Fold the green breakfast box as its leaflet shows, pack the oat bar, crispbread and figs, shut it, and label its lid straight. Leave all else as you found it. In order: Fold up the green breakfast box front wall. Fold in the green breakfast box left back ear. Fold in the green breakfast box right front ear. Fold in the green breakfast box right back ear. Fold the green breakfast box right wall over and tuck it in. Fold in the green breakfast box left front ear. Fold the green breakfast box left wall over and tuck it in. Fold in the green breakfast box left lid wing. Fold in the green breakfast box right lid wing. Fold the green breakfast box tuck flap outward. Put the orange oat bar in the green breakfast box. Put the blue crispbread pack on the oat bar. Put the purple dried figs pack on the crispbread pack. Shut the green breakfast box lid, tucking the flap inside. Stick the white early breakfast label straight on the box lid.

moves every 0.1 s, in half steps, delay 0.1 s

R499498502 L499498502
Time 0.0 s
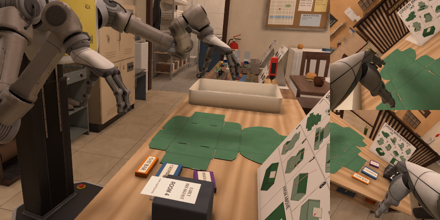C517 R465551430500600500593500462104t509490633i525612635m507613635r489613631e386569437 L553546522500600500407500538104t509510633i525388635m506387635r489387631e519530613

Li499500500m500502500
Li497500500m499521498r499511501
Li494500500m498547484r499545493
Li493500500m500558458r500563468
Lm501542454r501554444
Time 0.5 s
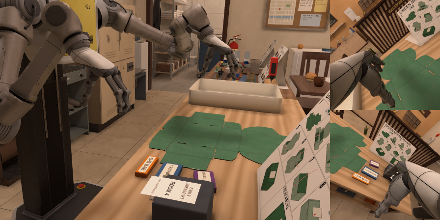C517 R465551430500600500593500462104t509490633i525612635m507613635r489613631e386569437 L553546522500600500407500538089t509510633i520388635m505423627r487417629e519530613

Li497500500m502518467r502525450
hold
Lm500501493r500500492
Lm500500495r500500497
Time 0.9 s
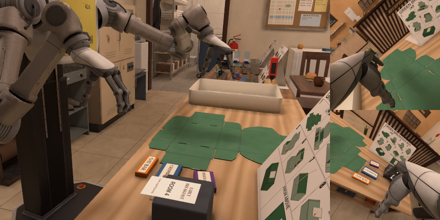C517 R465551430500600500593500462104t509490633i525612635m507613635r489613631e386569437 L553546522500600500407500538074t509510633i516388634m507453584r489457573e519530613

Ri499500500m500498500
Ri497500500m499479498r500489501
Ri494500500m498453484r499455493
Ri493500499m500442458r499437468
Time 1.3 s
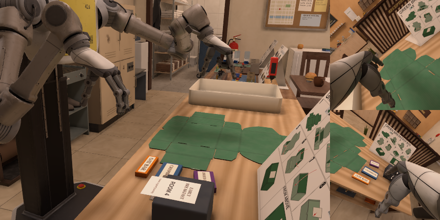C517 R465551430500600500593500462094t509490633i522612635m505589632r488596632e386569437 L553546522500600500407500538074t509510633i516388634m506453581r489457571e519530613

Rm501458454r500446443
Rm502482467r501475449
Rr501494476
Rm500499493r501499493
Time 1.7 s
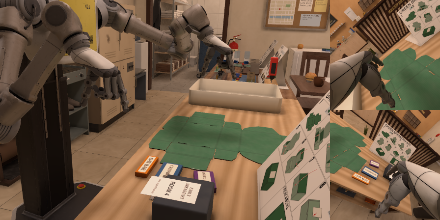C517 R465551430500600500593500462074t509490633i517612634m507547586r489543574e386569437 L553546522500600500407500538074t509510633i516388634m506453581r489457571e519530613

Rm500500495r501501497
hold
B502508498
B506522494
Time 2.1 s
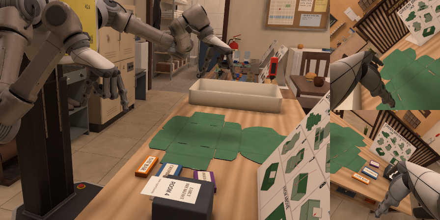C517 R465551430500600500593500462074t509490633i517612634m507547581r490544572e386569437 L553546522500600500407500538074t509510633i516388634m506453581r489457571e519530613

R502496508 L502500508 B510537491
B513545489
B513547488
B511540490
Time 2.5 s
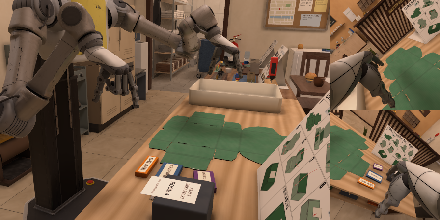C517 R472551442500600500592500460074t509490633i517612634m507547581r490544571e393569449 L563546531500600500408500540074t509510633i516388634m506453581r489457571e529530622

B507527493
B503511497
hold
hold
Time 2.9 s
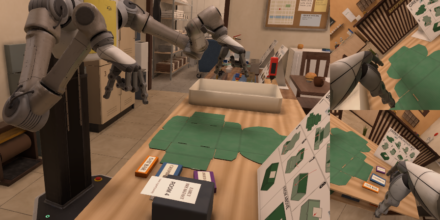C517 R476551449500600500591500458074t509490633i517612634m507547581r490544571e397569459 L568546536500600500409500542074t509510633i516388634m507453581r489457571e538530628

hold
hold
hold
hold
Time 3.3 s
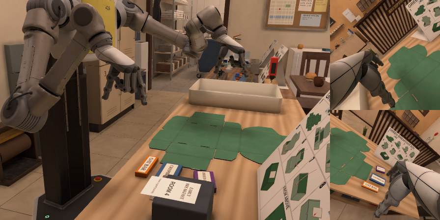C517 R475551448500600500591500458074t509490633i517612634m507547581r490544571e397569459 L568546535500600500409500542074t509510633i516388634m506453581r489457571e538530628

hold
hold
L499500502
L490510496501502498500
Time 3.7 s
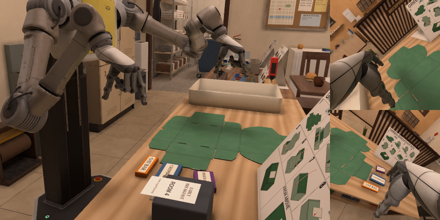C517 R475551448500600500591500458074t509490633i517612634m507547581r490544571e397569459 L567546535500600500409500542074t509510633i516388634m506453581r489457571e538530628

L470536484502506497500e483538482
L440568468503512495500e461576464
L407592452505516491500e438606452
L377598444502518489500e415620443
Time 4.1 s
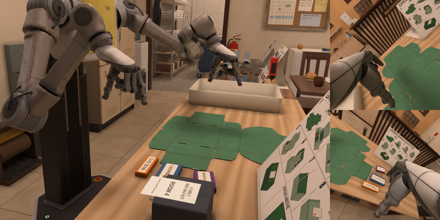C517 R475551448500600500591500458074t509490633i517612634m507547581r490544571e397569459 L556559528504600503413502549074t509510633i516388634m507453581r489457571e530544621

L359584444497516489500e396622441
L355562449495514490500e385610443
L368538459494512491500e388590450
L396520471493508493500e406564461
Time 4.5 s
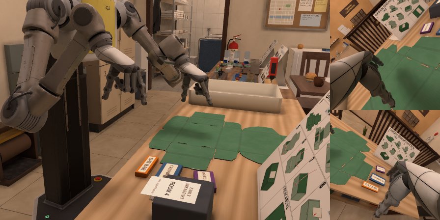C517 R475551448500600500591500458074t509490633i517612634m507547581r490544571e397568459 L527573517512599499419510558074t509510633i516388634m507453581r489457571e507568610

L434508485e440538475
L470502496498502499500e472516488
hold
hold
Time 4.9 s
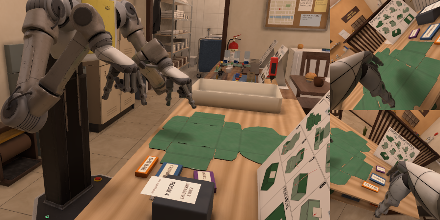C517 R475551448500600500591500458074t509490633i517612634m507547581r490544571e398569459 L518574515514599496421513559074t509510633i516388634m507453581r489457571e499573607

hold
L499498502
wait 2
L500496504
hold
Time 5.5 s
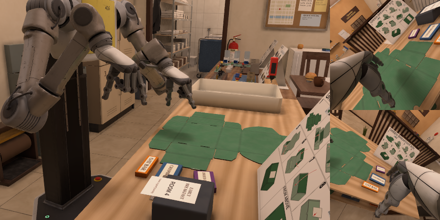C517 R475551448500600500591500458074t509490633i517612634m507547581r490544571e398569459 L518574515513599496421513559074t509510633i516388634m507453581r489457571e499573607

hold
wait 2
R521502520498484499500e488484481
R542506538495468497500e478466463
R549510546495462497500e484466462
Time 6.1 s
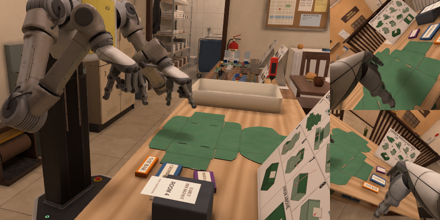C517 R477552449500600500593500462074t509490633i517612634m507547581r490544571e397567457 L518574515513599496421513559074t509510633i516388634m507453581r489457571e499573607

R549510546498462496500e505482480
R550510545498462496500
R549510546496462495500
R549508546496462495500
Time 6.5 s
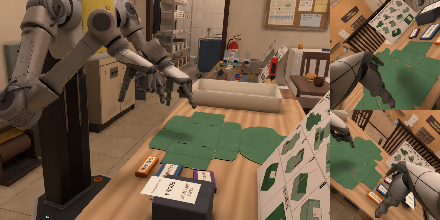C517 R488554458502600496599498490074t509490633i517612634m507547581r490544571e397562452 L518574515513599496421513559074t509510633i516388634m507453581r489457571e499573607

R549508546496462495500
R550508545497462493500
R550510545499460494500
R550510545496460495500
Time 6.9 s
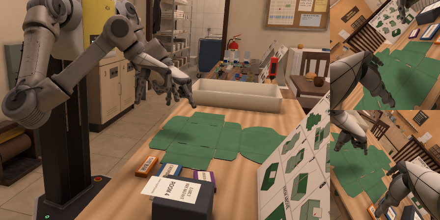C517 R499557467506600494598495518074t509490633i517612634m507547581r490544571e405561451 L518574515513599496421513559074t509510633i516388634m507453581r489457571e499573607

R550510545496462495500e546498505
R549508546496462495500e548498506
R547508545496462495500e549492504
R548508544496462495500e549490504
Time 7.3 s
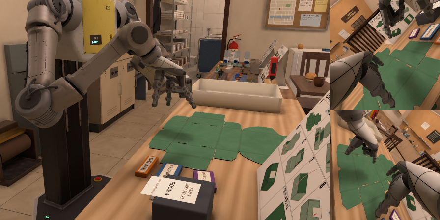C517 R511560478510599493587494549074t509490633i517612634m507547581r490544571e417559451 L518574515513599496421513559074t509510633i516388634m507453581r489457571e499573607

R550508545498462496500
R550510545498462496500
R548510544496462495500
R547508545496462495500
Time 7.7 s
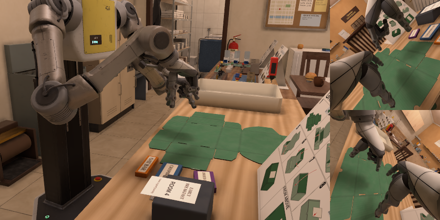C517 R521562485514599494572494569074t509490633i517612634m507547581r490544571e425557452 L518574515513599496421513559074t509510633i516388634m507453581r489457571e499573607

R547508545495462497500
R548508544495462497500
R548508544496464495500
R548508544496464495500
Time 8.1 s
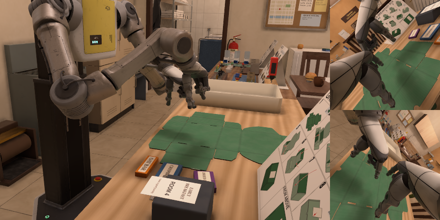C517 R532564495518598495549496587074t509490633i517612634m507547581r490544571e438553454 L518574515513599496421513559074t509510633i516388634m507453581r489457571e499573607

R545508542498466496500e560482528
R526504526499478497500
R508500510498492499500
hold
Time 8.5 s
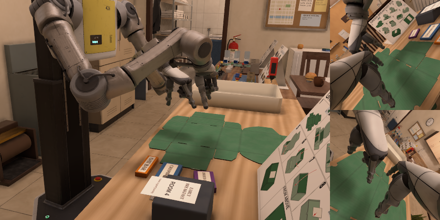C517 R541566502521598497527497596074t509490633i517612634m507547581r490544571e449549458 L518574515513599496421513559074t509510633i516388634m507453581r489457571e499573607

hold
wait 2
R498498503
hold
R498496503
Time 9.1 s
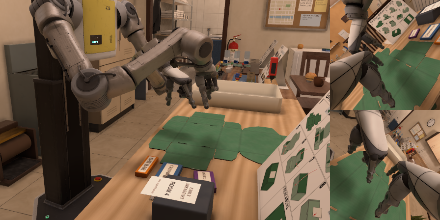C517 R541566502521598497528497596074t509490633i517612634m507547581r490544571e449549458 L518574515513599496421513559074t509510633i516388634m507453581r489457571e499573607

hold
hold
hold
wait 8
R494530501
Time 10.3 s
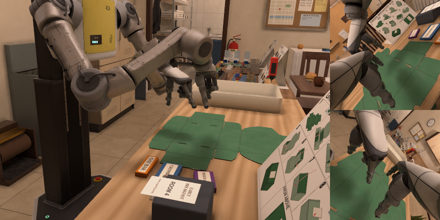C517 R541566503521598497528497596074t509490633i517612634m507547581r490544571e449549458 L518574515513599496421513559074t509510633i516388634m507453581r489457571e499573607

R493562500
R490580501
R490584501
R493580500
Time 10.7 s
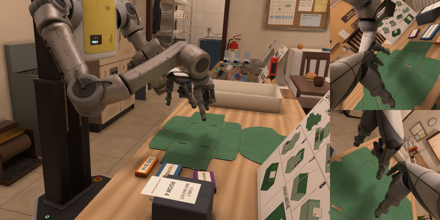C517 R540582502520598497528497596074t509490633i517612634m507547581r490544571e444555461 L518574515513599496421513559074t509510633i516388634m507453581r489457571e499573607

R494572501
R496560502
R496548502
R496540502
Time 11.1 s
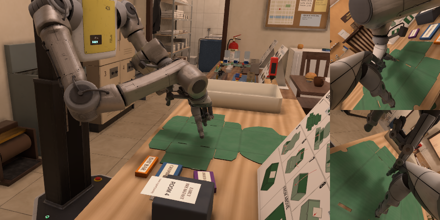C517 R539596502520598497528497596074t509490633i517612634m507547581r490544571e441560463 L518575515513599497421512560071t509510633i518394636m507453581r489457571e499573607

R494534501 Li498493498
R494528501 Li498490497
R496524502 Li498488496
R508524502 Li499488496
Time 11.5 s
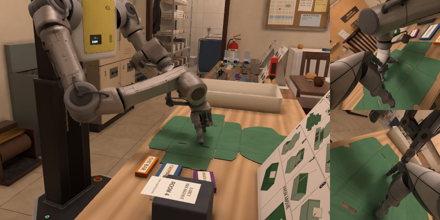C517 R539599503521598496528498596075t509488632i516612634m507547581r490544571e441561464 L517574515513599496421513560071t509510633i516393636m507453581r489457571e499573607

R525524506t500502501 Li500488496
R546524509 Li500489496
R559522511t501507502i500497501 Li501495498
R564520511t502511504i500494502 Li501504501
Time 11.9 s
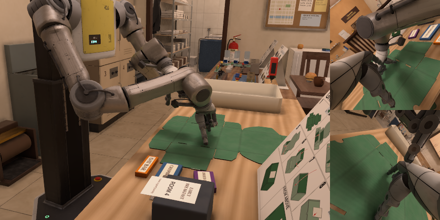C517 R547600504521598497528497596086t508480629i517618632m507547581r490544571e448558468 L517574515513599496421513559077t509510633i516381632m507453581r489457571e499573607

R560518513t502515506i499492503 Li501506502
R549518511t502517506i499490503 Li500505502
R537518509t502518506i499488503
R521518504t503520506i500487504
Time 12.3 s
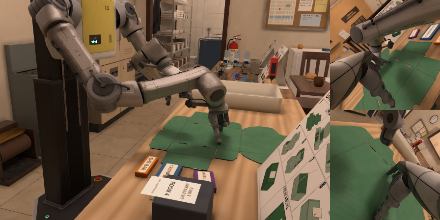C517 R556600506521598497528497596084t508482630i516616633m507547581r490544571e456555472 L518574515514599496421513559074t509510633i516387634m507453581r489457571e499573607

Rt503521506i501486504
Rt503522506i501484504
R502520501t503523506i501482504
Rt503524506
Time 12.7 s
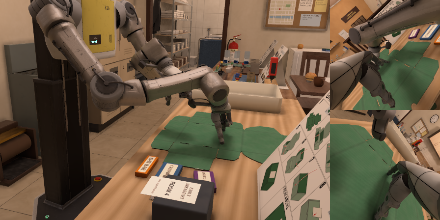C517 R558600506522598496528497596081t508483631i516614633m507547581r490544571e458554473 L518574515513599496421513559074t509510633i516387634m507453581r489457571e499573607

Rt503525506
Rt503526506i500484504
Rt504527506
Rt504528506
Rt504528506
Rt504529506
Rt504529506
hold
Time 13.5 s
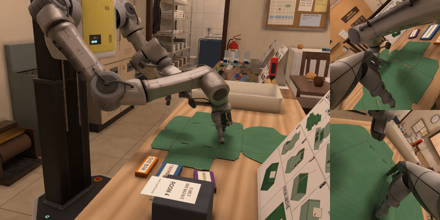C517 R558600506522598496527498596077t508487632i517614633m507547581r490544571e458553473 L518574515513599496421513559074t509510633i516387634m507453581r489457571e499573607

hold
hold
hold
hold
Rt504527505
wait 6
R512522503
R527522505t504526505
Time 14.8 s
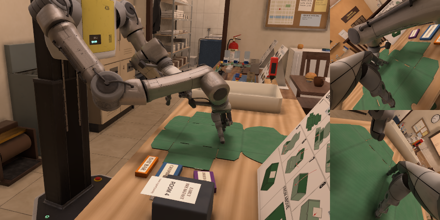C517 R559600506522598495527498596075t509489633i517614634m507547581r490544571e459553473 L518574515513599496421513559074t509510633i516387634m507453581r489457571e499573607

R541524509
R552524511
R555526510t503522504
R552526511
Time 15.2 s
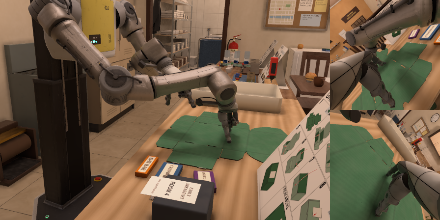C517 R568599508521598496528498596070t509492634i516610635m507547581r490544571e469547480 L517574515514599496421513559074t509510633i516387634m507453581r489457571e499573607

R543526510503502499500t503521504
R533526508t503520504
R517526503
R506526501502500501500t503520504
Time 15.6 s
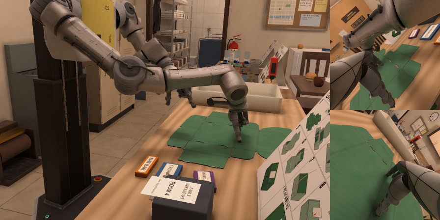C517 R575599509521598496529498596071t509491633i516609635m507547581r490544571e475542484 L517574515514599496421513559074t509510633i516387634m507453581r489457571e499573607

Rt503519503
hold
Rt503518503
hold
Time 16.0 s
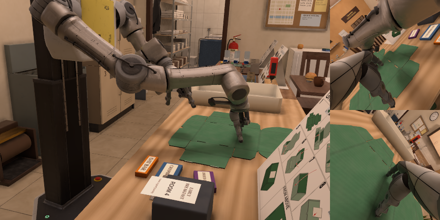C517 R576599509521598496529498596071t509491633i516609635m507547581r490544571e476541485 L517574515514599496421513559074t509510633i516387634m507453581r489457571e499573607

hold
hold
hold
Rt503518504
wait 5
Rt502517504
hold
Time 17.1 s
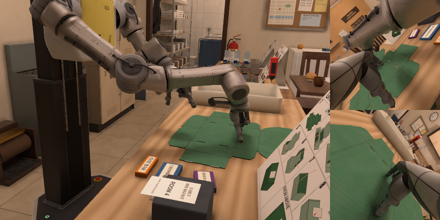C517 R576599509521598496529498596071t509491633i516609635m507547581r490544571e476541485 L517574515514599496421513559074t509510633i516387634m507453581r489457571e499573607

hold
hold
Rt502516503
Rt502515503
hold
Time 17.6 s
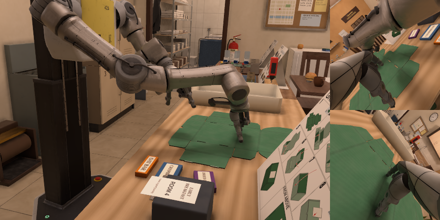C517 R576599509522598496528498596071t509491633i516609635m507547581r490544571e476541485 L517574515514599496421513559074t509510633i516387634m507453581r489457571e499573607

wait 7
Rt502515503
hold
hold
hold
Rt502515504
hold
R501522498 L502508501t501496501i500507502
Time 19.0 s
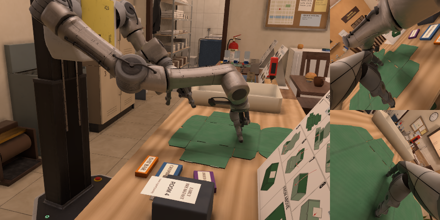C517 R576599509522598496528498596071t509490633i516608635m507547581r490544571e476541485 L517574515513599496421513559074t509510633i516387634m507453581r489457571e499573607

R501504498 L504534505500502500500t501493501i500510502
R495488497 L508560510500504500500t502490501i500512501
R470486496502504501500t501511503 L507572511t502490500i500511500
R440490494502506501500t500504501 L503570514498504499500t502491500i500509498e490512548
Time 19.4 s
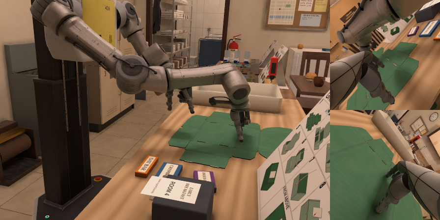C517 R576598509521598496528498596059t510499636i516602637m507547581r490544571e475542484 L519581516513599496421513561062t510503634i516398636m507453581r489457571e497575611

R431492490501504498500t500497499i500510498 L498560511498506499500t502491497i500509494e494508541
R441494492501504498500t499491498i500513498 L500548507t502490494i500509492e495504532
R458498493502504501500t498488497i500512497 L503540507t503490491i500508492
R468502495t499490498 L506530506500502500500t502495494
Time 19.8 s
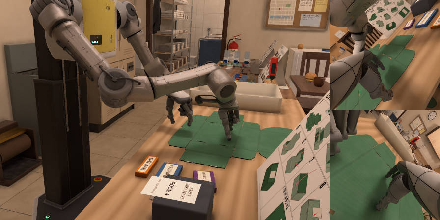C517 R564597507522598496532497595061t510500636i516607636m507547581r490544571e462552475 L519594518513599496423513563042t512490632i516411630m507453581r489457571e495577619

R482514498t499494498 Lt501496495i500503496
R490524501 L499504502i499500500
R493528503 L497500501t500495501i500505499m500500498r500500499
R493532500i500505498 Lt500501501i500501499m500500499r501500500
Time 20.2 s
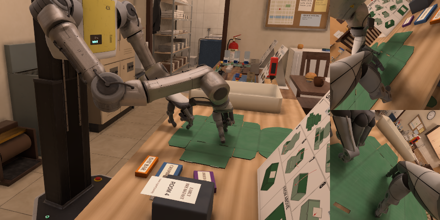C517 R560599507521598496533497594073t509489633i516607636m507547581r490544571e458554474 L520598518513599496424513564032t514483624i516416625m507453581r489457571e495577621

R494534499501502503500i501507498 Lt500499500i501500500
Rt500503501i502508498 Lt500495499i501505499m500500499r500500499
Rt500503501i502508498 Lt500499498i500499499m500500501r499500500
Ri503505498 Lt500499500i500501499
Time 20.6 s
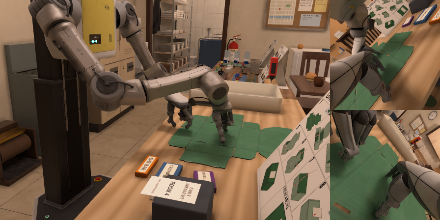C517 R560600507522597494532499595076t508487632i514612634m507547581r490544571e458554474 L520598518513599496424513563027t515480624i517421624m507453579r489457571e495577621

Rt501504501 Lt500502498i499496500r500500501
Rt501505502i504502500
L501500498t500501499
Ri505500501 L502500497
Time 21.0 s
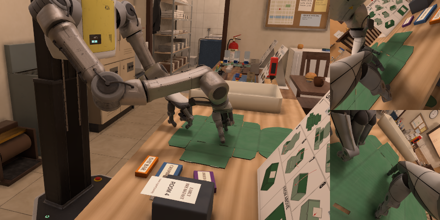C517 R560600507522597493533499594077t508488632i515616633m507547581r490544571e458554474 L520598518513599496424513563030t515481622i516418624m507453580r489457571e495577621

Rt501506502i504498501
R492530498
Rt501507502i504497502 L500500500
Ri504496502
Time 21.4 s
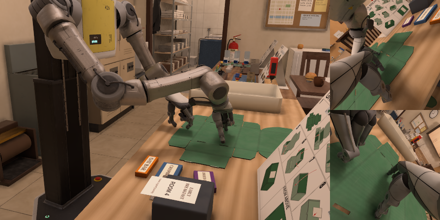C517 R560600507522597494533499594077t509488632i516616632m507547581r490544571e458554474 L520598518513599496424513563030t514481623i516417624m507453580r489457571e495577621

Ri504495502 L501504498
Rt501508502i504495502 L504510498
Ri504495502 L506514499
Ri504495502 L506514499
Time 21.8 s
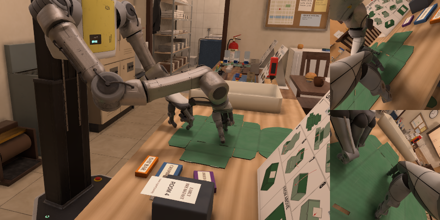C517 R560600507522597494533499594077t508487632i516614633m507547581r490544571e458554474 L521600518513599496424513564030t514481623i516417624m507453580r489457571e494577621

Rt501510503i504495502 L507512497
Rt501511503i504494502 L510506495
L516502493
Rt502512503 L520502494
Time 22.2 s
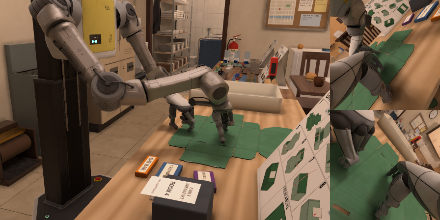C517 R560600507522597494533499594077t508487632i516614634m507547581r490544571e458554474 L522601517513599496424513564031t514482622i516417624m507453580r489457571e495577621

Rt502513503i504494502 L518502494
Ri504493503 L513500498t501495500
L511496502t501492500
Rt501511503 L510492504t502490500
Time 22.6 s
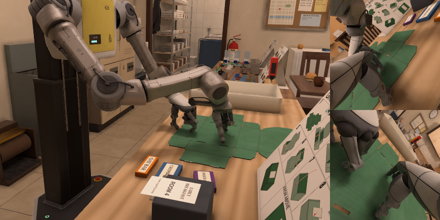C517 R560600507522597494533499594077t508487632i516614634m507547581r490544571e458554474 L524601516513599496423513563037t513488623i516417624m507453580r489457571e496577619

Rt501510502i504492503 L509486501498502499500t502488499
Rt501509502i504491503 L510482499t502487499
Rt501508501 L513476498t502486498
Rt501507501i504491503 L517470496t503484498
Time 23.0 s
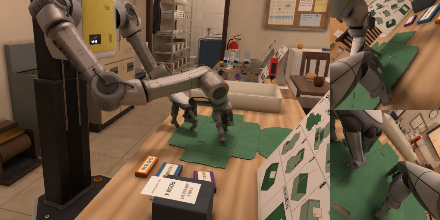C517 R560600507522597494533499594077t508487632i516614634m507547581r490544571e458554474 L524598516513599495423513563037t513489624i516417624m507453580r489457571e496576619

Ri504491503 L519468495t503483497e525486490
Ri504491503 L523468493t503481497e528484489
Rt501507502i504490503 L529470492t504480496
L532472489t504478496
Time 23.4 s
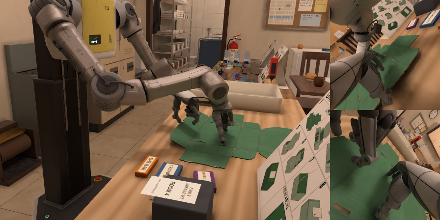C517 R560600507522597494533499594077t508487631i516613634m507547581r490544571e458554474 L527591515513599495423513563038t513489623i516417624m507453580r489457571e500574616

L538476488t504477496
L541482487
L535492489t504480498
hold
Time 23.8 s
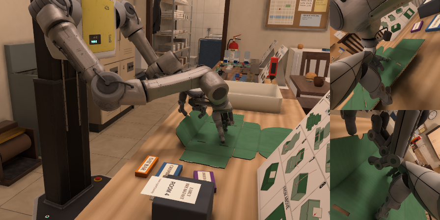C517 R560600507522597495533498594078t508485631i516611635m507547581r490544571e458554474 L533584514512599495424512563032t514483620i516417624m507453580r489457571e505570613

Ri505493502 Lt502489500
Lt501493502
Ri505494502 Lt500497503
Ri505495502 L502512501
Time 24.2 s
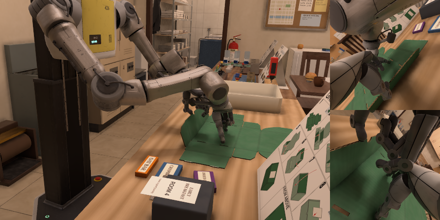C517 R560600507522597495533498594077t508486631i516611634m507547581r490544571e458554474 L534584513512599495424513564024t516475619i516417624m507453580r489457571e505570613

Ri505496501 L485508521499500494500t500498503
L469504542498500492500t500499503
Ri504496501 L468512548496500491500t499504502e481518554
R491530495503500502500 L475524548498500492500t499507501
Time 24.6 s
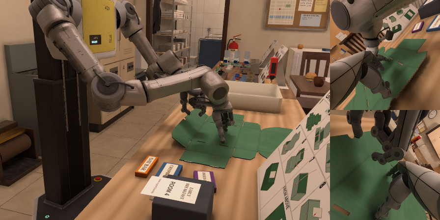C517 R560600507522597494533498594077t508486631i517612634m507547581r490544571e458555474 L530585519516598494425517564023t516474622i516417624m507453580r489457571e502573621

Ri504497501 L480532544498500492500t499507500
L484536544498500492500
Ri504498501 L496548556496500491500
L511558566496500488500
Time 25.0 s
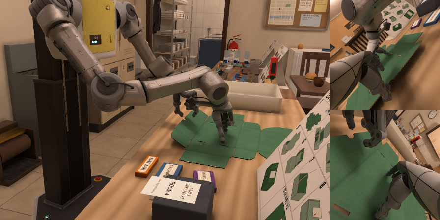C517 R560600507522597494533498594077t508486631i517612634m507547581r490544571e458555474 L526591528522597492426522563030t515481623i516417624m507453580r489457571e498576631

Ri504499501 L530544565497500486500e485492589
Ri504499500 L543520559497500486500e500482577
L544506546e508480556
L538498530498500496500e511484535
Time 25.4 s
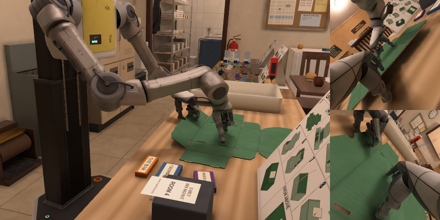C517 R560600507522597494533499594077t508487632i517614634m507547581r490544571e458554474 L532599541531594489428531562030t514481622i516417624m507453580r489457571e494575649

R492530498 L529482511498500499500
L523468497
Ri503499500 L525460490
L532460487502500501500
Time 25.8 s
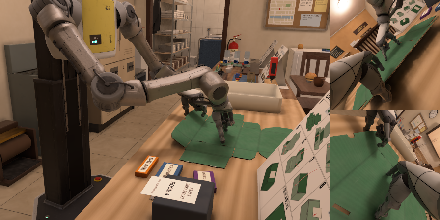C517 R560600507522597494533499594077t508487632i517614634m507547581r490544571e458555474 L540594545532594488429533562031t514482622i516417624m507453580r489457571e499571652

L540462485502500504500
Ri503500500 L545470483504500509500
L549480481504500512500e549470474
L553488479505500510500t501496500e546468474
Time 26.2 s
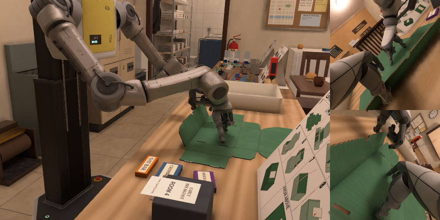C517 R560600507522597494533499594077t508487632i516614634m507547581r490544571e458555474 L547588542529595489428529563033t514484623i516417624m507453580r489457571e505568649

L556498481504500509500e539472475
Ri503501500 L554510481503500511500t501494499
L547520484504500512500t501493499
L542524486504500509500t501493499
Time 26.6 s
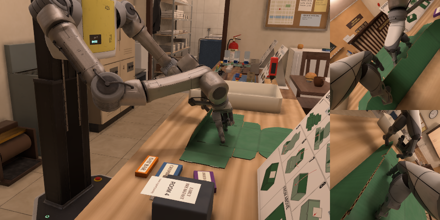C517 R560600507522597494533499594077t508487632i516614634m507547581r490544571e458554474 L559589538520598492425520563034t514485623i516417624m507453580r489457571e514561642

L532526487t501493499
L522524490t501493499
Ri504500500 L518524494500500500500t502490500
L514524497t502488501
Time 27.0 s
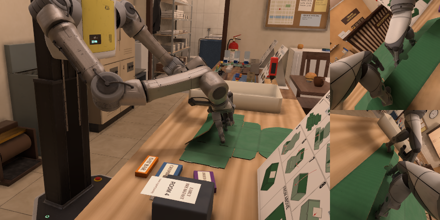C517 R560600507522597493533499594077t508487632i515614633m507547581r490544571e458554474 L564592536516598494424516563036t514487621i516417624m507453580r489457571e516561639

Lt502486501
Lt502485502
Ri505501500 Lt502484502
Lt503482502
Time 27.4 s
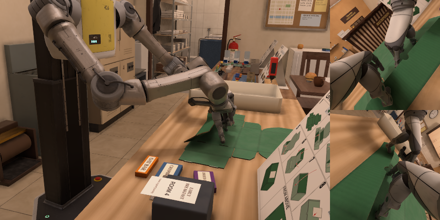C517 R560600507522597493533499594077t508487632i515614633m507547581r490544571e458554474 L564592536516599495424515563036t514487621i516417624m507453580r489457571e516560639

Lt503482501
Ri506501500 Lt503481501
L503510499t503481500
L497500501t503481500
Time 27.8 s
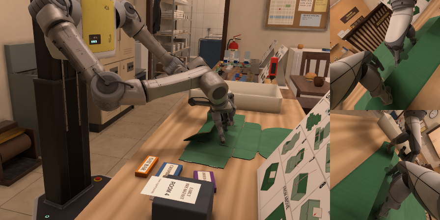C517 R560600507522597493533499594077t508487632i516614633m507547581r490544571e458554474 L564592536516599495424515563034t514485623i516417624m507453580r489457571e516560639

L489490503
L478482505
Ri506502499 L469480509t501492499
L464478513t500499499
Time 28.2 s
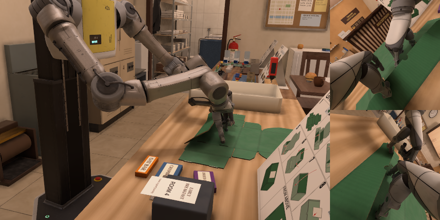C517 R560600507522597493534499594077t508487632i516614634m507547581r490544571e458555474 L561589537516598494424516563018t516469623i516417624m507453580r489457571e515561641

L461478514t500503500e497498517
L462482512t499506500
L461486514t499507500
L460486515502502501500t499507500
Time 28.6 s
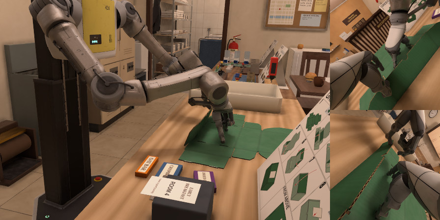C517 R560600507522597493534499594077t508487632i516614633m507547581r490544571e458555474 L553584540517598493425517563022t516473622i516417624m507453580r489457571e514561645

L478480517499512502500t499507500
Ri506503499 L501472522496526502500t499505500
L519472523493534503500
L527474521492534502500
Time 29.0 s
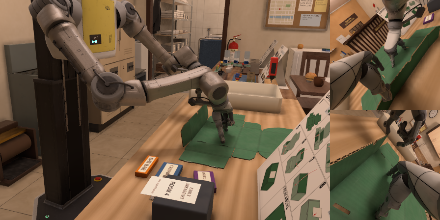C517 R560600507522597493534499594077t508487632i516614633m507547581r490544571e458554474 L550579544515598490433518572029t515480622i516417624m507453580r489457571e516556654

L533480518494534501500t500501500
L543488514494534501500
L558500505496534502500
L572512497496536502500
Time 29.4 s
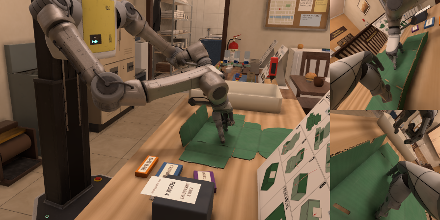C517 R560600507522597493534499594077t508487632i516614633m507547581r490544571e458554474 L556576547511598483451520585030t514481622i516417624m507453580r489457571e520547662

L583520495499536502500
L588522495499534502500
L589524493498534499500
Ri505503499 L590524492498534499500
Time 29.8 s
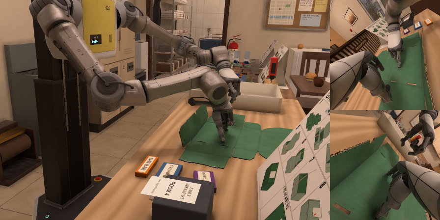C517 R560600507522597493534499594077t508487632i516614633m507547581r490544571e458555474 L575581547504598480477520595031t514482622i516417624m507453580r489457571e533528658

L584528493500532500500
L571532495500532500500
L556540497500534500500
Ri505504499 L544546497501534498500
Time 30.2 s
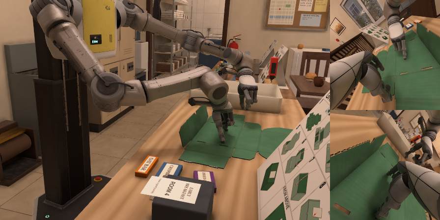C517 R560600507522597493534499594078t508487632i516614633m507547581r490544571e458555474 L592588546499598479502521598031t514482622i516417624m507453580r489457571e538526641

L533546499501530498500
L523542500501526498500
L512526500501516498500
Ri505502499 L503512499
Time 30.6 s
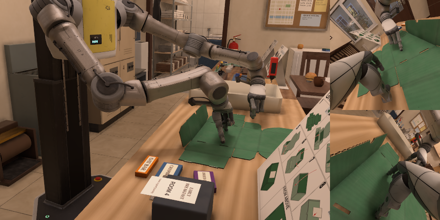C517 R560600507522597493534499594078t508487632i516616633m507547581r490544571e458555474 L598596546495598478521522595031t514482622i516417624m507453580r489457571e539528625

Ri505501499
Ri505501500
Ri505501500
Re498514511 L498498499
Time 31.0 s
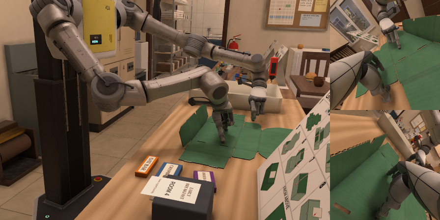C517 R560600507522597493534499594078t508487632i516615633m507547581r490544571e458555474 L598597546495598479524521595031t514482622i516417624m507453580r489457571e539528621

Re499520509 Le503506502
R491528499i505500500e499524502 Le505512508
Re501528498 Le505518510
Re501532498 Le505522510
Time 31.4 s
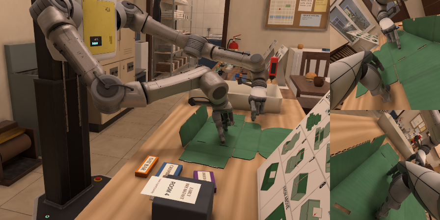C517 R560600507522597493534499594078t508487632i516615633m507547581r490544571e458558473 L598597546495598479524521595031t514482622i516417624m507453580r489457571e540531624

Re501532498 Le506520509
R492530498e501530498 Le506518506
Re500526500 L498500499e503514502
Le502510497
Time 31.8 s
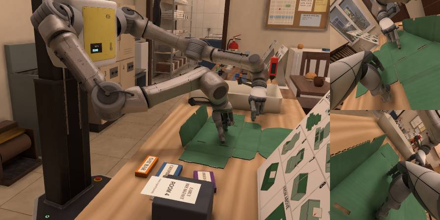C517 R560600507522597493534499594078t508487632i516614633m507547581r490544571e459563472 L598597546495598480524521595031t514482622i516417624m507453580r489457571e541534628

hold
hold
R489546498509498505500
R486558496510498506500
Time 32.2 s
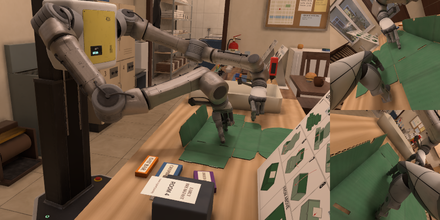C517 R560600507522597494534499594078t508487632i516614633m507547581r490544571e459563472 L598597546495598479524521595031t514482622i516417624m507453580r489457571e541535628

R484560495
hold
Ri506502499
R502502497500500500500t502510503i507500500
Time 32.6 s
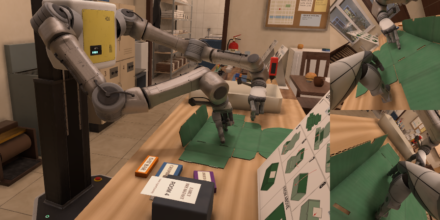C517 R560600507522597494532499595078t508486631i515614633m507547581r490544571e459563472 L598597546495598479524521595031t514482622i516417624m507453580r489457571e541535627

L501502498
R500506500i507498501
Rt500500501i503499500
hold
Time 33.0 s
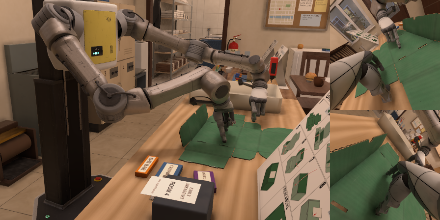C517 R561599507522597493532500595071t509493634i520613634m507547581r490544571e459563471 L599598545495598479524521595031t514482622i516417624m507453580r489457571e541535628

Ri502500500
hold
Ri501501499
hold
Ri500501499
Ri499501499
R497516498 L498498496
R497526498t500501500i498502499 L500496493500502500500
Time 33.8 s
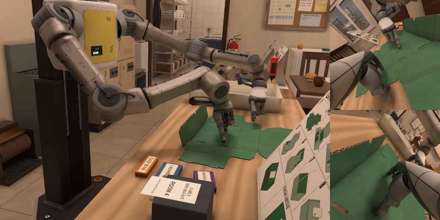C517 R560599507522597494532499595071t509492634i519612634m507547581r490544571e459563471 L598598546495598479524521595031t514482622i516417624m507453580r489457571e541535628

R495530497
Ri499503498 L499500494502502501500
hold
Rt501504501
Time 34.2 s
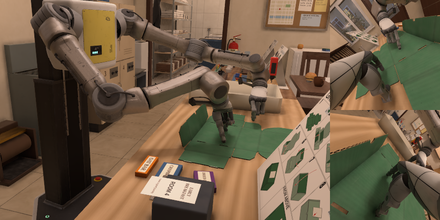C517 R560599507523597493531499595072t509491633i516612634m507547581r490544571e459562472 L598597545495598480525521595031t514482622i516417624m507453580r489457571e541534625

Rt501505501i500503498
hold
Ri500503498 L501502498
Ri500503498 L502510497
Ri500503498 L501516494
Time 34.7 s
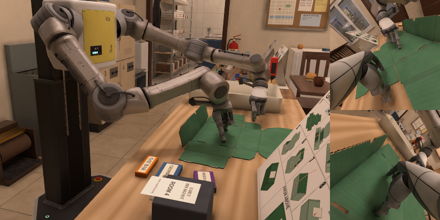C517 R560599507523597493531500595072t509491633i516612634m507547581r490544571e460562472 L599598545494598480525521595031t514482622i516417624m507453580r489457571e541535624

Ri500503498 L498518492
Ri500503498 L498514492
L497508489
R498528496 L495502485
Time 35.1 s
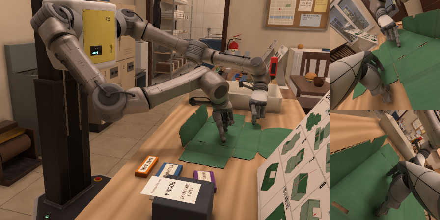C517 R560599507523597493531500595072t509491633i516612634m507547581r490544571e460562472 L599601543495598480525521595031t514482622i516417624m507453580r489457571e540536621

L492502483
L492502486
L495500490t500498501
Ri500504498 L495498492t501496501
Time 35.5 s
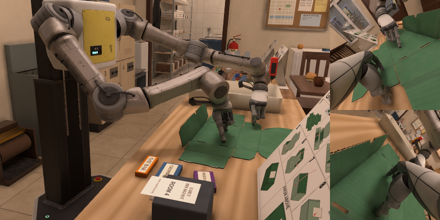C517 R560599507523597493531500595073t509491633i516612634m507547581r490544571e460562472 L598600541495598481525520595034t514485622i516417624m507453580r489457571e540536620

L497494493t501494501
L499490494t501493500
Ri500504498 L497484493t501492499
Ri500504498 L495478492
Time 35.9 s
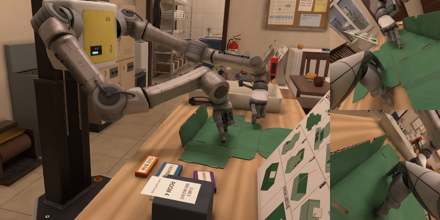C517 R560599507523597493531500595073t509491633i516612634m507547581r490544571e460562472 L598598541495598480525520595035t514486623i516417624m507453580r489457571e540535622

Ri500504498 L494474487t502491499
L493472484t502490499
L491470480t502489498
L490470475t502488498
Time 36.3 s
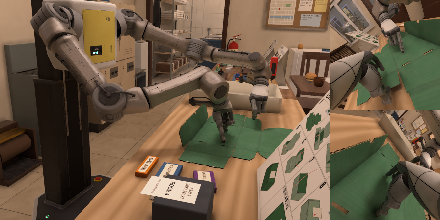C517 R560599507523597493531500595073t509491633i516612634m507547581r490544571e460562472 L597593540495598481525520595035t514486623i516417624m507453580r489457571e541534623

L488472469t502487498e504484490
L486476466t502487498
L485482463t502486499
Ri501505498 L485490463t502487499
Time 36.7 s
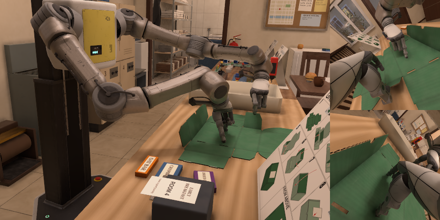C517 R560599507523597493531500595073t509491633i516612634m507547581r490544571e460562472 L595586534495598481525520595031t514482621i516417624m507453580r489457571e542529622

L488500474t502489500
Lt501494501
Lt500499503
Lt499503503
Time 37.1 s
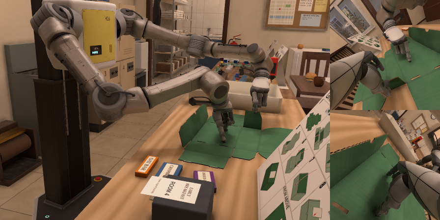C517 R560599507523597492532500595072t509491633i516613634m507547581r490544571e460562472 L594584531495598481525520595019t517470619i516417624m507453580r489457571e542529621

Lt499507503
Lt498509504
Lt498510504
Lt498510504
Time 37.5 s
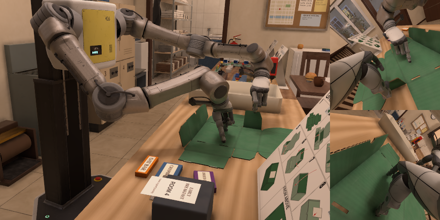C517 R560599507523597492531500595072t509491633i516613634m507547581r490544571e460562472 L594584531495598480525520595025t516476620i516417624m507453580r489457571e542529621

Lt498509504
Lt499507504
hold
L504510505497498501500t500497502
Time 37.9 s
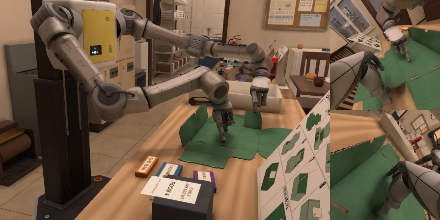C517 R560599507523597493531500595073t509491633i516613634m507547581r490544571e460562472 L594584532495598481525519595040t513491624i516417624m507453580r489457571e542529621

L517504527497494501500t501493501
L524514545494494501500t501491500
Ri500504498 L525536555489496503500t501495499
L518556544489500503500t501497498
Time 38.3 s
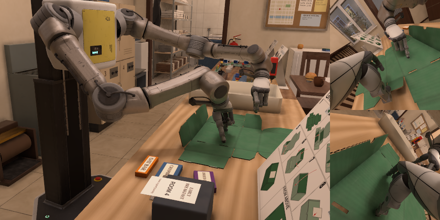C517 R560599507523597492532500595072t509492633i516613634m507547581r490544571e460562472 L599588540495597477521523595031t514482624i516417624m507453580r489457571e542532626

L509564524489500503500t500499498
L502550501489500503500
L495528485489500503500
L491510476492500502500
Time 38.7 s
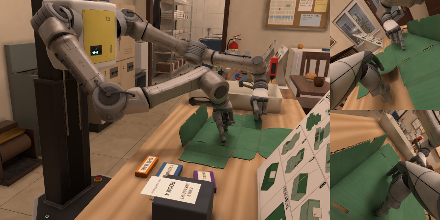C517 R560599507523597493532500595073t509491633i516613634m507547581r490544571e460562472 L600598542493595470521531593031t514482622i516417624m507453580r489457571e540537623

L491502473498500499500
L494492475503500499500e505488484
L499480476506500499500
L500470474508500498500
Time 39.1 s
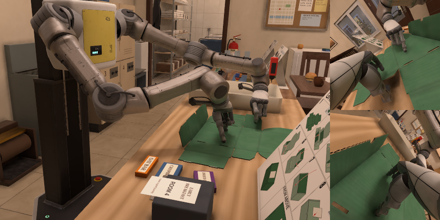C517 R560599507523597492531500595073t509491633i516613634m507547581r490544571e460562472 L598597536493595469521532592031t514482622i516417624m507453580r489457571e540536620

L496468469511500497500
L494468461514500497500
L493474454514500497500
L492482448514500497500
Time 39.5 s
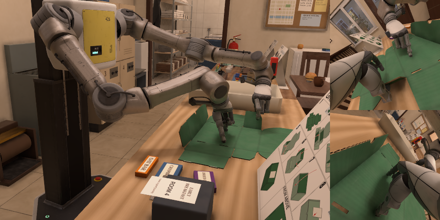C517 R560599507523597493532500595073t509491633i516613634m507547581r490544571e460562472 L597590529495597478522523595031t514482622i516417624m507453580r489457571e541531615

L489494446517500496500
Ri501503498 L487504445517500496500
L483514447514500497500
L483522455511500497500
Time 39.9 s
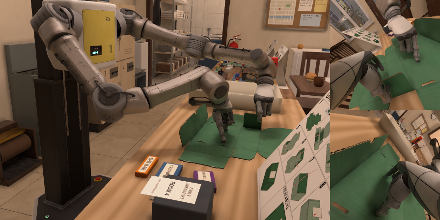C517 R560599507523597493532500595073t509491633i516613634m507547581r490544571e460562472 L595590519497599488522512597031t514482622i516417624m507453580r489457571e541528605

L484526465t500498500
L487528471
L491528480
L494520487t500498500
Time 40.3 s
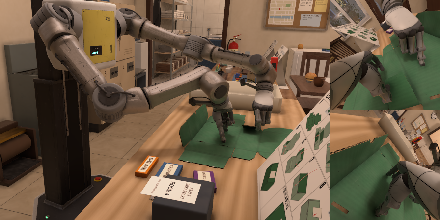C517 R560599507523597493532500595073t509491633i516613634m507547581r490544571e460562472 L592597512497600491522509597031t514482622i516417624m507453580r489457571e537529592

Ri500503498
L498502499
hold
hold
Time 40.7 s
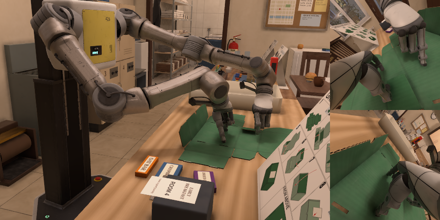C517 R560599507523597492531500595073t509491633i516613634m507547581r490544571e460562472 L592598511498600491522509597029t515480622i516417624m507453580r489457571e536529591

Lt500501500
hold
L498502503
L497502505
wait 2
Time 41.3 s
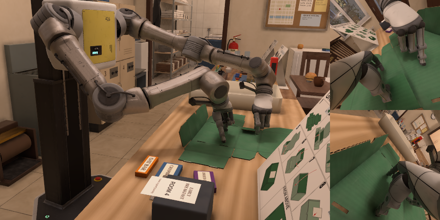C517 R560599507523597492531500595073t509491633i516613634m507547581r490544571e460562472 L592598511498600492522509597030t515481622i516417624m507453580r489457571e536530592

Lt500501501
L499498502t500499500i500501499
L500490507503500499500t501496500i501505500
L503482514504500498500e511488521
L506476525504500498500i501505500e515484533
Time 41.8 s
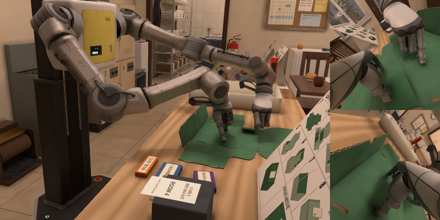C517 R560599507523597492531500595073t509491633i516613634m507547581r490544571e460562472 L592596512498600493522507597026t515479622i517420623m507453580r489457571e538529595

L510472534504500500500i500505500
L513478541504500500500t500496500i500505500
L514486542504500500500i501505500
L513494541504500500500t501495500i501505500
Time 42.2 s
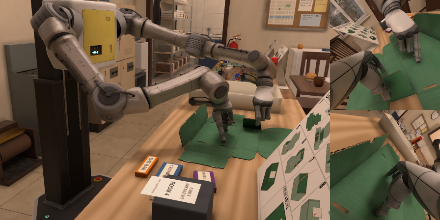C517 R560599507523597493531500595073t509491633i516613634m507547581r490544571e460562472 L595591520499600496522504597020t515475622i517426624m507453580r489457571e541526603

L511498535504500500500t501495500i501505500
Ri501503498 L509500527506500499500t501495500i500505500
Ri501503498 L506502518t501495500i500505500
Ri501503499 L502502513503500499500t501495500i500505500
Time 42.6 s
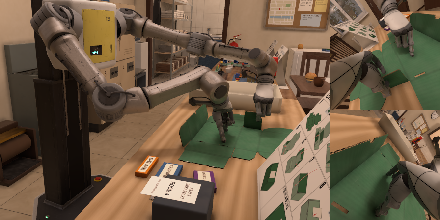C517 R560599507523597493532500595073t509491633i516613634m507547581r490544571e460562472 L597591527500600499522501597011t516469622i518432624m507453580r489457571e542526607

L501502510t501495500i501505500
Ri501502499 L501500506t501495500i501505500
L501500506t501495500i501505500
L501500506t501495500i500505500
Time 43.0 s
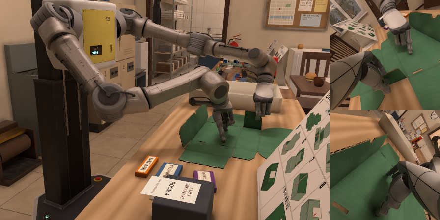C517 R560599507523597493532500595073t509491633i516613634m507547581r490544571e460562472 L598591529500600500522500597003t517464622i519437624m507453580r489457571e542526608

L500502504t501495500i500505500
L500502504t501495500i500505499
Lt501495500
L496498502t500497499i501505498
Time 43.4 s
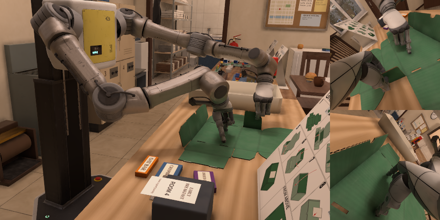C517 R560599507523597493532500595073t509491633i516613634m507547581r490544571e460562472 L598591530500600500522500597000t518459622i519442624m507453580r489457571e542526610

L492494502t501489495i503512493m500500497r500500497
L485486505t502482491i504519488
L479480508t502482491m500500496r500500497
L468478511t502482491i502518488m500500497r500500497
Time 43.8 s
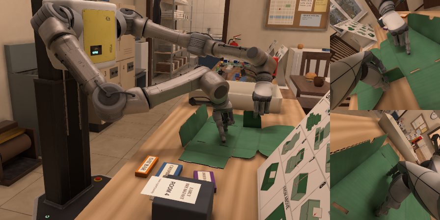C517 R560599507523597493532500595073t509491633i516613634m507547581r490544571e459562472 L597590531500600500522500598000t518457622i522444624m507453578r489457569e543526613

L461476514t502481490i503519487m500500497r500500497e506490551
L457480516t502481490m500500497r500500497e504492551
L455486517t502481490m500500497r500499497e500496549
L452492517t502481490m500500497r500499497e500496547
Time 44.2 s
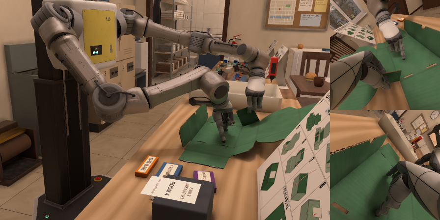C517 R560599507523597493532500595073t509491633i517613634m507547581r490544571e459562472 L588585534501600500522500597000t519457622i520443624m507453574r489457565e544525628

Ri500502498 L451498519t502481491m500500497r500499497
L452506517t502481491m500500497r500499497
L456510515t502481491m500499497
L462514512t502481490r500499499
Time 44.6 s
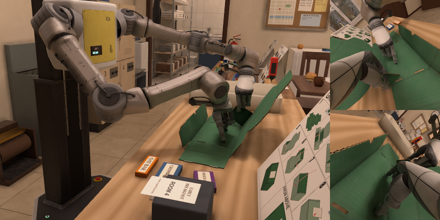C517 R560599507523597493532500595073t509491633i517613634m507547581r490544571e459562472 L579586537501600500522500598000t519457622i520443624m507453570r489455562e543525636

L468514511t502481490m500499498r500498499
L474514508t502481490
Ri499503498 L481514505t502481490
L489514503t502481490
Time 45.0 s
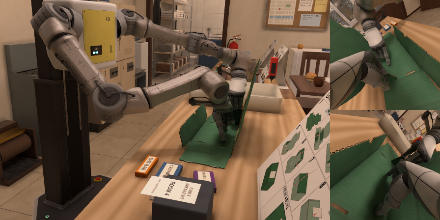C517 R560599507523597493531500595073t509491633i517613634m507547581r490544571e459562472 L573589540501600500522500597000t519457622i520443624m507452568r489453560e542527641

Ri498503498 L494516501t502481491
Ri498502498 L497518501t502481491
L500520500t502481491i504519488
L501518498t502481491
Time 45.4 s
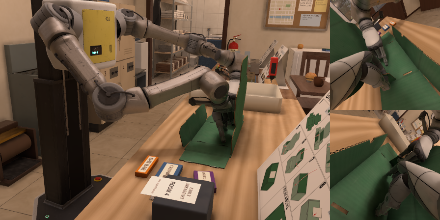C517 R560599507523597493531500595073t509491633i516613634m507547581r490544571e460562472 L571591540501600499522501597000t519457621i520444623m507452567r489453560e541528641

Lt502481491
Lt502480491i504518489
Lt502480491
R499522494 Lt502480491
R499492494505504503500i500502499 Lt502480491
R495454492507506504500 L502516501t502480492
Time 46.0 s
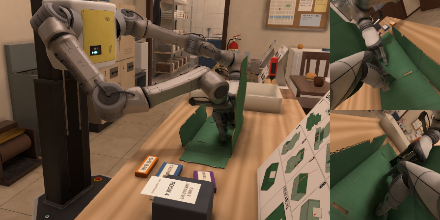C517 R560599507523597493531500595073t509491633i516613634m507547581r490544571e460562472 L571592540500600499522501597000t518458621i520444623m507452567r489453560e541529641

R485420491512506500500t500501501 Lt502480492i504518489
R467408485515504498500t500498500i501500500 Lt502480492
R446418476522504495500t500497500 Lt502480492
R432430470528504493500i501500500 Lt502480492
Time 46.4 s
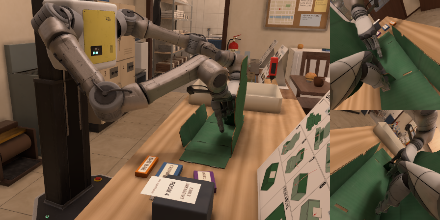C517 R555583505523597501534491594068t509494634i516609635m507547581r490544571e454561464 L572592540500600499522501597000t518458621i520444623m507452567r489453560e541528641

R422440466530504493500 Lt502480492
R417448468530504493500i500503499 Lt502480492
R410464475529504494500 Lt502480492
R404482484526504495500e405544491 Lt502480492
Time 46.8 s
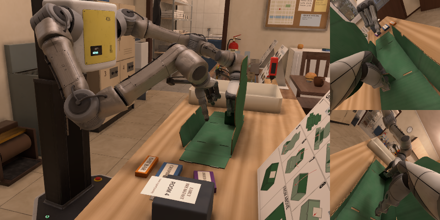C517 R539571499530593520536470588069t509492634i517607636m507547581r490544571e436567457 L572592540500600499522500597000t518458621i520444623m507452567r489453560e541528641

R400502490524506496500e397550503 Lt502480492
R406524496519504495500 Lt502480492
R441556501513502498500 Lt502480492
R476582504507502500500 Lt502480492
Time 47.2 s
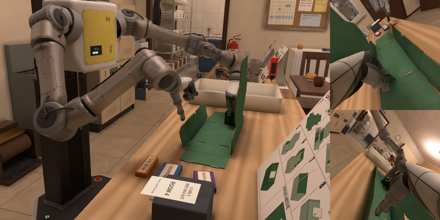C517 R519573497535588532538455581069t509492634i517607636m507547581r490544571e415578459 L572592540500600499522500597000t518458621i520444623m507452567r489453560e541528641

R499586506 Lt502480492
R508572502 Lt502480492
R527534486 Lt502480492
R543500472 Lt502480492
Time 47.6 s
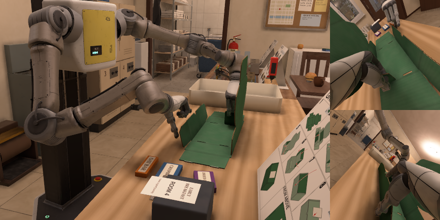C517 R519589498535587534539453580069t509492634i517607636m507547581r490544571e413581463 L572592540500600499522500597000t518458621i520444623m507452567r489453560e541528641

R552482473 Lt502480492
R554480484501500503500i499503499e560480497 Lt502480492
R558482498503500507500i499504499 Lt502480492
R560482509505500510500i499504499 Lt502480491
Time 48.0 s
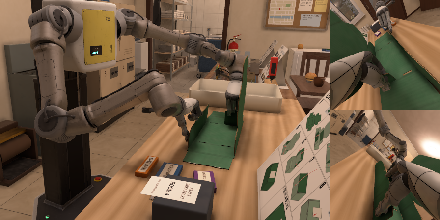C517 R529586493534587535539453579069t509492634i517607636m507547581r490544571e422578461 L572592539500600500522500597000t518458621i520444623m507452567r489453560e541528641

R560484521507500511500i500502499 Lt502480491
R556486532506502513500i500499500 Lt502480492
R547490543506502513500t500503501 Lt502480492
R538492549507500511500i500503499 Lt502480492
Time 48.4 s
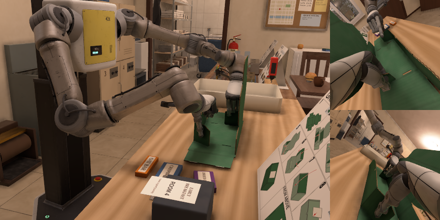C517 R543583498524588540544453577071t509490633i516606636m507547581r490544571e440572464 L572592540500600500522500597000t518458621i520444623m507452567r489453560e541528641

R526496553507500511500 Lt502480492
R513502552505500510500t501504501 Lt502480491
R501506552 Lt502480492
R491506549 Lt502480492
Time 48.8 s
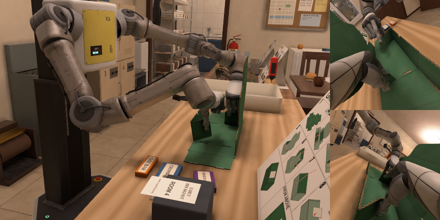C517 R547583509517588544547454575069t509492634i516607636m507547581r490544571e445572469 L572592540500600499522500597000t518458621i520444623m507452567r489453560e541528641

R484508542 Lt502480492
R482508533 Lt502480491
R488504519 Lt502480491
Lt502480491
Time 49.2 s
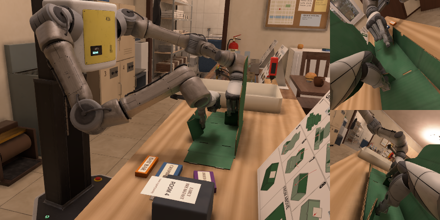C517 R544585518517588544547453575067t509494634i516607636m507547581r490544571e443575471 L572592540500600499522500597000t518458621i520444623m507452567r489453560e541528641

R499500502 Lt502480492
Rt500499500 Lt502480492
R502498497t500502500i500502499 Lt502480492
R515494476502496501500t501505500i500498500 Lt502480491
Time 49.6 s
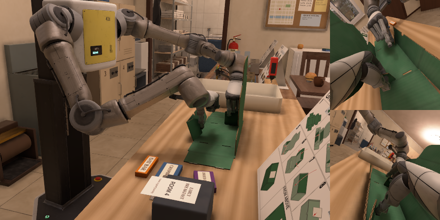C517 R544585518517588544547453575068t509493634i516607636m507547581r490544571e443575471 L572592540500600499522500597000t518458621i520444623m507452567r489453560e541528641

R527492453500494500500t501508500i500495500 Lt502480491
R522492441t502509500i500494499 Lt502480491
R507494439499498497500t502510499 Lt502480492
R493496439495498492500t502510496 Lt502480492
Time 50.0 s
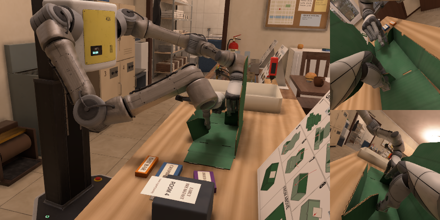C517 R548583506516588545545453576051t511505634i516597637m507547581r490544571e447569467 L572592540500600499522500597000t518458621i520444623m507452567r489453560e541528641

R482502442493500489500t503510493i500498499 Lt502480491
R472504446494500487500t503510490i500494496 Lt502480491
R469506448493500489500t501504495i500490493 Lt502480491
R483502440489500495500t501503496i500490490 Lt502480492
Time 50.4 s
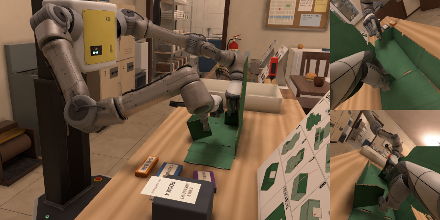C517 R544584494524588540540453579035t514517625i517590632m507547581r490544571e440570462 L572592540500600499522500597000t518458621i520444623m507452567r489453560e541528641

R503496427486500503500t500501501i500497500 Lt502480492
R512494418484500507500t501509498i501492501m500500497r500500498 Lt502480491
R513498414482502506500t500499500i500498497m500500499r499500500 Lt502480491
R507504413478500501500t500499498i500499495 Lt502480491
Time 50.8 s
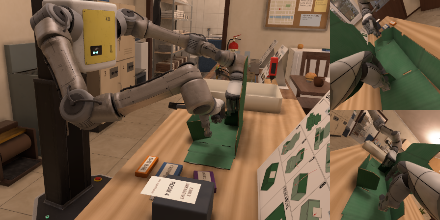C517 R545584476522593530542463583026t515522624i517581629m507547579r490544570e443561455 L572592540500600499522500597000t518458621i520444623m507452567r489453560e541528641

R501512414475498499500i499502495m500500502 Lt502480492
R500518416476500497500t500506500i500496500m500500499r500500499 Lt502480492
R506522417480502495500t500499501i500500499m500500501r501500500 Lt502480491
R530520424487508494500t499501501i500497499 Lt502480491
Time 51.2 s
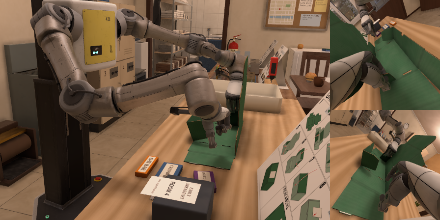C517 R545587459523596517541475588027t515521623i517581625m507547579r489544571e444556451 L572592540500600499522500597000t518458621i520444623m507452567r489453560e541528641

R555518440496512495500t500505499i501493497m500500498r500500498 Lt502480491
R576512483499512497500t500500499i499500500m501500500r500500501 Lt502480491
R580506526498510499500t500498499i500504500m500500501r500500501 Lt502480492
R558504559m500500502 Lt502480492
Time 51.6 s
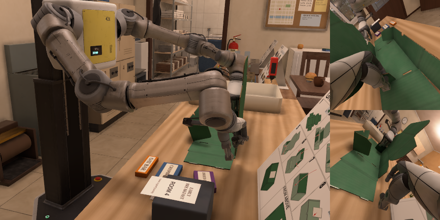C517 R560591451527596513547476585027t515521623i517580624m507547580r490544571e459547456 L572592540500600500522500597000t518458621i520444623m507452567r489453560e541528641

R527502571 Lt502480492
R487502551498504499500 Lt502480491
R455504527500506500500 Lt502480491
R441504523501510498500 Lt502480491
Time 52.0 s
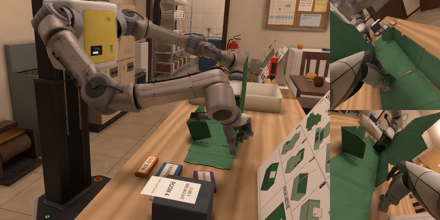C517 R561592461527596510549477584030t514519623i517583624m507547581r490544572e457552458 L572592540500600499522500597000t518458621i520444623m507452567r489453560e541528641

R442502533503512499500 Lt502480492
R453502546503514499500 Lt502480492
R462502554500514500500 Lt502480492
R476502563500512500500 Lt502480491
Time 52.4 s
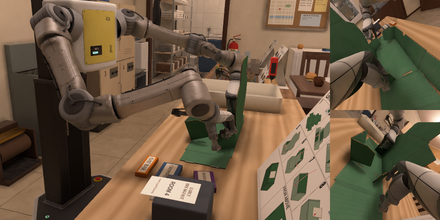C517 R550592468528596508557476579030t514519623i516583624m507547581r490544572e441564456 L572592540500600499522500597000t518458621i520444623m507452567r489453560e541528641

R489502564502512501500 Lt502480491
R503502560502512501500 Lt502480491
R513502559500510500500i500502501 Lt502480492
R522500551498510499500i500502501 Lt502480492
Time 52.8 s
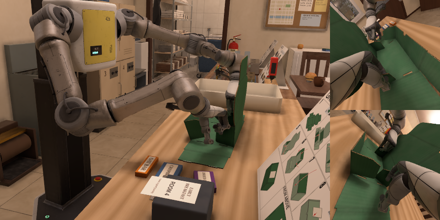C517 R549592482529596506565476572029t514519623i517582624m507547581r490544572e437572462 L572592540500600499522500597000t518458621i520444623m507452567r489453560e541528641

R527500540500510500500 Lt502480492
R532498532500510500500i499502500 Lt502480492
R534496525500508500500 Lt502480492
R530498516498508499500 Lt502480492
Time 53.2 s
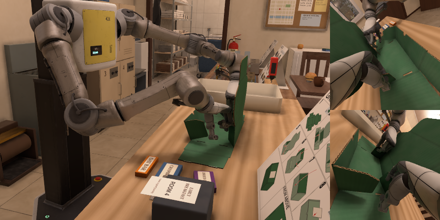C517 R556592489529596504570476567030t514519623i516583624m507547581r490544571e442573468 L572592540500600499522500597000t518458621i520444623m507452567r489453560e541528641

R526500511498506499500 Lt502480491
R516498505 Lt502480491
R506498501501502498500 Lt502480491
Lt502480492
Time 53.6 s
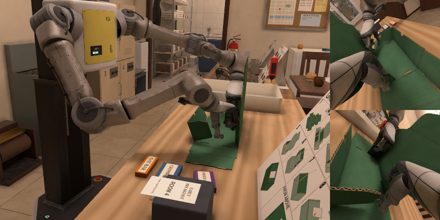C517 R559592490529596503572476565030t514519623i516584624m507547581r490544571e445573470 L572592540500600499522500597000t518458621i520444623m507452567r489453560e541528641

Rr499500500 Lt502480492
Lt502480492
Ri500500499 Lt502480491
Lt502480491
R498500499r501500500 Lt502480491
Ri500499500 Lt502480492
Lt502480492
Lt502480492
Lt502480491
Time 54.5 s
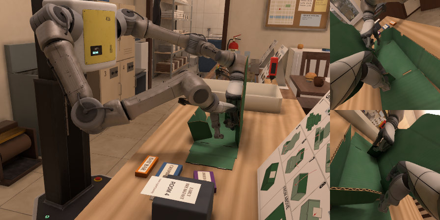C517 R559592490530595503572476565030t514519623i516583623m507547581r490544571e444573470 L572592540500600499522500597000t518458621i520444623m507452567r489453560e541528641

R490500494499496502500t499496503i500504504 Lt502480491
R472500485499490502500t498492507i500506508 Lt502480491
R458498469500484500500t497487510i501510511 Lt502480492
R453496455500484500500i501514509e469492467 Lt502480492
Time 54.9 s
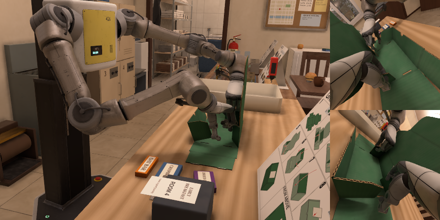C517 R555592488529596503569477569038t513513628i516588630m507547581r490544571e442573467 L572592540500600499522500597000t518458621i520444623m507452567r489453560e541528641

R459494444502486501500t498493503i501509505 Lt502480492
R470494437502486501500t499496501i499503501 L499514506496500502500t502480491
R476486436503480502500t500499500i499499499 L500514507493500503500t502480491
R476470448507474507500i499499499 L501514510493500503500t502480491
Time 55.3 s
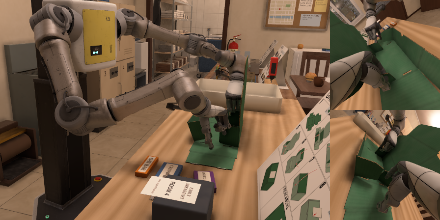C517 R547591474528596508558476577053t511503634i516598636m507547581r490544571e436568457 L572592540500600497522503597000t518458621i520444623m507452567r489453560e541529642

R475460457513470510500t500501500 L501514510493500503500t502480491
R475456461513468510500 L501514510491500504500t502480491
R474456458513466510500 L501514510491500504500t502481491
R473458455513466510500 L501514510493500503500t502481492
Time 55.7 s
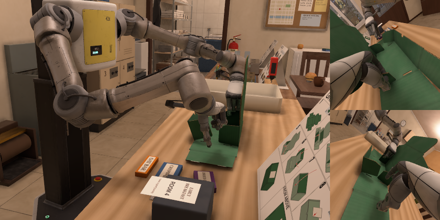C517 R542583466520596520543473586052t511504634i516598636m507547581r490544571e440560452 L572592540498600491522509597000t518457621i520444623m507452567r489453560e540530644

R474478451514472508500 L502514508496500502500t502481492
R473514444509480508500 L500514507t502481492
R478544451506488506500 L500514507499500502500t502481492
R489560472501494503500 Lt501481492
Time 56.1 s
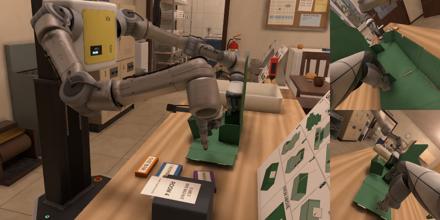C517 R535584454511594532528466590052t511504634i516598636m507547581r490544571e447549448 L572592540497599488522512597000t518457621i520444623m507452567r489453560e539532646

R495560492 Lt501481492
R499548502 Lt501481492
R500530504 Lt501481492
R500512504 L500514504t501481492
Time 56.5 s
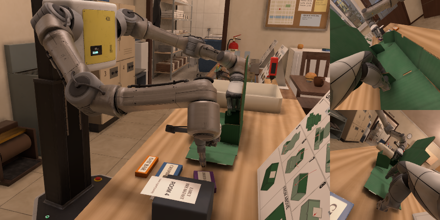C517 R535595453510594532527467590052t511504634i516598636m507547581r490544571e449550451 L572592541497599488522512597000t518457621i520444623m507452567r489453560e539532646

Lt501481492
Lt501481492
Lt501481492
Lt501481492
Lt501481492
Lt501481492
R498496503 Lt501481492i504519488
Lt501481492
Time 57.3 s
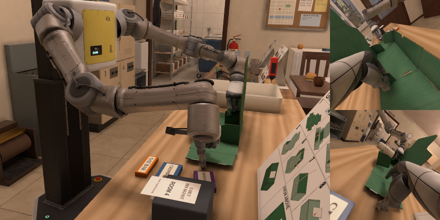C517 R535595453510595531527467590052t511504634i516598636m507547581r490544571e449551451 L572592541497599488522512597000t518457621i520444623m507452567r489453560e539532646

R501498503 Lt501481492
Lt501481492
R500500504 Lt501481492
R502502520503500499500 Lt501481492
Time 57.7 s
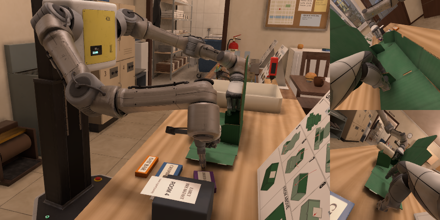C517 R535595453510594531527467590052t511504634i516598636m507547581r490544571e449551451 L572592541497599488522512597000t518457621i520444623m507452567r489453560e539532646

R507500535 Lt501481492
R508476533503500499500 Lt501481492
R506450525 Lt501481492
R508426529 Lt501481492
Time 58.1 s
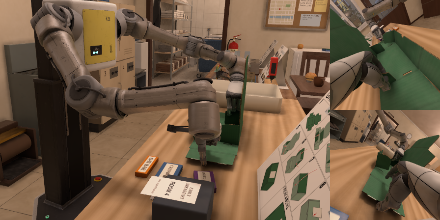C517 R536592459510594533528466590055t511502633i516598636m507547581r490544571e448552451 L572592541497599488522512597000t518457621i520444623m507452567r489453560e539532646

R511414540 Lt501481492
R514412553t500504501 Lt501481492
R519420565 Lt501481492
R522432575t501505501 Lt501481492
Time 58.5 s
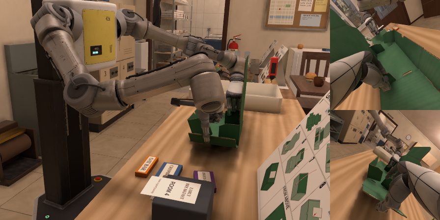C517 R539574468510594532527466590054t511502634i516598636m507547581r490544571e449550451 L572592541497599488522512597000t518457621i520444623m507452567r489453560e539532646

R524442580 Lt501481492
R524456583 Lt501481492
R526470584 Lt501481492
R524480583 Lt501481492
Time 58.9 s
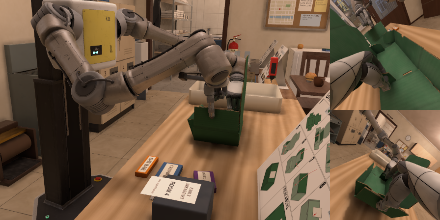C517 R544563485510594532528466590052t511505634i516598636m507547581r490544571e455550455 L572592541497599488522512597000t518457621i520444623m507452567r489453560e539532646

R524488580 Lt501481492
R520498571t500502500 Lt501481492
R517506560 Lt501481492
R514518553 Lt501481492
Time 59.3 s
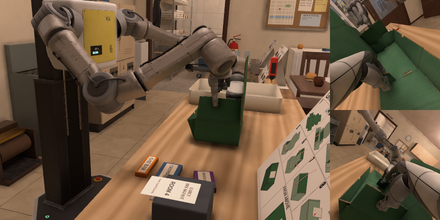C517 R549561500510594533527466590052t511504634i516598636m507547581r490544571e459551460 L572592541497599488522512597000t518457621i520444623m507452567r489453560e539532646

R512522542t501504500 Lt502481492
R500498504t501505500 Lt502481492
R486466461 Lt502481492
R476456424t501505500 Lt502481492
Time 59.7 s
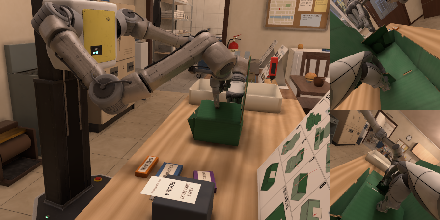C517 R551563507510594533527466590053t511503634i516598636m507547581r490544571e461553463 L572592541496599488522513597000t518457621i520444623m507452567r489453560e539532646

R470464407500502500500 Lt502481492
R469480406500508500500t500499500 Lt502481492
R469494413500514500500t499497500 Lt502481492
R470500418500518500500 Lt502481492
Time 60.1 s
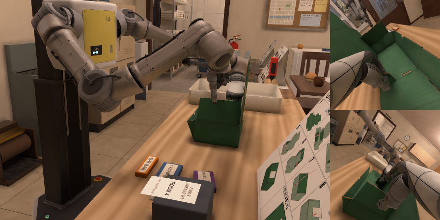C517 R545556486512594532531466589049t511507634i516598636m507547581r490544571e452549452 L572592541497599488522512597000t518457621i520444623m507452567r489453560e539532646

R468502419500520500500 Lt502481492
R459504414500526500500t500499500 Lt502481492
R452508407500532500500 Lt502481492
R449522408500536500500 Lt502481492
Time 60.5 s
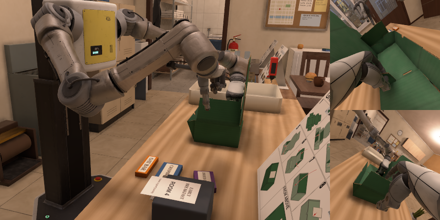C517 R537556468518594530546465582051t511505634i516598636m507547581r490544571e438551445 L572592541497599488522512597000t518457621i520444623m507452567r489453560e539532646

R454532415500534500500 Lt502481492
R471522447498522499500 Lt502481492
R489508484 Lt502481492
Lt502481492
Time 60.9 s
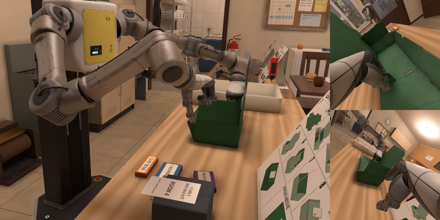C517 R529561453524594526561465571052t511505634i516598636m507547581r490544571e427555442 L572592541497599488522512597000t518457621i520444623m507452567r489453560e539532646

Lt502481492
R500500504500502500500 Lt502481492
R494508517502510501500 Lt502481492
R490516531503520499500 Lt502481492
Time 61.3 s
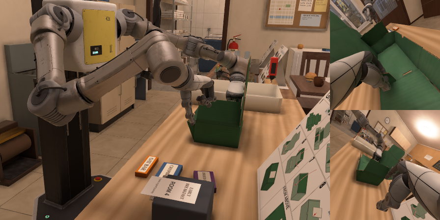C517 R529561453524594525562465570052t511505634i516598636m507547581r490544571e426555442 L572592541497599488522512597000t518457621i520444623m507452567r489453560e539532646

R487520541503524499500 Lt502481492
R486520543503526499500 Lt502481492
R491520546501526498500 Lt502481492
R496520552501524498500 Lt502481492
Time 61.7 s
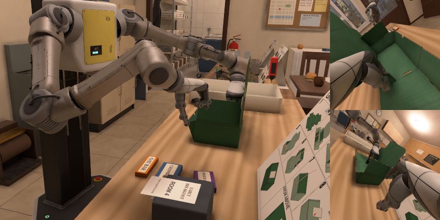C517 R526566462529593522574464556052t511505634i516598636m507547581r490544571e416566447 L572592541497599488522512597000t518457621i520444623m507452567r489453560e539532646

R499520556501524498500 Lt502481492
R499520556500524500500 Lt502481492
R499518556499526497500 Lt502481492
R499518556500526496500 Lt502481492
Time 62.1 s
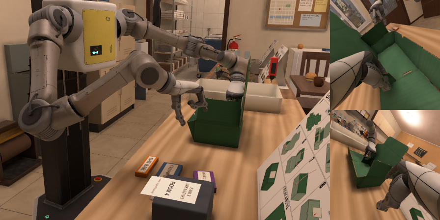C517 R526570473533593516583463542052t511505634i516598636m507547581r490544571e413575456 L572592541497599488522512597000t518457621i520444623m507452567r489453560e539532645

R498520557500524496500 Lt502481492
R498520557501524494500 Lt502481492
R501516552502522492500 Lt502481492
R504512547501520491500 Lt502481492
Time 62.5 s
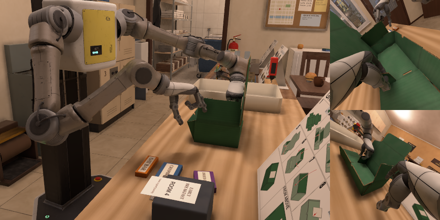C517 R526574485539591511588459525052t511505634i516598636m507547581r490544571e412586470 L572592541497599488522512597000t518457621i520444623m507452567r489453560e539532645

R506510544501518491500 Lt502481492
R507512546501518491500 Lt502481492
R511522551501522487500 Lt502481492
R517530553499524486500e489536601 Lt502481492
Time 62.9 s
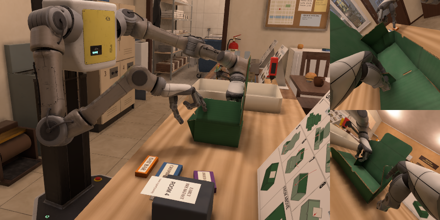C517 R528576494547588506587452511051t511505634i515597635m507547581r490544571e411595489 L572592541497599488522512597000t518457621i520444623m507452567r489453560e539532645

R526524535500514493500i502500500e505514545 Lt502481493
R537516513500504500500i503499500e526496500 Lt502481493
R542510497500500504500 Lt502481492
R540508492499498506500 Lt502481492
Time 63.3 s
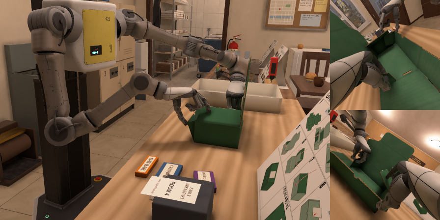C517 R533580499552585501585448502052t511504634i516598635m507547581r490544571e412596495 L572592541497599488522512597000t518457621i520444623m507452567r489453560e539532645

R526510495499492513500 Lt502481492
R514512499498484522500 Lt502481492
R507514500497482524500i501499501 Lt502481492
R504514498497486524500 Lt502481492
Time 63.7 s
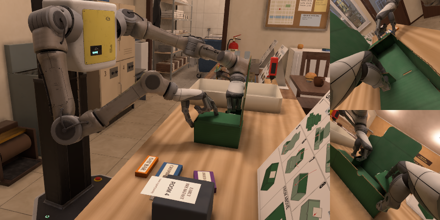C517 R539582499544590503590456508053t511503634i517598635m507547581r490544571e421593488 L572592541497599488522512597000t518457621i520444623m507452567r489453560e539532645

R504514498498490522500 Lt502481492
R504514498497492520500t500502500i500498500 Lt502481493
R502510497497496512500 Lt502481493
Lt502481492
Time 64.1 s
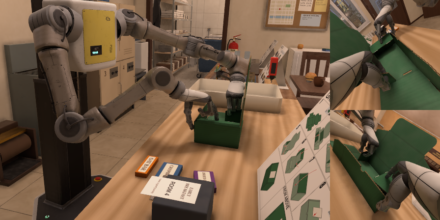C517 R539585498528596504595472516053t511504634i517598636m507547581r490544571e427587480 L572592541497599488522512597000t518457621i520444623m507452567r489453560e539532645

Lt502481492
Lt502481492
R498500499500498500500t500500501i499499501 Lt502481492
R486502496500488500500t500499501i499500501 Lt502481492
R475504492503476499500 Lt502481493
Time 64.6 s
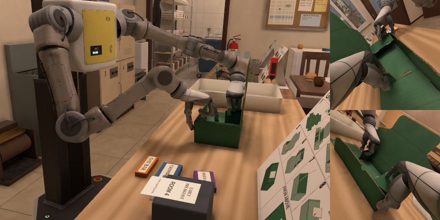C517 R539585498527596504594473518053t511504634i516599636m507547581r490544571e426587478 L572592541496599488522512597000t518457621i520444623m507452567r489453560e539532645

R470504491503470499500t500499500 Lt502481493
R472502492502468501500i500496500 Lt502481492
R479500492502466501500t500499499i500495500 Lt502481492
R486500492502466501500 Lt502481492
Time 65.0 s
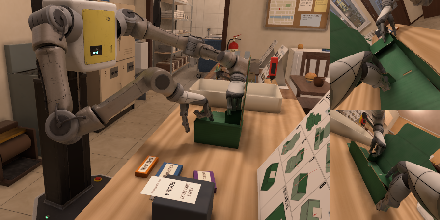C517 R533586497526596511588472538056t511503634i516602635m507547581r490544571e421582467 L572592541497599488522512597000t518457621i520444623m507452567r489453560e539532645

R492500490500468500500i501495500 Lt502481492
R500500488499468502500i501495500 Lt502481492
R508500486501468503500 Lt502481492
R514500485502466501500i501495501 Lt502481492
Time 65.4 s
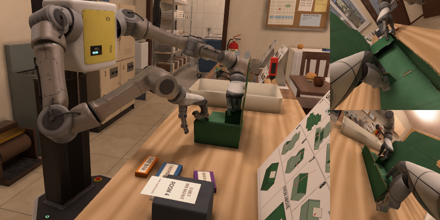C517 R532586495522596516576473559055t511502634i516600635m507547581r490544571e424575458 L572592541497599488522512597000t518457621i520444623m507452567r489453560e539532645

R519500484500466500500 Lt502481493
R524498484500470500500 Lt502481493
R518498490500482500500 Lt502481492
Ri499497500 Lt502481492
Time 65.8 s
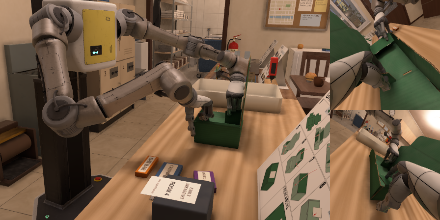C517 R536586492518596521561472574054t511502634i517598636m507547581r490544571e431567454 L572592541497599488522512597000t518457621i520444623m507452567r489453560e539532645

Lt502481492
Ri498498500 Lt502481492
R502500497500498500500t501503500i499498500 Lt502481492
R514502492503488499500t501506499i499499500 Lt502481492
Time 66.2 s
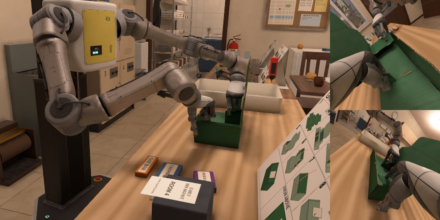C517 R537586492518596522560472575054t511502634i516598635m507547581r490544571e432567454 L572592541497599488522512597000t518457621i520444623m507452567r489453560e539532645

R526504488503476499500t502509496 Lt502481492
R533502488501468498500t502510492i500499500 Lt502481492
R533498492500468500500t503510490i500499500 Lt502481492
R531496496500470500500t502510492 Lt502481493
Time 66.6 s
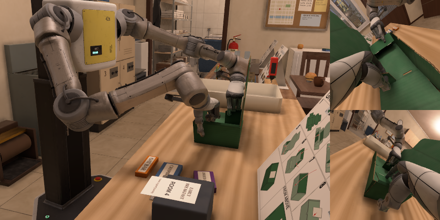C517 R541586490515596526547470583045t513512630i516599635m507547581r490544571e440562454 L572592541497599488522512597000t518457621i520444623m507452567r489453560e539532645

R524496499500474500500t502510496 Lt502481493
R518498502499482502500t499500503i500494500m500500499 Lt502481492
R511500505499488502500t499498505i500491501m500500498r500500498 Lt502481492
R506502506t499498503i500491501m500500497r500500497 Lt502481492
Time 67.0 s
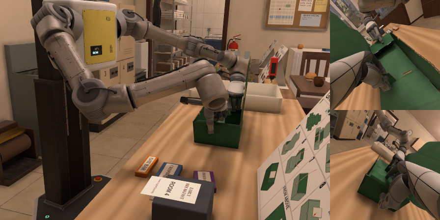C517 R547586490509595529529470591034t515521624i517596635m507547580r490544571e453555457 L572592541497599488522512597000t518457621i520444623m507452567r489453560e539532646

R502504508t500501500m500500497 Lt502481492
R501506514498500499500t500502499i500495500 L497512501503498499500t502481492
R502510520497500501500t499501499r500500499 L498510499506496499500t502481492
R501514514488500504500m500500499 L498508499508496498500t502481492
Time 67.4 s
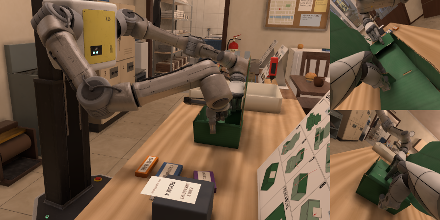C517 R548587492509595528528470591031t514521626i516590636m507547577r490544569e454555458 L572592541497599489521511597000t518457621i520444623m507452567r489453560e539532645

R500516507478500505500i500499500 L498504499508496498500t502481492
R500516504471500508500 L498502499508494498500t502481492
R499514502469500509500t500502500 L498500499508494498500t502481492
R498516499469500509500i500498500r500500499 L497498498508496498500t502481491i504519487
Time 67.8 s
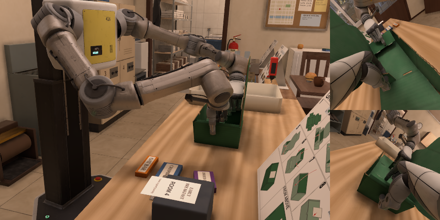C517 R548590493504599515529484595032t514520626i516589636m507547575r490544568e455554458 L572592541499600495518505598000t518457621i520444623m507452567r489453560e540530644

R497518498469500509500t499503499i500497500 L497496498508496498500t502481491
R497518498469500509500t500504499i501496500m500499500 Lt502481491
R497522498469500509500t499500500i501500500 L498498499t502481491
R497522498471502508500t499499500i500498500m500500501 Lt502481491
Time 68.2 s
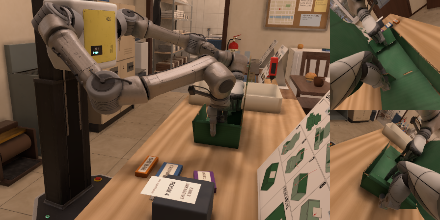C517 R548593492497599489528511595031t515522625i517591636m507547574r490544567e460550460 L572591541500600500516500599000t518457621i520444623m507452567r489453560e541528643

R495520497479502508500t499500500i500495500 Lt502481491
Rt500502499m500500504 Lt502481491
R494512494497500501500t500504499i500496500m500500504 Lt502481491
R495510492t500505499i500496500r499501499 Lt502481491
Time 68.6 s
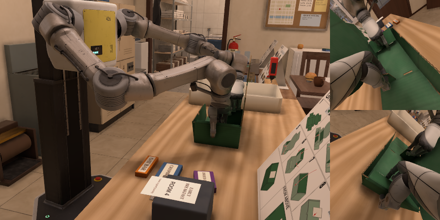C517 R548595492493597477528524593030t515521625i517587636m507548571r490544567e462548461 L572591541500600500516500599000t518457621i520444623m507452567r489453560e541528643

Rt500505499i500495500m500500503 Lt502481491
Rt500506499i501494500r500501499 Lt502481491
Rt500507499i501493500r500500499 Lt502481491
Rt500508499m500499503 Lt502481491
Rt500508498i500492499m500499502r500500499 Lt502481491
Rt500509498i500490499r500500499 Lt502481491
Rt500510498i500489499r500501498 Lt502481491
Rt500511498i501489499m500499502 Lt502481491
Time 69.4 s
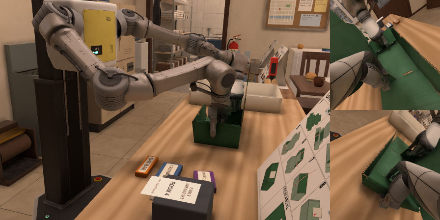C517 R548595491494597476528525593028t515523625i517584636m507549570r489545564e462548461 L572591540500600500516500599000t518457621i520444623m507452567r489453560e541528643

Rt500512497i501488498m500499501 Lt502481491
Rt500513497r500500499 Lt502481491
Rt501514496i501487498 Lt502481491
Rt501515496i501487498m500499501 Lt502481491
Rt501516496i501486498r500500499 Lt502485494i503515491
Rt501516496i501485498m500499500r500501499 Lt501495498i501505497
Rt501517496i501484498 Lt500501500i500499500
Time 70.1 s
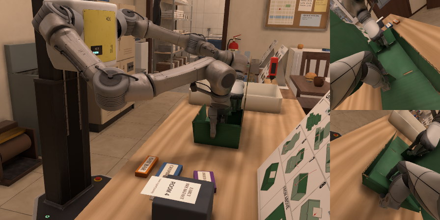C517 R548595491493597476528525593027t515523625i517583635m507549569r489545562e462548461 L572591540500600500516500599000t518457621i520444623m507452567r489453560e541528643

Rt501518495i502482498r500501499
Rt501519494i502482497m500499500 Lt500501500i500499500
R497504498t501519494r500500499 Li500499500
Rt501519494 Lt500503500i500497500
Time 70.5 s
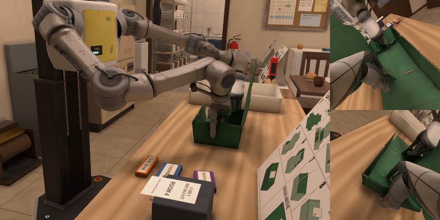C517 R547595491493597476528525593026t515524626i517582635m507550568r489547561e462548461 L572591540500600500515500599000t518459622i520442623m507452567r489453560e541528643

Rt501519494 Lt499507500i499491500m500502503r500501503
Rt501519493m500499500 Lt498512500i498488500m500501506r500503507
Rt501519493 Lt498512500i498487500m500501512r500503507
Rt501519493 Lt498512500i498489500m500499511r500502507
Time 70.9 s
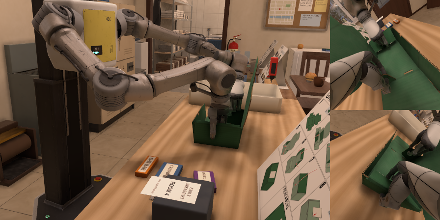C517 R547595491493597475528526592025t515524627i517582635m507550568r489546561e462548461 L572591540500600500515500599010t517468622i519432623m507453569r489455565e541528643

Rt501518493i501482497 Lt498511500i498489500m500500510
Rt501518493 Lt498511504i499489502m499499509r500500503
Rt501517492 Lt497511507i499489506m499499510
Rt501517492 Lt497512510i500489509m499498511r500500501
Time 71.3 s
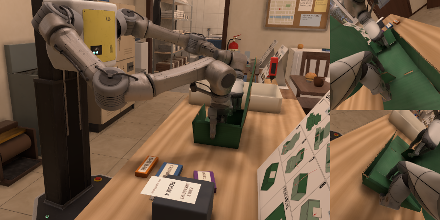C517 R547595491493597475528526592025t515525627i517582635m507550568r489546561e463548461 L572590540501600499515501599031t514482624i517418624m507454577r489456570e541528643

Rt501517492 Lt498511508i500490509m500498510
Rt501517492 Lt498509505
Rt501517492 Lt498510502i500490503
Rt501517491 Lt499509500i500489501
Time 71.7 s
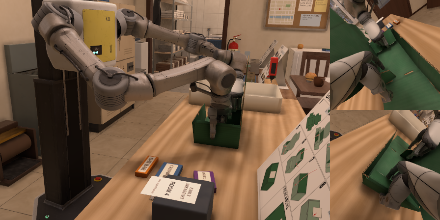C517 R547595491493597475528526592025t515526628i517583635m507550567r489546561e463548461 L572590540501600499516501599050t511496634i516405635m507453583r489456571e541528643

Rt501517491 Lt498510500i500488501
Rt501517491 Lt498510499i500491500m500499504
Rt501517490 Li500493499
Rt501517490i502480496 Lm500499503
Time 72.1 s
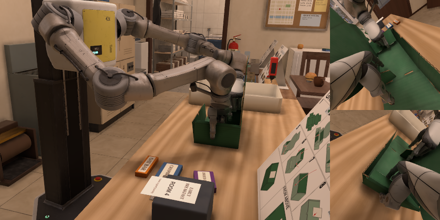C517 R547595490493597475528526592024t515526628i517583635m507551567r489546561e463548461 L572590540501600499516501599071t509509633i516390635m507453583r489456571e541528643

Rt501517490
Rt501516490 Lm500499503
Rt501516490 Lm499499502
Rt501516490 L501508503
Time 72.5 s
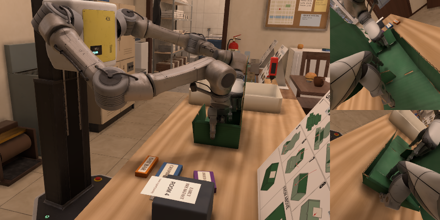C517 R547595490493596474528526592024t515527628i517583635m507551567r489546561e463548461 L572590540501600499516501599074t509510633i516388634m507453582r489456571e541528643

Rt501517490 L501504503
Rt501517490i501480497 L499496502m500500502
Rt501517490 L500484500e505484496
Rt501517490 L497470501500498500500m501500500
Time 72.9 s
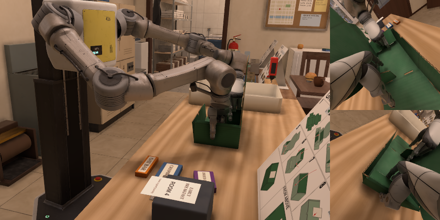C517 R547595490493596474528526592024t515527628i517583635m507551567r489546561e462548461 L572589540500600500515500599074t509510633i516388634m506453583r489456571e542526643

Rt501517490 L488454504497486501500
Rt501516490 L478442505494472501500m500500499
Rt501516490i502480497 L475450506496466500500m500500498
Rt501516490 L478466505496464500500
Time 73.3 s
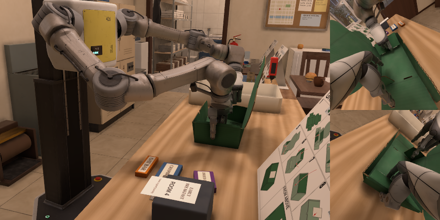C517 R547595490493597475528526592023t515528628i516583635m507551567r489546561e462548461 L570581541500600498505502600074t509510633i516388634m507453582r489456571e541522648

Rt501516490 L481480505496464500500
Rt501516490 L483486504497464498500
Rt500516490 L483490501498466499500
Rt500516490 L483492501498466499500
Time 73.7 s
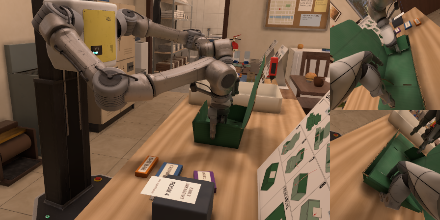C517 R547595490493597476528525593023t515528628i516583635m507551567r489546561e462548461 L566575542502600495475505597074t509510633i516388634m507453581r489456571e539525655

Rt500516490 L483492501498464499500
Rt500516490 L485496502498464499500
Rt500516490 L485498502498464499500
Rt500516490 L485498502498466499500
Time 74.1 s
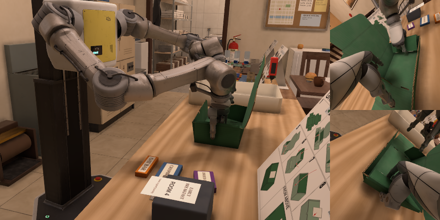C517 R547595490493597476528525593023t515528628i516583635m507551567r489546561e462548461 L563574542504600495453506588074t509510633i516388634m507453581r489456571e537530655

Rt500516489 L486498501499466497500
Rt500516489 L486498501499464497500
Rt500516489 L486498501499464497500
Rt500516489 L485498502501464498500e501520472
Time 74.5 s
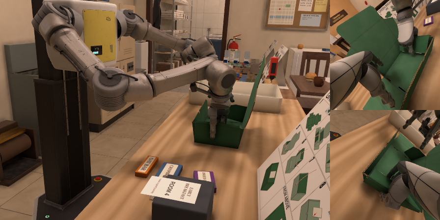C517 R547595490493597476528525593023t515528628i516583635m507551567r489546561e462548461 L560573543507600494429509570074t509510633i516388634m507453581r489456571e536538651

Rt500516489 L485500502500466500500e501518468
Rt500516489 L486500501501466498500e500520465
Rt500516489 L486500501501464498500e500522458
Rt500516489 L486500501501464498500
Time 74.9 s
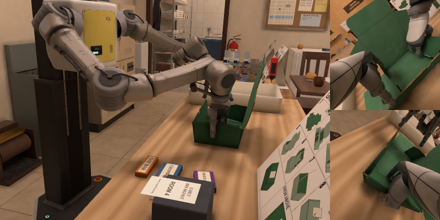C517 R547595490493597476528525593022t515528628i516583635m507551567r489546561e462548461 L557573543509600495413510548074t509510633i516388634m507453581r489456571e535542645

Rt500516489 L486500501501466498500
Rt500516489 L486500501501468498500
Rt500516489 L490500501502480501500
Rt500516489
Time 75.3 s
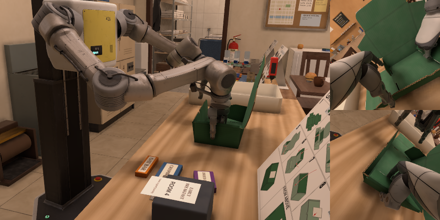C517 R547595490493597476528525593022t516528628i516583635m507551567r489546561e462548461 L555573544510599497404511525074t509510633i516388634m507453581r489456571e534547638

Rt500516489
Rt500516489 L499500502501500498500
Rt499516489
Rt499516489
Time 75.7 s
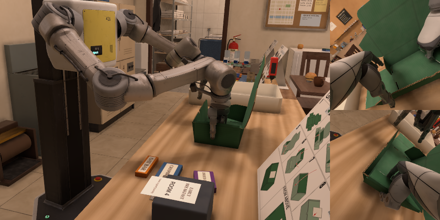C517 R547595490493597476528525593022t516528628i516583635m507551567r489546561e462548461 L555573544511599497404511524074t509510633i516388634m507453581r489456571e534547637

Rt499514490i502484498
R498504503504500500500t499509492i502489499
R497504505508500498500t498506494i501493500
R499502506512500496500t498503495i501495501 L498498499
R499498506517500496500t498501496i500499501
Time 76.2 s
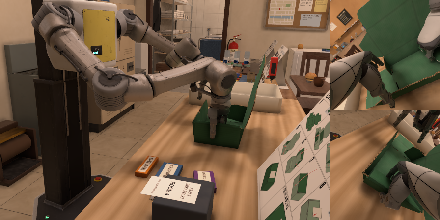C517 R547595491494598479529522593024t515526627i517583635m507550566r489546561e461549460 L555573544510599498404511524074t509510633i516388634m507453581r489456571e535547637

R499496509519500495500t498499497i500502500
R499494509522502495500t499498498i500505500
R500494507523502493500t499498499i500507500m500498503r500500501
R500496504524500491500t499498500m500498504r500499502
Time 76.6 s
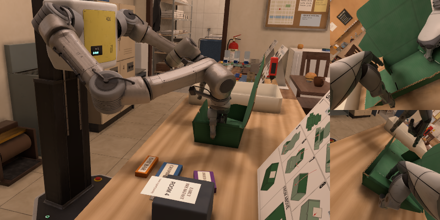C517 R548595493497599490529510595031t514521626i517586636m507550567r489546561e460551460 L555573544510599498404511524074t509510633i516388634m507453581r489456571e535547637

R498498503523500493500t498490506i499505498m500497515r500497511
R499500502520500494500t497487507m500498515r500496508
Rt497488506m500499514r500499507
Rm500501507
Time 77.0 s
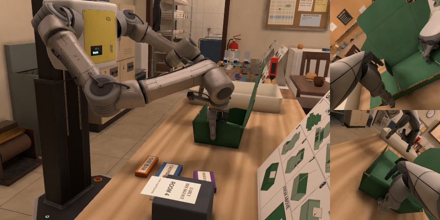C517 R548594494502600507529492595046t512507633i516593634m507547581r489543570e457554460 L555573544511599498404511524074t509510633i516388634m507453581r489456571e535547637

R497500501t500501500
R497498501t501504499
Rt501504499
Rm499501499 L499498502
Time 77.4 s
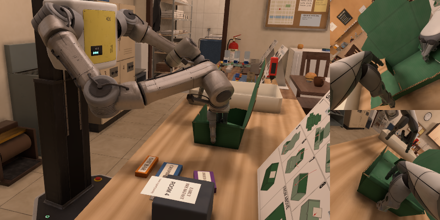C517 R548594494503600507529492595048t511506633i516593634m507548586r489544571e457554460 L555573544510599498404511524074t509510633i516388634m507453581r489456571e535547637

R496500500503500499500t500503499
Rm499500498
Rt500503499m500499499
Rm500499498
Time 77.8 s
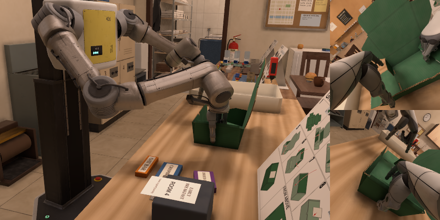C517 R548594494503600509529491595047t512508632i516593634m506549585r489544571e456554460 L555573544510599498404511524074t509510633i516388634m507453581r489456571e535547637

Rm500499497
Rt500503500m501498497
Rm501498497
R497498501m501498497r500499501 L497496501
Rm500497496
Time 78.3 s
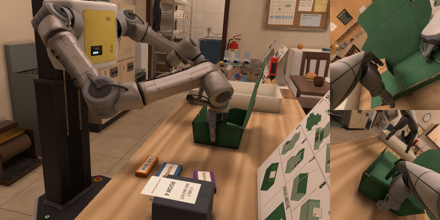C517 R548594494503600508529491595047t512508633i516593634m507548582r489544571e456554460 L555573544510599498404511524074t509510633i516388634m507453581r489456571e535547637

Rt501503500
Rm500498497
Rr500501499
Rt501504499
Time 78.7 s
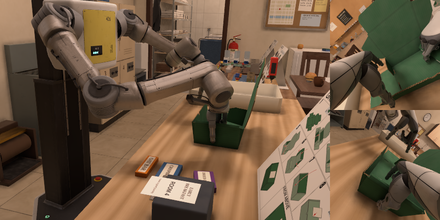C517 R548594494503600508529491595046t512508633i516593634m507547579r489543572e456554460 L555573544510599498404511524074t509510633i516388634m507453581r489456571e535547637

hold
Rm500499499 L497498501i508492497
Rt501504500m500499500 Li508494498
R497498501 Li508492497
Li504489495
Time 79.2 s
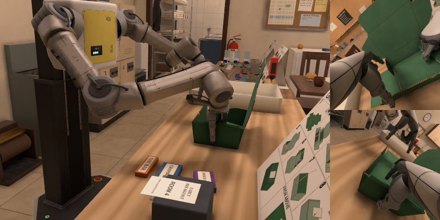C517 R548594494503600508529491595046t512508633i516593634m507547579r489544571e456554460 L555573544511599498404511524078t509510633i524381632m507453581r489456571e535547637

Rt501505499 Li502489495
Rm501499500 Li501490495
Li501493496
Li501495497
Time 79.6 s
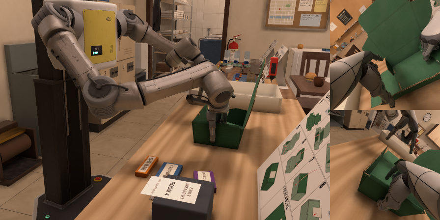C517 R548594494503600508529491595045t512509632i516593634m507547580r489544571e456554460 L555573544510599498404511524084t509510633i526368626m507453581r489456571e535547637

Rm500499500 Li501495497
Li500495496
Rm499499501 Li500495496
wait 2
L504518500500492504500i501495496
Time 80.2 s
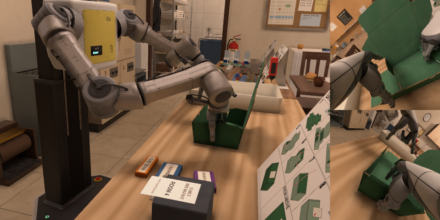C517 R548594494503600508529491595045t512509632i516593634m506547580r489544571e456554460 L554573544511599498404511524086t509510633i527364623m507453581r489456571e535547637

L509538501500486507500
L507542500501488506500
L507534500501492503500
L507524500500496500500i500496497
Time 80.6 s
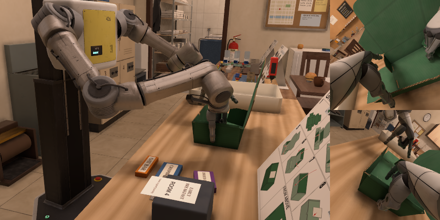C517 R548594494503600508529491595045t512509632i516593634m506547580r489544571e456554460 L556581544506600499401506516087t509510633i527363622m507453581r489456571e532551636

L506518499
Rm501500500 L503512499
L498508499i500499499
Rt500503500 L492508502
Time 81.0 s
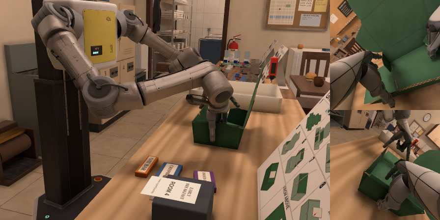C517 R548594494503600508529491595045t512509632i516593634m507547580r489544571e456554460 L558584543507600499401507515088t509510633i527360620m507453581r489456571e532552636

L488508504i500499499
L484508507i500495496
L484510507i500495496e499502506
Rt500503500m499499500 L488506504i500495496
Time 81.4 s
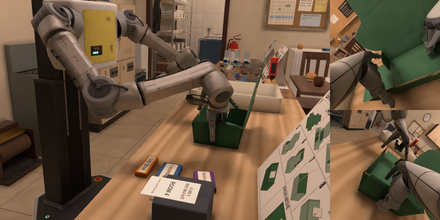C517 R548594494503600509529491595045t512509632i516593634m507547580r489544571e456554460 L555586544507600499401508515090t509510633i527357617m507453581r489456571e531554636

Rt500502500 Li500499499
L497500501
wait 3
Lt501491501i501496496
Rt500502500 Lt503481503
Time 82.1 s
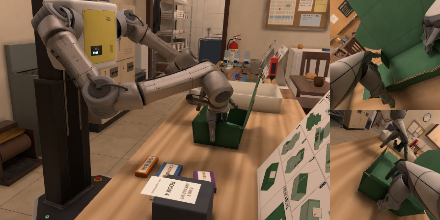C517 R548594494503600508529491595046t512508633i516593634m506547580r489544571e456555460 L554587545507600499401507515090t509508633i527353614m507453581r489456571e531553637

Lt503480502i499511508
Rm501499501 Lt503479501i499512510
Lt503483499
Lt503485498
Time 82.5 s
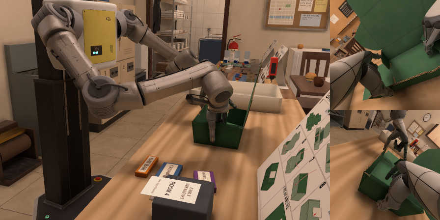C517 R548594494503600508529491595045t512508633i516593634m507546581r489544571e456554460 L554586545508600499402508515061t513485635i527362622m507453581r489456571e531553637

Lt503484497
Lt502487497
Rt500503500 Lt501493499
Rm499500500 Lt499502501
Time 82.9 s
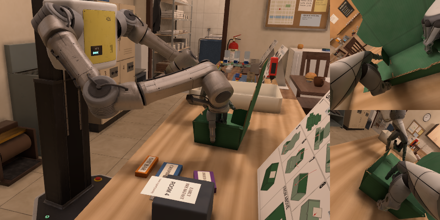C517 R548594494503600509529491595045t512508633i516593634m507546581r489544571e456554460 L554587545507600499401507516046t515471633i527364623m507453581r489456571e531554637

hold
Rm499501499 Lt499507501
Lt498510500
Lt496524500
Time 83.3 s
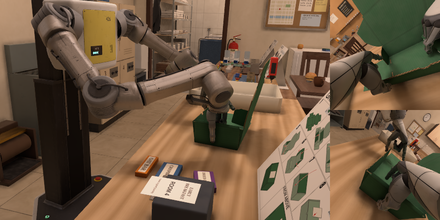C517 R548594494503600509529491595046t512508633i516593634m506547580r489544571e456555460 L554587545507600499401507516051t514476634i527365624m507453581r489456571e531553637

Rt500504501 Lt497517501
Rm501499500 Lt498512501
Lt498509500
Lt498511499
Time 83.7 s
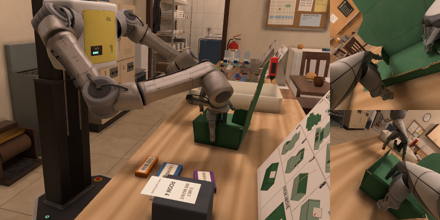C517 R548594494503600508529491595045t512509633i516593634m507547580r489544571e456554460 L554587545507600499401507516072t511497635i527365624m507453581r489456571e531553637

Rm500499500 Lt498511498
R497500501500500500500t500503500 Lt499509498
hold
Rt500502499
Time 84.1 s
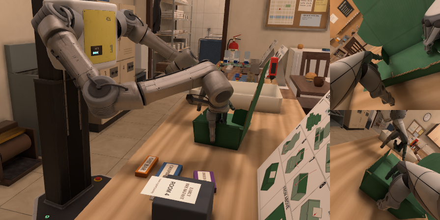C517 R548594494502600508529492595045t512509633i516593634m507547580r489544571e456554460 L554587545507600499401507516085t509510633i527365624m507453581r489456571e531553637

hold
Rt500501500
Rt500501500
L499494502500502500500
L500480507500510500500
L505466510500518500500
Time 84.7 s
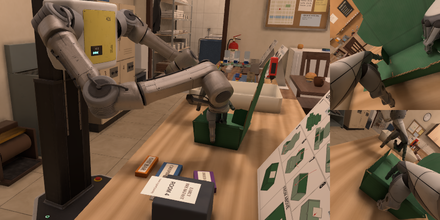C517 R548594494502600508529491595046t512508633i516593634m507547580r489544571e456554460 L554586545507600499402507517085t509510633i527365624m507453581r489456571e531552638

L521470501501514503500
L533482488
L534496483
L527506486
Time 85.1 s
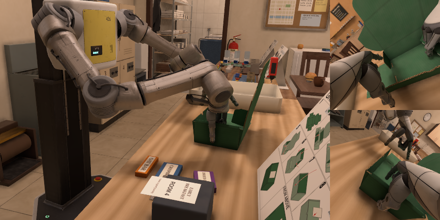C517 R548594494502600508529491595046t512508633i516593634m507547580r489544571e456554460 L560581544505600499403505525085t509510633i527365624m507453581r489456571e534548638

L517512492
Rt500502500 L507512497
L502508501
Li500499499
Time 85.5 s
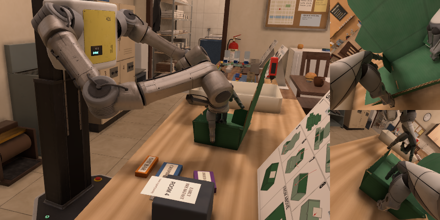C517 R548594494503600508529491595046t512508633i516593634m507547580r489544571e456554460 L563583542505600499403505525085t509510633i527365624m507453581r489456571e533549637

L498500499t500497501
hold
Li500505503
Rt500503500 Li499508505
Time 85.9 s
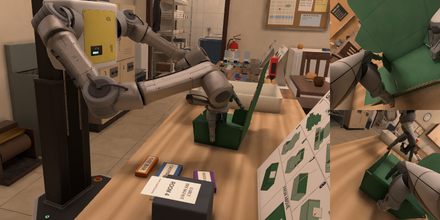C517 R548594494503600508529491595046t512508633i516593634m507547580r489544571e456554460 L563584542506600499403506525084t509509633i526366624m507453581r489456571e533549637

Lt500497501
hold
Li500503502
Lt500499500
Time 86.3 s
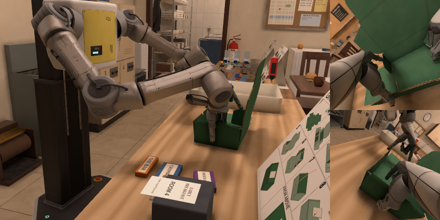C517 R548594494503600508529491595046t512508633i516593634m507547580r489544571e456554460 L563583542506600498403506525081t509508634i526371627m507453581r489456571e533549637

Rm500500501 Lt500502499
hold
Rm500501501 Lt500503499
Lt500501500
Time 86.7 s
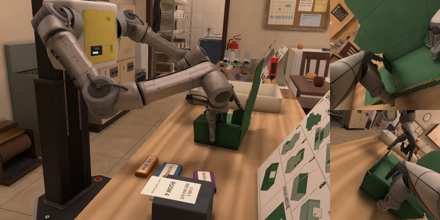C517 R548594494503600508529491595046t512508633i516593634m507547580r489544571e456554460 L563583542506600498403506525081t509509633i525372628m507453581r489456571e533549637

hold
hold
hold
Li500508504
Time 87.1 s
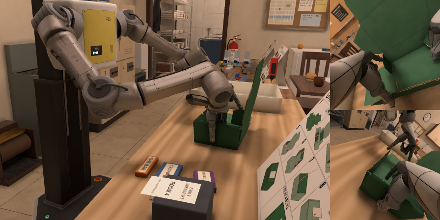C517 R548594494503600508529491595046t512508633i516593634m507548580r489544571e456554460 L563583542506600498403506525082t509510633i525372628m507453581r489456571e533549638

Rt500503500m500499500
hold
Rt500504500
hold
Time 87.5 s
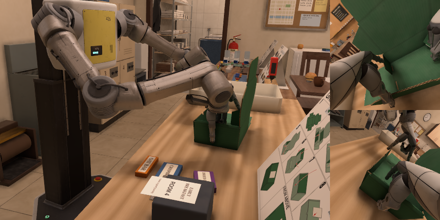C517 R548594494503600508529491595046t512508633i516593634m507547580r489544571e456554460 L563583542506600498403506525079t509510633i525378631m507453581r489456571e533549638

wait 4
Lt500497500
hold
Lt500496500
Lt501492501
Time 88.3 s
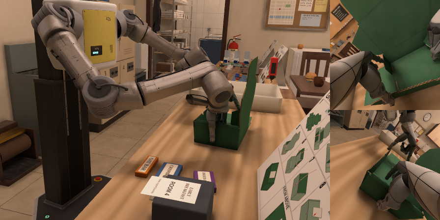C517 R548594494503600508529491595046t512508633i516593634m507547580r489544571e456554460 L563583542506600498403506525076t509507633i525378631m507453581r489456571e533549638

Lt501490501
Rt501505500 Lt502488501
Lt502487500
hold
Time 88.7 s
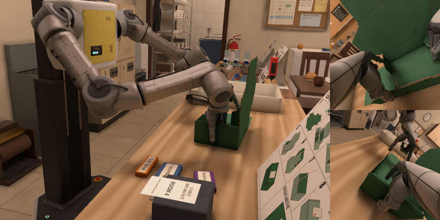C517 R548594494503600508529491595046t512508633i516593634m507547580r489544571e456554460 L563583542506600498403506525066t511498634i525378631m507453581r489456571e533549638

Lt500496500
Lt500498501
Lt500496501
hold
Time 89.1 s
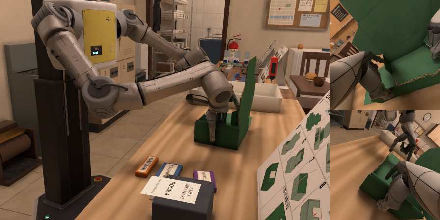C517 R548594494503600508529491595045t512509633i516593634m507547580r489544571e456554460 L563584542506600498403506525062t511493635i525378631m507453581r489456571e533549638

Rt500502501i500498498
R499498502497504501500t500500501i500495495
R500498500497506501500i500492491
R499498497497506501500i500496495
R501500494494506501500t500501500i500496495
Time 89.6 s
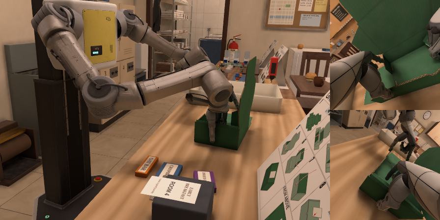C517 R548594494502600507532493595044t512507634i516587629m507547580r489544571e456555459 L563583542506600498403506525062t511493635i525378631m507453581r489456571e533549638

R500500493494506501500t500504500i500498501
R500498493496506502500t501514499i501490499m500500498r500500498
R498498492496506502500t502525496i503483496m500500496r500500497
R500498493494506501500t502531493i503478492r500500497 Lt499509498i500502501
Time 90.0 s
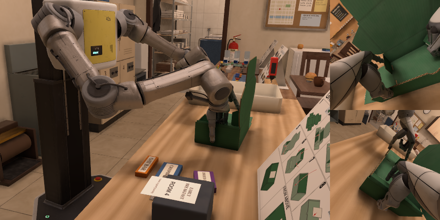C517 R548594492501600503536497593035t512513633i517579626m507548580r489544570e456554459 L563584542506600498403506525060t512492635i525378631m507453581r489456571e533549637

R499496494496506500500t501523494i502488495m500500497r500500497 Lt498511498
R499494497497504501500t500494496i498514502m500500502r500500502 Li500503501
R499494497t500497488m500499504r500498503 Lt500503500
R498496499500502500500t500495490m500499504r501498504 Lt500497501i500504502
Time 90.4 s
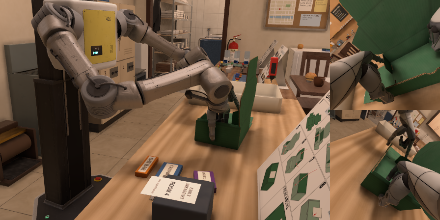C517 R548594491500600500539500592025t514519630i518573622m507548578r489545569e456553458 L563584542506600498403506525070t510502633i526379631m507453581r489456571e533549637

Rt500497493r500499502 Lt501496501i500505502
Rt500497498m500500502 Li500506503
R497498501t500501501r500500499 L498498499500500500500t500498500
Rt501503502 Lt500499500i500506502
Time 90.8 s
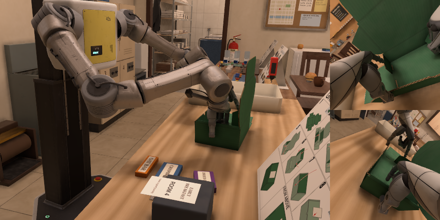C517 R548593491500600499540501592032t514516620i517582624m507547580r489543572e456554458 L563583542506600498403506525067t511499634i526380632m507453581r489456571e533549638

Lt500501500i500506502
L499500502
Rt500502500 Li500505502
Rm500499500 Li500505502
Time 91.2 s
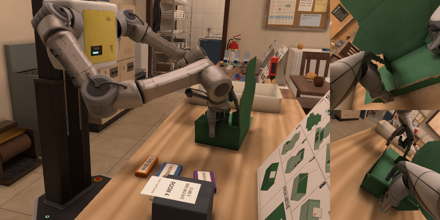C517 R548593491500600500540500592030t514518622i517582624m507547581r489543571e455553458 L563583542506600498403507525066t510500634i526384633m507453581r489456571e533549638

Li500506502
R500502500m500500499 L499504502501500503500i500506502
R501504498t501502500m500500499 L499506502502500504500t500499500
R501504498 L498508503
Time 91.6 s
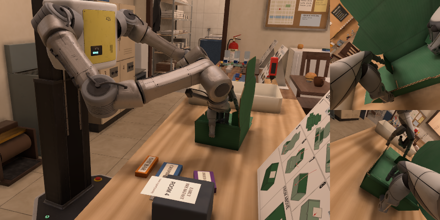C517 R548593491500600500540501592030t514519622i517582624m507547580r489543571e456553458 L564583542506600498403506525065t510500634i526385634m507453581r489456571e533549638

Rt501503500
R500502500m500499500
R500502500
Rt500501500i500498500
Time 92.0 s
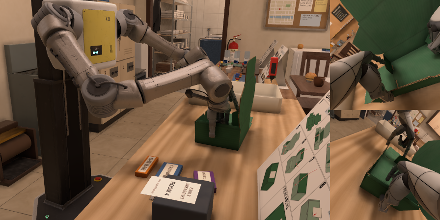C517 R549594491500600499540501592029t515519622i517582624m507547580r489543571e456554458 L563583542506600498403507525065t510499634i526385634m507453581r489456571e533549638

R500502500496500502500t500499500i500495500
R500504500491500504500
R499506497490500505500i501495500m500500501
R498504496490500505500i501495500m500500501
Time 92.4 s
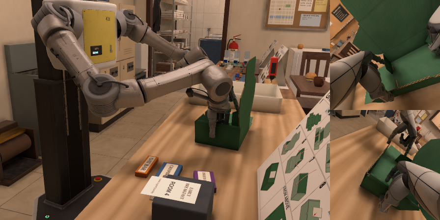C517 R549594491498600494540506592028t514518622i517577624m507547579r489543571e457552459 L563583542507600498403507525065t510499634i526385634m507453581r489456571e533549638

R497504493488500504500i501495500
R495506492488500504500i500495500
R495506492487500506500i500495500
R495504492487500506500i500495500
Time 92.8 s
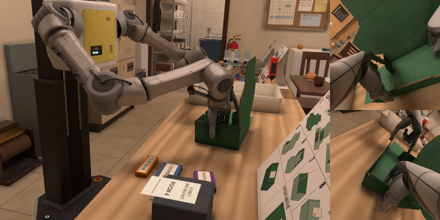C517 R548595489494599485539516591025t514518622i518571624m507547579r489543571e459551459 L564583542507600498403507525065t510499634i526385634m507453581r489456571e533549638

R495504492490502505500i501495500
R495504490490502505500t501506499i501495498m499500500
R495502490493500503500m500500498r500500498
R495500492t501507499i501495497m500500497
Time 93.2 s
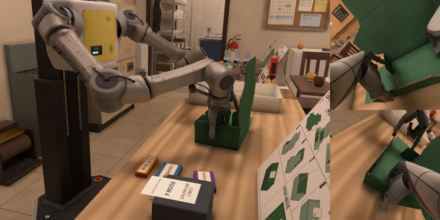C517 R547596488490597478539524589021t515521622i518568624m506547580r489543571e460550460 L564583542507600498403507525064t510499634i526385634m507453581r489456571e533549638

R495498492t500504500i501495498r500501497
R495496492t500503500i501495499
Rt500502500i501495499m500500499
Rt500502500i501494499 Lt500499500
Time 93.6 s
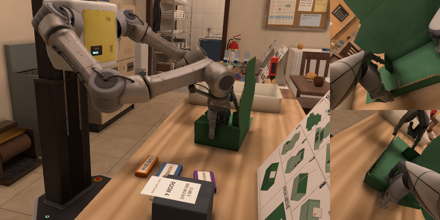C517 R547596487490597478539524589015t516526621i519567624m507547577r489544568e460549459 L564583542507600498403507525065t510499634i526385634m507453581r489456571e533549638

Rt500502500
Ri500494498
Lt500498500
Rt500502500
Rt500504499i501492497m500500499r500500499 Lt500499500
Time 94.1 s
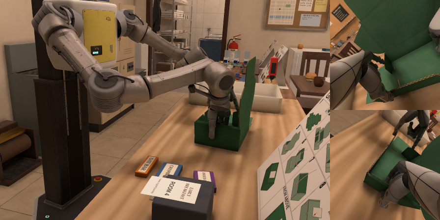C517 R547596487490597478539524589013t516527622i518566624m507547576r489544568e460549459 L564583542507600498403507525064t511499634i526385634m507453581r489456571e533549638

Rt500505499i502491497
Rt500505499i502490496m500500499
Rt500506499i502490496m500500499r500500499
Rt500507499i502489496r500500498
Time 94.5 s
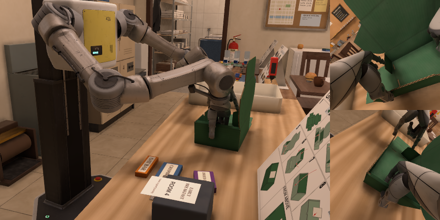C517 R547596487490597478539524589011t516528621i519564624m507547575r489544567e460549459 L564583542507600498403507525064t511499634i526385634m507453581r489456571e533549638

Rt500508498m500501498
Rt500509498i501488495
Rt500510498i501487494
Rt500511498i502487494m500500499r500501499
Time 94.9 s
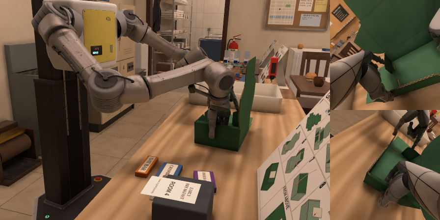C517 R547596487491597478539524589010t516529621i519563624m507548573r489544565e460549459 L564583542507600498403507525064t511499634i526385634m507453581r489456571e533549638

Rt501512497i503486493
Rt501513497i503485493m500500499r500501499
R497500501t500507498i501492496
R497502501497500501500t500500499i499500500m500500501r500499501
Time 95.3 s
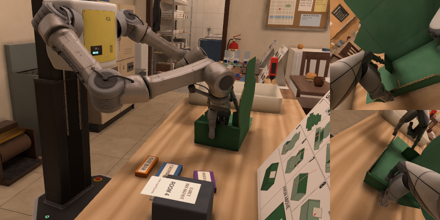C517 R547596487491597478539524589009t516530622i520562624m507548572r489546564e460549459 L564583542507600498403507525064t511499634i526385634m507453581r489456571e533549638

R499500502500500500500t500499500m500500501r500499501
R501492503513500494500
R500482500525500490500
R498476499531500488500t500502500
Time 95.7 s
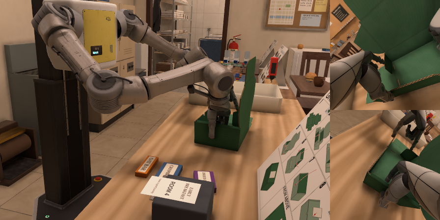C517 R547594487494599487539514591013t516526622i519563624m507548573r489545565e458551458 L564583542507600498403507525064t511499634i526384634m507453581r489456571e533549638

R498474496532500487500t501504499
R498474496530502486500t501505499i501497499m500499507r500498505
R498476496530502486500t501509498i501494497m500499505r500498503
R498482496529502487500t501514497i501491496m500500501r500499499
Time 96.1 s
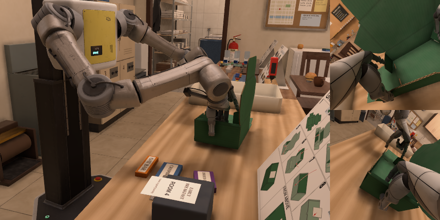C517 R547589488504600508539491591016t515522623i519561623m507547578r489545571e452554456 L564584542506600498403507525064t511499634i526384633m507453581r489456571e533549638

R498488496529502487500t502518496i502490495m500500497r500500497
R498492496529502487500t502519495i501493496r500500497
R498494496524502491500t502519495i501496498m500500497r500500497
R499494497515502495500t502519495i500498499r500500497
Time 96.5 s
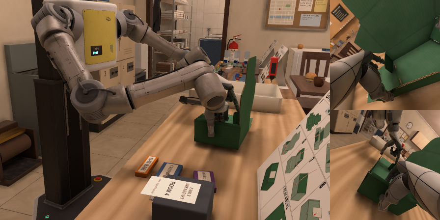C517 R547588488511596525538472588017t514519624i520556621m507548576r489547570e449557456 L564584542506600498403507525064t511498634i527384633m507453581r489456571e533549638

Rt503520495m500500497r500500497
Rt503522494i501496498m500500497r500500497
Rt503523494r500500497
Rt504528492i502492496m500500497r500500497
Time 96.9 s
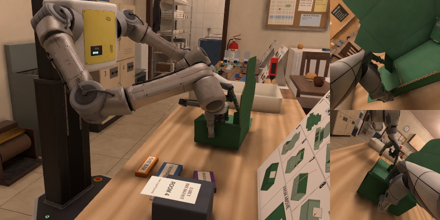C517 R547588488512596527538471588018t514519624i520556621m507549575r489548570e449557456 L564584542506600498403506525064t511498634i527384633m507453581r489456571e533549638

R497498501t504528491i501491495m500500497r500500497
R497500498t504528492r500500497
R498500496t504527492i501493496m500500497r500500497
Rt504527492i501494497r500500497
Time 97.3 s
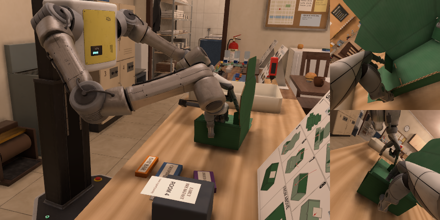C517 R547589487512596527538471588017t515520623i520554621m507551573r488550569e449558456 L564584542506600498403506525064t511498634i527384633m507453581r489456571e533549638

R497496498t504527492
R496498500t504527492
R497504501t504527492
R499510502t503523493i502490495m500499498r500499498
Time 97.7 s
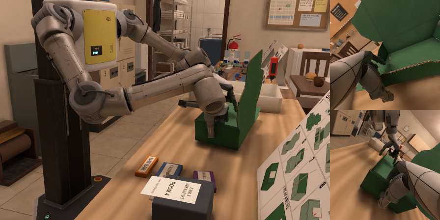C517 R547589487512595527538470587009t516528622i520556622m507551572r488550566e448558456 L563585542505600499403505525061t511498634i526390635m507453581r489456571e533549638

R499514502t502520493i502488494 Li500502501
R497508501t502520493r500499498
Rt502520493m500499498 Li500503501
R499498502500500500500t502520493 Li500504501
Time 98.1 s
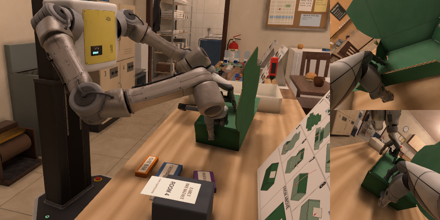C517 R547591487512595528539470587009t516528622i524556623m507551571r488550565e448559456 L563584543505600499403505525060t511498634i526392636m507453581r489456571e533549638

Li500505501
R497500501 Li500505501
R494504501 L498496499498500499500i500505501
R494508501 Li500505501
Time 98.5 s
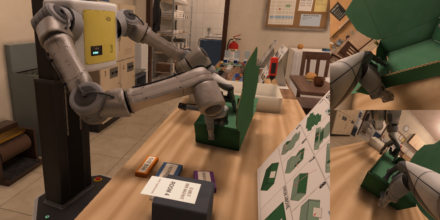C517 R547591487512596527539470587009t516528622i524555623m507551571r488550565e448559456 L564584542505600499403505525058t511498634i526396637m507453581r489456571e533549638

R496514502 Li500505501
R497518501 L499500502i500505501
R497520501503500499500 Li500506501
R497522501t502520495i499488492r500499499
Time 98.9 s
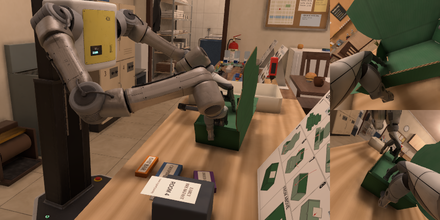C517 R547591487512596527538471588009t516528621i524555622m507551570r488550564e448559457 L563584542506600498403506525056t511498634i526400638m507453581r489456571e533549638

R497524501t502520495 Li499506501
Rt502520495 Li499507501
R497522501t502520495m500498499r501498499
R497512501t502520495
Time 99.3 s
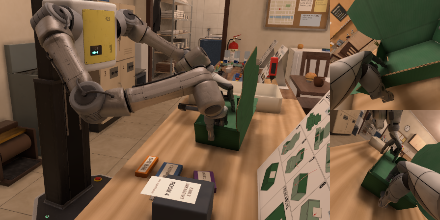C517 R547592487512596526538471588008t516528622i520554621m507551570r488550564e449558457 L563584542506600498403506525055t511498634i526402639m507453581r489456571e533549638

R497502501t502520495
R496500500t502520494
Rt502521494 Li500505500
Rt502521494m500499498 Li500506500
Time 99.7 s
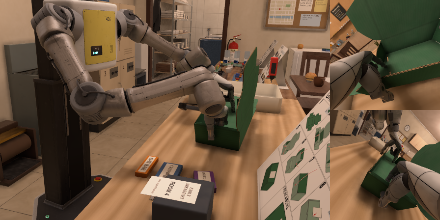C517 R547591487512596526538471588009t516527622i520554621m507550570r489549564e449559456 L564584542506600498403506525053t511498634i526405639m507453581r489456571e533549638

Rt502521494 Li500506501
Rt502521494 Li499506501
R497508501t502521494 Li499506500
R497516501t502521494 Li499506500
R497522501t502521494r500499499 Li500506500
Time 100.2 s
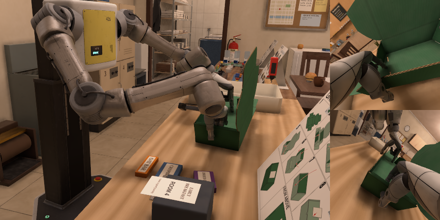C517 R547591487512596526538471588009t516527622i520554621m507551570r489549564e448559457 L564584542506600498403506525051t511498634i526410639m507453581r489456571e533549638

R498526499t502521494
R498528499t502521494
Rt502521495
R498528499t502521495
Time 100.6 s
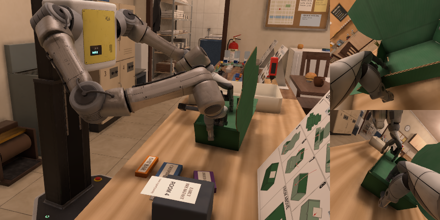C517 R547592487513596525538472588009t516527621i520553620m507551569r488549563e449558457 L563583543506600498403506525051t511498634i527410639m507453581r489456571e533549638

Rt502521495
Rt502521495r500498499
R497526498t502521495
R497514498t502521495
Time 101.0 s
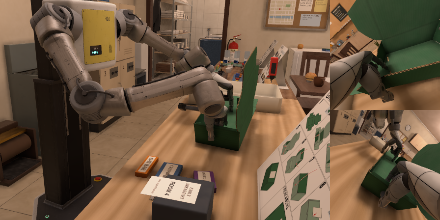C517 R547592487513596525538472588009t516527621i520553620m507550569r488549563e449558457 L563583543506600498403506525050t511498634i527411639m507453581r489456571e533549638

R497502498t502521495 Li499505500
R497498498t502521495
Rt502521494
Rt502521494 Li500504500
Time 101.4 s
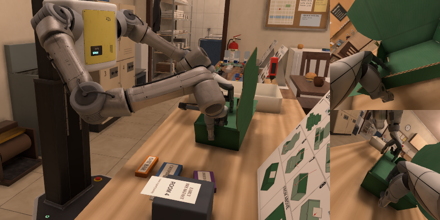C517 R547591487512596526538472588009t516527622i520553621m507550570r488549563e449559457 L564584542506600498403506525049t511498634i526413639m507453581r489456571e533549638

Rt502521493 Li500505500
Rt502523493i502488492 L497498501t500498500i495491499
R497502501502502501500t503524493i503488492 L497486501t501497500i490484496
R498502503495502504500t503524492 L496470502i491488496
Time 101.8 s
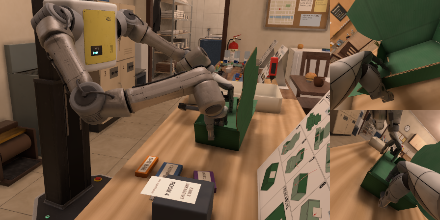C517 R547591487512596526538471588009t516527622i520553621m507550570r488549563e448559457 L564584542506600498403506525049t511498634i526413639m507453581r489456571e533549638

R500502507489500507500t502524492i502487491r500499499 L496456500502506501500i494494497
R503500511482500510500t502522492r500499498 L496448495502514501500t501487500i499507500m500500498r500500499
R503500511478500510500t502522493 L498460487500522500500t501476499i500520501m500500496r500500497
R503502511479500508500t502522493m500499499 L501480484500530500500t500502500i500502500m500501500r500500501
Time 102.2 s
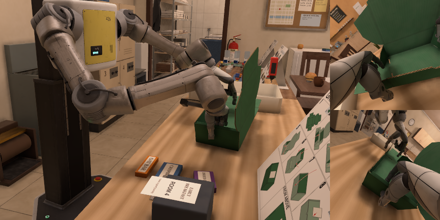C517 R547592488507598517539482590006t516529622i521553621m507550569r488547561e451557456 L563576542505600499405505530050t511493634i516402636m507453580r489456571e535545638

R502502508483500508500t502521493 L500492481502536501500
R502502508486500508500t502521493 L501496479501536503500t498516500m500500502r500500502e508478510
R500502507488500504500t502521493 L501500479499536502500t499506500e508478510
R501500506491500504500t502521493 L501500479500536500500t500501500
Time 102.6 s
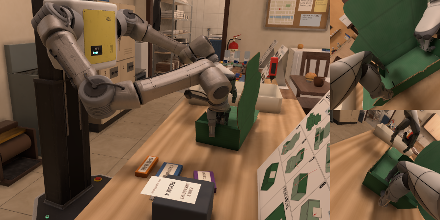C517 R548592489500600503540497591006t516530622i521553621m507550569r488547560e455553457 L563573538504600499415504552049t511494634i516405636m507453580r489457572e537541639

Rt502521493 L501500479500536500500
R499500502t502521493 L501498479499536502500
R497500501t502521493 L500500481499534502500
Rt502521493 L501500479499536502500
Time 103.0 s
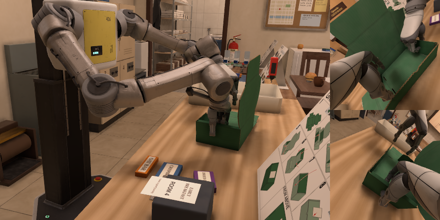C517 R548592489498600499541502591006t516530622i521553621m507550569r488547560e456553458 L564573532503600499434503575051t511495634i516404636m507453580r489456571e539536641

Rt502521493 L501500479502536501500
Rt502521493 L499498478502536501500
Rt502521493 L499500478499536502500
Rt502521493 L501500479499534502500
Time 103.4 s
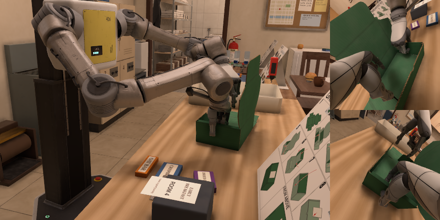C517 R548592489498600499541502591006t516530622i521553621m507550569r488547560e456553458 L564574528502600499457501590051t511495634i516404636m507453580r489456571e541531638

Rt502521493 L500500481500534500500
Rt502521493 L499498478500536500500
Rt502521493 L501500479502536501500
Rt502521493 L500498481502534501500
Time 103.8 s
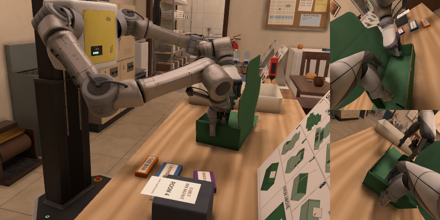C517 R548592489498600499541502591006t516530622i521553621m507550569r488547560e456553458 L564574524501600499479501598051t511495634i516404636m507453580r489456571e542528635

Rt502521493 L500498488499520502500
Rt502521493 L498498496499506502500
Rt502521493
Rt502521493
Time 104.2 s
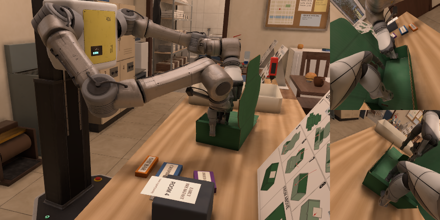C517 R548592489498600499541502591005t516530622i521553621m507550569r488547560e456553458 L564574521500600500495500600051t511495634i516404636m507453580r489456571e543526632

Rt502521493 L500502500
Rt502521493 L498526496500502500500
Rt502521493 L495554492
Rt502521493 L496572491500504500500e491534480
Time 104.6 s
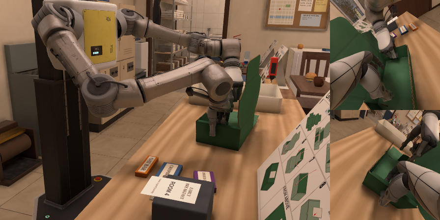C517 R548592489498600499541502591005t516530622i521553621m507550569r488547560e456553458 L564578520500600500496500600051t511495634i516404636m507453580r489456571e542529630

Rt502521493 L497576489e489534479
Rt502521493 L496568491499502497500
R499500502498500499500t502521493 L495556492499502497500
R498500503497500501500t502521493 L495542497
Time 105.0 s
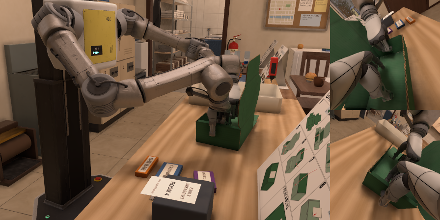C517 R548592489498600499541502591005t516530622i521553621m507550569r488547560e456553458 L564592518500600500498500600051t511495634i516404636m507453580r489456571e541534628

R500500504497498501500t502521493 L497534501
R501498503496498500500t502521493 L499526502
Rt502521493 L499526502i500499500
Rt502521493
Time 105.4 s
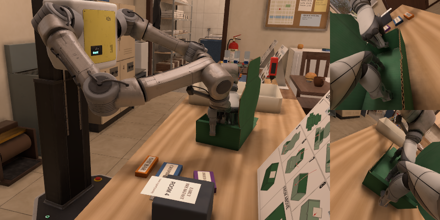C517 R548592490498600495540506591005t516530622i521553621m507550569r488547560e457552458 L564599517501600499498501600051t511496634i516405636m507453580r489456571e539538626

Rt502520493 L500528504i500497500
Rt502520493
Rt502520493 Lt500497501i500496500
Rt502519494i502489493 Li500495500
Rt501515495i501493495
R500496500t501512497i501495497 Lt501496500i500494499
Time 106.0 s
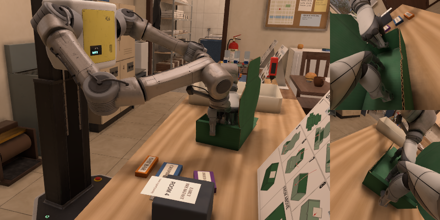C517 R548592490498600495540506592006t516530622i520553621m507550569r488547560e457552458 L564599517501600499498501600051t511496634i516406636m507453580r489456571e539538626

R500494500t501510497i501497498
R500490500504500498500t501509498 Li500493499
R500484500508500495500t501508498i500497498
R500480500510502495500t501507498i500497498 Lt501495501
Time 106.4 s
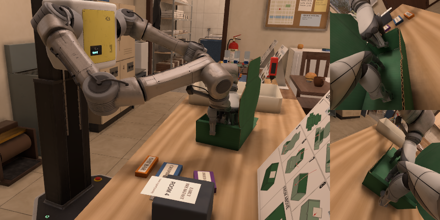C517 R548591490499600498540503592007t516529623i521555621m507550569r488547560e456552458 L564599517501600500498500600051t511496633i517405635m507453580r489456571e539538626

R498482499513502494500 Li499493501
R501488498519500493500t501506498i500498499
R501492498525500490500
R499494497528500489500 Li500492499
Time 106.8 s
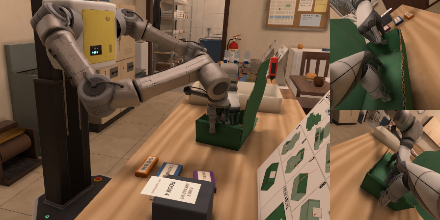C517 R548588490505599511540488591008t516528623i520555622m507549568r488547560e453554457 L564599517501600499498501600051t511496634i516405636m507453580r489456571e539538626

R500498496528500489500 Lt501495501
R501500498525500490500 Li500491499
R501500498516500493500t501506498 Li499491499
R502502501
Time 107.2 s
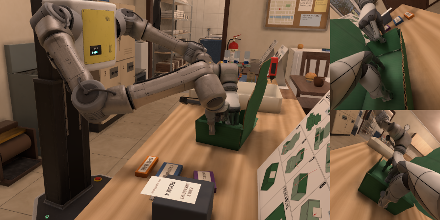C517 R548588490512595528539470587009t516528622i520557623m507549568r488547560e450558457 L564599517501600499498501600051t511495634i516405636m507453580r489456571e539538626

hold
Lt501494500
Rt500508499i501494497r500500501 Li500498499
R502502501t501514497i502489493m500499501 Li501500500
R503502499t502522493i504483488 Lt501493500i501501500
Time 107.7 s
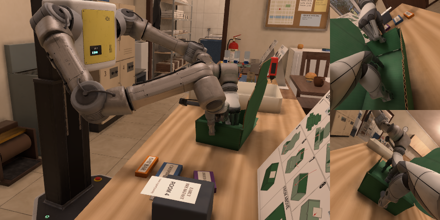C517 R548588490512595528539469587009t516528622i520557623m507549568r488547560e450558457 L564599517501600500498500600055t511496634i515398635m507453580r489456571e539538625

Rt502522493i504483488 Li501503500
R502502501t502522493i504482488
Rt502521493m500501499 Lt501492501i501505501
R503502502t502521494r500500499 Li501506501
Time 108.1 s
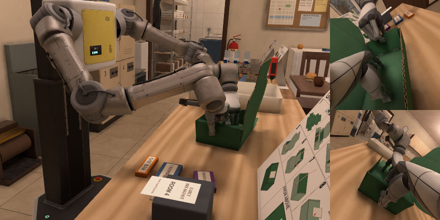C517 R548588489512595528539470587006t516530622i520556622m507548569r488547561e450558457 L564599517501600501498499600055t511496633i516397634m507453580r489456571e539538625

Rt502521493 Li501507501
Rt501521493 Lt501491501i501508501
Rt501521493 Li501509502
Rt501521493i504482487 Lt501490501i501510502
Rt501521493 Li501511502
Rt501521493 Lt502489501
R502504504t501521493 Li502512501
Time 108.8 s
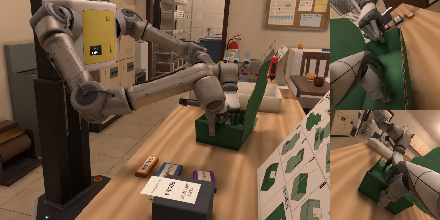C517 R548588489512595528539470587006t516530622i520556622m507549568r488547560e450558457 L564599517501600500498500600055t511497634i516399635m507453580r489456571e539538625

R502506504t501521494 Lt502488501i502513501
R502510504t501521494
R502514504t501521494 Lt502487501i502514501
R502518504t501521494 Lt502486501i502515501
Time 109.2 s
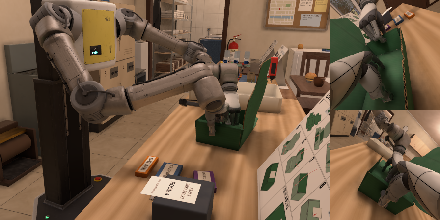C517 R548588489513595527539470587006t516530621i520556622m507549568r488547560e450558457 L564599517501600500498500600055t511497634i516400635m507453580r489456571e539538625

R502520504t501520494
R502522504t501520495 Lt502486501i501515501
Rt501520496
Rt502521495i503484491 Li501515500
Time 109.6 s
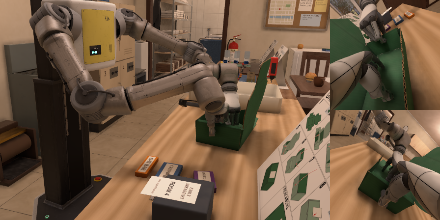C517 R548589489513595527539470587006t517530620i520555621m507549568r488547560e450558458 L564599517501600500498500600053t511496634i516402636m507453580r489456571e539538625

Rt502521495 Lt503485500i502515500
Rt502521495 Li502515500
Rt502521495i503484490
R502522504t502520495 Lt503484500
R502524504t502520496i503485491
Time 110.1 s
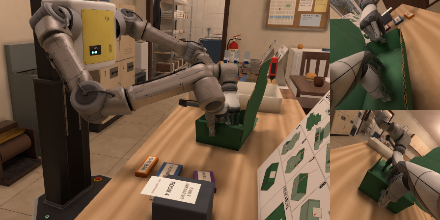C517 R548589489513595527539470587005t517531620i520556622m507549568r488547560e450558457 L564599517501600499498501600052t511496634i516404635m507453580r489456571e539538625

R502528504t502519496
R502532504t501519496 Lt503484500
R502534504t501518496i503486492 Lt503484500
R501536506t502518496 Li501511500
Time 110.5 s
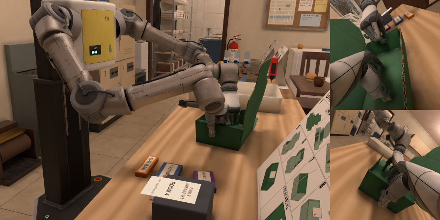C517 R548589489513595527539470587005t517531620i520555621m507549567r488547560e450558458 L564599517501600499498501600050t511495634i516405635m507453580r489456571e539538625

R501536506t502518496
Rt501518496 Li501509501
Rt501518497 Li501508501
Rt501518497i502488494 Li501507501
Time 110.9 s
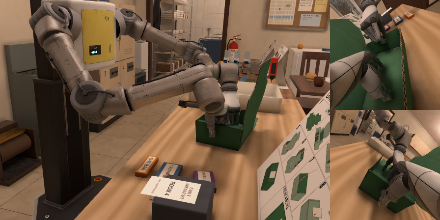C517 R548590489513596526539470587005t517531620i520554620m507551567r488547560e450559458 L564599517501600499498501600048t511494634i516407636m507453580r489456571e539538625

Rt501518497
Rt501518497 Li501506500
Rt501518497 Li501505500
R501536506t501517497i501489494 Li501504501
R501540506t501516497 Lt502487501i501504501
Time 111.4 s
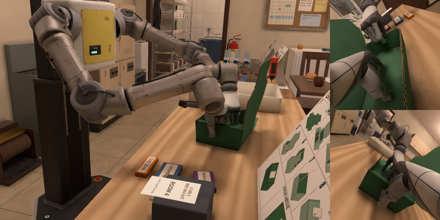C517 R548590489513596526539470587005t517531620i521554621m507551567r488547560e450559458 L564599517501600499498501600048t511494634i516407635m507453580r489456571e539538625

R501544506t501516498i501490495 Li501503501
R501546506t501515498
R502548504t501515498i501491495 Lt502489500i501503500
R502550504505498503500t501515498 Lt502490500i501502500
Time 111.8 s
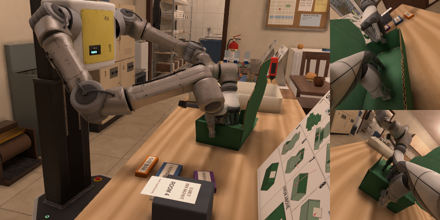C517 R548590489514596526539470587006t516530620i520553621m507550566r488547560e450559458 L564598518501600500498500600047t512492634i516406636m507453580r489456571e539538625

R501552503t501516497
Rt501516497 Lt502491500i501502500
R501550503t501516497 Lt501492500
Rt501516498 Lt501493500i500501500
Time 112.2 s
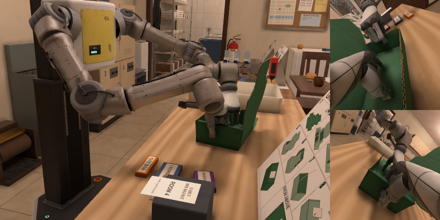C517 R548590489515595526538470587006t516529620i523553621m507550566r488547560e450559458 L564599518501600500498500600047t512492634i517405636m507453580r489456571e539538625

Rt501516498
Rt501516498i499492496 Lt501494500
Rt501516498 Lt501494500i501500500
Rt501516498 L499520502t501495498i500503498
Rt501516497i496493496 L499494502t501494494i500506494
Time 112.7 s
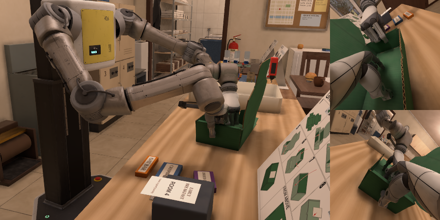C517 R549590490515595526538470588007t516529621i526552621m507550566r488547560e450559458 L564599518501600500499500600047t512491634i516404635m507453580r489456571e539538625

Rt501517497i496494496 L500460500t502492491i500511491
Rt501517497i498493496 L511418502499500502500t502492490i500510490
Rt502517497i502493496 L522406514499504502500t502492494i501509494
Rt501517497 L545424534500512500500t500496501i501505500r500500499
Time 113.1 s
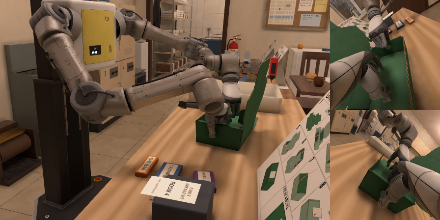C517 R549590489515596526538471588007t516529621i521553621m507550566r488547560e450559458 L565585519501600500500500600029t515480623i517418624m507453580r489456571e542531628

Rt501517497i501493495 L567450555502518501500t499504502i500500501r500501500
Rt501517497 L580478568501522503500t500503499i500502499r500500501
Rt501517497 L576504568501522503500t500500497i499500498r500500501
Rt501517497 L557530552502516501500t501496498i500502499
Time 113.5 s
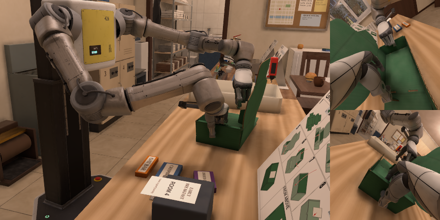C517 R549590490515596525538471588007t516529621i521553621m507550566r488547560e450559458 L580578533500600499514501599029t514482623i517421623m507453580r489457572e543524632

Rt501517497 L538548530502510501500t501495499i500501500
Rt501517497 L519550512
Rt501517497 L509540501
Rt501517497 L504522498t500497499i501504499r500500499
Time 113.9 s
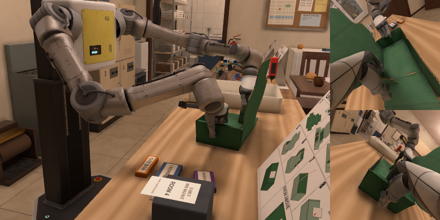C517 R549590490515596525538471588007t516529621i521553621m507550566r488547560e449559458 L585586537500600500519500598024t515477622i517422623m507453580r489457572e543528631

Rt501517497 Lt501490498i502511497m500500497r500500497e500498500
Rt501517497 Lt500499500i500499500m500500501r500500499
Rt501517497 Lt500502501i499496501m500500501r500500501
Rt501517497
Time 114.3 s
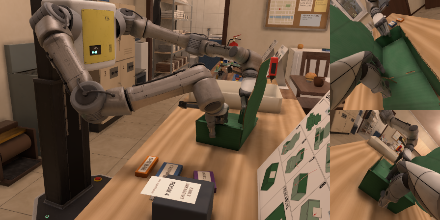C517 R549590490515596525538471588007t516529621i521553621m507550566r488547560e450559458 L585588537500600500519500598019t516474622i517424623m507453580r489457571e543528631

Rt501517497 Lr500500501
Rt501517497 L506504499
Rt501517497 L508506495500500500500
Rt501517497
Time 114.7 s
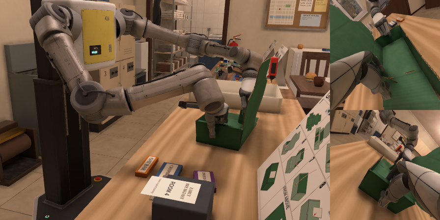C517 R549590490515596525538471588007t516529621i521553621m507550566r488547560e450559458 L585588537500600500519500598022t515476622i517423623m507453580r489457572e543528630

Rt501517497
Rt501517497
Rt501517497 L503504499
Rt501517497 Lt500498500i500501500
Rt501517497 L502504497500502500500t501495500i501505500
Rt501517497 L499502494500504500500
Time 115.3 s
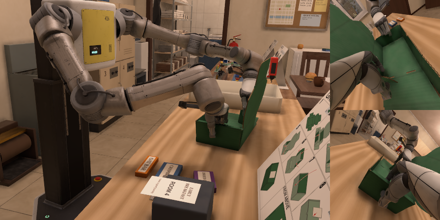C517 R549590490515596525538471588007t516529621i521553621m507550566r488547560e450559458 L586589537500600500519500598021t515475622i517423623m507453580r489457572e543528630

Rt501517497 L499502494500506500500t501495500i501505500
Rt501517497 L500504493500508500500t501495500i500505500
Rt501517497 L500504493502506501500t501495500
Rt501517497 L500502496502506501500t501495500i500505500
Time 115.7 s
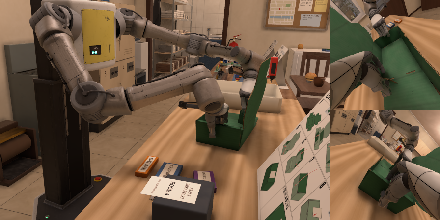C517 R549590490515596525538471588007t516529621i521553621m507550566r488547560e450559458 L585589535500600500524500597010t517468622i518430623m507453580r489457572e543528628

Rt501517497 L499502494500506500500t501495500i501505500
Rt501517497 L499504494500506500500t501495500i501505500
Rt501517497 L499504494500506500500t501495500i501505500
Rt501517497 L499502494500506500500t501495500i500505500
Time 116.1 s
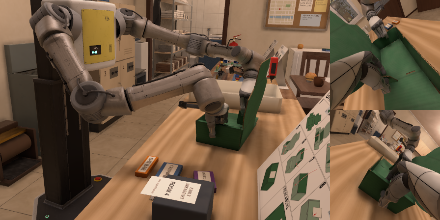C517 R549590490515596525538471588007t516529621i521553621m507550566r488547560e450559458 L584588535501600500528500596002t518462622i519436624m507453580r489457572e543528626

Rt501517497 L499502494502506501500t501495500i500505500
Rt501517497 L501504494502506501500t501495500i500505500
Rt501517497 L500504496t501495500i501505500
Rt501517497 Lt500499500i500501500
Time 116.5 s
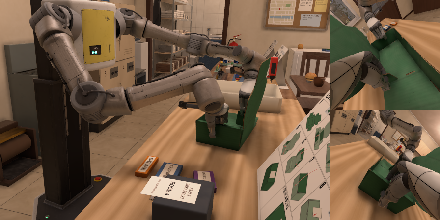C517 R549590490515596525538471588007t516529621i521553621m507550566r488547560e450559458 L584588534501600500532500595000t518457622i519440624m507453580r489457572e543528625

Rt501517497 Lt500493497i501507496m500500499r500500499
Rt501517497 Lt502486493i503514491m500500496r500500497
Rt501517497 L500506500t502480490i504520487
Rt501517497 L497508501t502481490m500500497r500500497
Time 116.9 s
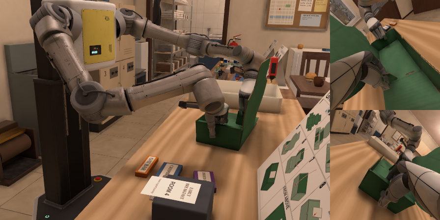C517 R549590489515596525538471588007t516529621i521553621m507550566r488547560e450559458 L584589534501600500532500595000t519455621i522442623m507453577r489457569e543528625

Rt501517497 L493510503t502481491m500500497r500500497
Rt501517497 L493508503t502481491m500500497r500500497
Rt501517497 L496508502t502481491m500500497r500500497
Rt501517497 L498508503t502481491m500500497r500499497
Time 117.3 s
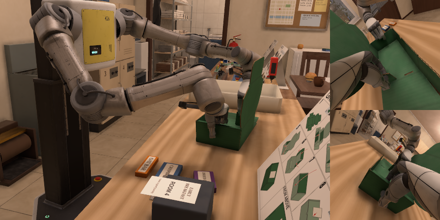C517 R549590489515596525538471588007t516529621i521553621m507550566r488547560e449559458 L582590534500600500532500595000t519455622i520442623m507453573r489457566e542529626

Rt501517497 L499512502t502481491m500500497r500499497
Rt501517497 L500514500t502481491m500500497r500499497
Rt501517497 L501514498t502481491m500500497r500499497
Rt501517497 L502518501t502481491m500499497
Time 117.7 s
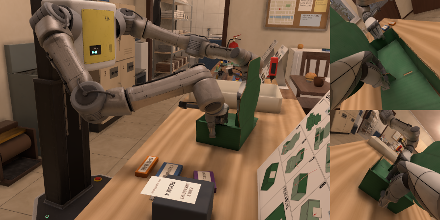C517 R549590490515596525538471588007t516529621i521553621m507550566r488547560e450559458 L582591534500600500532500595000t519455621i520442623m507453570r489455562e542530626

Rt501517497 L502518501t502480491i503518489r500499499
Rt501517497 L502518501t502480491m500499499r500498499
Rt501517497 Lt502480491
Rt501517497 Lt502480491
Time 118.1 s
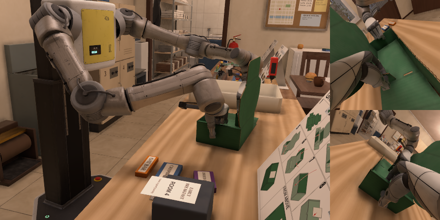C517 R549590489515596526538471588007t516529621i521553621m507550566r488547560e450559458 L582591534501600500532500595000t519456621i520442623m507452568r489453560e542530626

Rt501517497 Lt503480491
Rt501517497 Lt503480491
Rt501517497 Lt503480491
Rt501517497 Lt503480491
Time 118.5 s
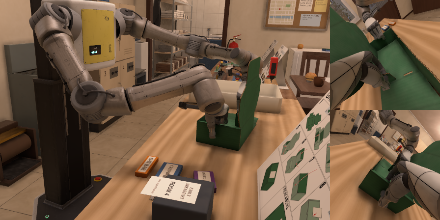C517 R549591489515596526538471588007t516529621i521553621m507550566r488547560e450559458 L582591534501600500532500595000t519456621i520442623m507452568r489453560e542530626

Rt501517497 Lt503480491
Rt501517497 L503504499500500500500t503480491
Rt501517497 Lt503480491
Rt501517497 Lt503480491
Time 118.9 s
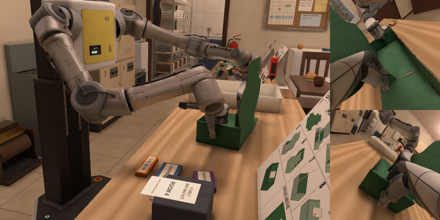C517 R549591489515596526538471588007t516529621i521553621m507550566r488547560e450559458 L582591534500600499532501595000t519456621i520442623m507452568r489453560e542530626

Rt501517497 Lt503480491
Rt501517497 L501502498t503480491
Rt501517497 Lt503480491
Rt501517496 Lt503480490
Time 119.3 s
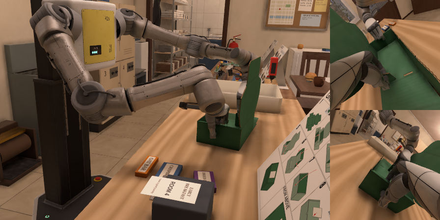C517 R549591490515596526538471588007t516529621i521553621m507550566r488547560e450559458 L582591534500600499532500595000t519455622i520442623m507452568r489453560e542530626

Rt501517496 Lt503481490
Rt501517496 Lt503481490
R494540501t502522494i502488492 Lt502489495i502511494
R494534501t502523494 Lt500499500i500501500
R496528500t502523493i502487491 L503506499t500501500i500499500
R494524501t502523493 L502514501
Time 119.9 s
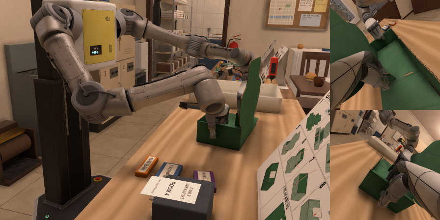C517 R549591489514596526538471588006t516529622i521553621m507551566r488547560e450559458 L582591534501600499532500595000t518457622i519441623m507452568r489453560e542530627

R494522501t502523493 L501514503t500501500i500499500
R494520501t502523493 L499502502i500499500
Rt502523493 L499490502502500501500t499504500i499495500
Rt502523493 L498476499t499509500i499492500m500499504r500502505
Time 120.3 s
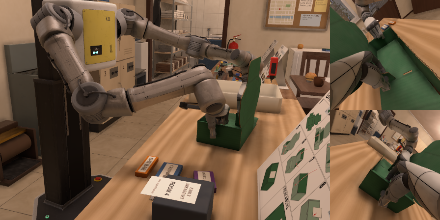C517 R549591489514595526538470588006t516529622i521553621m507551566r488547560e450559458 L582592535500600500532500595000t518458622i519440623m507451567r489453560e542531627

Rt502523493 L502466508494500501500t498512500i498490500m500502509r500503507
Rt502523493 L509458524483500504500t498512500i499489500m500501507r500502508
Rt502522493 L518462546475498503500t498511500i498489500m500500506r500501506
Rt502522493 L530478565474494500500t498511500i498489500m500500505r500501504
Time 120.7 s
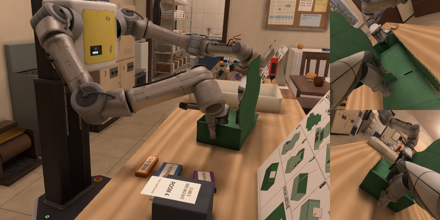C517 R549591489514595527538470587006t516530622i521553621m507550566r488547560e449559458 L584583539499599490532510594018t516472622i517425623m507452576r489456569e542529635

Rt502522493 L539500571477490495500t499509501i499491501
Rt502522493 L542524561480486490500t499506500i499495500r500500501e480526556
Rt502522493 L534542540484484488500i500498500r500500501e480528540
Rt502522493 L524552510491482488500t500501500
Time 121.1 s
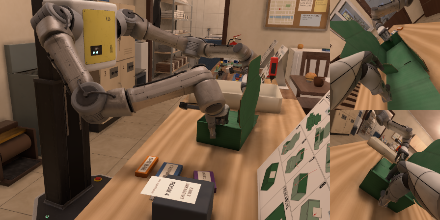C517 R549591489514595527538470587006t516530622i521553621m507550566r488547560e449559458 L593587551507597475524523594031t514481622i516417624m507453580r489456571e538534648

Rt502522493 L502546489495482490500
Rt502522493 L469524481497484493500
Rt502522493 L450506479499486497500
Rt502522493 L445500471501486498500
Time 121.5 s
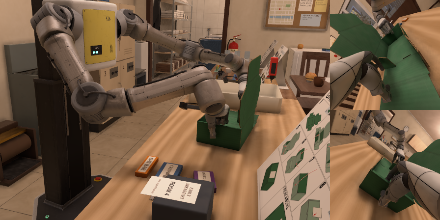C517 R549591489514595527538470587006t516530622i521553621m507550566r488547560e449559458 L589593548514596474513524596031t514481623i516417624m507453580r489457571e535538653

Rt502522493 L452502459500488500500
Rt502522493 L463502454500488500500
Rt502522493 L474500451498488499500
Rt502522493 L485500451498490499500
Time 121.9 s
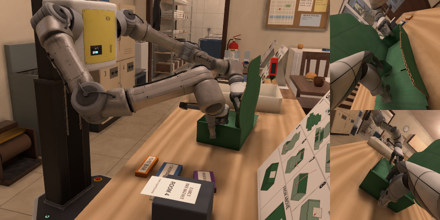C517 R549591489514595527538470587006t516530622i521553621m507550566r488547560e449559458 L581593539517596476504524597031t514481623i516417624m507453580r489457571e534541652

Rt502522493 L496500453500490500500
Rt502522493 L503500457500490500500
Rt502522493 L507498462498490499500
Rt502522493 L512498470498492499500
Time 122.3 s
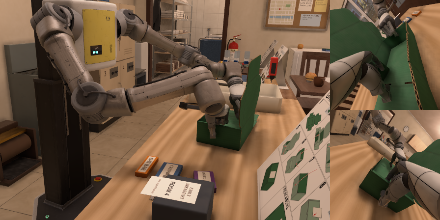C517 R549591489514595527538470587006t516530622i521553621m507550566r488547560e449559458 L581593530518596477498524597031t514481623i516417624m507453580r489457571e534544645

Rt502522493 L511500479501494498500
Rt502522493 L505500489
Rt502522493
Rt502522493
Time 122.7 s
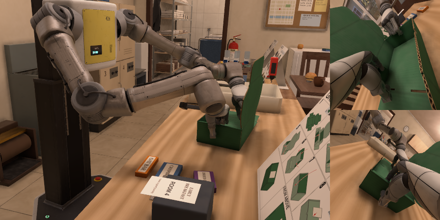C517 R549591489514595527538470587006t516530622i521553621m507550566r488547560e449559458 L583592527520596478495524597031t514481623i516417624m507453580r489457571e534546641

Rt502522493
Rt502522493
Rt502522493
Rt502522493 L497500501
Rt502522493 Lr500499501
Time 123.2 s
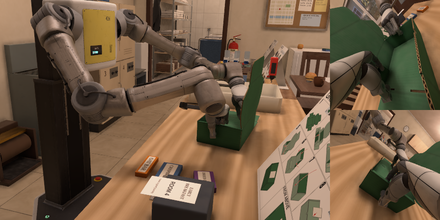C517 R549591489514595527538470587006t516530622i521553621m507550566r488547560e449559458 L582592527520595478495524597031t514481623i516417624m507453580r489457571e534546641

Rt502522493
Rt502522493
Rt502522493
Rt502522493 L499500502
Rt502522493 L496498518500506500500
Rt502522493 L493498538500512500500
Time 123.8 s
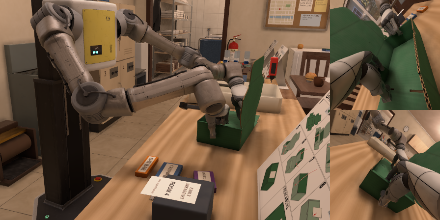C517 R549591489514595527538470587006t516530622i521553621m507550566r488547560e449559458 L582592527520595478495524597031t514481623i516417624m507453580r489456572e534546641

Rt502522493 L495498553499514502500r500501500
Rt502522493 L500498561499514502500r500501499
Rt502522493 L513498562502514501500
Rt502522493 L525500558502516501500
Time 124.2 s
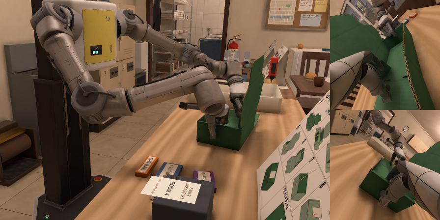C517 R549591489514595527538470587006t516530622i521553621m507550566r488547560e449559458 L582592537518595475504524597031t514481623i516417624m507453580r489457572e534541650

Rt502522493 L526500553501522506500
Rt502522493 L517498553503528511500
Rt502522493 L508494556503532514500
Rt502522493 L502494562503532514500
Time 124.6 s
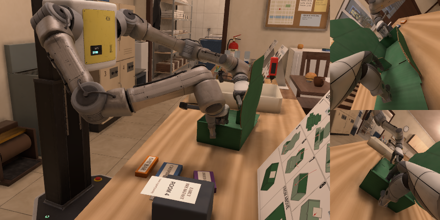C517 R549591489514595527538470587006t516530622i521553621m507550566r488547560e449559458 L586592549511596474518524595031t514481623i516417624m507453580r489457571e535536654

Rt502522493 L490494574505530515500
Rt502522493 L477496584505526515500
Rt502522493 L459500585504520512500e490486543
Rt502522493 L443502578505514510500
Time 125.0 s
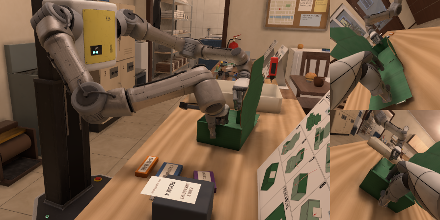C517 R549591489514595527538470587006t516530622i521553621m507550566r488547560e449559458 L582591567495597476537525589031t514481623i516417624m507453580r489457571e534534660

Rt502522493 L426504544505508508500
Rt502522493 L414508506
Rt502522493 L427508469501502503500
Rt502522493 L454502446
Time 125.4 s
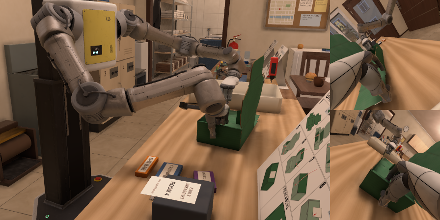C517 R549591489514595527538470587006t516530622i521553621m507550566r488547560e449559458 L566592574491597478541524588031t514482623i516417624m507453580r489457571e529534670

Rt502522493 L500498451
Rt502522493 L541496471e522502453
Rt502522493 L560498476e527498441
Rt502522493 L559500466
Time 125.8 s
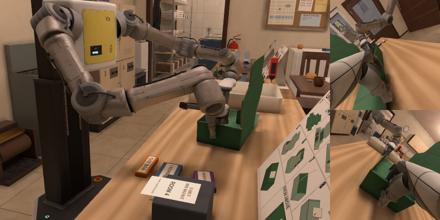C517 R549591489514595527538470587006t516530622i521553621m507550566r488547560e449559458 L569592565490597478541525588031t514482623i516417624m507453580r489457571e533534661

Rt502522493 L546504451
Rt502522493 L535504444
Rt502522493 L519504439503500502500
Rt502522493 L505504438504498505500
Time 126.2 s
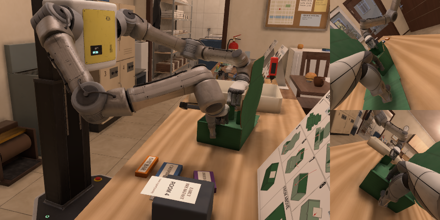C517 R549591489514595527538470587006t516530622i521553621m507550566r488547560e449559458 L578593555489597478541525588031t514482623i517417624m507453580r489457571e538536645

Rt502522493 L489506442505498508500
Rt502522493 L477506446505500510500
Rt502522493 L467506454507500511500i499500500
Rt502522493 L461506464508500514500e504500467
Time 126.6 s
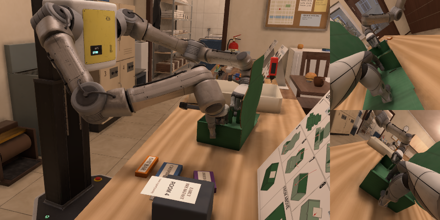C517 R549591489514595527538470587006t516530622i521553621m507550566r488547560e449559458 L576594544483597481540525588031t514482623i517417624m507453580r489457571e539537636

Rt502522493 L457506471508500514500e502500478
Rt502522493 L458506481506500513500e499504486
Rt502522493 L458506488504500509500
Rt502522493 L463506496
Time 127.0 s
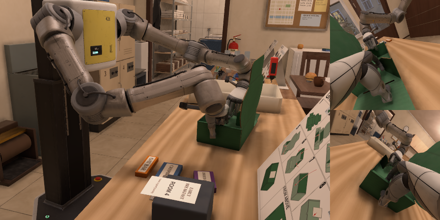C517 R549591489514595527538470587006t516530622i521553621m507550566r488547560e449559458 L566596538472595486537524590030t514482623i516417624m507453580r489457571e539538633

Rt502522493 L477504500
Rt502522493
Rt502522493
Rt502522493 Li500499500
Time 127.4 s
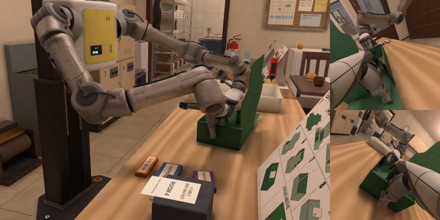C517 R549591489514595527538470587006t516530622i521553621m507550566r488547560e449559458 L562596537471595487537524590031t514482623i516417624m507453580r489457571e539539634

Rt502522493
Rt502522493
Rt502522493 L503494502501500498500
Rt502522493 L520478510502500489500
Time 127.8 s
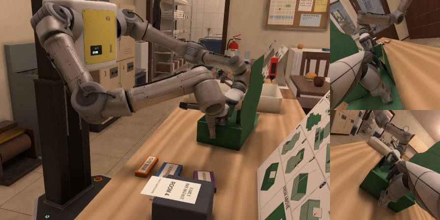C517 R549591489514595527538470587006t516530622i521553621m507550566r488547560e449559458 L562596537471595487537524590031t514482623i516417624m507453580r489457571e539539634

Rt502522493 L535464519501500479500
Rt502522493 L537464532493500472500
Rt502522493 L533474546489502468500
Rt502522493 L519484554485502467500
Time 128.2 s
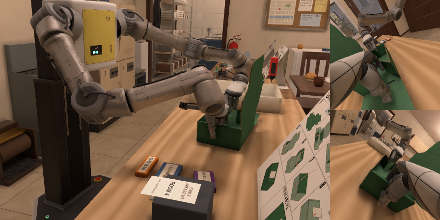C517 R549591489514595527538470587006t516530622i521553621m507550566r488547560e449559458 L570589544491598483541519589031t514482623i516417624m507453580r489457571e539534644

R496520502506498501500t502522493 L514482553485502472500i500501500e483494574
R494520501509498501500t502522493 L529464548491504492500e498480534
R494520501509500501500t502522493 L549448542498504511500
R494520501509500501500t502522493 L562444545500504519500
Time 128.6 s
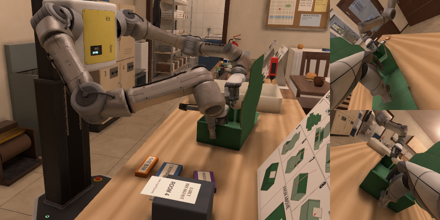C517 R549590489515594529538467586006t516530622i521553621m507550566r488547560e449560458 L578582554498597476545522587030t514481623i516417624m507453580r489457571e538530653

R494520501509498501500t502522493 L565458559502504520500
R496520502507498500500t502522493 L558492571501502514500
R496520502506500501500t502522493 L545528572500502507500
Rt502522493 L529554553
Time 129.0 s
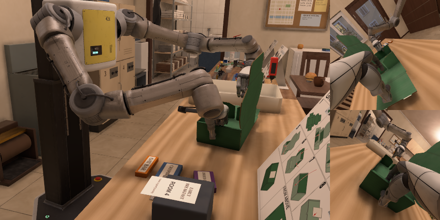C517 R549590488517593532537464586006t516530622i521553621m507550566r488547560e448560458 L588578567489596476544526586030t514481623i516417624m507453580r489457571e539527650

R497520505505498503500t502522493 L515560528e499518478
Rt502522493 L505554510e500516477
Rt502522493 L499538502
Rt502522493 L497520501
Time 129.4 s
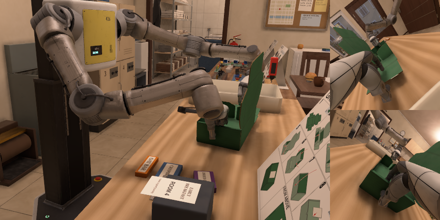C517 R549590488517593533537463585006t516530622i521553621m507550566r488547560e448560458 L592591572488596476544527586030t514482623i516417624m507453580r489457571e539532647

Rt502522493
Rt502522493
Rt502522493
Rt502522493
Rt502522493
Rt502522493
Rt502522493
Rt502522493
Rt502522493
Rt502522493
Rt502522493
Rt502522493 L500502500
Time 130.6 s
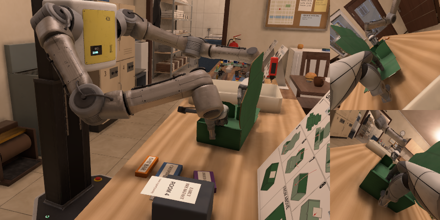C517 R549590488517593533537463585006t516530622i521553621m507550566r488547560e448560458 L592591573488597477544526586030t514482623i516417624m507453580r489457571e539532647

Rt502522493 L500506500
Rt502522493 L495506490
Rt502522493 L488504474
Rt502522493 L484482469
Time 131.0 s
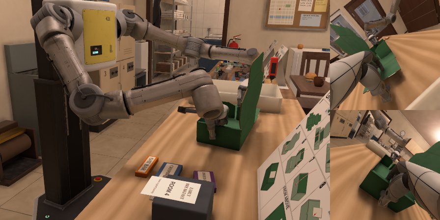C517 R549590488517593533537463585006t516530622i521553621m507550566r488547560e448560458 L591593570488597477544526586030t514482623i516417624m507453580r489457571e539533646

Rt502522493 L485452474
Rt502522493 L485426474
R497520505t502522493 L480416464e510462506
Rt502522493 L475418452e511462497
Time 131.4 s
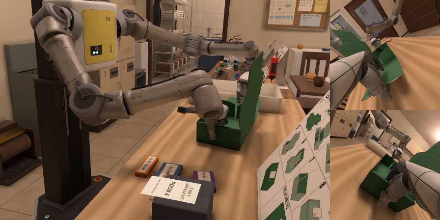C517 R548591488517593533537463585005t516530622i521553621m507550565r488547560e448560458 L587579564489597477544526586031t514482623i516417624m507453580r489457571e540528649

Rt502522493 L469422439e511470486
Rt502522492 L465432431e511476479
Rt502521493 L461444427e512482470
Rt502521493 L458460423t500498500e510490464
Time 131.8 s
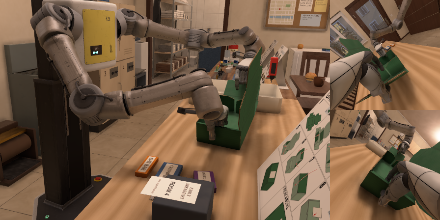C517 R548591488517593533537463585004t516531622i521552620m507549564r488547560e448560458 L580564549489597477544525586032t514483623i516417624m507453580r489457571e542522645

Rt502521493 L458472420e509494459
Rt502521493 L459484421t500497500e509502451
Rt502521493 L462492425e506506452
Rt502521493 L464502433e505508454
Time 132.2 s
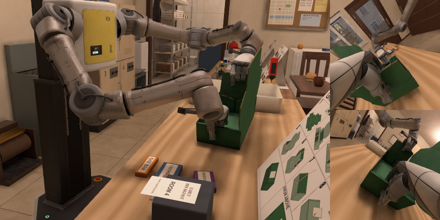C517 R548591488516593533537463585004t516531622i521552620m507549564r488547560e448560458 L571560533488597477544525586032t514483623i516417624m507453580r489457571e544521637

Rt502521493 L468508441e501506463
Rt502521493 L474518451t501495499
Rt502521493 L476532455t502489499
Rt502521493 L487516476t503480499r500501500
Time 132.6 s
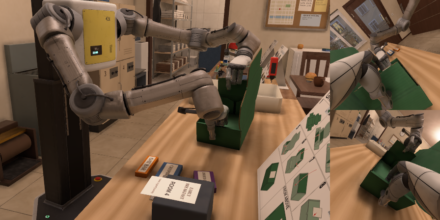C517 R549591488516593533537463585005t516530622i521552621m507550565r488547560e448560458 L566563523490597479544524587048t511499623i516417624m507453580r489456572e544522630

Rt502522493 L502482508t504474498
Rt502522492 L525458551t503482498
Rt502521492 L540452581496500502500
Rt502521492 L547460595t500500501e499474551
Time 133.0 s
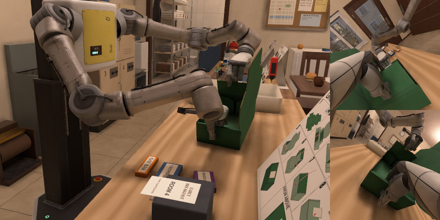C517 R548591488516593533537463585004t516531622i521553621m507550565r488547560e448561458 L570556530489597477544526586021t516472621i516417624m507453580r489457572e544520636

Rt502521492 L553466598t499508501
Rt502521492 L554476596t498509501
Rt502521492 L553490598
Rt502521492 L546502589
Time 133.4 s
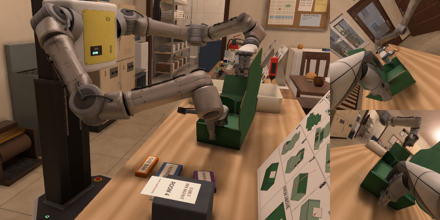C517 R548591488516593533537463585004t516531622i521553621m507550565r488547560e448561458 L581551551488596476544527586029t515480622i516417624m507453580r489457572e543516647

Rt502521492 L535510569
Rt502521492 L528516554e499494509
Rt502521492 L525514551e498496508
Rt502521492 L519510538
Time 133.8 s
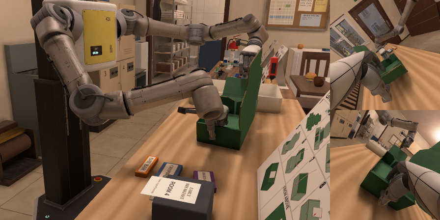C517 R548591488516593533537463585004t516531622i521553621m507550565r488547560e448560458 L588554564488596476544527586030t515481622i516417624m507453580r489457572e542516651

Rt502521492 L508506517
Rt502521492 L501502503
Rt502521492
Rt502521492
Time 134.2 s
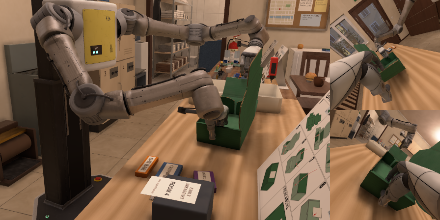C517 R548591488516593533537463585004t516531622i521552621m507550565r488547560e448560458 L589555567488596476544527586030t515481622i516417624m507453580r489457572e542516652

R498518508501498503500t502521492 L501506503
R499520509495498504500t502521492 L502516508497500501500
R500520512490500508500t502521492 L504532517496500502500
R502522513488500509500t502521493 L507548523493498503500
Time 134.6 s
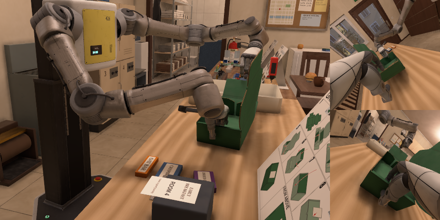C517 R549591489515594530538467586004t516531622i521552621m507550565r488547560e449560458 L589557568487596475544528585030t515481622i516417624m507453580r489457572e541517652

R502522513488498509500t502521493 L511562528492498505500
R500524512488498509500t502521493 L511570532491498504500
R499524509490498508500t502521493 L508566529492498505500
Rt502521493 L506554525493500503500e499522490
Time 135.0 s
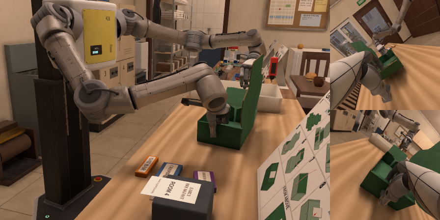C517 R549591490509598518540480590004t516531622i521552621m507550565r488547560e452557458 L592572575484594469541535584030t515481622i516417624m507453580r489457572e539526653

R495524504500500504500t502521493 L505534515
Rt502521493
Rt502521492
R494524501t502521492 L498498499
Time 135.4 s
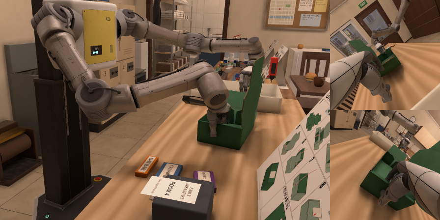C517 R549591490508598517540481590004t516531622i521552621m507550565r488547560e452557458 L593577577484593467542537583030t515481622i516417624m507453580r489457572e539528652

R494524501503498502500t502521493
Rt502521493 L492516486
Rt502521493 L482542468
Rt502521493 L476534455499500502500
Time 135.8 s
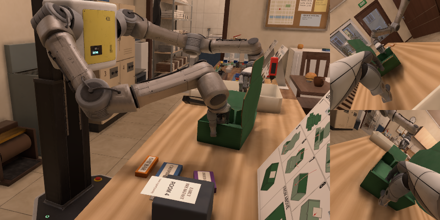C517 R549591490508598517540481590004t516531622i521552621m507550565r488547560e452557458 L591581574484593467542537583030t515481622i516418624m507453580r489457572e538530651

Rt502521492 L475500449
Rt502521492 L471474440i500499500
Rt502521493 L466464430e505492489
Rt502521493 L461468422497500501500e505494484
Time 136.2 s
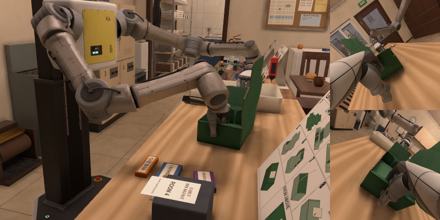C517 R549591490508598517540481590004t516531622i521552621m507550565r488547560e452557458 L586579563483593467541537583030t514481622i516417624m507453580r489457572e538532650

Rt502521493 L459474421494500501500e505504477
Rt502521493 L463490423493500503500e501512472
Rt502521493 L465504427e502514466
Rt502521493 L469522436e500518465
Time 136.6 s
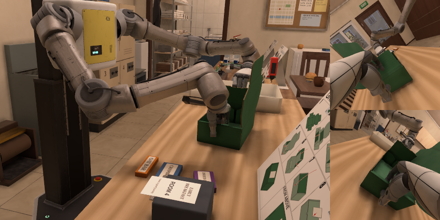C517 R549591490508598517540481590004t516531622i521552620m507549564r488547560e452557458 L576575544482592464541540582030t514481622i516417624m507453580r489457572e540532644

Rt502521493 L474532451
Rt502521493 L481536465
Rt502521493 L488538478504500498500i499496501
Rt502522492 L493528489i499496501
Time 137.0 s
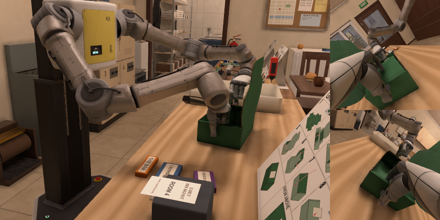C517 R550591491508598517540481590005t516530622i521552621m507550565r488547560e452557458 L573581537482592464541540582029t514481622i517419623m507453580r489457572e539535640

Rt502522492 L497514493i499496501
Rt502522492 Li500497501
Rt502522492 Li500498501
Rt502522492 Li500500501
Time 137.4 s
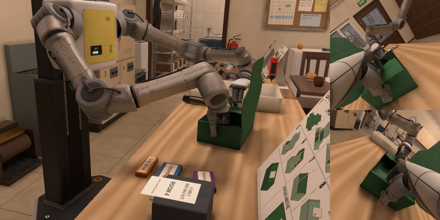C517 R550591491508598517540481590005t516531622i521553621m507550565r488547560e452557458 L572584536483592465541539582031t514481622i516415624m507453580r489457572e539537638

Rt502521492 L498506499504498498500t501496500i501505500
Rt502521492 L494514499508498495500i501507500
Rt502522492 L494518499517500492500
R494524501t502522492 L498520499523500489500t499502500
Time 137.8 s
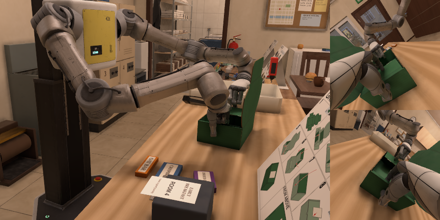C517 R550591491508598517540481590005t516530622i521553621m507550565r488547560e452557458 L572587536486595471542532585026t515478622i517419624m507453580r489457572e539536638

Rt502522492 L498516499526500488500t500499500i501504499r500500499
Rt502522492 L498514499523500489500t500498500i501505499m500500498r500499498
R496522500501500503500t502522492 L498512499521500489500t500496499r500499497
Rt502522492 L500512500520500491500t500496499i500505499m500500497e509478482
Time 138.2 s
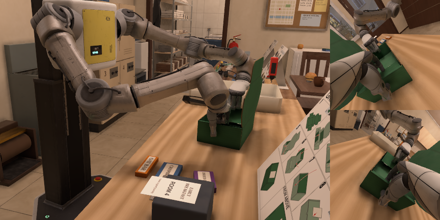C517 R550591491508598516540482590004t516531622i521553621m507550565r488547560e453557458 L572590537494599488544514589023t515477622i517423623m507453578r489456570e541532635

Rt502521492 L500510500514500492500t500496499i500505499r500500498
Rt502521492 L500506500508500495500t500496500
Rt502521492 Lt500497500i501504500m500500499r500500499
Rt502521492 Lt500497500r500500499
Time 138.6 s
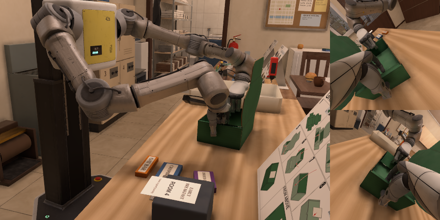C517 R550591491508598516540482590004t516531622i521552621m507550565r488547560e453557458 L572591537497600494544506590019t516474622i518426622m507453576r489456568e542529634

R500500500500500500500t502521492 L500500500t500497500i501504500m500500499
Rt502521492 Lt500496500r500500499
Rt502523492i502485491 Li500505499m500500499
Rt502523492 Lt500495499i500505499m500500499r500500499
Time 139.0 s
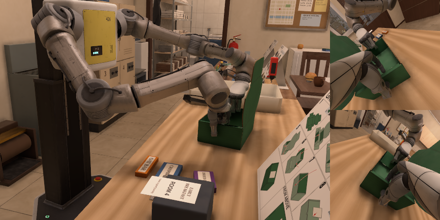C517 R550591490508599515540483590004t516531622i521553621m507550566r488547560e453556458 L573591537497600495544506590018t516474622i518427623m507452576r489456567e542529634

Rt502522492i503485490 Lt500494499i500506498m500500498r500499499
R496506502t502522491 L497502501504500498500t500493499i501507498m500500497r500499498
R492518505503498502500t502522491 L497510501514500492500t500494499i501505499m500500497r500499497
R491524504505496503500t502522491 L494516501523500489500t500496500i500503500m500500497
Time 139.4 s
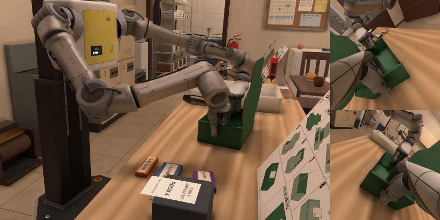C517 R550591490508598516540482590004t516531622i520553622m507550566r488547560e452557458 L573591537500600499544501590015t516472622i518430622m507452572r489455565e543528633

R491524504t502522492 L494522499528500489500t500498500i500500501
Rt502523492 L497524498528500489500t500499500i500498501m500501501
Rt502523492 L498520499523500489500t500499500m500501503r500500502
Rt502523492 L498514499517500492500t500499500i500499500m500501504r500501503
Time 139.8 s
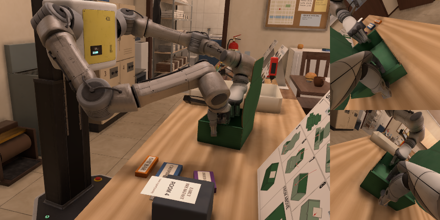C517 R550591490508598517539482590004t516531622i520553621m507550565r488547560e453556458 L572595538507598516543482588017t516473622i518429623m507452570r489455563e544525628

Rt502523492 L500508500508500495500m500501505r500501503
Rt502523492 Lt500499500i499499500r500501503
Rt502523492 Lm500500504
Rt502523492 Lr500500502
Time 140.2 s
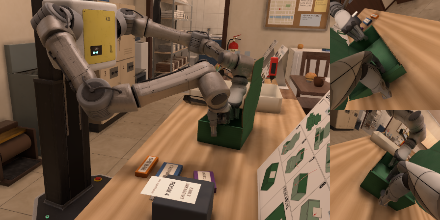C517 R550591490508598516539482590004t516531622i520553621m507550565r488547560e453556458 L572596538511597521543476587018t516474622i518428623m507453574r489456567e544524625

Rt502523492 Lm500500503r500500502
Rt502523492 L499502502i500501500m500501503
Rt502523492 Lt500492498i501507498m500501501
Rt502523492 Lt501485496i502514495m500500499r500500498
Rt502523492 Lt501480494i503517492m500500497r500500497
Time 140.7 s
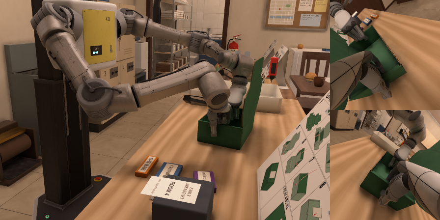C517 R550591490508598516539482590004t516531622i520553621m507550565r488547560e453556458 L572596538511597521543476587017t516474622i518429623m507453577r489456569e544524625

Rt502523492 Lt502481494m500500497
Rt502523492 Lt502479494i503516493m500500497r500500497
Rt502523492 L500498500t502478494m500500497r500499497
Rt502523492 Lt502478494m500500497
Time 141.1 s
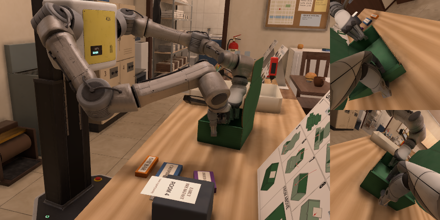C517 R550591490508598516539482590004t516531622i520553621m507550565r488547560e453556458 L572596538510597521543476587013t516471622i519433621m507452573r489456566e544524625

Rt502523492 L499500502t502479493i503515493m500500497r500499497
Rt502523492 L499500502t502479493m500500497r500499497
Rt502523492 L501500503t502480493i502512495m500500497
Rt502523492 L501498503t501480493m500500497r500499498
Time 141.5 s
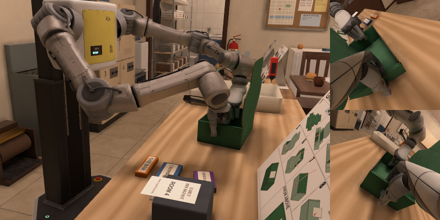C517 R550591491508598516539482590004t516531622i520553621m507550565r488547560e453556458 L573596539511597521543476587009t516469622i520437620m507452570r489453562e544524626

Rt502523492 L501498503t502480493i501510496m500500498r500500498
Rt502523492 L502498504t501480493i501509496
Rt502523492 L502498504t501481493
R492524502t502523492 L504498505t502481493
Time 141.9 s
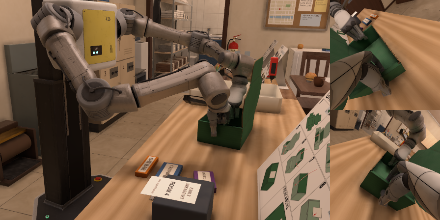C517 R550591491508598516539482590004t516531622i520553621m507550565r488547560e453556458 L573596539511597522543476587008t517468622i519439621m507451569r489452561e544524626

Rt502523492 L503498507t502481493
Rt502523492 Lt502481493
Rt502523492 Lt502481493
Rt502523492 Lt502481493
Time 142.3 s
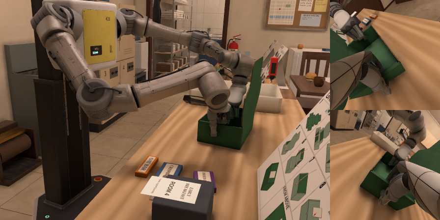C517 R550591491508598516539482590004t516531622i520553621m507550565r488547560e453556458 L573595539511597522544475586007t517468621i519439621m507450568r489452561e544524626

Rt502523492 Lt502481493
R499500502500500500500t502523492 Lt502482493
Rt502523492 Lt502482493
Rt502522491 Lt502481493
Rt502522491 Lt502481493
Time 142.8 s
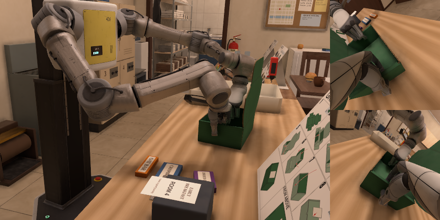C517 R550591491508598516539482590003t517532623i520553622m507550566r488547560e453556458 L573596540511597522543475587007t517468621i519439621m507451568r489452561e544524626

Rt502522491 Lt502481493
R497498501500500500500t502522491 Lt502481493i501507497
Rt502522491 Lt502481493
Rt502522491 Lt502481493
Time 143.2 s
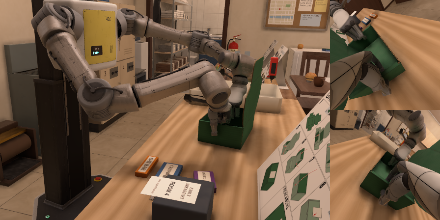C517 R550590491508598516539483590003t517532623i520553622m507550566r488547560e453556458 L573596540511597522543475587007t517468621i519439621m507451568r489452561e544524626

Rt502522491 Lt502481493
R497498501500500500500t502522491 Lt502481493
Rt502522491 Lt502481493
Rt502522491 Lt502481492
Rt502522491 Lt502481492
Rt502521492i503485490 Lt502481492
R493508500t501510497i502493496m500500501 L498498499500498500500t502481492
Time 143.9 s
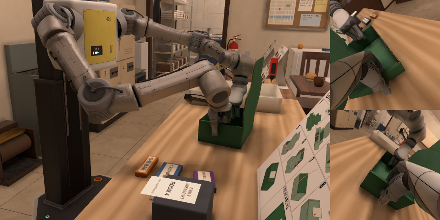C517 R550590491507599515540483590003t517532623i520553622m507550566r488547560e453556458 L573596540511597522543475587007t517467621i519439621m507451568r489452561e544524626

R488522500504498500500t500499500i500499500 L497498498504498498500t502481492
R487520499506498501500i499500500 L495498497507498497500t502481492
R488516500t500499500i498500500m500499501 L493500496507498497500t502481492
R492504498t500499500i500501500 L496500495504498498500t502482493
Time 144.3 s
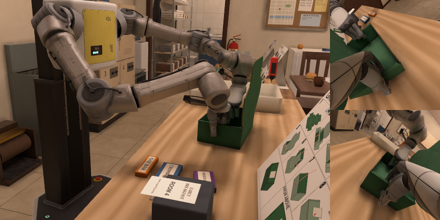C517 R549591491507598517539481590006t516530623i520554622m507550565r488547560e453557458 L573595540513595527542470586006t517467621i519439620m507451568r489453560e544523624

R494490499t500499500i500502500r500500501 Lt502482493i501506498
R497462501500502500500t499495500i499507500m500498503r500499502 Lt502482493
R500428504500504500500t499492499i498515500m500499507r500498505 Lt503478491i502510497
R503422514499514502500t498489499i497518501m500500508r500499506 Lt503479492i502511497
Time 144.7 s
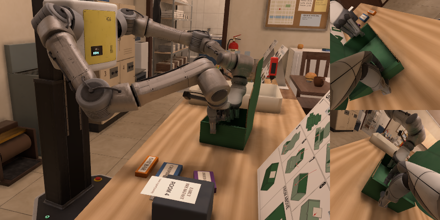C517 R549586491507598517540481590011t516526623i520559622m507548568r488546561e452556457 L573596539513595527542470585004t517465621i519439620m507451568r489453560e544523624

R510442522495526504500t498487501i498517501m500501508r501499506 Lt503480492
R515466528494532506500t497486506i498514501m500500506r501499505 Lt502480492i501511496
R518482532494536506500t499495505m500499505r501499504 Lt503480491
R516492531494536506500i499505500m500498503r500499503 Lt503480491
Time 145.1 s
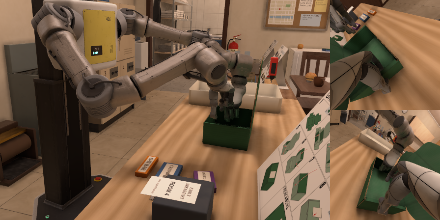C517 R552575496506599512560487579039t513510627i517581624m507548578r490544569e454553457 L573596539513595527542470586002t517463621i519441622m507451569r489453560e544523624

R514494530494536506500t501505499m500499502 Lt503480491
R515496533494534506500t501504498 Lt503480491
R515498533493534503500t501504497 Lt503480491
R516502531492536505500t501503497 Lt503480491
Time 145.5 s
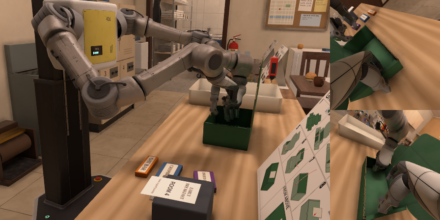C517 R556574502504600506579493561033t514516626i516583624m507547580r489543571e456556461 L573596539513595527542470586002t517463621i519441622m507451569r489453560e544523624

R516504531494536506500 Lt503480491
R514514530492534505500t500502498 Lt503480491
R513530529493532503500 Lt503480491
R511556521496522502500 Lt503480491
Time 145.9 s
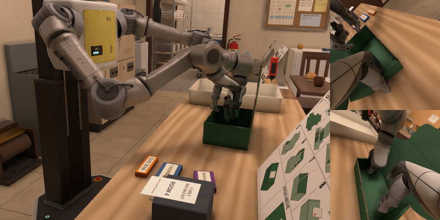C517 R560578509500600502592499538031t514518623i516583624m507547580r489543571e460559468 L573596539513595527542470586002t517463621i519441622m507451569r489453560e544523624

R504586509497510501500 Lt503480491
R496594502 Lt503480491
R496588500 Lt503480491
R496568500 Lt503480491
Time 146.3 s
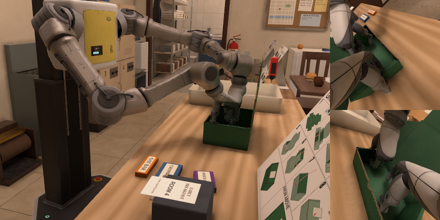C517 R560594510500600501594500534030t514518623i516583624m507547580r489543571e457565472 L573596539513595527542470586002t517463621i519441622m507451569r489453560e544523624

R497546501 Lt503480491
R497530501 Lt503480491
R496528500 Lt503480491
R496530500 Lt503480491
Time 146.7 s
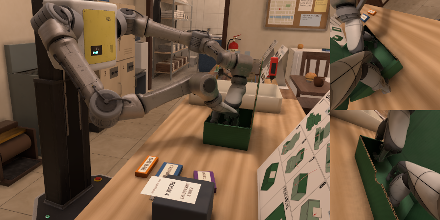C517 R561601510501600501594499534031t514517621i517582622m507547580r489543571e455568474 L573596539513595527542470586002t517463621i519441622m507450569r489453560e544523624

R497530498i500501502 Lt503480491
Rt500502503 Lt503480491
Lt503480491
Ri499502503 Lt503480491
Rt500503504 Lt502484493i501507497
R494530499t500504504i499503504 L497494501t502487494i501504499
L497488501t501489495i500501500
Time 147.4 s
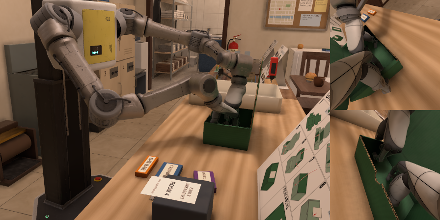C517 R561601510501600501594499534031t514517621i517582623m507547580r489543571e455568474 L573596539513595527542470586002t517463621i519441622m507450569r489453560e544523623

Rt500504504 L497482501497500501500t501491496i500501500
Ri499504503 L498474499493500503500t501492497i500500499
Rt500504504 L500470500488500504500t501493497
Rt500504503 L502474501484500507500t501494497
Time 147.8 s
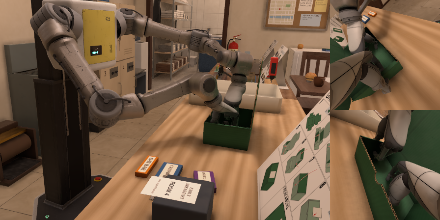C517 R561601510501600501594499534031t514518622i516582624m507547580r489543571e455568474 L572593540512596526542471586003t517464622i519440623m507450569r489453560e544522625

Ri499504502 L502478501478500510500t501494497
L502488501473500514500t500494498i500503500
L502494501469500516500t500494499
Rt500504503i499505502 L502498501469500516500t500495499
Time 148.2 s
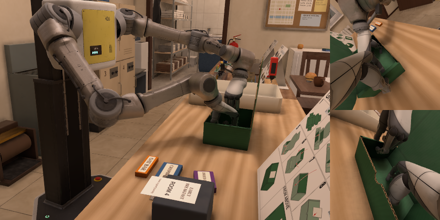C517 R560601510501600501594499534030t514518623i516582624m507547580r489543571e455568474 L572589540504600508544491589001t518462621i519439623m507451568r489453560e543526633

L502500501469500516500t500495498
L503504499473500514500t500495498
L501504498479500511500t500495498
Rt500504502 L501504498489500507500t500494499
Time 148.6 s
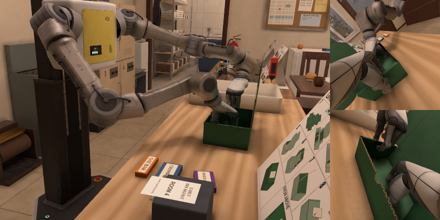C517 R560601510501600500594499534030t514518623i516582624m507547580r489543571e455568474 L572588539494599486544515589002t518463621i519439624m507451568r489453560e541532638

L499506497495500504500t500494499
L500504496t500495499
Lt500495499
Ri500505501 Lt500495499
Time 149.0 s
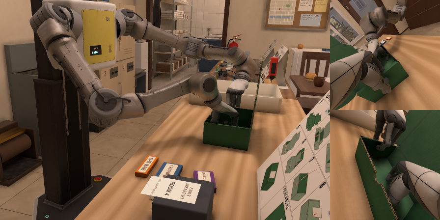C517 R560601510501600501594499534030t514519623i516583624m507547580r489543571e455568474 L572588539492598482543520588002t518463621i519439624m507451568r489453560e540533638

L500508496t500491498i501506497
L500514496t501489497i502508496e502498492
L500520496t501489497
L500524496t500489496
L499528497t501489497
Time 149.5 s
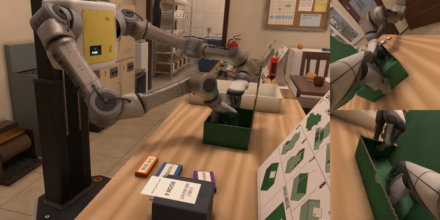C517 R560601510500600500594499534030t514519622i517583623m507547580r489543571e456568474 L572590539492598482543520588002t518463621i520440623m507451568r489453560e540533638

L499528497t501489497i501509495
Rt500503502i499504502 L499532497t501489498
L499534497
L499534497
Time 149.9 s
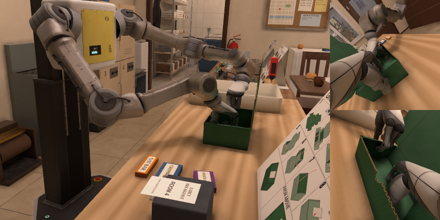C517 R560601510501600500594499534030t515519622i517584623m507547580r489543571e456568474 L572591539492598482543520588003t517464621i519440622m507450566r489453560e540533638

Rt500502503 Lt501488497
hold
Rt500501503i499503503
L504504498500500500500
hold
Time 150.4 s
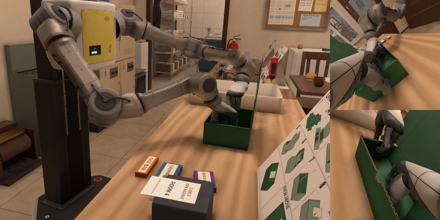C517 R560601510501600500594499534030t514519622i516583624m507547580r489543571e456568474 L572591539493598482543519588003t517464621i519441622m507450566r489453560e540533638

hold
hold
hold
L501502498500500500500
Lt501488496
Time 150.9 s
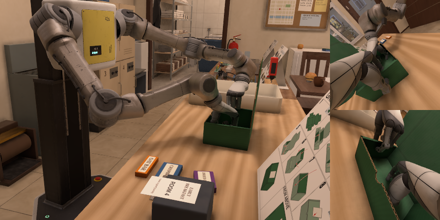C517 R561601510501600501594499534030t514518622i516583624m507547580r489543571e455568474 L573591539493598481543520588002t517464622i519441622m507451567r489453560e540534639

Ri499505502 L501502498t501488496
Lt501488496
L501500498500500500500t501488496
Lt501488496
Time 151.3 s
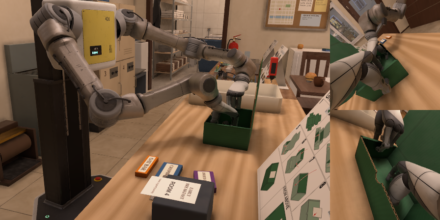C517 R561601510501600501594499534030t514518622i516583624m507547580r489543571e455568474 L573591539494598481543520588002t517464622i519441622m507451567r489453560e540534639

Lt501488495
Lt501488495
L501504498t501491497i501506497
L498516499502502504500t500497499i500502499
L497530498t500501500i500499500
L497532498502502504500
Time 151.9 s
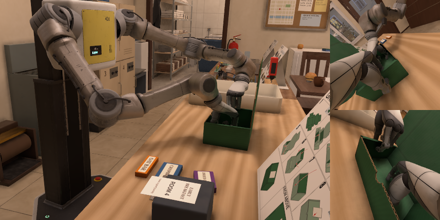C517 R560601510501600501594499534030t514519622i516583624m507547580r489543571e455568474 L572591539493598481543520588003t517465622i519440622m507451566r489453560e540534638

Lm500501502
Lt500499500i500498500
Ri500504501 Lt500502500i500497500
Rt500500502 Lt499506500i499491501m500503505r500501503
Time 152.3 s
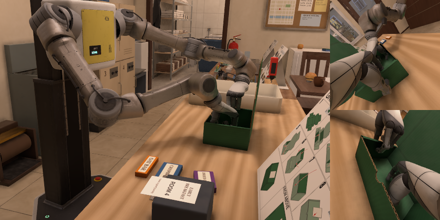C517 R560601510501600501594499534030t515519622i516583624m507547580r489543571e455568474 L572591538493598481543520588006t517467623i519439622m507451564r489453560e540534637

Lt498510499i498488501m500502509r500503506
Rt500500503 Lt498511499i498486501m500503515r500503507
Rt500500503 Lt498510500i498487500m499501517r500502507
Rt500499503 L498530503t499507501i499490500m499500517r500501505
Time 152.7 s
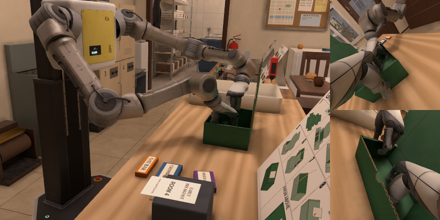C517 R560601510501600501594499534030t515519622i516584623m507547580r489543571e456568474 L572591538493598481543520588022t515477622i517425623m507454567r489456567e540534638

Ri500503502 Lt499503501m499496521
Lm499495521r500500502
Lm499494522
L495532497507502504500m499493520
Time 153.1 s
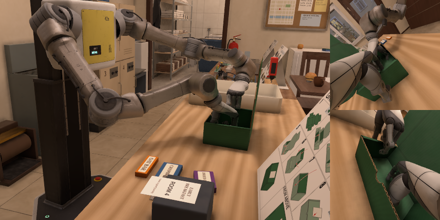C517 R560601510501600500594499534030t514519622i516583623m507547580r489543571e456568474 L573590539493598480543521588030t514482623i517417623m507455572r489457571e540534638

Ri500503503 L495526497i500500501m499493521
L494516494m499494519
L494500494m499493519
L494472494m500492516
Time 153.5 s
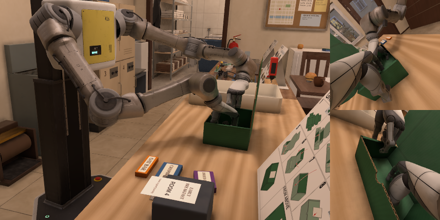C517 R561601510501600500594499534031t514518622i516582624m507547580r489543571e456568474 L573589540492598481543521588030t514482623i517417624m506454581r489457571e540533639

L498444499503500502500m500493513
L511424516497492501500m500501496e507458530
Rt500501503i499505503 L522430537492484502500m500505489
L535458554488476504500m501505488
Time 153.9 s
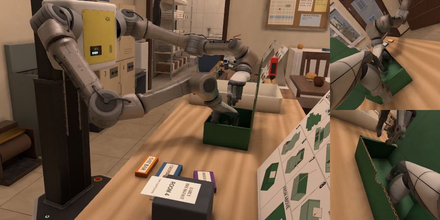C517 R561601510501600501594499534031t514518622i516582624m507547580r489543571e455568474 L574576541493598480539522589033t514482623i517417624m506448593r489457571e541526645

L543488564484470507500
L544504569482468506500m500501495
L547506569481466505500m500501496
Ri500506502 L551506566481466505500e470514561
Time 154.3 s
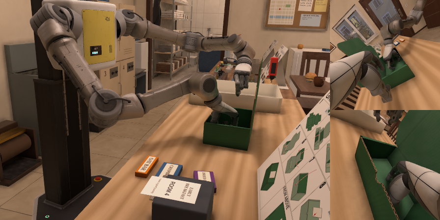C517 R561601510501600501594499534030t514518622i516582624m507547580r489543571e455568474 L583572555495594467518534592031t514482623i517417624m507452582r489457571e535528661

L559506557483468504500e478512540
L579504528486478503500e499516490
Rt500501503 L594502492490486501500e524516437
L579502455494492501500e527510418
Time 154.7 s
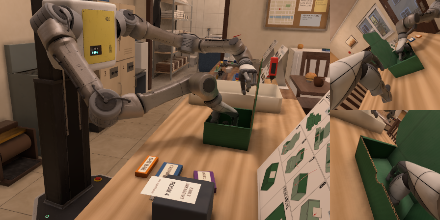C517 R561601510501600501594499534030t514519622i516583624m507547580r489543571e455568474 L598572563500589455499545589031t514482623i517417624m507453580r489457571e535531660

L551500433497494498500e527506418
Ri499506502 L512500430e517504445
L486500439e508502472
L483500463
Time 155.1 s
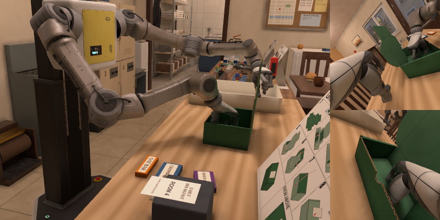C517 R561601510501600501594499534030t514518622i516583624m507547580r489543571e455568474 L607572552502588453496547588031t514482623i517417624m507453580r489457571e538532649

Rt500501502 L492500486500500500500
hold
hold
hold
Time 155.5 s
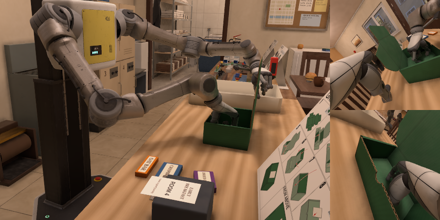C517 R561601510501600501594499534030t514518622i516583623m507547580r489543571e455568474 L604572548502588453496547588031t514482623i517417624m507453580r489457571e539532648

hold
L501502498
L502504497
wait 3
L491500504
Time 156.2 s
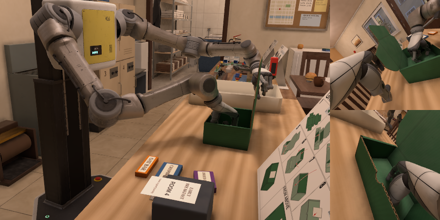C517 R561601510501600501594499534030t514518622i516583623m507547580r489543571e455568474 L605573547502588453496547588031t514482623i517417624m507453580r489457571e539532648

L476500509
L460500515500494500500
L447502517500488500500
Ri499507503 L438500513500484500500e481474573
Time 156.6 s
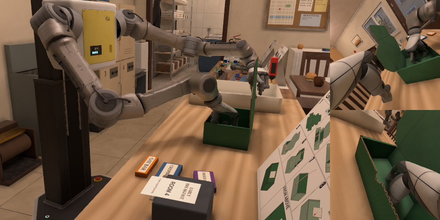C517 R561601510501600501594499534030t514518622i516583623m507547580r489543571e455568474 L598572550504588453493547588031t514482623i517417624m507453580r489457571e535532659

L436500505500484500500i500500499
Rt500502503 L443502493500484500500
L452502482500484500500e494480522
L455500470500484500500i500501500e484540507
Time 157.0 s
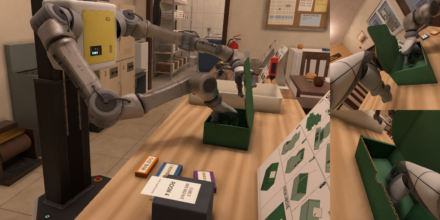C517 R561601510501600501594499534030t514518622i516583624m507547580r489543571e455568474 L586572551509589455482546587031t514482623i516417623m507453580r489457571e533524669

L460500454498482499500e475598487
L472500443498478499500e474620463
L483500440498478499500e475612445
L494502438499478497500i500499500e481594432
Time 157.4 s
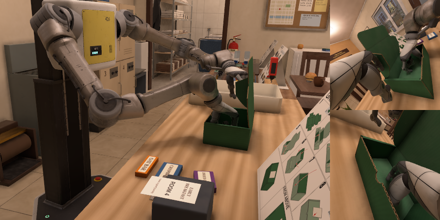C517 R561601510501600501594499534030t514519622i516583624m507547580r489543571e455568474 L579572542515588456469547583030t514482623i516418623m507453580r489457571e528545663

L505504438501478498500i500498500
L517504442501478498500
L526504450501480498500
Ri500507502 L528504458501482498500
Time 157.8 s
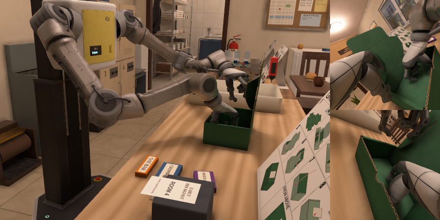C517 R561601510501600501594499534030t514519622i516583624m507547580r489543571e455568474 L580572530522588458457547577030t514482623i516418623m507453580r489457571e526557648

Rt500501502 L531504465500484500500
L512504491500492500500i499498501
L471502536501512498500
L447502575501526498500
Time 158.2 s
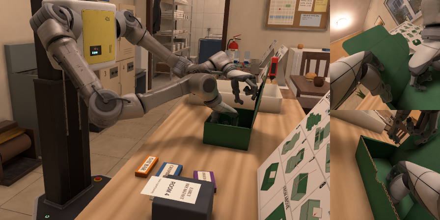C517 R560601510501600501594499534030t515519622i516584623m507547580r489543571e455568474 L583572526525588460452547574031t514482623i516417624m507453580r489457571e525559647

Ri499506503 L457502593500532500500i500499500
L475502590501530503500
L483502581501526503500i500501500
Ri499506503 L488500561501518503500
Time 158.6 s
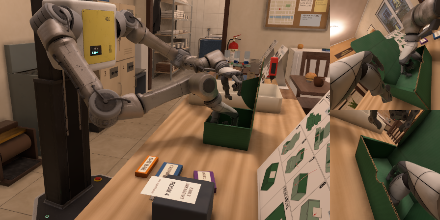C517 R561601510501600501594499534030t515519622i516583623m507547580r489543571e455568474 L574572544517588455470548582031t514482623i516416624m507453580r489457571e525544670

L496500533
hold
hold
hold
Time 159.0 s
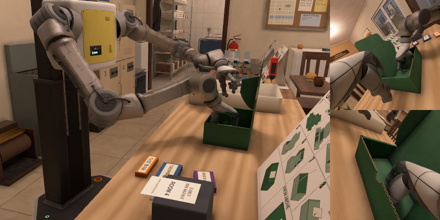C517 R561601510501600501594498534030t515519622i516583623m507547580r489543571e455568474 L572572550514588455474547584031t514482623i516417624m507453580r489457571e525538674

Ri500506503
hold
R496526500e496500507 L501494498e501492498
R496512500e496486507 L501480498e501478498
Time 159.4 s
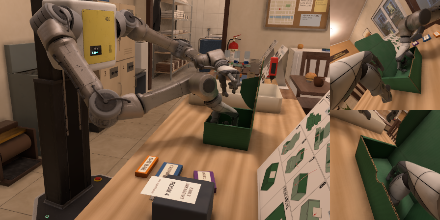C517 R561601510501600501594499534030t514519622i516583623m507547580r489543571e455568474 L572572550514588455474547584031t514482623i516417624m507453580r489457571e525538674

R496492500i499505503e496470507 L501464498e501462498
R496470500t500500502e500458504 L498452499e503452499
R497448501t500499499i500501500e504452500 L496442500e503448499
R496444500i501496498e504452500 L493446500e504452498
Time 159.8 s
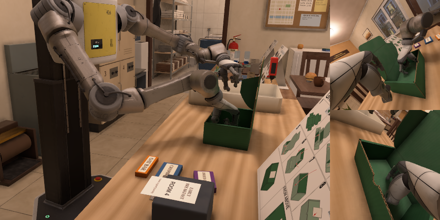C517 R561595510500600501594500534032t514519624i516588626m507547580r489543571e455560474 L573562550513588455474547584031t514482623i516417624m507453580r489457571e525528675

R496452500t500499498i501495497e504454500 L494452499e502456497
R497458498e503456502 L497458498e502458497
R498460499e503456502 L498462499e502460497
R498470499e502460504 L497470501e500464496
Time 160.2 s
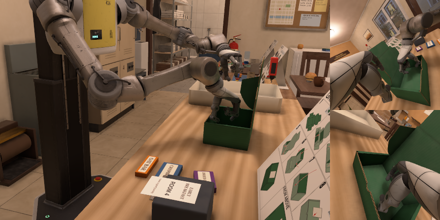C517 R560585510500600501594500534031t514518622i517583624m507547580r489543571e455551474 L573552550513588455474547584031t514482623i516417624m507453580r489457571e525519675

R497484501e501474506 L496482500e500480496
hold
hold
hold
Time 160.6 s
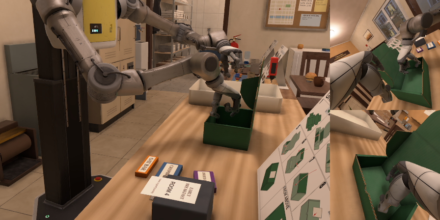C517 R560584510500600500594500534031t514518622i517583623m507547580r489543571e454548475 L573550550513588455474547584031t514482623i516417624m507453580r489457571e525516675

L498498499
hold
L497498501
R497498501 L496498502 B500498500
R498498503 L498498503 B501497501
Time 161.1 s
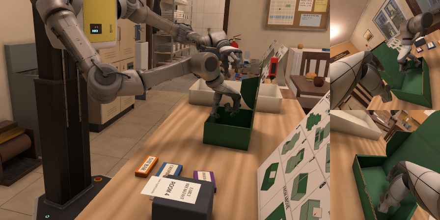C517 R560584510500600501594500534031t514518622i517583623m507547580r489543571e454548474 L573550550513588455474547584031t514482623i516417624m507453580r489457571e525516675

R497498505 L498498503 B502496501
R498498508 L499498506 B502494501
R498500511 L498498511500502500500 B502493502
R497498512500502500500 L496498510 B502492503
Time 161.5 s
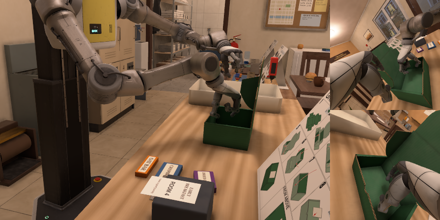C517 R560584510500600500594500534031t514518622i517583623m507547580r489543571e454548473 L573550550514588455473547584031t514482623i516417624m507453580r489457571e524515674

R496498514 L497498512 B503491503
R498498515 L498498515 B503489503
R499498513 L499498516500502500500 B504488503
R498498515500502500500 L499498516 B504488503
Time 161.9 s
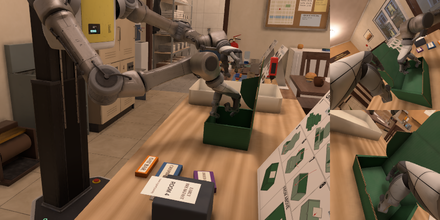C517 R560584510500600500594500534031t514518622i517583623m507547580r489543571e456549471 L573550551513588455473547584031t514482623i516417624m507453580r489457571e522511673

R497498520 L499498516 B504487503
R498500522500502500500 L499500521 B504486504
R498498522 L499498521500502500500 B505485504
R496498521500502500500 L499498521 B505485504
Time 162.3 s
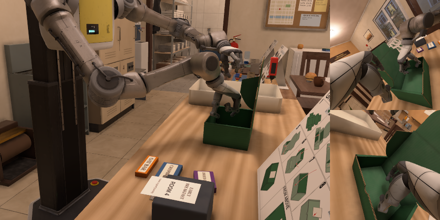C517 R560584510500600500594500534031t514518622i517583623m507547580r489543571e457549468 L573551551514588455473547584031t514482623i516417624m507453580r489457571e519507671

R498498522 L499498521503502499500 B505485504
R497498524 L499498521 B505484504
R497498524500502500500 L500496523500502500500 B505484504
R498498522 L498498522 B505484504
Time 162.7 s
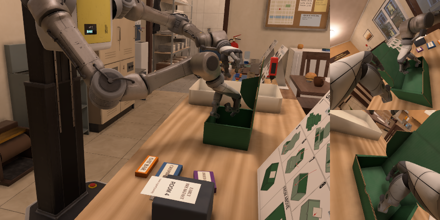C517 R560584510500600500594500534031t514518622i517583623m507547580r489543571e458550466 L573550550514588455474547584031t514482623i516417624m507453580r489457571e517502669

R498498522501502498500 L499498521500502500500 B505484504
R498498522 L499498521 B505484505
R498498522500502500500 L499496521500502500500 B504484505
R498498522 L499498521 B504485504
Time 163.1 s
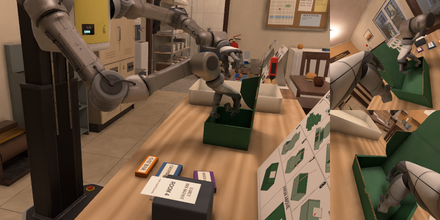C517 R561584510500600501594500534031t514518622i517583623m507547580r489543571e459551463 L573550551514588455474547584031t514482623i516417624m507453580r489457571e515494666

R496498521 L499498521e502478501 B505485504
R499498521500502500500 L498498518502502501500e498496503 B505486504
R500498519 L498496515e495510504 B504487503
R497498520 L496496514 B504487503
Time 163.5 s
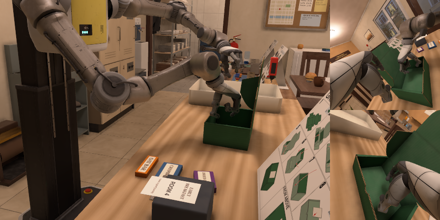C517 R561584510499600501594500534031t514518622i517583623m507547580r489543571e461551460 L573551551514588455473548584031t514482623i516417624m507453580r489457571e513488662

R496496518 L498496515500502500500 B504488503
R496498514500502500500 L499498513 B503489503
R499498513 L499500513500502500500 B502490503
R499498513 L498498511 B502492502
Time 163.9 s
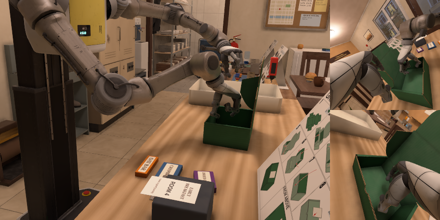C517 R560584510499600501594500534031t514518622i517583623m507547580r489543571e463552457 L573550550514588455474547584031t514482623i516417624m507453580r489457571e508491659

R496498510 L498498508 B503493502
R498498508 L499498506 B502494502
R499498506501502498500 L500498504 B501495501
B501496501
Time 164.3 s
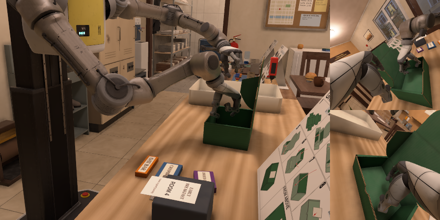C517 R560584510499600501594501535031t514518622i517583623m507547580r489543571e463552456 L573551551514588455474547584031t514482623i516417624m507453580r489457571e506492658

R496498502 L496496502
L497498501
hold
hold
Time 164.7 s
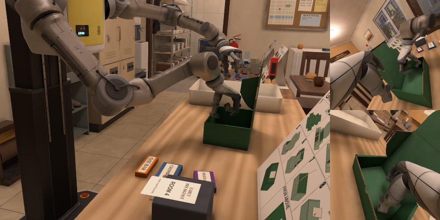C517 R560584510500600501594500534031t514518622i517583623m507547580r489543571e463552456 L573550550514588455473547584031t514482623i516417624m507453580r489457571e506492657

hold
hold
hold
hold
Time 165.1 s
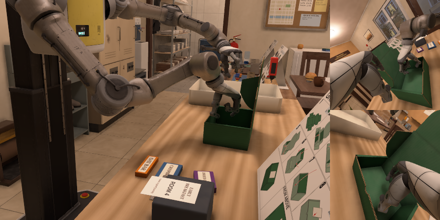C517 R560584510500600501594500534031t514518622i517583623m507547580r489543571e463552456 L573550550514588455473547584031t514482623i516417624m507453580r489457571e506492657

R503478495500494500500e516480482 L483512485506498501500e510494492
R507458488500490500500e527466472 L469528474512496503500e516492486
R510450483500488500500 L461532464514496504500e509518489
R500456462504482493500 L455542451517496506500e503574483
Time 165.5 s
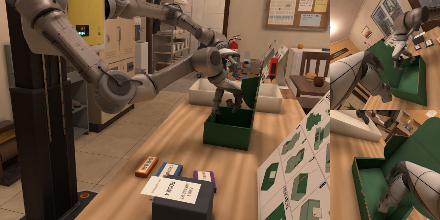C517 R562577508500600501592500540031t514518622i517583623m507547580r489543571e467547452 L568556547512592462471540587031t514482623i516417624m507453580r489457571e507492656

R483466436508474486500 L453558438524492507500e509606466
R468482415512472481500 L472564427526490507500e526604439
R457496406513472480500 L496566418528490508500e542588413
R458504399515474479500 L513568414529490511500e553568394
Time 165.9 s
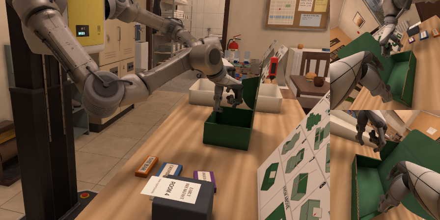C517 R557573493512599508581485556030t514518622i517583623m507547580r489543571e456548433 L563570532507598480463521591031t514482623i516417624m507453580r489457571e512513644

R465506396517474480500 L519570415529492511500
R475504391518476483500 L520576430524492507500
R486500386519478484500 L514586447517494506500
R497498386518480485500e473466444 L507588469512498503500
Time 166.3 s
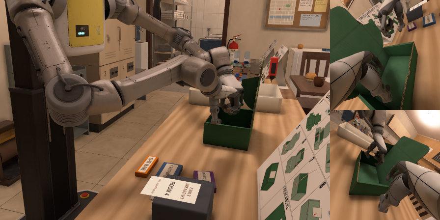C517 R552574471523595523567467567030t514518622i517583623m507547580r489543571e442544415 L567587518500600498457502590031t514482623i516417624m507453580r489457571e521524622

R508496388517482484500e492472467 L502580489
R537494410515490488500 L500562500
R570492435510498492500 L498544503
R584496474505502496500 L500530504
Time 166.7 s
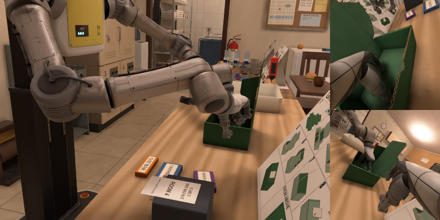C517 R561573451530589535558454568030t514518622i517583623m507547580r489543571e446539413 L567601516500600500457500590031t514482623i516417624m507453580r489457571e519531617

R580498511501504498500 L500526504
R559498538500504500500 L500528504
R532500555 Lt500498501
R513502543
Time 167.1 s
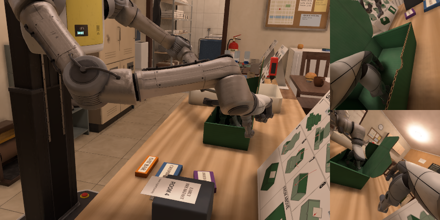C517 R573572456531588536558453566030t514518622i517583623m507547580r489543571e458536420 L567602516501600499457501590032t514484621i517418622m507453580r489457571e519532616

R505500519 L497526505502500501500t500497502i499498502
Li499497502
Lt500496503i499497503
hold
Lt500495503i499496503
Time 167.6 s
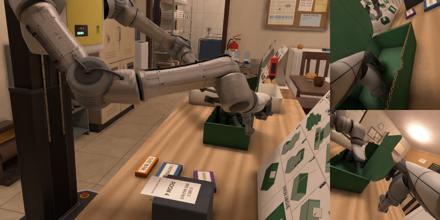C517 R574572460531588535558453566030t514518622i517583623m507547580r489543571e459537422 L567602516501600500457501590032t514483622i517418623m507453580r489457571e519532616

hold
R503502499
Lt500495503i499496503
R503500499
Li499495503
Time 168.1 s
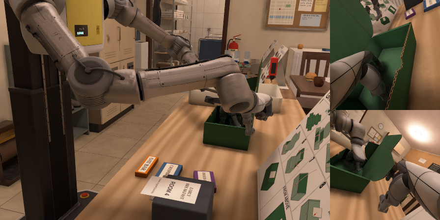C517 R574572460531588535558453566030t514518622i517583623m507547580r489543571e459536422 L567601516501600500457500590031t514482622i516418623m507453580r489457571e519531616

Lt500495503
R497500501
R485500505
R471500508500502500500 Lt500495503
R456500515500508500500 Li499495503
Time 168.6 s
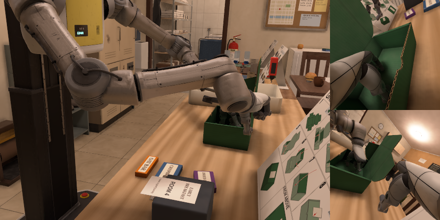C517 R572572460531588535559453566030t514518622i517583623m507547580r489543571e458537422 L567601516501600500457500590031t514482623i516418624m507453580r489457571e519531616

R445502520500512500500e435530472
R443502531500516500500
R448502539500518500500 Li499494502
R461502549501518498500 Lt501495502
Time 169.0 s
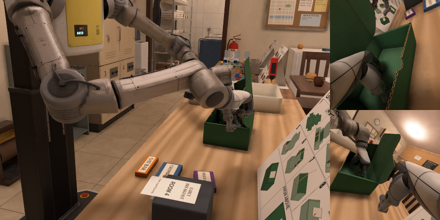C517 R561572465534589531565454560031t514518622i516583623m507547580r489543571e445543416 L567601516501600500457500590030t514482623i516418624m507453580r489457571e519531616

R474500557501520498500
R493500561500522500500 Lt501494501
R509498562500522500500i500501501
R521500562500522500500 Li499494502
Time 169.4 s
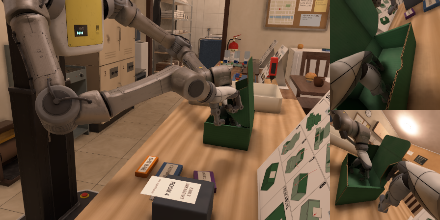C517 R556572476539588526574453548030t514518622i516582623m507547580r489543571e437555424 L567601516501600500457500590030t514482623i516417624m507453580r489457571e519531616

R530502558498522499500
R538504549498520499500 Lt501495501i499494502
R546504540498520499500e533512572
R550502526498520499500e538498549
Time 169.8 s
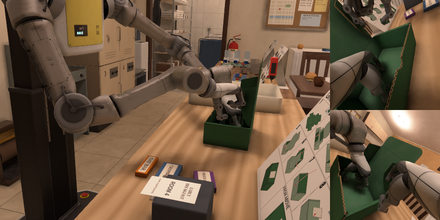C517 R564572488543588519581453534030t514518622i516582624m507547580r489543571e443563445 L567601516501600500457501590030t514481622i516417624m507453580r489457571e519531616

R550502519498518499500i500502500e538490533
R545504511499514502500e536486522
R522502502e521488501
R465500492498492499500e477496453
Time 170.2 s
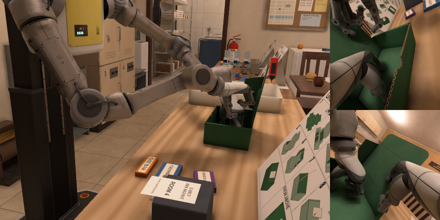C517 R572572491544588515584453527030t514518622i516582624m507547580r489543571e448561450 L567601516501600499457501590030t515481622i516416623m507453580r489457571e519531616

R417500479499476497500
R406500459500468500500
R419502445501468503500i500501499 Lt500497502
R433502445502472504500i500500499
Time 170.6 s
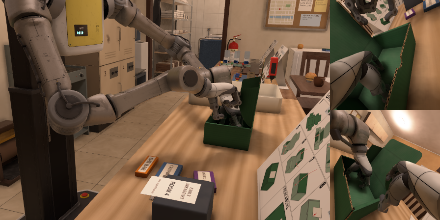C517 R557571485543588521578453541031t514518622i516584624m507547580r489543571e439559434 L567601516501600499457501590030t515481622i516416623m507453580r489457571e519531616

R447502456503480502500i500499500
R472500476502490501500
Li499495503
hold
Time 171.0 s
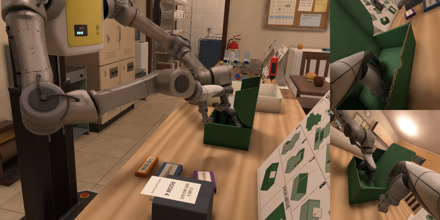C517 R547572478540588526573453549030t514519622i516583624m507547580r489543571e431551416 L567601516501600499457501590030t515481622i516417623m507453580r489457571e519531616

hold
Li499495503
R501500498 Lt500497503
R506476494497506505500t501504500i501496500
R514442485494516513500i501495500
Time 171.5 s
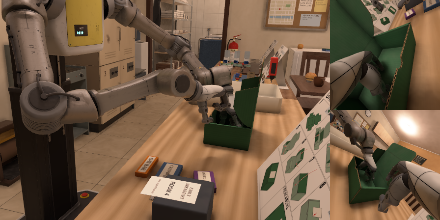C517 R547571478539589526574454549030t514519622i516583624m507547580r489543571e432551416 L567601516501600499457501590030t514481622i516417624m507453580r489457571e519531616

R520420482492524516500
R526416481491528518500t500502500i500496500
R532420482492528516500i500496500 Lt500498502
R537430485492530516500t500497500
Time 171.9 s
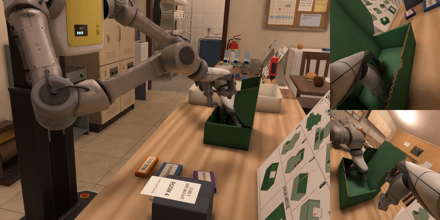C517 R552555474532594515586465537023t515523622i517577624m507547580r489543571e444545418 L567601516501600500457501590030t514481623i516417624m507453580r489457571e519531616

R545442488495530516500t500502499i501495498m500500499 Li499495502
R549452493496530514500t500500499i500500499m500500501
R554458493496532514500t501505500i500501500m500500501
R555460494496532514500t500503500i500499500m499500500
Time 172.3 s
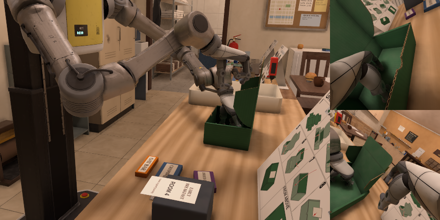C517 R561543471523597506596476517021t515523622i518574623m507547580r489543571e459538423 L567601516501600500457501590030t514481623i516417624m507453580r489457571e519531616

R555462499496532514500t500507499i501493498m500500497r500500497
R553464505497532512500t500500501i500501500m500500499r500500499
R555470522498534511500t500500501i499503501m500500501r500500501
R553478544499534506500t500499501m500500502
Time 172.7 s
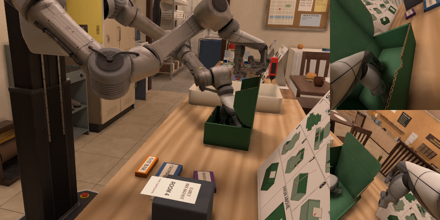C517 R572535471514599501599486494016t516527622i518572622m507547579r489543569e474528434 L567601516501600500457501590030t514481623i516417624m507453580r489457571e519531616

R548488567497530501500 Lt500498501
R539500582497526498500e548464567
R529504579498522496500e539464555
R522504563498516496500e527476552 Li499494502
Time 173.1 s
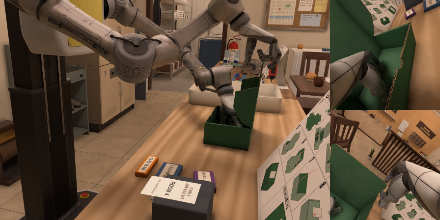C517 R581533486512599497595488472018t516527623i517575624m507547580r489543571e485520449 L567601516501600499457501590030t514481622i516417624m507453580r489457571e519532616

R515504537499510497500
Lt500499502
R500502500 L498528503
Li500495502
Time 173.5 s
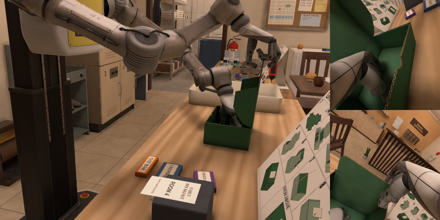C517 R584533493513599496593486466018t516527623i517575624m507547580r489543571e487519454 L567601516501600499457501590030t515481622i516417623m507453580r489457571e519531616

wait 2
R501502498
R502504497 Lt500499503
Li499495503
hold
Lt500500503
hold
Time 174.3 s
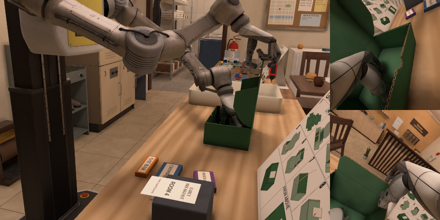C517 R584533493513599495593486467018t516527623i517575624m507547580r489543571e487519454 L567601516501600499457501590030t514481622i516417624m507453580r489457571e519531616

Rt500503500i500498500
Rt501506500i501495500
hold
Rt501506500i501495500
Rt501506500i500495500
Rt501506500i500495500 Lt500500503
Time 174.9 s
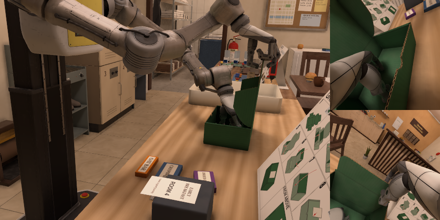C517 R584533492513599495593486467010t517533623i518570624m507547580r489543571e487519454 L567601516501600500457501590030t514481622i516417624m507453580r489457571e519531616

Rt501506500i500495500
Rt501506500i501495500
Rt501506500i501495500 Lt500501503
Rt501506500i501495500
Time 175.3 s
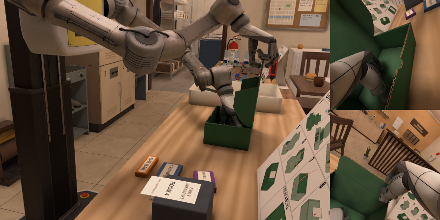C517 R584533492513599495593486467000t518541623i519564624m507547579r489543571e487519454 L567601516501600500457501590030t514481622i516417624m507453580r489457571e519531616

Rt500500499i500495500
Rt500499499i500495500
Rt501503499i500498499
Rt501509497i501494496m500500499r500500498
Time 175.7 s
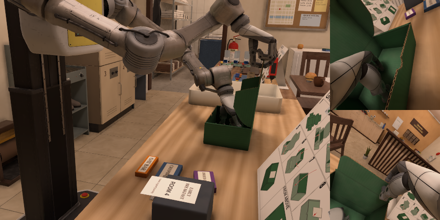C517 R584533492513599495593486467000t518542622i519559625m507547579r489543571e487519454 L567601516501600500457501590030t514481623i516417624m507453580r489457571e519531616

Rt501514495i502490493m500500497r500500497
Rt502515494i503487493r500500497
Rt502515494m500500497r500500497
Rt501514494i502487493m500500497r500500497
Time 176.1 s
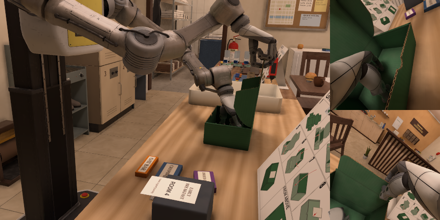C517 R584534492513599496593486466000t519545622i522560624m507547576r489544568e487519454 L567601516501600500457501590030t514481623i516417624m507453580r489457571e519531616

R501500498498500499500t501514494m500500497r500500497
R498502499494498487500t501513494m500500497r500500497
R496504500491498473500t502514494m500500497r500501497
R492504502489498465500 Lt500501502
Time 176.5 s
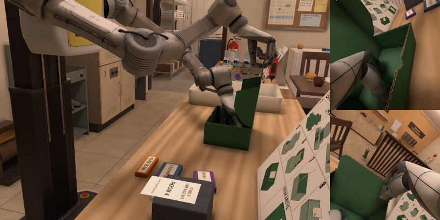C517 R584534492522597492592476467000t519545622i520560624m507547572r489544564e485522452 L567601516501600500457501590030t514481623i516417624m507453580r489457571e519531616

R492504502487500464500t502514494m500500497r500501497
R492504502489500465500
R492504502489498465500 Lt499501502
R489504503487498464500t502514494m500501498r500501499e475530480
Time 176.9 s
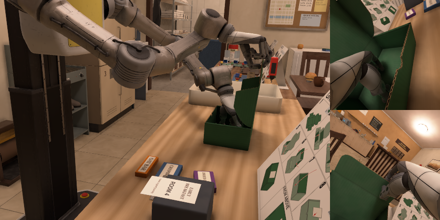C517 R582534493546587483582451471000t519545622i520561625m507547570r489545561e479530448 L567601516501600499457501590030t514481622i516417624m507453580r489457571e519531616

R486506503488500462500e477526481
R483506504489500465500
R483508504489498468500
R483510504491498473500
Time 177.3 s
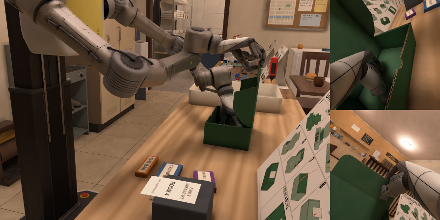C517 R580534494567571476566429476000t519545622i520563626m507548568r489546561e474536445 L567601516501600499457501590030t514481622i516417624m507453580r489457571e519531616

R485510505494498480500
R489514503497498486500
R494518501498500492500t502512496i502482489m500501500r500501499
R496522502
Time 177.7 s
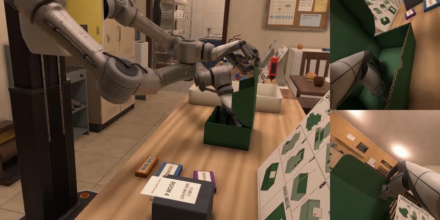C517 R577535495574562474558421479000t519547620i521565627m507548568r489546560e472539445 L567601516501600499457501590030t514481622i516417624m507453580r489457571e519531616

R497526501t501509498 Li499494502
R499532502
R502536501499498502500t500504500i500479488
R504536500t500506498
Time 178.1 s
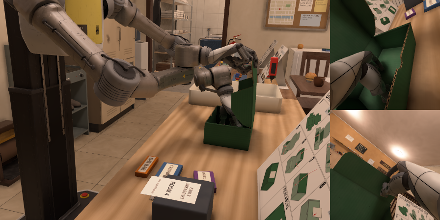C517 R575537495575560474557420479000t520552619i522568627m507549569r489547560e470540445 L567601516501600500457501590030t514481622i516417624m507453580r489457571e519531616

Rt500506498i501478489
Rt500506498
Rt500505498 Lt499503502
Rt500504499i495479489m500499499
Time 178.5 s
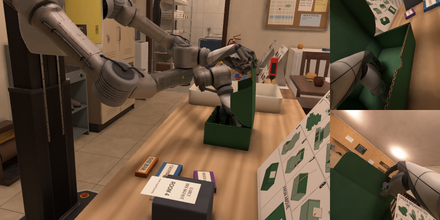C517 R575537495576560473556420480000t520554618i528568628m507550570r489547560e470541445 L567601516501600500457501590030t515481622i516417624m507453580r489457571e519531615

R508534498t500501500i494493497m500500499
R506538499t500499500i498500500m501500500 Lt499503503
R502544497i500500499m500500499e493506493
R502550497t500497500i501497499m500499499
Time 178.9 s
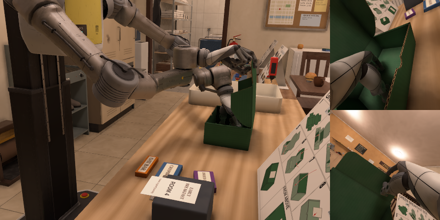C517 R574538496576560473556420480000t520553618i526577630m507552573r489547560e470541445 L567601516501600499457501590030t515481622i516416624m507453580r489457571e519531615

R504554498502498508500i500493498m500499498
R504550498504498512500t499493502i497488496m500498500r500499503
R500538500507498519500t498488502i495485493r500498505 Li499495503
R498528499508498521500t497484503i494490492m500496506r500497507
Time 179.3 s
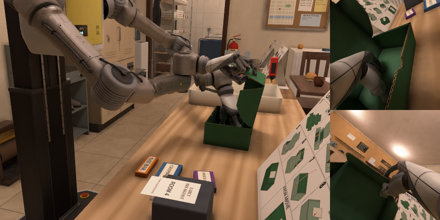C517 R574547496571565475562424478000t519547620i525575627m507550572r489546562e468544445 L567601516501600500457501590030t514481622i516417624m507453580r489457571e519531616

R496524500509500527500t497483502i494497493m500498506r500498507
R492522498511502532500t497485502i494502495m500499505r500499506e504496505 Lt499503502
R489520498511500535500t497486501i495507498m500500504e507494504
R491518499511500535500t498487501i494509502r500500502e510492506
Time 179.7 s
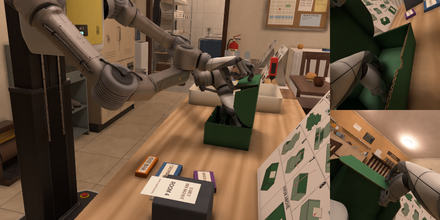C517 R572550497559578480574437474016t516529622i518576620m507548578r489543570e468544446 L567601516501600499457501590030t514481623i516417624m507453580r489457571e519531616

R494506499511502535500i495507503
R494490499513502536500i495505504r500500501
R494472499512500538500i495505505 Li499494502
R496460500512500538500
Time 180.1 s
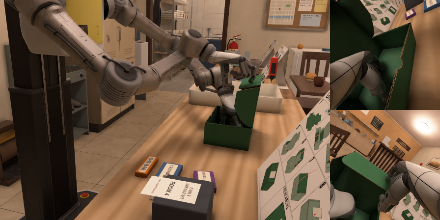C517 R569549497534593488588464469032t514518623i516587625m507547580r489543571e473540449 L567601516501600499457501590031t514482622i516418624m507453580r489457571e519532616

R504452498513500536500i496502503e547440508
R511446493512500533500e551420494
R506432483507500523500i498498500e544412471
R494426475i501496498e526430465
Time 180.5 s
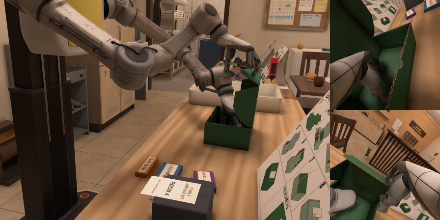C517 R569539497513599495593486467034t514518623i515589628m507547580r489543571e480530449 L567601516501600499457501590031t514482622i516418624m507453580r489457571e519531616

R492448479i501495497e510464476 Li499493502
Ri501496497
Ri501498498
hold
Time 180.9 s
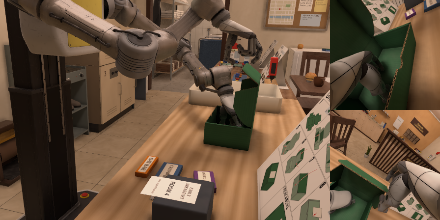C517 R568530494512599496594488467031t514518623i516584625m507547580r489543571e483520444 L567601516501600499457501590031t514482622i516417623m507453580r489457571e519532616

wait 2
Ri500501501
Rt499496505i500507506m499500510r500499504
Rt497486510i503517511m498508531r499501524
Rt495477510i504524509m498537549r498526552
Rt496477505i507519504m500561543r498556554
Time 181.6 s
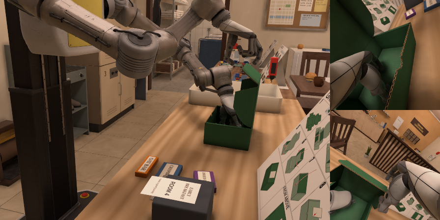C517 R568531494512599496594487467040t513513628i517592631m506547593r489542579e483520444 L567601516501600499457501590031t514481622i516417623m507453580r489457571e519532616

Ri506510500m501555522r500567533
Ri504504499m502529505r501541509
Rm501512500r501520499
Ri501501500r501507499
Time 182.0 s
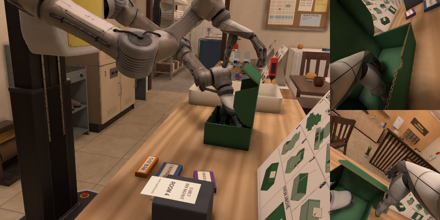C517 R568531494512599496594487467104t509490633i524612635m506609636r488607633e483520444 L567601516501600500457501590031t514481622i516417623m507453580r489457571e519532616

R501500484501494503500t501504501i500494501m500496500r500499499 L497512505
R496502457501478506500t501508501i500490501m500490500r500493499 L494476506
R488506436502468508500t502510500i500488500m500489499r500490499 L492438505i500494502
R478508428502464508500t502510500i500490500m500491500r500490500 L490404501t500500499i500501500
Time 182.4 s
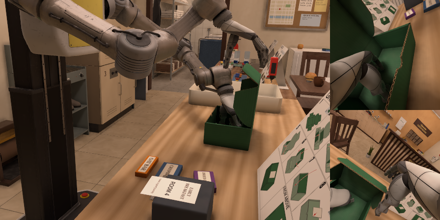C517 R568532488509600497597491477092t510496634i525604636m506605636r488606631e480521436 L567598517500600500457500590035t514483624i515411625m507453580r489457571e520529618

R472510431503464507500t502509500i500490500m500491500r500489500 L487394506t501498498i501505498
R468518433503462507500t502509500i500490500m500490500r500489500 L485396517i500506498e517442527
R464526433500464507500t502510500i500489500m500489500r500489500 L482416536501496503500e505444541
R457532429500466507500t502510500i500496500m500495500r500495500 L476446565501492503500e485460563
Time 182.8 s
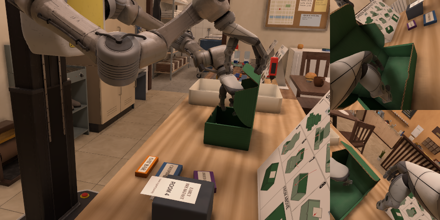C517 R562535474504600500600496505068t512508634i525591635m506593635r489592631e469522421 L564577519501600500456501590031t514482623i516416624m507453580r489457571e522518626

R442538434501474506500t501503500i500495500m500495500r500495500 L472472588500492500500e468468579
R425544442501488506500t501503500m500496500 L473484598500492500500
R413548454500504504500t500501500i500498500m500499500 L486484599497496501500
R407550464501516503500t501511499i500494499m500497499 L509484597496500500500
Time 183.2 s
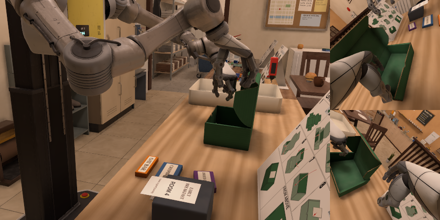C517 R548544461500600500598500519055t513515634i525585635m506586635r489586631e453527408 L560571538501600499451501587031t514482622i516417624m507453580r489457571e513510644

R405552467502522501500t500501500i500499500m500499500 L531482594496504500500
R406554470499524502500t500504500i500497500m500497500 L543478590495508497500
R406554470499524502500t499496500i500503500m500500501 L545478584493508496500
R403552471501524503500t500498500i500502500e409532484 L539480573495506497500
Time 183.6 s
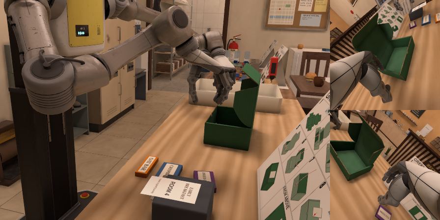C517 R531553455501600500600499506049t513519634i525583635m506584635r489586631e438535404 L566567555503600496454505588031t514482622i516417624m507453580r489457571e508500654

R403550471501524503500m500501500e408528486 L529484553497504498500
R404552469499524502500 L513490524498502499500
R406554470499524502500
R407556471499522502500
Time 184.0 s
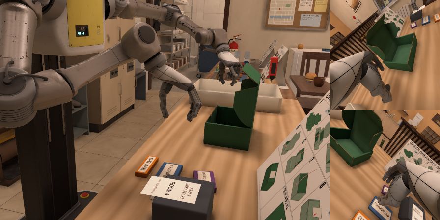C517 R508565448500600500599500487051t513517634i525585635m506585636r489586631e411543401 L572564567504600492457509590031t514482622i516417624m507453580r489457571e505492658

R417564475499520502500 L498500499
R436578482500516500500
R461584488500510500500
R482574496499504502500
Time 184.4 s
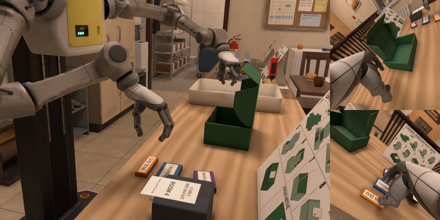C517 R492581443500600501596500474051t513517634i525585635m506585635r489586631e392549405 L572564567504600492457509590031t514482622i516417624m507453580r489457571e506492658

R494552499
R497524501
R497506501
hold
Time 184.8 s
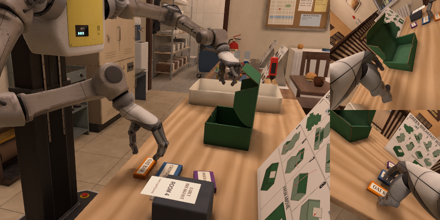C517 R491590443500600500596501473051t513517634i525585635m506585635r489586631e389551408 L573565567504600492457509590031t514482622i516417624m507453580r489457571e506492658

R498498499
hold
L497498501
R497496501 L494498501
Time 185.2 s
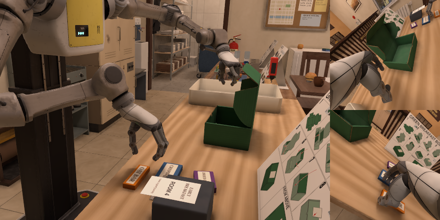C517 R491590443500600500596500473051t513517634i525585635m506585635r489586631e389551408 L572564567504600492457509590031t514482622i516417624m507453580r489457571e506492658

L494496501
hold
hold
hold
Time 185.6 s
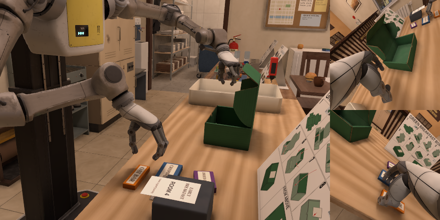C517 R491589443500600500596500473051t513517634i525585635m506585635r489586631e389551408 L572564567504600492457509590031t514482622i516417624m507453580r489457571e505492658

R490498475500502500500t500498500i500501500m500501500r500501500
R480498452e469468474
R478498444501502498500e464462471
R479498447e467466477
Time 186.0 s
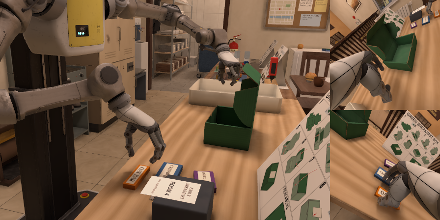C517 R488589435500600500596500472054t513516634i525585635m506586635r489586631e384546404 L572564567504600492457509590031t514482622i516417624m507453580r489457571e505492658

R482500456500502500500e474474484
R486500466e483480490
R491500480500502500500e491488495
hold
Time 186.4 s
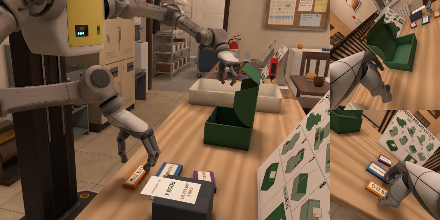C517 R486589428500600501596501471054t513515634i525585635m506586635r489586631e379541401 L572564567504600492457509590031t514482622i516417624m507453580r489457571e505492658

hold
hold
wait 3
R498498503
hold
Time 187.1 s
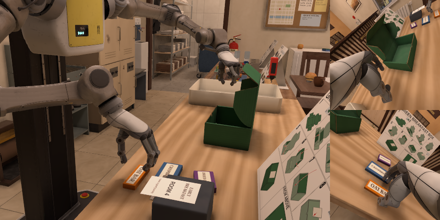C517 R486589428500600501595501470054t513515634i525585635m506586635r489586631e379541401 L572564567504600492457509590031t514482622i516417624m507453580r489457571e505492658

R497500501
hold
R498500499
R498510499
R498520499500498500500
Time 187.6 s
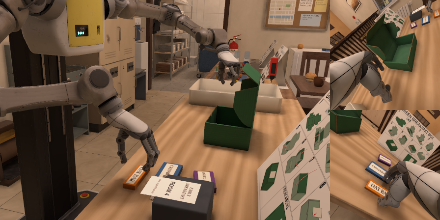C517 R486590428500600501596501470054t513515634i525585635m506586635r489586631e379541401 L572564567504600492457509590031t514482622i516417624m507453580r489457571e505492658

R498526499
R497524501
R497522501
R498520499
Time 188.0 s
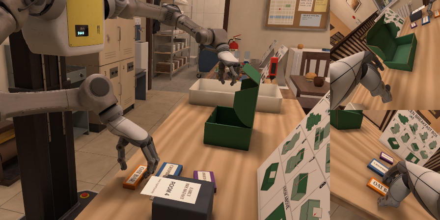C517 R485595428499600501596501471054t513515634i525585635m506586635r489586631e378543403 L572564567504600492457509590031t514482622i516417624m507453580r489457571e505492658

R500516500
R497512501
hold
R497502501
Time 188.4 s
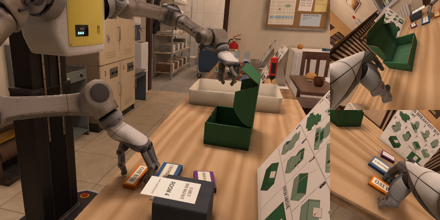C517 R485598428500600500596500471054t513515634i525585635m506586635r489586631e378545404 L572564567504600492457509590031t514482622i516417624m507453580r489457571e505492658

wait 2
Rt501504500i500497500m500497500r500497500
Rt501505500i500495500m500495500r500495500
Rt501505500m500495500r500495500
Rt501504500i500495500m500495500r500495500
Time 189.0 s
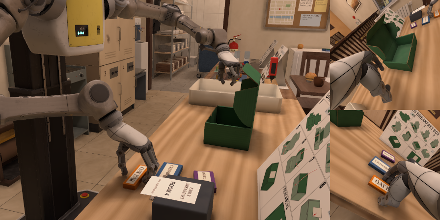C517 R486599428500600501596500471047t513519634i525582635m506582635r489583631e378545405 L572564567504600492457509590031t514482622i516417624m507453580r489457571e505492658

R500498500t501504500i500495500m500495500r500495500
Ri500495500m500495500r500495500
Rt500503500i500495500m500495500r500495500
Rt500503500i500495500m500495500r500495500
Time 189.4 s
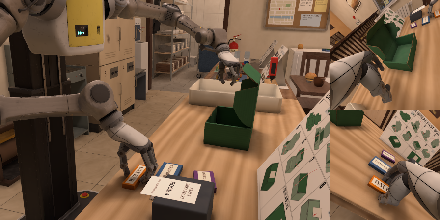C517 R486599428500600501596501471037t514523634i525576635m506576635r489577631e378545404 L572564567504600492457509590031t514482622i516417624m507453580r489457571e505492658

Rt501503500i500495500m500495500r500495500
Rt500499500i500495500m500498500r500495500
Rt500505499i500498499m500499499r500495500
Rt501513498i499496499m500498499r500497500
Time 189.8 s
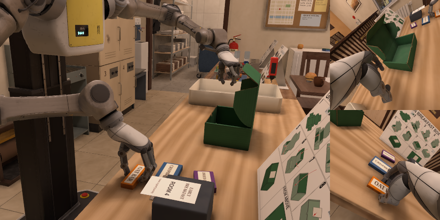C517 R486599428500600501596501471033t514523634i525572636m506572636r489571631e378545404 L572564567504600492457509590031t514482622i516417624m507453580r489457571e505492658

Rt502520496i499494498m500496498
Rt501518496i499493498
Rt501518496i499490498m500494499r500497499
Rt501517496m500494498
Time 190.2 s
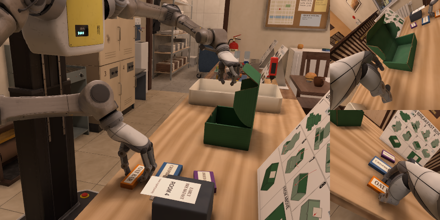C517 R486599428500600501596501471030t514525634i524572636m506572635r489571632e378545404 L572564567504600492457509590031t514482622i516417624m507453580r489457571e505492658

Rt501517496
Rt501518496
R501500498t501518496
Rt501518496
Rt501518496
Rt501518496
Rt501518496m500495499
Rt501518496
R500494500t501518496
R500484500t501518495
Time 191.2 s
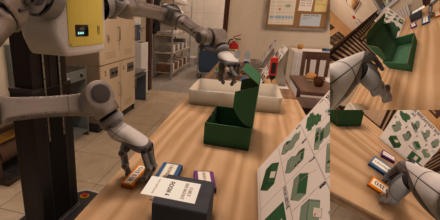C517 R486599428500600501596501471030t514525634i524572636m507572635r488571632e378545404 L572564567504600492457509590031t514482622i516417624m507453580r489457571e505492658

R498468499t501518496
R498452499t501518496
R497456501t501518496 L497498501
R497476501t501518496
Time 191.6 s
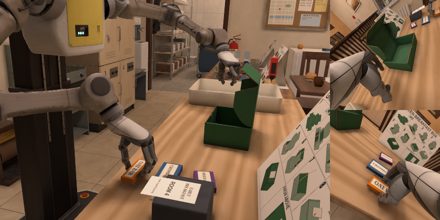C517 R486591427500600501596500471030t514525634i524572636m507572636r488571632e379542402 L572564567504600492457509590031t514482622i516417624m507453580r489457571e505492658

Rt501518496
Rt501518496
Rt501518496
R501476503t501518496
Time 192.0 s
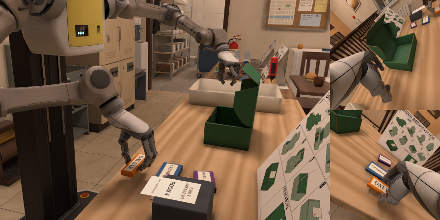C517 R486590428500600501596501471030t514525634i524572636m507572636r488571632e379541401 L572564567504600492457509590031t514482622i516417624m507453580r489457571e505492658

R503434507t501518496e523474474
R518418525498500499500t501518496i500491497e547482477
R536436553498500499500t501518496e577514500
R553460575499502497500t501518496e599542523
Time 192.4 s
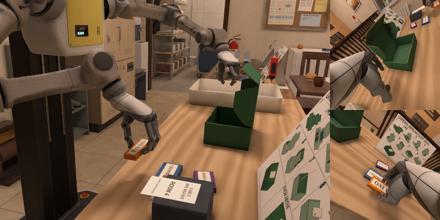C517 R490576433500600500596500471030t514525634i525571635m507572636r489571632e389540399 L572564567504600492457509590031t514482622i516417624m507453580r489457571e505492658

R561480584499502497500t501518496
R562490587499502497500t501518496
R560492589499500494500t501518496
R560494589t501518496
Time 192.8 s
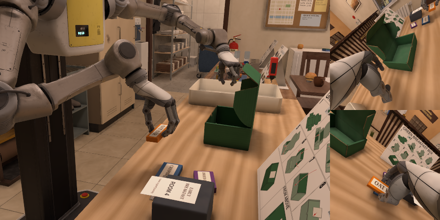C517 R503574449502600499595497469030t514525634i525571635m507572636r489571632e406549406 L572564567504600492457509590031t514482622i516417624m507453580r489457571e505492658

R562494587499500497500t501518496e600528559
R562494587500502496500t501518496e596520561
R562494587500502496500t501518496e591516565
R560494586499500494500t501518496e585510568
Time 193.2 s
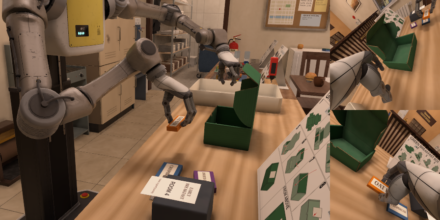C517 R518573471505600499595495469030t514525634i525571635m507572636r489571632e432556422 L572564567504600492457509590031t514482622i516417624m507453580r489457571e505492658

R559494588499500494500t501518496e581504571
R560494586t501518496e578498571
R561492584500502496500t501518496e574494574
R563494581500502496500t501518496e570488573
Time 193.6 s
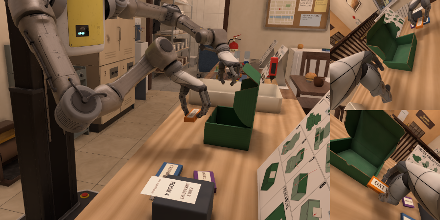C517 R531572487507600497595492468030t514525634i525571635m507572636r489571632e445557434 L572564567504600492457509590031t514482622i516417624m507453580r489457571e505492658

R570496578t501518496e568482570
R578498569500500496500t501518496e565474566
R584502558t501518496e563468562
R589510550501500498500t501518496
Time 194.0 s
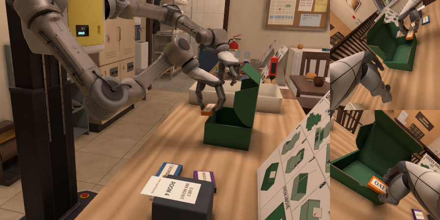C517 R547572504509600497594491467030t514525634i525571635m507572636r489571632e460553450 L572564567504600492457509590031t514482622i516417624m507453580r489457571e505492658

R588520544t501518496
R572544532503500502500t501518496i499492498
R546574517504500505500t501518496
R525586501506500506500t501518496
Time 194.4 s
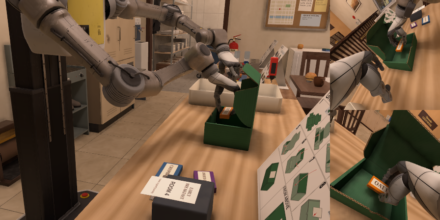C517 R565582513505600497594495467030t514525634i525572635m507572636r489571632e471546465 L572564567504600492457509590031t514482622i516417624m507453580r489457571e505492658

R510578495506500506500t501518496e498504515
R504562493504500505500t501518496e499502509
R501546494502500504500t501518496
R500528496t501518496
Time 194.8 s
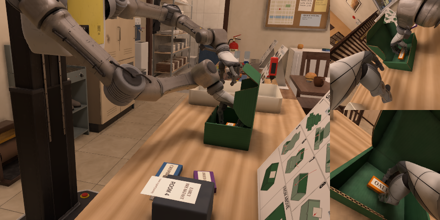C517 R567596513500600500594500467030t514525634i525572635m507572636r489571632e471547468 L572564567504600492457509590031t514482622i516417624m507453580r489457571e505492658

R498510496t501518496
Rt501518496
Rt501518496
Rt501518496
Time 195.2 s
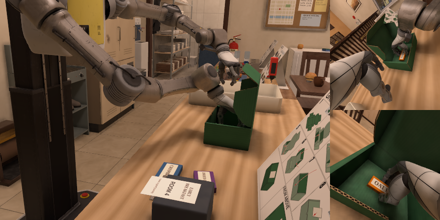C517 R567598513500600500594500467030t514525634i525572635m507572636r489571632e471547468 L572564567504600492457509590031t514482622i516417624m507453580r489457571e505492658

Rt501518496m499494498
Rt501518496
R498498496t501518496
Rt501518496
Rt501518496
Rt501518496
Rt501518496
Rt500514497i499494498m500496498
Rt500505499i500498499m500499499r500499500
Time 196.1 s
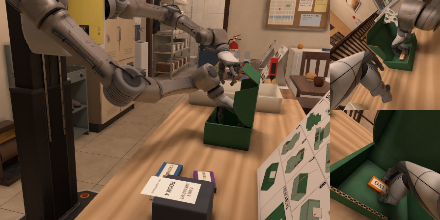C517 R567598512500600500594500467030t514525634i525572635m506571635r489571632e470547468 L572564567504600492457509590031t514482622i516417624m507453580r489457571e505492658

R498496499t500499500i500501500m500501500r500501500
hold
R498494499t500499500i500501500m500501500r500501500
R497486498i500501500m500501500r500501500
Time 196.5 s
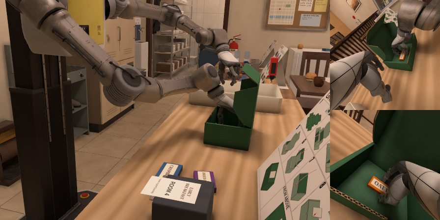C517 R567598512500600500594500467034t514523634i525573635m506573635r488572632e471547468 L572564567504600492457509590031t514482622i516417624m507453580r489457571e505492658

R496474500t500498500i500503500m500503500r500503500
R493448503499500494500t499494500i500507500m500508500r500508500
R485422505496500491500t499492500i500510500m500511500r500511500
R469410497496500488500t498491500i500512500m500512500r500512500e499496471
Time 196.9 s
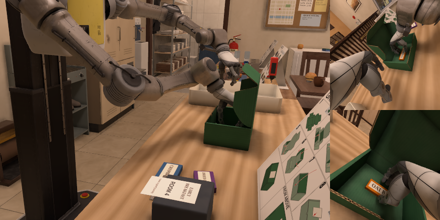C517 R566587513504600499594496467046t513518634i525580635m506581635r488580632e471547466 L572564567504600492457509590031t514482622i516417624m507453580r489457571e505492658

R452414487496500488500t498490500i500511500m500511500r500512499
R430438469t498490500i500511500m500511500r500512499
R415462455498500499500t498489500i500511500m500511500r500512500
R411480443t499491499i500510500m500510500r500510500e451528439
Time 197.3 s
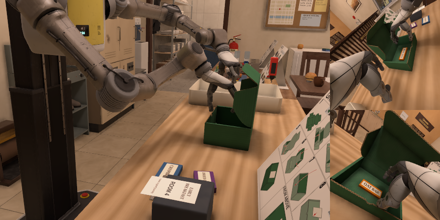C517 R553573507510599497594489467073t511506634i525595635m506595636r488595631e464551455 L572564567504600492457509590031t514482622i516417624m507453580r489457571e505492658

R412488437e448524435
R423496427500500504500t500498500e445520433
R434500417501498506500e441512431
R444506407501498506500e440506426
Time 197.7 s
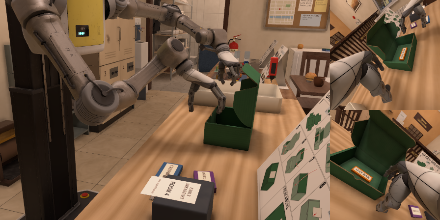C517 R538572494510599497594490467084t510500634i525601635m506601636r488601631e455555444 L572564567504600492457509590031t514482622i516417624m507453580r489457571e505492658

R449510403501498506500e437500424
R453510401500498507500
R455508402501498506500
R452510402500498504500
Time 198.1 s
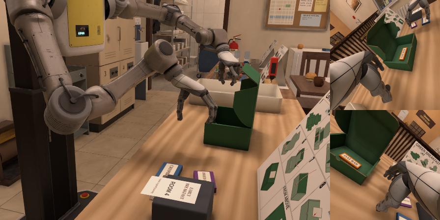C517 R526574471506600499595494469084t510501634i525601635m506601636r488601631e436555424 L572564567504600492457509590031t514482622i516417624m507453580r489457571e505492658

R452510402500498504500e428478430
R455508402501498506500
R456508403502498504500
R454510403502498504500
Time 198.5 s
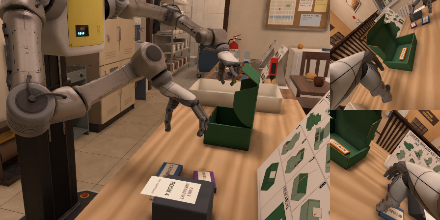C517 R517576450503600500596497471084t510501634i525601635m506601636r488601631e419550410 L572564567504600492457509590031t514482622i516417624m507453580r489457571e505492658

R455512405500498504500
R459528414500498504500e431466460
R466546430e439476474
R480552457e459498494
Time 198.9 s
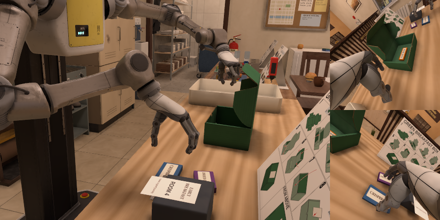C517 R508582432500600500596500473084t510501634i525601635m506601636r488601631e404544401 L572564567504600492457509590031t514482622i516417624m507453580r489457571e505492658

R490550482500500500500
R495532497
R497510501
hold
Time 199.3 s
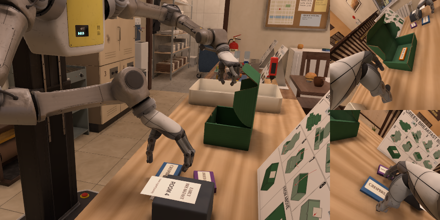C517 R507590430500600500596500473084t510501634i525601635m506601636r488601631e400545402 L572564567504600492457509590031t514482622i516417624m507453580r489457571e505492658

hold
hold
hold
R500498500
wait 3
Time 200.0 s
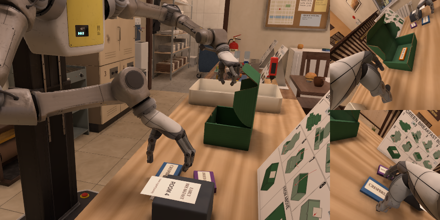C517 R507590430500600500596500473084t510501634i525601635m506601636r488601631e401545402 L572564567504600492457509590031t514482622i516417624m507453580r489457571e505492658

R499518502t500501500i500497500m501497500r500496500
R499538502t501503500i500495500m501495500r500495500
R497538501i500495500m500495500r500495500
R497530501t501503500i500495500m500495500r500495500
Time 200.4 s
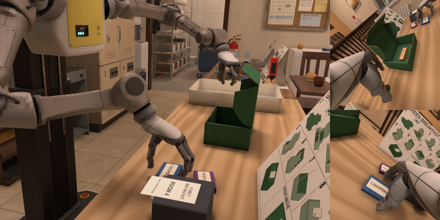C517 R507596430500600500596500473077t511503634i525596635m507597636r488597631e400548404 L572564567504600492457509590031t514482622i516417624m507453580r489457571e505492658

R497520501t501503500i500495500m500495500r500495500
R497508501t501503500i500495500m500495500r500495500
R497502501t501503500i500495500m500495500r500495500
Rt501503500i500495500m500495500r500495500
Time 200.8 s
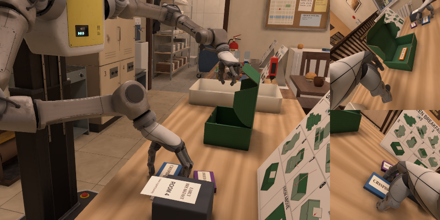C517 R507599430500600500596500473068t511507634i525590635m507591636r488590631e399549405 L572564567504600492457509590031t514482622i516417624m507453580r489457571e505492658

R498498499t501504500i500495500m500495500r500495500
Rt501504500i500495500m500495500r500495500
Rt501504500i500495500m500495500r500495500
Rt501504500i500495500m500495500r500495500
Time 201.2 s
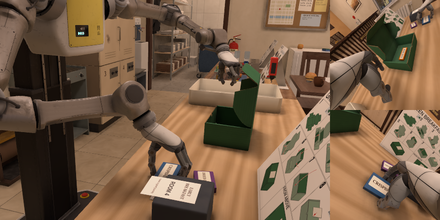C517 R507599430500600500596500473057t512511634i525584635m507585636r489584631e399549405 L572564567504600492457509590031t514482622i516417624m507453580r489457571e505492658

Rt501505500i500495500m500494500r500495500
Rt500501500i500499500m500499500r500495500
Rt500508499i499497499m500499499r500499500
Rt501516499i499494499m500498499r500499500
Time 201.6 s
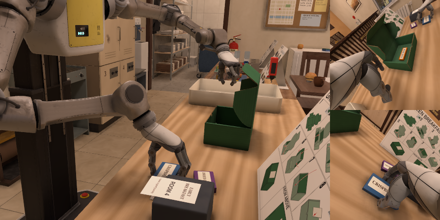C517 R507599430500600500596500473055t512511634i525582635m507582636r489581631e399549405 L572564567504600492457509590031t514482622i516417624m507453580r489457571e505492658

R498490499t501521498i499492499m500496499r500498500
R498476499t501519498i500491499m500495499
R500458500t501519498i499489499m500493499r500497499
R499450502t501518497i499489498r500496499
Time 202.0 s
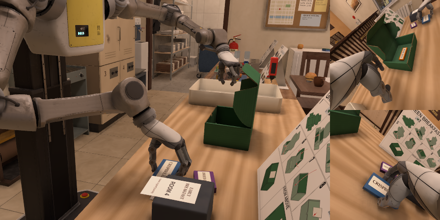C517 R507594430500600500596500473053t512513634i525582635m507582636r488582632e400548404 L572564567504600492457509590031t514482622i516417624m507453580r489457571e505492658

R497466501t501519497
R498486499t501519497
Rt501519498r500497500
Rt501519498
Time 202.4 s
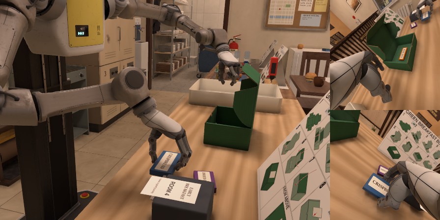C517 R507589430500600500596500473053t512513634i525581635m507582636r488582631e401546403 L572564567504600492457509590031t514482622i516417624m507453580r489457571e505492658

R497492501t501519498
R500456504t501519498
R504422512t501519498e529472480
R517424541t501520498e553488495
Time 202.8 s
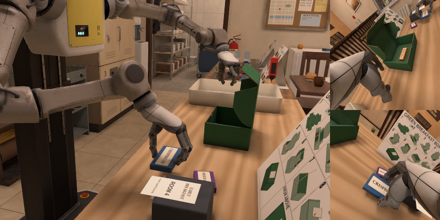C517 R508581431500600500596500473053t512513634i525581635m507581636r488581632e403543401 L572564567504600492457509590031t514482622i516417624m507453580r489457571e505492658

R530446570499502497500t501520498e573512519
R537472589t501520498
R541486593498502496500t500520498
R540492595498502496500t500519498
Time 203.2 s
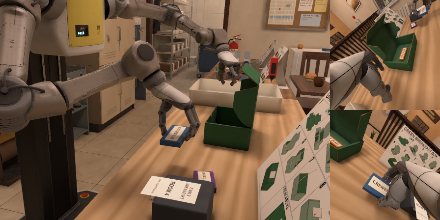C517 R516574448502600499596498471053t512513634i525581635m507581636r488581632e419548408 L572564567504600492457509590031t514482622i516417624m507453580r489457571e505492658

R540492595499502494500t500520498
R540492595t500520498i500491499e579522563
R540494595500502496500t500520498e578516564
R540494595500502496500t500520498e573512568
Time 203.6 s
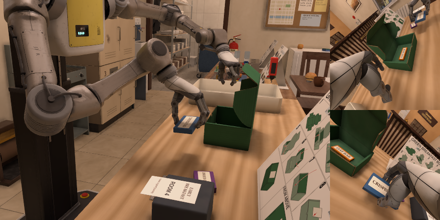C517 R524573466505600499595495470053t512513634i525581635m507582636r488582632e432553418 L572564567504600492457509590031t514482622i516417624m507453580r489457571e505492658

R540494595499502494500t500519497r500496499e570510573
R540492592499502494500t500519497i499490498e567504574
R541494593t500519497e564500575
R547494588499502497500t500519497r500497499e564492575
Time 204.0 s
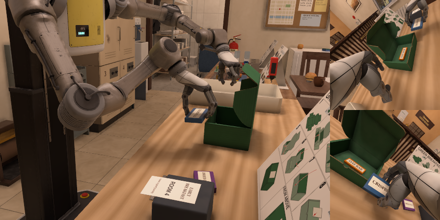C517 R535572490508600497595492468053t512513634i525581635m507581636r488581631e451555438 L572564567504600492457509590031t514482622i516417624m507453580r489457571e505492658

R556496581500502496500t500520498e561486573
R569500571t500520498e560478567
R579502558t500520498e560470563
R585508550t500520498e557466561
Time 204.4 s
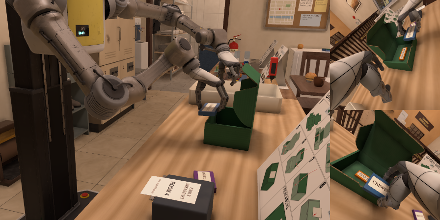C517 R550572506508600497594491467053t512512634i525581635m507581636r488581631e464550453 L572564567504600492457509590031t514482622i516417624m507453580r489457571e505492658

R584518542501500498500t500520498e551466559
R567546529502500504500t500520498e534478551
R544570516505500508500t500520498e516492538
R524574503505500508500t500520498e503500525
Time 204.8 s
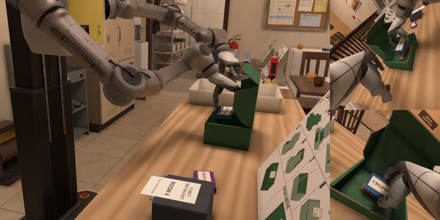C517 R565582513504600498594495467053t512512634i525581635m507581636r488581631e472545464 L572565567504600492457509590031t514482622i516417624m507453580r489457571e505492658

R510564495504500505500t500520497
R502550492505500503500t500520497
R501536494503500502500t500520497
R500518496502500501500t500520498
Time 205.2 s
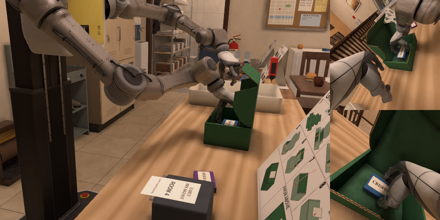C517 R567593513500600500594500467052t512513634i525581635m507581636r488581631e471546467 L572564567504600492457509590031t514482622i516417624m507453580r489457571e505492658

Rt500520498
R497498498t500520498
Rt500520497
Rt500520497
Rt500520497
Rt500520498
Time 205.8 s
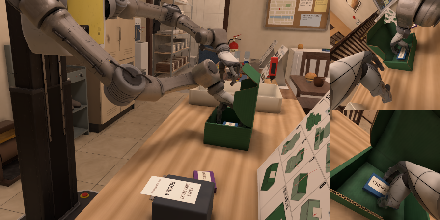C517 R567594512500600500594500467053t512512634i525581635m507581636r488581631e471547467 L572564567504600492457509590031t514482622i516417624m507453580r489457571e505492658

R497498498t499519498
Rt499519498
Rt499520498
Rt499520497
Rt499520497
Rt500510499i500496499m500497499r500499500
R498496499t500499500i500499500m500499500r500499500
R498494499i500501500m500501500r500501500
hold
R496490500t500501500i500501500m500502500r500502500
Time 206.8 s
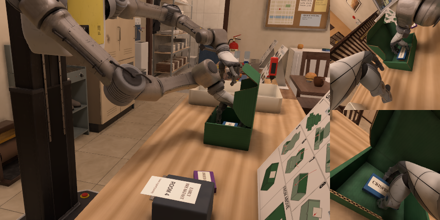C517 R567594512500600500594500467056t512510634i525582635m507582636r488582631e471546467 L572564567504600492457509590031t514482622i516417624m507453580r489457571e505492658

R496484500t500499500i500501500r500502500
R493462500499500497500t499496500i500506500m500505500r500505500
R485432502496500491500t499493500i500511500m500510500r500510500
R465416495494500487500t499492500i500513500m500513500r500513500e497498470
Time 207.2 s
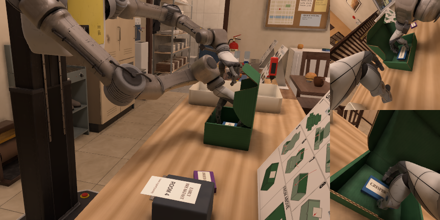C517 R566585513503600499594497467065t511506634i525588635m507588636r488588631e471546465 L572564567504600492457509590031t514482622i516417624m507453580r489457571e505492658

R442422481496500488500t499493500i500511500m500511500r500512500
R421442464498500492500t500497500
R408466451t500501500
R410482436499498502500e448526433
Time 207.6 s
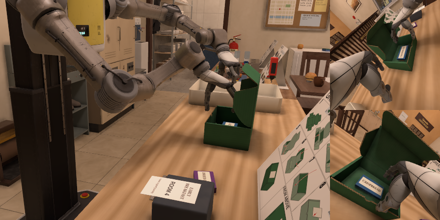C517 R551573506511599498594489467082t510501634i525599635m507599636r488600631e463551453 L572564567504600492457509590031t514482622i516417624m507453580r489457571e505492658

R422492421498496503500e447516423
R443500406499494506500e445506417
R463504395500492507500e447496414
R479508389501490506500e448486412
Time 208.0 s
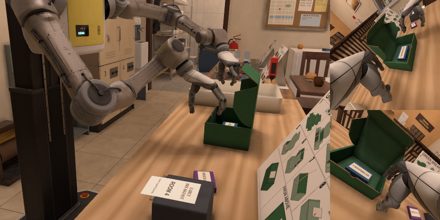C517 R539572490509600498595491471081t511502634i525599635m507599636r488600631e454554440 L572564567504600492457509590031t514482622i516417624m507453580r489457571e505492658

R486510388501488506500
R486508388501488506500
R487510387500488504500
R487508387501488503500e447464425
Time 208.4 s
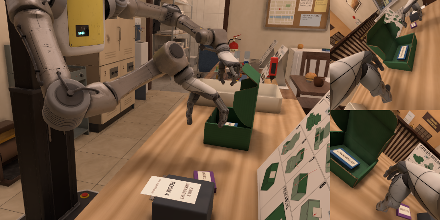C517 R536575463505600499598495481081t511502634i525599635m507599636r488600631e439549417 L572564567504600492457509590031t514482622i516417624m507453580r489457571e505492658

R486508388502490504500e450460429
R486508388502488504500
R489510388500488504500
R490520393500490504500
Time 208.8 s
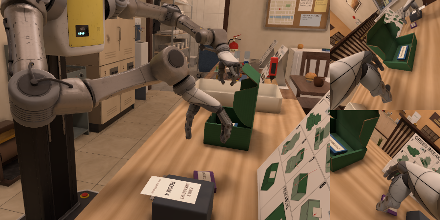C517 R533577439501600500599498490081t511502634i525599635m507599636r488600631e428540403 L572564567504600492457509590031t514482622i516417624m507453580r489457571e505492658

R488536406501492503500
R491548431502494501500
R494554464500496500500
R497544489
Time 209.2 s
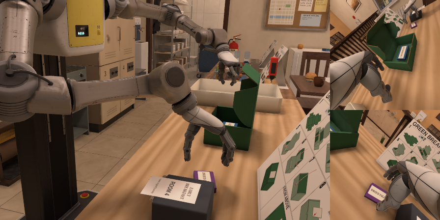C517 R532587424499600501600501495081t511502634i525599635m507599636r488600631e421537399 L572564567504600492457509590031t514482622i516417624m507453580r489457571e505492658

R497520501
hold
hold
hold
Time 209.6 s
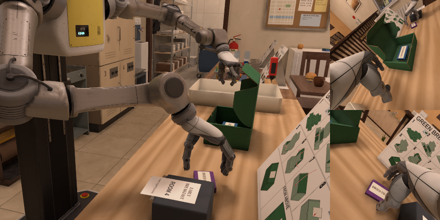C517 R532590424500600500600500495081t511502634i525599635m507599636r488600631e421539400 L572564567504600492457509590031t514482622i516417624m507453580r489457571e505492658

R498518499500498500500t501503500i500497500m500497499r500496500
R497538501500496500500t501505500i500495500m500495499r500495500
R497540501r500495500
R497528501t501505500i500495500m500495500r500495500
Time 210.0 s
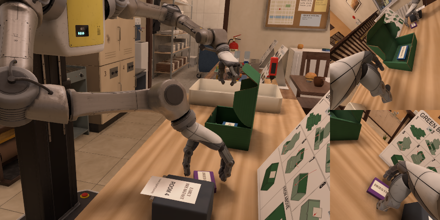C517 R531596424499600500600501497072t511506634i525595635m507594635r488595631e421541402 L572564567504600492457509590031t514482622i516417624m507453580r489457571e505492658

R498516499t501504500i500495500m500495500r500495500
R498508499t501504500i500495500m500495500r500495500
Rt501504500i500495500m500495500r500495500
R497500501t501505500i500495500m500495500r500495500
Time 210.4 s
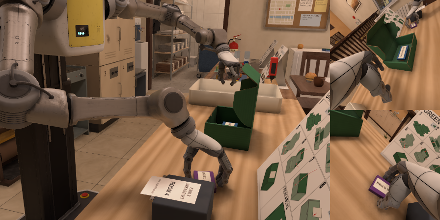C517 R532599424500600500600500497063t512510634i525590635m507589635r488590631e420542403 L572564567504600492457509590031t514482622i516417624m507453580r489457571e505492658

Rt501505500i500495500m500495500r500495500
Rt501504500i500495500m500495500r500495500
Rt501504500i500495500m500495500r500495500
Rt500499500i500499500m499500500r500495500
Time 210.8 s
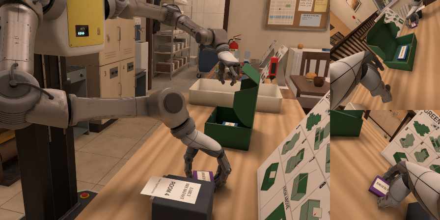C517 R531599424500600500600500497053t513515634i525584635m507584635r488584631e420542403 L572564567504600492457509590031t514482622i516417624m507453580r489457571e505492658

Rt500507500i499498500m499500500
Rt501514498i499495499m500498499r500499500
Rt501519497i499491498m500496499r500497499
Rt501517497
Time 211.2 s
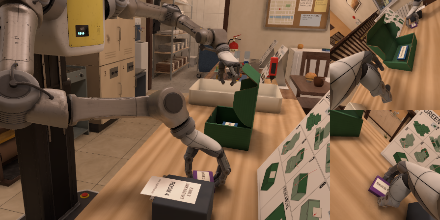C517 R531599424500600500600500497051t513516634i525583635m506583635r488583632e420542403 L572564567504600492457509590031t514482622i516417624m507453580r489457571e505492658

R498488499t501517497i499489498m500494499
R498476499t501517498
R498458499t501518498
R497450501t501518498i500490499
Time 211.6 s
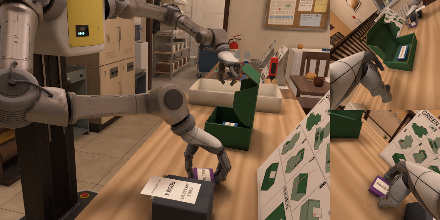C517 R531594424500600500600500497050t513516634i524582635m506582635r488582631e420540401 L572564567504600492457509590031t514482622i516417624m507453580r489457571e505492658

R499464502t501518497e508478486
R498486499t501518497e507488493
Rt501518497
Rt501518497
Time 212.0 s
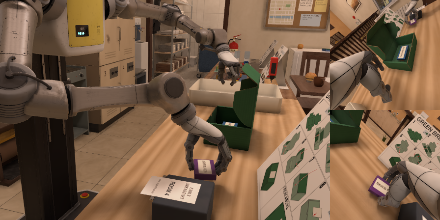C517 R531590424500600500600500497050t513516634i525582635m506583635r488582631e421538399 L572564567504600492457509590031t514482622i516417624m507453580r489457571e505492658

R499490502t501518497
R499454506t501518497
R499418516501502498500t501518497
R503422549501506498500t501518497
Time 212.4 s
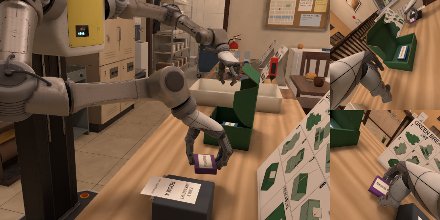C517 R532583425500600500600500497050t513516634i525582635m506582635r488582631e421536399 L572564567504600492457509590031t514482622i516417624m507453580r489457571e505492658

R506450581499510497500t501518497
R509472600499512497500t501518497
R508486608499512497500t500518497
R507492610498512496500t500518497
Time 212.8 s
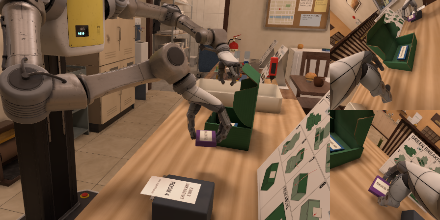C517 R534574445503600500599497488050t513516634i525582635m506582635r488582631e431541405 L572564567504600492457509590031t514482622i516417624m507453580r489457571e505492658

R507494610498512496500t500518497e556534562
R508494608500512496500t500518497
R508494608500510496500t500518497
R508494608499510497500t500518497
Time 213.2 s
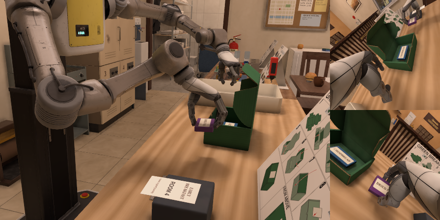C517 R536573466506600499598494480050t513516634i525582635m506582635r488582631e439547416 L572564567504600492457509590031t514482622i516417624m507453580r489457571e505491658

R507492607498512496500t500518497
R510494607499512494500t500518497e556516584
R516494604500512496500t500518497e558508585
R535496596499508497500t500518497e560496586
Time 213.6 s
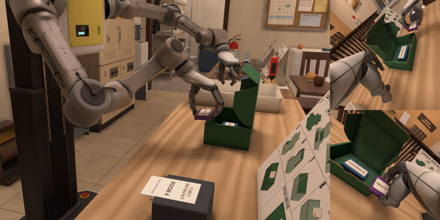C517 R539572492509600498595491470050t513516634i525582635m506582635r488582631e454553439 L572564567504600492457509590031t514482622i516417624m507453580r489457571e505492658

R555498586499504497500t500518497e562484583
R576502568t500518497e563472574
R586508555500500500500t500518497e560466567
R583526541502500504500t500518497e549468561
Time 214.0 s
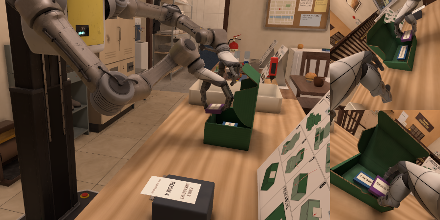C517 R555573508509600496594491468050t513516634i525582635m506582635r488582631e468548455 L572564567504600492457509590031t514482622i516417624m507453580r489457571e505492658

R571548530504500505500t500518497e538474554
R547560515506500506500t500518497
R523562500505500508500t500518497
R509550494505500508500t500518497
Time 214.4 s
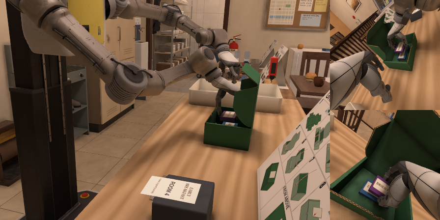C517 R566585513502600499594498467050t513516634i525582635m506582635r488582631e473544465 L572564567504600492457509590031t514482622i516417624m507453580r489457571e505492658

R504536493t500518497r501497500
R501520494502500501500t500518497
R498506496t500518497
Rt500518497
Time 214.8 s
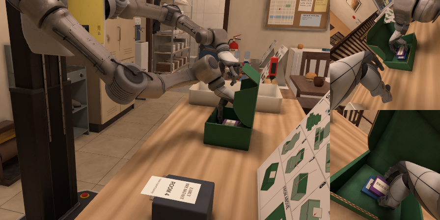C517 R567590512499600500594501467050t513516634i525582635m506583635r489582631e472545466 L572564567504600492457509590031t514482622i516417624m507453580r489457571e505492658

Rt500518497
Rt500518497
Rt500518497 Lt499502503i500496504m500500504r500500501
Rt500518497 Lt498509509i502487510m499497521r500502514
Rt500518497 Lt496520511i504478511m498474545r499489542
Rt500518497 Lt496523507i505480507m499450547r498458557
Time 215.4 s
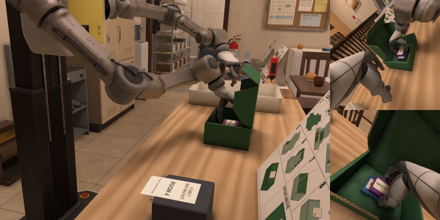C517 R567590512500600500594500467050t513516634i525582635m506583635r489582631e472545466 L572564567504600492457509590042t513488629i517407632m506453594r489459580e505492658

Rt500518497 Lt497518502i506486502m501440531r499431543
Rt500518497 Li505494499r501441517
Rt500518497 Lt499504499m501480501r502474502
Rt500518497 Lr501490498
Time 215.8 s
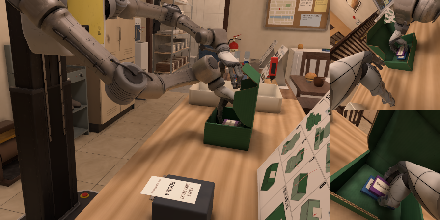C517 R567590512500600500594500467050t513516634i525582635m506583635r489582631e472545466 L572564567504600492457509590102t509509633i524391636m506391635r488392632e505492658

Rt500514498i499493499m500496499 L499492497t500497500i501498499m500502500r500500499
Rt500505500i500498500m500499500r500499500 L511464490503492502500t501494501i501500499m500507500r500503499
R498496499t500499500i500501500m500501500r500501500 L523432479505484503500t501491501i501503499m500511500r500509500
R498494499 L529412471505482503500t502490500i500505498m500511500r500510500
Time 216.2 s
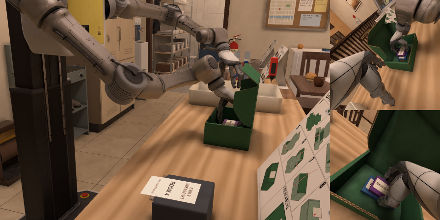C517 R567590512500600500594500467052t513515634i525583635m507583635r489582632e472545466 L574559566503600494453507588095t509505634i525395637m506393635r489392631e507490656

R497492498i500501500m500501500r500501500 L532406470507480504500t502489500i500504498m500511500r500511500
R497486498t500499500i500501500m500501500r500501500 L534404464507476504500t502490500i500505499m500511500r500510500e540472461
R496476500501500498500t500497500i500503500m500503500r500503500 L533410454505474503500t502490500i500507500m500511500r500511500
R486450501498500492500t499494500i500507500m500507500r500509500 L528426442503470502500t501496500i500510500m500505500r500505500
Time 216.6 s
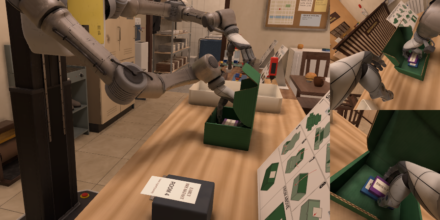C517 R567588512500600500594500467055t513514634i525584635m507584635r489584632e473545465 L582540559501600498439502579072t512492634i525401635m506408635r489406631e514484649

R468430499495500485500t499494500i500509500m500509500r500510500e495500474 L523442432502466501500t501497500i500511500m500504500r500505500
R442434483495500485500t499496500 L521454424503464499500t501496500i500505500
R422450466496500491500t500499500 L517464419501466498500t500498500i500501500m500501500
R410468452 L514474412501466498500t501489499i500505500m500504499
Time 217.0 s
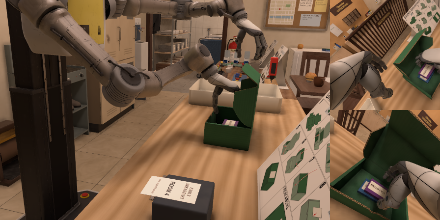C517 R561577511509600498594491467069t512508634i525593635m507593635r489593632e470546459 L587529547499600500423500564059t512488634i525412635m506413635r489412631e522485639

R410480445500498500500 L512482409501466498500t500499500i500502500m500501500
R413488435501494498500e439524423 L508500404501470498500t500494500i500504500m500502500
R421492426501490494500e429516409 L502518405501474498500t499504500i500499500m500498500
R430496415503484488500e413510397 L499524417501480498500
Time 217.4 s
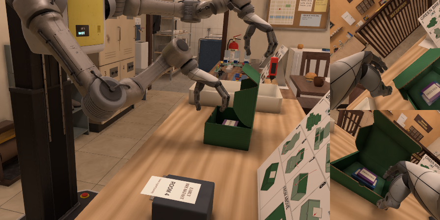C517 R541571498513599498595487470070t512508634i525594635m507594635r489594632e453554439 L590526525499600500409499541051t513482634i525415635m506415635r489412631e534489615

R437500407503480483500e396502387 L497520437499488497500
R442500403503476480500e384490384 L495512466499494497500
R445500403505476480500e373476389 L495504490
R445500403505476480500e365464398 L497500501500500500500
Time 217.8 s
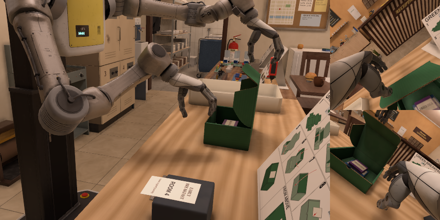C517 R528571478526596503596475485070t512508634i525594635m507594635r489594632e428552416 L590530514500600500405500533056t513485634i525414635m506413635r489412631e536492606

R444500404504476479500e362454411
R448500409505476480500e370448425
R456500419506480483500e389450444 L497498501
R472500450503488488500
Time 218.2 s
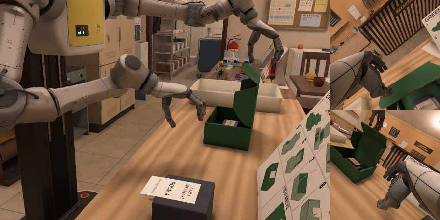C517 R518570459539591512592461500070t512508634i525594635m507594635r489594632e401542399 L590530514500600500406500533056t513485634i525414635m506413635r489412631e536492606

hold
R498502499
hold
hold
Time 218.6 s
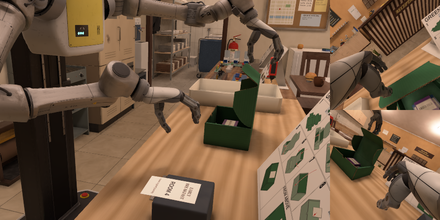C517 R516571455542590514590457503070t512508634i525594635m507594635r489594632e398541399 L590530514500600500406500533056t513485634i525414635m506413635r489412631e536492606

hold
hold
R500498504 L498496503
hold
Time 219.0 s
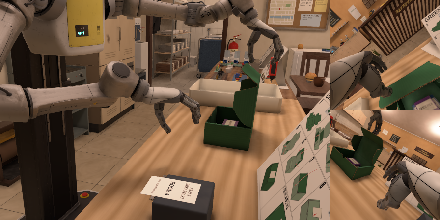C517 R516571454542590514590457503070t512508634i525594635m507594635r489594632e398541399 L590530514500600500406500533056t513485634i525414635m506413635r489412631e536492606

R499498502
hold
hold
Ri499501500m500499500
Rt499496501i497506501m499488498r499493499
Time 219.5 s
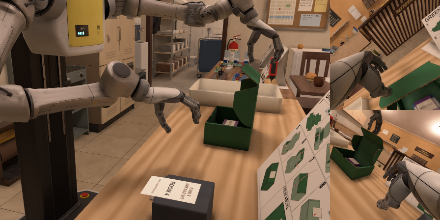C517 R516571455542590514590458503070t512508634i525594635m507594635r489594632e398541399 L590530514500600500406500533056t513485634i525414635m506413635r489412631e536492606

Rt498489501i494512501m499464478r498470488
Rt498485499i494514499m500458459r499452463
Rt498487498i494511498m501469456r501460446
Rm501488471r502481454
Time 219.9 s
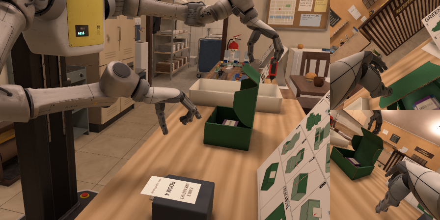C517 R516571455542590514590458503070t509494634i518609635m506550597r488546596e398541399 L590530514500600500406500533056t513485634i525414635m506413635r489412631e536492606

hold
Rm500499493
Rm500500495
R488498481500494496500t501506501i500497501 L493508503
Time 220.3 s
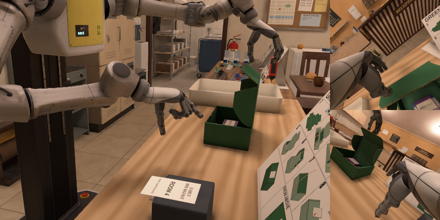C517 R516571455542590514590458503073t509490633i516612634m506547582r490543572e398541399 L590530514500600500406500533056t513485634i525414635m506413635r489412631e536492606

R468498445503486488500t502509501i500494501 L484522507
R454500415504478482500t502512501i500491501 L473530509
R445502403506476478500t502511500i500490500 L464526513
R444502400505474477500t502510500i500490500 L461524514
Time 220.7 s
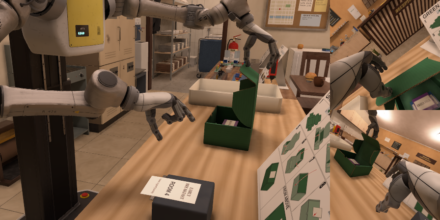C517 R508570439549584523584447514055t511503634i516602636m506547580r490543572e380532395 L585535515500600500406500533056t513485634i525414635m506413635r489412631e534495610

R445502398505474477500t502510500i500490500 L463528515501502503500
R446502397505474477500t502510500i500489500 L468534513501500506500e494510513
R446502397505474477500t502510500i500489500 L474540512502500508500t500500501
R448502398506474478500t502510500i500489500 L479542508503500511500
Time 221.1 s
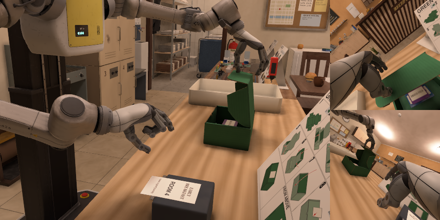C517 R498570420557575534571435526039t513514634i516590636m506547580r490543572e371527394 L579541518498600501406498533055t513485634i525414635m506413635r489412631e533497613

R447502399506474478500t502509500i500489500 L487544506504500512500
R448504398505474477500t501507500i500489500 L487548506506500513500
R452508398505474477500t501507500i500494500 L480550509506500513500
R463524414504478482500t500501500i500495500 L474550512501500506500
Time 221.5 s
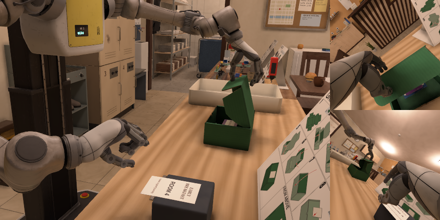C517 R487571399561563548553423535022t514524634i516577636m506547580r490543572e371523392 L575551519488599504406487533056t513485634i525414635m506413635r489412631e533501612

R484544441505484489500t501502500 L471546513497500493500
R501552468i500495499 L470540514495500485500
R507546488498496499500t501508499i501491498m500500498r500500498 L472538515493500484500
R507532500t500502500i499500500m500501500r499500500 L473538514492500479500t500496499i500502500r500503500
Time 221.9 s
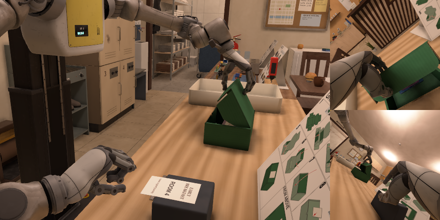C517 R484581387561557555542418538015t515528634i517571635m507547580r490543571e387532394 L569561521495600502406494533060t512488634i525413635m506413635r489413631e529509617

Rm500500501 L473540514489500472500t501491499i500505500m500502500r500506500
Ri499505501r500500501 L473540514489500468500t501490499e468552530
L474540512489500465500t501490499i500504500r500501500
Rt500499500 L480538509488500469500t501491500r500501500
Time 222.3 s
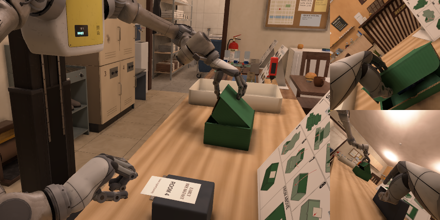C517 R484583387561557555542418539016t515528634i516573636m507547581r489543571e389534394 L564568523518598494407519532057t512487634i525414635m506413635r489417632e522520623

L486534508490500478500t500493500
L489530507494500482500t500493500
L489528507495500485500t500493499
L491522506496500488500t500494499i499502500
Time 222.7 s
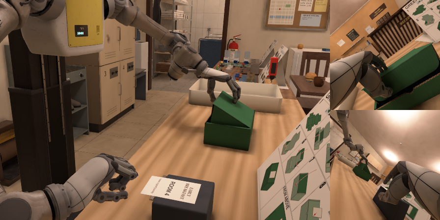C517 R485583387561557555542418539016t515528634i516574636m507547581r489543571e389534394 L562574524533594489412535531056t513486634i525415635m506413635r489417632e516529626

Lt500496500i499501500m500501501
Lt500497500m500501500
R499498502 L501502503t500498500i500501500m500501500
Lt501496500
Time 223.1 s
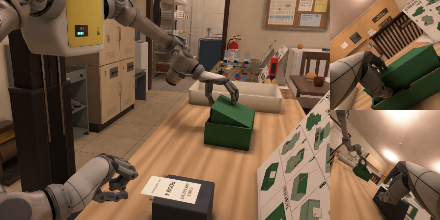C517 R485583387561558555543418539016t515528634i516574636m507547581r489543571e389534394 L561575524535593488413538531059t512488634i525414635m506412635r489417632e514531626

Lt501493500i500502500m500502500r500501500
Lt501490500i500503500
R502498501 Lt501492500i500502500
R518498497 L496500502501502503500t500498500i500501500m500501500
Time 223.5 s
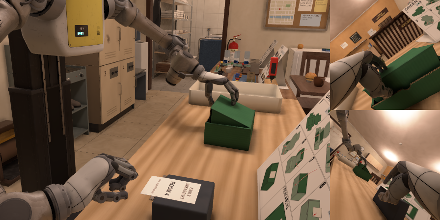C517 R485583387561557555542418539016t515528634i516574636m507547581r489543571e389534394 L561575524535593488413537531058t512487634i525414635m506412635r489417632e514531626

R535498493 L492500505501502506500t500501500i500499500m500499500r500499500
R540498492 L488502504504502509500t500502500
R535496493 L484504507505500515500t500501500r500499500e511484497
R526496495 L480504509508500521500t500502500i499500500m500500499r500499500
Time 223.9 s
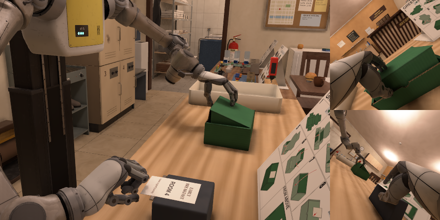C517 R493583385560557555542418539016t515528634i516574636m507547581r489543571e398535395 L559576524529595490411531532063t512489634i525411635m506410635r489416632e515529627

R519498495 L480506509509500527500t499503500i500498500m500498500r500497500
R511496497 L480508509510500530500t499506500i500492500m500495500r500492500
L480508509510500530500t499508499i500488499m500491500r500486500
L484508507509500524500t498510500i500487500m500489500r500484500
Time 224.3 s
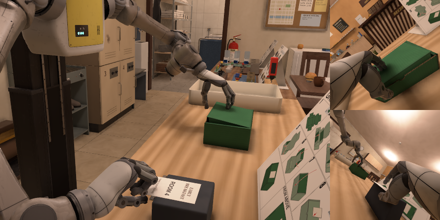C517 R496583384561557555542418539016t515528634i516574636m507547581r489543571e402536395 L554578526511599496407512534073t511493634i525406635m507403635r489410632e518525626

R498498503 L490506505507500519500t499507500i500492500m500490500
L492506505504500512500m500492500
L494506506
L495504504i500501500m500498500
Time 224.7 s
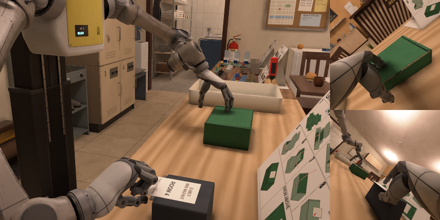C517 R495583384561558555543418539016t515528634i516574636m507547581r489543571e402536395 L552580527500600500406500534092t510502634i525396635m507392635r489397632e520523625

hold
Lm500501500
Lm500502501
Lm500503501
Lm500504501
Lm500504501
R500496504 Lm500505501
Lm500506500
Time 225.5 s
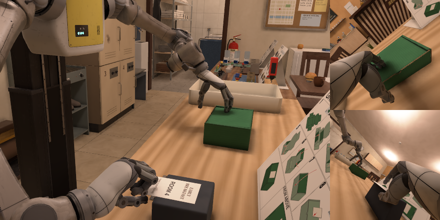C517 R496583384561558555543418539016t515528634i516574636m507547581r489543571e402536395 L552580527500600500406500534091t510502634i525397635m506393635r489396632e519523625

Lm500506500
Lm500506500
hold
Rt501503500i500496500
Rt501505500i500494500
Ri500494500
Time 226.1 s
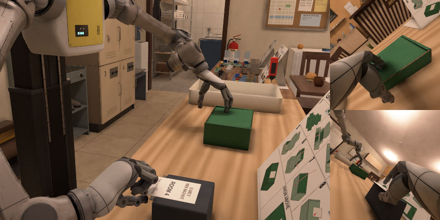C517 R496583384561558555543418539016t515528634i516573636m507547581r489543571e402536395 L551580527500600500406500534089t510502634i525397635m506397635r489396632e519523625

R498498503t500504500i500494500
Rt501503500i501494500 Lm500502501
Rt501503500i501494500
Rt501503500i501494500
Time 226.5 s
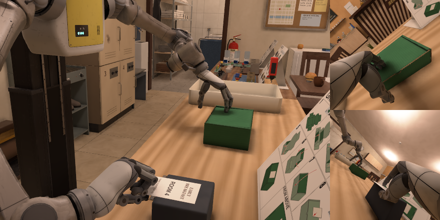C517 R495583384561558555543418539006t516534634i517565636m507547581r489543571e402536395 L551580527500600500406500534089t510502634i525397635m506397635r489396632e519523625

Rt500504500i500494500
Ri500494499
Rt501504500i501495499 Lm500501500
Rt500504500i500499499
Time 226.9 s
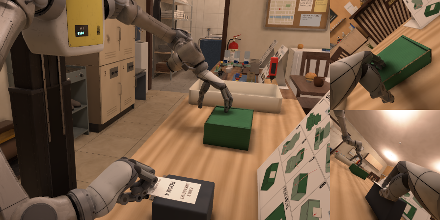C517 R495583384561557555542418539000t516538634i517558636m507547581r489543571e402536395 L551580527500600500406500534089t510502634i525397635m506397636r489396632e519523625

hold
Rt501504500
Rt501504500
hold
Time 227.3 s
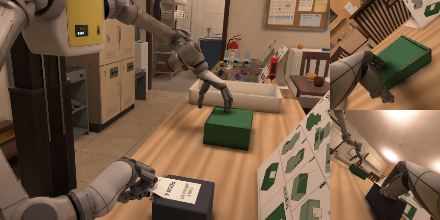C517 R495583384561557555542418539000t517542634i518559636m507547581r489543571e402536395 L551580527500600500406500534089t510502634i525397635m506397635r489396632e519523625

Rt500501500i500498500
Rt500505498i501494498m500500498r500500498 Lm500501500
Rt501509496i502489496m500500496r500500497 Lm500501500
Rt501510496i502489496r500500497 Lm501500500
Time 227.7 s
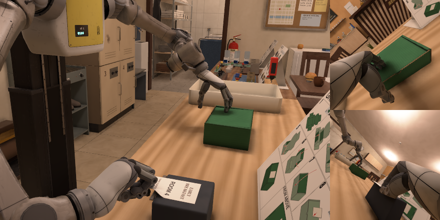C517 R495583384561557555542418539000t517543634i518559636m507547580r489543571e402536395 L551580527500600500406500534089t510502634i525397635m506397635r489396632e519523625

Rt501511496i502489496m500500497r500500497 Lm500500501
Rt501510497m500500497r500500497 Lm500500501
Rt501510497m500500497r500500497
Rt501510497m500500497r500500497
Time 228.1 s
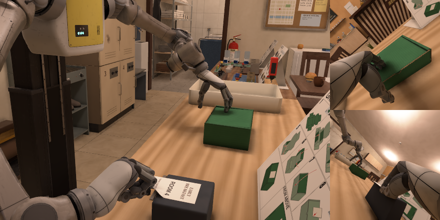C517 R496583384561557555542418539000t518544634i518557635m507547576r489543567e402536395 L551580527500600500406500534089t510502634i525397635m507397636r489396632e519523625

R498496503t501509497m500500497r500501497 L501492503t500498500i500504500m500503500r500502500e507488500
R495494504t501509497m500500497r500501497 L501472503500504500500t501495500i500507500m500506500r500505500
R492492505t501509497m500500497r500501497 L506456501500512500500t501492500i500510500m500509500r500509500
R487490506t501509497m500500497r500501498 L515454502499524502500t502490500i500510500m500510500r500510500
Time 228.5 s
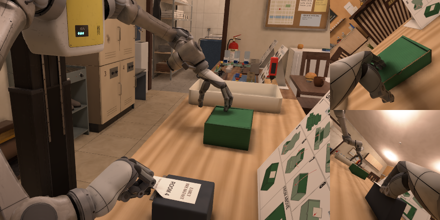C517 R495583384561557555543418539000t518544634i518557635m507547571r489544563e400536395 L552576527500600500407500536081t511498634i525402635m507401636r489400632e521519626

R481486507 L522462502499532502500t502490500i500511500m500511500r500511500
R482478506t501508497i501492497m500501498r500502499 L524472503500536500500t502490500i500511500m500511500r500511500
R487470506t500504499i500496499 L525482501498536499500t502490500i500511500m500511500r500511500
R487462506t500503499i500497499m500501501r500500501 L527488502497538501500t502490500i500505500r500511500
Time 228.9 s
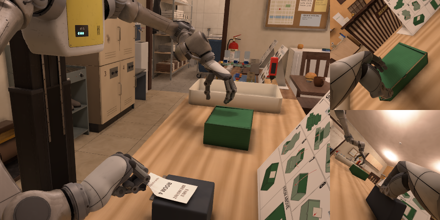C517 R492579385561558555543418539000t518545634i518557635m507548569r489546561e394533393 L556569527500600501418500557055t513486634i525416635m507415636r489414632e523510630

R487450506m500500502r500499502 L527490502499538502500t502491500i500505500m500506499r500505500
R492434502i501496499m500500503r500499503 L527492502498536499500t500499500m500502500r500504500e511458502
R496426502 L526492504498536499500t500491498i499509499m500505499
R496424502 L524492503497538501500t500499500i500502500m500502500
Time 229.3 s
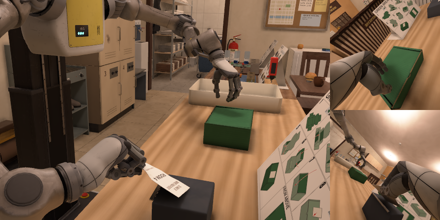C517 R491568385560558555543418539000t517544634i518557635m507548571r489545563e387525390 L562568527500600500437500578040t514478634i525422635m506421635r489422632e524501632

R496438502t501505498i501495498 L524494503499538502500t500497500i500501500
R498466503t500504499i500497499 L525494501500536500500t500501501i501497501
L525492501500536500500
L527492502500536500500i500499500
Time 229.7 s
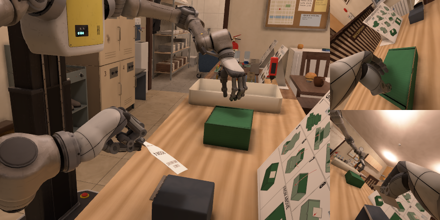C517 R490558386560558555543418539000t517544634i518557635m507548571r489545564e384520388 L568567527499600500462499592035t514475634i525424636m506424635r489423632e528491629

Rm500499501 L527492502500536500500
L525492501500536500500
L527494502500538500500
L530494504500538500500
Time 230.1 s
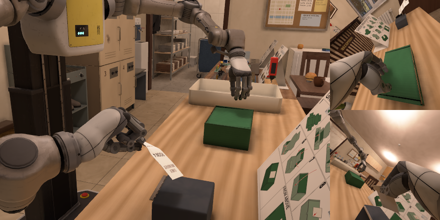C517 R490558386561558555543418539000t517544634i518557636m507547572r489545564e384520388 L574566527499600500488499599036t514475634i525423635m506424635r489423632e531487623

L536496506499536502500
L546500509500534500500
L548504510500526500500
L540506511500514500500
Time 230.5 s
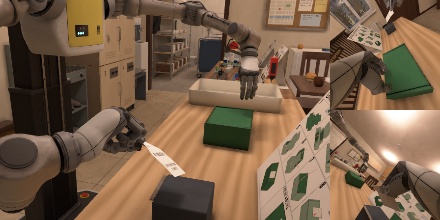C517 R490558386561558555543418539000t517544634i518557636m507547572r489545564e384520388 L583566528499600500514500599036t514475634i525423635m506424635r489423632e534492614

L527504510
L512502507
hold
L499498502
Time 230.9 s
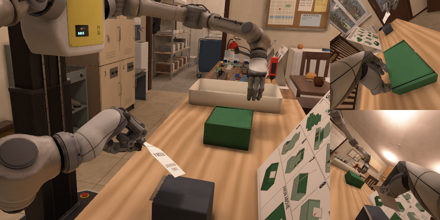C517 R490558386561558555543418539000t517544634i518557636m507547572r489545564e384520388 L588567529499600500518500598036t514475634i525423635m506424635r489423632e534494611

L499498502
R510496518503500502500
R532494550510500504500
R551494578511502505500
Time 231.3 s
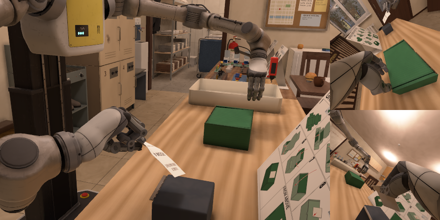C517 R492558388560557556543418537000t517544634i518557636m507547572r489545564e384521388 L588567529499600500518500598036t514475634i525423635m506424635r489423632e534494611

R558492589512502507500i501495498
R561492592514502508500t501505498i501494498m500500499
R561492592515502507500t501506497i501493497m500501498r500500499
R560492593515502507500t501508497i501492497m500501497r500501498
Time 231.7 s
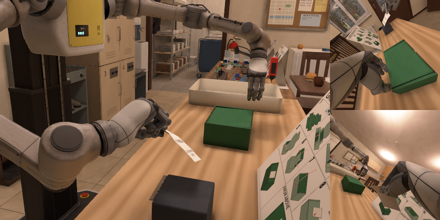C517 R504557405558555561548417530000t517544634i518557635m507547572r489545564e387525390 L588567529499600500518500598036t514475634i525423635m506424635r489423632e534494611

R562492594515502507500t501509497
R562492594513502506500t501510497i501491497m500500498r500501498
R562494594513502506500t501510497m500500498
R562492594515502507500i502490496
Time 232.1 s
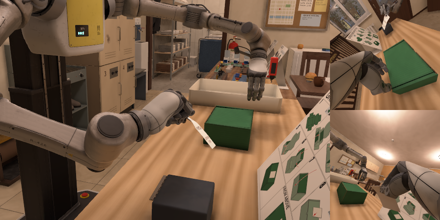C517 R519555427555550567553417519000t518544634i518556635m507548569r489546561e398534394 L588567529499600500518500598036t514475634i525423635m506424635r489423632e534494611

R560492593515502507500
R560492593515502507500
R561492592515502507500
R560494593514502508500
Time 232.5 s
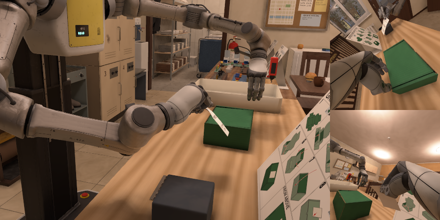C517 R531554444553546571556418510000t518544634i518556635m507548568r489547561e406541399 L588567529499600500518500598036t514475634i525423635m506424635r489423632e534494611

R562494594512502507500
R562494594513502506500
R557498594513502506500
R551502600509502505500
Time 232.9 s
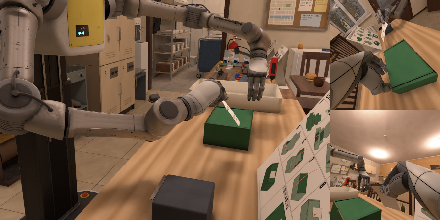C517 R544553464551541576561421502000t518544634i518556635m507548568r489547561e420549409 L588567529499600500518500598036t514475634i525423635m506424635r489423632e534494611

R545508603505502503500
R539512601
R533516600
R528516592
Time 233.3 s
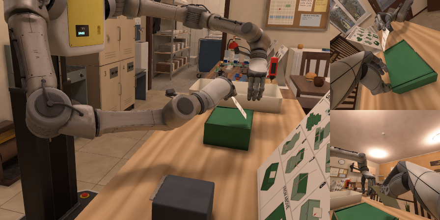C517 R556555488551538577563422497000t518545634i518556635m507548568r489547561e434558427 L588567529499600500518500598036t514475634i525423635m506424635r489423632e534494611

R521512574
R513508548
R504504521t502508497i501492497r500500499
Rt501504499i500496499
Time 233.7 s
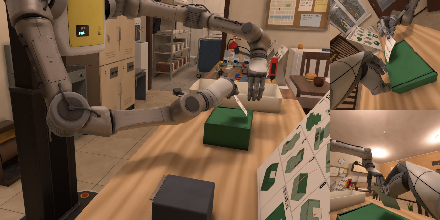C517 R560558502551538577563422497000t518544634i518556635m507548568r489547561e438561436 L588567529499600500518500598036t514475634i525423635m506424635r489423632e534494611

R497498498t501503499i500497499m500500502r500499501
Rt501503499m500500503r500499503
Rt502503499
Rt502504499m500499502
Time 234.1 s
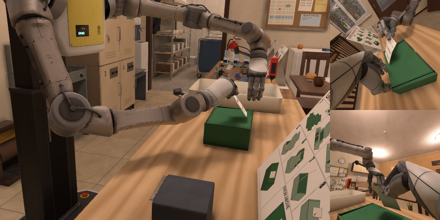C517 R560558502551538577563422497000t517544634i518557635m507548570r489546562e438561436 L588567529499600500518500598036t514475634i525423635m506424635r489423632e534494611

R498498496
hold
R497498498
hold
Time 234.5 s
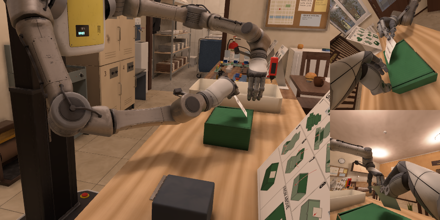C517 R560558502551538577563422497000t517544634i518557635m507547572r489546563e438561435 L588567529499600500518500598036t514475634i525423635m506424635r489423632e534494611

hold
R497508501509506501500
R499516502515510502500
R499512502512508500500t502504499i501495498r500499501
Rt502503499i501496499m500500501
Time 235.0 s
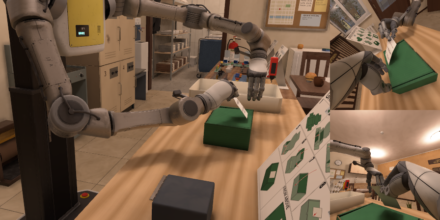C517 R561560502554534577563423490000t517544634i518557635m507547572r489546563e436565442 L588567529499600500518500598036t514475634i525423635m506424635r489423632e534494611

Rt502503499
Rt502503499
hold
R497498501501502498500
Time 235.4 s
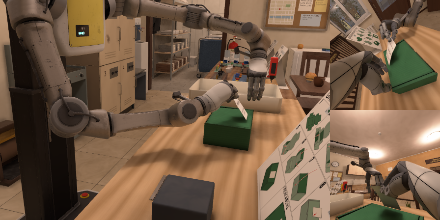C517 R561560502555533577563423488000t517544634i518557636m507547572r489545564e435566442 L588567529499600500518500598036t514475634i525423635m506424635r489423632e534494611

R496502502499504497500
R497504501499502497500
R498504499 L496498495
R498506499 L489504477
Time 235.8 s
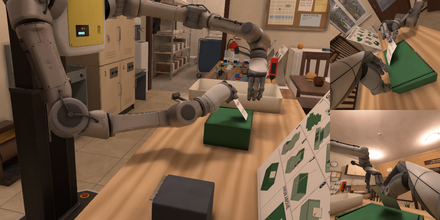C517 R561561503556532576562422488000t517544634i518557636m507547572r489545564e435567444 L588567529499600500518500598036t514475634i525423635m506424635r489423632e534494611

R496508500501500503500 L480508457
R490512501503500511500 L475510449e510506464
R485514502506500518500 L475510449
R481518505507500519500 L474510447
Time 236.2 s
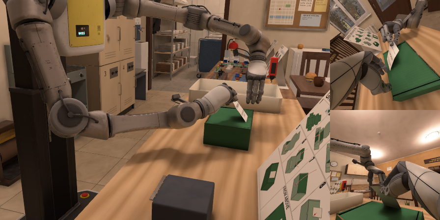C517 R560564503555534577564425487000t517544634i518557636m507547572r489545564e434567444 L585569522499600500518500598036t514475634i525423635m506424635r489423632e535494607

R482524506506500520500 L473512448
R486526503506500518500 L476512448
R487526502505500515500 L476512450
R487526502503500511500 L478510456e505504465
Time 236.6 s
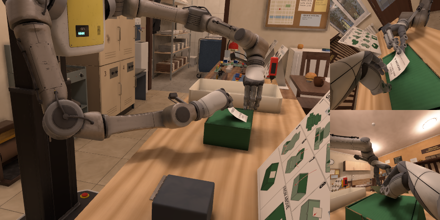C517 R557569504550537578574435483000t517544634i518557636m507547572r489545564e431568443 L580572511499600500518500598036t514475634i525423635m506424635r489423632e536496601

R489522503 L481506465
R493512503 L488500478
R497502501500500500500
L497498501
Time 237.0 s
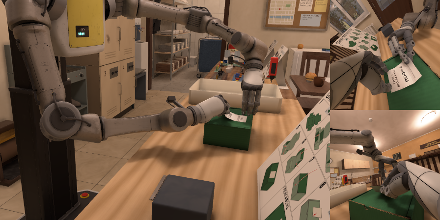C517 R555574504548538579577439482000t517544634i518557636m507547572r489545564e429569443 L577574503499600500518500598036t514475634i525423635m506424635r489423632e537497596

hold
hold
R497498501
L494508501
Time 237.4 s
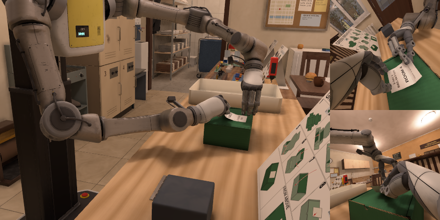C517 R555574504548538579578439482000t517544634i518557636m507547572r489545564e429569443 L577574503499600500518500598036t514475634i525423635m506424635r489423632e537497596

L486524503
L485530505
L489526503
L492518502
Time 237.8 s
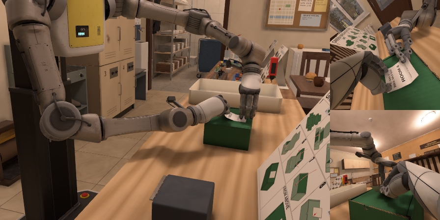C517 R555574504548538579578439482000t517544634i518557636m507547572r489545564e429569443 L575579504499600500518500598036t514475634i525423635m506424635r489423632e536500596

hold
Rt502504499
hold
hold
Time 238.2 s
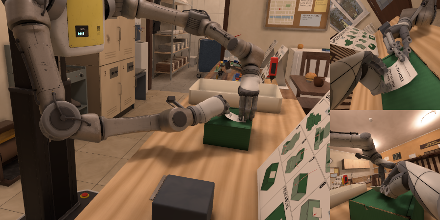C517 R555574504548538579577439482000t517544634i518557636m507547572r489545564e429569443 L575579504500600500518500598036t514476634i525424635m506424635r489423632e536500596

Rt501502499i500498499
Rt500499500i500499500
Ri500501500
Rt500499500 Lm500499501
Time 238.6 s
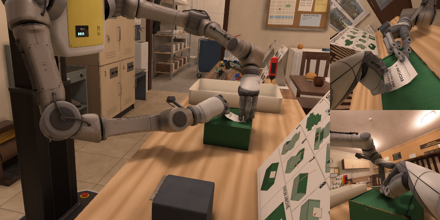C517 R555574504548538579577439482000t517543634i518557636m507547572r489545564e429569443 L575579504500600500518500598036t514476634i525424635m506424635r489423632e536500596

Rt500499500i500502500 Li501500500
Rt500498500i500502500
Rt499494500i499506500
Rt498489500i498509500m500500502r500499504
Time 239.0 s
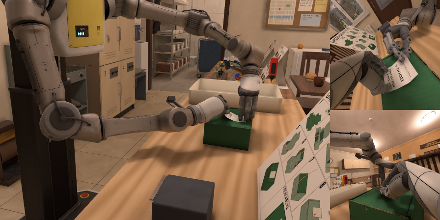C517 R555574504548538579577439482000t517542634i518559636m507547572r489545564e429569443 L575579504500600500518500598036t514476634i525424635m506424635r489423632e536500596

Rt498485500i499511500m500501504r500499505 Li499500500m500498501
Rt497483499i499512500m500501504r500499506 Lt500499500
Rt497482498i499512500m500500502
Rt497481498i499512500m500500502
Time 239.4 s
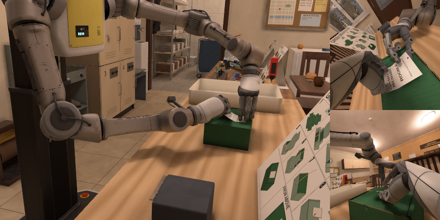C517 R555574504548539579577439482018t515526634i517572635m507548576r489543570e430569443 L575579504500600500518500598036t514475634i525424635m506424635r489423632e536500596

Rt497481498i500510500m500500502r500500501
Rt498484499i500506500
Rm500499502
Rt499493500m500499502
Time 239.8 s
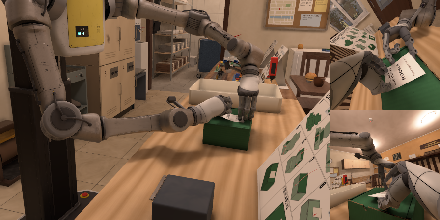C517 R555574504548538579577439482037t512512632i516583635m507548578r489543571e430569443 L575579504499600500518500598034t515474634i525424635m507424635r489423632e536500597

Rt499496500 Lt500502500
Rt500500501
Rt500503501
Rt501505501 Lt500502501
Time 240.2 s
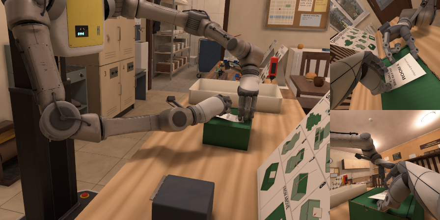C517 R555574504548538579577439482041t512508633i516584635m507547580r489543571e429569443 L575579504499600500518500598034t515474634i524424635m507424635r489423632e536500596

Rt501506500 Lt499503501i501499500
Rt501507501 Lm500497501
Lm500497502
hold
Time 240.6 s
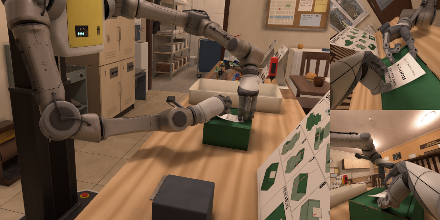C517 R555574504548538579577439482034t513515634i516584635m507547580r489543571e429569443 L575579504499600500518500598035t515474634i525423635m507424635r489423632e536500596

Rt500502500 Lt499504501
Li499500500
Lt499504501
hold
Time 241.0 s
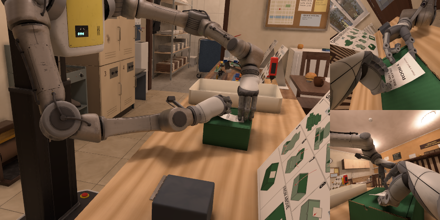C517 R555574504548538579577439482031t513518634i516584635m507547580r489543571e429569443 L575579504499600500518500598035t515474634i525423635m507424635r489423632e536500596

hold
Lt499505500m499496501
R497498501
R494496501
R490492501 Lt499506501
R483488501 Lm500496502
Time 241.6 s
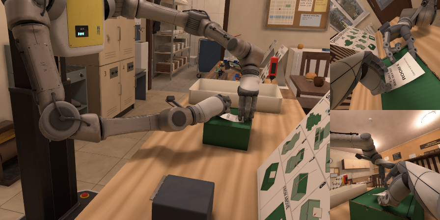C517 R554573505548538579577439482031t513518634i516584635m507547580r489543571e429569443 L575579504499600500518500598035t515474634i524423635m506424635r489423632e536500596

R472478492 L495504504
R458464472 L491494506
R452454452 L478490510m500496502
R452448437 L459492513t500499500
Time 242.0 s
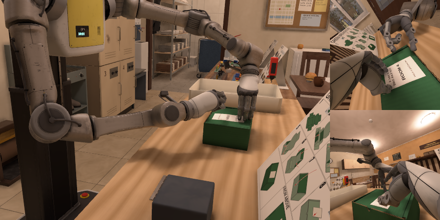C517 R548568500548539579578439482031t513518634i516584635m507547580r489543571e423569439 L574579504499600500518500598042t514479635i524423635m506421637r489423632e536500597

R456450431 L459504513t501496499m500502499
R462454428 L477516507m501503498
R471460433 L492510502m501503498e501506491
R478468444 L491494504t500499500m501502500e501492498
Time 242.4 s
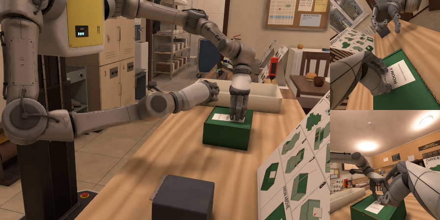C517 R539557485548539579577439482031t513518634i516584635m507547580r489543571e415563423 L568579506500600500518500598038t514476634i524423635m506422635r489423632e535499603

R484478465 L478488510t500497500i500501500e501488510
R491488488 L461492514t500492499i500504500m500501500e497488524
L461504514t500500501i501500500
R499498502 L479518508t500502500i500499500
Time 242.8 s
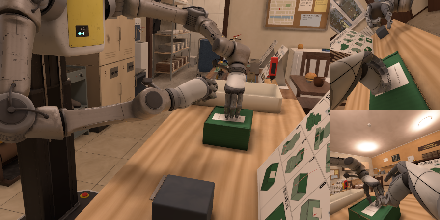C517 R536553479548538579578439482031t513518634i516584635m507547580r489543571e411558416 L561579508499600500518500598031t515471634i525425635m507424635r489423632e535496607

L492512502i500498500
L492494502t500502500m500499501
L479488508t500502500
L464492513
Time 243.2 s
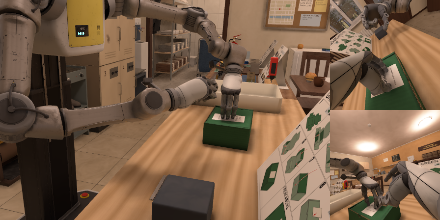C517 R536554479548538579578439482031t513518634i516584635m507547580r489543571e411557416 L560579509499600500518500598035t514475634i525424635m507424635r489423632e535496607

L462504512
L479516508
L494518501
hold
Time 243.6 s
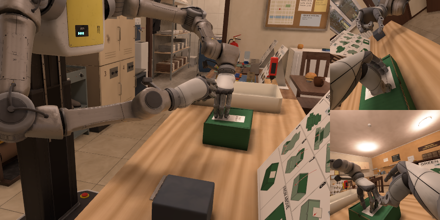C517 R536554479548538579577439482031t513518634i516584635m507547580r489543571e411557416 L554580510500600500518500598036t514476634i525423635m507424635r489423632e534496611

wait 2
Lt500499500
Lt500498501m499498501
R502500501
hold
Lm500498501
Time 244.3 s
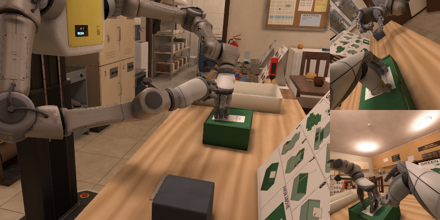C517 R536554479548538579577439482031t513518634i516584635m507547580r489543571e411558416 L554580510500600500518500598036t514475634i525423635m506424635r489423632e534496611

hold
hold
L499496502t500502500i500497500m500494501r500497500
L501476506t499507499i500493500m500489501r500493500
L510450513t498511499i500490500m500486500r500490500e501468514
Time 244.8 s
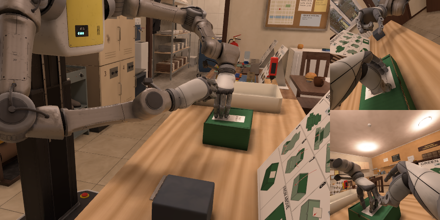C517 R537554479548538579578439482031t513518634i516584635m507547580r489543571e411558416 L555578511499600500518500598042t514477634i525420635m506418636r489420632e534495612

L519434526t498510499i500491500m500492499r500491499
L534440544t499506500m500497499
L548452560m500501500
L554458568r500499500
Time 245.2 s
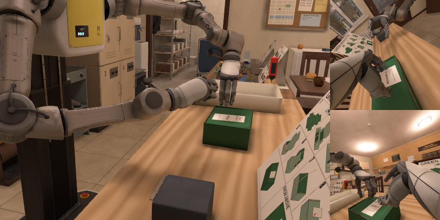C517 R536554479548538579577439482031t513518634i516584635m507547580r489543571e411558416 L561567518500600500518500598060t513487634i525412635m506410635r489411631e533489616

L554460568
L554460566e493482519
L549462561e494482513
Re504500500 L541468551e498488508
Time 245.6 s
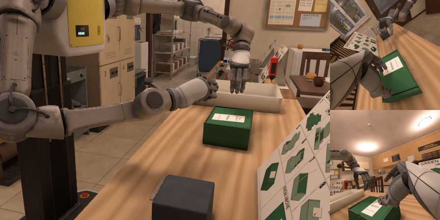C517 R537554479548538579577439482031t513518634i516584635m507547580r489543571e411557416 L574557534499600499518501598060t512487634i525412635m506411635r489411631e530484625

L529478541
L517486522
hold
hold
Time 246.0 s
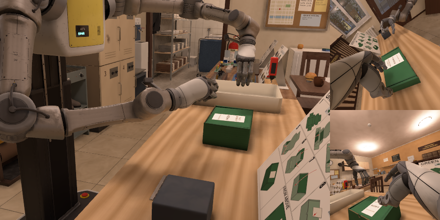C517 R537554479548538579578439482031t513518634i516584635m507547580r489543571e411558416 L579555539499600500518500598060t512487634i525412635m506411635r489411631e530483626

hold
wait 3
L498500499
hold
hold
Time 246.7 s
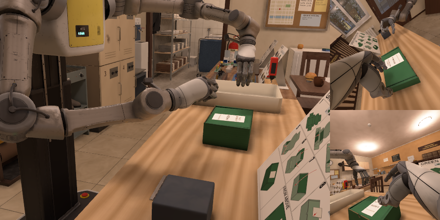C517 R537554479548538579578439482031t513518634i516584635m507547580r489543571e411558416 L579555539499600500518500598060t512487634i525412635m506411635r489411631e530483626

hold
hold
hold
hold
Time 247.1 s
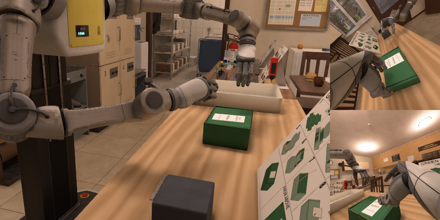C517 R537554479548538579578439482031t513518634i516584635m507547580r489543571e411558416 L579555539499600500518500598060t512487634i525412635m506411635r489411631e530483626

hold
hold
hold
hold
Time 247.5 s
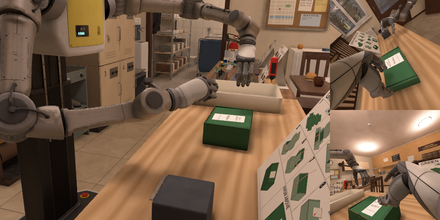C517 R537554479548538579578439482031t513518634i516584635m507547580r489543571e411558416 L579555539499600500518500598060t512487634i525412635m506411635r489411631e530483626

done
